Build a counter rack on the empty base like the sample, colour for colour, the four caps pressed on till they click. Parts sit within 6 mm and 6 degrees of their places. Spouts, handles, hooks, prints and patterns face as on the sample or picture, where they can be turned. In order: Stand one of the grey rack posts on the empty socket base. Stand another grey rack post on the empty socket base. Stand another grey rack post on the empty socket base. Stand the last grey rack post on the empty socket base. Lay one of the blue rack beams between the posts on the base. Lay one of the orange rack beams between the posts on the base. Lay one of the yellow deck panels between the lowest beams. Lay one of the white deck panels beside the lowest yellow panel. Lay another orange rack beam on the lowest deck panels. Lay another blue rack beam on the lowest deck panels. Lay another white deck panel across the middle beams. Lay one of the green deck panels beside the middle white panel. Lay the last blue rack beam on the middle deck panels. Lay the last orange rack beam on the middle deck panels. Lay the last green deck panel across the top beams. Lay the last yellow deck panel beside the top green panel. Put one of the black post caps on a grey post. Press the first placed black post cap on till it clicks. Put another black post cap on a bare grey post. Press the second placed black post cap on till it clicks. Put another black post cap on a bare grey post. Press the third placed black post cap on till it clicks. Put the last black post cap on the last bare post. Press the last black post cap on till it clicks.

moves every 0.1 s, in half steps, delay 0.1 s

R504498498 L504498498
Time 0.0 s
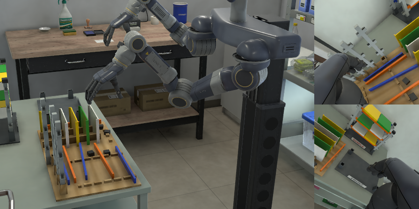C523 R459639756500600500405500469096t515488623i521606624m504606625r487607622l472604602e533638797 L455659635500600500595500531096t515512623i521394624m504394625r487393622l472396602e528664661

hold
Ri501500500r500489501l500498501
Ri502500500m501500500r500458494l502476507 L502500498
Rm502500500r502437467l506446496
Rm502500500r503449447l507439468
Ri501500500r502476456l505461455
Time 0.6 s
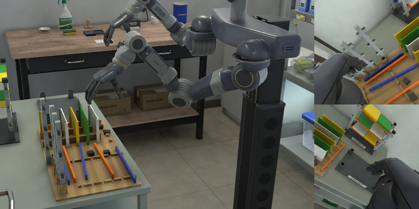C523 R459639756500600500405500469096t515488623i523605624m505606625r488563614l474578609e533638797 L455659635500600500595500531096t515512623i521394624m504394625r487393622l472396602e528664661

Rr501496479l501489465
Rl500501483
Rr500500498
R502494498r500501496l501500497 L504494500
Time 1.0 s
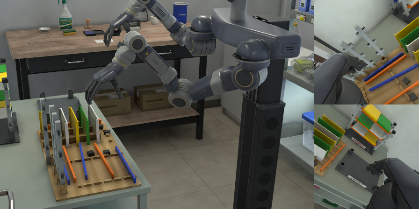C523 R459639756500600500405500469096t515488623i524605624m506606625r490539570l478539563e533638797 L455659635500600500595500531096t515512623i521394624m504394625r487393622l472396602e528664661

R502480498e498482500 L504480500e500482500
R504462498r500500498e500466500 L502464498e500464500
R504450498r500500499e498456500 L502452496e498454500
R504448498e496454500 L504448498e496452500
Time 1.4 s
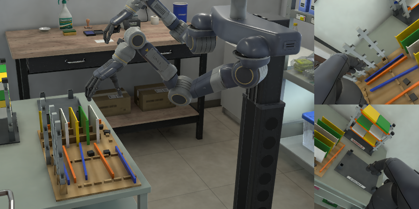C523 R459634756500600500405500469096t515488623i524605624m506606625r490540567l479539560e533634797 L455654635500600500595500531096t515512623i521394624m504394625r487393622l472396602e528660661

R502454498e498458500 L504452498e498456500
R502460498e498462500 L502458498e500460500
R502462498e500464500 L502462498e500462500
R504466498e500466500 L502466500e502466500
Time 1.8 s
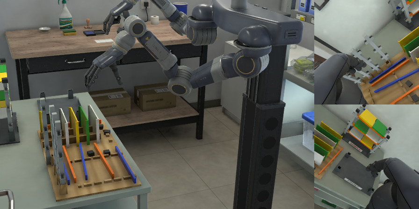C523 R459624756500600500405500469096t515488623i524605624m506606625r490540567l479539560e532624797 L455644635500600500595500531096t515512623i521394624m504394625r487393622l472396602e527650661

R504478498e504476500 L504480498e506476500
L504494498
hold
hold
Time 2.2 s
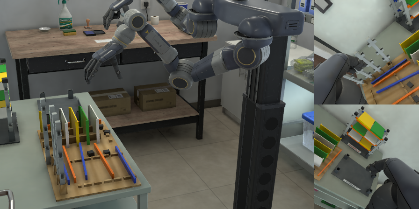C523 R459620756500600500405500469096t515488623i524605624m506606625r490540567l479539560e533619797 L455639635500600500595500531096t515512623i521394624m504394625r487393622l472396602e528645661

hold
hold
B503498499
B510492494
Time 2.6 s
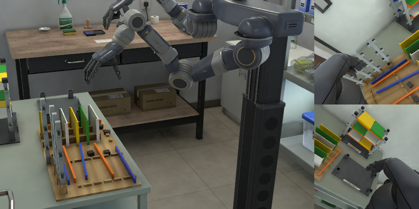C523 R459620756500600500405500469096t515488623i524605624m506606625r490540567l479539560e533619797 L455640635500600500595500531096t515512623i521394624m504394625r487393622l472396602e528645661

L500498500 B520485488
B531477483
B539470479
B545466475
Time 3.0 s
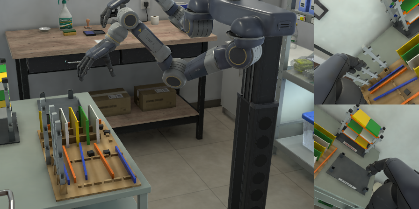C523 R454619763499600500404500472096t515488623i524605624m506606625r490540566l479539560e527619802 L445639642500600500596500528096t515512623i521394624m504394625r487393622l472396602e517644666

B547464473
B547464473
B544465475
B540469477
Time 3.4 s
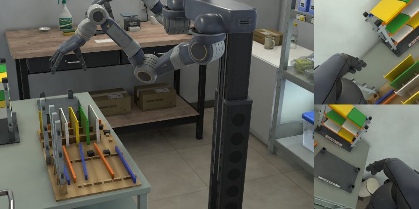C523 R434620783500600500402500480096t515488623i524605624m506606625r490540566l479539560e512619815 L416640664501600500598499520096t515512623i521394624m504394625r487393622l472396602e492644681

B533475481
B524482486
B514490492
hold
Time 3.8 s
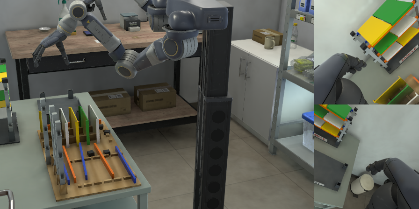C523 R422620799500600500401500486096t515488623i524605624m506606625r490540566l479539560e503619826 L397640681501600499599499514096t515512623i521394624m504394625r487393622l472396602e475645693

hold
hold
hold
hold
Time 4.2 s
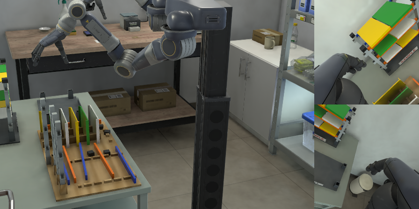C523 R424619799500600500401500486096t515488623i524605624m506606625r490540566l479539560e503619826 L398639681500600500599500514096t515512623i521394624m504394625r487393622l472396602e473645694

hold
hold
hold
hold
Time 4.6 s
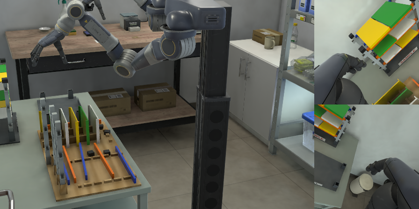C523 R422620800500600500401500486096t515488623i524605624m506606625r490540566l479539560e502619826 L396640682500600500599500514096t515512623i521394624m504394625r487393622l472396602e473644694

R506496497
Rt500506501i500490501m500493500 L501500494
Rt500512501i500485501m500488500 L496500482500496500500
R501502492t500512501i500486500m500488500 L493500463500492500500
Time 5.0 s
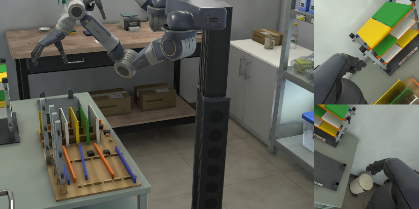C523 R423619800500600500401500486096t515489623i524603625m506605625r490540566l479539560e502619826 L397639681500600500599500514096t515512623i521394624m504394625r487393622l472396602e473644694

R503506479500498502500t500513500i500489500m500488500 L490498439500486500500
R503510461503494504500t500512500i500488500m500488500 L489498419500482500500
R500516441505488505500t500513500i500487500m500488500 L491498404500480500500
R498524426505484505500t500513500i500488500m500488500 L492498396500478500500
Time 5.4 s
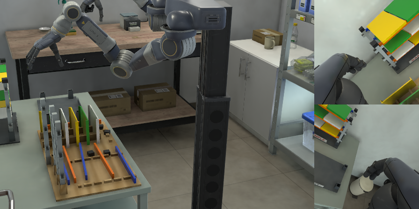C523 R422621796499600501401499484066t515505624i524585625m506589625r490540566l479539560e501620826 L394639669501600500597500524096t515512623i521394624m504394625r487393622l472396602e469644690

R494532412505478507500t500511500i500493500m500488500e475518493 L496498394500476502500e473492467
R491534402505474507500t500510500i500495500m500489500e469518492 L500500395500476502500e475492467
R491534400505470507500t500502500i500496500m500495500e458518490 L506498396500476500500e475494463
R491534400505468509500t500502500m500497500e452518486 L512498395500478500500e476494459
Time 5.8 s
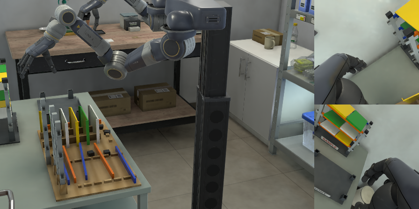C523 R420628777493600504405495468039t515519624i524573625m506574625r490540566l479539560e496624825 L392639646500600500591500541096t515512623i521394624m504394625r487393622l472396602e463643682

R489534401505468509500t500501500m500498500l500500499e447518483 L516500395500478500500e478496459
R489534401505468509500t501512498i499495499m500494498r500500498l500500498e443516479 L520500394498476500500e480496458
R489534401506466511500t500502500i500499500m500499500r500500499l500500499e444514477 L524500396498476500500
R489532401506466513500i500501500m500501500 L528498397500478500500
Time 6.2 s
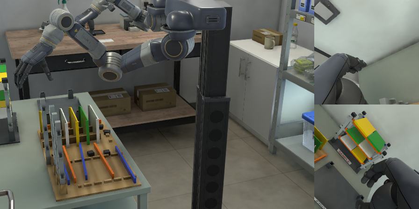C523 R417636755486599506417491446031t515523624i523569625m506569625r490540566l479539559e484628821 L395640622500600500583500556096t515512623i521394624m504394625r487393622l472396602e458641673

R493532400506468513500r500500501l500500501 L533498401500478500500
R495532400506470515500 L537500402500476500500
R497532400506470517500e442512461 L543500401500476500500
R498532399506470517500e444510461 L547500403500476500500
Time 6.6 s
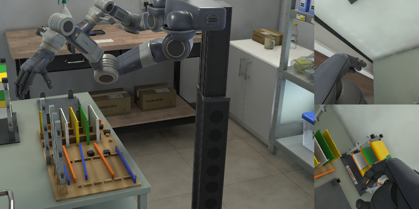C523 R414644733474596506434487426032t515523624i523570625m506570625r490540566l479539559e471631814 L402639600500600500571499570096t515512623i521394624m504394625r487393622l472396602e454640662

R502532399505472520500e445514455 L552498406498476500500
R505532400505474520500 L554498410498478500500
R505532402505474520500 L559500413500478500500
R507534402505476522500 L563500415500476500500e496488454
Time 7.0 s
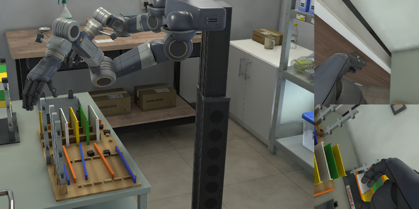C523 R413651710460591504454483413032t515523624i523570625m506570625r490540566l479539560e458633804 L413639579500600500557500582096t515512623i521394624m504394625r487393622l472396602e452639651

R511534402505476522500 L567498416500476500500
R513534403503476522500 L570498422500478500500
R513536403503478522500e467520432 L573500426498478500500
R515536405505480520500 L577500429498476500500
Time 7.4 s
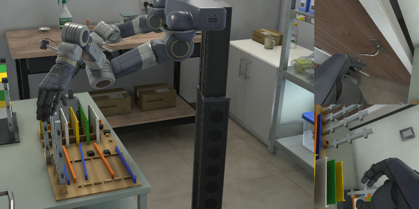C523 R414659688445584498474481405032t515523624i523570625m506570625r490540566l479539560e449638790 L427640560500600501542499591096t515512623i521394624m504394625r487393622l472396602e452637640

R517536405505480520500 L580500433500476500500
R518538407505480522500 L582498436500476500500
R520538407505480522500e484516424 L585498440500476500500
R520538407505480520500e488512423 L589498444500478500500
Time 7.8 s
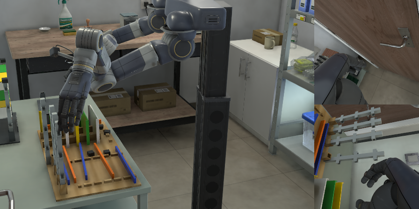C523 R416667666434574492492483402032t515523624i523570625m506570625r490540566l479539560e443643773 L444640545500600501524499597096t515512623i521394624m504394625r487393622l472396602e454636629

R520540409505480520500e494514422 L592498447500478498500
R518540409505480520500e497512422 L593498453498476498500
R518540409505482520500e501510421 L595498457498476500500
R518540411505482520500e507506420 L598498463500476500500
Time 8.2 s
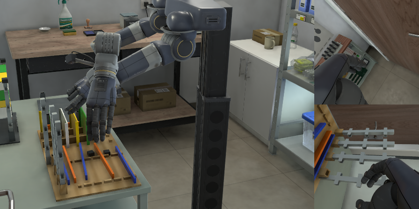C523 R420676644425564484510488401032t515523624i523570625m506570625r490540566l479539560e441645754 L464640532500600501507499600096t515512623i521394624m504394625r487393622l472396602e457635617

R516540411505480520500e512504422 L598498467500478500500
R513538416505480520500e514502425 L601498470500478500500
R508536426504482518500e515500433 L602498476500476500500
R502530443504484516500 L602498480498476498500
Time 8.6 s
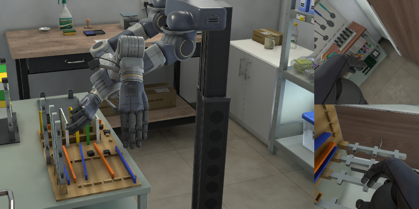C523 R424685623419553476526495403032t515523624i523570625m506570625r490540566l479539560e443646737 L486640524500600501489499599096t515512623i521394624m504394625r487393622l472396602e463633607

R493518467503488510500 L605498484498478498500
R488510485501494504500 L606498490500478500500e531492461
L604496494500476500500e533488461
L605496498500476500500e535492463
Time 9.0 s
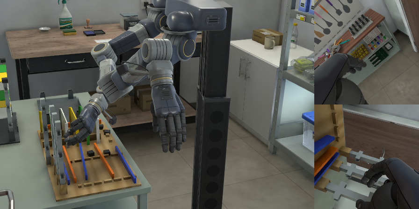C523 R423690613417547470535500406032t515523624i523570625m506570625r490540566l479539560e445646729 L509640519500600501471499596096t515512623i521394624m504394625r487393622l472396602e470632598

R501496504500500500500 L605498504500476500500e538494465
L606500508500476498500e540496466
L604498510500478498500
L601498515500478500500
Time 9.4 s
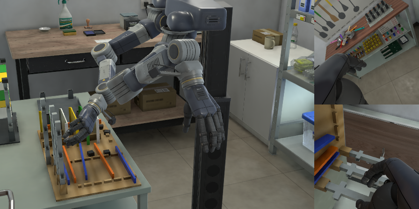C523 R423690613417547470535500406032t515523624i523570625m506570625r490540566l479539560e445646729 L532640519500600501454499589096t515512623i521394624m504394625r487393622l472396602e479630590

L589498518500480500500
L573498518500484500500
L552498515500488500500
L532498510
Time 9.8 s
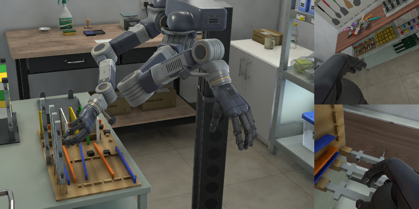C523 R423690613417547470535500406032t515523624i523570625m506570625r490540566l479539560e445646729 L552640522499600501441499581096t515512623i521394624m504394625r487393622l472396602e488629583

L515498506500498498500
hold
hold
hold
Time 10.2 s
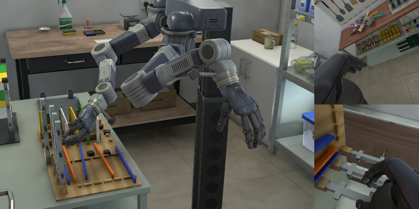C523 R423690613417547470535500406032t515523624i523570625m506570625r490540566l479539560e445646729 L556640523500600501439499579096t515512623i521394624m504394625r487393622l472396602e490629582

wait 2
R504498503 L503498506
hold
L503498504
hold
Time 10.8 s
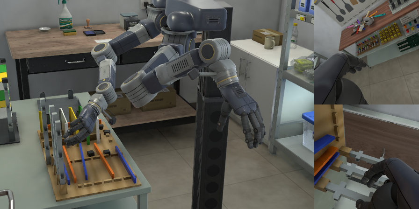C523 R423690613417547470535500406032t515523624i523570625m506570625r490540566l479539560e445646729 L556640524500600501439499579096t515512623i521394624m504394625r487393622l472396602e490629582

hold
R488504498
R475512493498498500500
R471516492
R471516492t500505500i500496500m500496500
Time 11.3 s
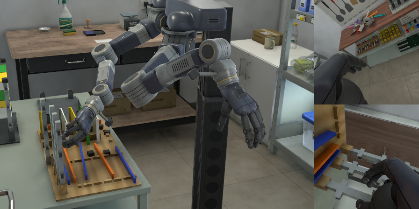C523 R419692612417547469535500406032t515523624i523570625m506570625r490540566l479539560e445646728 L556640524500600501439499579096t515512623i521394624m504394625r487393622l472396602e490629582

R475514491i500499500m500499500
R479510495t501510498i500496499m500496499r500500498l500500498
R490506499t500502500i500499500m500499500r500500499l501500500
Rt500506498i500496499m500496499r500500499l500500499
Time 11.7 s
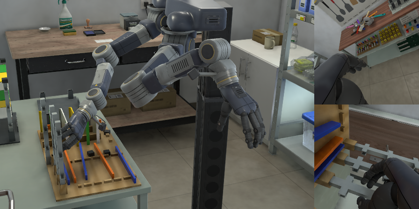C523 R413695610417547469535500406022t516530624i523567625m506567625r490540565l478539559e447647726 L556640523500600501439499579096t515512623i521394624m504394625r487393622l472396602e490629582

Rt499497501i500499501m500499501r500500501l500500501
Rt500502500i500499500m500499500
Rt500499501i500499501m500498501
Rt500503500i500495500m500496500
Rt500503500m500496500
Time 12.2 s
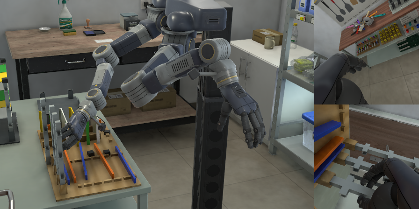C523 R413695610417547469535500406019t515531624i523565625m506565625r490540566l478539559e447647725 L556640524500600501439499579096t515512623i521394624m504394625r487393622l472396602e490629582

Rt500503500i500494500m500495500
Rt500498500i500495500m500495500
Rt500502499i500499499m500499499
Rt501509497i499497498m500498498r500500498l501500499
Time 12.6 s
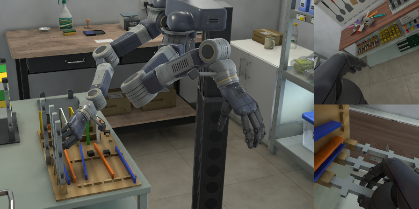C523 R414695610417547468535500407014t515531624i524560626m506560626r490540566l478539559e447647725 L556640524500600501439499579096t515512623i521394624m504394625r487393622l472396602e490629582

R500498502t502517495i499495498m500496498r500500497l501500497
Rt501517495i499493498m500494498
Ri499492497m500493497r500500497l501500497
Ri499491497r500500497
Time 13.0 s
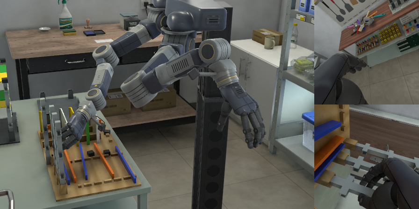C523 R413695610417547469535500406011t516534623i524561625m506561625r490540563l479539557e447647725 L556640524500600501439499579096t515512623i521394624m504394625r487393622l472396602e490629582

Rm499492496l500500498
Rr500500497l500500498
hold
Rm500493497r500501497l500501498
Re508512499
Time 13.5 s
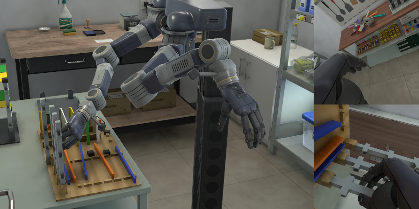C523 R413695610417547469535500406011t515534624i524560625m506560625r490540559l479539554e447647725 L556640524500600501439499579096t515512623i521394624m504394625r487393622l472396602e490629582

Re519530504
Rr500501499l500501498e525538503
Re527538502
Re528536500
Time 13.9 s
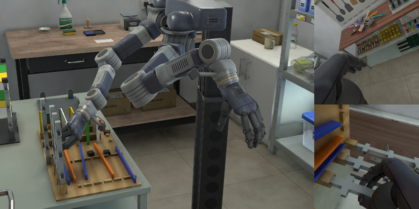C523 R413695610418547469535500406011t515534624i524560625m506560625r490541558l479541552e450653726 L556640524500600501439499579096t515512623i521394624m504394625r487393622l472396602e490629582

Rr499501499e530534498
R504498501e532532496
Re531530494
Re531528494
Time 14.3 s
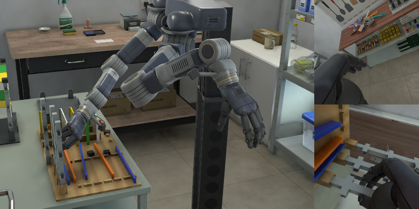C523 R413695610418547469535500406011t515534624i524560625m506560625r490542556l478541551e457660727 L556640524500600501439499579096t515512623i521394624m504394625r487393622l472396602e490629583

Re533524491
Re533522489
Re533520488
R502496502e531518488
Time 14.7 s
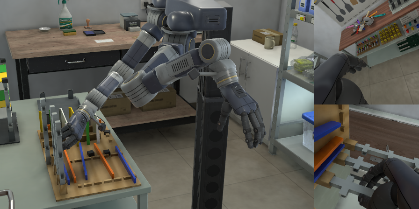C523 R413695610418547469535500406011t515534624i524560625m506560625r490542556l478541551e464666725 L556640524500600501439499579096t515512623i521394624m504394625r487393622l472396602e490629583

R502484502e517508492
R501470504e501498496
R501452504
R501440504
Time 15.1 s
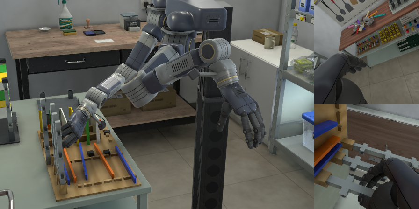C523 R414692610418547469535500407011t515534624i524560625m506560625r490542556l478541551e468669724 L556640523500600501439499579096t515512623i521394624m504394625r487393622l472396602e490629583

R503430504
R503420506
R504406512500500498500
R505398520499498496500
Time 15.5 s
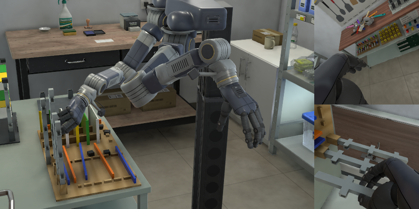C523 R413677611417547469535500406011t515534624i524560625m506560625r490542556l478541551e464666724 L556640524500600501439499579096t515512623i521394624m504394625r487393622l472396602e490629583

R507396533499498496500
R508400547499496494500
R507414566499496490500
R505428582498494488500
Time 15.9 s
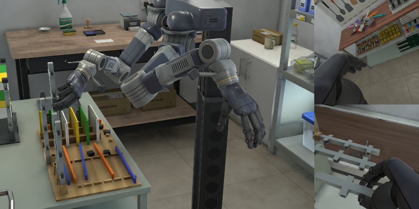C523 R415655617420550467537498407011t515534624i524560625m506560625r490542556l478541551e458662726 L556640523500600501439499579096t515512623i521394624m504394625r487393622l472396602e490629583

R501450595498494488500
R494470606499494490500
R486490609501494492500
R478504608501494496500
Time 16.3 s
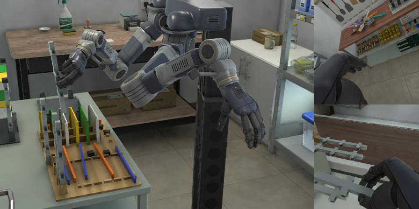C523 R415644637426556462542494409011t515534624i524560625m506560625r490542556l478541551e456663737 L556640524500600501439499579096t515512623i521394624m504394625r487393622l472396602e490629583

R470516605502494498500
R466524604504496499500
R461532600504498501500
R459536596503498504500t502515495r500501499
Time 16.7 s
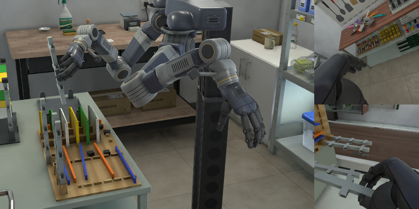C523 R409647660429557460546495411011t515534624i524560625m506560625r490542556l478541551e459669751 L556640524500600501439499579096t515512623i521394624m504394625r487393622l472396602e490629583

R458540592503500504500
R458542590503502504500
R458544590503504506500
R457546588503506508500
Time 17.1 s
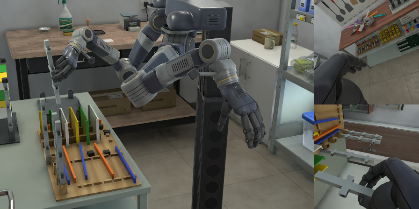C523 R399655680427556460546498411011t516534624i524560625m506560625r490543556l478541551e467674760 L556640524500600501439499579096t515512623i521394624m504394625r487393622l472396602e490629582

R459548586501510508500
R459548586499510506500
R461550584499512506500
R463550582497514506500
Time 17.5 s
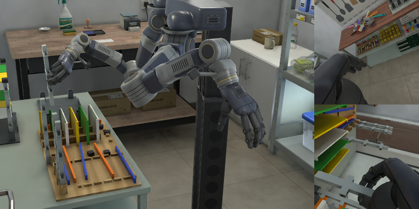C523 R389666700422552465541500409011t516534624i524560625m506560625r490543556l478541551e476678764 L556640524500600501439499579096t515512623i521394624m504394625r487393622l472396602e490629582

R467546571497514506500
R475542556497512506500
R486536532
R496528515
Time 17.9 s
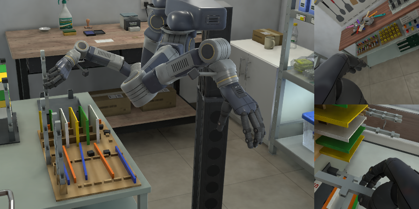C523 R382677715416547472532500405011t516534624i524560625m506560625r490543556l478541551e482681765 L556640524500600501439499579096t515512623i521394624m504394625r487393622l472396602e490629582

R501516506500502500500
hold
hold
R502506502502500498500
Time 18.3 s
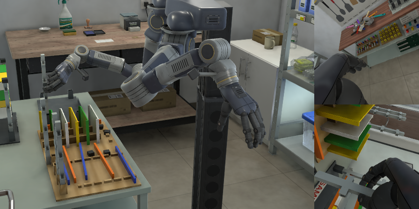C523 R381681717416547473531500405011t516534624i524560625m506560625r490543556l478541551e484681764 L556640523500600501439499579096t515512623i521394624m504394625r487393622l472396602e490629582

R500514502
R500516502
R502514502
R502510502
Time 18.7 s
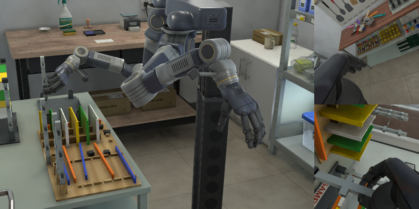C523 R380684717416548473531500405011t516534624i524560625m506560625r490543556l478541551e484681764 L556640524500600501439499579096t515512623i521394624m504394625r487393622l472396602e490629582

R502510502
hold
hold
hold
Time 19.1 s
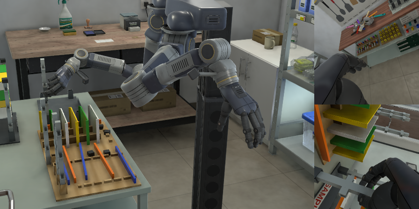C523 R380686717416548473531500405011t516534624i524560625m506560625r490543556l478541551e485682764 L556640524500600501439499579096t515512623i521394624m504394625r487393622l472396602e490629582

R503510504
R503520504
R502526502
R502530502
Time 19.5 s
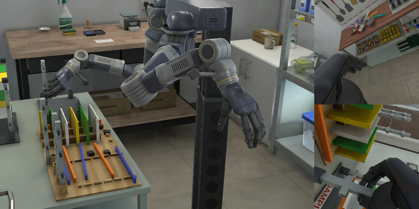C523 R381689717416548473531500405011t516534624i524560625m506560625r490543556l478541551e486682763 L556640524500600501439499579096t515512623i521394624m504394625r487393622l472396602e490629582

R502530502
R502522502
R502512502
hold
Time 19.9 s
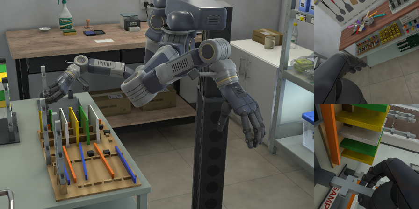C523 R381695717416548473531500405011t516534624i524560625m506560625r490543556l478541551e487682763 L556640524500600501439499579096t515512623i521394624m504394625r487393622l472396602e490629582

hold
Rt501512497i498493498m500495498
Rt500504499i499498499m500498499
Rt500499500i500501500m500501500
Rt500498500i501502500m500502500
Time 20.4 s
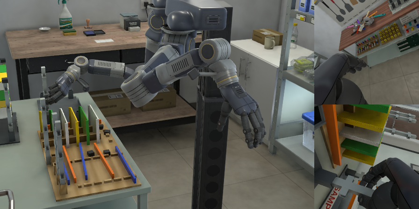C523 R381695717416548473531500405012t515533624i524560625m507560625r490543556l478541551e487682763 L556640524500600501439499579096t515512623i521394624m504394625r487393622l472396602e490629583

Rt500498500i501503500m500503500
Ri500502500m500502500
hold
hold
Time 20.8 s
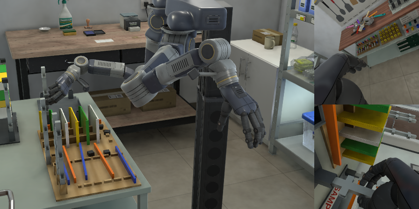C523 R381695717416548473531500405017t515531624i525563625m507563625r490543556l478541551e487682763 L556640524500600501439499579096t515512623i521394624m504394625r487393622l472396602e490629583

R504498503t500497500i500504500m500503500r500500501
R513492506t500495500i500505500m500504500r500497503l501498503
R526484511i500504500r500498506l500498505
R538478511t500495500i500504500m500504500r500499504l500499504
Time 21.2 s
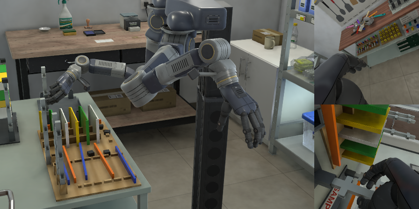C523 R382694718416548473531500405024t515528624i524567625m507566625r490541558l479540552e488683762 L556640524500600501439499579096t515512623i521394624m504394625r487393622l472396602e490629583

R545474506r500500503l500500502
R548474483m500503500r500500502l501500502
R546478455r500500502
R545480427498500498500r500500502
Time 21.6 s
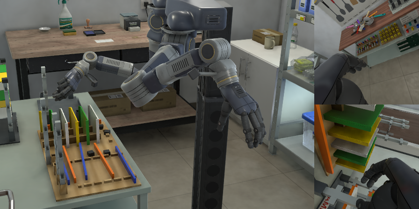C523 R392689715416548473531500405031t515524624i524570625m507570625r490540562l479539556e496685760 L556640524500600501439499579096t515512623i521394624m504394625r487393622l472396602e490629582

R544482409r500500502l500500502
R543482403r500500502
R539482402r500500502l500500502
R535480400r500500502
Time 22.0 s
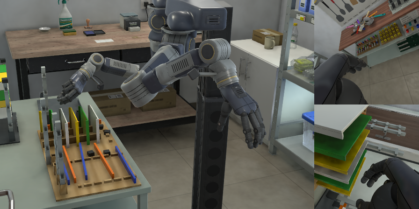C523 R401685695417548473530499405032t515524624i524570625m507571625r490540565l478539558e501686757 L556640523500600501439499579096t515512623i521394624m504394625r487393622l472396602e490629583

R535478400
R533476401500498500500
R531476401
R531478401
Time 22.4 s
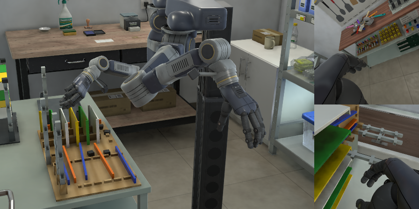C523 R408680672417548473531500405032t515524624i524570625m507571625r490540566l478539559e495685756 L556640524500600501439499579096t515512623i521394624m504394625r487393622l472396602e490629583

R531476399500498500500
R531476399502498500500
R531478401
R531480401500498500500
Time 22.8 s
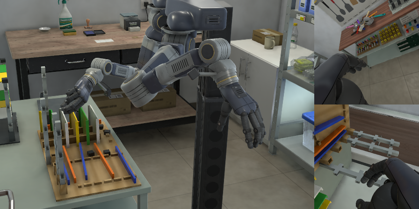C523 R415675649417549473532501405032t515524624i524570625m507571625r490540566l478539559e482681749 L556640524500600501439499579096t515512623i521394624m504394625r487393622l472396602e490629583

R533480401
R533482401498498500500
R533486401
R533488401498498500500
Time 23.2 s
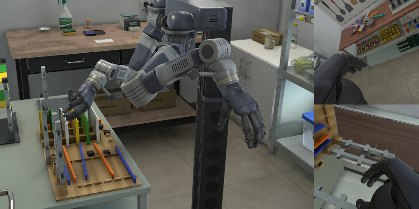C523 R422671625417549472533501406032t515524624i524570625m507571625r490540566l478539559e472675735 L556640523500600501439499579096t515512623i521394624m504394625r487393622l472396602e490629583

R531490403498496502500
R529492413
R522496426
R511500448498498500500
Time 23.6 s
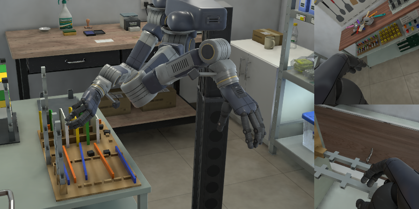C523 R428669604417548470534501406032t515524624i524570625m507571625r490540566l478539559e469666718 L556640523500600501439499579096t515512623i521394624m504394625r487393622l472396602e490629583

R500504472
R497504490
hold
hold
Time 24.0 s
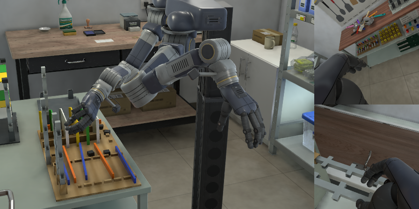C523 R429670597417547469535500406032t515524624i524570625m507571625r490540566l478539559e469662712 L556640524500600501439499579096t515512623i521394624m504394625r487393622l472396602e489629583

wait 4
R501500504
hold
hold
R502498502500498500500
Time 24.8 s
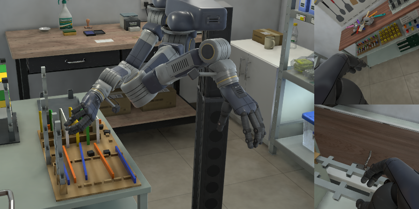C523 R429670597417547469535500406032t515524624i524570625m507571625r490540566l478539559e469662712 L556640524500600501439499579096t515512623i521394624m504394625r487393622l472396602e489629583

hold
R494502501
R482508498
R473512496
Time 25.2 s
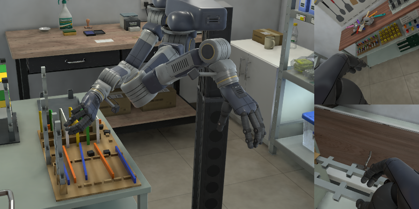C523 R428671597418547469536500407032t515524624i524570625m507571625r490540566l478539559e469662712 L556640524500600501439499579096t515512623i521394624m504394625r487393622l472396602e489629583

R471514492
R473512492t500504500i500496500m500496500
R477512493
R485508496t500500501i499500500m499500500
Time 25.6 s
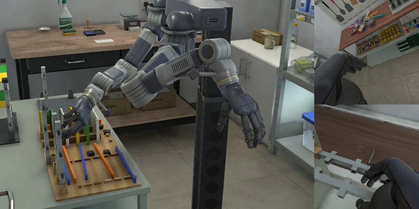C523 R421674595418547469536500407030t515524624i524570625m507570625r490540566l478539559e467659710 L556640523500600501439499579096t515512623i521394624m504394625r487393622l472396602e489629583

Rt500505499i499498499m500498499r500500499
Rt500501500i500499500m500498500r500499500
Rt500505499i500497500m500497500r500500499
Rt500501501i500499501r500500501
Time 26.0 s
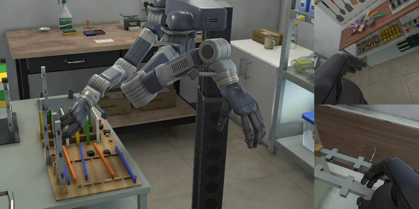C523 R419675594418547469536500407023t515529624i523566625m506567625r490540566l478539559e467658710 L556640524500600501439499579096t515512623i521394624m504394625r487393622l472396602e490629583

Rt500503500i500496500m500496500
Rt500503500i500495500
Rt500505500i500495500m500496501
Ri500495500m500496500
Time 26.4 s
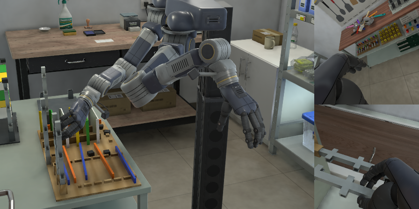C523 R419675594418547469536500407017t515531624i524563625m506563625r490540567l478539559e467658710 L556640524500600501439499579096t515512623i521394624m504394625r487393622l472396602e490629583

Rt500499500i500499500m500495500
Rt500502499i500498499m500499499r500500499
Rt501509497i499496498m500497498r500500498
Rt501517495i499493498m500496498r500500497l501500497
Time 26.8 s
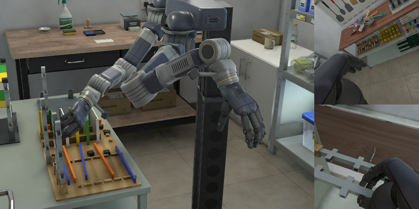C523 R419675594418547469536500407014t515531625i524560625m506560626r490540566l478539559e467658710 L556640524500600501439499579096t515512623i521394624m504394625r487393622l472396602e490629583

Rt502519494i499492497m500493497r500500497
Ri499491497r500500497
Rt501516495m499492497r500500497l501500498
Ri498491497r500500497l501500498
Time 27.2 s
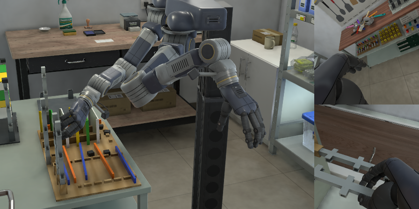C523 R419675594418547469536500407011t515534624i524560625m507560625r490540563l479539556e467658710 L556640524500600501439499579096t515512623i521394624m504394625r487393622l472396602e490629583

Rr500500497l500500498
R501496504
R503484504r500501497l500500498
R502468502
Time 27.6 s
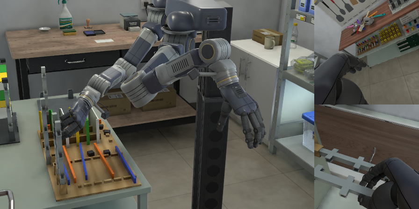C523 R419675594418547469536500407011t515534624i524560625m506560625r490540560l479539554e467658710 L556640523500600501439499579096t515512623i521394624m504394625r487393622l472396602e490629583

R502452502
R501442504m500493497r499501498l500501499
R502448512
R501456524498498502500
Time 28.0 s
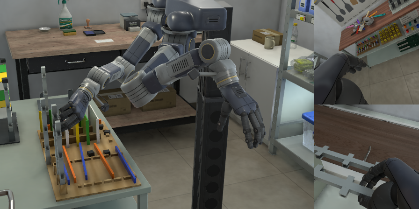C523 R419666594418547468536500407011t515534624i524560625m506560625r490541557l479540552e465655709 L556640523500600501439499579096t515512623i521394624m504394625r487393622l472396602e490629583

R500464548495498505500r500502499l500501499
R498466573493498505500
R494470592493498505500
R494470602493496507500
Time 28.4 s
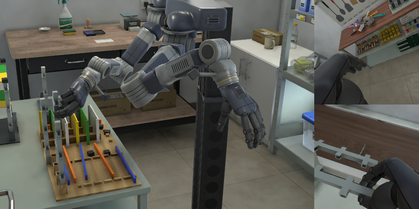C523 R419658604417544466537498407011t515534624i524560625m507560625r490543556l478541551e463660717 L556640523500600501439499579096t515512623i521394624m504394625r487393622l472396602e490629583

R494472604493496507500
R492472604493496505500
R490476604495496505500
R488476605495496505500
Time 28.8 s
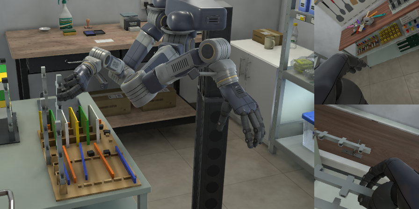C523 R417651626416538461540494409011t515534624i524560625m507560625r490543556l478541551e464669734 L556640524500600501439499579096t515512623i521394624m504394625r487393622l472396602e490629583

R486476605496496503500
R484478607498496502500
R482480605500496500500
R480480606502494500500
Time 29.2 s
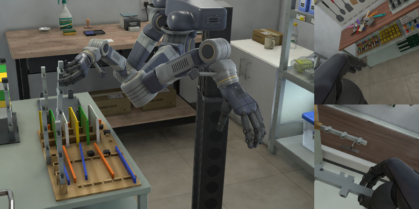C523 R414646649417535457544493410011t515534624i524560625m507560625r490543556l478541551e468675750 L556640524500600501439499579096t515512623i521394624m504394625r487393622l472396602e490629582

R478480604502494498500
R476480604504494497500
R474482604506494497500
R470482605505496495500
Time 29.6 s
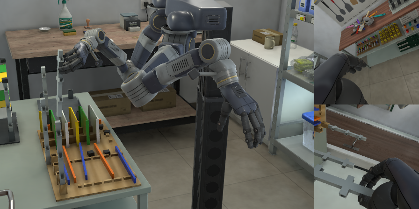C523 R409642671419536453548494412011t515534624i524560625m507560625r490543556l478541551e470675761 L556640524500600501439499579096t515512623i521394624m504394625r487393622l472396602e490629583

R470484603507496495500
R468486603507494495500
R466490604507496495500
R464492604507498495500
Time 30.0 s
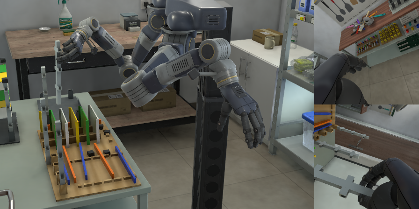C523 R402639694422541452552497414011t515534624i524560625m507560625r490543556l478541551e468672770 L556640524500600501439499579096t515512623i521394624m504394625r487393622l472396602e490629582

R463494602507498493500e480470545
R461496600507498495500
R461500598507500495500
R459504596507502495500
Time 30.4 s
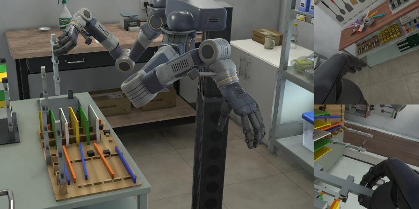C523 R394638716425547453553500415011t515534624i524560625m507560625r490543556l478541551e465667779 L556640524500600501439499579096t515512623i521394624m504394625r487393622l472396602e490629582

R459508596506504497500
R459510596504506497500
R456514595504506497500
R454520591502508500500
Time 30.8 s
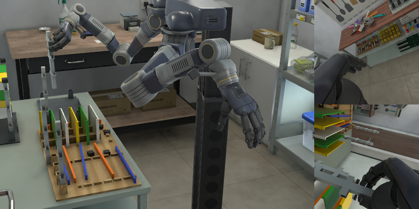C523 R384640738426551456551501414011t515534624i524560625m507560625r490543556l478541551e462661785 L556640524500600501439499579096t515512623i521394624m504394625r487393622l472396602e490629582

R454524591502510502500e498476527
R455526589500512502500
R455528589498514502500
R453532587498514502500
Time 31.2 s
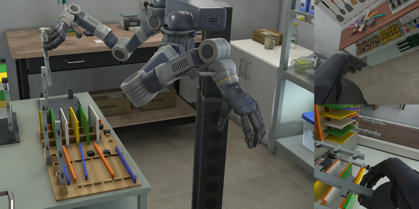C523 R373646758423551462546502411011t515534624i524560625m507560625r490543556l478541551e461656791 L556640524500600501439499579096t515512623i521394624m504394625r487393622l472396602e490629582

R453534583498514502500
R456536577498514502500
R464536563499514504500
R474532548499512504500
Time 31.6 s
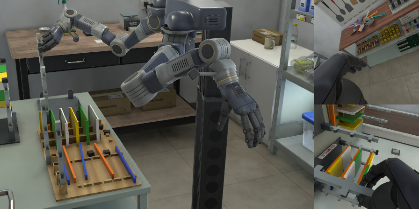C523 R362653777419549469536501407011t515534624i524560625m507560625r490543556l478541551e459651793 L556640524500600501439499579096t515512623i521394624m504394625r487393622l472396602e490629582

R488528528498506502500
R497524510
R502514502
hold
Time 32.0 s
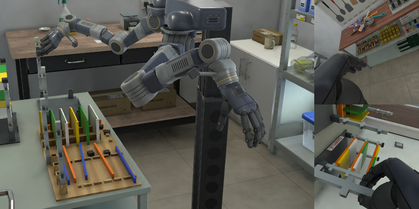C523 R358660784416547472532500405011t515534624i524560625m507560625r490543556l478541551e458649794 L556640524500600501439499579096t515512623i521394624m504394625r487393622l472396602e490629582

hold
hold
Rt502517494l500501500
R502498500
hold
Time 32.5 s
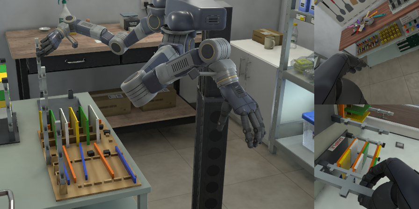C523 R358661784416547472532500405011t515534624i524560625m507560625r490543556l478542551e458649793 L556640524500600501439499579096t515512623i521394624m504394625r487393622l472396602e490629582

hold
R504498499
hold
hold
R504506501500504500500
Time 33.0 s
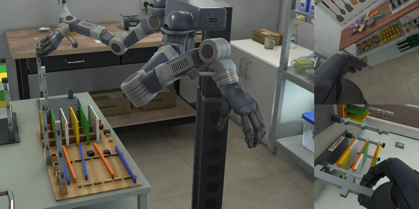C523 R358661783416547472532500405011t515534624i524560625m507560625r490543556l478542551e458650793 L556640524500600501439499579096t515512623i521394624m504394625r487393622l472396602e490629582

R508514503498506500500
R508516503
R504514501
R502512500
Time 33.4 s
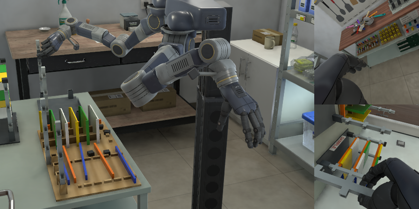C523 R359664784416547474529500404011t515534624i524560625m507560625r490543556l478542551e460653793 L556640524500600501439499579096t515512623i521394624m504394625r487393622l472396602e490629582

R502512500
hold
hold
hold
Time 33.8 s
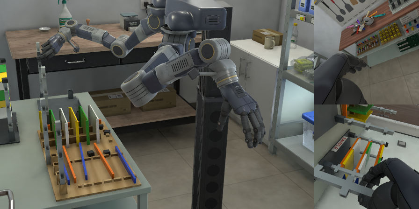C523 R359666784416547474529499404011t515534624i524560625m507560625r490543556l478542551e460653792 L556640524500600501439499579096t515512623i521394624m504394625r487393622l472396602e490629582

R502510500
R502520500
R502528502e504502501
R502530502
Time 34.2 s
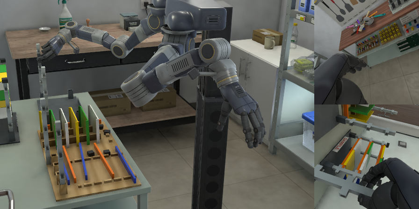C523 R359669783416547474529500404011t515534624i524560625m507560625r490543556l478542551e460654792 L556640524500600501439499579096t515512623i521394624m504394625r487393622l472396602e490629582

R504528501
R504522499
R502512502
hold
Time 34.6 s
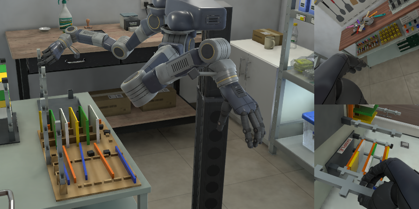C523 R359675783416547474529499404011t515534624i524560625m507560625r490543556l478542551e461655792 L556640524500600501439499579096t515512623i521394624m504394625r487393622l472396602e490629582

hold
hold
R502500500t501508498i499496499m499496499
Rt501500500i500499500m500499500
Rt500498500i500501500m500501500
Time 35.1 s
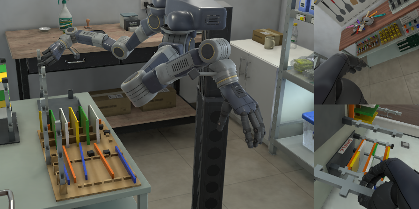C523 R359675783416547474529500404012t515533624i524560625m506560625r490543556l478542551e461655792 L556640524500600501439499579096t515512623i521394624m504394625r487393622l472396602e490629582

Rt500498500i500503500m500503500
Rt500498500i500504500m500504500
Ri500503500
Ri500501500r500498502l501499502
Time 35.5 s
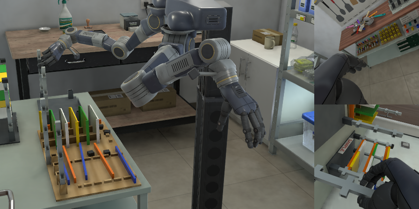C523 R359676783416547474529500404018t515531624i524563625m506564626r490543556l478542551e461655792 L556640524500600501439499579096t515512623i521394624m504394625r487393622l472396602e490629582

Rt500499500r500499504l500499503
R508494503t500495500i500504500m500504500r500498507l501498505
R519488507l500499503
R532482510500500498500t500494500i500506500m500505500r500500504l501498504
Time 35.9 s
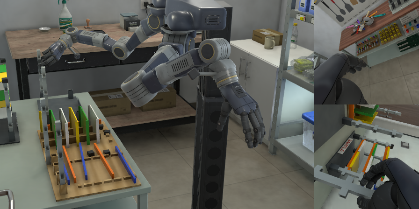C523 R360675784416547474529500404023t515528625i524566625m506566626r490541561l478540555e461655792 L556640524500600501439499579096t515512623i521394624m504394625r487393622l472396602e490629582

R544474512497502494500r500500502
R548468510494506489500i500502500r500500502l501499503
R549462501489508481500
R545460488486510474500r500500502
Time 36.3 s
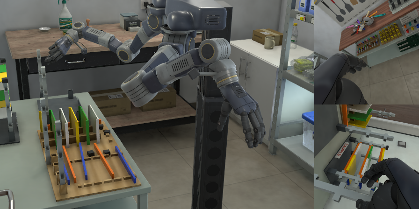C523 R369669786418552475526495403032t515523624i524570625m507570626r490541565l479539559e467659793 L556640524500600501439499579096t515512623i521394624m504394625r487393622l472396602e490629582

R537458475484512470500r500499501
R531458461484512470500
R526458450484512470500e502504498
R520458437484512470500
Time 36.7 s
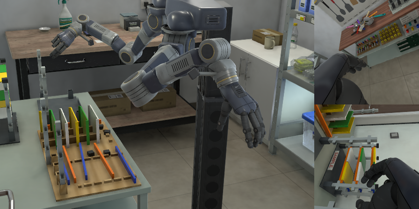C523 R377660779429566476514479403032t515523624i524570625m507570626r490540566l479539559e470662793 L556640524500600501439499579096t515512623i521394624m504394625r487393622l472396602e490629582

R515458429484512470500
R510460422484512468500
R507460416484512468500
R504460413484512470500
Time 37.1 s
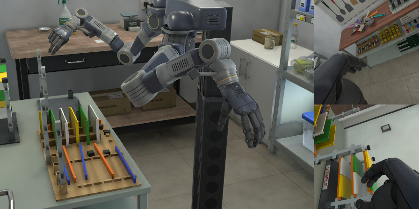C523 R380652762444579473498466406032t515523624i524570625m507570626r490540566l479539559e468662790 L556640524500600501439499579096t515512623i521394624m504394625r487393622l472396602e490629582

R504462411484512470500
R504464409484512470500e472486484
R502466409484512470500
R502468411484512468500
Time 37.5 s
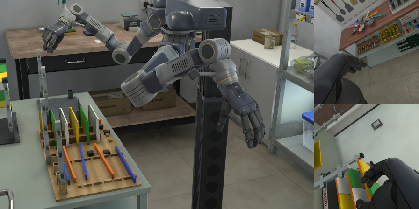C523 R381644741461586468480458411032t515523624i524570625m507570626r490540566l479539559e462660786 L556640524500600501439499579096t515512623i521394624m504394625r487393622l472396602e490629582

R502470411484512468500
R502474409486512470500
R504480409486512470500
R504488413484512470500
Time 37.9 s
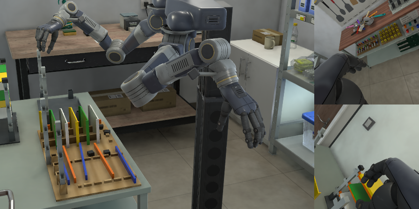C523 R382638720480590461462456419032t515523624i524570625m507570626r490540566l479539559e454656780 L556640524500600501439499579096t515512623i521394624m504394625r487393622l472396602e490629582

R504494413484512470500
R504500413486512470500e481494466
R507506414486512470500
R507514418484514470500
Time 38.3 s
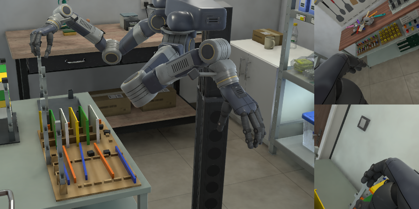C523 R383637699497588452444459428032t515523624i524570625m507570626r490540566l479539559e450655772 L556640524500600501439499579096t515512623i521394624m504394625r487393622l472396602e490629582

R509522418486514470500
R511530418486514470500
R511536420484514470500
R513542419484514470500
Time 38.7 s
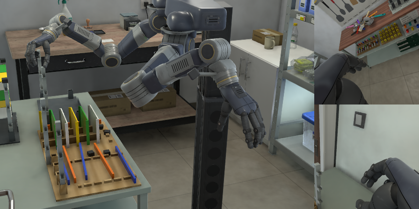C523 R385643680512581442428467439032t515523624i524570625m507570626r490540566l479539559e449657762 L556640524500600501439499579096t515512623i521394624m504394625r487393622l472396602e490629582

R516544421486514472500
R516548423486514472500
R518552423486516470500e516518466
R520554423486516470500
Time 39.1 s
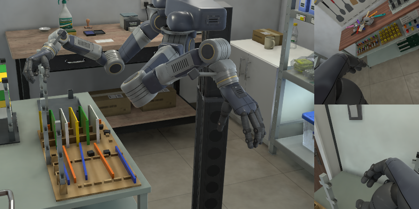C523 R389653661523569432416479451032t515523624i524570625m507570626r490540566l479539559e452662753 L556640524500600501439499579096t515512623i521394624m504394625r487393622l472396602e490629582

R524554422486514472500
R523550428486512474500
R522544437487512476500
R520536451489510481500
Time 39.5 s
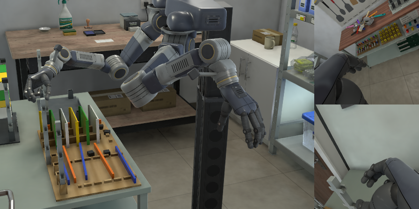C523 R393665643529556422408494461032t515523624i524570625m507570626r490540566l479539559e456666745 L556640523500600501439499579096t515512623i521394624m504394625r487393622l472396602e490629582

R516524468494506489500
R510512483497504494500
hold
hold
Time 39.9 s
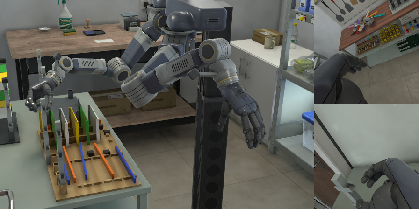C523 R396669636530550419406500465032t515523624i524570625m507570626r490540566l479539559e459667741 L556640524500600501439499579096t515512623i521394624m504394625r487393622l472396602e490629582

hold
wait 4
R501498504
hold
hold
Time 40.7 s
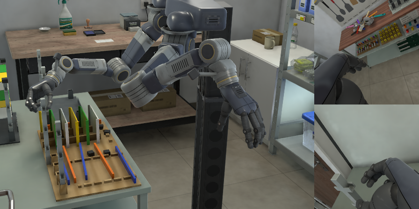C523 R396669636530550419406500465032t515523624i524570625m507570626r490540566l479539559e459667741 L556640524500600501439499579096t515512623i521394624m504394625r487393622l472396602e490629582

hold
R507504491
R511512480
R513514478
R513514478498502500500
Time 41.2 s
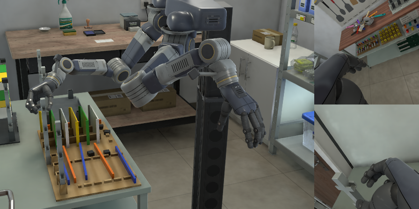C523 R397671634530550419406500465032t515523625i524570625m507570626r490540566l479539559e459667740 L556640524500600501439499579096t515512623i521394624m504394625r487393622l472396602e490629582

R512512482
R510510485t500501500m500499500
R508508487500500500500t500506499i500497500m500497499
R506506487t500502500i500498500m500498500
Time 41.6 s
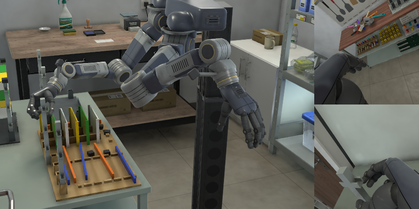C523 R399674629530550418406500466032t515523624i524570625m507570626r490540566l479539559e460668737 L556640524500600501439499579096t515512623i521394624m504394625r487393622l472396602e490629582

Rt500506499i500497499m500497499
Rt500499500i499500500m500501500
R503498504i500501500m500501500
Rt500503501i500497501m500496501
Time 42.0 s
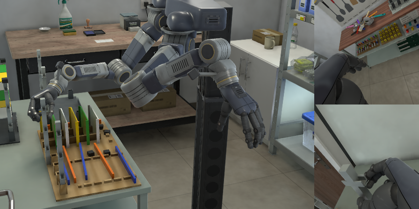C523 R400675627530550419406500466024t515528624i524567625m506567625r490540566l479539559e460667736 L556640523500600501439499579096t515512623i521394624m504394625r487393622l472396602e490629582

Rt500503500
Rt500504500i500495500m500495500
Rt500505500i500493500m500494500
Rt500504500m500494499
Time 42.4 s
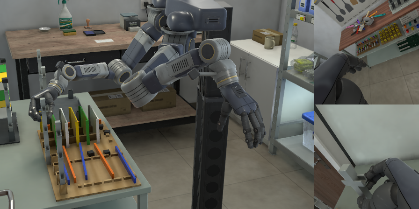C523 R400675627530550418406500466019t515530624i524564626m506564626r490540566l479539559e460667736 L556640524500600501439499579096t515512623i521394624m504394625r487393622l472396602e490629582

Rt500504500i500494500m500494500
Rt500502499i500498499m500498499
Rt501509497i499496498m499497498r500500499
Rt501515495i499494497m499494496r500500497l500500498
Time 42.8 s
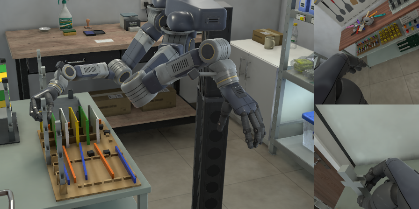C523 R400675627530550418406500466013t515531625i524559626m507559626r490540566l479539559e460667736 L556640524500600501439499579096t515512623i521394624m504394625r487393622l472396602e490629582

Rt502518494i499492497m499492496l501500497
Rr500500497
Rr500500497l501501497
Rr500500497
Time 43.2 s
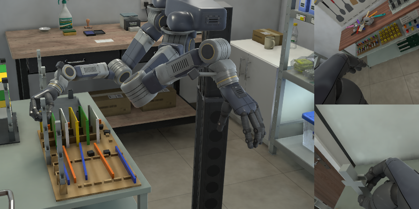C523 R400675627530550419406500466011t515533624i524559625m506559625r490540563l479539557e460667736 L556640524500600501439499579096t515512623i521394624m504394625r487393622l472396602e490629582

Rr500500497l500500498
Rr500500497l500500498
R502490502
R502478502
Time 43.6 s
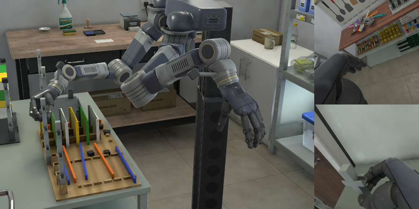C523 R400675627530550419406500466011t515533624i524559625m506559625r490540559l479539553e460667736 L556640524500600501439499579096t515512623i521394624m504394625r487393622l472396602e490629582

R502462502r500501498l500501498
R501448504
R501442508e480482503
R504446516i498491497r499501499l500501499
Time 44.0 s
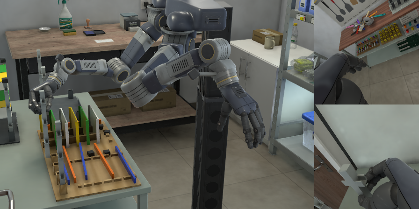C523 R399666627529550418406500466011t515533624i524559625m506559625r491540557l479540551e458666736 L556640523500600501439499579096t515512623i521394624m504394625r487393622l472396602e490629582

R506448531502500500500
R507442552
R511436569502498500500r500502500l500501500
R513434579504498499500
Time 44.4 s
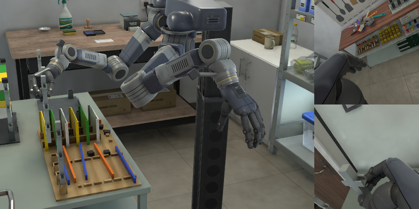C523 R400654636529551419406501466011t515533624i524559625m506559625r490541556l478541551e456665739 L556640523500600501439499579096t515512623i521394624m504394625r487393622l472396602e490629582

R514438585504498499500
R514444591504498499500
R515456597504500499500
R516466601e502504548
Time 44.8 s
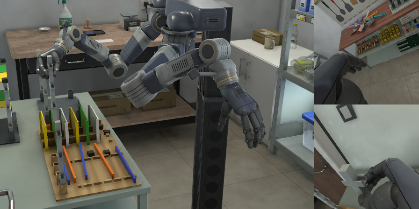C523 R403641655529553421406502466011t515533624i524559625m506559625r490543556l478542551e455665747 L556640524500600501439499579096t515512623i521394624m504394625r487393622l472396602e490629582

R518478603502500500500
R518490605502500500500
R516500607502502500500
R516510605
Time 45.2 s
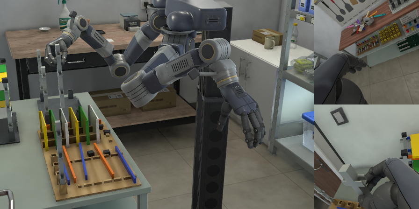C523 R406638677528555421405502468011t515533624i524559625m506559625r490543556l478542551e458668758 L556640524500600501439499579096t515512623i521394624m504394625r487393622l472396602e490629582

R516520605500500500500
R516526603498500500500
R514532601
R512536601496500501500
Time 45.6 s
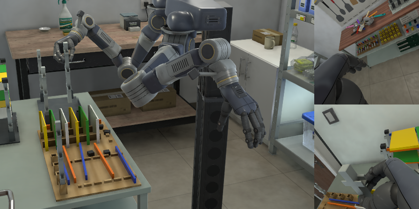C523 R409642700527554420405502469011t515533624i524559625m506559625r490543556l478542551e468674765 L556640524500600501439499579096t515512623i521394624m504394625r487393622l472396602e490629582

R509542598494498501500
R509546594494498499500
R509546584
R507544568496500501500
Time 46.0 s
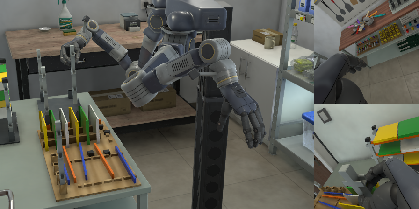C523 R411652721527551418405501469011t515533624i524559625m506559625r490543556l478542551e479679768 L556640524500600501439499579096t515512623i521394624m504394625r487393622l472396602e490629582

R504540544
R503534522
R503524506
hold
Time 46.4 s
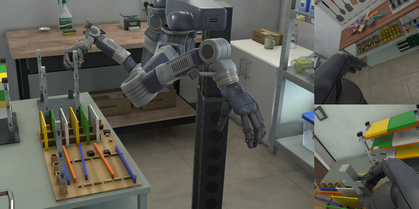C523 R412660729527550418405500469011t515533624i524559625m506559625r490543556l478542551e484681768 L556640524500600501439499579096t515512623i521394624m504394625r487393622l472396602e490629582

hold
hold
R503506504
R503514504
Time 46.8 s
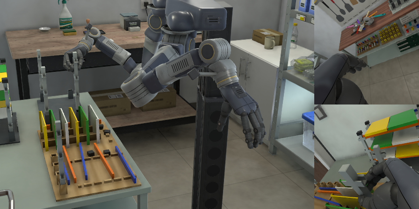C523 R412661729527550418405500469011t515533624i524559625m506559625r490543556l478542551e485681767 L556640524500600501439499579096t515512623i521394624m504394625r487393622l472396602e490629582

R502516502
R502512502
R502512502
R502510502
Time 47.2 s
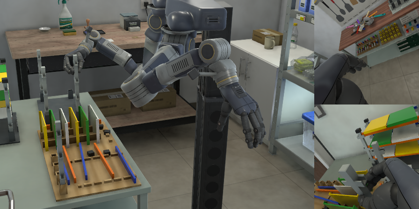C523 R412665729527550418405500469011t515533624i524559625m506559625r490543556l478542551e486682766 L556640524500600501439499579096t515512623i521394624m504394625r487393622l472396602e490629582

R502506502
hold
R501498504
hold
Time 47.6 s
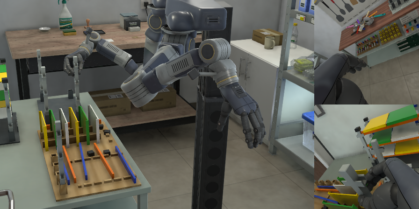C523 R412666728527550418405500469011t515533624i524559625m506559625r490543556l478542551e487682766 L556640524500600501439499579096t515512623i521394624m504394625r487393622l472396602e490629582

R503500504
R502510502
R502520502
R502526502498500498500
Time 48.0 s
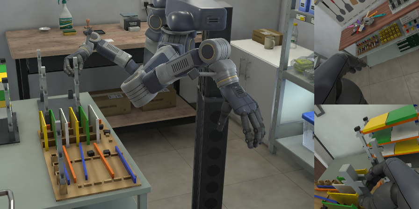C523 R412668729527550418405500469011t515533624i524559625m506559625r490543556l478542551e488682766 L556640524500600501439499579096t515512623i521394624m504394625r487393622l472396602e490629582

R502530502
R502528502
R503524504
R503514504
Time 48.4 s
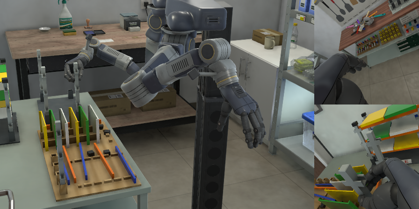C523 R412674728527549417405501469011t515533624i524559625m506559625r490543556l478542551e490683764 L556640524500600501439499579096t515512623i521394624m504394625r487393622l472396602e490629582

hold
Rm500493497r500500499
hold
Rt501513496i499493498m500495498
Rt500504499i499498499m500498499r500500501
Rt500499500i500501500m500501500
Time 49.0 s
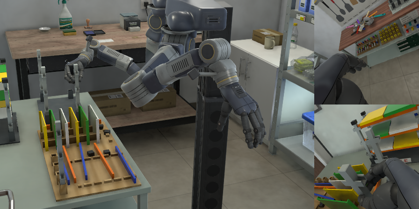C523 R412675729527549417405501469011t515533624i524559625m506559625r490543556l478542551e491683764 L556640524500600501439499579096t515512623i521394624m504394625r487393622l472396602e490629582

Rt500498500i500502500m500502500
Rt500497500i500503500m499503500
hold
Ri500502500m500502500
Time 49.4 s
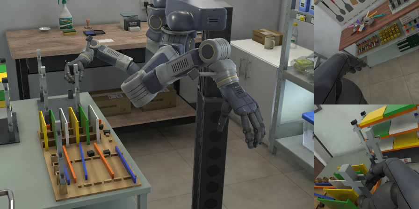C523 R412675729527549417405501469016t515531624i524561625m506562625r490543557l478542551e491683764 L556640524500600501439499579096t515512623i521394624m504394625r487393622l472396602e490629582

Ri500502500r500500503l500500503
R501498504t500497500i500505500m501505500r500500504l501498505
R498492512t500496500i500505500r500499504l501497506
R493484525500500502500m500504500r500498506l500499503
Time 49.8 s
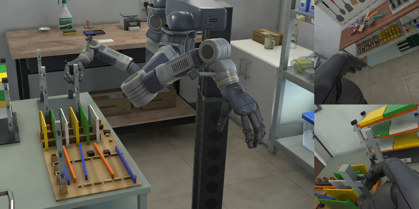C523 R412675729527549417405501469021t515529624i524565625m506564625r490543559l478542553e491683764 L556640524500600501439499579096t515512623i521394624m504394625r487393622l472396602e490629582

R489474540503500504500t500496500i500504500m500504500r500498504l500500502e477488527
R487464550503498508500r500498503l500500502
R486452546508492517500m500502500r500500502
R488440532513488524500
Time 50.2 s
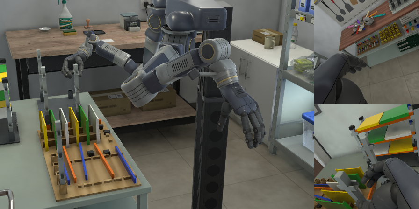C523 R409670736526551418405498469031t515524624i524570625m506570625r490540565l478540557e486681769 L556640524500600501439499579096t515512623i521394624m504394625r487393622l472396602e490629582

R495432507514486528500r500500501l501500501
R501430480514484528500
R508432453516484528500
R513438434516484530500l500499501
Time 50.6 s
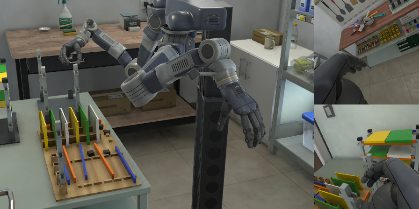C523 R407656738523565427411483458032t514523624i524571625m506570625r490540566l479540559e477676774 L556640524500600501439499579096t515512623i521394624m504394625r487393622l472396602e490629582

R517444419516484530500
R520450410516484528500
R523458404514486528500
R525466400514486530500
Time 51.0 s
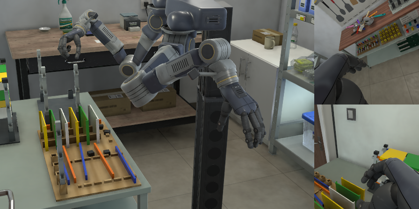C523 R410644721515578439422471444032t514523624i524571625m506570625r490540566l479539560e470673773 L556640524500600501439499579096t515512623i521394624m504394625r487393622l472396602e490629582

R525476398514486530500e471486482
R527484400514486528500
R527494401514484528500
R527502401512484531500
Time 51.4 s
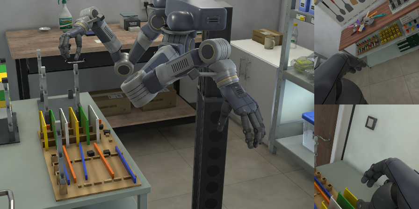C523 R415639698502587450437463432032t514523624i524571625m506570625r490540566l479539560e463669768 L556640523500600501439499579096t515512623i521394624m504394625r487393622l472396602e490629582

R527510401512486533500
R527514403512486533500
R530520405512486531500
R528524407512486531500
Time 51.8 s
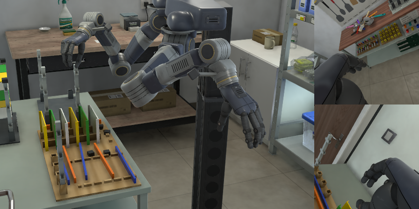C523 R420641676486590459456458421032t515523624i524571625m506570625r490540566l479539560e458667760 L556640523500600501439499579096t515512623i521394624m504394625r487393622l472396602e490629582

R528528407512486533500e487490463
R528532405512488533500
R528532405512488531500
R528532405512486531500
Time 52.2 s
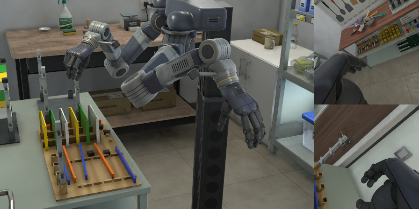C523 R425647654468589467475458413032t515523624i524571625m506570625r490540566l479539560e455665751 L556640524500600501439499579096t515512623i521394624m504394625r487393622l472396602e490629582

R526534406512486533500
R526534406512486533500
R526532406512486531500
R523530404512486531500
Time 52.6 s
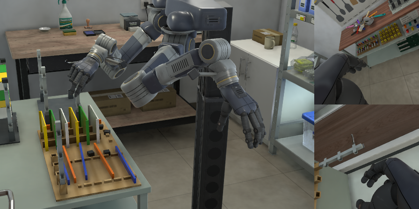C523 R430655632451582471495464407032t515523624i524571625m506570625r490540566l479539560e453662738 L556640523500600501439499579096t515512623i521394624m504394625r487393622l472396602e490629583

R523530402512486531500e496462428
R521528404512488531500
R518526407512488533500
R518526409512486533500
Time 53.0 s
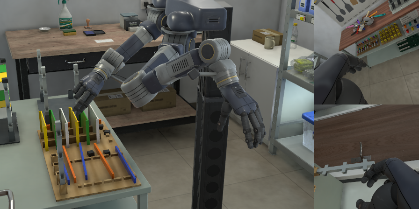C523 R435661610435571473512475404032t515523624i524571625m506570625r490540566l479539560e453654722 L556640523500600501439499579096t515512623i521394624m504394625r487393622l472396602e490629583

R512524412512486531500
R507524418512486529500
R499522436512488527500
R492518455509490523500
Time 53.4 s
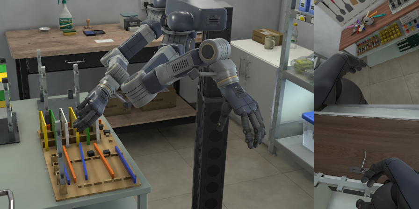C523 R437666589422557472527490404032t515523624i524571625m506570625r490540566l479539560e459645706 L556640523500600501439499579096t515512623i521394624m504394625r487393622l472396602e490629583

R487514476506494515500
R487510492503496510500
R492502499
R496500503
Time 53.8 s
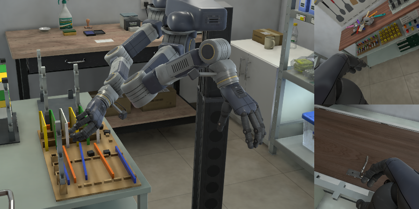C523 R435669582417547471533500406032t515523624i524571625m506570625r490540566l479539560e463641699 L556640523500600501439499579096t515512623i521394624m504394625r487393622l472396602e489629583

R501498504500500500500
hold
R500500502
R490508497500504500500
R479514493502508500500
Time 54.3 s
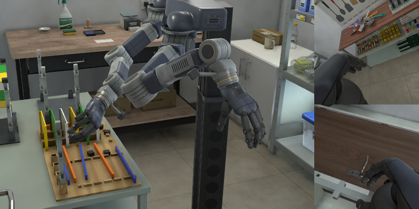C523 R434670581417547471533500406032t515523624i524571625m506570625r490540566l479539560e464641699 L556640524500600501439499579096t515512623i521394624m504394625r487393622l472396602e489629583

R475516493502508500500
R473516494t500503500i500496500m500496500
R473514496t500504500i500495500m500495500
R479510497t501500500i500499500m500499500
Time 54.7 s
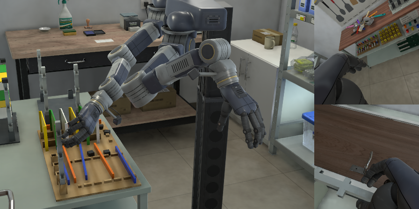C523 R428673579416547475529501404031t515524624i524570625m506570625r490540566l479539560e468639694 L556640523500600501439499579096t515512623i521394624m504394625r487393622l472396602e489629583

R490504501t501505499i500498499m500498499r500500499l500500499
Rt500502500i500499500m500499500r499500500
R501498504t500504499i500497499m500497499r500500499
Rt500500501i500499501m500498501r500500501
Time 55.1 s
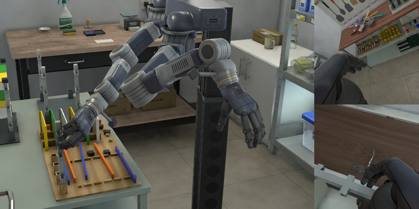C523 R425675578416547475529501404023t515528624i524566625m506566625r490540566l478539559e469638693 L556640524500600501439499579096t515512623i521394624m504394625r487393622l472396602e489629583

Rt500502501i500496501m500496501l500500501
Rt500502501m500496501
Rt500504500i500494500m500494500
Rt500505500i500493500m500494500
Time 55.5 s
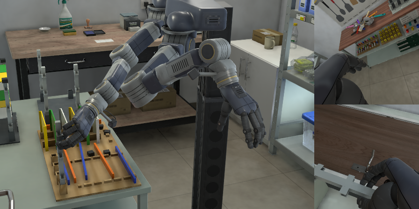C523 R425675578416547475529501404018t515530625i524563626m506563626r490540567l478539560e469637693 L556640524500600501439499579096t515512623i521394624m504394625r487393622l472396602e489629583

Rt500505500i500493500m500494500r500500499
Rt500502499i500498499m500498499
Rt501509497i499496498m500496497r500500498l501501499
Rt501516495i498494497m499494496r500500497l501500497
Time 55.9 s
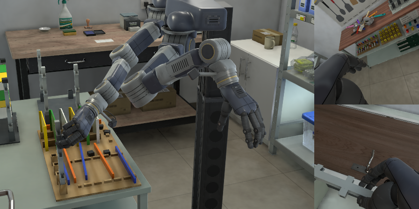C523 R425675578416547475529501404013t515530625i524558627m506558627r490540566l478539560e469637693 L556640524500600501439499579096t515512623i521394624m504394625r487393622l472396602e489629583

Rt502519494i498492497m499492496r500500497l501501497
Rr500500497
Rt502518494i499491497m500491496r500500497l501500497
Rr500500497l500500498
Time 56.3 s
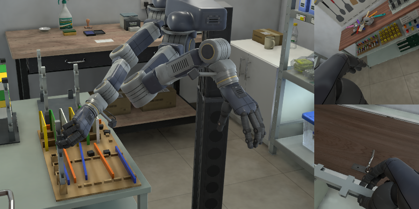C523 R425675578416547475529501404011t515532624i523558626m506558625r490540562l479540557e469637693 L556640523500600501439499579096t515512623i521394624m504394625r487393622l472396602e489629583

Rr500500497l500500498
Rr500500497l500500498
R503496504
R503484504r500501498l500501498
R503468504
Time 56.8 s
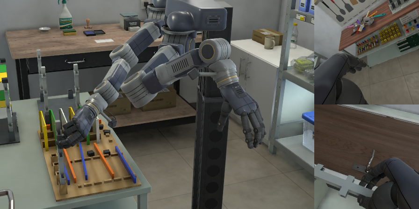C523 R425675578416547475529501404011t515532624i524558626m507558625r490540559l479540554e469637693 L556640524500600501439499579096t515512623i521394624m504394625r487393622l472396602e489629583

R503450504
R503442506r499501499l500501498
R502446514
R500456526e469494522
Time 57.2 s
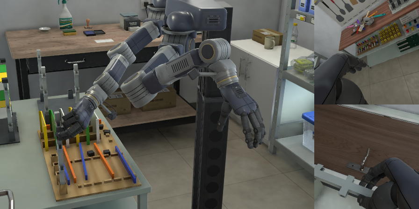C523 R425666578416547475529501404011t516532624i524558626m507558625r490541557l478541552e466635694 L556640523500600501439499579096t515512623i521394624m504394625r487393622l472396602e489629583

R493464551498502500500r500502499e452508545
R488466574
R484468593498500500500
R483470601
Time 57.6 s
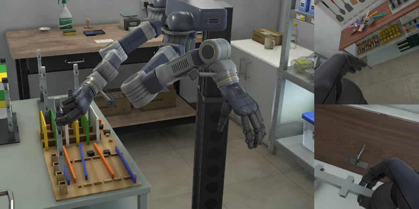C523 R423657588415547475528500404011t516532624i524558626m507558625r490543556l478541551e456638704 L556640523500600501439499579096t515512623i521394624m504394625r487393622l472396602e489629583

R484472605
R484474605
R484476605498500502500e472520589
R482478605e478518590
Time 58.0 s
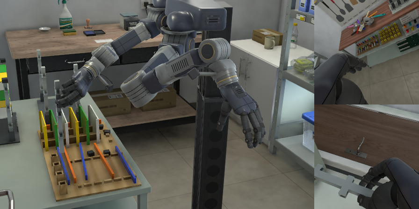C523 R419651611415547474529499404011t516532624i524558626m507558625r490543556l478541551e446645724 L556640524500600501439499579096t515512623i521394624m504394625r487393622l472396602e490629582

R482480607e486516589
R482482607e492516590
R482482605500500500500e496512591
R482484607e502510593
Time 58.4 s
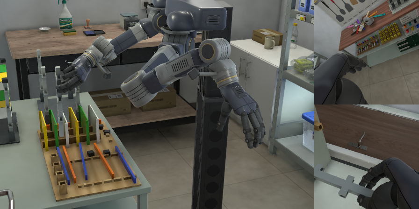C523 R415647634415545473529499404011t516532624i524558626m507558625r490543556l478541551e443649745 L556640524500600501439499579096t515512623i521394624m504394625r487393622l472396602e490629582

R482484607500500500500e511508595
R482486607e517504597
R480488608
R480490608500498500500
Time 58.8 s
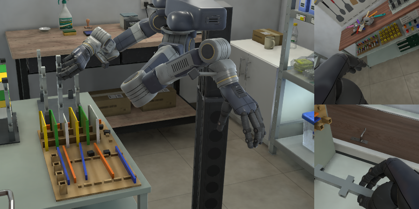C523 R411643658415545473530498405011t516532624i524558626m507558625r490543556l478541551e445651766 L556640524500600501439499579096t515512623i521394624m504394625r487393622l472396602e490629582

R482492607
R482494609
R484496609502500498500
R484496607
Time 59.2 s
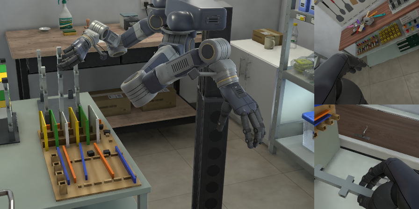C523 R407642681415545472531499405011t516532624i524558626m507558625r490543556l478541551e455651788 L556640524500600501439499579096t515512623i521394624m504394625r487393622l472396602e490629582

R482498607500498500500
R482500609
R484504609502500500500
R486504607
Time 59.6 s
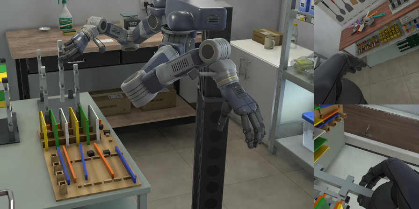C523 R403642705416545471532499405011t516532624i524558626m507558625r490543556l478541551e470649805 L556640524500600501439499579096t515512623i521394624m504394625r487393622l472396602e490629582

R486506607e565506530
R486508607m499492497e559508520
R488510607e552512509
R488512607e543510506
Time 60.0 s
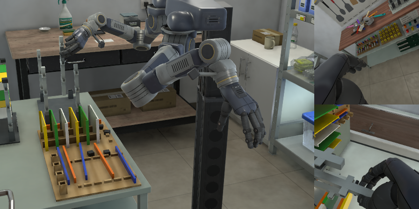C523 R400643729416546471532500405011t516533624i524558626m507558625r490543556l478541551e485651812 L556640524500600501439499579096t515512623i521394624m504394625r487393622l472396602e490629582

R488512607502500500500e535506505
R490514606e527502504
R490516604e521500505
R490516604e515496506
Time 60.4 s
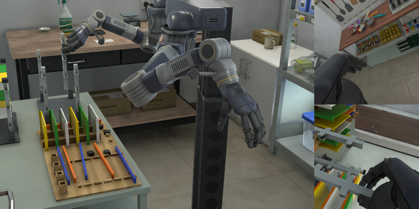C523 R397647752416546471532500405011t516533624i524559626m506559626r490543556l478541551e494653813 L556640524500600501439499579096t515512623i521394624m504394625r487393622l472396602e490629582

R490518606502502498500e509492507
R490522604e503490506
R490524602e497488506
R491524596e493484509
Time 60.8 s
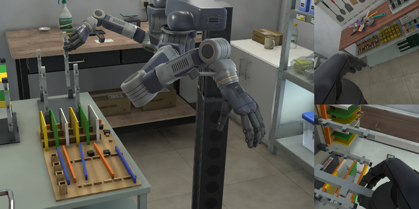C523 R394651776416547472532500405011t516533624i524559626m506559626r490543556l478541551e497652814 L556640524500600501439499579096t515512623i521394624m504394625r487393622l472396602e490629582

R494526577e493488507
R495526555e494494503
R498526531500502500500
R502524512
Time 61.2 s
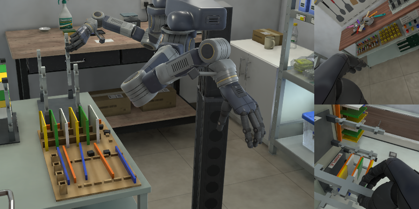C523 R392657793416547472532500405011t516533624i524559626m506559626r490543556l478541551e495650815 L556640524500600501439499579096t515512623i521394624m504394625r487393622l472396602e490629582

R502516502
hold
hold
hold
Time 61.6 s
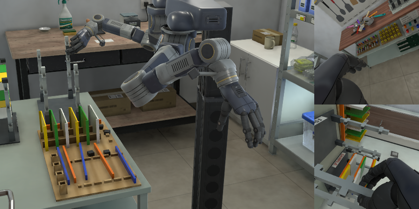C523 R392661795416547473531500405011t516533624i524559626m506559626r490543556l478541551e495651814 L556640524500600501439499579096t515512623i521394624m504394625r487393622l472396602e490629582

hold
hold
R504498497
hold
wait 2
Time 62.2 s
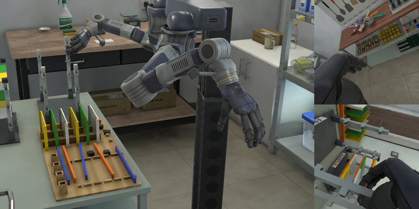C523 R392661794416547473531500405011t516533624i524559626m506559626r490543556l478541551e496651814 L556640524500600501439499579096t515512623i521394624m504394625r487393622l472396602e490629582

R502508500502502500500
R502516498504504501500
R502516498502504502500
R504514499
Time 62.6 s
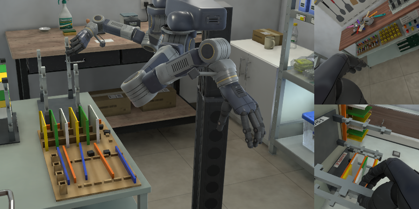C523 R392663794415547475529502404011t516533624i524559626m506559626r490543556l478541551e496652814 L556640524500600501439499579096t515512623i521394624m504394625r487393622l472396602e490629582

R504514501
R502514502
Rt501518494i498490496
hold
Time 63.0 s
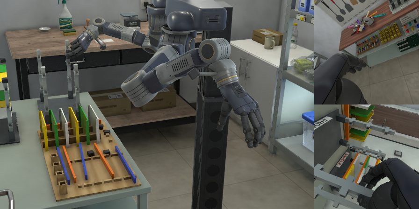C523 R392666794415547475529502404011t516533624i524559626m506559626r490543556l478541551e497654813 L556640524500600501439499579096t515512623i521394624m504394625r487393622l472396602e490629582

hold
R502508502
R502520502e504502497
R502528500
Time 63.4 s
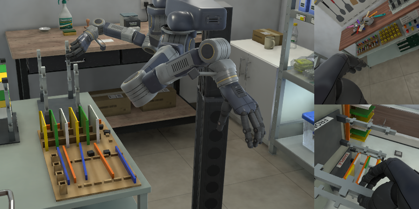C523 R392667794415547475529502404011t515533624i524558625m506558626r490543556l478541551e497655812 L556640524500600501439499579096t515512623i521394624m504394625r487393622l472396602e490629582

R502530502
R504530499
R504524499
R502512502
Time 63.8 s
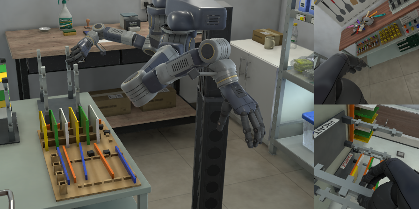C523 R392674794415547475529502404011t515533624i524558625m506558626r490543556l478541551e497657811 L556640524500600501439499579096t515512623i521394624m504394625r487393622l472396602e490629583

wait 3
Rt501509497i499495498m500496498
Rt501500500i500499500m500499500
Rt500499500i500502500m500502500
Rt500498500i500503500m500503500
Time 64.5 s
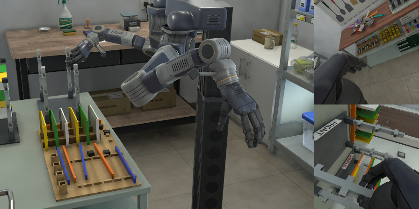C523 R392675794415547475529502404013t515531625i524559626m506559626r490543556l478541551e497657810 L556640524500600501439499579096t515512623i521394624m504394625r487393622l472396602e490629583

Rt500497500i500504500m500504500
R502500500m500503500
R502500500t500499500i500503500m500504500r500499502l500499502
Rr500499504l500499503
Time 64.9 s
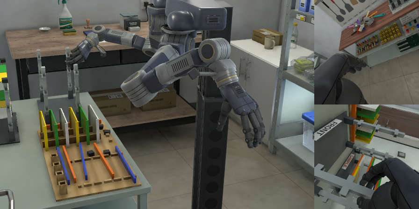C523 R392676794415547475529502404020t515528625i525563626m506563626r490543556l478541551e497657810 L556640524500600501439499579096t515512623i521394624m504394625r487393622l472396602e490629583

R508496503t500497500i499505500m500505500r500497505l501498506
R519488506r500499506l500500504
R531480508t500501500i499499500m500499500r500500504l500500502
R542474509500502498500t500503500i500497500r500501503l500500502e535498505
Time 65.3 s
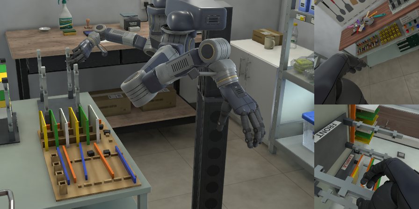C523 R395674795415547475529502404027t515526624i524567626m506568626r490540562l478540556e499658810 L556640524500600501439499579096t515512623i521394624m504394625r487393622l472396602e490629583

R540468497499506496500r500500502e539498505
R528462472499512492500e534502501
R517458443498516486500r500499501l501500502e524502499
R507454420500518484500r500499501e512496502
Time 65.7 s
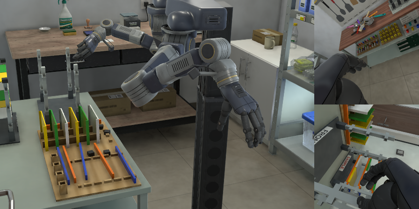C523 R402667791416551481522500402020t515529625i524564626m506565626r490541565l478540558e507658811 L556640524500600501439499579096t515512623i521394624m504394625r487393622l472396602e490629582

R501454405502518486500e499488508
R501456401502518486500e486482514
R500462399500518486500e472474518
R498466397498518486500l500499500e456468520
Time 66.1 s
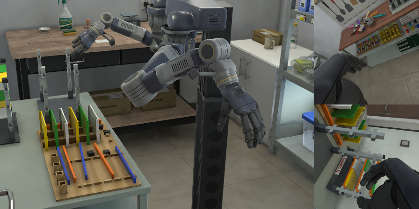C523 R402658771421561494508500400020t515529625i524564626m506565626r490540566l479540559e507655813 L556640524500600501439499579096t515512623i521394624m504394625r487393622l472396602e490629583

R498470395498520486500e440462518
R500476395498522486500e427460512
R504480395496522486500
R506486394494522487500
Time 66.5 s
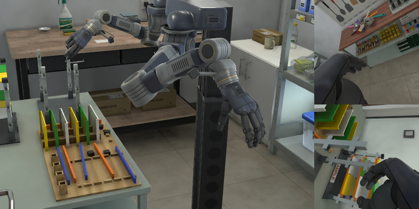C523 R402652747428569506492500400020t515529625i524564626m506565626r490540566l479539559e494647817 L556640524500600501439499579096t515512623i521394624m504394625r487393622l472396602e490629583

R510492396494524489500
R514498397494528489500
R516504397492528489500
R519512399490528489500
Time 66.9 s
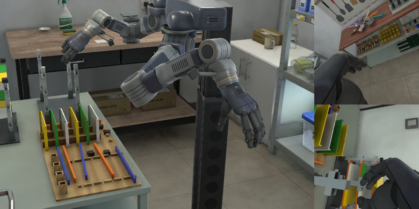C523 R404651724437576516473498404020t515529625i524564626m506565626r490540566l479539559e470642809 L556640524500600501439499579096t515512623i521394624m504394625r487393622l472396602e490629583

R523520400488530489500e410506405
R527524401488530489500e424508397
R529528403488530489500e437512391
R530534405487530492500e453514389
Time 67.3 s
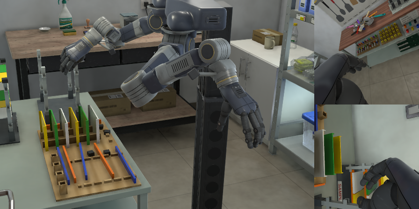C523 R409656701448582523452494412020t515529625i524564626m506565626r490540566l479539559e450643788 L556640524500600501439499579096t515512623i521394624m504394625r487393622l472396602e490629582

R530540409487528492500
R530542411487528490500
R531546413485526490500
R531550415485526490500
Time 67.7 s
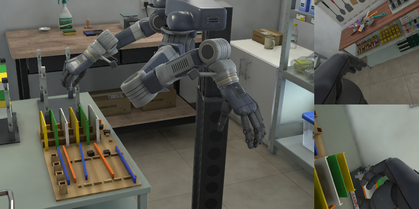C523 R416666680460588525433490426020t515529625i524564626m506565626r490540566l479539559e443647764 L556640523500600501439499579096t515512623i521394624m504394625r487393622l472396602e490629582

R529552417486526488500e508516412
R529552419484524488500e513512418
R527554420484522488500e520516425
R526558422484522488500e524516426
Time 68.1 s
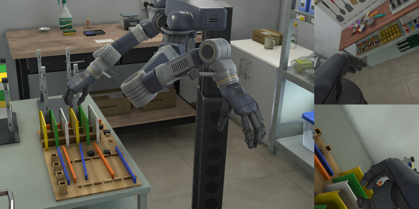C523 R422678661473594521419490442020t515529625i524564626m506565626r490540566l479539559e445652744 L556640523500600501439499579096t515512623i521394624m504394625r487393622l472396602e490629583

R526560422484522486500e527512432
R524560424482522486500e531508433
R524560426482522486500e534506437
R525564428482520486500e534504439
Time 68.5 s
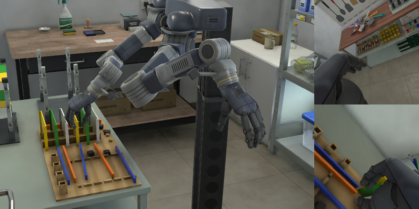C523 R428692643487598513409493458020t515529625i524564626m506565626r490540566l479539559e451654728 L556640523500600501439499579096t515512623i521394624m504394625r487393622l472396602e490629582

R521562433482518486500
R517556443484518488500
R513546460489514491500
R507534479491508493500
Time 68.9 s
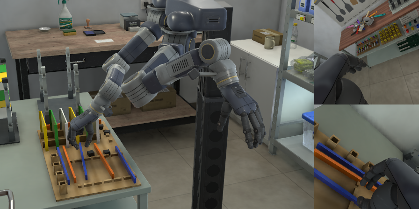C523 R433706628498600503404499472020t515529625i524564626m506565626r490540566l479539559e459655715 L556640523500600501439499579096t515512623i521394624m504394625r487393622l472396602e490629583

R503520492494504497500
R502508500498502498500
hold
hold
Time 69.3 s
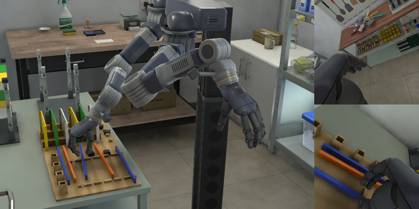C523 R433710626501600500403501475020t515529625i524564626m506565626r490540566l479539559e461655712 L556640524500600501439499579096t515512623i521394624m504394625r487393622l472396602e489629583

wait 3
R501498504
hold
hold
R503498504
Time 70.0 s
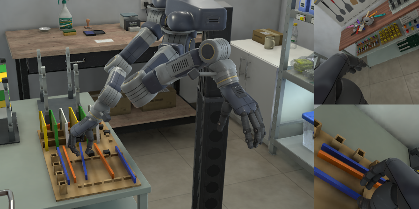C523 R433710626500600500403501475020t515529625i524564626m506565626r490540566l479539559e461655712 L556640524500600501439499579096t515512623i521394624m504394625r487393622l472396602e490629583

hold
R502504502
R504518499
R504528499t500503499i500498499m500498499
R502530500t500507498i500496499m500496498r500501499l500501499
R502526502498500502500t500502500i500499500m500498500r500501500l500501500
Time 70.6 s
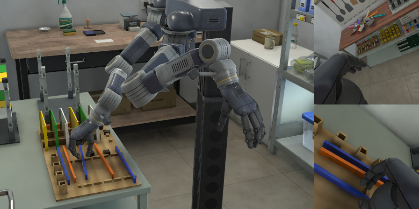C523 R433714626501600501403501475019t515530624i524564625m506565626r490540566l479539559e462656712 L556640524500600501439499579096t515512623i521394624m504394625r487393622l472396602e490629583

R502524502t500504499i500498500m500498499r500500499l500500499
R501518504t501507498i499497499m500497499r500500497l501500497
R503508504t500498500i500501500m500501500r500500501l500500501
Rt500500501i499500500m500499500r500500501l500500501
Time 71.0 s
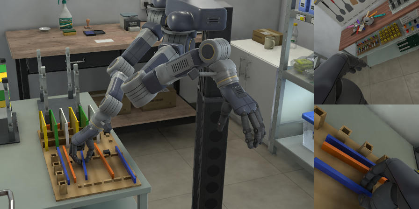C523 R433719626500600500403500475010t515535623i524561625m506561624r490540564l479539558e464657712 L556640524500600501439499579096t515512623i521394624m504394625r487393622l472396602e490629583

Rt500503500i500499500m500498500r500500499l500500499
Rt501506498i500497499r500500497
Rt501507498i500496499m500496499l501501497
Rt500506498i500497499r500500497l501501498
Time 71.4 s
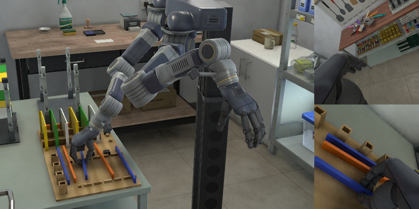C523 R434720626500600500403500475007t516537623i523559624m506559624r490540563l479539557e464657712 L556640524500600501439499579096t515512623i521394624m504394625r487393622l472396602e490629583

Rr500500497l501501498
Rl500500498
Rr500500497l500500498
Rt501506499i500498500l500500498
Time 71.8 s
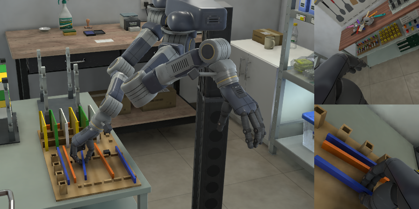C523 R434720626500600500403500475005t516538623i523558624m506558624r490540560l479540554e464657712 L556640524500600501439499579096t515512623i521394624m504394625r487393622l472396602e490629583

Rr500501498l500501498
Rt501506498m500498499r500501498l500501498
R500490502t501507498i499496499m500497499
R500476502r499501499l500501499
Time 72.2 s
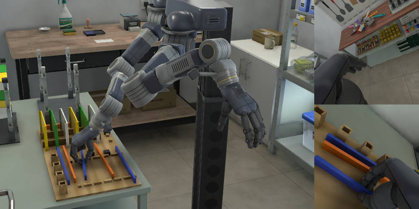C523 R434719626500600500403500475005t516538623i524558625m506558624r491541557l478541552e464657712 L556640524500600501439499579096t515512623i521394624m504394625r487393622l472396602e490629583

R500456498
R501438494r499502499
R498424488502498498500m499497499e484468484
R493414479e484456474
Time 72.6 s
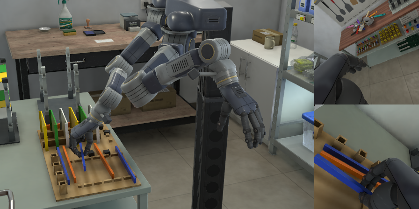C523 R433709624500600500403500475004t516538623i523557625m507558624r490542556l478542551e462656712 L556640524500600501439499579096t515512623i521394624m504394625r487393622l472396602e490629583

R486414486500498500500e483458480
R477422509500496500500m500497499
R469430540
R465434567
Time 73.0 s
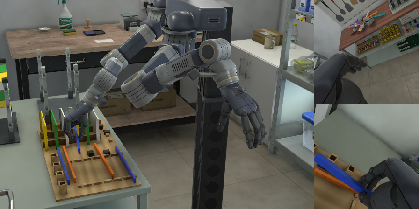C523 R429691624500600500404500473004t516538623i523558625m506557624r490543556l478542551e458648710 L556640523500600501439499579096t515512623i521394624m504394625r487393622l472396602e490629583

R463442584
R466448591500498500500
R468454593e469508571
R468456595e473504572
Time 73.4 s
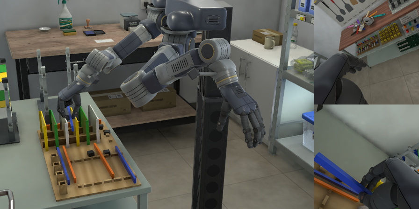C523 R421678642500600500404500472004t516538623i523558625m506557624r490543556l478542551e450650724 L556640524500600501439499579096t515512623i521394624m504394625r487393622l472396602e489629583

R469458597500500502500e481506571
R469462599e488508572
R471468601e494510572
R469470601e497508571
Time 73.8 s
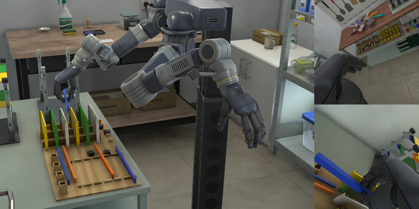C523 R413670664499600499404499472004t516538623i523558625m506557624r490543556l478542551e446652741 L556640524500600501439499579096t515512623i521394624m504394625r487393622l472396602e490629582

R469472601e502508572
R470476603500498500500e508508572
R472480605e514510573
R472484605e520510570
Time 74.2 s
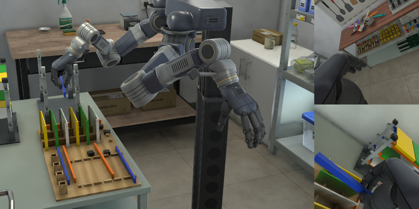C523 R406664686499600499404499471004t516538623i523558625m506557624r490543556l478542551e446655758 L556640524500600501439499579096t515512623i521394624m504394625r487393622l472396602e490629582

R472490605e525512565
R472498605t500508497e531514564
R472506607e537516562
R474514604e544520555
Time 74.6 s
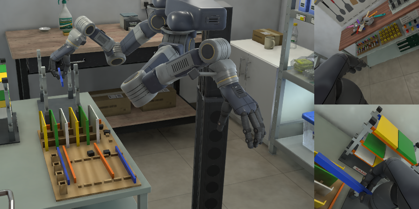C523 R399663709499600499404499471004t516538623i523558625m506557624r490543556l478542551e452658773 L556640524500600501439499579096t515512623i521394624m504394625r487393622l472396602e490629582

R473522602e547522548
R473532600e548522542
R470544595e549522534
R467554587
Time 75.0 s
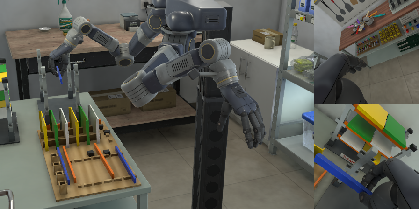C523 R393669732499600499404499471004t515538623i523558625m506557624r490543556l478542551e463662784 L556640524500600501439499579096t515512623i521394624m504394625r487393622l472396602e490629582

R464564578502498500500
R458572564
R456572546
R455568524500500500500
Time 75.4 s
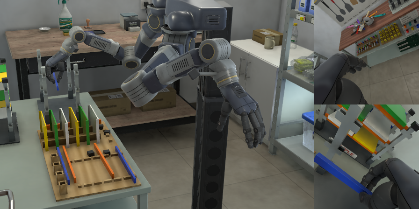C523 R384685747500600500405500470004t515538623i523558625m506558624r490543556l478542551e471666787 L556640524500600501439499579096t515512623i521394624m504394625r487393622l472396602e490629582

R459554508
R469534496
R483516494500498502500
R496506497
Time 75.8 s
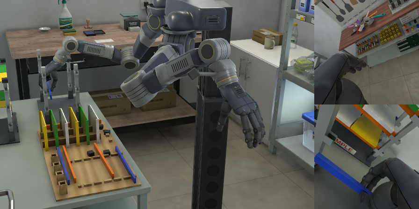C523 R375695749500600500405500470004t515538623i523558625m506558624r490543556l478542551e470667785 L556640524500600501439499579096t515512623i521394624m504394625r487393622l472396602e490629582

hold
hold
hold
R500498502501500504500
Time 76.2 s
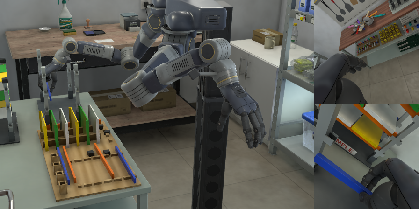C523 R375696749500600500405500469004t515538623i523558625m506558624r490543556l478542551e469667785 L556640524500600501439499579096t515512623i521394624m504394625r487393622l472396602e490629582

R500498500503500506500
R500500500505500507500
R498500500505500507500
R498500500503500508500e506502503
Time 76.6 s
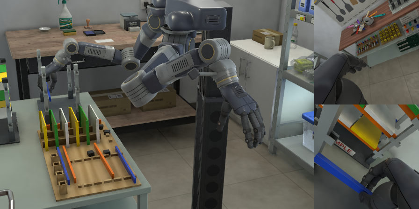C523 R374696748496600503405497469004t515538623i523558625m506558624r490543556l478542551e470668784 L556640524500600501439499579096t515512623i521394624m504394625r487393622l472396602e490629582

R498500498503498510500
R496502499503498508500
R490500497503500506500
R485500496
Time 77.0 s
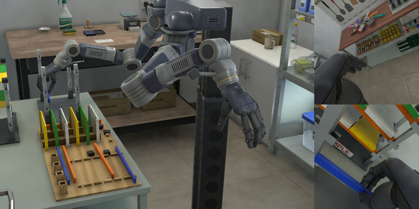C523 R373696748490599505406492468004t515538623i523558625m506558624r490543556l478542551e472668785 L556640524500600501439499579096t515512623i521394624m504394625r487393622l472396602e490629582

R483500494
R490500497
hold
hold
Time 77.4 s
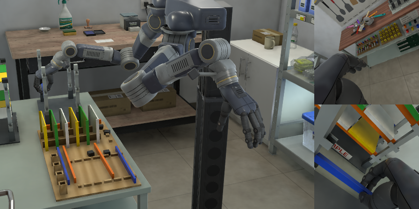C523 R370697747489599506406492468004t515538623i523558625m506558624r490543556l478542551e469667784 L556640524500600501439499579096t515512623i521394624m504394625r487393622l472396602e490629582

hold
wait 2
R502500502
hold
hold
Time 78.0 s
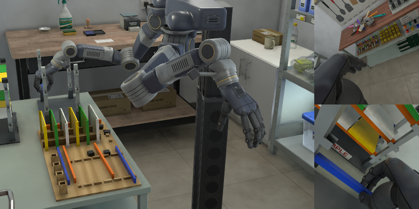C523 R370697747489599506406491468004t515538623i523558625m506558624r490543556l478542551e469667784 L556640524500600501439499579096t515512623i521394624m504394625r487393622l472396602e490629582

hold
R501500504500498498500
R501504504501498496500
R500508502
R502512502
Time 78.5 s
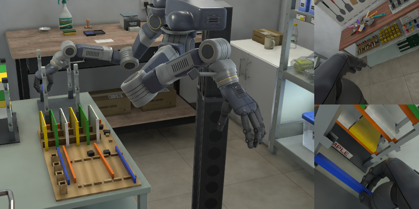C523 R370697747491599506406493467004t515538623i523558625m506558624r490543556l478542551e468667784 L556640524500600501439499579096t515512623i521394624m504394625r487393622l472396602e490629582

R502514502
R502514502
R502512502
R502512502
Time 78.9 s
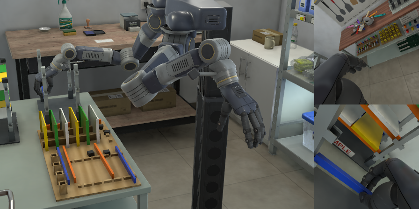C523 R370701747491599506406494467004t515538623i523558625m506558624r490543556l478542551e469667783 L556640524500600501439499579096t515512623i521394624m504394625r487393622l472396602e490629582

hold
Rt502507498i499495499
hold
hold
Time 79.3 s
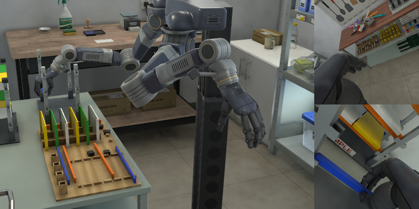C523 R370702747491599506406494467004t516538623i523557625m506557624r490543556l478542551e469668783 L556640524500600501439499579096t515512623i521394624m504394625r487393622l472396602e490629582

Rt500504499i500498499m500498500
Rt500501500i500501500m500501500
R502492502t500499500i500502500
R504480501t500498500i500503500m500503500
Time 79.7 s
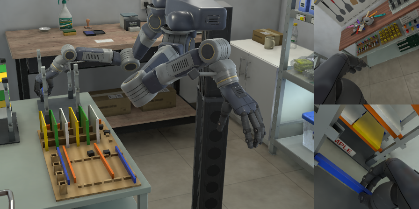C523 R370702747491599506406494467006t516537624i523558625m506558625r490543556l478542551e469668783 L556640524500600501439499579096t515512623i521394624m504394625r487393622l472396602e490629582

R506460499t500500499i500500499m500500499
R512438496t500499500i500501500m500501500
R519422489498498498500t500495500i500503500m500504500r500499502l500499501e482478517
R530412482t500494501i500504501r500498506l501498505e480474517
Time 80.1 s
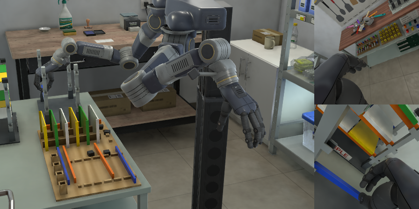C523 R371691746491599506406493467008t516536623i523560625m506559624r490543556l478542551e468666784 L556640524500600501439499579096t515512623i521394624m504394625r487393622l472396602e490629582

R543408472m500504501r500499505l500498503
R549412463498498498500t500497501i501502501r500499503l501498505
R557422456r500500502l500499504
R562430449i500501500r500500502
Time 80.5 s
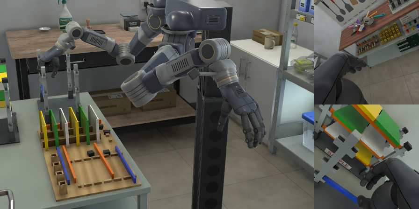C523 R381672739491600505406493466018t515530624i524564626m506564625r490541561l478539556e464662786 L556640524500600501439499579096t515512623i521394624m504394625r487393622l472396602e490629582

R565442441497498496500r500500502
R568454432r500500502l501500502e472484484
R568472424r500500502e472488475
R566492418500498498500r500500502e475498465
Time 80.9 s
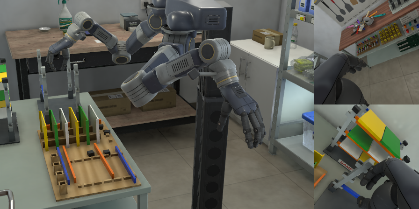C523 R395660724492600503406494465019t515530625i523564626m506564625r490541564l478539559e459659783 L556640524500600501439499579096t515512623i521394624m504394625r487393622l472396602e490629582

R561508417e480504458
R559522415497498496500r500499501e488510453
R555534416e493514450
R552542418e495514450
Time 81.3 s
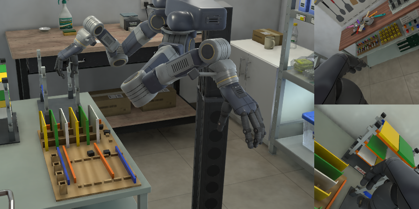C523 R409663705494600502407495464019t515530625i523564626m506564625r490540566l479539560e455660775 L556640523500600501439499579096t515512623i521394624m504394625r487393622l472396602e490629582

R550546419500498498500e497514450
R548550419e499514450
R546552419
R546552419498498498500
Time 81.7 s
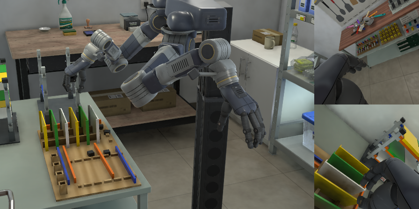C523 R419674686495600503407497463019t515530625i523564626m506564625r490540566l479539560e454663763 L556640524500600501439499579096t515512623i521394624m504394625r487393622l472396602e490629582

R546550421
R546550421500500498500
R548550421e502500441
R550548421498500498500e502496441
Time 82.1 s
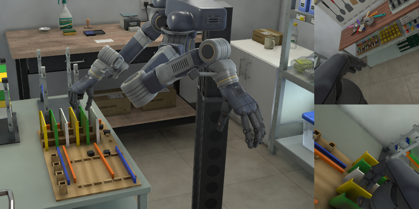C523 R429686667497600502407498463019t515530625i523564626m506564625r490540566l479539560e455665751 L556640524500600501439499579096t515512623i521394624m504394625r487393622l472396602e490629582

R550544421
R550544421
R552542418498498498500
R552542420
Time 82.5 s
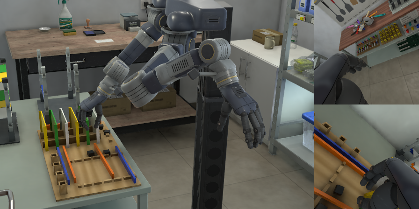C523 R440696649498600502407499463019t515530625i523564626m506564625r490540566l479539560e457665736 L556640524500600501439499579096t515512623i521394624m504394625r487393622l472396602e490629583

R549542427498500498500e517486435
R544540438
R532536455498500498500
R519532477
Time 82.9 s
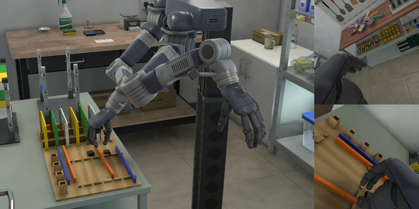C523 R450706633499600501407500462019t515530625i523564626m506564625r490540566l479539560e461662722 L556640523500600501439499579096t515512623i521394624m504394625r487393622l472396602e490629583

R509520493
R504508499498498500500
hold
hold
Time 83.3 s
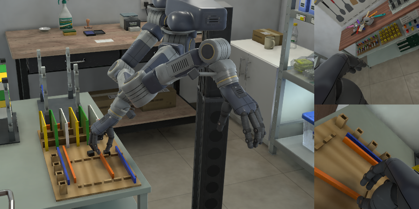C523 R452710630500600500408500462019t515530625i523564626m506564625r490540566l479539560e464662719 L556640524500600501439499579096t515512623i521394624m504394625r487393622l472396602e489629583

hold
hold
R501512504
R501526504t500501500i500499500
R502530502t500506498i500497499m500498499l500500499
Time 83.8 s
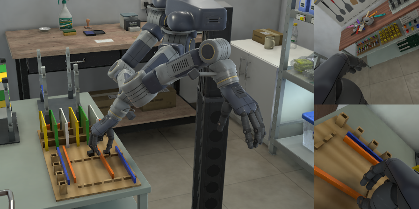C523 R452712630500600500408500462019t515530625i523564626m506564625r490540566l479539560e464663719 L556640523500600501439499579096t515512623i521394624m504394625r487393622l472396602e490629583

R502528502t500502500i500498500m500498500l500500499
R502528502498500498500t500504499i500498499m500498499
R501524504t500506498i500497499m500497499r500501498l500500498
R501512504t500499500i501500500m500499500r500500501l500500501
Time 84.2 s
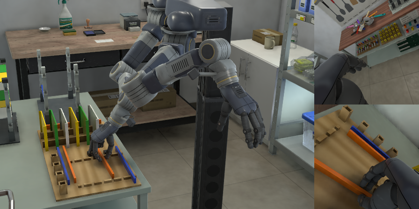C523 R452719630501600500408500462013t515534624i523561625m506562625r490540566l479539559e466665720 L556640523500600501439499579096t515512623i521394624m504394625r487393622l472396602e490629583

Ri500501501m500500501r500500501
Rt499495502
Rt500501501i500497500m500497500
Rt500504500i500495500m500495500
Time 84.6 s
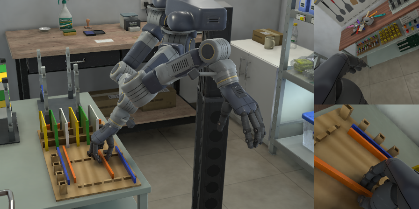C523 R452720630501600500408500462015t515532624i523562625m506562625r490540566l478539560e466665720 L556640524500600501439499579096t515512623i521394624m504394625r487393622l472396602e490629583

Rt500506500i500495500m500495500
Rt500505500i500495500m500495500
Rt500502500i500495500m500495500
Rt500502499i500499499m500499499
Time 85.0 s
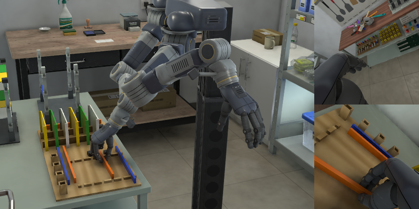C523 R452719630500600500408500462005t515536625i524557626m506556626r490540566l478539560e466665720 L556640524500600501439499579096t515512623i521394624m504394625r487393622l472396602e490629583

Rt500507498i499498499m500498499r500500499l501500499
Rt501512496i499497498m500497497r500500497l501500497
Rt501512496i499495498m500495497
Ri499494498r500500497l501500497
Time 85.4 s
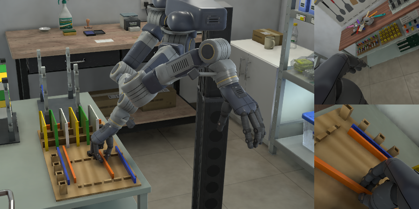C523 R452720630501600500408500462004t515537624i524556625m506556625r490540565l479539558e466665720 L556640524500600501439499579096t515512623i521394624m504394625r487393622l472396602e490629583

Rm499494498r500500497l501500497
hold
Rr500500497l500500498
Rr500500497l500500498
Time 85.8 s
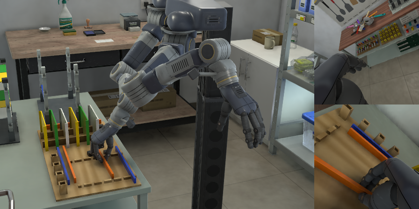C523 R452720630501600500408500462004t515537624i524556625m506556625r490540561l479539555e466665720 L556640524500600501439499579096t515512623i521394624m504394625r487393622l472396602e490629583

hold
Rr500501497l500501498
hold
hold
R500484502
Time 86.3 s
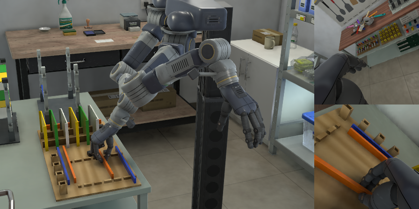C523 R452720630500600500408500462004t515537624i524556625m506556625r490541557l479540552e466665720 L556640524500600501439499579096t515512623i521394624m504394625r487393622l472396602e490629583

R500468502r500501499l500501499
R501448504e485484494
R501430508e479480495
R498414516r499502499l500501500e478482501
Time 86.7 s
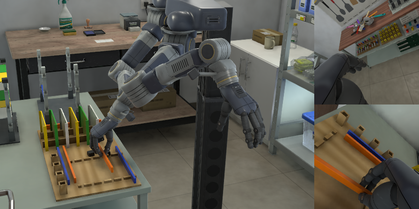C523 R452711631500600499408500462004t515537624i524556625m506556625r490541557l478541551e464664720 L556640523500600501439499579096t515512623i521394624m504394625r487393622l472396602e490629583

R494406529500498502500e475486509
R492412545e475490524
R488422560500496502500e475496538
R484438577500494502500e479506553
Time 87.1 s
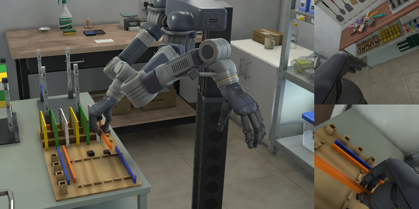C523 R450691638499600499408499460004t515537624i524556625m506556625r490543556l478542551e459661723 L556640523500600501439499579096t515512623i521394624m504394625r487393622l472396602e490629583

R482454589500494500500e485514569
R479470598500494502500e492520578
R479482602e503524584
R481490601500498502500e514526587
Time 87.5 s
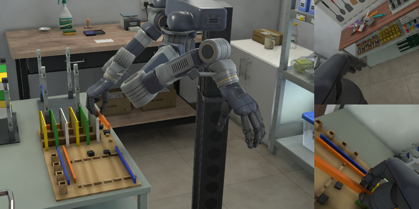C523 R445682658497600499410497456004t515537624i524556625m506556625r490543556l478542551e456664738 L556640524500600501439499579096t515512623i521394624m504394625r487393622l472396602e490629582

R481496601e526526589
R482502603500502502500e538528590
R482506603501504504500e548526588
R482508603502504502500
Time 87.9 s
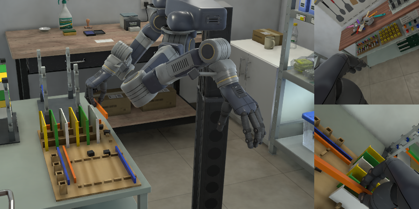C523 R440682681496600498410495457004t515537624i524556625m506556625r490543556l478542551e462670759 L556640524500600501439499579096t515512623i521394624m504394625r487393622l472396602e490629582

R482508603502506502500
R482508603502508502500e575514575
R480508604502508500500e572504573
R478506604500506500500e570496571
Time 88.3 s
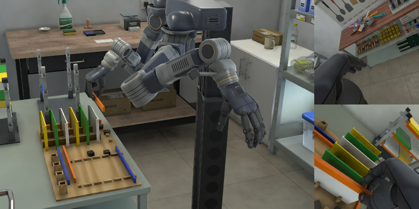C523 R436684703494600499408495461004t515537624i524556625m506556625r490543556l478542551e478675777 L556640524500600501439499579096t515512623i521394624m504394625r487393622l472396602e490629582

R478504604500506498500e566488568
R476502604502506498500e561480562
R474500604502506498500e556476557
R472500603e551472552
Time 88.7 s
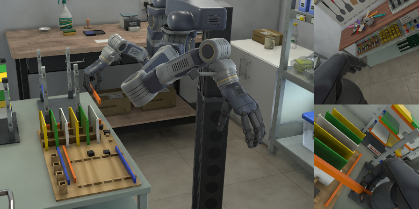C523 R431685725495600500407496464003t515537624i524556625m506556625r490543556l478542551e493673792 L556640524500600501439499579096t515512623i521394624m504394625r487393622l472396602e490629582

R471502601500504498500e546472544
R467504601499504496500
R463506598499504496500
R456512591500504498500
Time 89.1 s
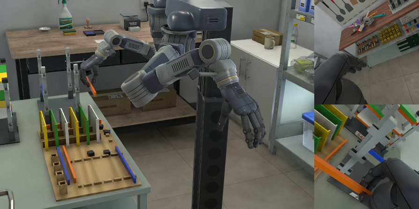C523 R423686748498600500406498467003t515537624i524556625m506556625r490543556l478542551e503667802 L556640524500600501439499579096t515512623i521394624m504394625r487393622l472396602e490629582

R450522581502504498500
R447532558
R449538529500502498500
R463532509
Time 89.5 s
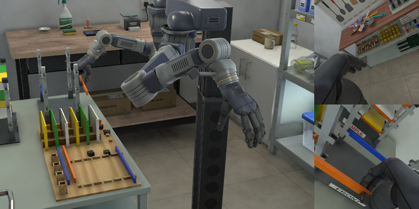C523 R412692763500600500405500469003t515537624i524556625m506556625r490543556l478542551e503663806 L556640524500600501439499579096t515512623i521394624m504394625r487393622l472396602e490629582

R478522499e484500498
R492510499
R500502500
hold
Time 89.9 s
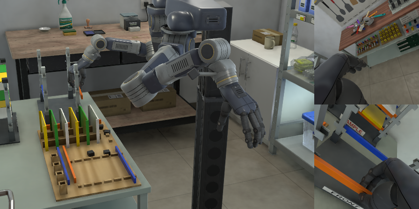C523 R407696763501600500405500469003t515537624i524556625m506556625r490543556l478542551e499663806 L556640524500600501439499579096t515512623i521394624m504394625r487393622l472396602e490629582

hold
hold
hold
R500500500499500504500
R498500500497498508500
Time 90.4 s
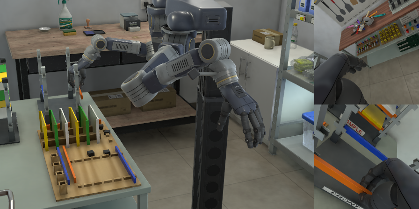C523 R407696763500600500405500469003t515537624i524556625m506556625r490543556l478542551e499663805 L556640524500600501439499579096t515512623i521394624m504394625r487393622l472396602e490629582

R498498500497498508500
R496498499497498508500
R490502497499498508500
R483502496
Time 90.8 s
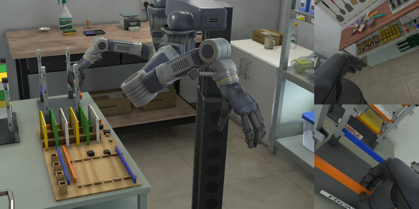C523 R406696762493600498406493468003t515537624i524556625m506556625r490543556l478542551e502665804 L556640524500600501439499579096t515512623i521394624m504394625r487393622l472396602e490629582

R483504496498500502500
R486506498
R494510497
R500512500
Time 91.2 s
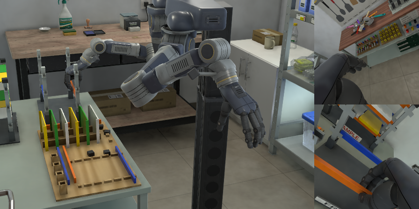C523 R402698761492600497406491468003t515537624i524556625m506556625r490543556l478542551e500666803 L556640524500600501439499579096t515512623i521394624m504394625r487393622l472396602e490629582

R502514502
R502514502
R502512502
R502512502
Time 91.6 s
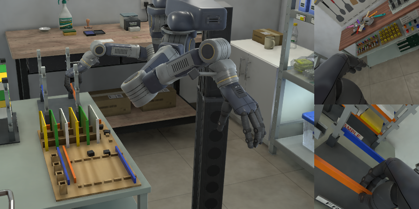C523 R402701761492600497406491468003t515537624i524556625m506556625r490543556l478542551e500667802 L556640524500600501439499579096t515512623i521394624m504394625r487393622l472396602e490629582

hold
hold
hold
Rt500505499i499497499m500497499
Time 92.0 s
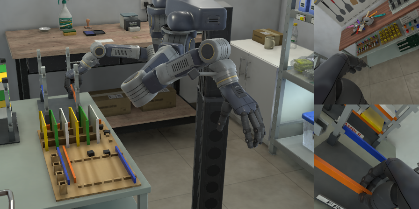C523 R402702761492600497406491468003t515537624i524556625m506556625r490543556l478542551e501667801 L556640524500600501439499579096t515512623i521394624m504394625r487393622l472396602e490629582

Rt500501500i500499500m500499500
Rt500499500i500502500m500502500
R500500502t500498500i500503500m500503500
Rt500497500i500503500m500503500
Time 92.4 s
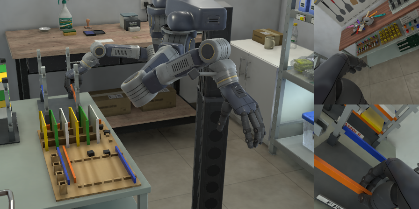C523 R402702761492600497406491468007t515535625i524557626m506557626r490543556l478542551e501667801 L556640524500600501439499579096t515512623i521394624m504394625r487393622l472396602e490629582

Rm500502500
Rt500499500i500502500m500502500r500499502l500499501
Rr501497503l501498505
R504492501t500497500i500504500m500504500r500498506l500499503
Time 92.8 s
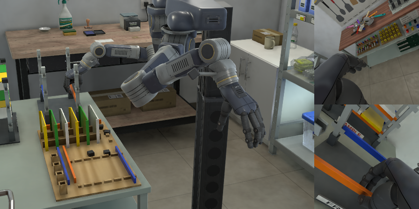C523 R402702761492600497406491468012t515533625i524560626m506560626r490542557l478541552e501667801 L556640524500600501439499579096t515512623i521394624m504394625r487393622l472396602e490629582

R504478501i500503500r500499504l501499505
R504460499t500498500i500502500m500502500l501499504
R505442495500500498500r500500502e479476521
R508424485502500498500r500500502l500499502e465468527
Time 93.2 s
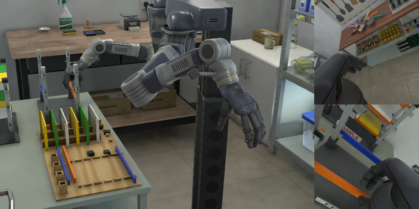C523 R402696760492600497406491468017t515531625i524563625m506563626r490540562l479539558e500666803 L556640524500600501439499579096t515512623i521394624m504394625r487393622l472396602e490629582

R510412470502498498500r500500502l500500502e451464523
R510406458r500500502e440460518
R509406450502500498500r500500502
R509408446501500496500r500500502
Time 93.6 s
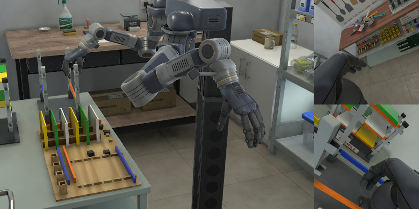C523 R404676753493600498406493467017t515531625i524563625m506563626r490540565l478539560e490658808 L556640524500600501439499579096t515512623i521394624m504394625r487393622l472396602e490629582

R509412444
R512416438e418444491
R513422432500498498500e413436482
R514436423502498498500e413442467
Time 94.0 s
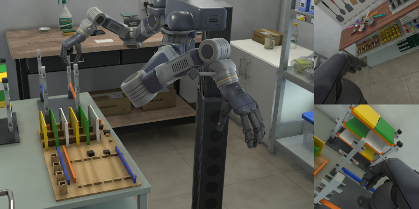C523 R406657739495600499406495467017t515531625i524563625m506563626r490540566l478539560e472647808 L556640524500600501439499579096t515512623i521394624m504394625r487393622l472396602e490629582

R515458415502500498500e419456454
R516488411e432474447
R516522411e448496444
R517548415e464514444
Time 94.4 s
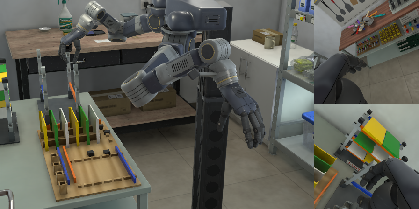C523 R409650720496600500406497467017t515531625i524563625m506563626r490540566l478539560e454637798 L556640524500600501439499579096t515512623i521394624m504394625r487393622l472396602e490629582

R516566423e477526449
R517572429500498498500e483528450
R517574429e487532449
R518572427e489532445
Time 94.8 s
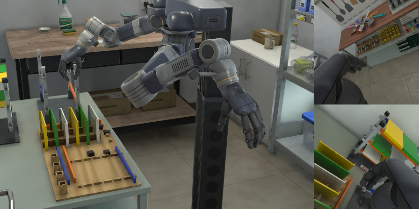C523 R412665702498600500406498466017t515531625i524563625m506563626r490540566l478539560e448641786 L556640524500600501439499579096t515512623i521394624m504394625r487393622l472396602e490629582

R518570425498500500500e490530441
R517566429e492526443
R516560441500500498500e495522450
R513550460e499518464
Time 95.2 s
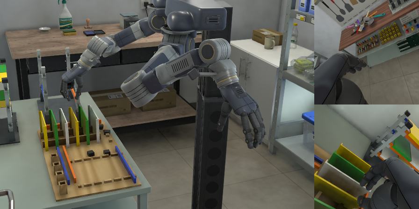C523 R416681685498600500406498466017t515531625i524563625m506563626r490540566l478539560e445647773 L556640523500600501439499579096t515512623i521394624m504394625r487393622l472396602e490629582

R507538479
R503522494
R502508502
R503500504500498498500
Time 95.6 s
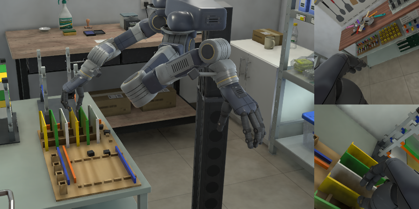C523 R417688680499600500406499466017t515531625i524563625m506563626r490540566l478539560e446651768 L556640524500600501439499579096t515512623i521394624m504394625r487393622l472396602e490629582

hold
R500498502500500500500
R500506502
R502518502
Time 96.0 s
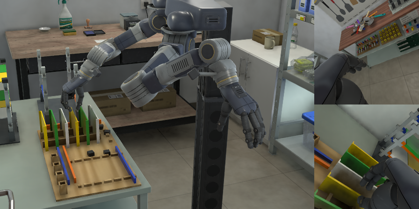C523 R417688680500600500406500465017t515531625i524563625m506563626r490540566l478539560e446651768 L556640524500600501439499579096t515512623i521394624m504394625r487393622l472396602e490629582

R502528502t500503499i500499499m500498499
R502532502t501509498i499496499m500496498r500500499l501500499
R500530502t500503499i500499500m500498499r500500499
R500526502t501507498i500497499m500497499r500500498l500500498
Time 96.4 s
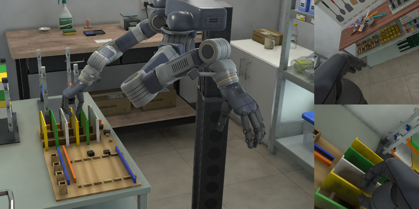C523 R417695680500600500406500465010t515536623i523561625m506560624r490540566l479539560e448653768 L556640524500600501439499579096t515512623i521394624m504394625r487393622l472396602e490629582

R503518504t501510496i499495498m500495498r500500497l500500497
R503508504t501513496i499493498m500494498r500500497e500498502
Rr500500497l501501497
Rr500500497
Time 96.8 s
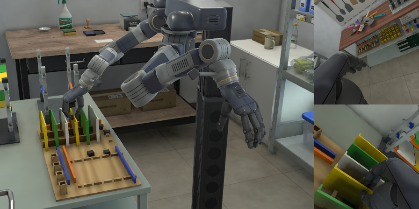C523 R417698680500600500406500465000t516542621i523557624m506557623r490540562l479539557e449655769 L556640524500600501439499579096t515512623i521394624m504394625r487393622l472396602e490629582

Rt501508497i499496499m500495498l501501498
Ri499495499r500501497l500500498
Rl500500498
Rt501509497m499495498r500501497l500500498
R502500502l500501498
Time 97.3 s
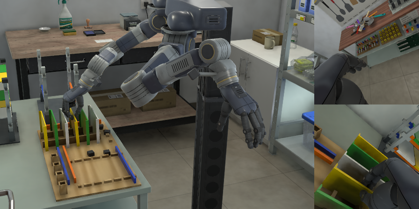C523 R417698680500600500406500465000t516542622i523557624m507557623r490541559l479540553e449655769 L556640524500600501439499579096t515512623i521394624m504394625r487393622l472396602e490629583

Ri500495498r500501498
hold
R500494502
R500480502m500494498r499501499l500501499
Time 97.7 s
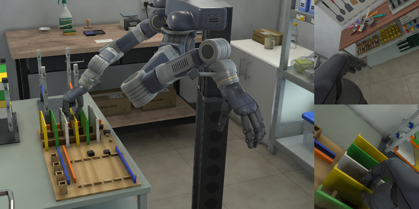C523 R417698680500600500406500465000t516542622i523556624m506557624r490542556l478541552e449655769 L556640524500600501439499579096t515512623i521394624m504394625r487393622l472396602e490629583

R502462502
R502448502
R503446504500498500500e481474496
R501452504504494499500
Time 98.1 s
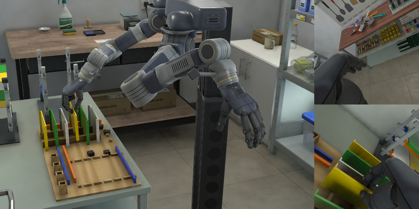C523 R417689680500600500406500465000t516542622i523557624m506556624r490542556l478542551e447652768 L556640524500600501439499579096t515512623i521394624m504394625r487393622l472396602e490629583

R497452508510488497500
R490442517513480494500
R482432531517476494500
R476424544521474493500e476438513
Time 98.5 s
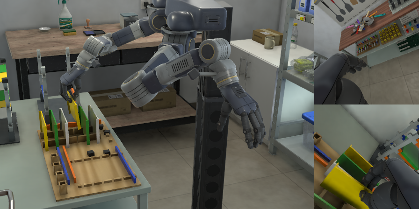C523 R415677683502600508411506455000t516542622i524557624m506556624r490542556l478542551e442645768 L556640523500600501439499579096t515512623i521394624m504394625r487393622l472396602e490629582

R469422555522474495500e478432519
R466424559522476495500e485436524
R462432566522476495500e491444525
R459440570520474495500e498452529
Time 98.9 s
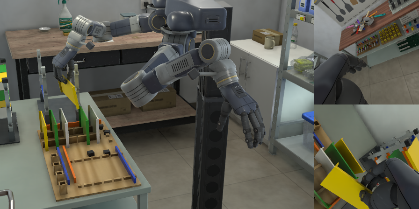C523 R408661696503597525422518440000t516542622i524557624m506556624r490542556l478542551e438631772 L556640524500600501439499579096t515512623i521394624m504394625r487393622l472396602e490629582

R456450575520474495500e502460530
R454462577521474493500e504464528
R454478577521472493500e505470525
R456490575519470493500
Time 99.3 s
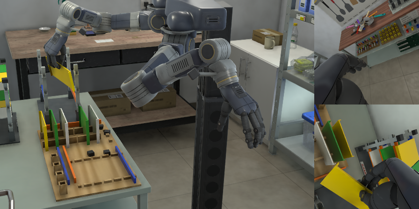C523 R397651712501591541436532430000t516542622i524557624m506556624r490542556l478542551e438621779 L556640524500600501439499579096t515512623i521394624m504394625r487393622l472396602e490629582

R458502574519470491500t500511496i499494498r500501500
R460510574519472491500
R466518573519472491500
R473526570517470490500
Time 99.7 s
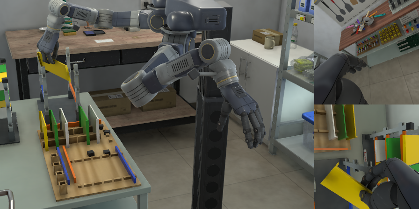C523 R387652729496585553455546423000t516542622i524557624m506556624r490543556l478542551e440618783 L556640524500600501439499579096t515512623i521394624m504394625r487393622l472396602e490629582

R479534567516470488500e506496513
R484536563518472487500e505500509
R494538559518472487500e505508507
R501542554518472487500e505510507
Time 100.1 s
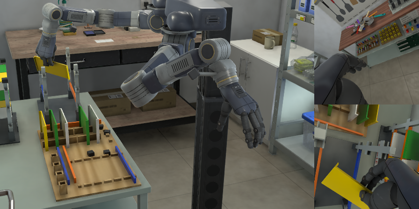C523 R382659744491577563478560423000t516542622i524557624m506556624r490543556l478542551e441618786 L556640524500600501439499579096t515512623i521394624m504394625r487393622l472396602e490629582

R505540550516472488500e505510507
R510540545516472488500e505510507
R511538539518474487500e505506505
R509534533518474487500
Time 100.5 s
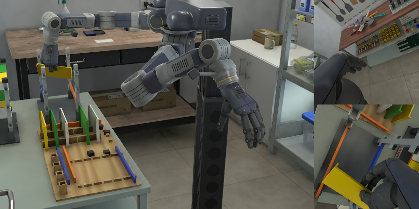C523 R383668754484569570501571430000t516542622i524557624m506556624r490543556l478542551e443620789 L556640524500600501439499579096t515512623i521394624m504394625r487393622l472396602e490629582

R507526523517476490500
R506520515513480492500
R502518512509486495500
R500518514
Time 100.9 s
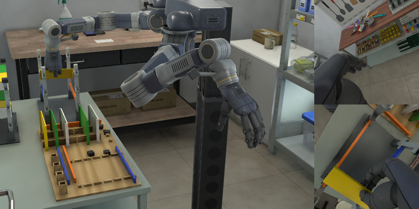C523 R384674759477562575517578440000t516542622i524557624m506556624r490543556l478542551e443621788 L556640524500600501439499579096t515512623i521394624m504394625r487393622l472396602e490629582

R500514512500498500500
R501506508
hold
hold
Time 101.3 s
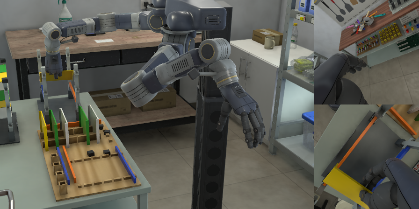C523 R383677761476562575519579441000t516542623i524557624m506556624r490543556l478542551e443623789 L556640524500600501439499579096t515512623i521394624m504394625r487393622l472396602e490629582

R499504508500498500500
R496512517500496500500
R497516521500496498500
R498518518
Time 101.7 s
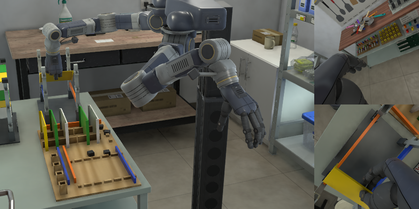C523 R382678763475562574520579442000t516542623i524557624m506556624r490543556l478542551e443623789 L556640523500600501439499579096t515512623i521394624m504394625r487393622l472396602e490629582

R500516512502498500500
R501516504
R503516496500500500500
R505518491
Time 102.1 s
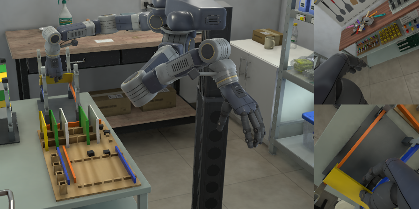C523 R382683765474561575522579443000t516542623i524557624m506556624r490543556l478542551e444625790 L556640524500600501439499579096t515512623i521394624m504394625r487393622l472396602e490629582

R507520489
R506522487
R506524487t501511496i498493498
R507526489
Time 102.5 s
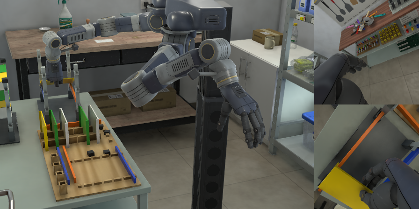C523 R383687762475562575522579442000t516542622i524557624m506556624r490543556l478542551e444628788 L556640524500600501439499579096t515512623i521394624m504394625r487393622l472396602e490629582

R507526491e497506492
R505526491
R505526493
R505528495
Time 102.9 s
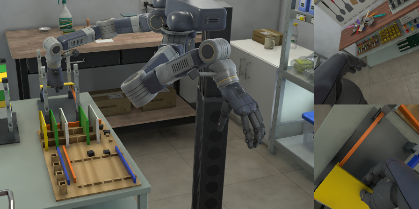C523 R384693759475561575522579443000t516543622i523557625m506557625r490543556l478542551e443630786 L556640524500600501439499579096t515512623i521394624m504394625r487393622l472396602e490629582

R504526497
R502522500
R502512500t501509496i499491496m500492496
hold
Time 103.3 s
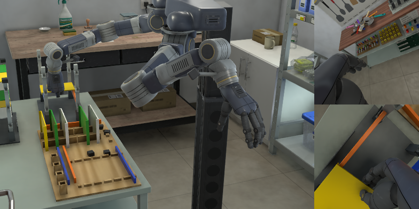C523 R384699758475561575521579443000t516543622i523558625m506558625r490543556l478542551e443633785 L556640524500600501439499579096t515512623i521394624m504394625r487393622l472396602e490629582

R502500502
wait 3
R502500502
R502502502
hold
hold
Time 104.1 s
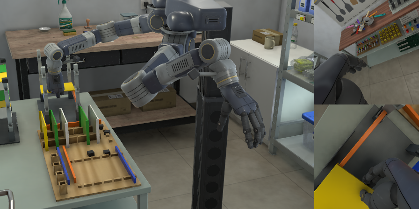C523 R384699758474561575521579443000t516543622i523558625m507557625r490543556l478542551e443633785 L556640524500600501439499579096t515512623i521394624m504394625r487393622l472396602e490629582

Rt501506498i499493497m499494497
Rt500502499i500498499m500498499
Rt500499500i500501500m500501500
Rt500498500i500502500m500502500
Rm500502500
hold
R502500502t500498500i500502500m500502500
R507500491
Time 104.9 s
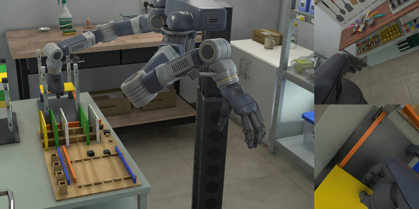C523 R384699758474562575522579442005t516540622i524560625m507560625r490543556l478542551e443633785 L556640524500600501439499579096t515512623i521394624m504394625r487393622l472396602e490629582

R509498479i500501500
R511498474498502502500
R509496479497506504500t500499501m500501500r500499501l500499501
R508486487493510507500t500496501r500499502l501497503
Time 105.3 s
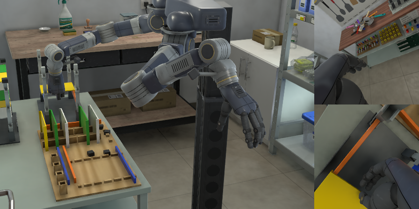C523 R386699753475562574520579441008t516538622i524562625m507561625r490543556l478542551e443634783 L556640524500600501439499579096t515512623i521394624m504394625r487393622l472396602e490629582

R509474493487516512500t499495502i500501500r500498506l500499503
R514454496484520518500t499495501r500499504l501498505e515488534
R517432492483520522500t499496501r500497504l501499504e518482540
R522416485483520524500r500499505l500500502e515478536
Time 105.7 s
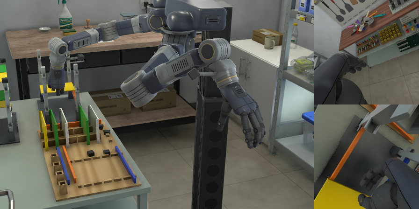C523 R388691751477566571504574432014t515533624i524563625m507562625r490541561l478540555e445633788 L556640524500600501439499579096t515512623i521394624m504394625r487393622l472396602e490629582

R525410478483520524500l500500502e512478529
R524412469483522522500r500501503e506482517
R525422458483522522500e496484501
R521438449485524520500r500500501l501500502e488488487
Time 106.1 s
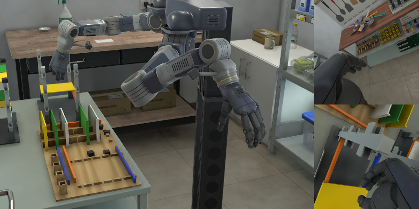C523 R393672744475571566479562425016t515531624i524563625m507562625r490540565l478539558e448629795 L556640524500600501439499579096t515512623i521394624m504394625r487393622l472396602e490629582

R518456439484526518500e480494472
R515478429484528516500e474500459
R514494421484530514500
R513508418484530512500
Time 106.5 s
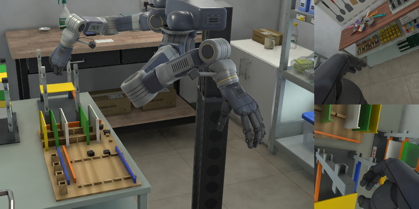C523 R396664729478576561456548424016t515531624i524563625m507562625r490540566l479539559e444627790 L556640524500600501439499579096t515512623i521394624m504394625r487393622l472396602e490629582

R513520414484530512500
R512528412483530510500
R512534412483530510500e482520428
R516538411481530511500e486520427
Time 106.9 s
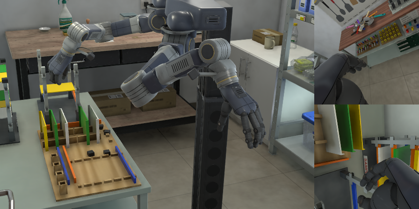C523 R399669708485582556435535432016t515531624i524563625m507562625r490540566l479539559e439632775 L556640523500600501439499579096t515512623i521394624m504394625r487393622l472396602e490629582

R518538411479530511500
R523538414479530511500
R525536418479528511500
R526536426480526513500
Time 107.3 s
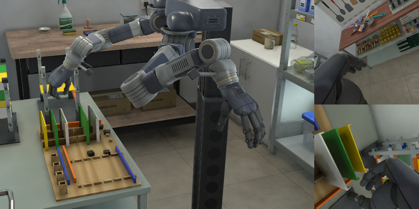C523 R403679688490588546419520445016t515531624i524563625m507562625r490540566l479539559e437637759 L556640523500600501439499579096t515512623i521394624m504394625r487393622l472396602e490629582

R525534434478526513500e511522446
R522530453480524513500
R514524472485520512500
R509518489491514507500
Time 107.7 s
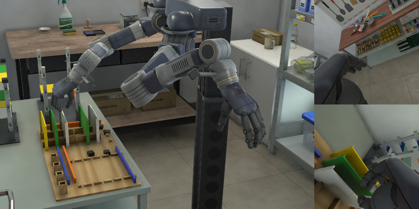C523 R408686674489593535409504460016t515531624i524563625m507562625r490540566l479539559e440643747 L556640523500600501439499579096t515512623i521394624m504394625r487393622l472396602e490629582

R504512501493508505500
R501506504496504503500
hold
R502498502
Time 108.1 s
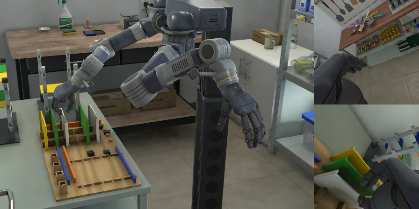C523 R408689673488594532406500465016t515531624i524563625m507562625r490540566l479539559e441645746 L556640524500600501439499579096t515512623i521394624m504394625r487393622l472396602e490629583

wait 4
R501498504
hold
hold
hold
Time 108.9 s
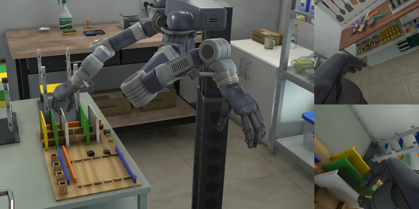C523 R408689673488594532406500465016t515531624i524563625m507562625r490540566l479539559e441645746 L556640524500600501439499579096t515512623i521394624m504394625r487393622l472396602e490629582

R501512506
R499526510t500502500i500497500m499498500
R498530512t501503499i500499500m499498499
R498528512t500502500i500498500m500498500
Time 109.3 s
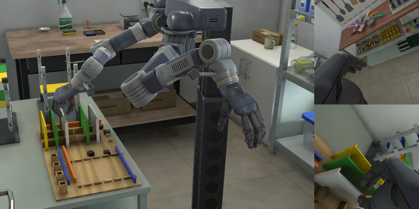C523 R408692674488594532406500465014t515532624i524561625m506561625r490540566l479539559e442647747 L556640524500600501439499579096t515512623i521394624m504394625r487393622l472396602e490629582

R497528510t500503499m500498499
R499524510t501509498i499496499m500495499r500500497l500500498
R501512508t500500501i499500500m500499500r500501500l500499500
Rt500504499i500498499m500498499r500500499l500500499
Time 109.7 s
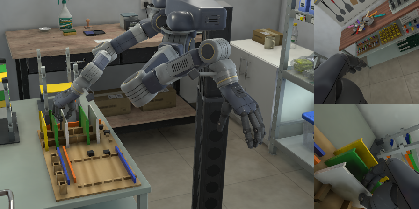C523 R407698676488594532406500465005t516538623i523559625m506558624r490540565l479539559e443650748 L556640524500600501439499579096t515512623i521394624m504394625r487393622l472396602e490629582

Rt500497501i501501501m500501501r500500501l500500501
Rt500501501i501498501m500497501r500500501
Ri500498501
Rt500502501i500495500m500495500
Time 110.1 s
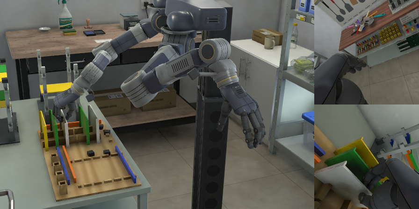C523 R407698676488594532406500465006t515537624i524559626m506557625r490540566l478539559e443650749 L556640524500600501439499579096t515512623i521394624m504394625r487393622l472396602e490629582

Rt500504500i500494500m500495500
Rt500502500i500494500m500499500
Rt500504499i500499499m500498499
Rt501511496i499497498m500496497r500500498l500500499
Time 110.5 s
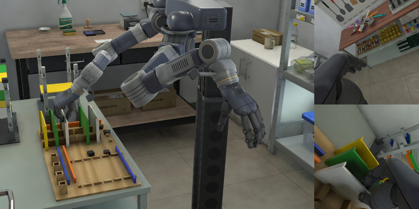C523 R407698676488594532406500465001t515537625i524554626m506554626r490540566l478539559e443650749 L556640524500600501439499579096t515512623i521394624m504394625r487393622l472396602e490629582

Rt501517494i498495497m499493496r500500497l501500497
Rt501518493i498492497m499492496
Rm499491496r500500497
Rr500500497l501501498
Rt502516494l501500498
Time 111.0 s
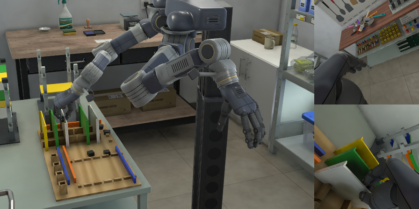C523 R407698676488594532406500465000t515540624i524554625m506554625r490540563l479539557e443650749 L556640524500600501439499579096t515512623i521394624m504394625r487393622l472396602e490629582

Rr500500497l500500498
R502496502l500500498
R500484502e491486495
R500468502r500501497l500501498
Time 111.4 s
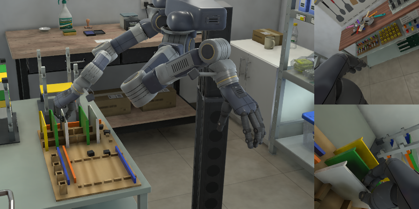C523 R407698676488594532406500465000t515540624i524554625m506554625r490540559l479540554e443650749 L556640524500600501439499579096t515512623i521394624m504394625r487393622l472396602e490629582

R502452502
R502440502
R503428504504496497500r499501499l500501499
R503418506508490497500e479456497
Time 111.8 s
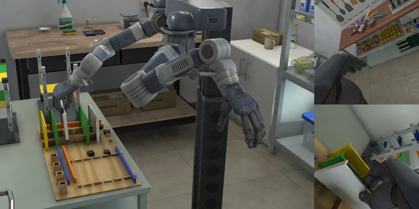C523 R407686676488594532406500465000t515540624i524554625m506553625r490541557l479541552e441646749 L556640524500600501439499579096t515512623i521394624m504394625r487393622l472396602e490629582

R502406514507484495500e478450505
R501396524505480495500r500502499e480450517
R501396536503476494500e482450533
R500400546503474494500
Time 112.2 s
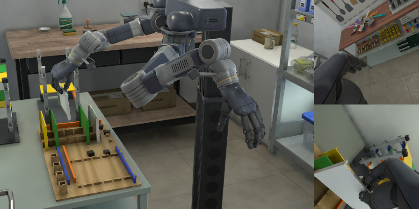C523 R407665680487593535412505452000t515540624i524554625m506553625r490543556l478541551e436636750 L556640523500600501439499579096t515512623i521394624m504394625r487393622l472396602e490629582

R498406559501470494500
R495414569499468494500
R489424580499470494500
R483430585501470496500
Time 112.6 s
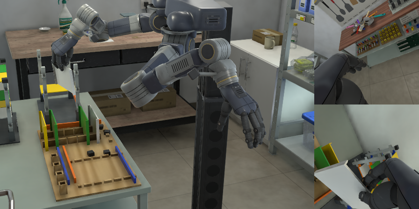C523 R406645693483593532426509434000t515540624i524554625m506553625r490543556l478541551e435628763 L556640524500600501439499579096t515512623i521394624m504394625r487393622l472396602e490629582

R478438588506472497500e516478573
R474444590510474499500e517472564
R468452591516476500500e515468552
R462458590522476501500
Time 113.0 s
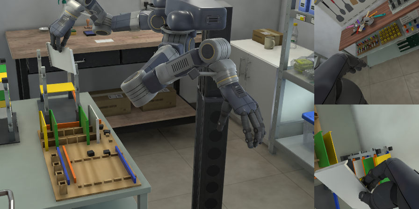C523 R400632713478592533442514420000t515540624i524554625m506553625r490543556l478541551e438623779 L556640524500600501439499579096t515512623i521394624m504394625r487393622l472396602e490629582

R459466584529478502500
R460476578533480504500
R465490567533480504500
R470500559533482502500
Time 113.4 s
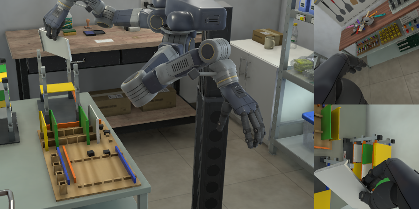C523 R390625731470583548455532417000t515540624i524554625m506553625r490543556l478541551e441616787 L556640524500600501439499579096t515512623i521394624m504394625r487393622l472396602e490629582

R476510548533484502500
R483522537534482499500e503486506
R489534524534482497500e500492500
R496544513532482498500e500500500
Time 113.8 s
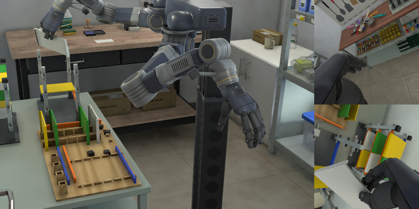C523 R385628741463568563466553422000t515540624i524554625m506553625r490543556l478541551e442612789 L556640524500600501439499579096t515512623i521394624m504394625r487393622l472396602e490629582

R504556501532480496500
R512564496531482494500
R519572489531482490500
R522580483529480488500
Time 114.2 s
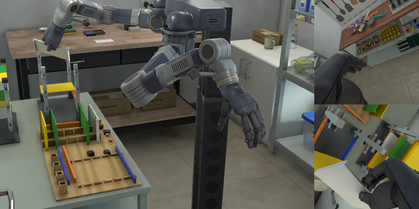C523 R385641741456553572479572434000t516540624i524554625m506553625r490543556l478541551e441613788 L556640524500600501439499579096t515512623i521394624m504394625r487393622l472396602e490629582

R523586479529480488500
R525592476529480488500e488524467
R527596476527480488500
R525598478527480488500
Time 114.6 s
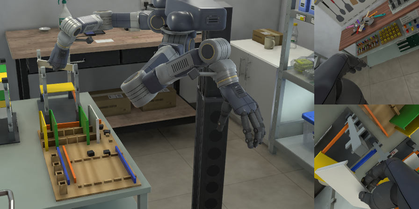C523 R390661736448541575496587451000t516540624i524554625m506553625r490543556l478541551e439619782 L556640524500600501439499579096t515512623i521394624m504394625r487393622l472396602e490629582

R520592483523480489500
R515580488517482490500
R509560495511490494500
R506538501506496497500
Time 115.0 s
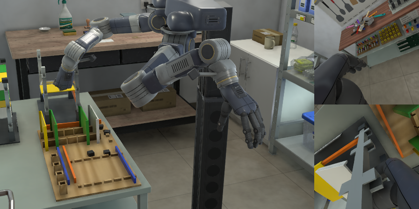C523 R393680732441533574509594466000t516540624i524554625m506553625r490543556l478541551e438627775 L556640523500600501439499579096t515512623i521394624m504394625r487393622l472396602e490629582

R502516502e499502496
R502504502e498492500
Re500498500
hold
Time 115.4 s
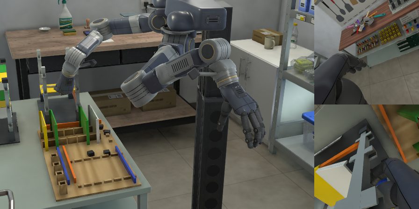C523 R393684732440532574510594468000t516540624i524554625m506553625r490543556l478541551e437628773 L556640524500600501439499579096t515512623i521394624m504394625r487393622l472396602e490629582

hold
R501510506499498496500
R501520508501496494500
R501522506501496496500
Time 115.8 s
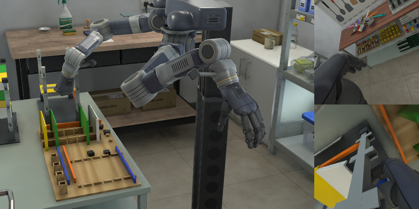C523 R393685732440533573513594468000t516540624i524554625m506553625r490543556l478541551e438629773 L556640524500600501439499579096t515512623i521394624m504394625r487393622l472396602e490629582

R501520504502498498500
R502518502
R502518502
R504520497
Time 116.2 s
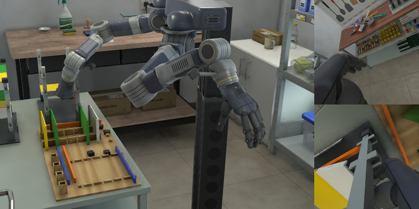C523 R393690732440533573515594469000t516540624i524554625m506553625r490543556l478541551e438631773 L556640524500600501439499579096t515512623i521394624m504394625r487393622l472396602e490629582

R505524495
R503528496
R503530496
R504526497
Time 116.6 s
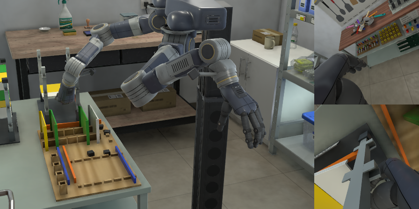C523 R393696731440533573514594469000t515540624i524554625m506554626r490543556l478541551e439634771 L556640524500600501439499579096t515512623i521394624m504394625r487393622l472396602e490629582

R504522499t501516494m499490495
R504514499
hold
hold
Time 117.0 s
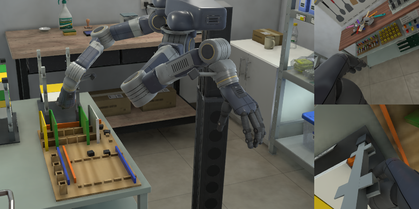C523 R394700731440533573514594469000t514540624i524554625m506555626r490543556l478541551e439637769 L556640524500600501439499579096t515512623i521394624m504394625r487393622l472396602e490629582

Rt502512496i499494498m500491496
Rt501504499i499498500m500497499
Rt500499500i500501500m500501500
Rt500498500i500502500m499502500
Rt500497499i500504499m499503499
Rt500496500i500505500m500504500
Rt500494500i500505500m500506499r500498503l500499502
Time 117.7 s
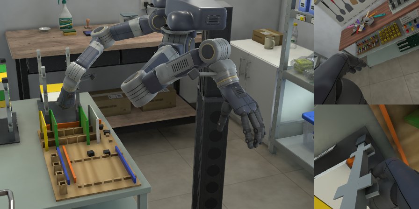C523 R394700730440533573515594469004t515537624i524556625m506557626r490543556l478541551e439637770 L556640524500600501439499579096t515512623i521394624m504394625r487393622l472396602e490629582

Rt500496500m500504499l500498505
Ri500502500m500502499r500498507l500499504
Rr500500504
R502500500t500499500i500502500m500501500r500500503l501500502
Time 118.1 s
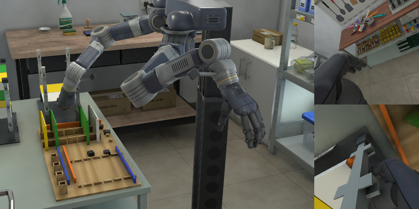C523 R394700730440533573515594469014t515532624i524561625m506562625r490541560l478540555e439637770 L556640524500600501439499579096t515512623i521394624m504394625r487393622l472396602e490629582

R505500489r500500502
R509498479t500497500i500503500m500502500r500500502e493496479
R511498474498502500500r500500502l500500502
R509498477494504501500r500500502
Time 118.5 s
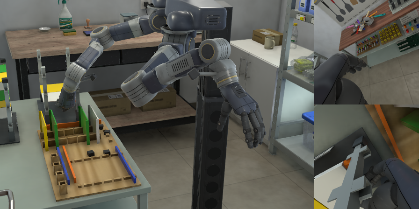C523 R395700728440533573515594469017t515531624i524563625m506563625r490541564l479540557e438637767 L556640524500600501439499579096t515512623i521394624m504394625r487393622l472396602e490629582

R506496483486510502500m500501500
R505494489480514505500r500499501l500500501
R506490485476518505500
R507486477475522505500
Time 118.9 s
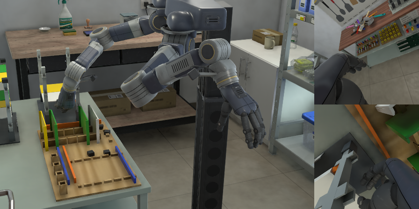C523 R396700723444539573510591459020t515529624i524564625m506564625r490541566l478540559e439638766 L556640523500600501439499579096t515512623i521394624m504394625r487393622l472396602e490629582

R508482469473522508500l501499501
R511480462473522508500
R514478456473522506500
R515478449473522506500e498502484
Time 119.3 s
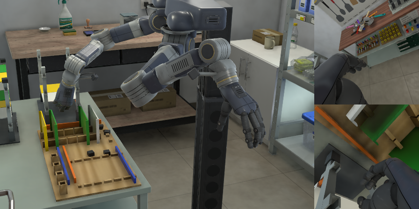C523 R398697716455552573497581441020t515529624i524564625m506564625r490540566l479539560e439639767 L556640524500600501439499579096t515512623i521394624m504394625r487393622l472396602e490629582

R515478446473522508500e495498478
R516478441473522508500e497504476
R518480439473522506500
R522482437473522506500
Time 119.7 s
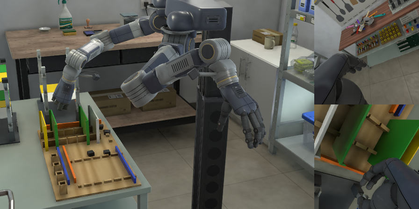C523 R401692703464565567482566427020t515529624i524564625m506564625r490540566l479539560e439640762 L556640524500600501439499579096t515512623i521394624m504394625r487393622l472396602e490629582

R521486435473522508500
R521490435473522508500
R523494434473522506500
R523496434473522506500
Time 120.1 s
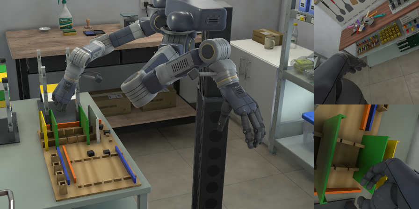C523 R406690688472577558466548419020t515529624i524564625m506564625r490540566l479539560e439643755 L556640524500600501439499579096t515512623i521394624m504394625r487393622l472396602e490629582

R523500432473522508500e505510463
R525504432473522508500e507510461
R525508432473522508500e511514460
R523510434473522506500
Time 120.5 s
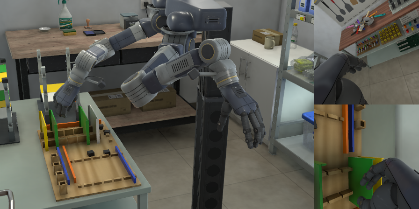C523 R411690671477586545450529418020t515529624i524564625m506564625r490540566l479539560e441646747 L556640524500600501439499579096t515512623i521394624m504394625r487393622l472396602e490629582

R523512432473522506500
R523514432473524508500
R523516434473524508500
R523518434473522508500
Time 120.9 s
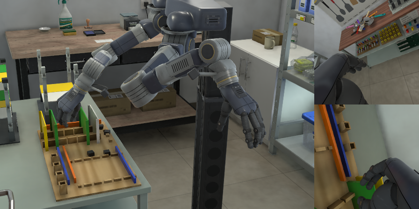C523 R416693655479593530435510425020t515529624i524564625m506564625r490540566l479539560e445650738 L556640524500600501439499579096t515512623i521394624m504394625r487393622l472396602e490629582

R521522435473522506500e522510457
R520522437473522506500e522508457
R518524441473522508500e527512458
R517524445471522508500e529512460
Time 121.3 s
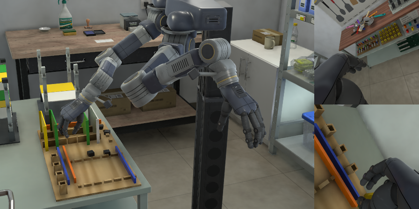C523 R420698639479597515423492437020t515529624i524564625m506564625r490540566l479539560e450653728 L556640524500600501439499579096t515512623i521394624m504394625r487393622l472396602e490629583

R512524454471522508500
R511528462473522506500
R506524473475520505500
R502520484478516505500
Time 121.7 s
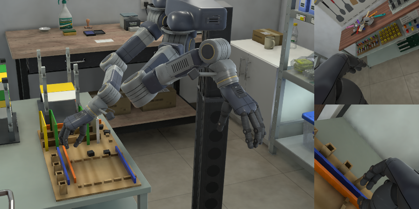C523 R423705627475597498414477455020t515529624i524564625m506564625r490540566l479539560e456656720 L556640523500600501439499579096t515512623i521394624m504394625r487393622l472396602e490629583

R499518494486512504500
R500512498492508503500
hold
R502500502498500500500
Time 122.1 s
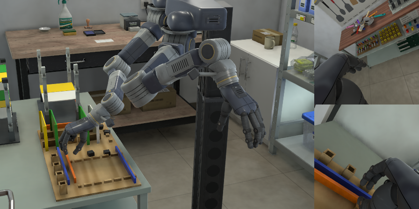C523 R423709624471595490411469466020t515529624i524564625m506564625r490540566l479539560e460658718 L556640524500600501439499579096t515512623i521394624m504394625r487393622l472396602e490629583

hold
hold
R498512500t500502500i500497500m500497500
R496526497t501503499i499498499m500498499l500500499
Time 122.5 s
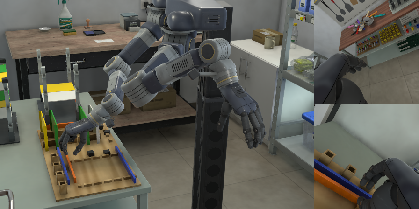C523 R423709624471595489411469467020t515529624i524564625m506564625r490540566l479539560e460658718 L556640524500600501439499579096t515512623i521394624m504394625r487393622l472396602e490629583

R496530497t500502500i500498500m500498500
R498530500500502500500t501502500i500499500m500499500
R503528504t501506499i500497499m500497499r500501498l500501498
R505522505t500499500i500499500m500499500r500501500l500500501
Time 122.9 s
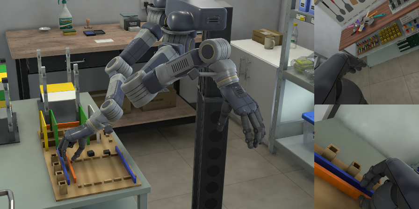C523 R421716623471595489411469467015t515532624i524562625m506562625r490540566l479539559e462658715 L556640523500600501439499579096t515512623i521394624m504394625r487393622l472396602e490629583

R504512503t500503499i500498499m500498499r500500499l501500500
Rt500505498i499497499m500497499r500500497l500500498
Rt501508498i499496499m500496499r500500497l501500497
Rt500502500i500498500m500498500r500500497
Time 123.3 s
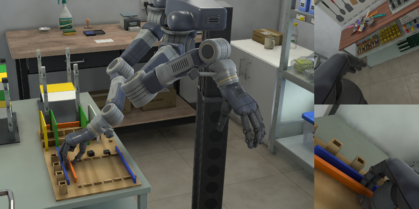C523 R422719623471595489411469467010t515535623i524560624m506560624r490540564l479539558e463659715 L556640524500600501439499579096t515512623i521394624m504394625r487393622l472396602e490629583

Rt500503500i500498500m500498499r500500497l501501498
Rl501500498
Rt500504499i499496499m500496499r500500497l500500498
Rr500501497l500500498
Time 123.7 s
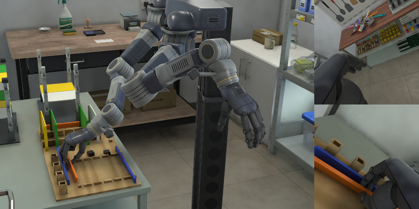C523 R422719623471595489411469467005t516539622i523559625m506559624r490540560l479540555e463659715 L556640524500600501439499579096t515512623i521394624m504394625r487393622l472396602e490629583

Rt500504499l500500498
Ri500496499m500496499r500501498l500501498
Rr499501498
Rt501505498m500495498l500501499
R503496504i499496499r499501499l500501499
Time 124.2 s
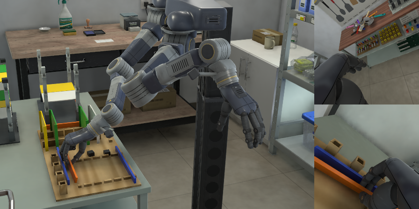C523 R422719623471595489411469467004t516539623i524558625m507559625r490542557l479540552e463659715 L556640524500600501439499579096t515512623i521394624m504394625r487393622l472396602e490629583

R502486502r500502499
R501470504l500501499
R499456510500500498500e479490511
R499450520501502496500t500506498m499497499
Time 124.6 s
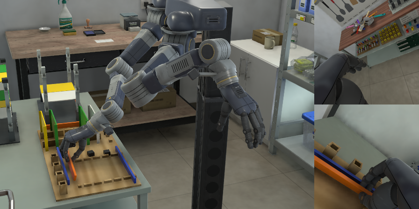C523 R422715624472595489411470467004t516538623i523558625m507557624r490543556l478542551e462659716 L556640523500600501439499579096t515512623i521394624m504394625r487393622l472396602e490629583

R494450545501502494500
R491452568501504492500
R487454586503504492500
R485454595503504492500e482516579
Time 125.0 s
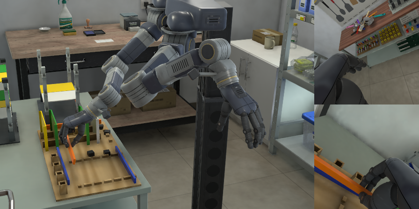C523 R420704635476597491408475469004t516538623i523558625m506557625r490543556l478542551e457660726 L556640523500600501439499579096t515512623i521394624m504394625r487393622l472396602e490629583

R485456597501504494500e487512581
R483456597501504494500e492512578
R481454595501502494500e498508575
R478452594503500496500e499504571
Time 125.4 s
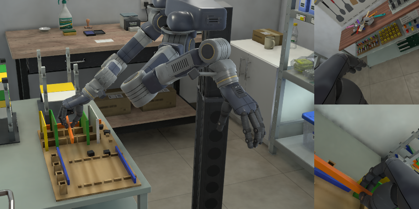C523 R416694656481598492406480471004t516538623i523558625m506557625r490543556l478542551e454663744 L556640524500600501439499579096t515512623i521394624m504394625r487393622l472396602e490629582

R476450594503500496500e499500567
R474448592503500496500e501496564
R472446591501498496500e500490561
R472446589501498496500e500486559
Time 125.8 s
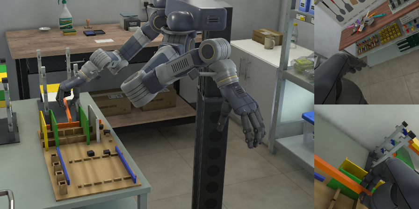C523 R411683676484599494406483470004t516538623i523558625m506557625r490543556l478542551e455664760 L556640524500600501439499579096t515512623i521394624m504394625r487393622l472396602e490629582

R472446589503498496500e499484555
R472446591503498496500e501480552
R472450593503498496500e503480554
R470454593503498496500e505480554
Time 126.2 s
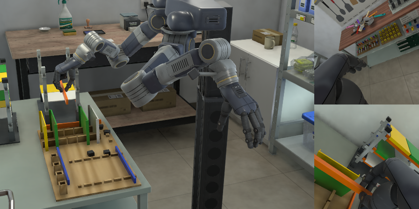C523 R404671696488599495406487469004t516538623i523558625m506557625r490543556l478542551e455661773 L556640524500600501439499579096t515512623i521394624m504394625r487393622l472396602e490629582

R470462595501498496500e513484553
R473468599501498496500e519486552
R475478602503498496500e525490549
R478490604503500496500e530496546
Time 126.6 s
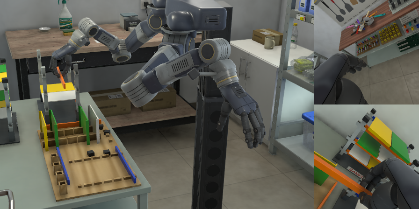C523 R398664718491600497406491467004t516538623i523558625m506557625r490543556l478542551e458657785 L556640524500600501439499579096t515512623i521394624m504394625r487393622l472396602e490629582

R482502603501500496500e538502543
R486512605501502496500e544506539
R490522604501502494500e549512532
R495530600501502494500e548514526
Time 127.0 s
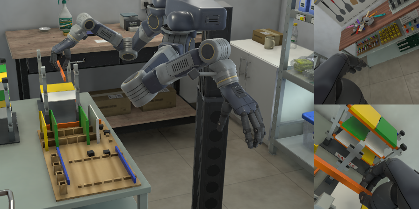C523 R394665741495600499406495467004t516538623i523558625m506557625r490543556l478542551e467657795 L556640524500600501439499579096t515512623i521394624m504394625r487393622l472396602e490629582

R501536585501504496500e545516518
R509538567501504496500
R516532542501502496500
R517524520
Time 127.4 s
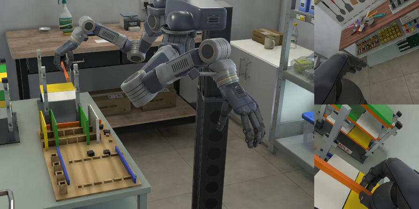C523 R394673758499600499405499469004t516538623i523558625m506557625r490543556l478542551e477661799 L556640524500600501439499579096t515512623i521394624m504394625r487393622l472396602e490629582

R511512507502500498500
hold
hold
R502498502
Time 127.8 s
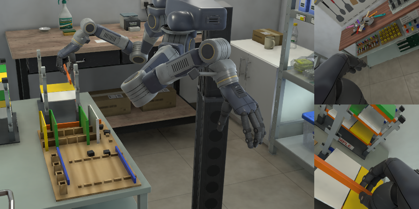C523 R396676759500600500405500469004t516538623i523558625m506557625r490543556l478542551e481663799 L556640524500600501439499579096t515512623i521394624m504394625r487393622l472396602e490629582

R504498501
R510496503499498504500
R517496504499498506500
R521498507499498504500
R523500507
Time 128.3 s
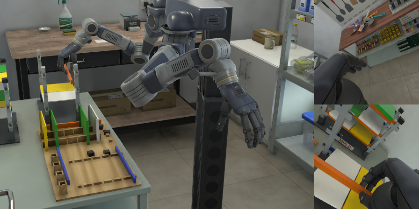C523 R398675759498600500405498468004t516538623i523558625m506557625r490543556l478542551e483664799 L556640524500600501439499579096t515512623i521394624m504394625r487393622l472396602e490629582

R521504507500500502500
R517508506
R511512505
R504512503
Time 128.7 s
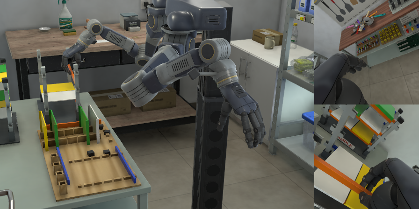C523 R402676760496600499405496468004t516538623i523558625m506557625r490543556l478542551e488667798 L556640524500600501439499579096t515512623i521394624m504394625r487393622l472396602e490629582

R500512502
R500514502
R502514502
R502510502
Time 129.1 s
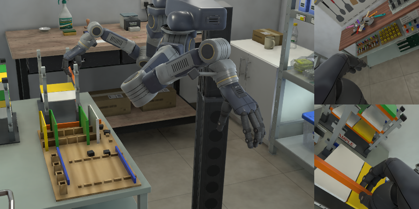C523 R402679761496600500405496468004t516538623i523558625m506557625r490543556l478542551e489669796 L556640524500600501439499579096t515512623i521394624m504394625r487393622l472396602e490629582

R502506502
hold
hold
hold
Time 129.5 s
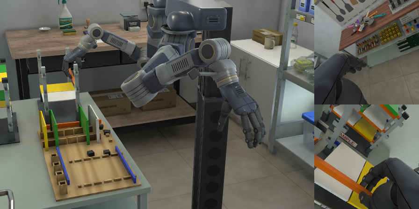C523 R402681761496600500405497468004t516538623i523558625m506557625r490543556l478542551e490670795 L556640524500600501439499579096t515512623i521394624m504394625r487393622l472396602e490629582

Rt500503499i500498499m500499499
Rt501500500i500499500m500499500
R502490502t500498500i500502500m500502500
R502478502t500497500i500503500m500503500e490486515
R504462499t500499500i500501500m500501500
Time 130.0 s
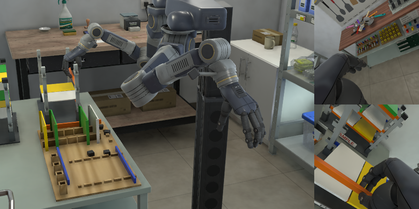C523 R402680761496600499405496468007t516536623i523559625m506559625r490543556l478542551e490670796 L556640524500600501439499579096t515512623i521394624m504394625r487393622l472396602e490629582

R507444493498498502500t500497500i500503500m500504500r500499501l500499501
R509430477497498504500t499496501i500503500m500504500r500499502
R512424454499500504500t499495501i500504500r500498506l501498505
R513424436499500504500r500499504l501499504
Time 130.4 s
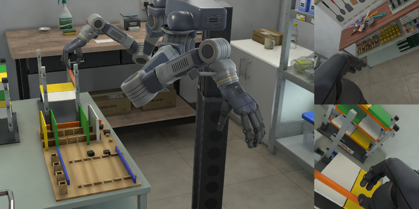C523 R403667757494600498406494467015t515533623i523562625m506563625r490542557l478541552e485665800 L556640524500600501439499579096t515512623i521394624m504394625r487393622l472396602e490629582

R514432423499500504500r500498506l501499506e431456499
R515442415t500499501r500499505e426454490
R514452409498500502500t500499501l500499504e422458476
R515466405l500500502
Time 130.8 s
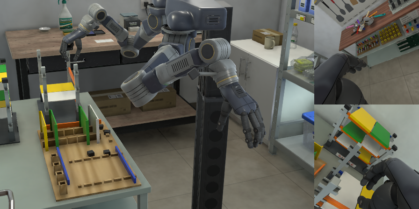C523 R406652739492600498406491467019t515530624i523564625m506564625r490540564l479539558e470655799 L556640524500600501439499579096t515512623i521394624m504394625r487393622l472396602e490629583

R515480401498498502500r500500501
R515494399499498504500
R513510401499500504500e452488442
R513526403499500504500e464496442
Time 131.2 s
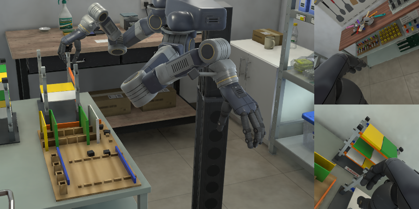C523 R409649716489599497406489467019t515530625i523564625m506564625r490540566l478539560e454649789 L556640524500600501439499579096t515512623i521394624m504394625r487393622l472396602e490629582

R511536406499498504500e474506441
R510544410497498504500m500500501e482514442
R510550412497500506500e488516443
R511554414497500506500e492518443
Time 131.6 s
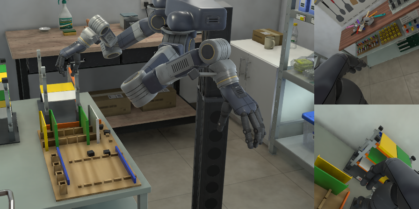C523 R410658694486599496407486466019t515530625i523564625m506564625r490540566l478539560e447650775 L556640524500600501439499579096t515512623i521394624m504394625r487393622l472396602e490629582

R511556416499498504500e496518444
R511560418499498504500e498516444
R511560418497500506500e500516443
R511560420497500506500e504514441
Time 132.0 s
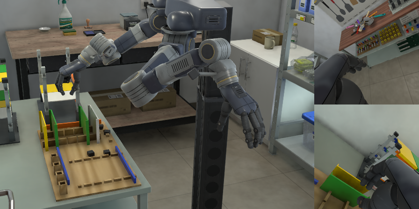C523 R412671675483598495408482466019t515530625i523564625m506564626r490540566l478539560e446653762 L556640523500600501439499579096t515512623i521394624m504394625r487393622l472396602e490629582

R511558420497500504500e506510439
R511558418497500504500e505508435
R511556416497500506500e507506430
R511554416497500506500e510502428
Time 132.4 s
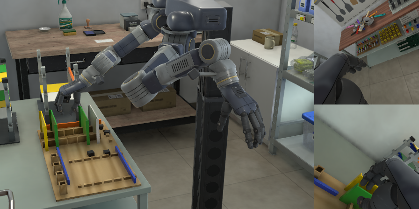C523 R414685655479598493408478466019t515530625i523564625m506564626r490540566l478539560e447656748 L556640524500600501439499579096t515512623i521394624m504394625r487393622l472396602e490629583

R511554416497500506500e516498425
R511554416497500504500e520494423
R513554416497500504500e525492418
R510550422495500507500e530490421
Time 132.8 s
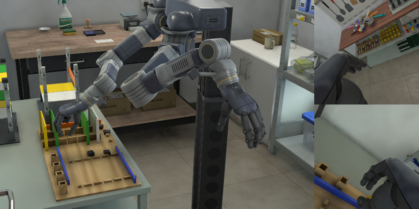C523 R416698636475597492409474466019t515530625i523564625m506564626r490540566l478539560e450655731 L556640523500600501439499579096t515512623i521394624m504394625r487393622l472396602e490629582

R507544432495500507500e531488427
R503536451497500504500
R500528472
R498516488496500503500
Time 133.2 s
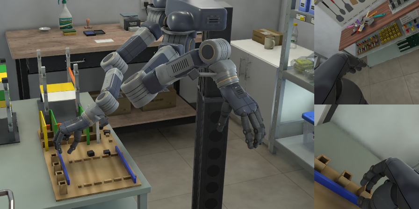C523 R418707622472595490411470467019t515530625i523564625m506564626r490540566l478539560e457653716 L556640523500600501439499579096t515512623i521394624m504394625r487393622l472396602e490629583

hold
R501500504
hold
hold
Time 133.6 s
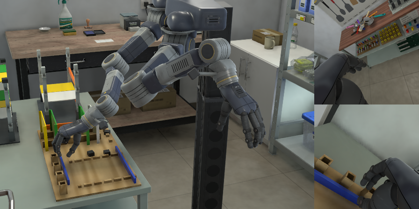C523 R417709621471595489411469467019t515530625i523564625m506564626r490540566l478539560e459653714 L556640524500600501439499579096t515512623i521394624m504394625r487393622l472396602e490629583

R498510498t500501500i500499501m500499500
R494524497
R494530499
R498530500502500500500
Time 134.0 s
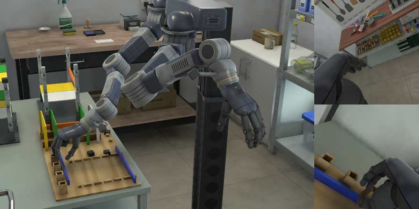C523 R416713620471595489411469467018t515530625i523563626m506563626r490540566l478539560e460653712 L556640523500600501439499579096t515512623i521394624m504394625r487393622l472396602e490629582

R502526502
R504522503
R505512505
hold
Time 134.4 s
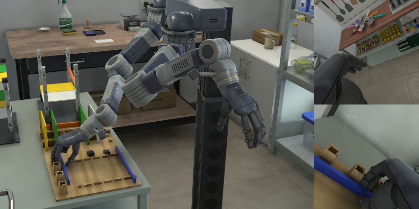C523 R416719620471595490411469467017t515531625i523563626m506563626r490540566l478539560e463654710 L556640523500600501439499579096t515512623i521394624m504394625r487393622l472396602e490629583

hold
Rt500505500i500494500m500495500
Ri500493500m500494500
Rt500506500i500493500m500494500
Rt500506499i500492499m500494499
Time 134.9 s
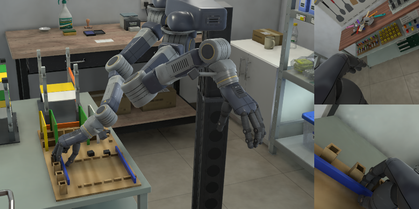C523 R416719620471595490411469467010t515534625i523559626m506559626r490540566l478539560e463654710 L556640524500600501439499579096t515512623i521394624m504394625r487393622l472396602e490629583

Rm500494499
Rt500503499i500497499m500499499
Rt501508497i499496498m500498498r500500499l501500499
Rt501513496i499494498m500497498r500500497l501500497
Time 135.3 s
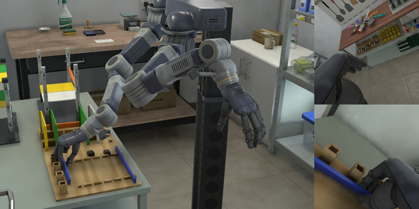C523 R416719620471595490411469467005t515535625i524555626m506555626r490540566l478539560e463654710 L556640524500600501439499579096t515512623i521394624m504394625r487393622l472396602e490629583

Ri498494498m500495498
Rr500500497l501500497
Ri498493497r500500497l500500498
R500498502l500500498
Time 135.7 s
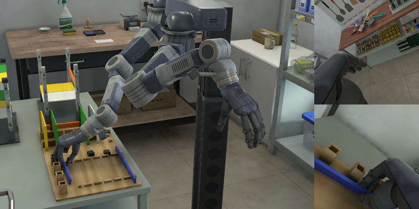C523 R416719620471595490411469467004t515537624i524555626m506556625r490540563l479539557e463654710 L556640524500600501439499579096t515512623i521394624m504394625r487393622l472396602e490629583

Rr500500497l500500498
hold
Rr500501497l500501498
R503496504
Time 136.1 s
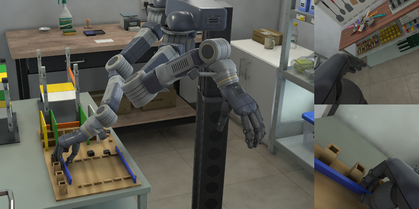C523 R416719620471595490411469467003t515537625i524555626m506556625r490540559l479539554e463654710 L556640524500600501439499579096t515512623i521394624m504394625r487393622l472396602e490629583

R502484502
R502468502t502511496r499501498l500501498
R503444504
R501426506500500498500
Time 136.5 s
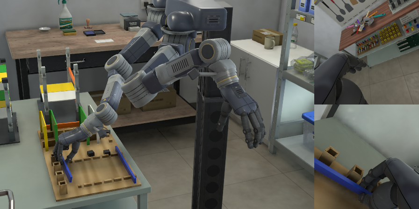C523 R416716620471595490411469467003t515537625i524555626m506556625r490541557l478541552e462654711 L556640523500600501439499579096t515512623i521394624m504394625r487393622l472396602e490629583

R501410510i499494498r500502499l500501499e468476514
R502402514502500498500
R501406522501500496500
R502414532501500496500
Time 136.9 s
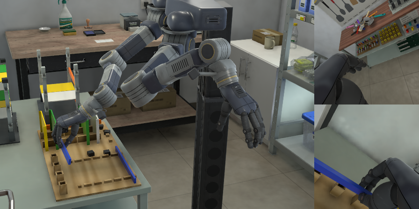C523 R416697621472596490410470467004t515537624i524555626m506556625r490543556l478542551e455650715 L556640524500600501439499579096t515512623i521394624m504394625r487393622l472396602e490629583

R501416550503498496500
R501422568505498495500e464486549
R497438585505500495500e466492563
R495454598505500493500e476506574
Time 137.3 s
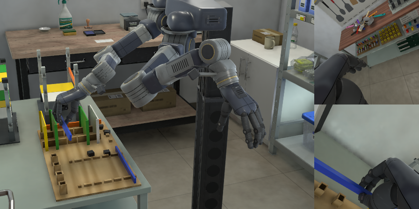C523 R416679632475597492410474465004t515537624i524555626m506556625r490543556l478542551e448647724 L556640523500600501439499579096t515512623i521394624m504394625r487393622l472396602e490629582

R492470606505498493500e485514583
R488480609503500494500e489514586
R484488609503502494500e498516587
R481490610505502493500e504514586
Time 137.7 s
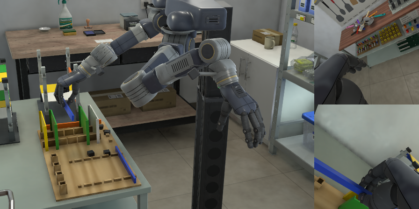C523 R414671654480598494409479464004t515537624i524555626m506556625r490543556l478542551e444650743 L556640524500600501439499579096t515512623i521394624m504394625r487393622l472396602e490629582

R478490608503502494500e510512585
R476490606503502494500e515512583
R472490607503502494500e521510578
R470492607503504494500e523506578
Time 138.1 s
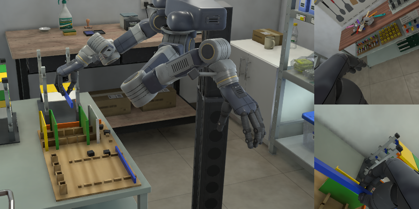C523 R409669678484599497408484465003t515537624i524555626m506556625r490543556l478542551e446653762 L556640524500600501439499579096t515512623i521394624m504394625r487393622l472396602e490629582

R470492605501504494500e528504573
R468492605501504494500e531504568
R466492606501502494500e533502562
R466494604501502494500e534500558
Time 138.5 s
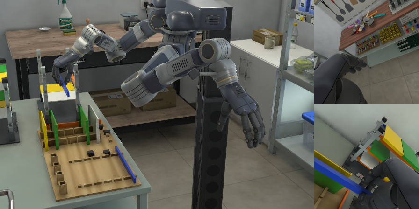C523 R402667702489599499406489467003t515537624i524555626m506556625r490543556l478542551e453655779 L556640524500600501439499579096t515512623i521394624m504394625r487393622l472396602e490629582

R466496604501502496500e534498554
R464496604501502496500e533496548
R462498604501502496500e532496542
R459500602499502496500e527492537
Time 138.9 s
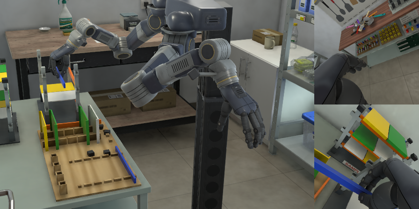C523 R394666725493600499405493468003t515537624i524555626m506556625r490543556l478542551e461655791 L556640524500600501439499579096t515512623i521394624m504394625r487393622l472396602e490629582

R453506599499502496500
R450514592501500496500
R447526570501500494500
R448532545501502494500
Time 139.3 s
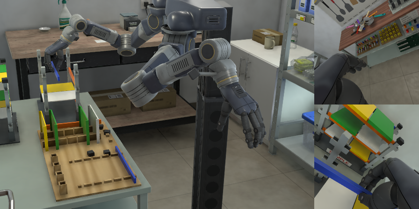C523 R384668746497600500405497469003t515537624i524555626m506556625r490543556l478542551e465653798 L556640524500600501439499579096t515512623i521394624m504394625r487393622l472396602e490629582

R460530520
R474522501500500500500
R490512497500500500500
hold
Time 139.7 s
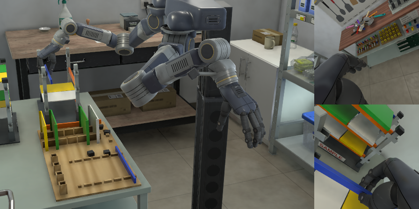C523 R374675752500600500405500469003t515537624i524555626m506556625r490543556l478542551e462652796 L556640524500600501439499579096t515512623i521394624m504394625r487393622l472396602e490629582

hold
hold
R500500500501500504500t503512497
R498500500499502506500
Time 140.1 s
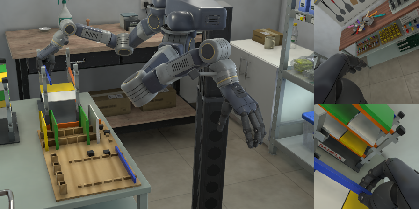C523 R374675752500600500405500469003t515537624i524555626m506556625r490543556l478542551e462652796 L556640524500600501439499579096t515512623i521394624m504394625r487393622l472396602e490629582

R498500500499504508500
R496500499499502510500
R489500495e498498500
R485502496501502504500
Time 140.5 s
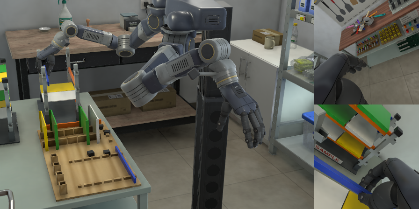C523 R373676751494600500404494471003t516537625i524555626m506556625r490543556l478542551e464654796 L556640524500600501439499579096t515512623i521394624m504394625r487393622l472396602e490629582

R483504496
R488508498
R494508501
R500510500
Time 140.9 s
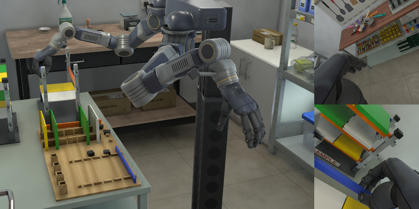C523 R369677750493600500404493472003t516537625i524555626m506556625r490543556l478542551e462653795 L556640524500600501439499579096t515512623i521394624m504394625r487393622l472396602e490629582

R502512502
R502514502
R502516502
R502520502
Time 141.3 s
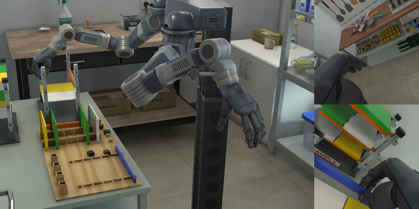C523 R368679750492600500404492472003t516537625i524555626m506556625r490543556l478542551e462654794 L556640524500600501439499579096t515512623i521394624m504394625r487393622l472396602e490629582

hold
hold
hold
hold
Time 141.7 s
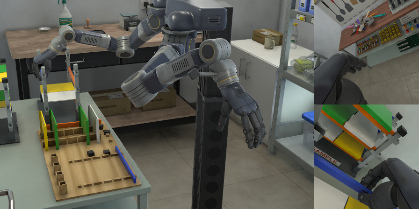C523 R368680750492600500404492472003t516537625i524555626m506556625r490543556l478542551e463655794 L556640524500600501439499579096t515512623i521394624m504394625r487393622l472396602e490629582

R504500501t501511496
R504490501
R502482502502500498500
R502478502502500498500
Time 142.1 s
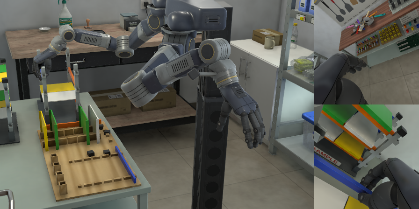C523 R369679750493600501404493472004t516537625i524555626m506556625r490543556l478542551e462654794 L556640524500600501439499579096t515512623i521394624m504394625r487393622l472396602e490629582

R502484502
hold
hold
hold
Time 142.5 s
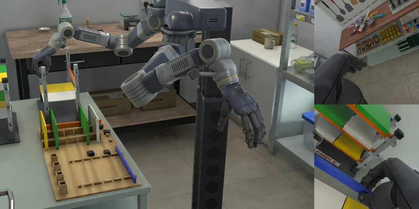C523 R369677750494600501404494472004t516537625i524555626m506556625r490543556l478542551e461653794 L556640524500600501439499579096t515512623i521394624m504394625r487393622l472396602e490629582

R500504502500498500500
R502510502500496502500
R502514502
R503512504
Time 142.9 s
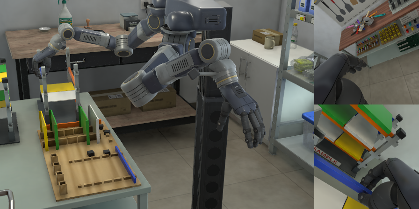C523 R368678750493600501405494470004t516537625i524555626m506556625r490543556l478542551e461653794 L556640524500600501439499579096t515512623i521394624m504394625r487393622l472396602e490629582

R502514502
R502514502t500512496
R502512502
R502512502e502500502
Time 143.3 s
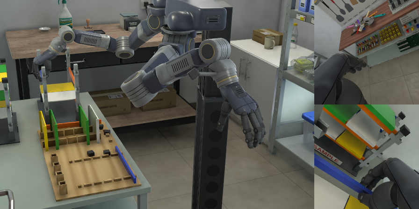C523 R368682750493600501405494470003t516537625i524555626m506556625r490543556l478542551e463655793 L556640524500600501439499579096t515512623i521394624m504394625r487393622l472396602e490629582

hold
hold
hold
R502500502t500506498i499497499m500498499
Rt500501500i500499500m500499500
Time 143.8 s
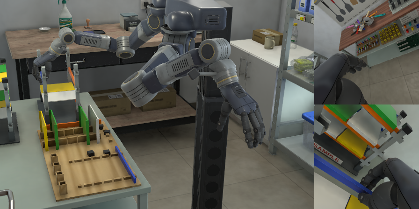C523 R368683750493600501405493470003t516537625i524555626m506556625r490543556l478542551e463655794 L556640524500600501439499579096t515512623i521394624m504394625r487393622l472396602e490629582

Rt500499500i500502500m500502500
Rt500497500i500503500m500503500
Rt500496500i500504500m500504500
hold
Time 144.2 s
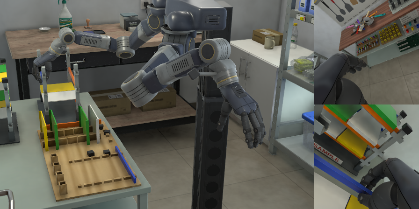C523 R369683750493600501405493470007t516535625i524557626m507558625r490543556l478542551e463655794 L556640524500600501439499579096t515512623i521394624m504394625r487393622l472396602e490629582

Rt500499500i500503500m500502500r500498504l500498503
Rl500499503
R502492502t499498500i500504500m500503500r500498507l501498506
R502478502r500500504l501499503
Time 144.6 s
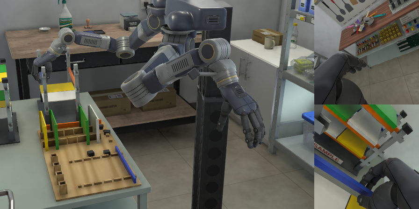C523 R368683750493600501405494470013t516532625i524561626m507560626r490541558l478541553e463655794 L556640524500600501439499579096t515512623i521394624m504394625r487393622l472396602e490629582

R508466499t499499500i500501500r500500504
R513456492r500500502l500500502
R526450480500498498500r500500502
R542448464499498496500r500500502
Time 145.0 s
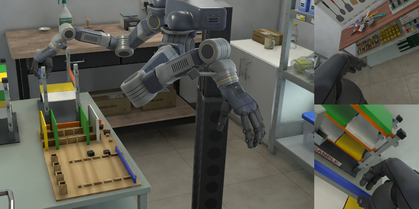C523 R370676749493600501405493470017t515531625i524563626m507563626r490541563l478540556e462653794 L556640524500600501439499579096t515512623i521394624m504394625r487393622l472396602e490629582

R554450450499500496500l500500502e486482500
R563454441499500496500r500499501
R568460436499500494500r500499501l501500501
R570468432
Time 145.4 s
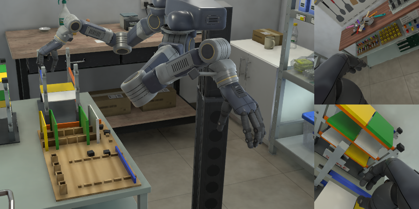C523 R381666738495600501405496469017t515531625i524563626m507563626r490541565l478540559e460650795 L556640524500600501439499579096t515512623i521394624m504394625r487393622l472396602e490629582

R569478430499500496500
R571490430l500499500e479496477
R573500428500498498500
R573510430
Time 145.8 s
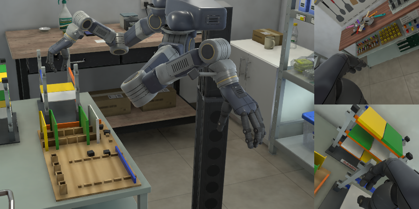C523 R396661722498600501405498470017t515531625i524563626m507563626r490540566l479539559e455649790 L556640524500600501439499579096t515512623i521394624m504394625r487393622l472396602e490629582

R572522432500498498500
R572530434
R572538438500498498500e495520464
R571544442e499522466
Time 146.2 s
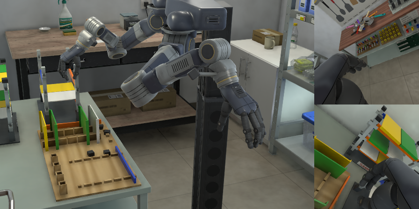C523 R412665706498600501405499469017t515531625i524563626m507563626r490540566l479539559e453653781 L556640524500600501439499579096t515512623i521394624m504394625r487393622l472396602e490629582

R569550446500498500500e505528465
R570556450500496498500e512532466
R563558459e516530472
R552554467e517528479
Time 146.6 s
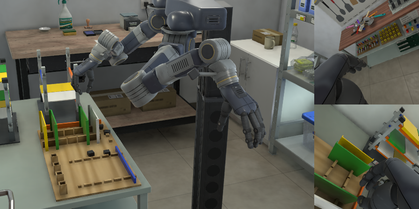C523 R428676693499600501406500467017t515531625i524563626m507563626r490540566l479539559e454659774 L556640524500600501439499579096t515512623i521394624m504394625r487393622l472396602e490629583

R537546477500498498500e515522488
R523536489e514516498
R510522499e510510503
R502508502e502504502
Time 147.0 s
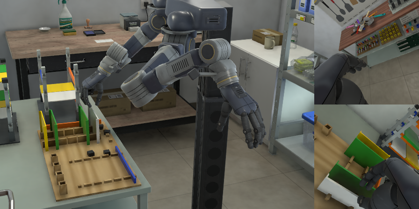C523 R436687688500600501406501466017t515531625i524563626m507563626r490540566l479539559e457664770 L556640523500600501439499579096t515512623i521394624m504394625r487393622l472396602e490629583

hold
hold
hold
R503514504498498500500
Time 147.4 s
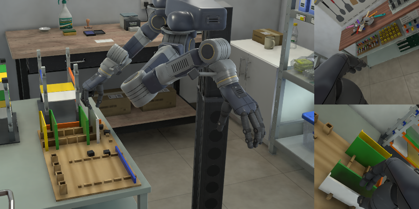C523 R436688687500600501406501466017t515531625i524563626m507563626r490540566l479539559e458664770 L556640524500600501439499579096t515512623i521394624m504394625r487393622l472396602e490629582

R501526504t500502499i499497499m500499499
R501530504500500500500t501507499i499495499m500497499r500500499
R502530502t500502500i500498500m500497500r500501500
R502528502t500505498i500497499m500498499r500500499
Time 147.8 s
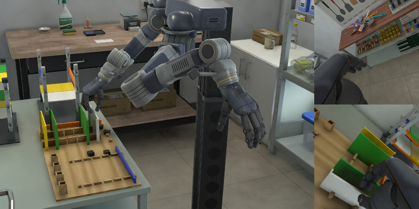C523 R436694688501600500406501465010t515535624i523559625m507561625r490540566l479539559e461666772 L556640524500600501439499579096t515512623i521394624m504394625r487393622l472396602e490629582

R502524502t500498500i500501500m500499500r500500501
R502514502
hold
hold
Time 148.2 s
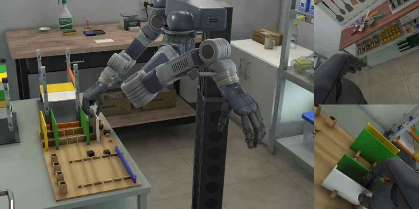C523 R436698687501600500406501465010t515534624i523559625m507560625r490540566l479539559e463668773 L556640524500600501439499579096t515512623i521394624m504394625r487393622l472396602e490629582

Rt500503500i500496500m500497500
Rm500496500
Rt500504500i500495500m500496500
Rt500503500i500495500m500496500
Rt500503500i500495500m500496500
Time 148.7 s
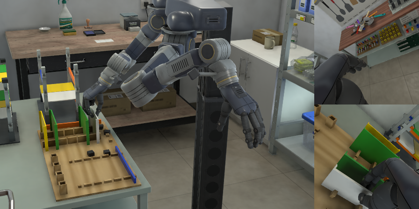C523 R436698688501600500406501465004t515537624i523556625m507556625r490540566l479539559e463668773 L556640524500600501439499579096t515512623i521394624m504394625r487393622l472396602e490629582

Rt500499500i500499499m500495500
Rt500503499i499498499m500499499r500500499
Rt501511496i499496498m499498498r500500497l500501498
Rt501518494i499493498m499496497l501500497
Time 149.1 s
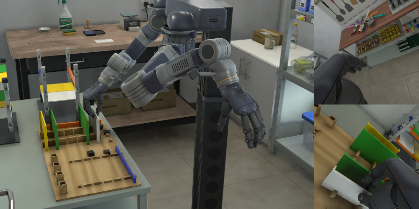C523 R436698688501600500406501465002t515536624i524553625m507553625r490540566l479539559e463668773 L556640524500600501439499579096t515512623i521394624m504394625r487393622l472396602e490629582

Ri498492497m499494497r500500497l501501497
Rm500493497r500500497l501501498
Ri498491496r500500497l501501498
Rr500500497l500500498
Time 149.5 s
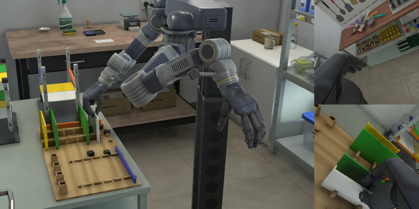C523 R436698688501600500406501465000t515539624i523553625m506554625r490540562l479540556e463668773 L556640524500600501439499579096t515512623i521394624m504394625r487393622l472396602e490629582

Rr500500497l500500498
hold
R502496502r500501497l500501498
R501486504e490492499
R501472504e483488496
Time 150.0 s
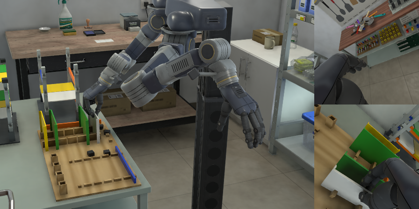C523 R436698687501600500406501465000t515539624i524553625m507553625r490540559l479540553e463668773 L556640524500600501439499579096t515512623i521394624m504394625r487393622l472396602e490629582

R502456502i497492497r499501499l500501499e478486489
R502442502500498500500
R503434506502492498500
R503434510503484494500t502515494r500501499l500500499
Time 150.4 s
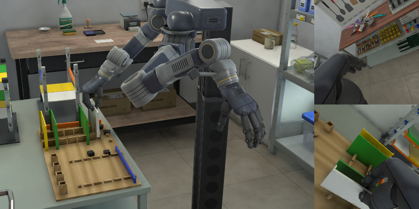C523 R436689688501600500406501465000t515539624i523553625m507553625r490541557l478542552e459665771 L556640524500600501439499579096t515512623i521394624m504394625r487393622l472396602e490629582

R503442520501476492500
R500450530497468492500e495478541
R493458539493466491500e509482555
R484464545491466491500e518488556
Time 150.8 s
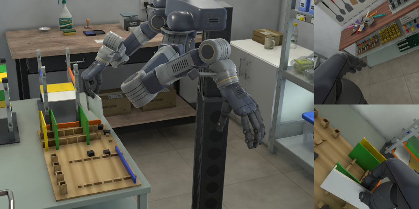C523 R436676691506600501414505449000t515539624i523553625m507553625r490542556l478542551e455659775 L556640523500600501439499579096t515512623i521394624m504394625r487393622l472396602e490629582

R468464545493468493500e511482549
R451462543497472494500
R433456539506478497500
R420454535512484500500
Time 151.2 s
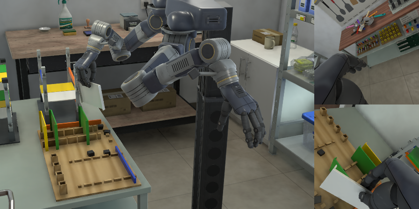C523 R429668701511599499430507429000t515539624i523553625m507553625r490542556l478542551e457655786 L556640524500600501439499579096t515512623i521394624m504394625r487393622l472396602e490629582

R415454530516490502500
R413456530519492504500
R414460534525492505500e456424486
R417462540527492506500e462422487
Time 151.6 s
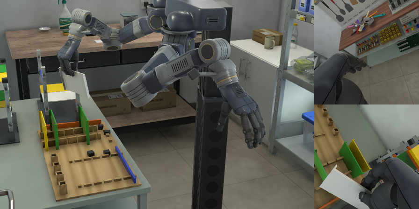C523 R410658708510599512437516424000t515539624i523553625m507553625r490542556l478542551e447642785 L556640523500600501439499579096t515512623i521394624m504394625r487393622l472396602e490629582

R424468549529488504500
R435476555531484502500
R450484561530482500500i499492497m498493496r500501500
R464490563530480498500
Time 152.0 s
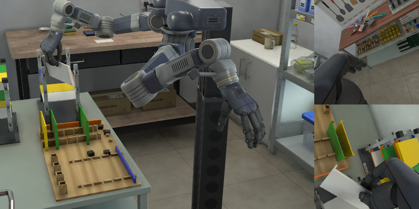C523 R393651719506594534443532424000t515539624i523553625m507553625r490542556l478542551e440626782 L556640524500600501439499579096t515512623i521394624m504394625r487393622l472396602e490629582

R476496564527478494500
R486502562525476493500
R490506560523474493500
R494508557523474491500e501480508
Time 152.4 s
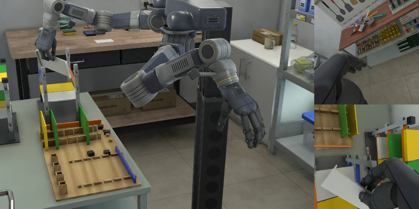C523 R386650733502584554458550424000t515539624i524553625m505553625r490543556l478542551e439620782 L556640524500600501439499579096t515512623i521394624m504394625r487393622l472396602e490629582

R499510553523474491500
R500510548523474491500
R502512544523474491500
R503512540523474491500
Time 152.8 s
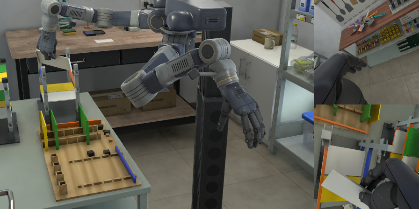C523 R384652745495573568478566428000t515539624i524553625m505553625r490543556l478542551e440617784 L556640524500600501439499579096t515512623i521394624m504394625r487393622l472396602e490629582

R503512536523474489500
R504514532521472489500
R503514526521472489500
R503514522521474491500
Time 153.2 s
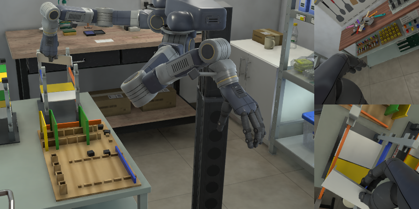C523 R384654753485561578498578438000t515539624i524553625m505553625r490543556l478542551e440616784 L556640524500600501439499579096t515512623i521394624m504394625r487393622l472396602e490629582

R504512516517476492500
R504512514515480492500
R502514514510488497500
R500518512
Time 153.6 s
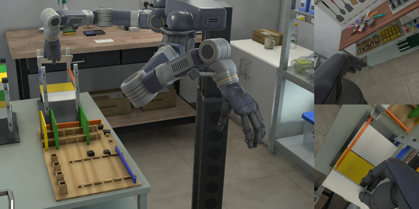C523 R384657757474551582514586451000t515539624i524553625m505553625r490543556l478542551e440616784 L556640524500600501439499579096t515512623i521394624m504394625r487393622l472396602e490629582

R499512510500500500500
hold
R502498502500500500500
hold
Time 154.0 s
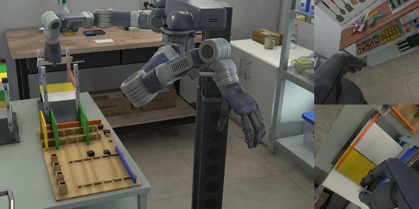C523 R383660759473550582515586452000t515539624i524553625m505553625r490543556l478542551e440617785 L556640524500600501439499579096t515512623i521394624m504394625r487393622l472396602e490629582

Rt501515495i498491497
hold
R501504506
R502512512e500500502
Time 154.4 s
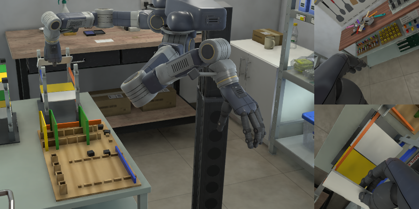C523 R384660758473550582516587452000t515538624i524552626m505553625r490543556l478542551e440617785 L556640524500600501439499579096t515512623i521394624m504394625r487393622l472396602e490629582

R500518518500502498500e500502502
R500520518e503508504
R502520514500502500500e503508504
R501516508t501516493m501494497
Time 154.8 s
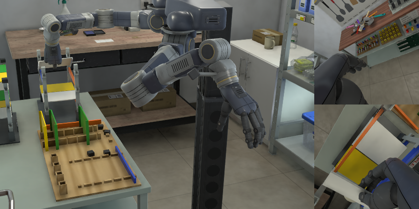C523 R383663761475550582516586452000t515538624i524552626m505553625r490543556l478542551e441618786 L556640524500600501439499579096t515512623i521394624m504394625r487393622l472396602e490629582

R503516504
R504518499
R503520496
R505522493
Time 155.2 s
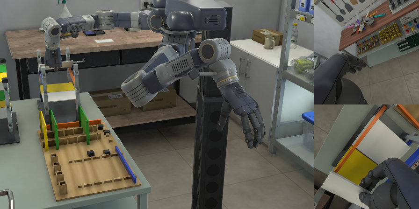C523 R383667762475550583515586452000t515539624i524552626m507553625r490543556l478542551e441620786 L556640524500600501439499579096t515512623i521394624m504394625r487393622l472396602e490629582

R505524491
R505526491
R505526493
R505528495t501515495i497491496
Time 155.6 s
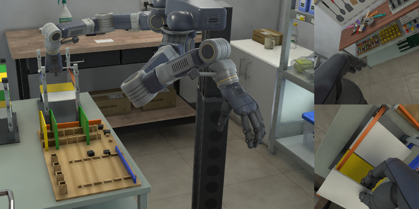C523 R384673760475550583515587452000t515539623i524553626m507553625r490543556l478542551e441623785 L556640524500600501439499579096t515512623i521394624m504394625r487393622l472396602e490629582

R504528497
R502524500
R502518502
hold
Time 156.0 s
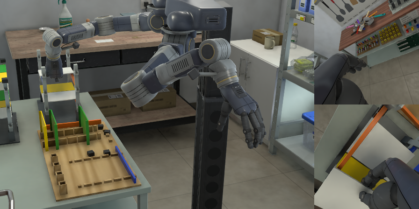C523 R384679758475550583515587453000t515540623i524554626m507554625r490543556l478542551e441626784 L556640524500600501439499579096t515512623i521394624m504394625r487393622l472396602e490629582

Rt501514495i497488495
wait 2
Rt501507498i499494498m499496498
Rt501500500i501500500m500500501
Rt500499500i500502500m500502500
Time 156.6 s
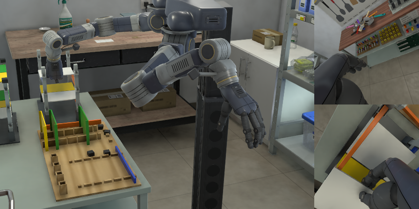C523 R384680758475550583515587453000t515539624i523555626m507555625r490543556l478542551e441627783 L556640524500600501439499579096t515512623i521394624m504394625r487393622l472396602e490629582

Rt500498500i500503500m500503500
R502500502500500498500t500497500i500504500m500504499
Rt500495500i500506500m500506500r500499502l500499501
Rt500494500m500504500r500500504l501498505
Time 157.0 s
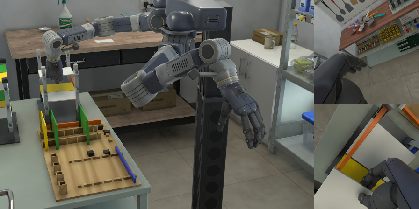C523 R384680758475550583516587453008t515536624i524558626m507558625r490543556l478542551e441627783 L556640524500600501439499579096t515512623i521394624m504394625r487393622l472396602e490629582

Ri500502499r500499503l500499504
Rt500499501r500498506l501498504
Rm499500500l501499504
R503498496t500500501i500502500m499501500r500500503l501499504
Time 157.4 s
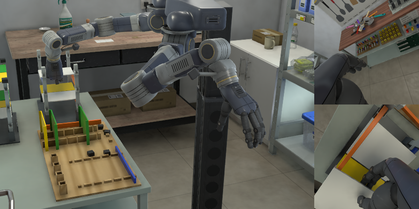C523 R384680758475550583516587453015t515531624i524561625m507561626r490541562l478539556e441627783 L556640524500600501439499579096t515512623i521394624m504394625r487393622l472396602e490629582

R508500485t500500499r500500502
R514500468t500500499i500501500r500500502
R518498453l500500501
R521498445e488498469
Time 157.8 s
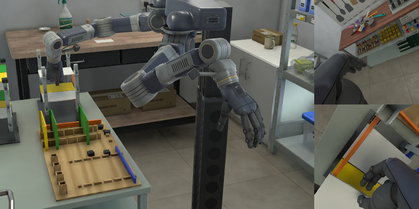C523 R386680753475550583516587453016t515531624i524563625m506562626r490541565l479539559e440627781 L556640524500600501439499579096t515512623i521394624m504394625r487393622l472396602e490629582

R522500442498502502500r500500501e488498467
R524500440e489502465
R526500438496502501500
R529500433492504503500
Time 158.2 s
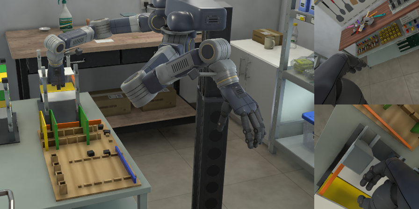C523 R391680739475550583515586452016t515531624i524563625m506562626r490541566l479539559e437627774 L556640523500600501439499579096t515512623i521394624m504394625r487393622l472396602e490629582

R536500424491508505500
R542500420487512510500
R544502421482516513500e498512470
R544504436478518515500e502514486
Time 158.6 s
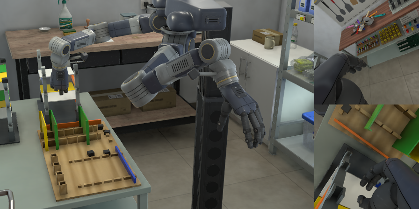C523 R399680721478556580506582444016t515531624i524563625m506562626r490541566l479539559e436630765 L556640523500600501439499579096t515512623i521394624m504394625r487393622l472396602e490629582

R538504454478520515500e506520501
R532504467476522515500e507522509
R527504476476524515500
R524504481478524515500
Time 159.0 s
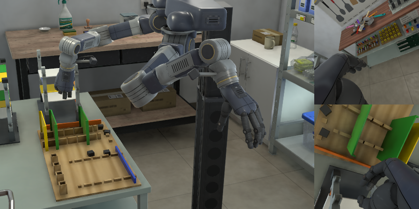C523 R407682710483568572487571430016t515531624i524563625m506562626r490541566l479539559e437634765 L556640524500600501439499579096t515512623i521394624m504394625r487393622l472396602e490629582

R524504481478524515500
R521506479480524515500
R521506477480526513500
R519504477480528513500
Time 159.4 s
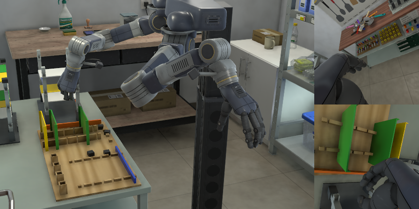C523 R412684705488577563465556425016t515531624i524563625m506562626r490541566l479539559e440639768 L556640524500600501439499579096t515512623i521394624m504394625r487393622l472396602e490629582

R519506475482528513500
R519506473481528511500
R516504472481528511500
R518504469483528510500e504514485
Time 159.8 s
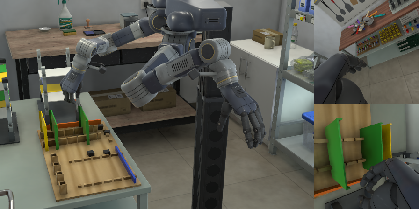C523 R416685698493585552445540427016t515531624i524563625m506562626r490541566l479539559e442645767 L556640524500600501439499579096t515512623i521394624m504394625r487393622l472396602e490629582

R518504469483528510500
R521502473481528511500
R521500475481528509500
R523502475481528509500
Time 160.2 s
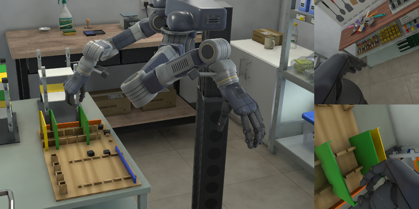C523 R420686691497591541427526437016t515531624i524563625m506562626r490541566l479539559e443649764 L556640523500600501439499579096t515512623i521394624m504394625r487393622l472396602e490629582

R525500476479528509500
R525500478479528509500
R524500483481528511500
R520500487481524511500
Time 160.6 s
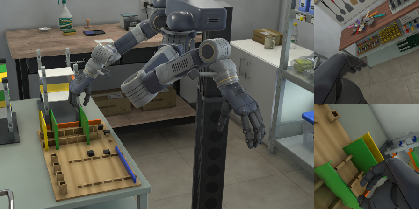C523 R425687685498596527413512452016t515531624i524563625m506562626r490541566l479539559e446654760 L556640524500600501439499579096t515512623i521394624m504394625r487393622l472396602e490629582

R517500490483520508500e509512495
R512502496489516506500
R506506501493510505500
R503506504496506503500
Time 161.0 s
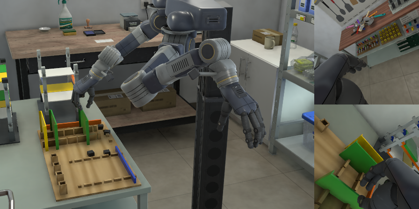C523 R427687682495598517407502464016t515531624i524563625m506562626r490541566l479539559e449658759 L556640524500600501439499579096t515512623i521394624m504394625r487393622l472396602e490629582

R503502504
R502500502
hold
hold
R499512504
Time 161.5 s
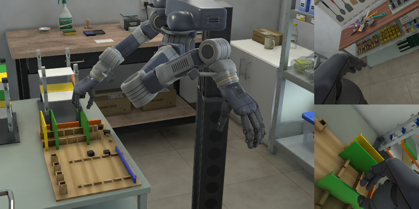C523 R428688682495599516406501466016t515531624i524563625m506562626r490541566l479539559e450659759 L556640524500600501439499579096t515512623i521394624m504394625r487393622l472396602e490629582

R497526506t500502500i500497500m500498499
R499532508t500503500i500499500m500497499
R499532508t500502500i500498500m500498500
R499528508t500503499i500498499m500498499
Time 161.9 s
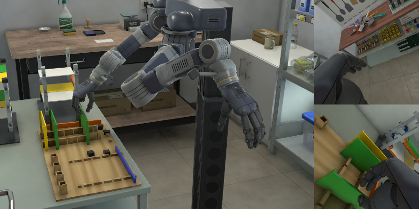C523 R427693683495599516406501466013t515533624i524561625m506561625r490541566l479539559e452661761 L556640524500600501439499579096t515512623i521394624m504394625r487393622l472396602e490629582

R501524506t501509497i499495498m500495498r500500497l500501498
R501512504500500502500t500501500i500499500m500499500r500499500l500501500
R503504504t500505499i500498500m500498500r500500499l500500499
Rt501509497i499496499m500496498r500500497l501500497
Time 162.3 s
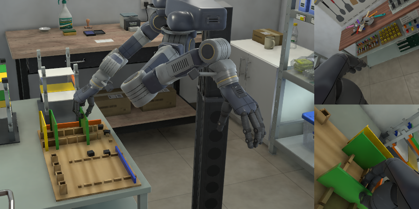C523 R426698684494598517406500465004t516539622i523558624m506557624r490540564l478539558e454663762 L556640524500600501439499579096t515512623i521394624m504394625r487393622l472396602e490629582

Rt501509497m500495498r500500497l501501497
Rt501509497i499495499m500495498r500500497
Rt501509497m500495498r500500497l500501498
Rm499495498l500500498
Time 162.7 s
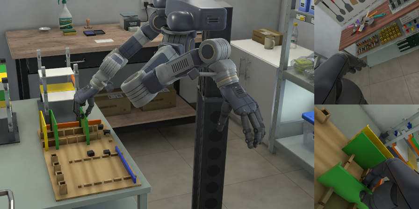C523 R427698684494598517406500465000t516541622i523556624m506556624r490540562l479540556e454663762 L556640524500600501439499579096t515512623i521394624m504394625r487393622l472396602e490629582

Rt501510497i500495498m499494498r500500497l500500498
Rr500501497l500501498
Rt501511496l500501498
R502496502i499495498m500494497l500501498
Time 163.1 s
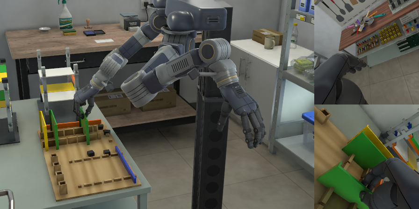C523 R427698684494598516406500465000t516541623i523556624m506556624r490540559l479541553e454663762 L556640524500600501439499579096t515512623i521394624m504394625r487393622l472396602e490629582

R500486502r499501499
R500470502e485486496
R502454502e481480493
R502442502r500501499e478478489
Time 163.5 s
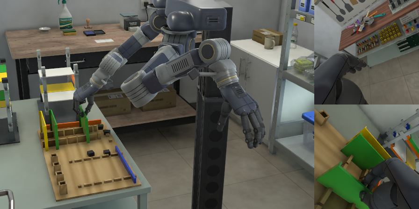C523 R426695684494598516406500465000t516541623i523556624m506556624r490542557l478542551e453661762 L556640524500600501439499579096t515512623i521394624m504394625r487393622l472396602e490629582

R501436504502494500500e474472489
R495434509506488499500
R482444519506482501500
R472456530507476505500
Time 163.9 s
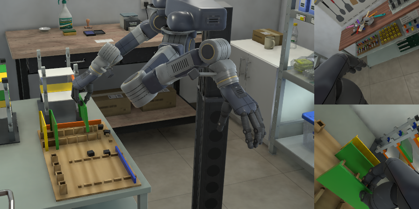C523 R426682684493598518408501461000t516541623i523556624m506555624r490542556l478542551e447655760 L556640524500600501439499579096t515512623i521394624m504394625r487393622l472396602e490629582

R458464550509472509500
R448464564510470511500
R447458570511470509500e504466576
R449448569513470506500e501456570
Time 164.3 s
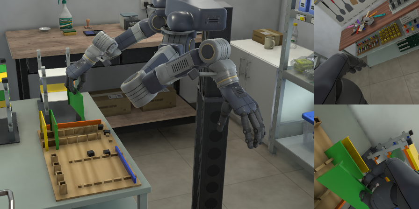C523 R416673694484596522418499443000t516541623i523556624m506555624r490542556l478542551e447650772 L556640524500600501439499579096t515512623i521394624m504394625r487393622l472396602e490629582

R451440567515470506500e502452560
R455436567517472506500
R457434566519474504500
R458432566520474501500
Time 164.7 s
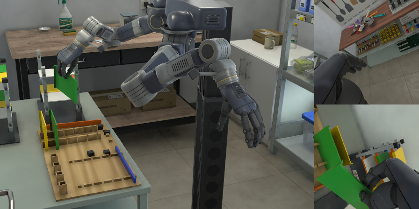C523 R404660709473592528433503426000t516541623i523556624m506555624r490542556l478542551e447640786 L556640524500600501439499579096t515512623i521394624m504394625r487393622l472396602e490629582

R460432566522474501500
R462434564524474499500
R464438559526474497500
R469444555526474497500
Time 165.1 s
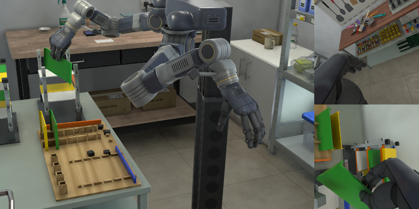C523 R395645724467586538449517416000t516541623i523556624m506555624r490542556l478542551e447628793 L556640524500600501439499579096t515512623i521394624m504394625r487393622l472396602e490629582

R476456548527476494500e492442503
R481468539529480492500
R488484528529482490500
R496498519528484486500
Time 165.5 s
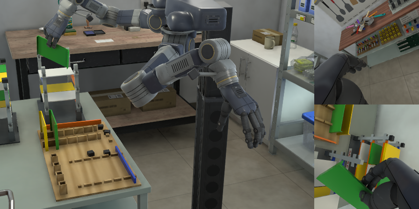C523 R388635734463579549466537414000t516541623i523556624m506555624r490542556l478542551e445616794 L556640524500600501439499579096t515512623i521394624m504394625r487393622l472396602e490629582

R503512508530486486500
R506524501530486484500
R510534497528486484500
R513542492528486484500
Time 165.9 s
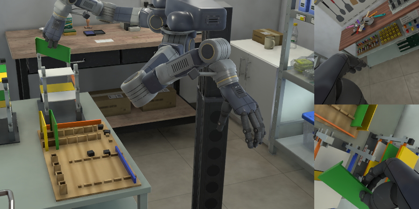C523 R388637737465571562481559422000t516541623i523556624m506555624r490542556l478542551e442611788 L556640524500600501439499579096t515512623i521394624m504394625r487393622l472396602e490629582

R515548490528486484500
R517550490528484486500
R515550492526482486500e488504471
R511548494525480489500
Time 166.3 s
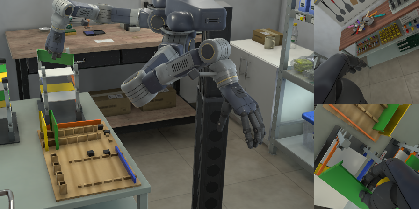C523 R391647735465560572498577436000t516541623i523556624m506555624r490542556l478542551e438612781 L556640524500600501439499579096t515512623i521394624m504394625r487393622l472396602e490629582

R510542497521480489500
R508534499517482492500
R504526499509488495500
R504522501504494497500
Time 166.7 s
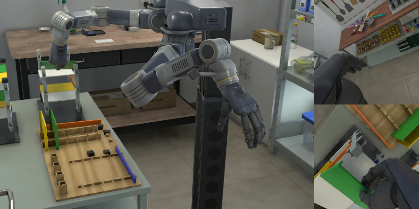C523 R392656734459550576513586451000t516541623i523556624m506555624r490542556l478542551e436613776 L556640524500600501439499579096t515512623i521394624m504394625r487393622l472396602e490629582

R503514504
hold
Rt499511496i499494498m500494498
hold
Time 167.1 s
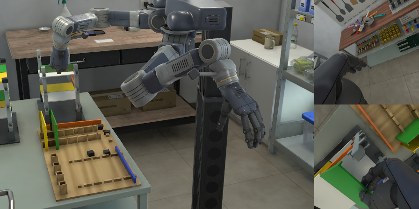C523 R392660733457549576516587453000t516541623i523556624m506555624r490542556l478542551e436615776 L556640524500600501439499579096t515512623i521394624m504394625r487393622l472396602e490629582

R502500502
R503508508500498498500
R502516512501496496500
R501520510501496496500t500512495i499494498
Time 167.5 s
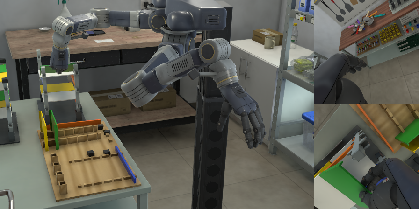C523 R392660734457550575517586453000t516541623i523556624m507555624r490542556l478542551e436615776 L556640523500600501439499579096t515512623i521394624m504394625r487393622l472396602e490629582

R501520506
R502518500
R505518495
R507522491
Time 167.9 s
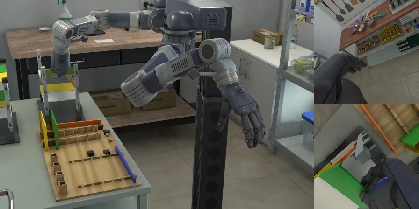C523 R392665735457550575519586453000t516541623i524556624m507555624r490542556l478542551e437618776 L556640524500600501439499579096t515512623i521394624m504394625r487393622l472396602e490629582

R507526489
R507526489e496506486
R505528491
R505528493
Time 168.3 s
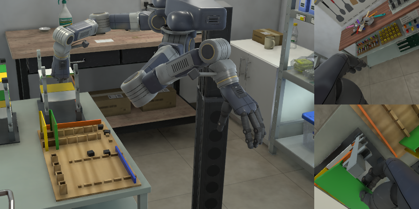C523 R393671732457550575519587454000t516541622i524556625m507555625r490542556l478542551e436620774 L556640524500600501439499579096t515512623i521394624m504394625r487393622l472396602e490629582

R505530495t500511496m499492496
R504528497
R504524499
R504514499
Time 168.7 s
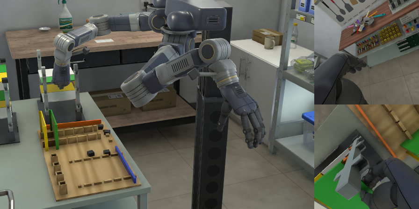C523 R393677730457550575519587454000t515542622i524556625m506556625r490542556l478542551e436623773 L556640524500600501439499579096t515512623i521394624m504394625r487393622l472396602e490629582

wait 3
Rt501505499i499496499m500495498
Rt501500500i500499500m500499500
Rt500498500i500501500m500501500
Rt500497500i500503500m500503500
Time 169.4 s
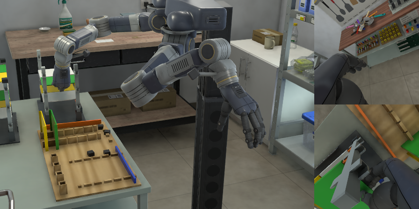C523 R394679730457550575519587454001t516541623i524557625m507558626r490542556l478542551e436624772 L556640524500600501439499579096t515512623i521394624m504394625r487393622l472396602e490629582

Rm500503499
hold
Rt500498500m500502499r500499501l500499501
Rt500496501i500501500r500497503l500498504
R503500496t500494501i500503500m500502500r500498506l500499503
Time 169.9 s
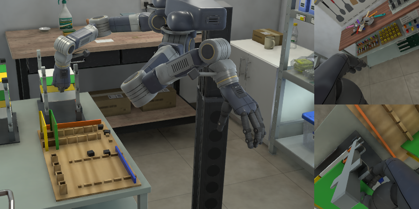C523 R394679730457550575519586454007t515538623i524560625m507561625r490542557l478541552e436624773 L556640524500600501439499579096t515512623i521394624m504394625r487393622l472396602e490629582

R508500483t500494501l501498503
R512498470498502500500t500494501i500503500m500503500r500500503l501499504
R515498464496508501500i500502500r500500502l501499504
R518500457490514499500r500500502l500501503
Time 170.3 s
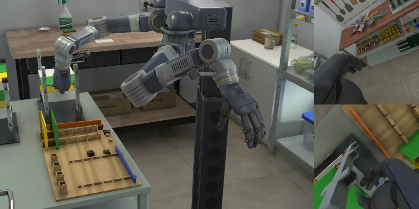C523 R395679725458551575518586452017t515531624i524563625m507564625r490540562l479539557e436625769 L556640524500600501439499579096t515512623i521394624m504394625r487393622l472396602e490629582

R522500451484520498500r500500502l500500502
R527502448480526501500r500500502e496508472
R533504445478528501500r500500502e499512474
R537506443478528499500e501516476
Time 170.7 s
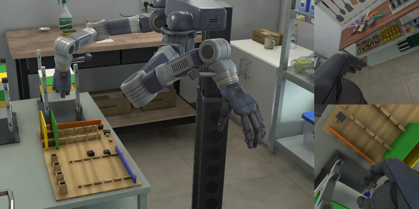C523 R401680713471560574509579440020t515530624i524564625m507565625r490540565l478539559e435627763 L556640524500600501439499579096t515512623i521394624m504394625r487393622l472396602e490629582

R543510442478528499500
R547512441478528499500
R549512443478528499500
R551514445478528501500
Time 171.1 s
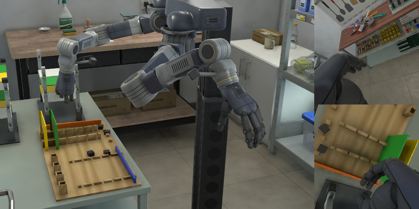C523 R411683699487573567495567426020t515529624i524564625m507565625r490540566l478539559e435631758 L556640524500600501439499579096t515512623i521394624m504394625r487393622l472396602e490629582

R553516444478528501500
R553516442478528499500e508524485
R553514442478528499500
R553516444478528499500
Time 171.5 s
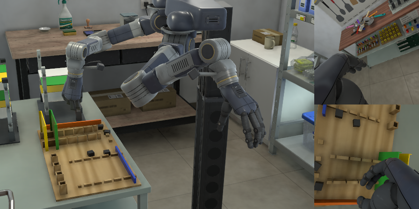C523 R423687685501583556478554419020t515529624i524564625m507565625r490540566l478539559e437638755 L556640524500600501439499579096t515512623i521394624m504394625r487393622l472396602e490629582

R553516444478528499500
R553516444478530499500
R553516444478530501500
R555516444478528501500e516528482
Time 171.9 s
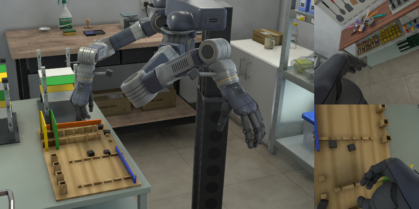C523 R435691671512591539460541418020t515529624i524564625m507565625r490540566l478539559e440645751 L556640524500600501439499579096t515512623i521394624m504394625r487393622l472396602e490629582

R555516444478528499500e518528481
R553518446478528499500e521532479
R553518446478528499500e523532477
R555518446478528501500e525532474
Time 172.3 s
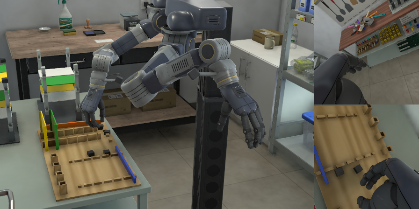C523 R447695658519596520443527423020t515529624i524564625m507565625r490540566l478539559e445652746 L556640524500600501439499579096t515512623i521394624m504394625r487393622l472396602e490629582

R555518446478530501500e527532472
R555518446478530499500e528532470
R552518449478528499500e532530471
R548520451476528499500e535530473
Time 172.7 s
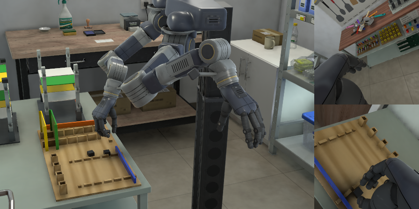C523 R459700644521598499427515434020t515529624i524564625m507565625r490540566l478539559e451659740 L556640524500600501439499579096t515512623i521394624m504394625r487393622l472396602e490629582

R546522455478528499500e535528475
R541522462478528499500e535528475
R534522467478530499500e536526481
R529524474480528499500
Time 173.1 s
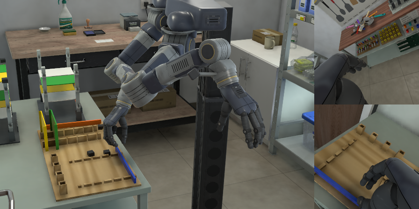C523 R468705633519596478414506449020t515529624i524564625m507565625r490540566l478539559e458665735 L556640524500600501439499579096t515512623i521394624m504394625r487393622l472396602e490629583

R522522481480524501500
R513520488484518500500
R507516495492512499500
R504510497496506501500
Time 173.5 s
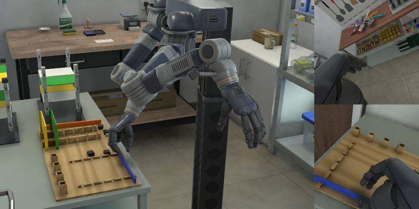C523 R472709629515592463407501464020t515529624i524564625m507565625r490540566l478539559e465670733 L556640524500600501439499579096t515512623i521394624m504394625r487393622l472396602e489629583

hold
hold
hold
R502512498
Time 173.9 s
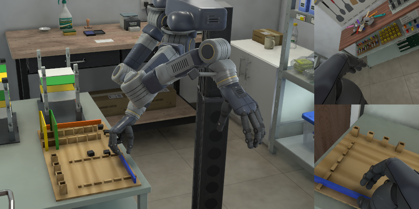C523 R472710628514591462406500465020t515529624i524564625m507565625r490540566l478539559e466671732 L556640524500600501439499579096t515512623i521394624m504394625r487393622l472396602e489629583

R503524492t500502500i500498500m500497500
R505528489t500504499m499498499
R507528491t500502500m500498500
R507526491t500503500m500499500
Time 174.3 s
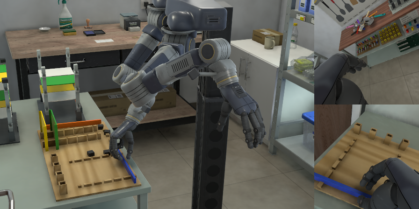C523 R472716626514591462406500465016t515532624i524562625m506563625r490540566l478539559e468671731 L556640524500600501439499579096t515512623i521394624m504394625r487393622l472396602e490629583

R505522493t500500501
Rt500503500i500498500m500499500
R502502502t500499500i500499500
Rt500504500i500496500m500497501
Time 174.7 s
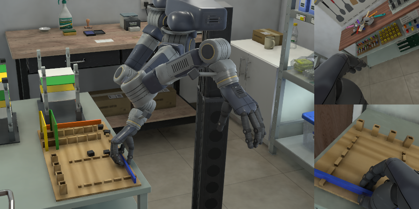C523 R473719624514591462406500465013t515534624i524561625m507562625r490540566l478539559e469672729 L556640524500600501439499579096t515512623i521394624m504394625r487393622l472396602e489629583

Rt500505500i500495500m500496500
R502500502t500505500m500495500
Rt500500499i500495500m500494500e495496495
Rt500499500i500499500m500495500
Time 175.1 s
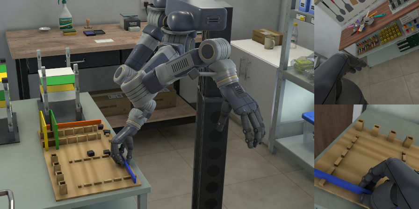C523 R473719624514591462406500465006t515536625i524557626m507558625r490540566l478539559e469671729 L556640524500600501439499579096t515512623i521394624m504394625r487393622l472396602e489629583

Rm500495500
Rm500494500
Rt500506498i499496499m499498499
Rt501511497i499494499m499497498r500501498l501501498
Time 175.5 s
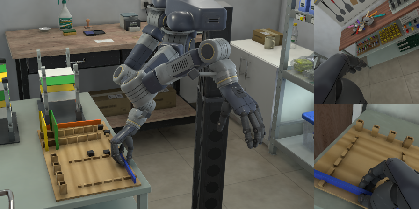C523 R473719624514591462406500465006t515534625i524556625m507555626r490540566l478539559e468671729 L556640524500600501439499579096t515512623i521394624m504394625r487393622l472396602e489629583

Rt501513496i499494498m499496497r500500497
Rt501511496l501500497
Rt501511496i498493497m500494497r500500497l500500497
Ri498493498r500500497
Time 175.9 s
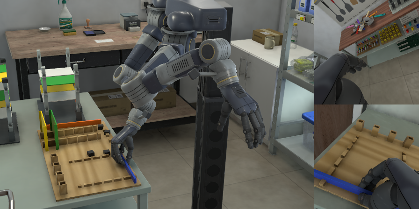C523 R473719624514591462406500465004t515536624i524555625m506555625r490540563l479539557e468671729 L556640524500600501439499579096t515512623i521394624m504394625r487393622l472396602e490629583

Rr500500497l500500498
Ri499494498m499495498r500500497l500501498
R502498502
R502486502r500501497l500501498
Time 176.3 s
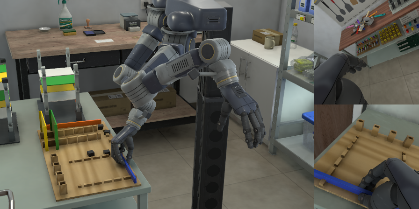C523 R473719624514591462406500465003t515536624i524554626m507555625r490540559l479540554e468671729 L556640524500600501439499579096t515512623i521394624m504394625r487393622l472396602e490629583

R501470504
R490450515t500508498i499495498m500496498l500501498
R478440531498502500500r500501499e481494525
R460440550t501508498r499502499e478498543
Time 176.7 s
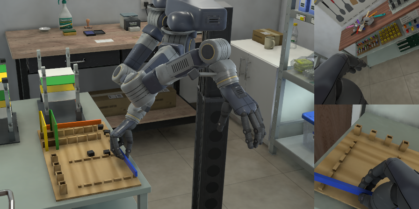C523 R471712626514591462406500465004t515536624i524554625m507555625r490541557l478541552e467671730 L556640523500600501439499579096t515512623i521394624m504394625r487393622l472396602e490629583

R444446566t501510497e482504563
R437452575t502511497m499495498e488506572
R436456577t502512496i499495498e492504572
R438460579e496500571
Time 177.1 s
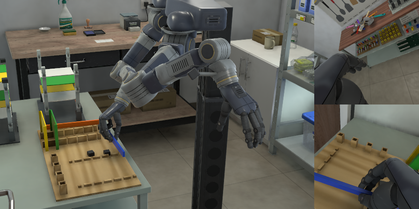C523 R459700641514591461406500466004t515536624i524554625m507555625r490542556l478542551e463671744 L556640524500600501439499579096t515512623i521394624m504394625r487393622l472396602e489629583

R438460579500502500500e497496571
R436460579i498494498e499492567
R436460579e499488565
R436460579e496484563
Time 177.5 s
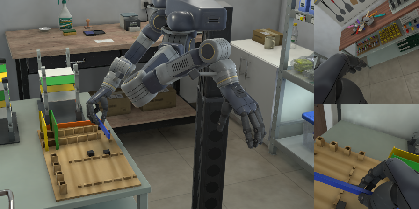C523 R444691658513591461406500467003t515536624i524554625m506555626r490542556l478542551e463671761 L556640524500600501439499579096t515512623i521394624m504394625r487393622l472396602e490629582

R436458581e498482559
R438456581e498478557
R440458581e497474555
R438458581500502500500e497472553
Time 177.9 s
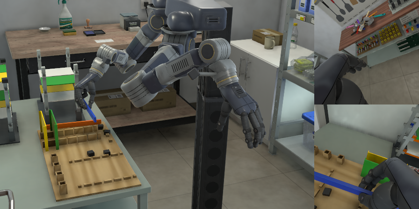C523 R430682676513591461406500467003t515536624i524554626m506555626r490542556l478542551e463667775 L556640524500600501439499579096t515512623i521394624m504394625r487393622l472396602e490629582

R438456581
R440456581
R440458581
R441460583e500468542
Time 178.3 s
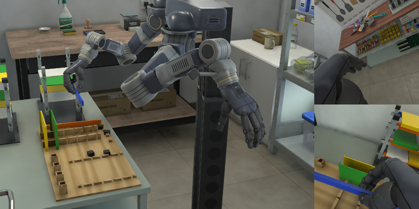C523 R416673694513591461405500468003t515536624i524554626m506555626r490542556l478542551e464662786 L556640524500600501439499579096t515512623i521394624m504394625r487393622l472396602e490629582

R441460585500502500500e501466540
R443460584e503468536
R443462586e500470530
R443466588e500472528
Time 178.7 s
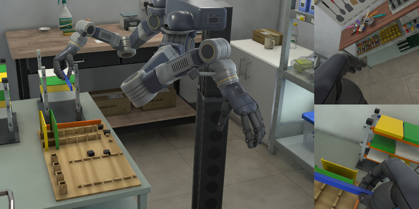C523 R402664712513591461405500468003t515536624i524555626m506555626r490542556l478542551e464655795 L556640524500600501439499579096t515512623i521394624m504394625r487393622l472396602e490629582

R443468588e499470524
R446470590e499470522
R446474592500502502500
R448478592
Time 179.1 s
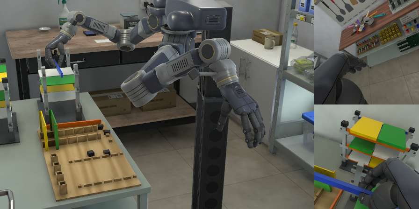C523 R389657732513591461405500468003t515536624i524555626m506555626r490542556l478542551e464648801 L556640524500600501439499579096t515512623i521394624m504394625r487393622l472396602e490629582

R450482590
R452488577
R458496560
R470506534e488482500
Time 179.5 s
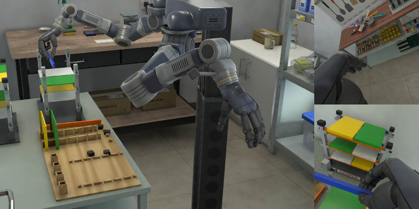C523 R378654750512591461405499469003t515536624i524555626m506555626r490542556l478542551e462643803 L556640524500600501439499579096t515512623i521394624m504394625r487393622l472396602e490629582

R479512511502502500500
R490508501t501510497r500501499
Rt501509498
Rt500507498i499495498m500496498
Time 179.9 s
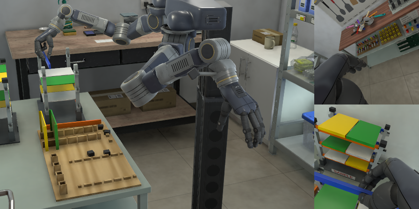C523 R373656753513591461405500469004t515536624i524554626m506555626r490543556l478542551e460640802 L556640524500600501439499579096t515512623i521394624m504394625r487393622l472396602e490629582

Rr500500501
R502500502
R498500498498502502500
R493498495498506502500
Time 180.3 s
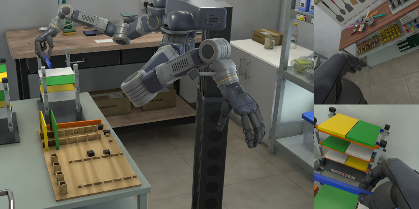C523 R373656752512591461405500470004t514535625i523554625m507555625r490543557l478542551e460641802 L556640524500600501439499579096t515512623i521394624m504394625r487393622l472396602e490629582

R487498494
R483500494500504502500
R483504494
R485506496
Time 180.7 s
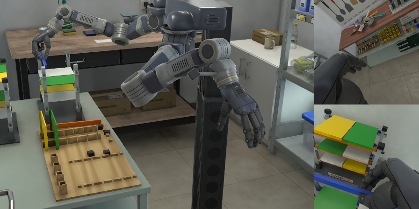C523 R370656751509591460404498473004t514535624i523554625m507555625r490543557l478542551e459641801 L556640524500600501439499579096t515512623i521394624m504394625r487393622l472396602e490629582

R492508499t502509498
R500512500
R504514501
R504514501
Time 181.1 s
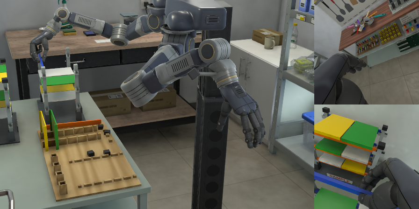C523 R368659750509591460404498473004t515535625i524554625m507555625r490543557l478542551e458641800 L556640524500600501439499579096t515512623i521394624m504394625r487393622l472396602e490629582

R502512502
R502510502
R502506502
hold
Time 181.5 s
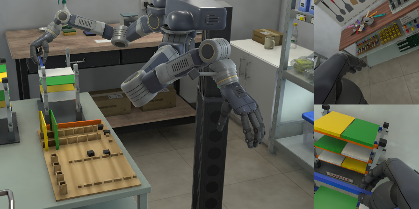C523 R368662750509591460404498473004t515536625i524554625m507555625r490543557l478542551e459643799 L556640524500600501439499579096t515512623i521394624m504394625r487393622l472396602e490629582

hold
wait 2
R502500500
hold
hold
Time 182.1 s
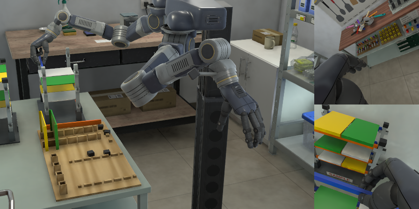C523 R368662750509591460404498473004t515536625i524554625m507555625r490543557l478542551e459643799 L556640524500600501439499579096t515512623i521394624m504394625r487393622l472396602e490629582

hold
Rt501504498i500498499m500498499
R502500502t501500500i500499500m500499500
Rt500498500i500501500m500502500
Rt500497500i500503500m500503500
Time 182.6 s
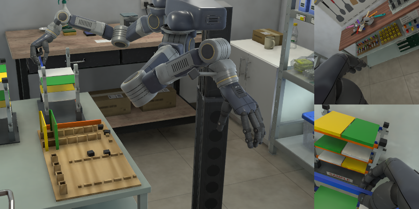C523 R368662750509591460404498473006t515534625i524555626m507555626r490543557l478542551e459643799 L556640524500600501439499579096t515512623i521394624m504394625r487393622l472396602e490629582

Rt500497500i500504500m500504500
Rt500497500i500504500m500504500
Rt500499500i500503500r500500502l500499501
Rt500501500i500502500r500498506l501498505
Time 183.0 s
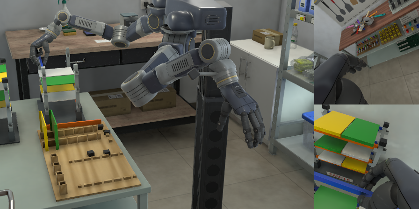C523 R368662750509591460404498473013t515531625i524559625m507560626r490543557l478542551e459643799 L556640524500600501439499579096t515512623i521394624m504394625r487393622l472396602e490629582

Rl500499504
Rr500499503l500499503
Rr500500502l500500502
Rr500500502
Rl501500502
Rr500500502e499488508
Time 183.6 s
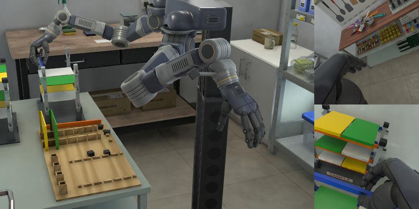C523 R368662750509591460404498473013t515532625i524560625m507561626r490541563l478540557e459643799 L556640524500600501439499579096t515512623i521394624m504394625r487393622l472396602e490629582

Rl500500502e501470520
Rr500499501e502460526
Rr500499501l500500501e503456526
Re501456522
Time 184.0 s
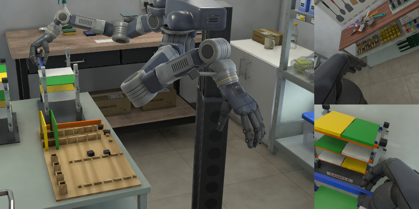C523 R368662750509591460404498473013t515532625i524560625m507561626r490541565l478540559e459638803 L556640524500600501439499579096t515512623i521394624m504394625r487393622l472396602e490629582

Re498454518
Re500466512
hold
hold
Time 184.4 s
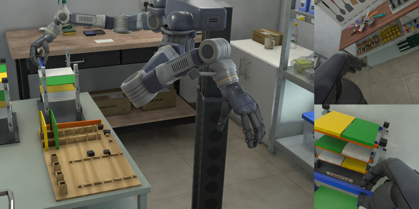C523 R368662750509591460404498473013t515532625i524560625m507561626r490540566l478540559e460628807 L556640524500600501439499579096t515512623i521394624m504394625r487393622l472396602e490629582

R501488506
R500476512t500497500i500504500m499503500
R500472512500502500500m499504500
R503472510502506500500
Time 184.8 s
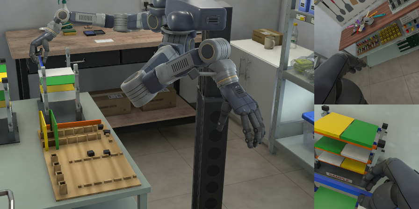C523 R368660751509591460404498473014t515532625i524561625m507561626r490540566l478540559e460627808 L556640524500600501439499579096t515512623i521394624m504394625r487393622l472396602e490629582

R510470499504512497500
R518460485506520497500e504458512
R530442470508526497500e502436512
R540428456507528495500
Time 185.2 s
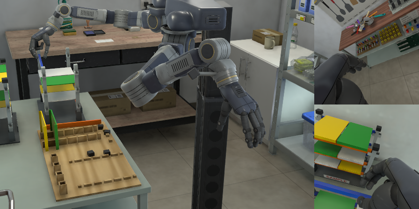C523 R369652751507592462402500483020t515530625i524564625m506565626r490540566l478540559e461621810 L556640524500600501439499579096t515512623i521394624m504394625r487393622l472396602e490629582

R547426445509528495500
R548432437509530495500
R549450429507532495500
R548470423507532493500e460454455
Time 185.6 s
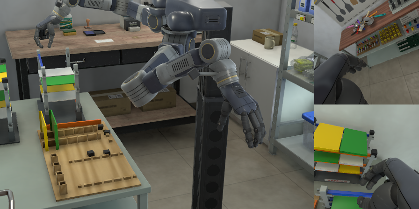C523 R379637739502595468400504505020t515529625i524564625m506565626r490540566l478540559e459605809 L556640524500600501439499579096t515512623i521394624m504394625r487393622l472396602e490629582

R544498419509532493500e450472444
R540526420507532493500e446478433
R534550425507532493500e448488428
R529566433507530495500e450502426
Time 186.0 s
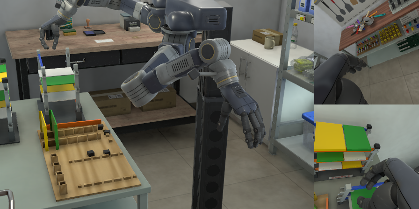C523 R388636721499596474405507530020t515529625i524564625m506565626r490540566l478540559e449596797 L556640524500600501439499579096t515512623i521394624m504394625r487393622l472396602e490629582

R526576440505528495500e453514424
R523582446505528495500
R522586455505526495500
R523590461505526495500e470540429
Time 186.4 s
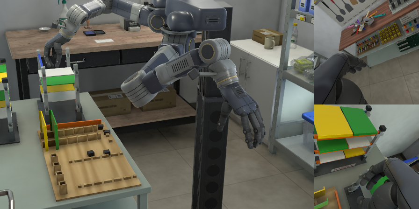C523 R394653707498598479414509550020t515529625i524564625m506565626r490540566l478540559e439599780 L556640523500600501439499579096t515512623i521394624m504394625r487393622l472396602e490629582

R522592467505528495500e476532427
R523592475505528495500e482534430
R529592488507530495500e488546439 Le496494501
R530588500507534495500e493556446
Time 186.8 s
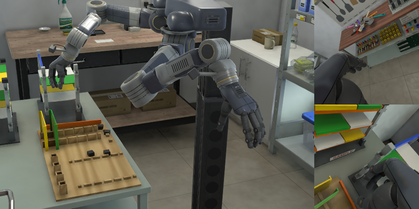C523 R398674699497599484427509568020t515529625i524564625m506565626r490540566l478540559e434607765 L556640524500600501439499579096t515512623i521394624m504394625r487393622l472396602e490629582

R530580516508534497500e497550464
R532574528510532497500e500546474
R529566532510532497500e504544481
R525562535510534497500e506542483
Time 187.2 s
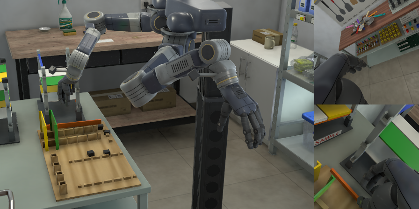C523 R405693702498600492447506584020t515529625i524564625m506565626r490540566l478540559e433618756 L556640524500600501439499579096t515512623i521394624m504394625r487393622l472396602e489629582

R520558528508530497500
R513550518508524497500
R506540511506516497500
R503528506502510498500
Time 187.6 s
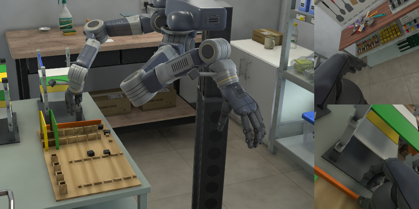C523 R409706708499600499467501595020t515529625i524564625m506565626r490540566l478540559e434628753 L556640524500600501439499579096t515512623i521394624m504394625r487393622l472396602e489628583

R502514502
hold
R502498502500500500500
hold
R500500502
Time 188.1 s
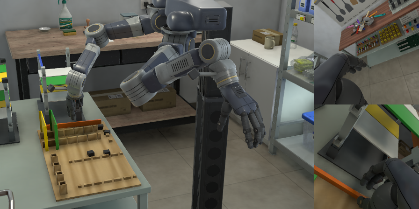C523 R409710708500600500472500596020t515529625i524564625m506565626r490540566l478540559e435630751 L556640524500600501439499579096t515512623i521394624m504394625r487393622l472396602e489628582

R500512502
R501526504t500503500m500499500
R501530504t501507498i499497499m500497499r500500499
R500530502t500502500i500498500m500497500r500500501e505512489
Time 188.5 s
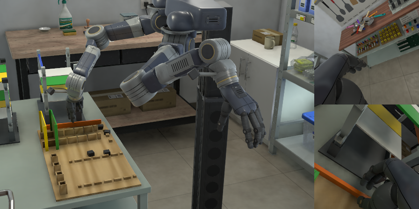C523 R409714708500600500472500596018t515531625i524564625m506564626r490540566l478540559e435632750 L556640524500600501439499579096t515512623i521394624m504394625r487393622l472396602e489628583

R502528502i500498500r500500501e502506486
R502522502e503510490
R502512502t500499500
hold
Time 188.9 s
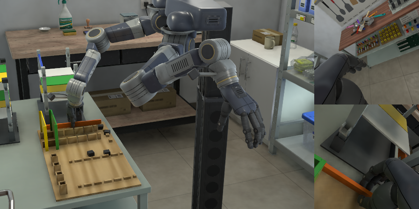C523 R409719708500600500472500596015t515532625i524562625m506562626r490540567l478540559e436635748 L556640524500600501439499579096t515512623i521394624m504394625r487393622l472396602e489628582

Rr500500499
Rt500505500i500496500m500495500
Ri500495500
Rt500505500i500495500m500494500
Rt500505500i500495500m500494500
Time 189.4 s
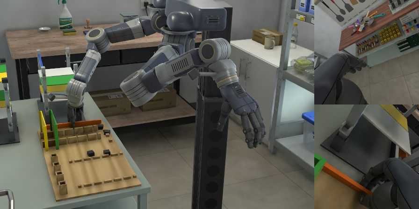C523 R409720708500600500472500596007t515536625i524558625m506558626r490540566l478540559e436635748 L556640524500600501439499579096t515512623i521394624m504394625r487393622l472396602e489628582

Rt500501500i500495500m500499500
Rt500502499i500499500m500498499
Rt500507498i499498499m500496498
Rt501512496i499497498m500494497r500500497l501500498
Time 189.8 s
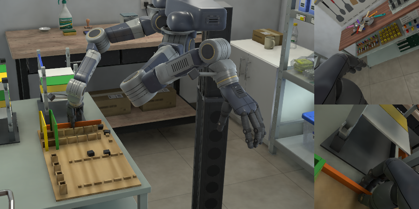C523 R409719708500600500472500596005t515535625i524556626m506556626r490540566l478540559e436635749 L556640524500600501439499579096t515512623i521394624m504394625r487393622l472396602e489628582

Rt501513496i499495498m500494497
Rt501513496m500493497r500500497l501501497
Ri499494498r500500497
Rl500500498
Rr500500497l500500498
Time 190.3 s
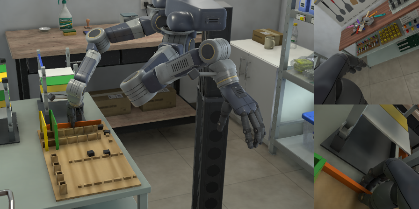C523 R409720708500600500472500596003t515537625i524556625m507555626r490540562l479540556e436635748 L556640524500600501439499579096t515512623i521394624m504394625r487393622l472396602e489628582

R502496502
R502486502r500501497l500501498
R500470502
R502448502500494500500
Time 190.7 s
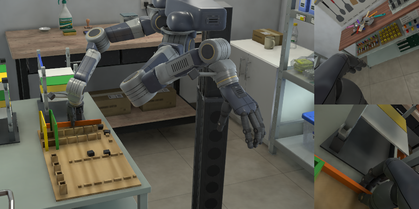C523 R409718708500600500472500596003t515537625i524556625m507555626r490540559l478541553e436635749 L556640524500600501439499579096t515512623i521394624m504394625r487393622l472396602e489628582

R504428499498488500500r500501498l500501498e489458520
R508416497494482503500e487448526
R511412492492478503500e490446530
R515412488490478503500r499501499e494452531
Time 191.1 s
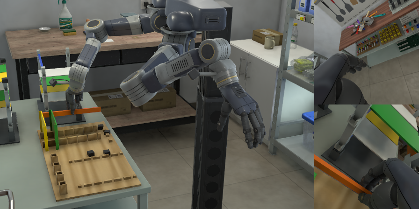C523 R410701707499600497462502592003t515537625i524556625m507555626r490541557l478542551e434626754 L556640524500600501439499579096t515512623i521394624m504394625r487393622l472396602e489628582

R516414486489476506500e496450533
R520418485485472508500e500456532
R524422483483470506500e503458536
R524426483481468507500e505462540
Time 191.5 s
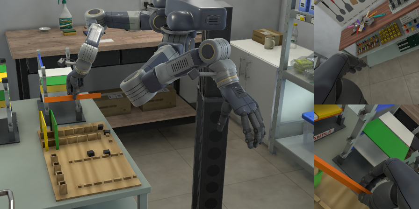C523 R413682703495599486444509582003t515537625i524556625m507555626r490542556l478542551e433615762 L556640523500600501439499579096t515512623i521394624m504394625r487393622l472396602e489628583

R524434487483468506500e508466543
R521436491483468506500e512466543
R518440498484468504500
R515442510490466501500
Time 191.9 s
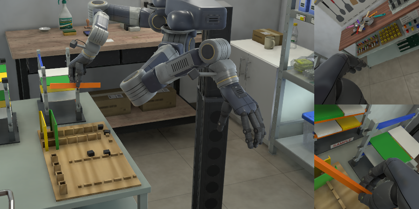C523 R418668699496596473425515564003t515537625i524556625m507555626r489542556l478542551e435607771 L556640524500600501439499579096t515512623i521394624m504394625r487393622l472396602e489628583

R511444521494464501500
R505448536500464498500
R499454553508464497500e540472569
R495460565514466496500t502512496r500501500e544474569
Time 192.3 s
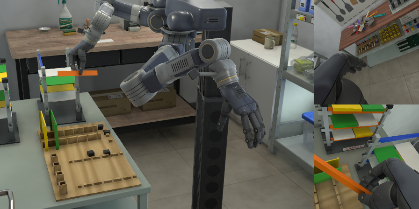C523 R420656705504596471410517541003t515537625i524556625m507555626r489542556l478542551e441602785 L556640524500600501439499579096t515512623i521394624m504394625r487393622l472396602e489628582

R492464574516468498500e549478566
R491470584518468500500e551502566
R490476592520468499500e554522567
R491482600518470502500
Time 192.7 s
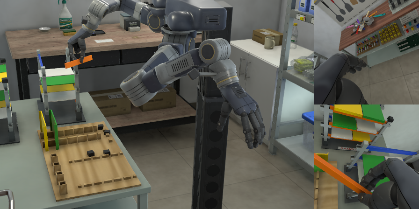C523 R418648722511598485403514519003t516537625i524556625m507555626r490543556l478542551e452598801 L556640524500600501439499579096t515512623i521394624m504394625r487393622l472396602e489628582

R494486606515470506500
R498490607511470509500
R498496605509468509500e603528563
R493508600506466511500e608544554
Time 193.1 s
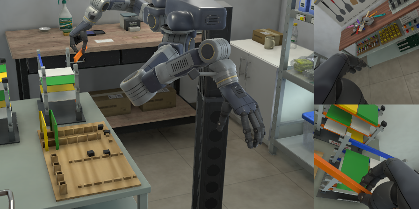C523 R416646746509600498400509498003t516537625i524556625m507555626r490543556l478542551e470604816 L556640524500600501439499579096t515512623i521394624m504394625r487393622l472396602e489628583

R488518588502468512500e596558537
R476530562499472510500e561554518
R466540533499476506500
R469536510501484504500
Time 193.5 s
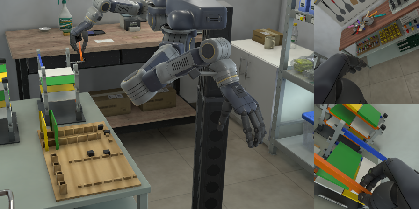C523 R411651762501600500403501475003t516537625i524556625m507555626r490543556l478542551e489614825 L557639524500600501439499579096t515512623i521394624m504394625r487393622l472396602e489628583

R480526499500492502500
R492512497
hold
hold
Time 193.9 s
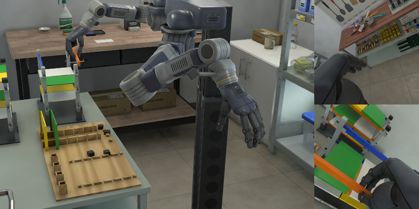C523 R407656762500600500405500469003t516537625i524556625m507555626r490543556l478542551e488619824 L556640524500600501439499579096t515512623i521394624m504394625r487393622l472396602e489628583

hold
R498498498500498502500
R492498497501494504500
R487500496501494504500
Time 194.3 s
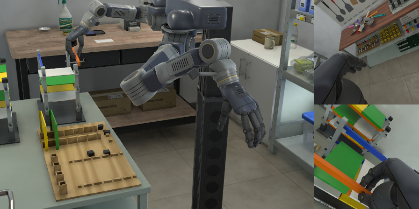C523 R406656762499600500405499468003t516537625i524556625m507555626r490543556l478542551e488620824 L556640524500600501439499579096t515512623i521394624m504394625r487393622l472396602e489628583

R483502494
R483504494500500502500
R487506496
R494510499
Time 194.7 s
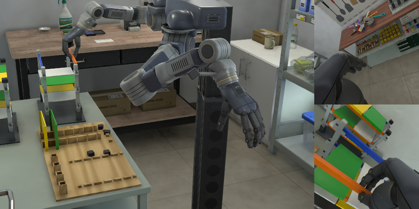C523 R402657761497600501406498466003t516537625i524556625m507555626r490543556l478542551e485620823 L556640524500600501439499579096t515512623i521394624m504394625r487393622l472396602e489628583

R500512500
R502514502
R502514502
R502512502
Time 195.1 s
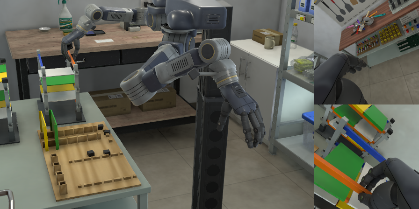C523 R402660760497600501406498466003t516537625i524556625m507555626r490543556l478542551e484622822 L556640524500600501439499579096t515512623i521394624m504394625r487393622l472396602e489628583

R502510502e500498502
R502506502e500496502
hold
hold
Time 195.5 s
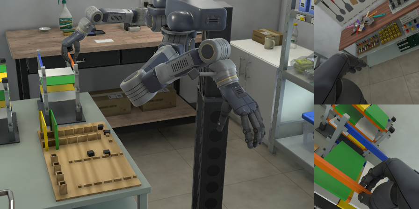C523 R402662760497600501406497466003t516537625i524556625m507555626r490543556l478542551e485623823 L556640524500600501439499579096t515512623i521394624m504394625r487393622l472396602e489629583

hold
Rt501509497i499496498m499495497
Rt500503499i500499499m500498499
Rt500499500i500501500m500501500
Rt500498500i500502500m500502500
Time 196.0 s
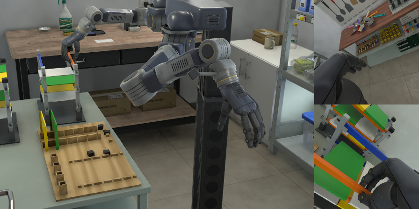C523 R402662760497600501406497466004t516536625i524556625m507555626r490543556l478542551e485623823 L556640524500600501439499579096t515512623i521394624m504394625r487393622l472396602e489628583

Rt500497500i500503500m500503500
Rt500497500i500504500m500504500
Rm500505500r500499501l500499501
Rt500499500m500503500r500498504l500500503
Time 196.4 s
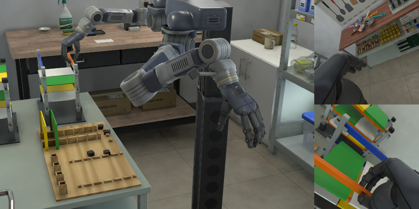C523 R402662760497600501406497466010t516533625i524559625m507559626r490543556l478542551e485623823 L556640524500600501439499579096t515512623i521394624m504394625r487393622l472396602e489628583

R502498502t500498499i499503500m500503499r500499503l500499504
R502486502r500499507l501498506
R502472500i500501500
R501464494502500502500l500500502
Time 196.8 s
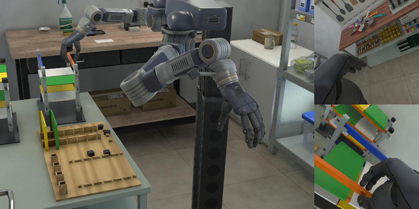C523 R402661761497600501406497466016t516531624i524563625m507563625r490541561l478541555e485622823 L556640524500600501439499579096t515512623i521394624m504394625r487393622l472396602e489628583

R500462482504500501500r500500502l500500501
R494474458506500501500r500500502l500500501
R487488435508500501500l501499502e432470473
R483502416508498501500e418472461
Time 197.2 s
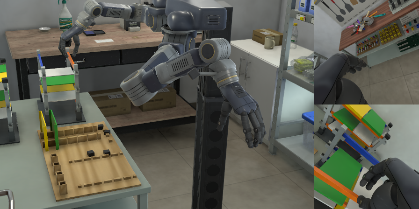C523 R401653756496600504406498466017t516531624i524562625m507563625r490540565l478540558e479617821 L556640524500600501439499579096t515512623i521394624m504394625r487393622l472396602e489628583

R483514405506498501500e412484447
R489522401506500503500e415490439
R495526400506500503500e418494432
R503532403506500503500
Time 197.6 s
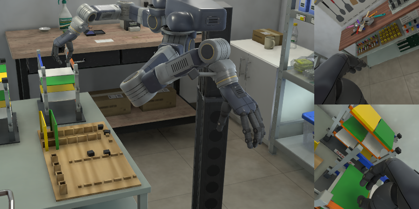C523 R397656735495599510406499466017t516531624i524562625m507563625r490540566l479539560e460613810 L556640524500600501439499579096t515512623i521394624m504394625r487393622l472396602e489629582

R511538406506498501500
R516540407506498503500e441514421
R520544409506500503500e446514416
R522546408506500503500e451516410
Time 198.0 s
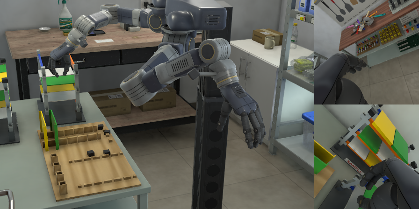C523 R398664713494599515406499465017t516531624i524562625m507563625r490540566l479539560e445614793 L556640524500600501439499579096t515512623i521394624m504394625r487393622l472396602e489628583

R520544409506498503500e459518403
R514540407506498503500e466516398
R509538406508500503500e473514393
R503536405508500503500e482514385
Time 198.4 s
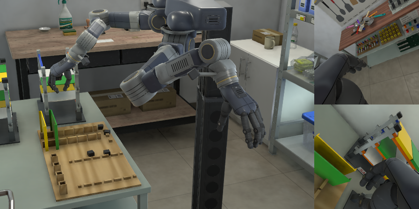C523 R402674692492598520407499464017t516531624i524562625m507563625r490540566l479539560e435618771 L556640523500600501439499579096t515512623i521394624m504394625r487393622l472396602e489628582

R498536407509500505500e494518382
R495536418509502505500e504518393
R493536436508502503500e510516408
R493532465506500503500
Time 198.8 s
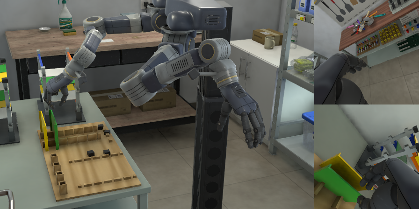C523 R401683672490596528406500465017t516531624i524562625m507563625r490540566l479539560e433621746 L556640523500600501439499579096t515512623i521394624m504394625r487393622l472396602e489628583

R495526491504498503500
R498514502
R501504504500500500500
hold
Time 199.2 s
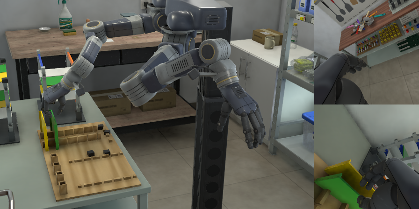C523 R400689667488594532406500465017t516531624i524562625m507563625r490540566l479539560e435624738 L556640524500600501439499579096t515512623i521394624m504394625r487393622l472396602e489628583

hold
R501510504
R497524510t499503500i500497500m499497500
R496530515t500502500i499499500m499499500
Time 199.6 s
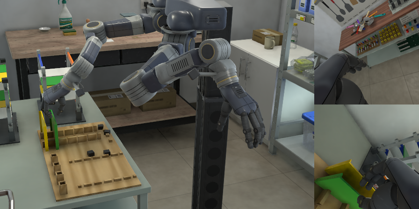C523 R399690667488594532406500465017t516531624i524562625m507563625r490540566l479539560e435625738 L556640523500600501439499579096t515512623i521394624m504394625r487393622l472396602e489628583

R498528512t500507499i499496499m499496499r500500498l500500498
R500526512t500499500i500499500m500499500r500499500l501500500
R497520510t500505499i500496499m500497499r500500499l500500499
R499512506t500499501i500501501m501500501r500500501l500500501e500500498
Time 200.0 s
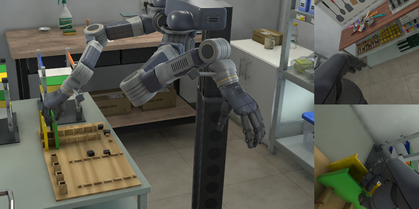C523 R399696669488594532406500465009t515535623i523559625m506560624r490540565l479539559e435628740 L556640524500600501439499579096t515512623i521394624m504394625r487393622l472396602e489628583

Rt500504499i500499499m500499499r500501500l500500499
Rt500498501i500502501m500501501r500500501l500500501
Rt500502501i500496501m500497501
R503498504i500497501m500497501
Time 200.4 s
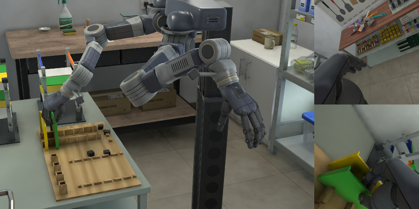C523 R398698670488594532406500465008t515536623i524559625m506559624r490540566l479539559e435628740 L556640523500600501439499579096t515512623i521394624m504394625r487393622l472396602e489628583

Rt500504500i500494499m500495500
Rt500505500i500493499m500494500
Rt500505500m500495500
Rt500504499i499499499m500499499
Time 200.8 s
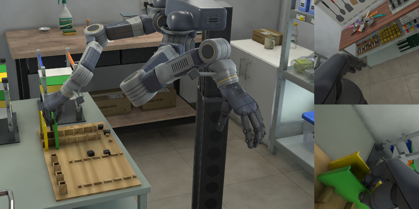C523 R398698670488594532406500465002t515538625i524554626m506555626r490540566l478539560e435628740 L556640524500600501439499579096t515512623i521394624m504394625r487393622l472396602e489628583

Rt501511495i498497497m500498497r500500498l501500498
Rt502517493i498494497m499495496r500500497
Rt502517493i498492497m499493496l501500497
Rt501515494i498491497m499492496r500500497l501500497
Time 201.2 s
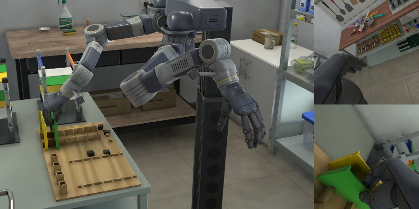C523 R398698670488594532406500465000t515540624i523554625m506555625r490540565l479539558e435628740 L556640524500600501439499579096t515512623i521394624m504394625r487393622l472396602e489628583

Rr500500497
Rr500500497l501500498
R501496504t502515494r500500497l500500498
hold
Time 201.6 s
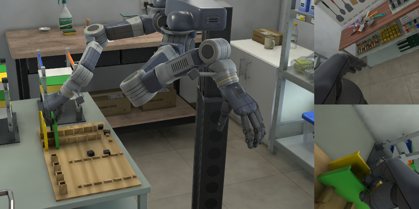C523 R398698670488594532406500465000t515540624i523554625m506554625r490540561l479539555e435628740 L556640524500600501439499579096t515512623i521394624m504394625r487393622l472396602e489628583

Rm500493497r500501497l500500498
hold
hold
R502484502r500501498l500501499
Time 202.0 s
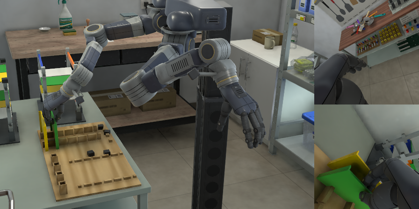C523 R398698670488594532406500465000t515540624i523554625m506554625r490541558l479539553e435628740 L556640524500600501439499579096t515512623i521394624m504394625r487393622l472396602e489628583

R502466502
R502452502
R502444502502500500500r499501499l500501499
R503446504506494497500
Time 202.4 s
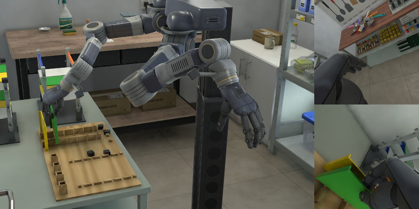C523 R398690670488594532406500465000t515540624i523554625m506554625r490541557l479540552e435625741 L556640524500600501439499579096t515512623i521394624m504394625r487393622l472396602e489628583

R503452504508488497500e495466505
R501442510512480496500e493456509
R502424516518474496500
R503406524518472498500
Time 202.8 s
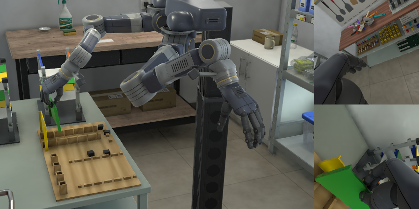C523 R398677671486592538411506454000t515540624i523554625m506554625r490542556l478541551e433618742 L556640523500600501439499579096t515512623i521394624m504394625r487393622l472396602e489628582

R504398532516472500500e497442535
R503398538516472500500e501436534
R502400542516472500500e503442540
R500404546518472500500e508448543
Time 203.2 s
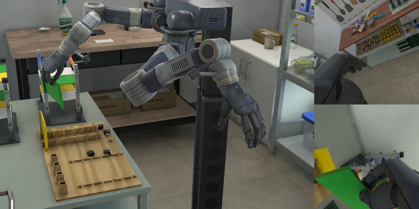C523 R398656679477586546423513437000t515540624i523554625m506554625r490542556l478541551e433605750 L556640524500600501439499579096t515512623i521394624m504394625r487393622l472396602e489628583

R495406553518472502500e510448547
R494422559520472499500e513458549
R492436564522472499500e515462548
R489456568526472497500e514474546
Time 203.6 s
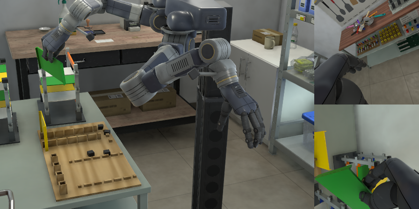C523 R396636691466579552439523425000t515540624i523554625m506554625r490542556l478541551e435594761 L556640524500600501439499579096t515512623i521394624m504394625r487393622l472396602e489628583

R487472568526474497500e514484545
R485488571526474497500e514490543
R486498573527474494500e514496543
R486506575529476492500e514498541
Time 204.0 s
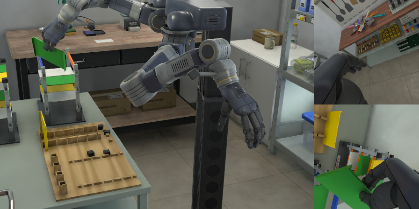C523 R392631706457569558456540420000t515540624i523554625m506554625r490542556l478541551e438589772 L556640524500600501439499579096t515512623i521394624m504394625r487393622l472396602e489628583

R488512574529478492500e515498538
R488514576529478490500e515500538
R491514580527478488500e516508540
R493512584526478486500e512526541
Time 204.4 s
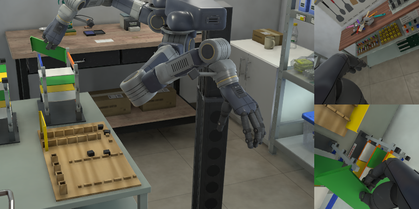C523 R389633723451559564474560425000t515540624i523554625m506554625r490542556l478541551e442589781 L556640524500600501439499579096t515512623i521394624m504394625r487393622l472396602e489628582

R495508585526478484500e513524539
R497504585526480482500e517512534
R499502585526480482500e519510534
R503502580526480480500e518512532
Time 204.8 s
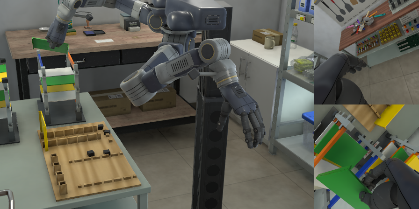C523 R387635742447552567494576436000t515540624i523554625m506554625r490542556l478541551e446593791 L556640524500600501439499579096t515512623i521394624m504394625r487393622l472396602e489628583

R504502576524480481500e516512526
R502506562520482485500
R500510546515486490500e508514515
R498516531509492495500
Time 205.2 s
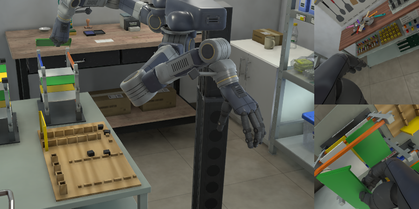C523 R387636756443548567513586450000t515540624i523554625m506554625r490542556l478541551e450595797 L556640524500600501439499579096t515512623i521394624m504394625r487393622l472396602e489628582

R498518518
R499512508
R503504504500500500500
hold
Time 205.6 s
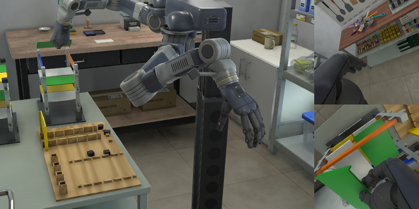C523 R386639760442547567515587452000t515540624i523554625m506554625r490542556l478541551e451598799 L556640524500600501439499579096t515512623i521394624m504394625r487393622l472396602e489628582

hold
R501506506
R500516512
R500522516
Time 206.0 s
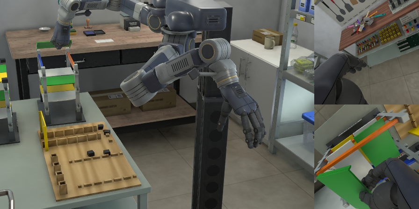C523 R386640760443547567515587452000t515540624i523554625m506554625r490542556l478541551e451598799 L556640524500600501439499579096t515512623i521394624m504394625r487393622l472396602e489628582

R500522516
R502520512
R503518506
R502516502
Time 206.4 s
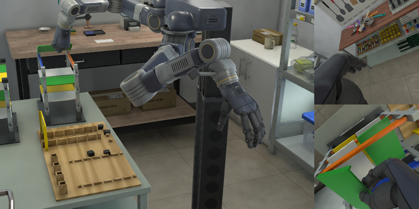C523 R386645763443547567515587452000t515540624i523554625m506554625r490542556l478541551e452601801 L556640524500600501439499579096t515512623i521394624m504394625r487393622l472396602e489628582

R502516500t501514495m499492496r500501500l500501500
R503520496
R505524493
R507524491
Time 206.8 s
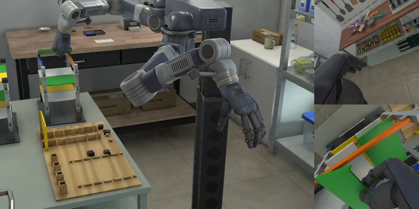C523 R386650762443547567515587452000t515540624i523554625m506554625r490543556l478542551e451604801 L556640524500600501439499579096t515512623i521394624m504394625r487393622l472396602e489628582

R505526493
R505526495
R503526496
R504526497e498508498
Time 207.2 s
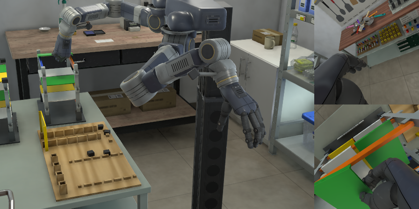C523 R387656760443547567515587453000t514540624i523553625m506555626r490543556l478542551e450607801 L556640524500600501439499579096t515512623i521394624m504394625r487393622l472396602e489628582

R504522499
R502512502
R502504502
hold
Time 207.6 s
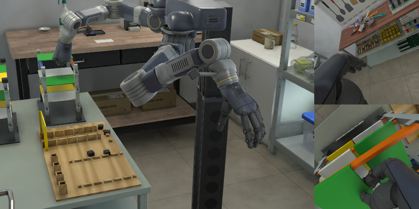C523 R387660760442547567515587453000t514540624i523553625m506556626r490543556l478542551e450608800 L556640524500600501439499579096t515512623i521394624m504394625r487393622l472396602e489628582

Rt504514495m500489494
hold
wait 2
R502502502
hold
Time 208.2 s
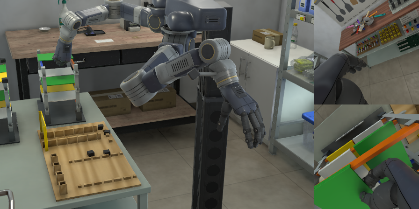C523 R387660759442547567515587453000t514540624i523553625m507556626r490543556l478542551e450608800 L556640524500600501439499579096t515512623i521394624m504394625r487393622l472396602e489628582

hold
Rt503511497i499494498m498491496
Rt501504499i500498499m499497498
Rt500499500i500501500m500501500
Rt500498500i500502500m501502500
R501500504t500497500i500503500m501503500
Rt500497500i500505500m501504500
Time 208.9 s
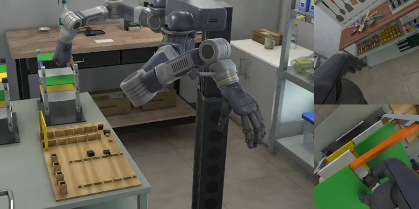C523 R387660759442547567515587453004t514537624i523555625m507557626r490543556l478542551e450609800 L556640524500600501439499579096t515512623i521394624m504394625r487393622l472396602e489628582

Rt501495500i500505500m500504499r500499502l501498502
Ri500504500r500498506l500499503
Rt501498500m499501499r500499504l500499504
Rr500499503l500499503
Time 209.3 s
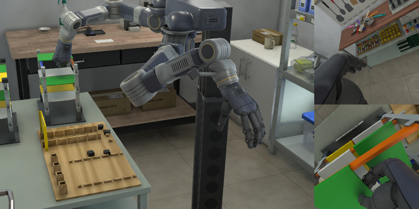C523 R387660760443547567515587452013t514533624i523560625m507561625r490541558l478541553e450609800 L556640524500600501439499579096t515512623i521394624m504394625r487393622l472396602e489628582

R504498499t500499500i500502500m499501500r500500502l501498504
R506498487
R509500477r500500502l501499503
R510500472498502502500r500500502
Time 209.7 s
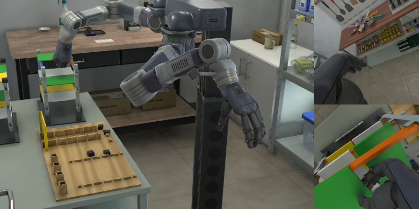C523 R388660758443547567515587452016t515532624i523562625m506562625r490541562l478539557e449609800 L556640524500600501439499579096t515512623i521394624m504394625r487393622l472396602e489628582

R511498474495506505500r500500502
R507498481491512507500r500500502
R506498481487518508500l500501501
R506496471483522510500
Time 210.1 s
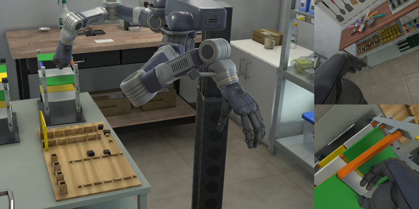C523 R389660752444548568510585449016t514531624i523563625m506563625r490541565l479538559e447610797 L556640523500600501439499579096t515512623i521394624m504394625r487393622l472396602e489628582

R507494459480526515500e485504482
R508496442478526515500
R509496430480526513500
R509498418480528513500
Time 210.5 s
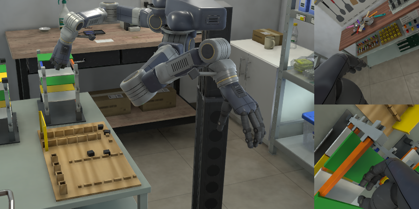C523 R391659743453553570491577436016t514531624i523563625m506563625r490541566l478539560e444612793 L556640524500600501439499579096t515512623i521394624m504394625r487393622l472396602e489628582

R508500410478528515500
R508506408480528515500e471514435
R508514408480528515500e472510427
R506520410480528515500
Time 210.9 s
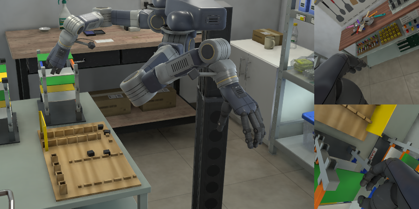C523 R392660723462560570469564429016t514531624i523563625m506563625r490541566l478539560e438615779 L556640523500600501439499579096t515512623i521394624m504394625r487393622l472396602e489628583

R507524414480528515500
R503530419478528515500
R501536421478528515500
R499536421480528515500e498524428
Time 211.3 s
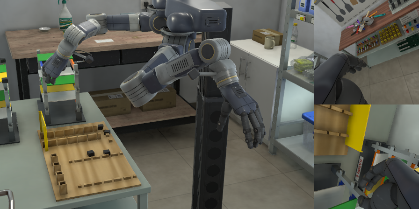C523 R394666703470567568447548430016t514531624i523563625m506563625r490541566l478539560e433620763 L556640523500600501439499579096t515512623i521394624m504394625r487393622l472396602e489629582

R497536422480526515500e502520425
R497536422480526515500e506520425
R498536424480528515500e510520426
R494532426478528515500
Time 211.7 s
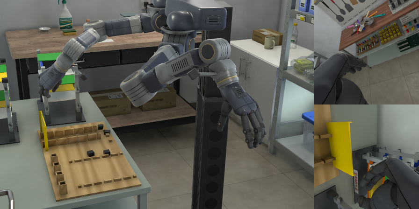C523 R393675684477574563429531437016t514531624i523563625m506563625r490541566l478539560e434625746 L556640524500600501439499579096t515512623i521394624m504394625r487393622l472396602e489628583

R493532432478526515500
R492530443478526515500
R494530454478526515500
R494528473480524515500
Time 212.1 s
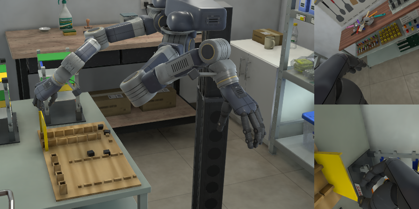C523 R391683668481582555414513451016t514531624i523563625m506563625r490541566l478539560e438630731 L556640523500600501439499579096t515512623i521394624m504394625r487393622l472396602e489628583

R494524489484520512500
R496518501489514508500
R499514506493508505500
R501506506496504503500
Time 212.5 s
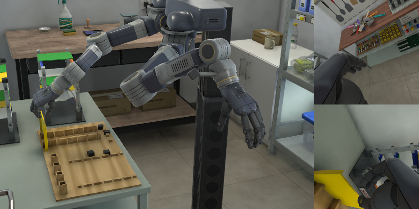C523 R390688664482586547407500464016t514531624i523563625m506563625r490541566l478539560e440633726 L556640524500600501439499579096t515512623i521394624m504394625r487393622l472396602e489628583

hold
R503498504
hold
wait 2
R497512508
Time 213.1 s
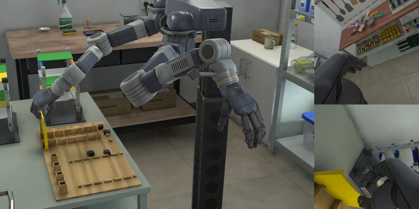C523 R390690664482587546406499466016t514531624i523563625m506563625r490541566l478539560e440634727 L556640523500600501439499579096t515512623i521394624m504394625r487393622l472396602e489628583

R494524513502500498500t501503500i500497500m500497500
R494528517t501505499i500498499m500498499l501500499
R496526517t500502500i500498500m500498500l501500500
R496522517t500505499i500498500m500498499l500500499e501508508
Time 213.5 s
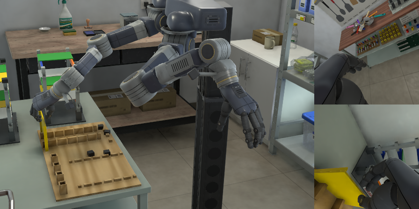C523 R388694666483587547406500466012t515533624i523561625m506561625r490541566l478539560e441636727 L556640524500600501439499579096t515512623i521394624m504394625r487393622l472396602e489628583

R498520514t500499501i500500501m500500501l500499500e499502506
R499512510t500504499i500499499m500498499l500500499
Rt500498500i500501500m500500501l501500500
R502498502t500498500i501500500
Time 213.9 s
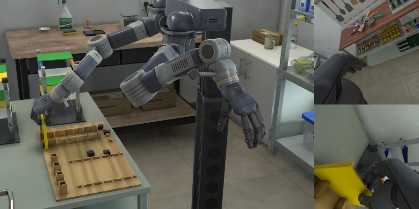C523 R387698669483586547406500466009t515535624i523560625m506560625r490541566l479539559e441637729 L556640524500600501439499579096t515512623i521394624m504394625r487393622l472396602e489628582

Rt500502501i500497501m500496501l500500501
Rm500495500
Rt500504500i500495500m500494499
Rt500505500i500494500m500494500
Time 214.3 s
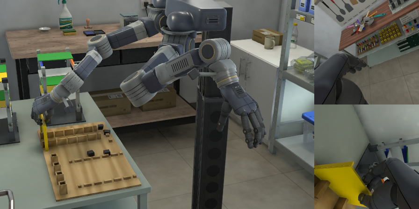C523 R387698669483587547406500466005t515537625i524558626m506556626r490541566l479539560e441637729 L556640523500600501439499579096t515512623i521394624m504394625r487393622l472396602e489628582

Rt500501500i500494500m500499500
Rt500505499i499498499m500498499l501500499
Rt501512495i499497497m500496496r500500498l501500498
Rt502519492i498495496m499493495r500500497l501500497
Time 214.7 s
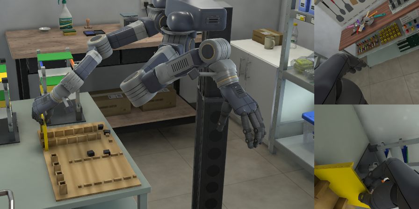C523 R387698668483587547406500466001t515537625i524553626m506554626r490541566l479539560e441637729 L556640524500600501439499579096t515512623i521394624m504394625r487393622l472396602e489628582

Ri498493497m499492496
R502490502t502516494i498492497r500500497l501500497
R502478502m500491496r500500497
R503462504t502515494l500500498
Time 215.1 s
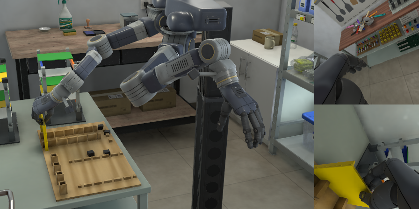C523 R387698668483586547406500466000t515540624i523554625m506554625r490541563l479539557e441637729 L556640524500600501439499579096t515512623i521394624m504394625r487393622l472396602e489628582

R503448504r500500497l500500498
R502440502502496498500
R503438504508490497500r500501497l500501498
R501430508514484496500
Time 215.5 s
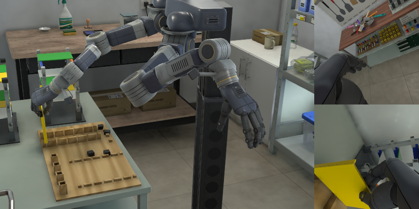C523 R388688669483586547406501465000t515540624i523554625m507554625r490540559l479539554e439633731 L556640524500600501439499579096t515512623i521394624m504394625r487393622l472396602e489628582

R502422514517476494500e485456512
R503414522519472491500r500501498l500501499e483446524
R502412530519472493500
R503412536519472493500
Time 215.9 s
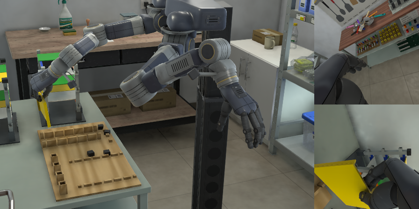C523 R387671671478581554414510450000t515540624i523554625m507554625r490541557l478540552e435624735 L556640523500600501439499579096t515512623i521394624m504394625r487393622l472396602e489628582

R503412540519472493500
R502414542520472495500
R502418546522472495500e493452539
R503422552522472495500e498452545
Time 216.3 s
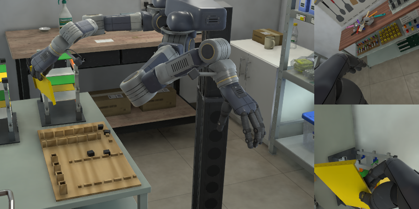C523 R387651680468573560427522435000t515540624i523554625m507554625r490542556l478541552e433614744 L556640524500600501439499579096t515512623i521394624m504394625r487393622l472396602e489628582

R504430556520472495500e499458551
R502438562519470493500
R503446566517470494500
R504466572517472494500
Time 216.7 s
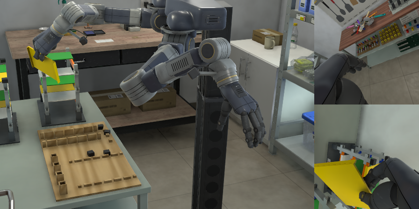C523 R387635692457565562445536425000t515540624i523554625m507554625r490542556l478541552e433604755 L556639523500600501439499579096t515512623i521394624m504394625r487393622l472396602e489628583

R504478574519472491500
R506490574521474489500e515492563
R508502576521476489500e516496560
R512512573523476489500e518500556
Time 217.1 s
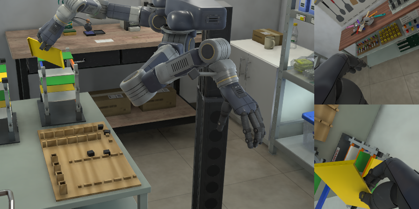C523 R387630708447559561465550421000t515540624i523554625m507554625r490542556l478541552e435602770 L556640524500600501439499579096t515512623i521394624m504394625r487393622l472396602e489628583

R513516567522476487500
R514516561524478487500
R515516554525478489500
R517516548525478489500
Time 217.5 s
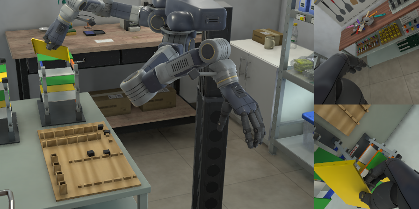C523 R389633722441554560484566426000t515540624i523554625m507554625r490542556l478541552e439603782 L556640524500600501439499579096t515512623i521394624m504394625r487393622l472396602e489628582

R516514542527480488500
R513512535525478489500
R512510527523478489500
R509508519521480491500i499493497r499501500l500501499e505488507
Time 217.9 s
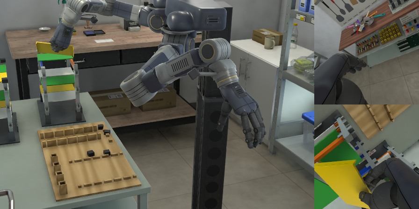C523 R392636731435547559503580440000t515540624i523554625m507554625r490542556l478541552e442602787 L556640524500600501439499579096t515512623i521394624m504394625r487393622l472396602e489628582

R506506513517482494500
R505506507511488494500
R504514503
R502514502500498500500
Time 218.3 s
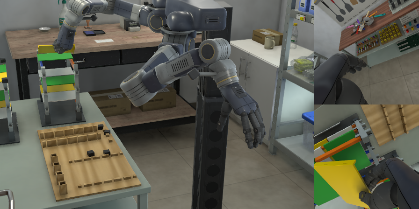C523 R393638734430543556515586452000t516540624i524554625m507553625r490543556l478542551e442600788 L556640524500600501439499579096t515512623i521394624m504394625r487393622l472396602e489628582

hold
R503500504500500500500
hold
hold
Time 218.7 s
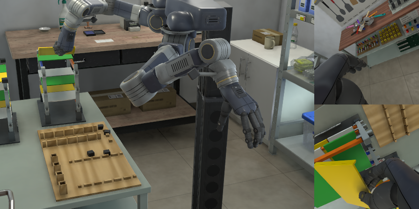C523 R393640734429543556515587452000t516540624i524554625m507553625r490543556l478542551e442602788 L556640524500600501439499579096t515512623i521394624m504394625r487393622l472396602e489628582

R501510506500498498500
R501520508502494498500
R501524508502494498500
R503522506500496498500
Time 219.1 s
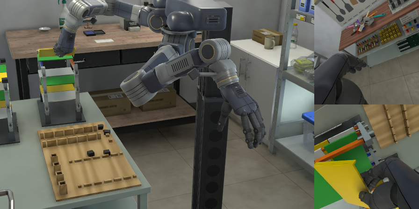C523 R393642734429544555517587453000t516540624i524554625m507553625r490543556l478542551e443603789 L556640523500600501439499579096t515512623i521394624m504394625r487393622l472396602e489628582

R502518502
R502518500
R503522496
R507524491
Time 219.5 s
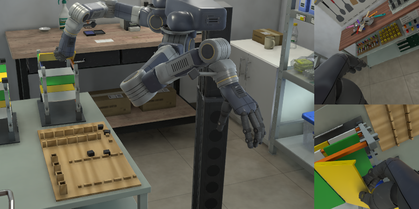C523 R392647734428545553519586454000t516540624i524554625m507553625r490543556l478542551e443606790 L556640524500600501439499579096t515512623i521394624m504394625r487393622l472396602e489628582

R507526489
R505528491e495508493
R505530495t501515494i498494498m499490494
R506530497
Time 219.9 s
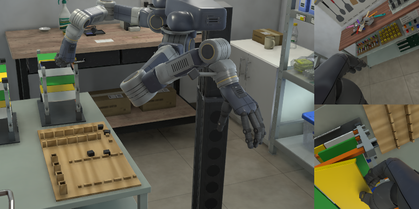C523 R393653732428544553519587454000t515540624i524554625m507555626r490543556l478542551e442608788 L556640524500600501439499579096t515512623i521394624m504394625r487393622l472396602e489628582

R504528497
R504524497t502514495m498487493
R504514499
R502504502
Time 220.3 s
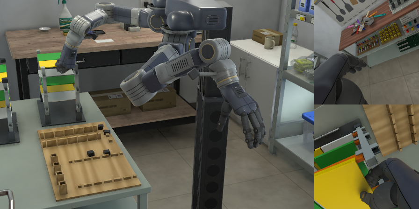C523 R394659731428544554519587454000t514541623i524554625m507557626r490543556l478542551e441611787 L556640524500600501439499579096t515512623i521394624m504394625r487393622l472396602e489628583

Rt504514495i499495498
hold
Rt504511497i499496499m499489495
Rt501504499i500499500m500496499
Rt500499500i500501500m500501500
Rt500498500i500502500m500502500
Rt500497499i500503499m500503499
Rt500497500i500505500m500504500
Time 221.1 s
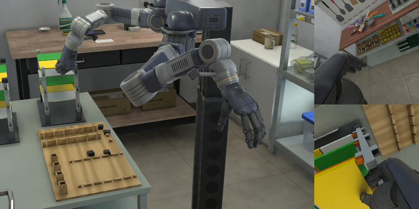C523 R394660731428544553519587454003t513538624i524555625m506558627r490543556l478542551e441612787 L556640524500600501439499579096t515512623i521394624m504394625r487393622l472396602e489628583

Rt501495500i500505500m500504499r500499502l501498504
Rt502496501m500502500r500498506l500499503
Ri500502500m500500499r500499504l501498506
Rl500499503
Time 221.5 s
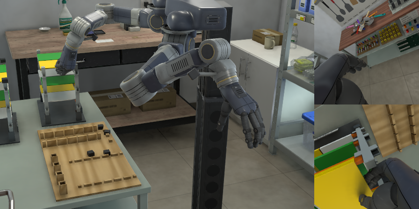C523 R394660731428545553519586454013t514533624i524560625m506562626r490542559l478540553e441612787 L556640524500600501439499579096t515512623i521394624m504394625r487393622l472396602e489628583

R502498500t500498500i500502500m500501499r500500502l500500503
R507498491l500500502
R511498476t500496500i500504500m500504500r500500502
R515500462499496494500t500491500i500510500m500509500r500500502
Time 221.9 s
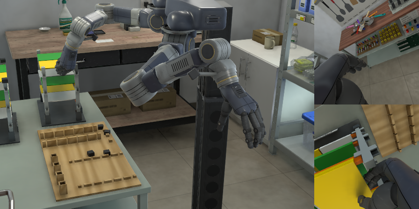C523 R394660730428545553519586454016t515531624i524562625m506562625r490541562l478540557e441612786 L556640524500600501439499579096t515512623i521394624m504394625r487393622l472396602e489628583

R522502451496492488500r500500502l501500501
R533510447493488481500m500506500r500500502l501500501
R542518450493486475500e491514475
R549528459492484471500r500499501e493518479
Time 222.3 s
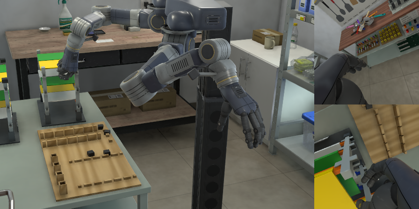C523 R399661719430552548529583453033t514523624i524571625m506571625r490541564l478540559e437613779 L556640523500600501439499579096t515512623i521394624m504394625r487393622l472396602e489628583

R556538466492482469500r500499501e496526486
R559546472490482469500t501499500
R559548474490482471500
R561550476490482471500
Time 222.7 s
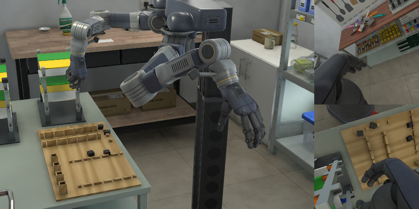C523 R411670709438570535554570454034t515522624i524572625m506572625r490540566l479540559e437619776 L556640524500600501439499579096t515512623i521394624m504394625r487393622l472396602e489629582

R561550476492482471500
R561550476492482469500
R561552476492482469500e509542489
R561552476490482471500e510542487
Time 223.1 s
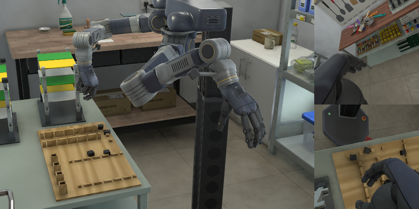C523 R425682703452585523574553459035t515522624i524572625m506572625r490540566l479540559e438629774 L556640524500600501439499579096t515512623i521394624m504394625r487393622l472396602e489629582

R559552474490484471500e510542485
R557552476492484469500
R555552476492482469500
R550552479490482471500
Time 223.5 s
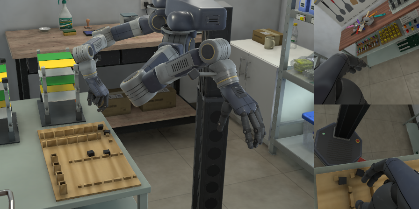C523 R438694696471595511589531467035t515522624i524572625m506572625r490540566l479540559e440639771 L556640524500600501439499579096t515512623i521394624m504394625r487393622l472396602e489628583

R540552484490484471500
R527546490493484475500
R516540496493486479500
R508530499496492484500
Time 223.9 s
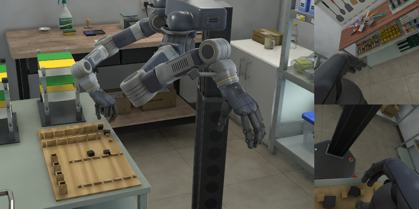C523 R448706692492600503597509478035t515522624i524572625m506572625r490540566l479540559e444648766 L556640524500600501439499579096t515512623i521394624m504394625r487393622l472396602e489628583

R504520501497496490500
R502510502
Re496494497
hold
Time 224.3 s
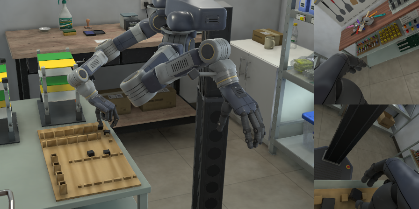C523 R449711691500600500598500482035t515522624i524572625m506572625r490540566l479540559e445651764 L556640524500600501439499579096t515512623i521394624m504394625r487393622l472396602e489628583

hold
R500510502500496500500
R500522502500492500500
R500528502
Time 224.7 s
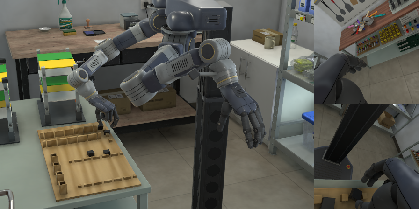C523 R449712691500600500599500483035t515522624i524572625m506572625r490540566l479540559e445650763 L556640524500600501439499579096t515512623i521394624m504394625r487393622l472396602e489628583

R502528502t500503500i500497500m500497500
R502526502t500504499i500499500m500499499
R501520504t500502500i500498500m500498500
R501512504t500503500
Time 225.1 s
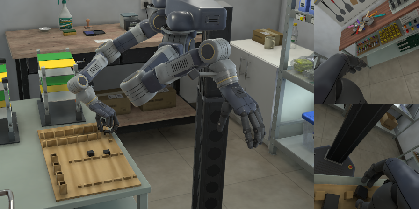C523 R449719691500600500599500486031t515524624i524570625m506570625r490540566l479540559e446653761 L556640524500600501439499579096t515512623i521394624m504394625r487393622l472396602e489628583

Rt500506499i500498500m500497500r500500498l500500499
Rt500501500i500500501m500499500r501500500l500500501
Rt500504499i500498500m500498499r500500499l500500499
R502498502t500502500i500496500m500496500r500500501l500500501
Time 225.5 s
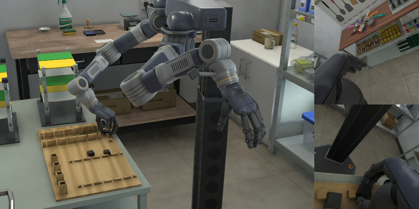C523 R449720691500600500599500486026t515528624i524569625m506568625r490540565l478539559e446653761 L556640524500600501439499579096t515512623i521394624m504394625r487393622l472396602e489628583

Rt500502501i500495500
Ri500496500m500497501r500500501
Rt500497500i500495500m500501500
Rt500502499i500499500m500499500
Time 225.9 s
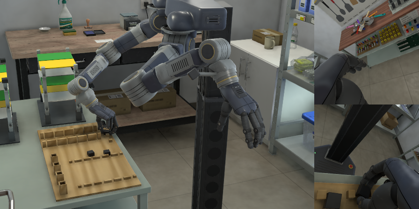C523 R449720691500600500599500486021t515529625i524565625m506565625r490540566l478539560e446653761 L556640524500600501439499579096t515512623i521394624m504394625r487393622l472396602e489628583

Rt500507498i500498499m500498499r500500499l501500499
Rt501513497i499497499m500495499r500500497l501500497
Rm500496498
Ri499495498m500495498r500500497
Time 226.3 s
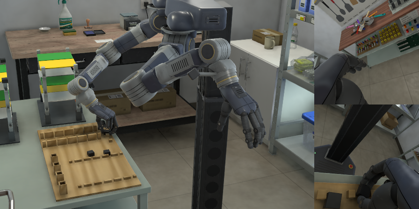C523 R449720691500600500599500486019t515531624i524564625m506565625r490540564l479540558e446653761 L556640524500600501439499579096t515512623i521394624m504394625r487393622l472396602e489628583

Ri499494498r500500497l501500498
Rl501500498
Rr500500497l500500498
R502496502r500500497l500500498
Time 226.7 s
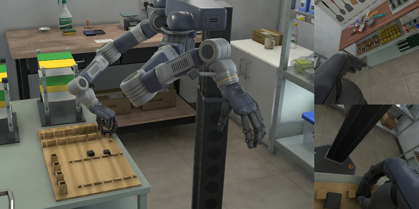C523 R449720691500600500599500486019t515531624i523564625m506564625r490540561l479540555e446653761 L556640524500600501439499579096t515512623i521394624m504394625r487393622l472396602e489628583

R502484502
R500470502r500501498l500501498
R501450504500510500500e490482517
R499430506500522500500e492478531
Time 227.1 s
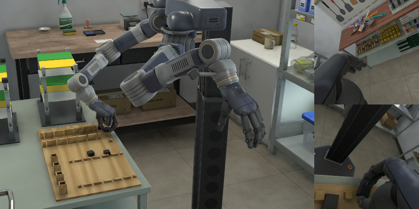C523 R449715691500600500599500484019t515531624i523564625m506564625r490540558l479540553e446652762 L556640524500600501439499579096t515512623i521394624m504394625r487393622l472396602e489628583

R496414513500530500500r500501499l500501498e496478543
R490404517500536500500e499476549
R487402526500538500500e501474552
R482404533500536502500r499501499
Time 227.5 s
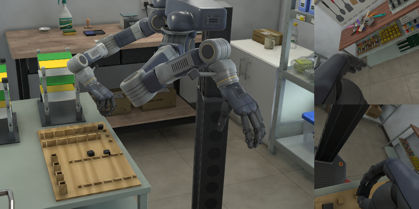C523 R447696694500600500592500461019t515531624i523564625m506564625r490541557l478541551e445647772 L556640524500600501439499579096t515512623i521394624m504394625r487393622l472396602e489628582

R477406537500536500500
R473410542500538500500
R470416548502538500500e511466553
R467422553502536500500e513462551
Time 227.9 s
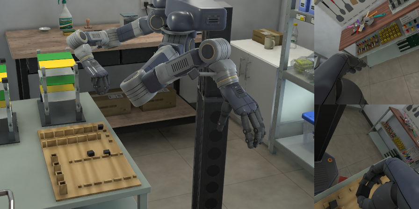C523 R441675702499600500577501436019t515531624i523564625m506564625r490542556l478541551e447642784 L556640524500600501439499579096t515512623i521394624m504394625r487393622l472396602e489628582

R463428557500536502500e519468550
R460434560500536502500e520472546
R458442560500538500500e522474543
R456450560500538500500e523476539
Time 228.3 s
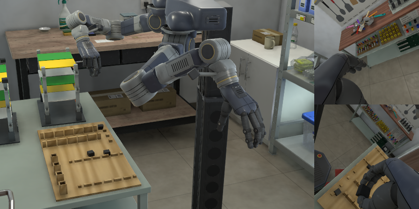C523 R432659715498600501556502417019t515531624i523564625m506564625r490542556l478541551e451634795 L556640524500600501439499579096t515512623i521394624m504394625r487393622l472396602e489628582

R454458561500538500500e525478537
R454464561500538500500
R452472561500538500500
R449478559502538500500
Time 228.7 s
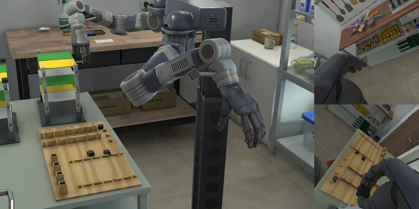C523 R422650728499600501529501404019t515531624i523564625m506564625r490542556l478541551e456630804 L556640524500600501439499579096t515512623i521394624m504394625r487393622l472396602e489628583

R449484559500536500500
R449488557500536502500e519488520
R447490558500538502500e519484520
R447492558500538500500e514488514
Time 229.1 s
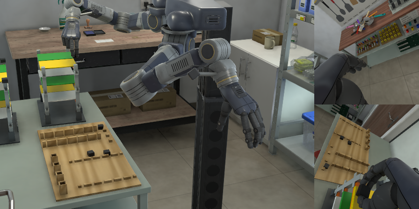C523 R410647741499600502500502400019t515531624i523564625m506564625r490542556l478541551e461627809 L556640524500600501439499579096t515512623i521394624m504394625r487393622l472396602e489628582

R445496558500538500500e510488511
R445498556500538500500
R443500554500538500500
R441500554500538502500
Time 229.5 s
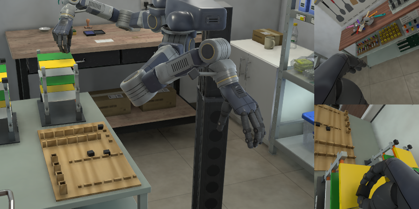C523 R397646753501600501471501404019t515531624i523564625m506564625r490542556l478541551e464625811 L556640524500600501439499579096t515512623i521394624m504394625r487393622l472396602e489628582

R440500552500538502500
R440500552500538502500
R438498551500536502500e489482495
R438498549500536500500e485478492
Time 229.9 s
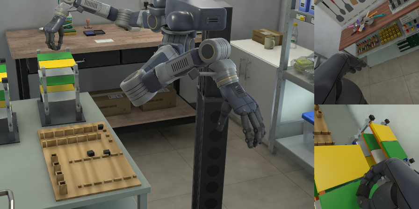C523 R383647765500600501444501417019t515531624i523564625m506564625r490542556l478541551e463623811 L556640524500600501439499579096t515512623i521394624m504394625r487393622l472396602e489628582

R440500547500536500500e482482488
R441500544500536502500e484486488
R443500542500538502500e482486486
R447500539500538502500e480486485
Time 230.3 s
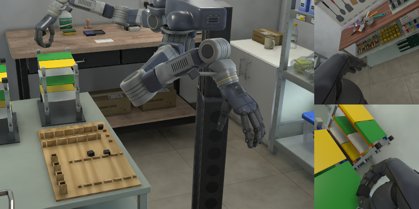C523 R369647775501600500423501436019t515531624i523564625m506564625r490542556l478541551e459619809 L556640524500600501439499579096t515512623i521394624m504394625r487393622l472396602e489628582

R454500532500536502500e484488486
R461500527500534502500e486488488
R474500520500530502500
R487502510500524502500
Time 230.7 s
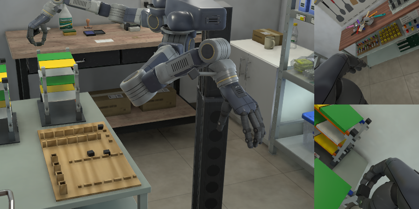C523 R359647782500600500409500459019t515531624i523564625m506564625r490542556l478541551e456616806 L556640524500600501439499579096t515512623i521394624m504394625r487393622l472396602e489628582

R497508504500516502500
R500514502
R502510502502502500500
hold
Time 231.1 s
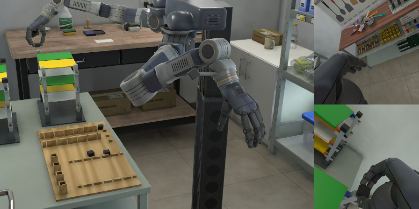C523 R357649783500600500405500469019t515531624i523564625m506564625r490542556l478541551e456616806 L556640524500600501439499579096t515512623i521394624m504394625r487393622l472396602e489628582

R502498500500500500500
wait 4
R504498501
hold
hold
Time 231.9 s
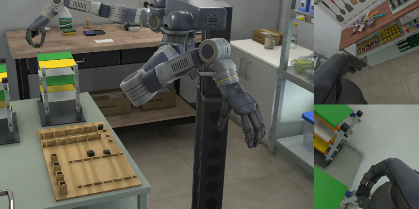C523 R357649783500600500405500469019t515531624i523564625m506564625r490542556l478541551e456616806 L556640524500600501439499579096t515512623i521394624m504394625r487393622l472396602e489628582

hold
R504508499498498500500
R506518501
R504520501
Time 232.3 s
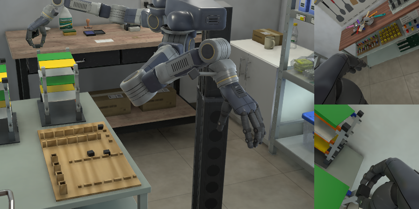C523 R358651783500600500405500468019t515531624i523564625m506564625r490542556l478541551e456617806 L556640524500600501439499579096t515512623i521394624m504394625r487393622l472396602e489628582

R502516502
R502514502
R504512501
R504512501500500498500
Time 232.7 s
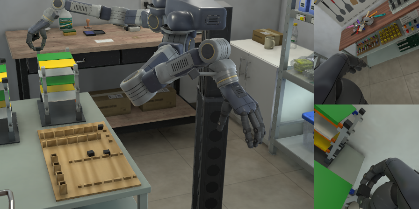C523 R358654783500600500405499468018t515531624i523564625m506564625r490542556l478541551e457619807 L556640524500600501439499579096t515512623i521394624m504394625r487393622l472396602e489628582

hold
hold
hold
Rt502508498i500496499r500501500
Rt501503500i500499500m500499500
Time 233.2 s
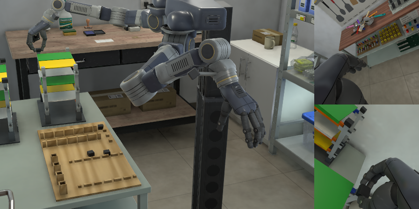C523 R358655783500600499405500468018t515531624i523564625m506564625r490542556l478541551e457620806 L556640524500600501439499579096t515512623i521394624m504394625r487393622l472396602e489628583

Rt500499500i500501500m500501500r500499500
Rt499498500i500502500m500502500r500499500
Rt499498500i500502500m500503500
Ri500502500
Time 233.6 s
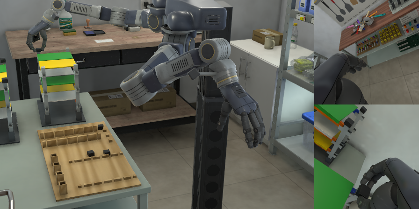C523 R358655783500600499405500468022t515528624i524566625m506566625r490542556l478541551e457620806 L556640524500600501439499579096t515512623i521394624m504394625r487393622l472396602e489628582

Rt500499500m500501500r500500501l500500501
Rt500498500r500500503l500499503
R502496502i500501500m500501500r500499504l501497504
R502486502t500498500r500499507l501498505
R504474501500500502500l500499503
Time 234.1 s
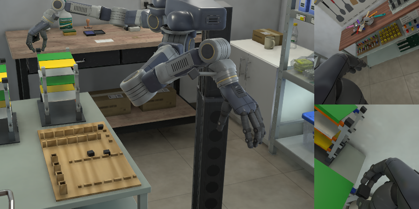C523 R358655783501600499405500468026t515527624i524567625m506567625r490541559l478540553e457620806 L556640524500600501439499579096t515512623i521394624m504394625r487393622l472396602e489628582

R513474504499500506500r500500504l500500502
R523478509497502510500r500500502l500500502e530500526
R525490509497502510500r500500502
R523502507497500508500l501500502
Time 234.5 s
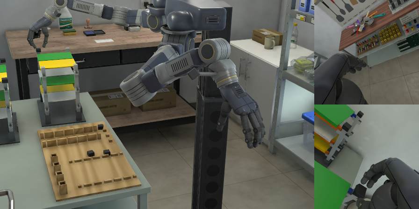C523 R360650783496600499405496469028t515526624i524568625m506568625r490540565l478539557e460619810 L556640524500600501439499579096t515512623i521394624m504394625r487393622l472396602e489628582

R513510504497500506500l501500502
R504512501
R500516500
R502522500
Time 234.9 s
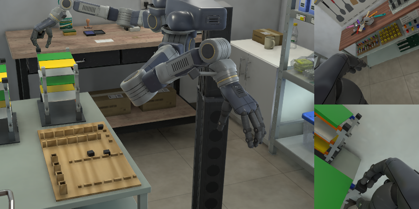C523 R363652784491600497405491469028t515526624i524568625m506568625r490540566l479539559e464622812 L556640524500600501439499579096t515512623i521394624m504394625r487393622l472396602e489628582

R504532501m500501501
R504542503m500501502
R503550506i500502501
R501556506
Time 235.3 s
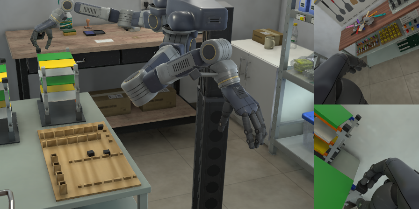C523 R362652784488599497406487469026t515526624i523567624m506567624r490540566l479539560e465625812 L557640523500600501439499579096t515512623i521394624m504394625r487393622l472396602e489628583

R501562506m500503503
R503566506i501503502
Rm501504504
Ri501504502
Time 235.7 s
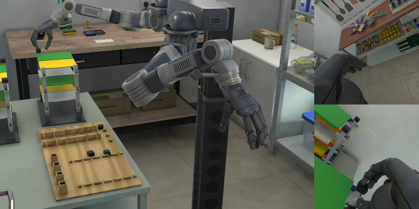C523 R362653784485599496406484470026t515525624i523567624m506567623r490540566l479539560e466626813 L558640523500600501439499579096t515512623i521394624m504394625r487393622l472396602e489629583

Ri501504502m501504504
Rm501504504
R501564506i501504502m500504505
R501552506
R501536504i501503502e489490495
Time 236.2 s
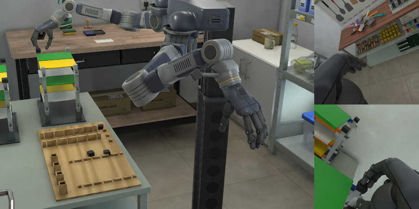C523 R363652784484599496406484470028t515525624i524568625m506568624r490540566l479539560e466627813 L558640523500600501439499579096t515512623i521394624m504394625r487393622l472396602e489629583

R499512504e488474498
R500490502t500496500i501507501m500507504
R503474494501498492500i500505500
R512464482501496496500i499501499m500506501
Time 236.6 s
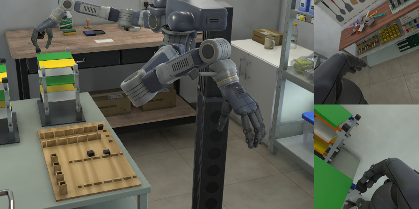C523 R363651784490599497405489469031t515525624i525572627m506570628r490540566l479539560e465623813 L556640524500600501439499579096t515512623i521394624m504394625r487393622l472396602e489629583

R529468462501496496500m500499497
R540480440502496498500i499498499m500497496
R546492421502496498500i500499499m500497497e504494503
R550500410500494498500e500490502
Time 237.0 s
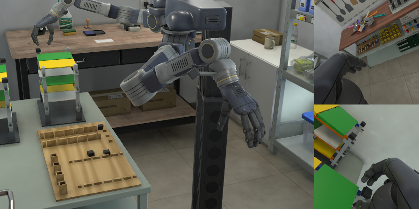C523 R367645776492600498406492466036t515522624i524572626m506573626r490540566l479539560e465620813 L556640524500600501439499579096t515512623i521394624m504394625r487393622l472396602e489628582

R550502408
R552506408500496498500
R554510408502496498500
R552514408502496498500e482496488
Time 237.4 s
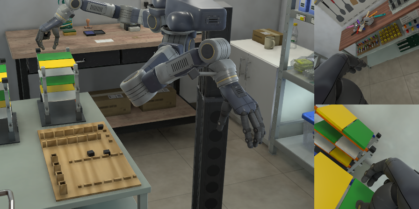C523 R378646755493600498407493463035t515522624i524572625m506572625r490540566l479539560e465619813 L556640524500600501439499579096t515512623i521394624m504394625r487393622l472396602e489628582

R552518408500496498500e475496481
R550522408500496500500e470502476
R548526411500496500500e466502470
R548530411500496498500e461504463
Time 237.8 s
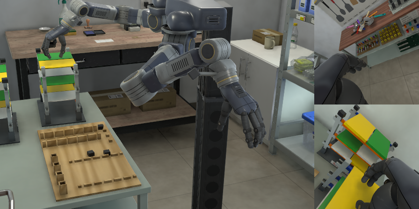C523 R390650734494600499408494461035t515522624i524572625m506572625r490540566l479539560e460618810 L556640524500600501439499579096t515512623i521394624m504394625r487393622l472396602e489628582

R549534413500496498500e460506461
R549538415
R549540415500496498500
R547542415
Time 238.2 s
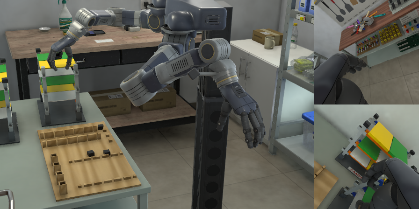C523 R400657714495600499409495458035t515522624i524572625m506572625r490540566l479539560e451620801 L556640524500600501439499579096t515512623i521394624m504394625r487393622l472396602e489628583

R545546417500496498500e459516433
R547548417
R546548419500496500500
R546550421
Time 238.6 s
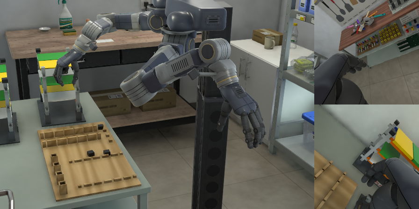C523 R410668695496600499410496456035t515522624i524572625m506572625r490540566l479539560e442624786 L556640524500600501439499579096t515512623i521394624m504394625r487393622l472396602e489629582

R546552421500498498500e477524420
R546552421500496498500e483524418
R544554423500496500500e489528417
R544556423500496500500e495530416
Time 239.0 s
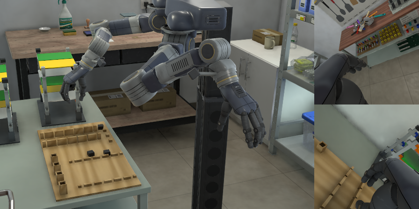C523 R420679676498600499412498453035t515522624i524572625m506572625r490540566l479539560e437630768 L556640524500600501439499579096t515512623i521394624m504394625r487393622l472396602e489628583

R544556423e501528417
R544558425500496498500
R543562428500496498500
R541564432500496498500
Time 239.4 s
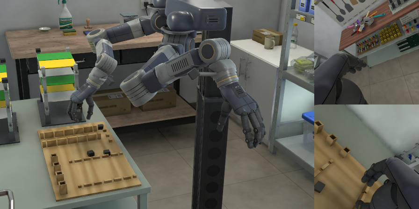C523 R430692659498600500413499451035t515522624i524572625m506572625r490540566l479539560e437637750 L556640523500600501439499579096t515512623i521394624m504394625r487393622l472396602e489628583

R535562443498496500500e520526439
R526556456498496500500e520520451
R517544476500496498500e516516470
R509532491e510512487
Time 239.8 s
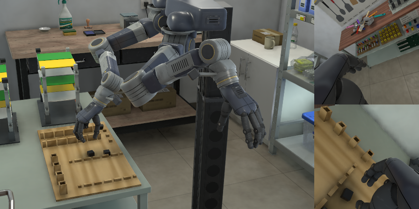C523 R437707645499600500414500448035t515522624i524572625m506572625r490540566l479539560e441643736 L556640523500600501439499579096t515512623i521394624m504394625r487393622l472396602e489628583

R504516499498498500500
hold
hold
hold
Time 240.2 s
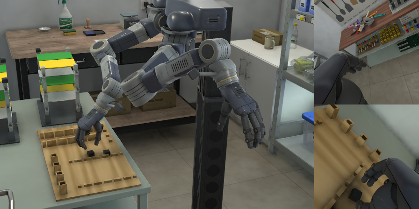C523 R438711644500600500415500447035t515522624i524572625m506572625r490540566l479539560e443645734 L556640524500600501439499579096t515512623i521394624m504394625r487393622l472396602e489628583

R502510502
R501522504500502500500
R501528504
R500528502t500503500i500497500m500497500
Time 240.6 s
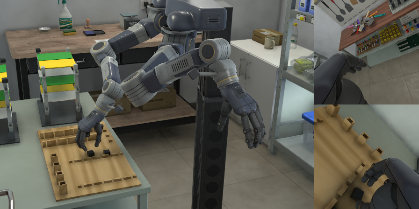C523 R438714644500600500415500447035t515522624i524572625m506572625r490540566l479539560e443646734 L556640523500600501439499579096t515512623i521394624m504394625r487393622l472396602e489628583

R502526502t500504500i500499500m500498500r500500499
R502520502t500502500i500498500m500498500r500499500
R502512502t500503500i500499500m500498500r500500499
Rt500499500i500501500m500499500r500500501
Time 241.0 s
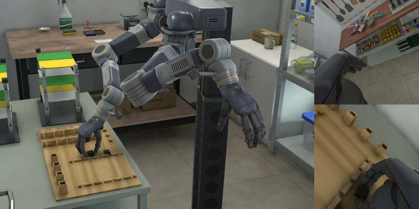C523 R438720644500600500415500448031t515525624i524570625m506570625r490540566l479539560e445649734 L556640524500600501439499579096t515512623i521394624m504394625r487393622l472396602e489628583

Rt500504499i500499500m500498499r500500499l500500499
Rt500503500i500497500m500496500r500500501l500501500
Rt500504500i500496500m500495500l500501500
Ri500496500l500500501
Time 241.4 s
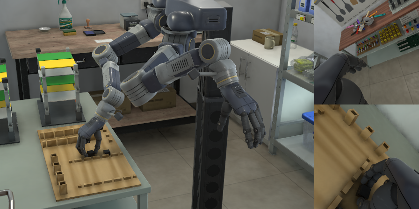C523 R438720644500600500415500448025t515527624i524568625m506567625r490540566l479539559e445649734 L556640524500600501439499579096t515512623i521394624m504394625r487393622l472396602e489628583

Rt500503500i500496500m500495500
Rt500503500i500496500m500495500r500500499
Rt500499500i500496500m500501500
Rt500502500i500499500m500499499
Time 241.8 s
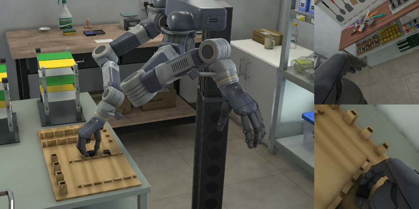C523 R438720644500600500415500448020t515528624i524564625m506563626r490540566l478539560e445649734 L556640524500600501439499579096t515512623i521394624m504394625r487393622l472396602e489628583

Rt501507498i499499499m500497498r500500499l500500498
Rt501512497i499497499m500494498r500500497l501500497
Rt501512497i499496499
Ri500495498m499494498r500500497l501501497
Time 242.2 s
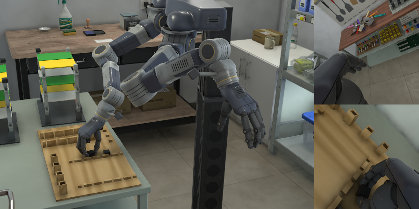C523 R438720644500600500415500448019t515530624i523564625m507563625r490540564l479539558e445649734 L556640524500600501439499579096t515512623i521394624m504394625r487393622l472396602e489628583

Rr500500497
Ri499495499l501500498
Ri499495499m500494498r500500497l500500498
hold
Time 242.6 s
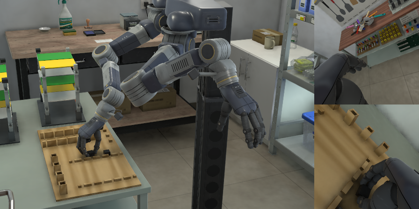C523 R438720644500600500415500448018t515530624i524564625m506563625r490540561l479540555e445649734 L556640524500600501439499579096t515512623i521394624m504394625r487393622l472396602e489628583

R503496504r500501497l500500498
R502484502
R501472504r500501498l500501498e490484499
R492460513500504500500e485478508
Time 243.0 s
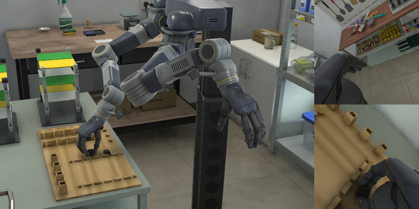C523 R438718644500600500415500448018t515530624i524564625m506563625r490541558l479540553e445649734 L556640524500600501439499579096t515512623i521394624m504394625r487393622l472396602e489628583

R481452525500506500500e483478521
R469444540500506500500r499501499l500501499
R459440556500506500500
R452438563500506500500
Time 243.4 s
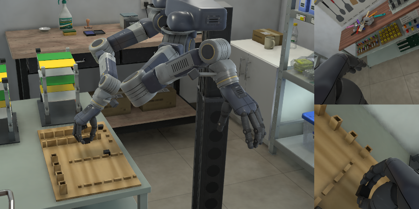C523 R432707650500600500413500451018t515530624i524564625m506563625r490541557l478541551e441644739 L556640523500600501439499579096t515512623i521394624m504394625r487393622l472396602e489628583

R448436566500506500500t500510497r500502499e480464563
R448434566
R450434565502504500500
R450434565502506500500
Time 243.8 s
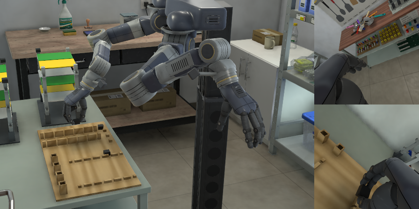C523 R421693665500600500411500455018t515530624i523564625m506563625r490543556l478542551e437637754 L556640524500600501439499579096t515512623i521394624m504394625r487393622l472396602e489628583

R450434565500506500500e496462559
R450434565500504500500e500462557
R448434566500504500500e503464554
R448436566500506500500e505462552
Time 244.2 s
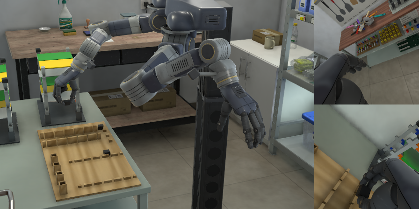C523 R409678679500600500409500458018t515530624i523564625m506563625r490543556l478542551e436629768 L556640524500600501439499579096t515512623i521394624m504394625r487393622l472396602e489628583

R449436567500506500500
R451436567500504500500
R449436567500504500500
R449438569500506500500
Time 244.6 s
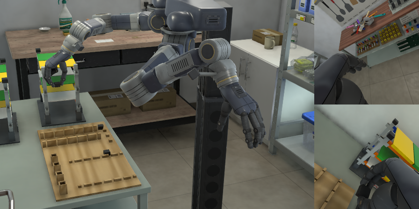C523 R397664693500600500408500462018t515530624i523564625m506563625r490543556l478542551e439622780 L556640524500600501439499579096t515512623i521394624m504394625r487393622l472396602e489628582

R449440569500506500500e512468533
R449444567500506500500e512468529
R450450565500506502500e511478523
R459464558500504502500e511484521
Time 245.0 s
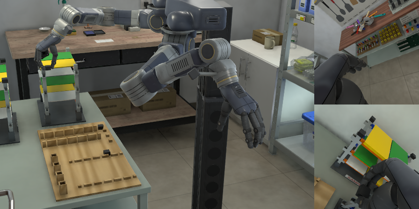C523 R385651708500600500406500466018t515530624i523564625m506563625r490543556l478542551e442616788 L556640524500600501439499579096t515512623i521394624m504394625r487393622l472396602e489628582

R470478546500504500500
R483498526500504500500
R493514511500504500500
R501514504
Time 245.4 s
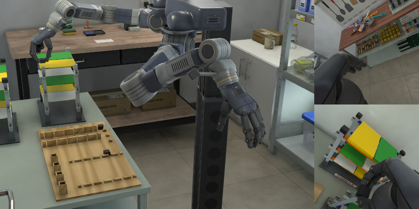C523 R379648716500600500405500469018t515530624i523564625m506563625r490543556l478542551e444614791 L556640524500600501439499579096t515512623i521394624m504394625r487393622l472396602e489628582

hold
hold
R503500504
hold
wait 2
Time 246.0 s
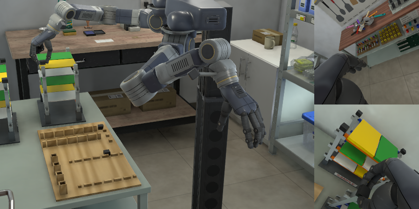C523 R379650716500600500405500469018t515530624i523564625m506563625r490543556l478542551e444615792 L556640524500600501439499579096t515512623i521394624m504394625r487393622l472396602e489628582

R501500504
hold
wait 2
R503502504500498502500
R503508504501494504500
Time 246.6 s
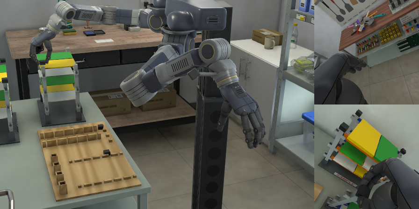C523 R379650717500600500405500469018t515530624i523564625m506563625r490543556l478542551e444615792 L556640524500600501439499579096t515512623i521394624m504394625r487393622l472396602e489628582

R503510504
R503512504498496502500
R503512504
R503512504
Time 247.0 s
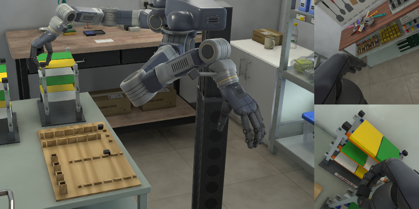C523 R379652717498600500406498466018t515530624i523564625m506563625r490543556l478542551e445617793 L556640524500600501439499579096t515512623i521394624m504394625r487393622l472396602e489628582

R503512504
R502510502
R502506502
hold
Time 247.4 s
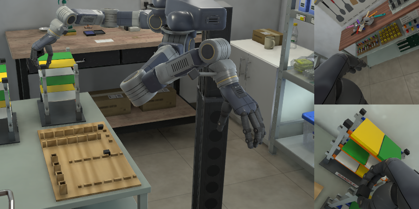C523 R379655717498600500406498466018t515530624i523564625m506563625r490543556l478542551e445619793 L556640524500600501439499579096t515512623i521394624m504394625r487393622l472396602e489628582

hold
Rt500508498i500497499m500495498
Rt500503500i500499500m500498500
Rt500499500i500501500m500501500
Rt500498500i500502500m500502500
Rt500497500i500503500m500503500
hold
Rt500499500m500503500r500499501l500499501
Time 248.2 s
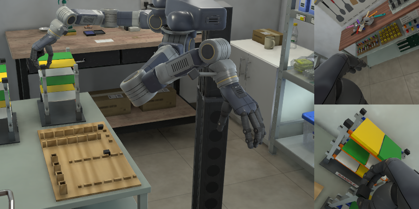C523 R379655717498600500406498466023t515527624i524566625m506565625r490543556l478542551e445619793 L556640524500600501439499579096t515512623i521394624m504394625r487393622l472396602e489628582

Rt500499500i500501500r500499502l500500503
R503496504r500498506l500499503
R503486504i500501500m500501500r500499504l501498506
R503478504r500499507
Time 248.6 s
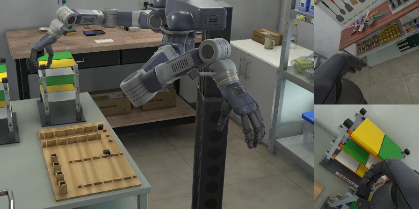C523 R379655717498600500406498466027t515526624i524568625m506568625r490541560l478541554e445619793 L556640524500600501439499579096t515512623i521394624m504394625r487393622l472396602e489628582

R513476504499502504500r500499505l500500503
R523478507497504508500r500499503l500500502e510488517
R526488511497504508500r500500502
R524500511497504506500r500500501
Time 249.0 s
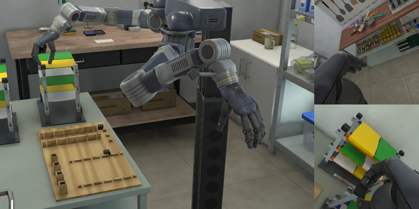C523 R382650718494600499406494468027t515526624i524568625m506568625r490540565l478539558e446617795 L556640523500600501439499579096t515512623i521394624m504394625r487393622l472396602e489628582

R513510506l501500501
R504514503
R502516502
R502522502500500500500
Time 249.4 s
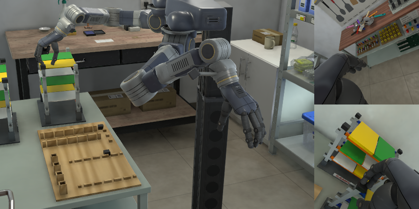C523 R384652718491600497405491469027t515526624i524568625m506568625r490540566l479539559e448618798 L556640524500600501439499579096t515512623i521394624m504394625r487393622l472396602e489628582

R503530504
R503538506
R503544506i500502501
R503552506m500503502
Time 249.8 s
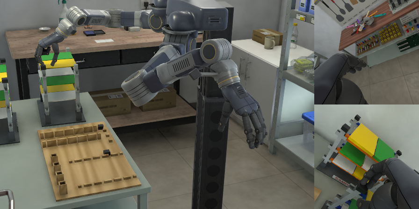C523 R384652718488599496406487469026t515526624i524567624m506566624r490540566l479539559e449620798 L557640524500600501439499579096t515512623i521394624m504394625r487393622l472396602e489628583

R501556506i500503502
R501558506m500504503
hold
R501558508i501504503m501504504
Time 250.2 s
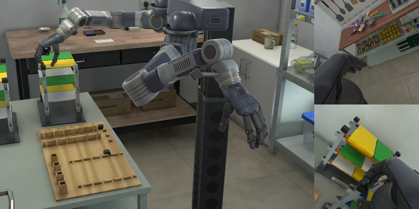C523 R384652718485599495406484469026t515526624i523567624m506567623r490540566l479539559e449622798 L558640524500600501439499579096t515512623i521394624m504394625r487393622l472396602e489629583

Rm501504504
Rm501504504
hold
R501558506
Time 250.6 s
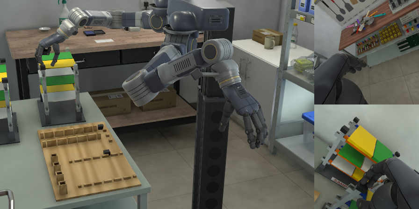C523 R384652718485599495406484469028t515526624i524568626m506569625r490540566l479539559e450622799 L558640524500600501439499579096t515512623i521394624m504394625r487393622l472396602e489629583

R499548506
R499532504e493490495
R499508504m500503503
R501486504t500496500i500506501m500506503
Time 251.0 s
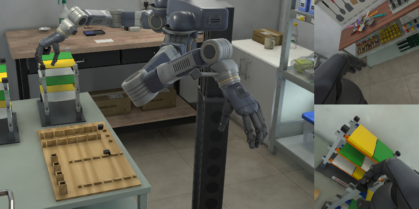C523 R384652718487599496406487469029t515526624i524569626m507569626r490540566l479539559e449621799 L557640524500600501439499579096t515512623i521394624m504394625r487393622l472396602e489629583

R508472501501502492500i500506500m500506502
R522468497497502494500i500502499m500503499
R547488492497502494500i500498498m500498497
R567514485499502496500e502498502
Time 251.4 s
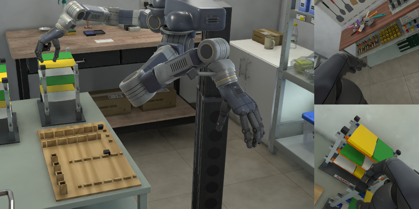C523 R387647717493600496405492470037t515522624i524574626m507575627r490540566l479539559e448617798 L556640524500600501439499579096t515512623i521394624m504394625r487393622l472396602e489628582

R576536482501502496500
R582548479501502494500
R584556477501502494500
R583558475499502494500e496524488
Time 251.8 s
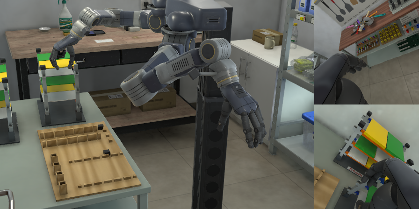C523 R404656713496600496404495472035t515522624i524572625m507572625r490540566l479539559e449620799 L556640524500600501439499579096t515512623i521394624m504394625r487393622l472396602e489628582

R582560477499504494500
R578564479497504494500
R571574484495502495500
R563582491493502495500e518554502
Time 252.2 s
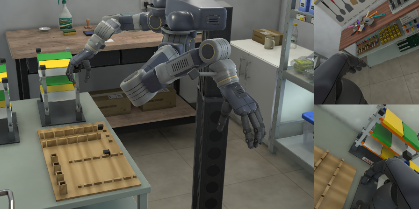C523 R422670707500600495403499474035t515522624i524572625m507572625r490540566l479539559e449627796 L556640523500600501439499579096t515512623i521394624m504394625r487393622l472396602e489628582

R555588501491504495500e530554512
R547592508490504497500e543558518
R543594508488504498500e552556523
R538594509488502498500e555550521
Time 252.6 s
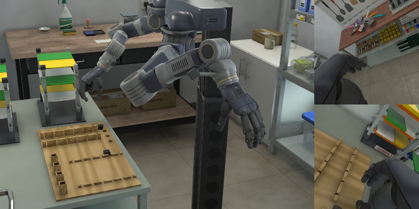C523 R433690707503599488403500477035t515522624i524572625m507572625r490540566l479539559e455640798 L556640524500600501439499579096t515512623i521394624m504394625r487393622l472396602e489628583

R529586506490502499500e547540516
R523574505492502499500
R514554502
R506534501498502498500
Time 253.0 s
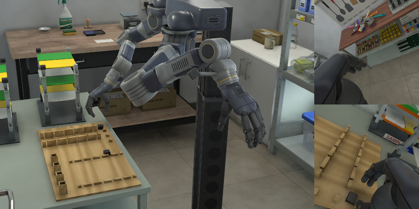C523 R439708707504598481402499479035t515522624i524572625m507572625r490540566l479539559e466649802 L556640524500600501439499579096t515512623i521394624m504394625r487393622l472396602e489628582

R502516502
R502506502
hold
hold
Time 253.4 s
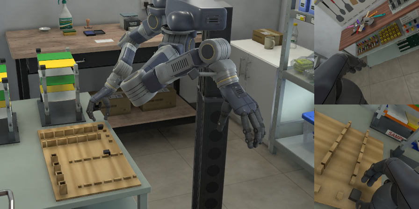C523 R440712707504598480402500479035t515522624i524572625m507572625r490540566l479539559e468652801 L556640524500600501439499579096t515512623i521394624m504394625r487393622l472396602e489628583

R502510500500498500500
R504522497500496500500
R503526496
R501526496t500503500i500498500m500497500
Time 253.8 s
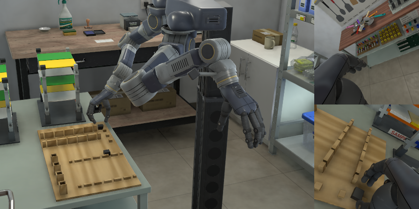C523 R440715706505598480403500478035t515522624i524572625m507572625r490540566l479539559e468652801 L556640524500600501439499579096t515512623i521394624m504394625r487393622l472396602e489628583

R503524496t501504500i500499500m500498500r500500499
R504522497t500502500i500498500m500498500r500499500
R504512499t500503500m500498500r500500499
Rt500499500m500499500r500500501
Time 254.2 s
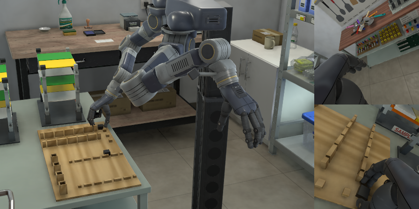C523 R440720705504598480403500478030t515525624i524570625m507570625r490540566l479539560e469655799 L556640524500600501439499579096t515512623i521394624m504394625r487393622l472396602e489628583

Rt500503499m500498500r500501500
R502502502t500503500i500497500m500496500
Rt500504500i500496500
Rm500496500
Rt500503500i500496500m499495500
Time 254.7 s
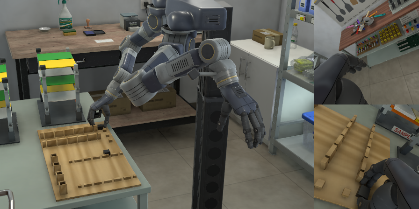C523 R440720705504598480403499478025t515528624i524567625m507568625r490541566l479539560e469656799 L556640524500600501439499579096t515512623i521394624m504394625r487393622l472396602e489628583

Rt500503500i500496500
Rt500503500i500496500m500495500
Rt500498500i500501500m500494500
hold
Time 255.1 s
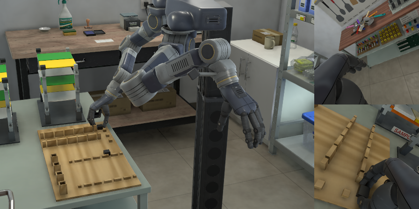C523 R440720705504598480403499478021t515530624i524565626m506567626r490541566l479539560e469656799 L556640524500600501439499579096t515512623i521394624m504394625r487393622l472396602e489628583

Rm500493499
Rm500493499
Rm499493499
Rt500501500i500499500m499498499
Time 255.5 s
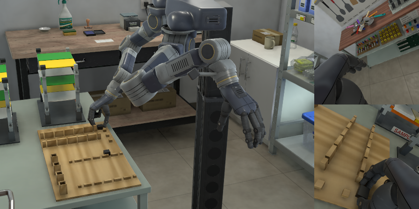C523 R440720705504598480403499478023t515527624i524566625m507564626r490541566l479539560e469656799 L556640524500600501439499579096t515512623i521394624m504394625r487393622l472396602e489628583

Rt500506499i499497499m499496498l500500499
Rt501510498i499495499m500495498r500500497l500500497
Rt501512497i499495499m500493498
Rt501510497r500500497
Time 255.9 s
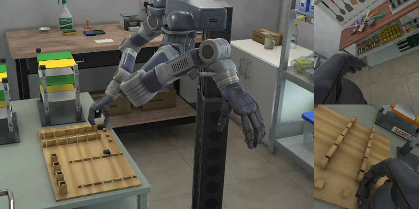C523 R440720705504598480403499478020t515529624i523564625m506564625r490541565l479539559e469656799 L556640524500600501439499579096t515512623i521394624m504394625r487393622l472396602e489628583

Rm499492498r500500497l501501498
Rt500509498i499495499l501501498
Rm499493498r500500497l501501498
R504500503r500500497l500500498
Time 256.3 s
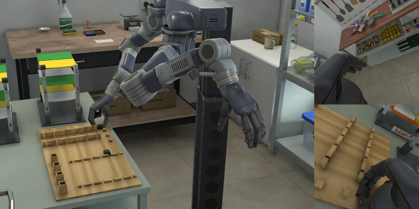C523 R440720705504598480403499478019t515530624i523564625m506564626r490541561l479540555e469656799 L556640524500600501439499579096t515512623i521394624m504394625r487393622l472396602e489628583

R504490503
R503478504m500493497r500501497l500500498e490488503
R498466502t500507498i500498499m500495498l500501498e484482504
R498458502500498500500
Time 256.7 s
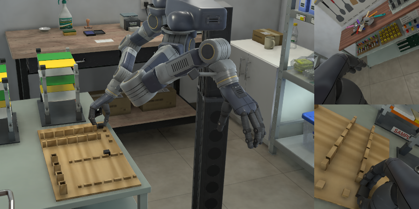C523 R440717705504598480403500478019t515530624i523564625m506563626r490541558l479540553e469654799 L556640524500600501439499579096t515512623i521394624m504394625r487393622l472396602e489628583

R496448501r499501499
R492438501502498498500
R486424502504496497500e466460501
R482412502504496497500e459450497
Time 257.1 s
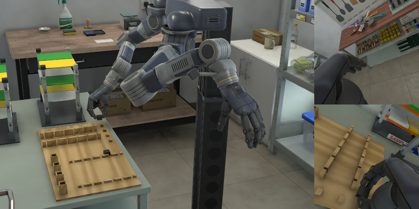C523 R439706705505598481403501477019t515529624i523564625m506563625r490542557l478541552e465650800 L556640524500600501439499579096t515512623i521394624m504394625r487393622l472396602e489628583

R476404503506496497500e459446495
R475404505506496497500e461442495
R473404510506496497500e467438498
R472406514506498497500e474438503
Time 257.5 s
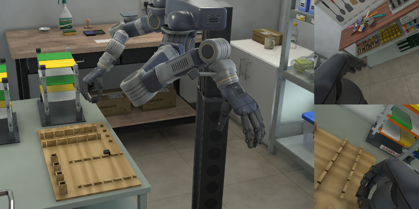C523 R434686705508599485404504474019t515529624i523564625m506563625r490542557l478541552e456638800 L556640524500600501439499579096t515512623i521394624m504394625r487393622l472396602e489628583

R469408522503498496500e487440512
R468410531e503450520
R465414541e514456526
R463422551498500500500t499507498r500501499e524464531
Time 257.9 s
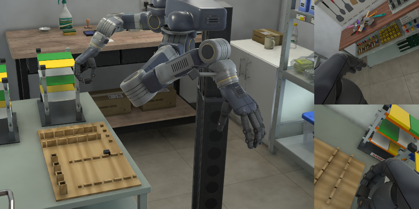C523 R426665710510599488404507472019t515529624i523564625m506563625r490542557l478541552e453625802 L556640523500600501439499579096t515512623i521394624m504394625r487393622l472396602e489628583

R459432558494500501500e538480539
R458442560490498503500e546494540
R461462556491496505500e543510533
R470482546491496507500e540520525
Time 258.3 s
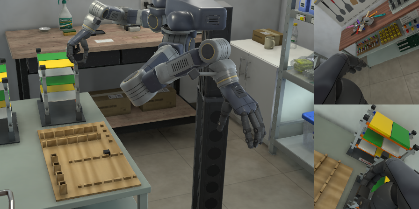C523 R417649721509598484404504471019t514529624i523564625m506563625r490543556l478541552e461619810 L556640524500600501439499579096t515512623i521394624m504394625r487393622l472396602e489628583

R484504528
R495518511498498502500
R500516502
hold
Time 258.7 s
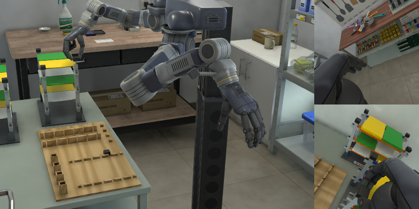C523 R412649728507598480405500469019t514529624i523564625m506563625r490543556l478541552e467624814 L556640524500600501439499579096t515512623i521394624m504394625r487393622l472396602e489628583

hold
hold
R503508504498500500500
R503516504
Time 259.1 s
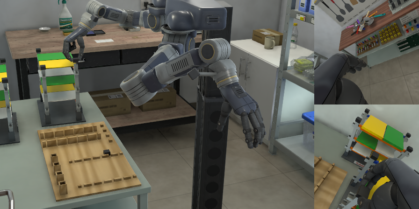C523 R412650728506598480405500468019t514529624i523564625m506563625r490543556l478541552e467624814 L556640524500600501439499579096t515512623i521394624m504394625r487393622l472396602e489628583

R503518504
R503516504
R502514502
R500510502
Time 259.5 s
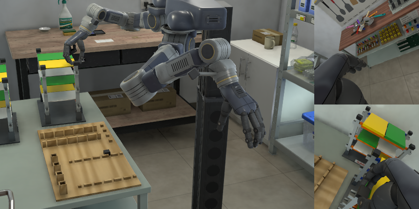C523 R412654728506598480405500468019t514529624i523564625m506563625r490543556l478541552e469627814 L556640524500600501439499579096t515512623i521394624m504394625r487393622l472396602e489628583

R501506504
R503502504
hold
Rt499509498i500497500
Rt499507499i500498500m500496499
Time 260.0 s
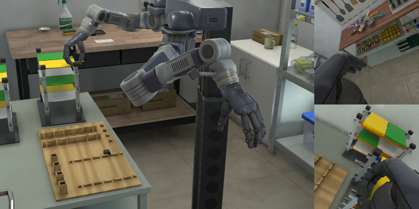C523 R412655728506598480405499469019t514529624i523564625m506562625r490543556l478541552e469628814 L556640524500600501439499579096t515512623i521394624m504394625r487393622l472396602e489628583

Rt500502500i500499500m500499500
R502502502t500499500i500501500m500501500
Rt500498500i500503500m500502500
Rt500497500i500504500m500503500
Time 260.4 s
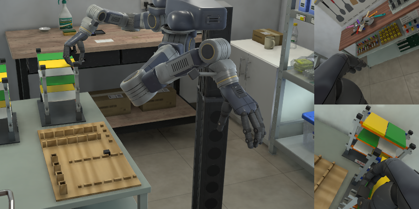C523 R412655728506598480405499469020t514528624i523564625m506563626r490543556l478541552e469628814 L556640524500600501439499579096t515512623i521394624m504394625r487393622l472396602e489628583

hold
Rt500499500i500501500m500504500r500499502l500499502
Rt501500500r500500504
R502496502t501500500i500501500r500499504l500498505
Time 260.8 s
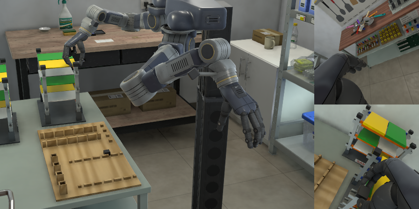C523 R412655728506598480405500469026t514526624i523567625m506566626r490542556l478541552e469628814 L556640524500600501439499579096t515512623i521394624m504394625r487393622l472396602e489628583

R502484502r500498507l500500504
R504474501500502502500l500500502
R508476503505502505500r500499504l501500502
R513484504509500509500r500500502e494474501
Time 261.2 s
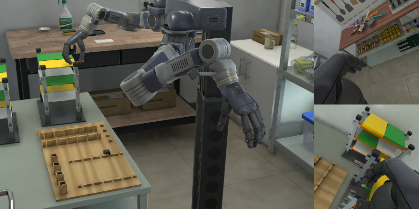C523 R412652728506598480405499469028t515526624i523568625m506569626r490540564l478540557e469627814 L556640524500600501439499579096t515512623i521394624m504394625r487393622l472396602e489628583

R515490504512500511500e497474504
R517494504511502509500l500500502
R516500502511502509500
R516504502513500510500
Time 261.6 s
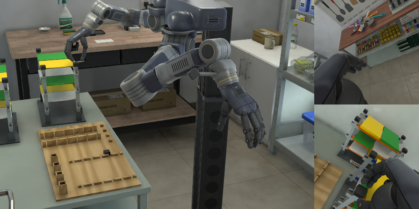C523 R415650729499599488405495470028t515526624i523568625m506569626r490540566l479539558e468622815 L556640524500600501439499579096t515512623i521394624m504394625r487393622l472396602e489628582

R515502504511500509500
R512502502509500507500
R508508503
R504512501
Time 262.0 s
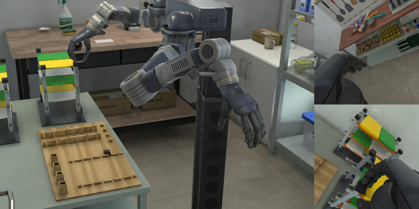C523 R417650729492600497405492469028t515526624i523568625m506569626r490540566l478540559e466619814 L556640524500600501439499579096t515512623i521394624m504394625r487393622l472396602e489628582

R502514502
R502518502
R503524504
R503530504
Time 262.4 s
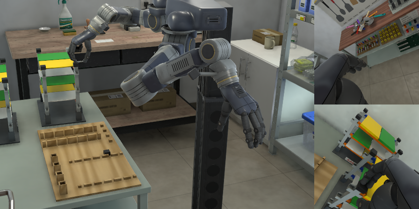C523 R417652729490599496405490469027t515526624i523567625m506568625r490540566l478540559e467621814 L557640524500600501439499579096t515512623i521394624m504394625r487393622l472396602e489628583

R503536506
R503540506i501502502
R503544506i501503502m500503502e502508502
R503546506m500504503
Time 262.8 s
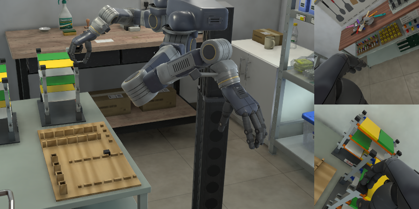C523 R417652729487599495406486469026t515526624i523566624m506566623r490540566l478540559e468622815 L557640523500600501439499579096t515512623i521394624m504394625r487393622l472396602e489629583

Ri501504502
Ri501505503m500505504
hold
Ri501505503
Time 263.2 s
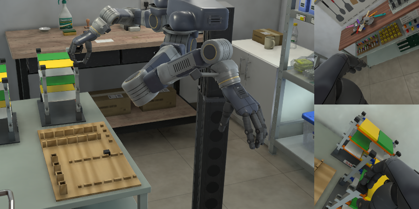C523 R417652729486599495406485469026t515526624i523567624m506567624r490540566l478540559e468622815 L557640523500600501439499579096t515512623i521394624m504394625r487393622l472396602e489629583

Rm500504503
R503534506m500503503
R501520506
R499498506m500501503
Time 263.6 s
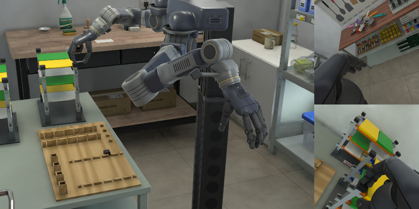C523 R418652729486599495406485469030t515526624i524570626m506571625r490540566l478540559e468622815 L557640524500600501439499579096t515512623i521394624m504394625r487393622l472396602e489629583

R501476504t500497500i501504500m500504502
R504470485499500492500t500496500
R509480464495498491500i500501499m500501498e465478477
R515504444494496489500i499499499m500498498
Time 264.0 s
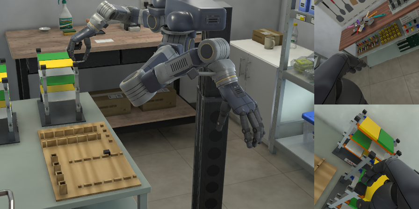C523 R417648728492600496405491469035t515523624i525573627m507574628r490540566l478540559e465618813 L556640524500600501439499579096t515512623i521394624m504394625r487393622l472396602e489629583

R518526427494496489500m500498498
R523542418495498491500
R527554416495498493500e443520433
R533558419495498495500e451526434
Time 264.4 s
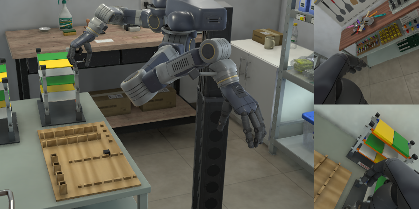C523 R421653712501600492406498467035t515522624i524572626m506572625r490540566l478540559e453619803 L556640524500600501439499579096t515512623i521394624m504394625r487393622l472396602e489628582

R538560424496498497500e458534431
R541562428496498499500e464536430
R543564430496498499500e470538429
R543566430496498501500e476542427
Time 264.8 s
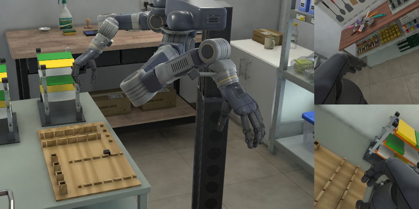C523 R429667694504599489406500466035t515522624i524572626m506572625r490540566l478540559e443625787 L556640524500600501439499579096t515512623i521394624m504394625r487393622l472396602e489628583

R543568432498498500500e482544424
R543566432498498500500e487542421
R543564430496498501500e494542422
R541564428e499542421
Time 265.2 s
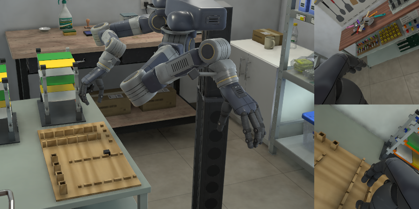C523 R438682678505599487407500464035t515522624i524572626m506572625r490540566l478540559e438634770 L556640524500600501439499579096t515512623i521394624m504394625r487393622l472396602e489628583

R539564428496500499500e508542422
R539564428494500499500e514540425
R535564429494500499500e519538429
R530560437494500499500e520532439
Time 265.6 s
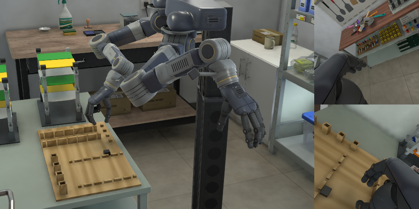C523 R447696661506599484407500464035t515522624i524572626m506572625r490540566l478540559e440644752 L556640523500600501439499579096t515512623i521394624m504394625r487393622l472396602e489628583

R523554448494498499500
R516544468496498499500
R508532485498500498500
R501516496498500498500
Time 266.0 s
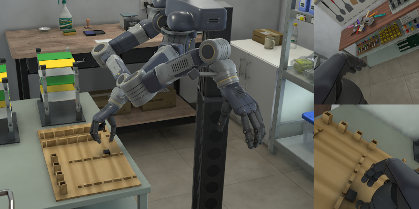C523 R452709648507598481407500463035t515522624i524572626m506572625r490540566l478540559e444650741 L556640523500600501439499579096t515512623i521394624m504394625r487393622l472396602e489628583

R502504502
hold
hold
hold
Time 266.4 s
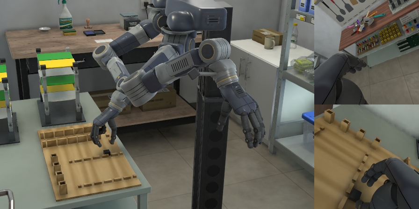C523 R453711648508598481407500463035t515522624i524572626m506572625r490540566l478540559e445651741 L556640524500600501439499579096t515512623i521394624m504394625r487393622l472396602e489628583

hold
R500498502
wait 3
R504510499500504500500
R506522497
R505528495500504502500e508508487
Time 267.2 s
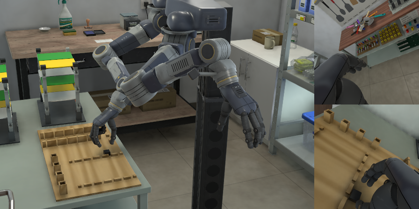C523 R453712647508598481407500464035t515522624i524572626m506572625r490540566l478540559e445652740 L556640524500600501439499579096t515512623i521394624m504394625r487393622l472396602e489628583

R505528495t500503500i500497500m500497500e508508487
R506526497t501504499i500497499m500498499e507508493
R504522497t500502500i500498500m500498500
R502512500t500503500i500498500m500498500
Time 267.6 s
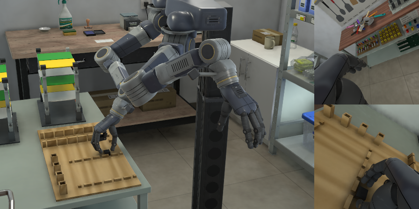C523 R453718646507598481406500465031t515524624i524570625m506570625r490540566l478540559e447654738 L556640523500600501439499579096t515512623i521394624m504394625r487393622l472396602e489628583

Rt500506499i500497499m500497499r500500498l501500498
Rt500499500i500501500m500500501r500500501l501499500
Rt500502500i500497500m500497500r500500501
R502500502t500502501m500496501r500500501l500500501
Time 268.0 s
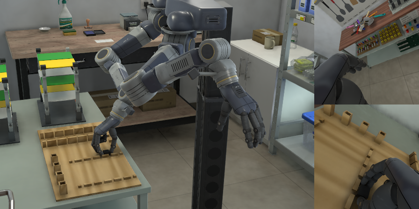C523 R453720646507598481406499466025t515528624i523567625m506568625r490540565l479539558e448655738 L556640524500600501439499579096t515512623i521394624m504394625r487393622l472396602e489628583

Ri500497500
Rt500504500i500496500m500495500
Rt500505500i500496500m500495500
Rt500499500i500501500m500494500
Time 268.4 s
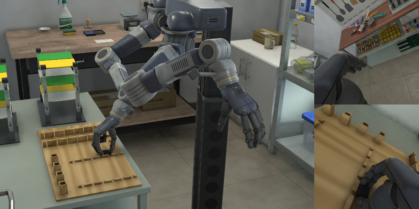C523 R453720646506598481406499466021t515529625i523565625m507566626r490540566l479539559e448654738 L556640524500600501439499579096t515512623i521394624m504394625r487393622l472396602e489628583

Rt500504499i500499500m499498499
R504502503500500498500t501509497i500497499m499497498r500501498l500500498
Rt501513496i500495498m499495497r500500497
Rr500500497l501500497
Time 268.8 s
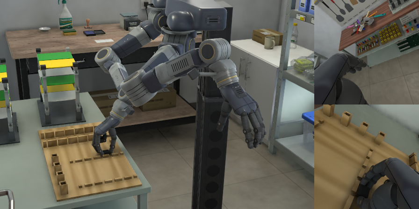C523 R453720646507598480406499466020t515530624i523565625m506565625r490540566l479539559e448655738 L556640524500600501439499579096t515512623i521394624m504394625r487393622l472396602e489628583

Ri499494498m500494498r500500497
Ri499494499r500500497l501501498
Rr500500497l501500498
R502498502r500500497l500500498
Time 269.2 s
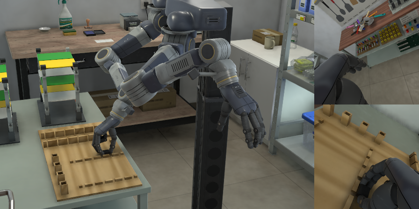C523 R453720646507598480406500466018t516531624i524564625m506564625r490540562l479540556e448655738 L556640524500600501439499579096t515512623i521394624m504394625r487393622l472396602e489628583

R502488502
R500472502r500501497l500500498
R493452511
R489436524e477472521
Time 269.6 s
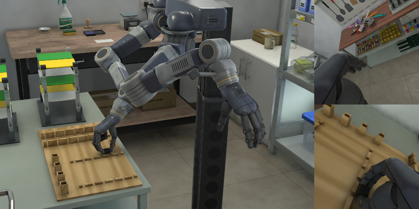C523 R453717646507598480406500466018t516531624i524564625m506564625r490540559l479540554e447654738 L556640523500600501439499579096t515512623i521394624m504394625r487393622l472396602e489628583

R481424541r499501498l500501499e473466536
R475420554500502500500e473466552
R472420560e476464560
R470422565t500510497r500502499l500501499e480464563
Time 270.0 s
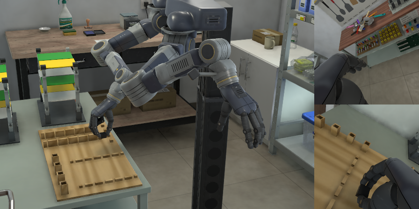C523 R449701654507598480406500466018t516531624i524564625m506564625r490541557l478540552e442647747 L556640524500600501439499579096t515512623i521394624m504394625r487393622l472396602e489628583

R469426567e485462569
R469428569e491462570
R469430569e498462573
R467432571e502460576
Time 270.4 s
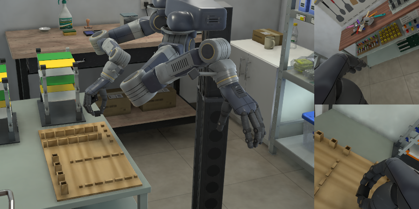C523 R442684668507598480406500467018t515531624i524564625m506564625r490543556l478541551e439639763 L556640524500600501439499579096t515512623i521394624m504394625r487393622l472396602e489628583

R468434575
R468436577502502500500
R468438577
R468440579e531464583
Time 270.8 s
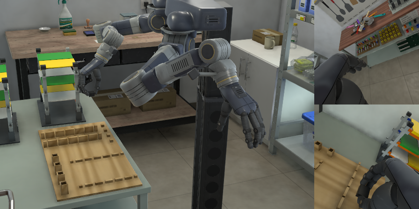C523 R434670685507598480406500467018t515531624i523564625m506564625r490543556l478541551e441631780 L556640524500600501439499579096t515512623i521394624m504394625r487393622l472396602e489628582

R467444583e542466583
R467446585e551478582
R469450587e556484571
R470456589e562488568
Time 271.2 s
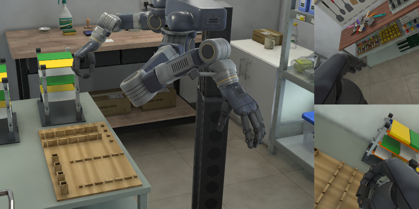C523 R427657703507598481405500467018t515531624i523564625m506564625r490543556l478541551e450625799 L556640524500600501439499579096t515512623i521394624m504394625r487393622l472396602e489628582

R468460589e562494558
R466464591e564498552
R466470595e565502546
R467474597e562506538
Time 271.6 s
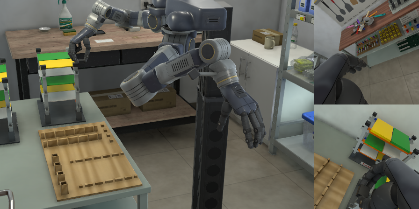C523 R419648722507598481405500467018t515531624i523564625m506564625r490543556l478541551e465623812 L556640524500600501439499579096t515512623i521394624m504394625r487393622l472396602e489629582

R467480597e557510531
R467486597500500500500e547510520
R465490598e543514516
R465496600e534508512
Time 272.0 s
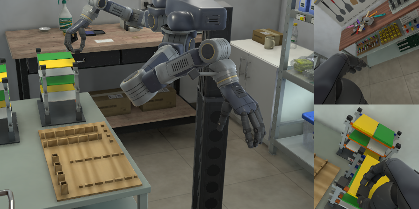C523 R411643744507598481405500467018t515531624i523564625m506564625r490543556l478541551e477625819 L556640524500600501439499579096t515512623i521394624m504394625r487393622l472396602e489628582

R465500598e530510510
R465502598500502502500e521508505
R465506598e515504504
R464510596500502500500
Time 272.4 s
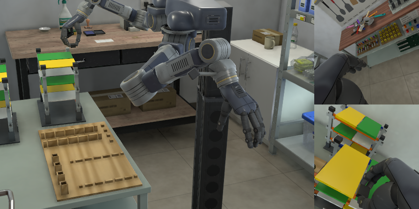C523 R403643766507598480405500468018t515531624i523564625m506564625r490543556l478541551e484627821 L556640524500600501439499579096t515512623i521394624m504394625r487393622l472396602e489628583

R464512594
R466514589
R471514572e490496497
R479514553500502502500e494496499
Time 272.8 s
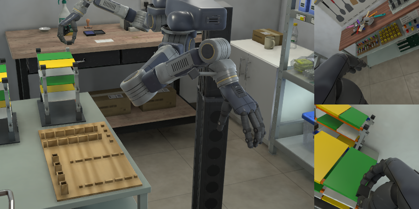C523 R395646787507598480405500469018t515531624i523564625m506564625r490543556l478541551e484628821 L556640524500600501439499579096t515512623i521394624m504394625r487393622l472396602e489628582

R490516532
R498518514
hold
R502502500
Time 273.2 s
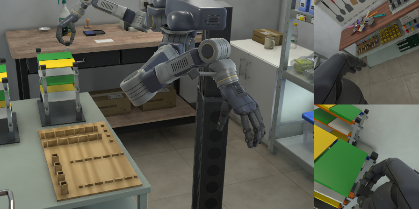C523 R391650794506598480405499469018t515531624i523564625m506564625r490543556l478541551e484629821 L556640524500600501439499579096t515512623i521394624m504394625r487393622l472396602e489628583

R502500500
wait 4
R504498499
hold
hold
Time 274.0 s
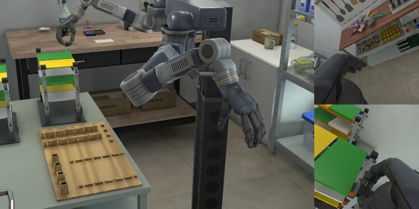C523 R391650794506598480405500470018t515531624i523564625m506564625r490543556l478541551e484629821 L556640524500600501439499579096t515512623i521394624m504394625r487393622l472396602e489628583

R502500500
hold
R502504500
R502510500
R502514500500500502500
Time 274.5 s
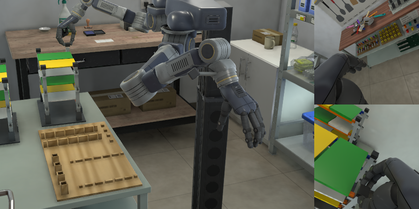C523 R391651794506598480405500470018t515531624i523564625m506564625r490543556l478541551e484630821 L556640524500600501439499579096t515512623i521394624m504394625r487393622l472396602e489628583

R502514502
R502512502
R502512502
R502510500
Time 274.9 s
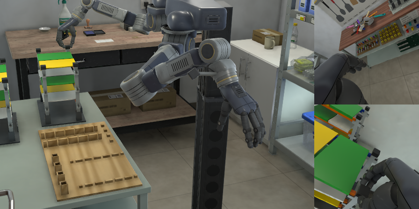C523 R391654794505598480405499470018t515531624i523564625m506564625r490543556l478541551e485632820 L556640524500600501439499579096t515512623i521394624m504394625r487393622l472396602e489628583

hold
hold
hold
Rt501505499i500497499m500498499
Rt500499500i500499500m500499500
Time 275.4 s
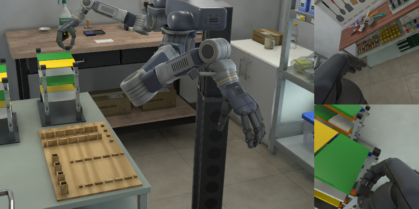C523 R391655794505598480405499470018t515531624i524564625m506564625r490543556l478541551e485633820 L556640524500600501439499579096t515512623i521394624m504394625r487393622l472396602e489628583

Rt500499500i500502500m500502500
Rt500498500i500503500m500503500
Rt500498500i500503500m500503500
Ri500502500
Rt500498500m500501500r500498504l500500502
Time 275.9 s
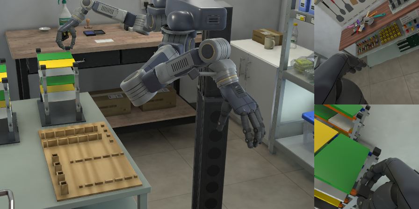C523 R391655794505598480405499470024t515528624i524567625m507567625r490543556l478541551e485633820 L556640524500600501439499579096t515512623i521394624m504394625r487393622l472396602e489628583

Ri500501500r500499504l500499503
R504492501r500498507l501498506
R504478501t500499500r500500504
R506474501502500502500r500500503l500500503
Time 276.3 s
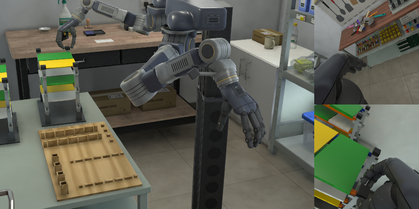C523 R391654794505598480405499470027t515526624i524568625m507568625r490541561l478540556e485632820 L556640524500600501439499579096t515512623i521394624m504394625r487393622l472396602e489628583

R510480501507502505500r500500502l500500502
R514488502511502509500r500500502e519494507
R516492502512500511500l501499502e525496509
R516496500512500511500r500500502
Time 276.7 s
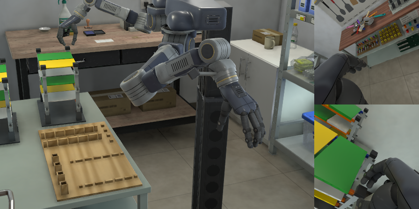C523 R393650795501599486405496470027t515526624i524568625m507568625r490541564l478540558e487631822 L556640524500600501439499579096t515512623i521394624m504394625r487393622l472396602e489628583

R514500502513500508500r500499501
R514504502511500509500r500499501
R512504500509500509500
R510504501507500505500
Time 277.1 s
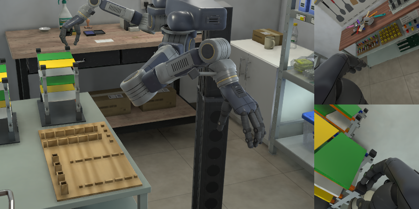C523 R396650795493600495405492470027t515526624i524568625m507568625r490540566l479539559e492632823 L556640524500600501439499579096t515512623i521394624m504394625r487393622l472396602e489628583

R506508501
R502514502
R502518500
R502526502m500501501
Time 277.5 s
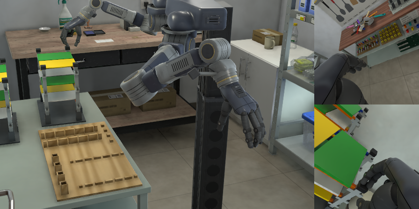C523 R396652795491600497405490470027t515526624i524567625m506567624r490540566l479539559e494633822 L556640524500600501439499579096t515512623i521394624m504394625r487393622l472396602e489628583

R502534502
R503540504i500502501m500502502
R503546506m500503502
R501552506i500503502m500504503
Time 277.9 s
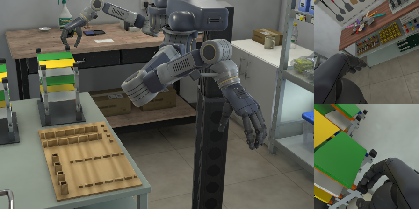C523 R396652794488599497406487470026t515526624i523567624m506566624r490540566l479539559e495635822 L557640523500600501439499579096t515512623i521394624m504394625r487393622l472396602e489628583

R501556506
Ri501503502m500504503
R493506507500500498500t500499500i501505502m500506503
Rm500506504 L491494507
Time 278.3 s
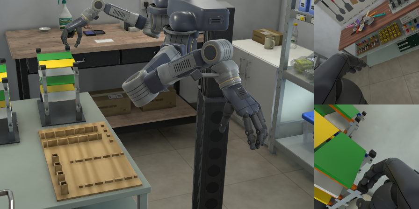C523 R397652795486599496406485470027t515526624i523568625m506568624r490540566l479539559e496637821 L558641523500600501439499579096t515512623i521394624m504394625r487393622l472396602e489629583

hold
Ri500500499m500501501
R504508497
R502506500i500499500
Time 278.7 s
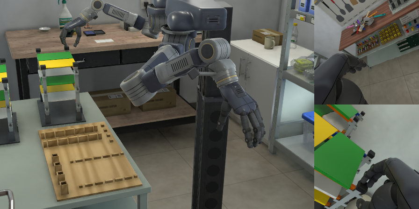C523 R395652795485599496406485470031t515525624i524571626m506570626r490540566l479539559e496637821 L556640524500600501439499579096t515512623i521394624m504394625r487393622l472396602e489629583

Ri500499500m501501501
R500504502
Ri500498500m501500501
R502496502t501502500i500498500m500498500
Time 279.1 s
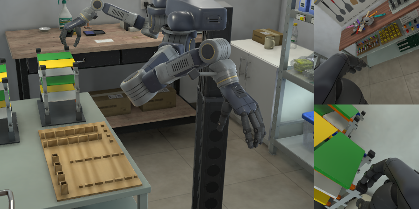C523 R395652795486599496406485470030t515525624i524570625m507570625r490540566l479539559e495637821 L556640524500600501439499579096t515512623i521394624m504394625r487393622l472396602e489629583

R502482502t501508499i499495499m499496499r500500498l500501498
R514466496t500500501i500499500m499499500r500500501l500500501e503478508
R533454490i500501500r500500501l500500501e513474510
R556446482r500500501e528478510
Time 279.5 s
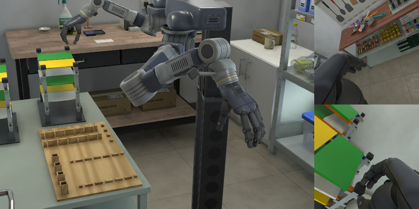C523 R397647794487599496406486470024t515528624i524566625m506567625r490540566l479539559e495634822 L556640524500600501439499579096t515512623i521394624m504394625r487393622l472396602e489628583

R573444472t500499500i500501500e538480511
R575448472t500492500i500508500m500508500e540482509
R567456475t500484499i500516500m500516499e535482507 L502500500
R552466481t500476500i500523500m500523500
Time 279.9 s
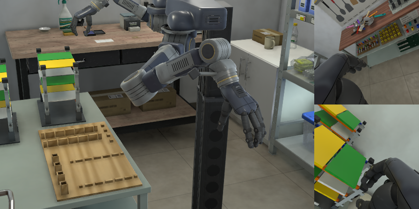C523 R412635789486599497406486470035t515522625i524572625m506572626r490540566l479539560e503630824 L557640524500600501439499579096t515512623i521394624m504394625r487393622l472396602e489628583

R535478489t500480500i500519500m500519500
R520488495
R510494499
hold
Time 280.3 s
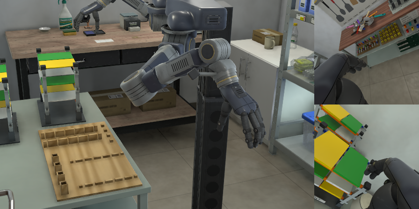C523 R418631786486599496406486470079t515499625i524594626m506594626r490540566l479539560e507627825 L556640524500600501439499579096t515512623i521394624m504394625r487393622l472396602e489629583

R502500502
hold
hold
hold
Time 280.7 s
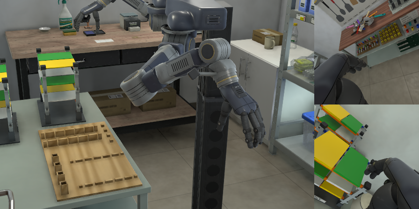C523 R418631786487599496406486470080t515499625i524594626m506594626r490540566l479539560e507627825 L556640524500600501439499579096t515512623i521394624m504394625r487393622l472396602e489628583

hold
hold
hold
hold
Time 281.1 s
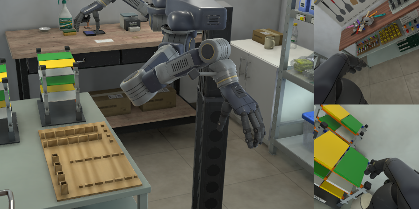C523 R418631786487599496406486470080t515499625i524594626m506594626r490540566l479539560e507627825 L556640524500600501439499579096t515512623i521394624m504394625r487393622l472396602e489628583

done
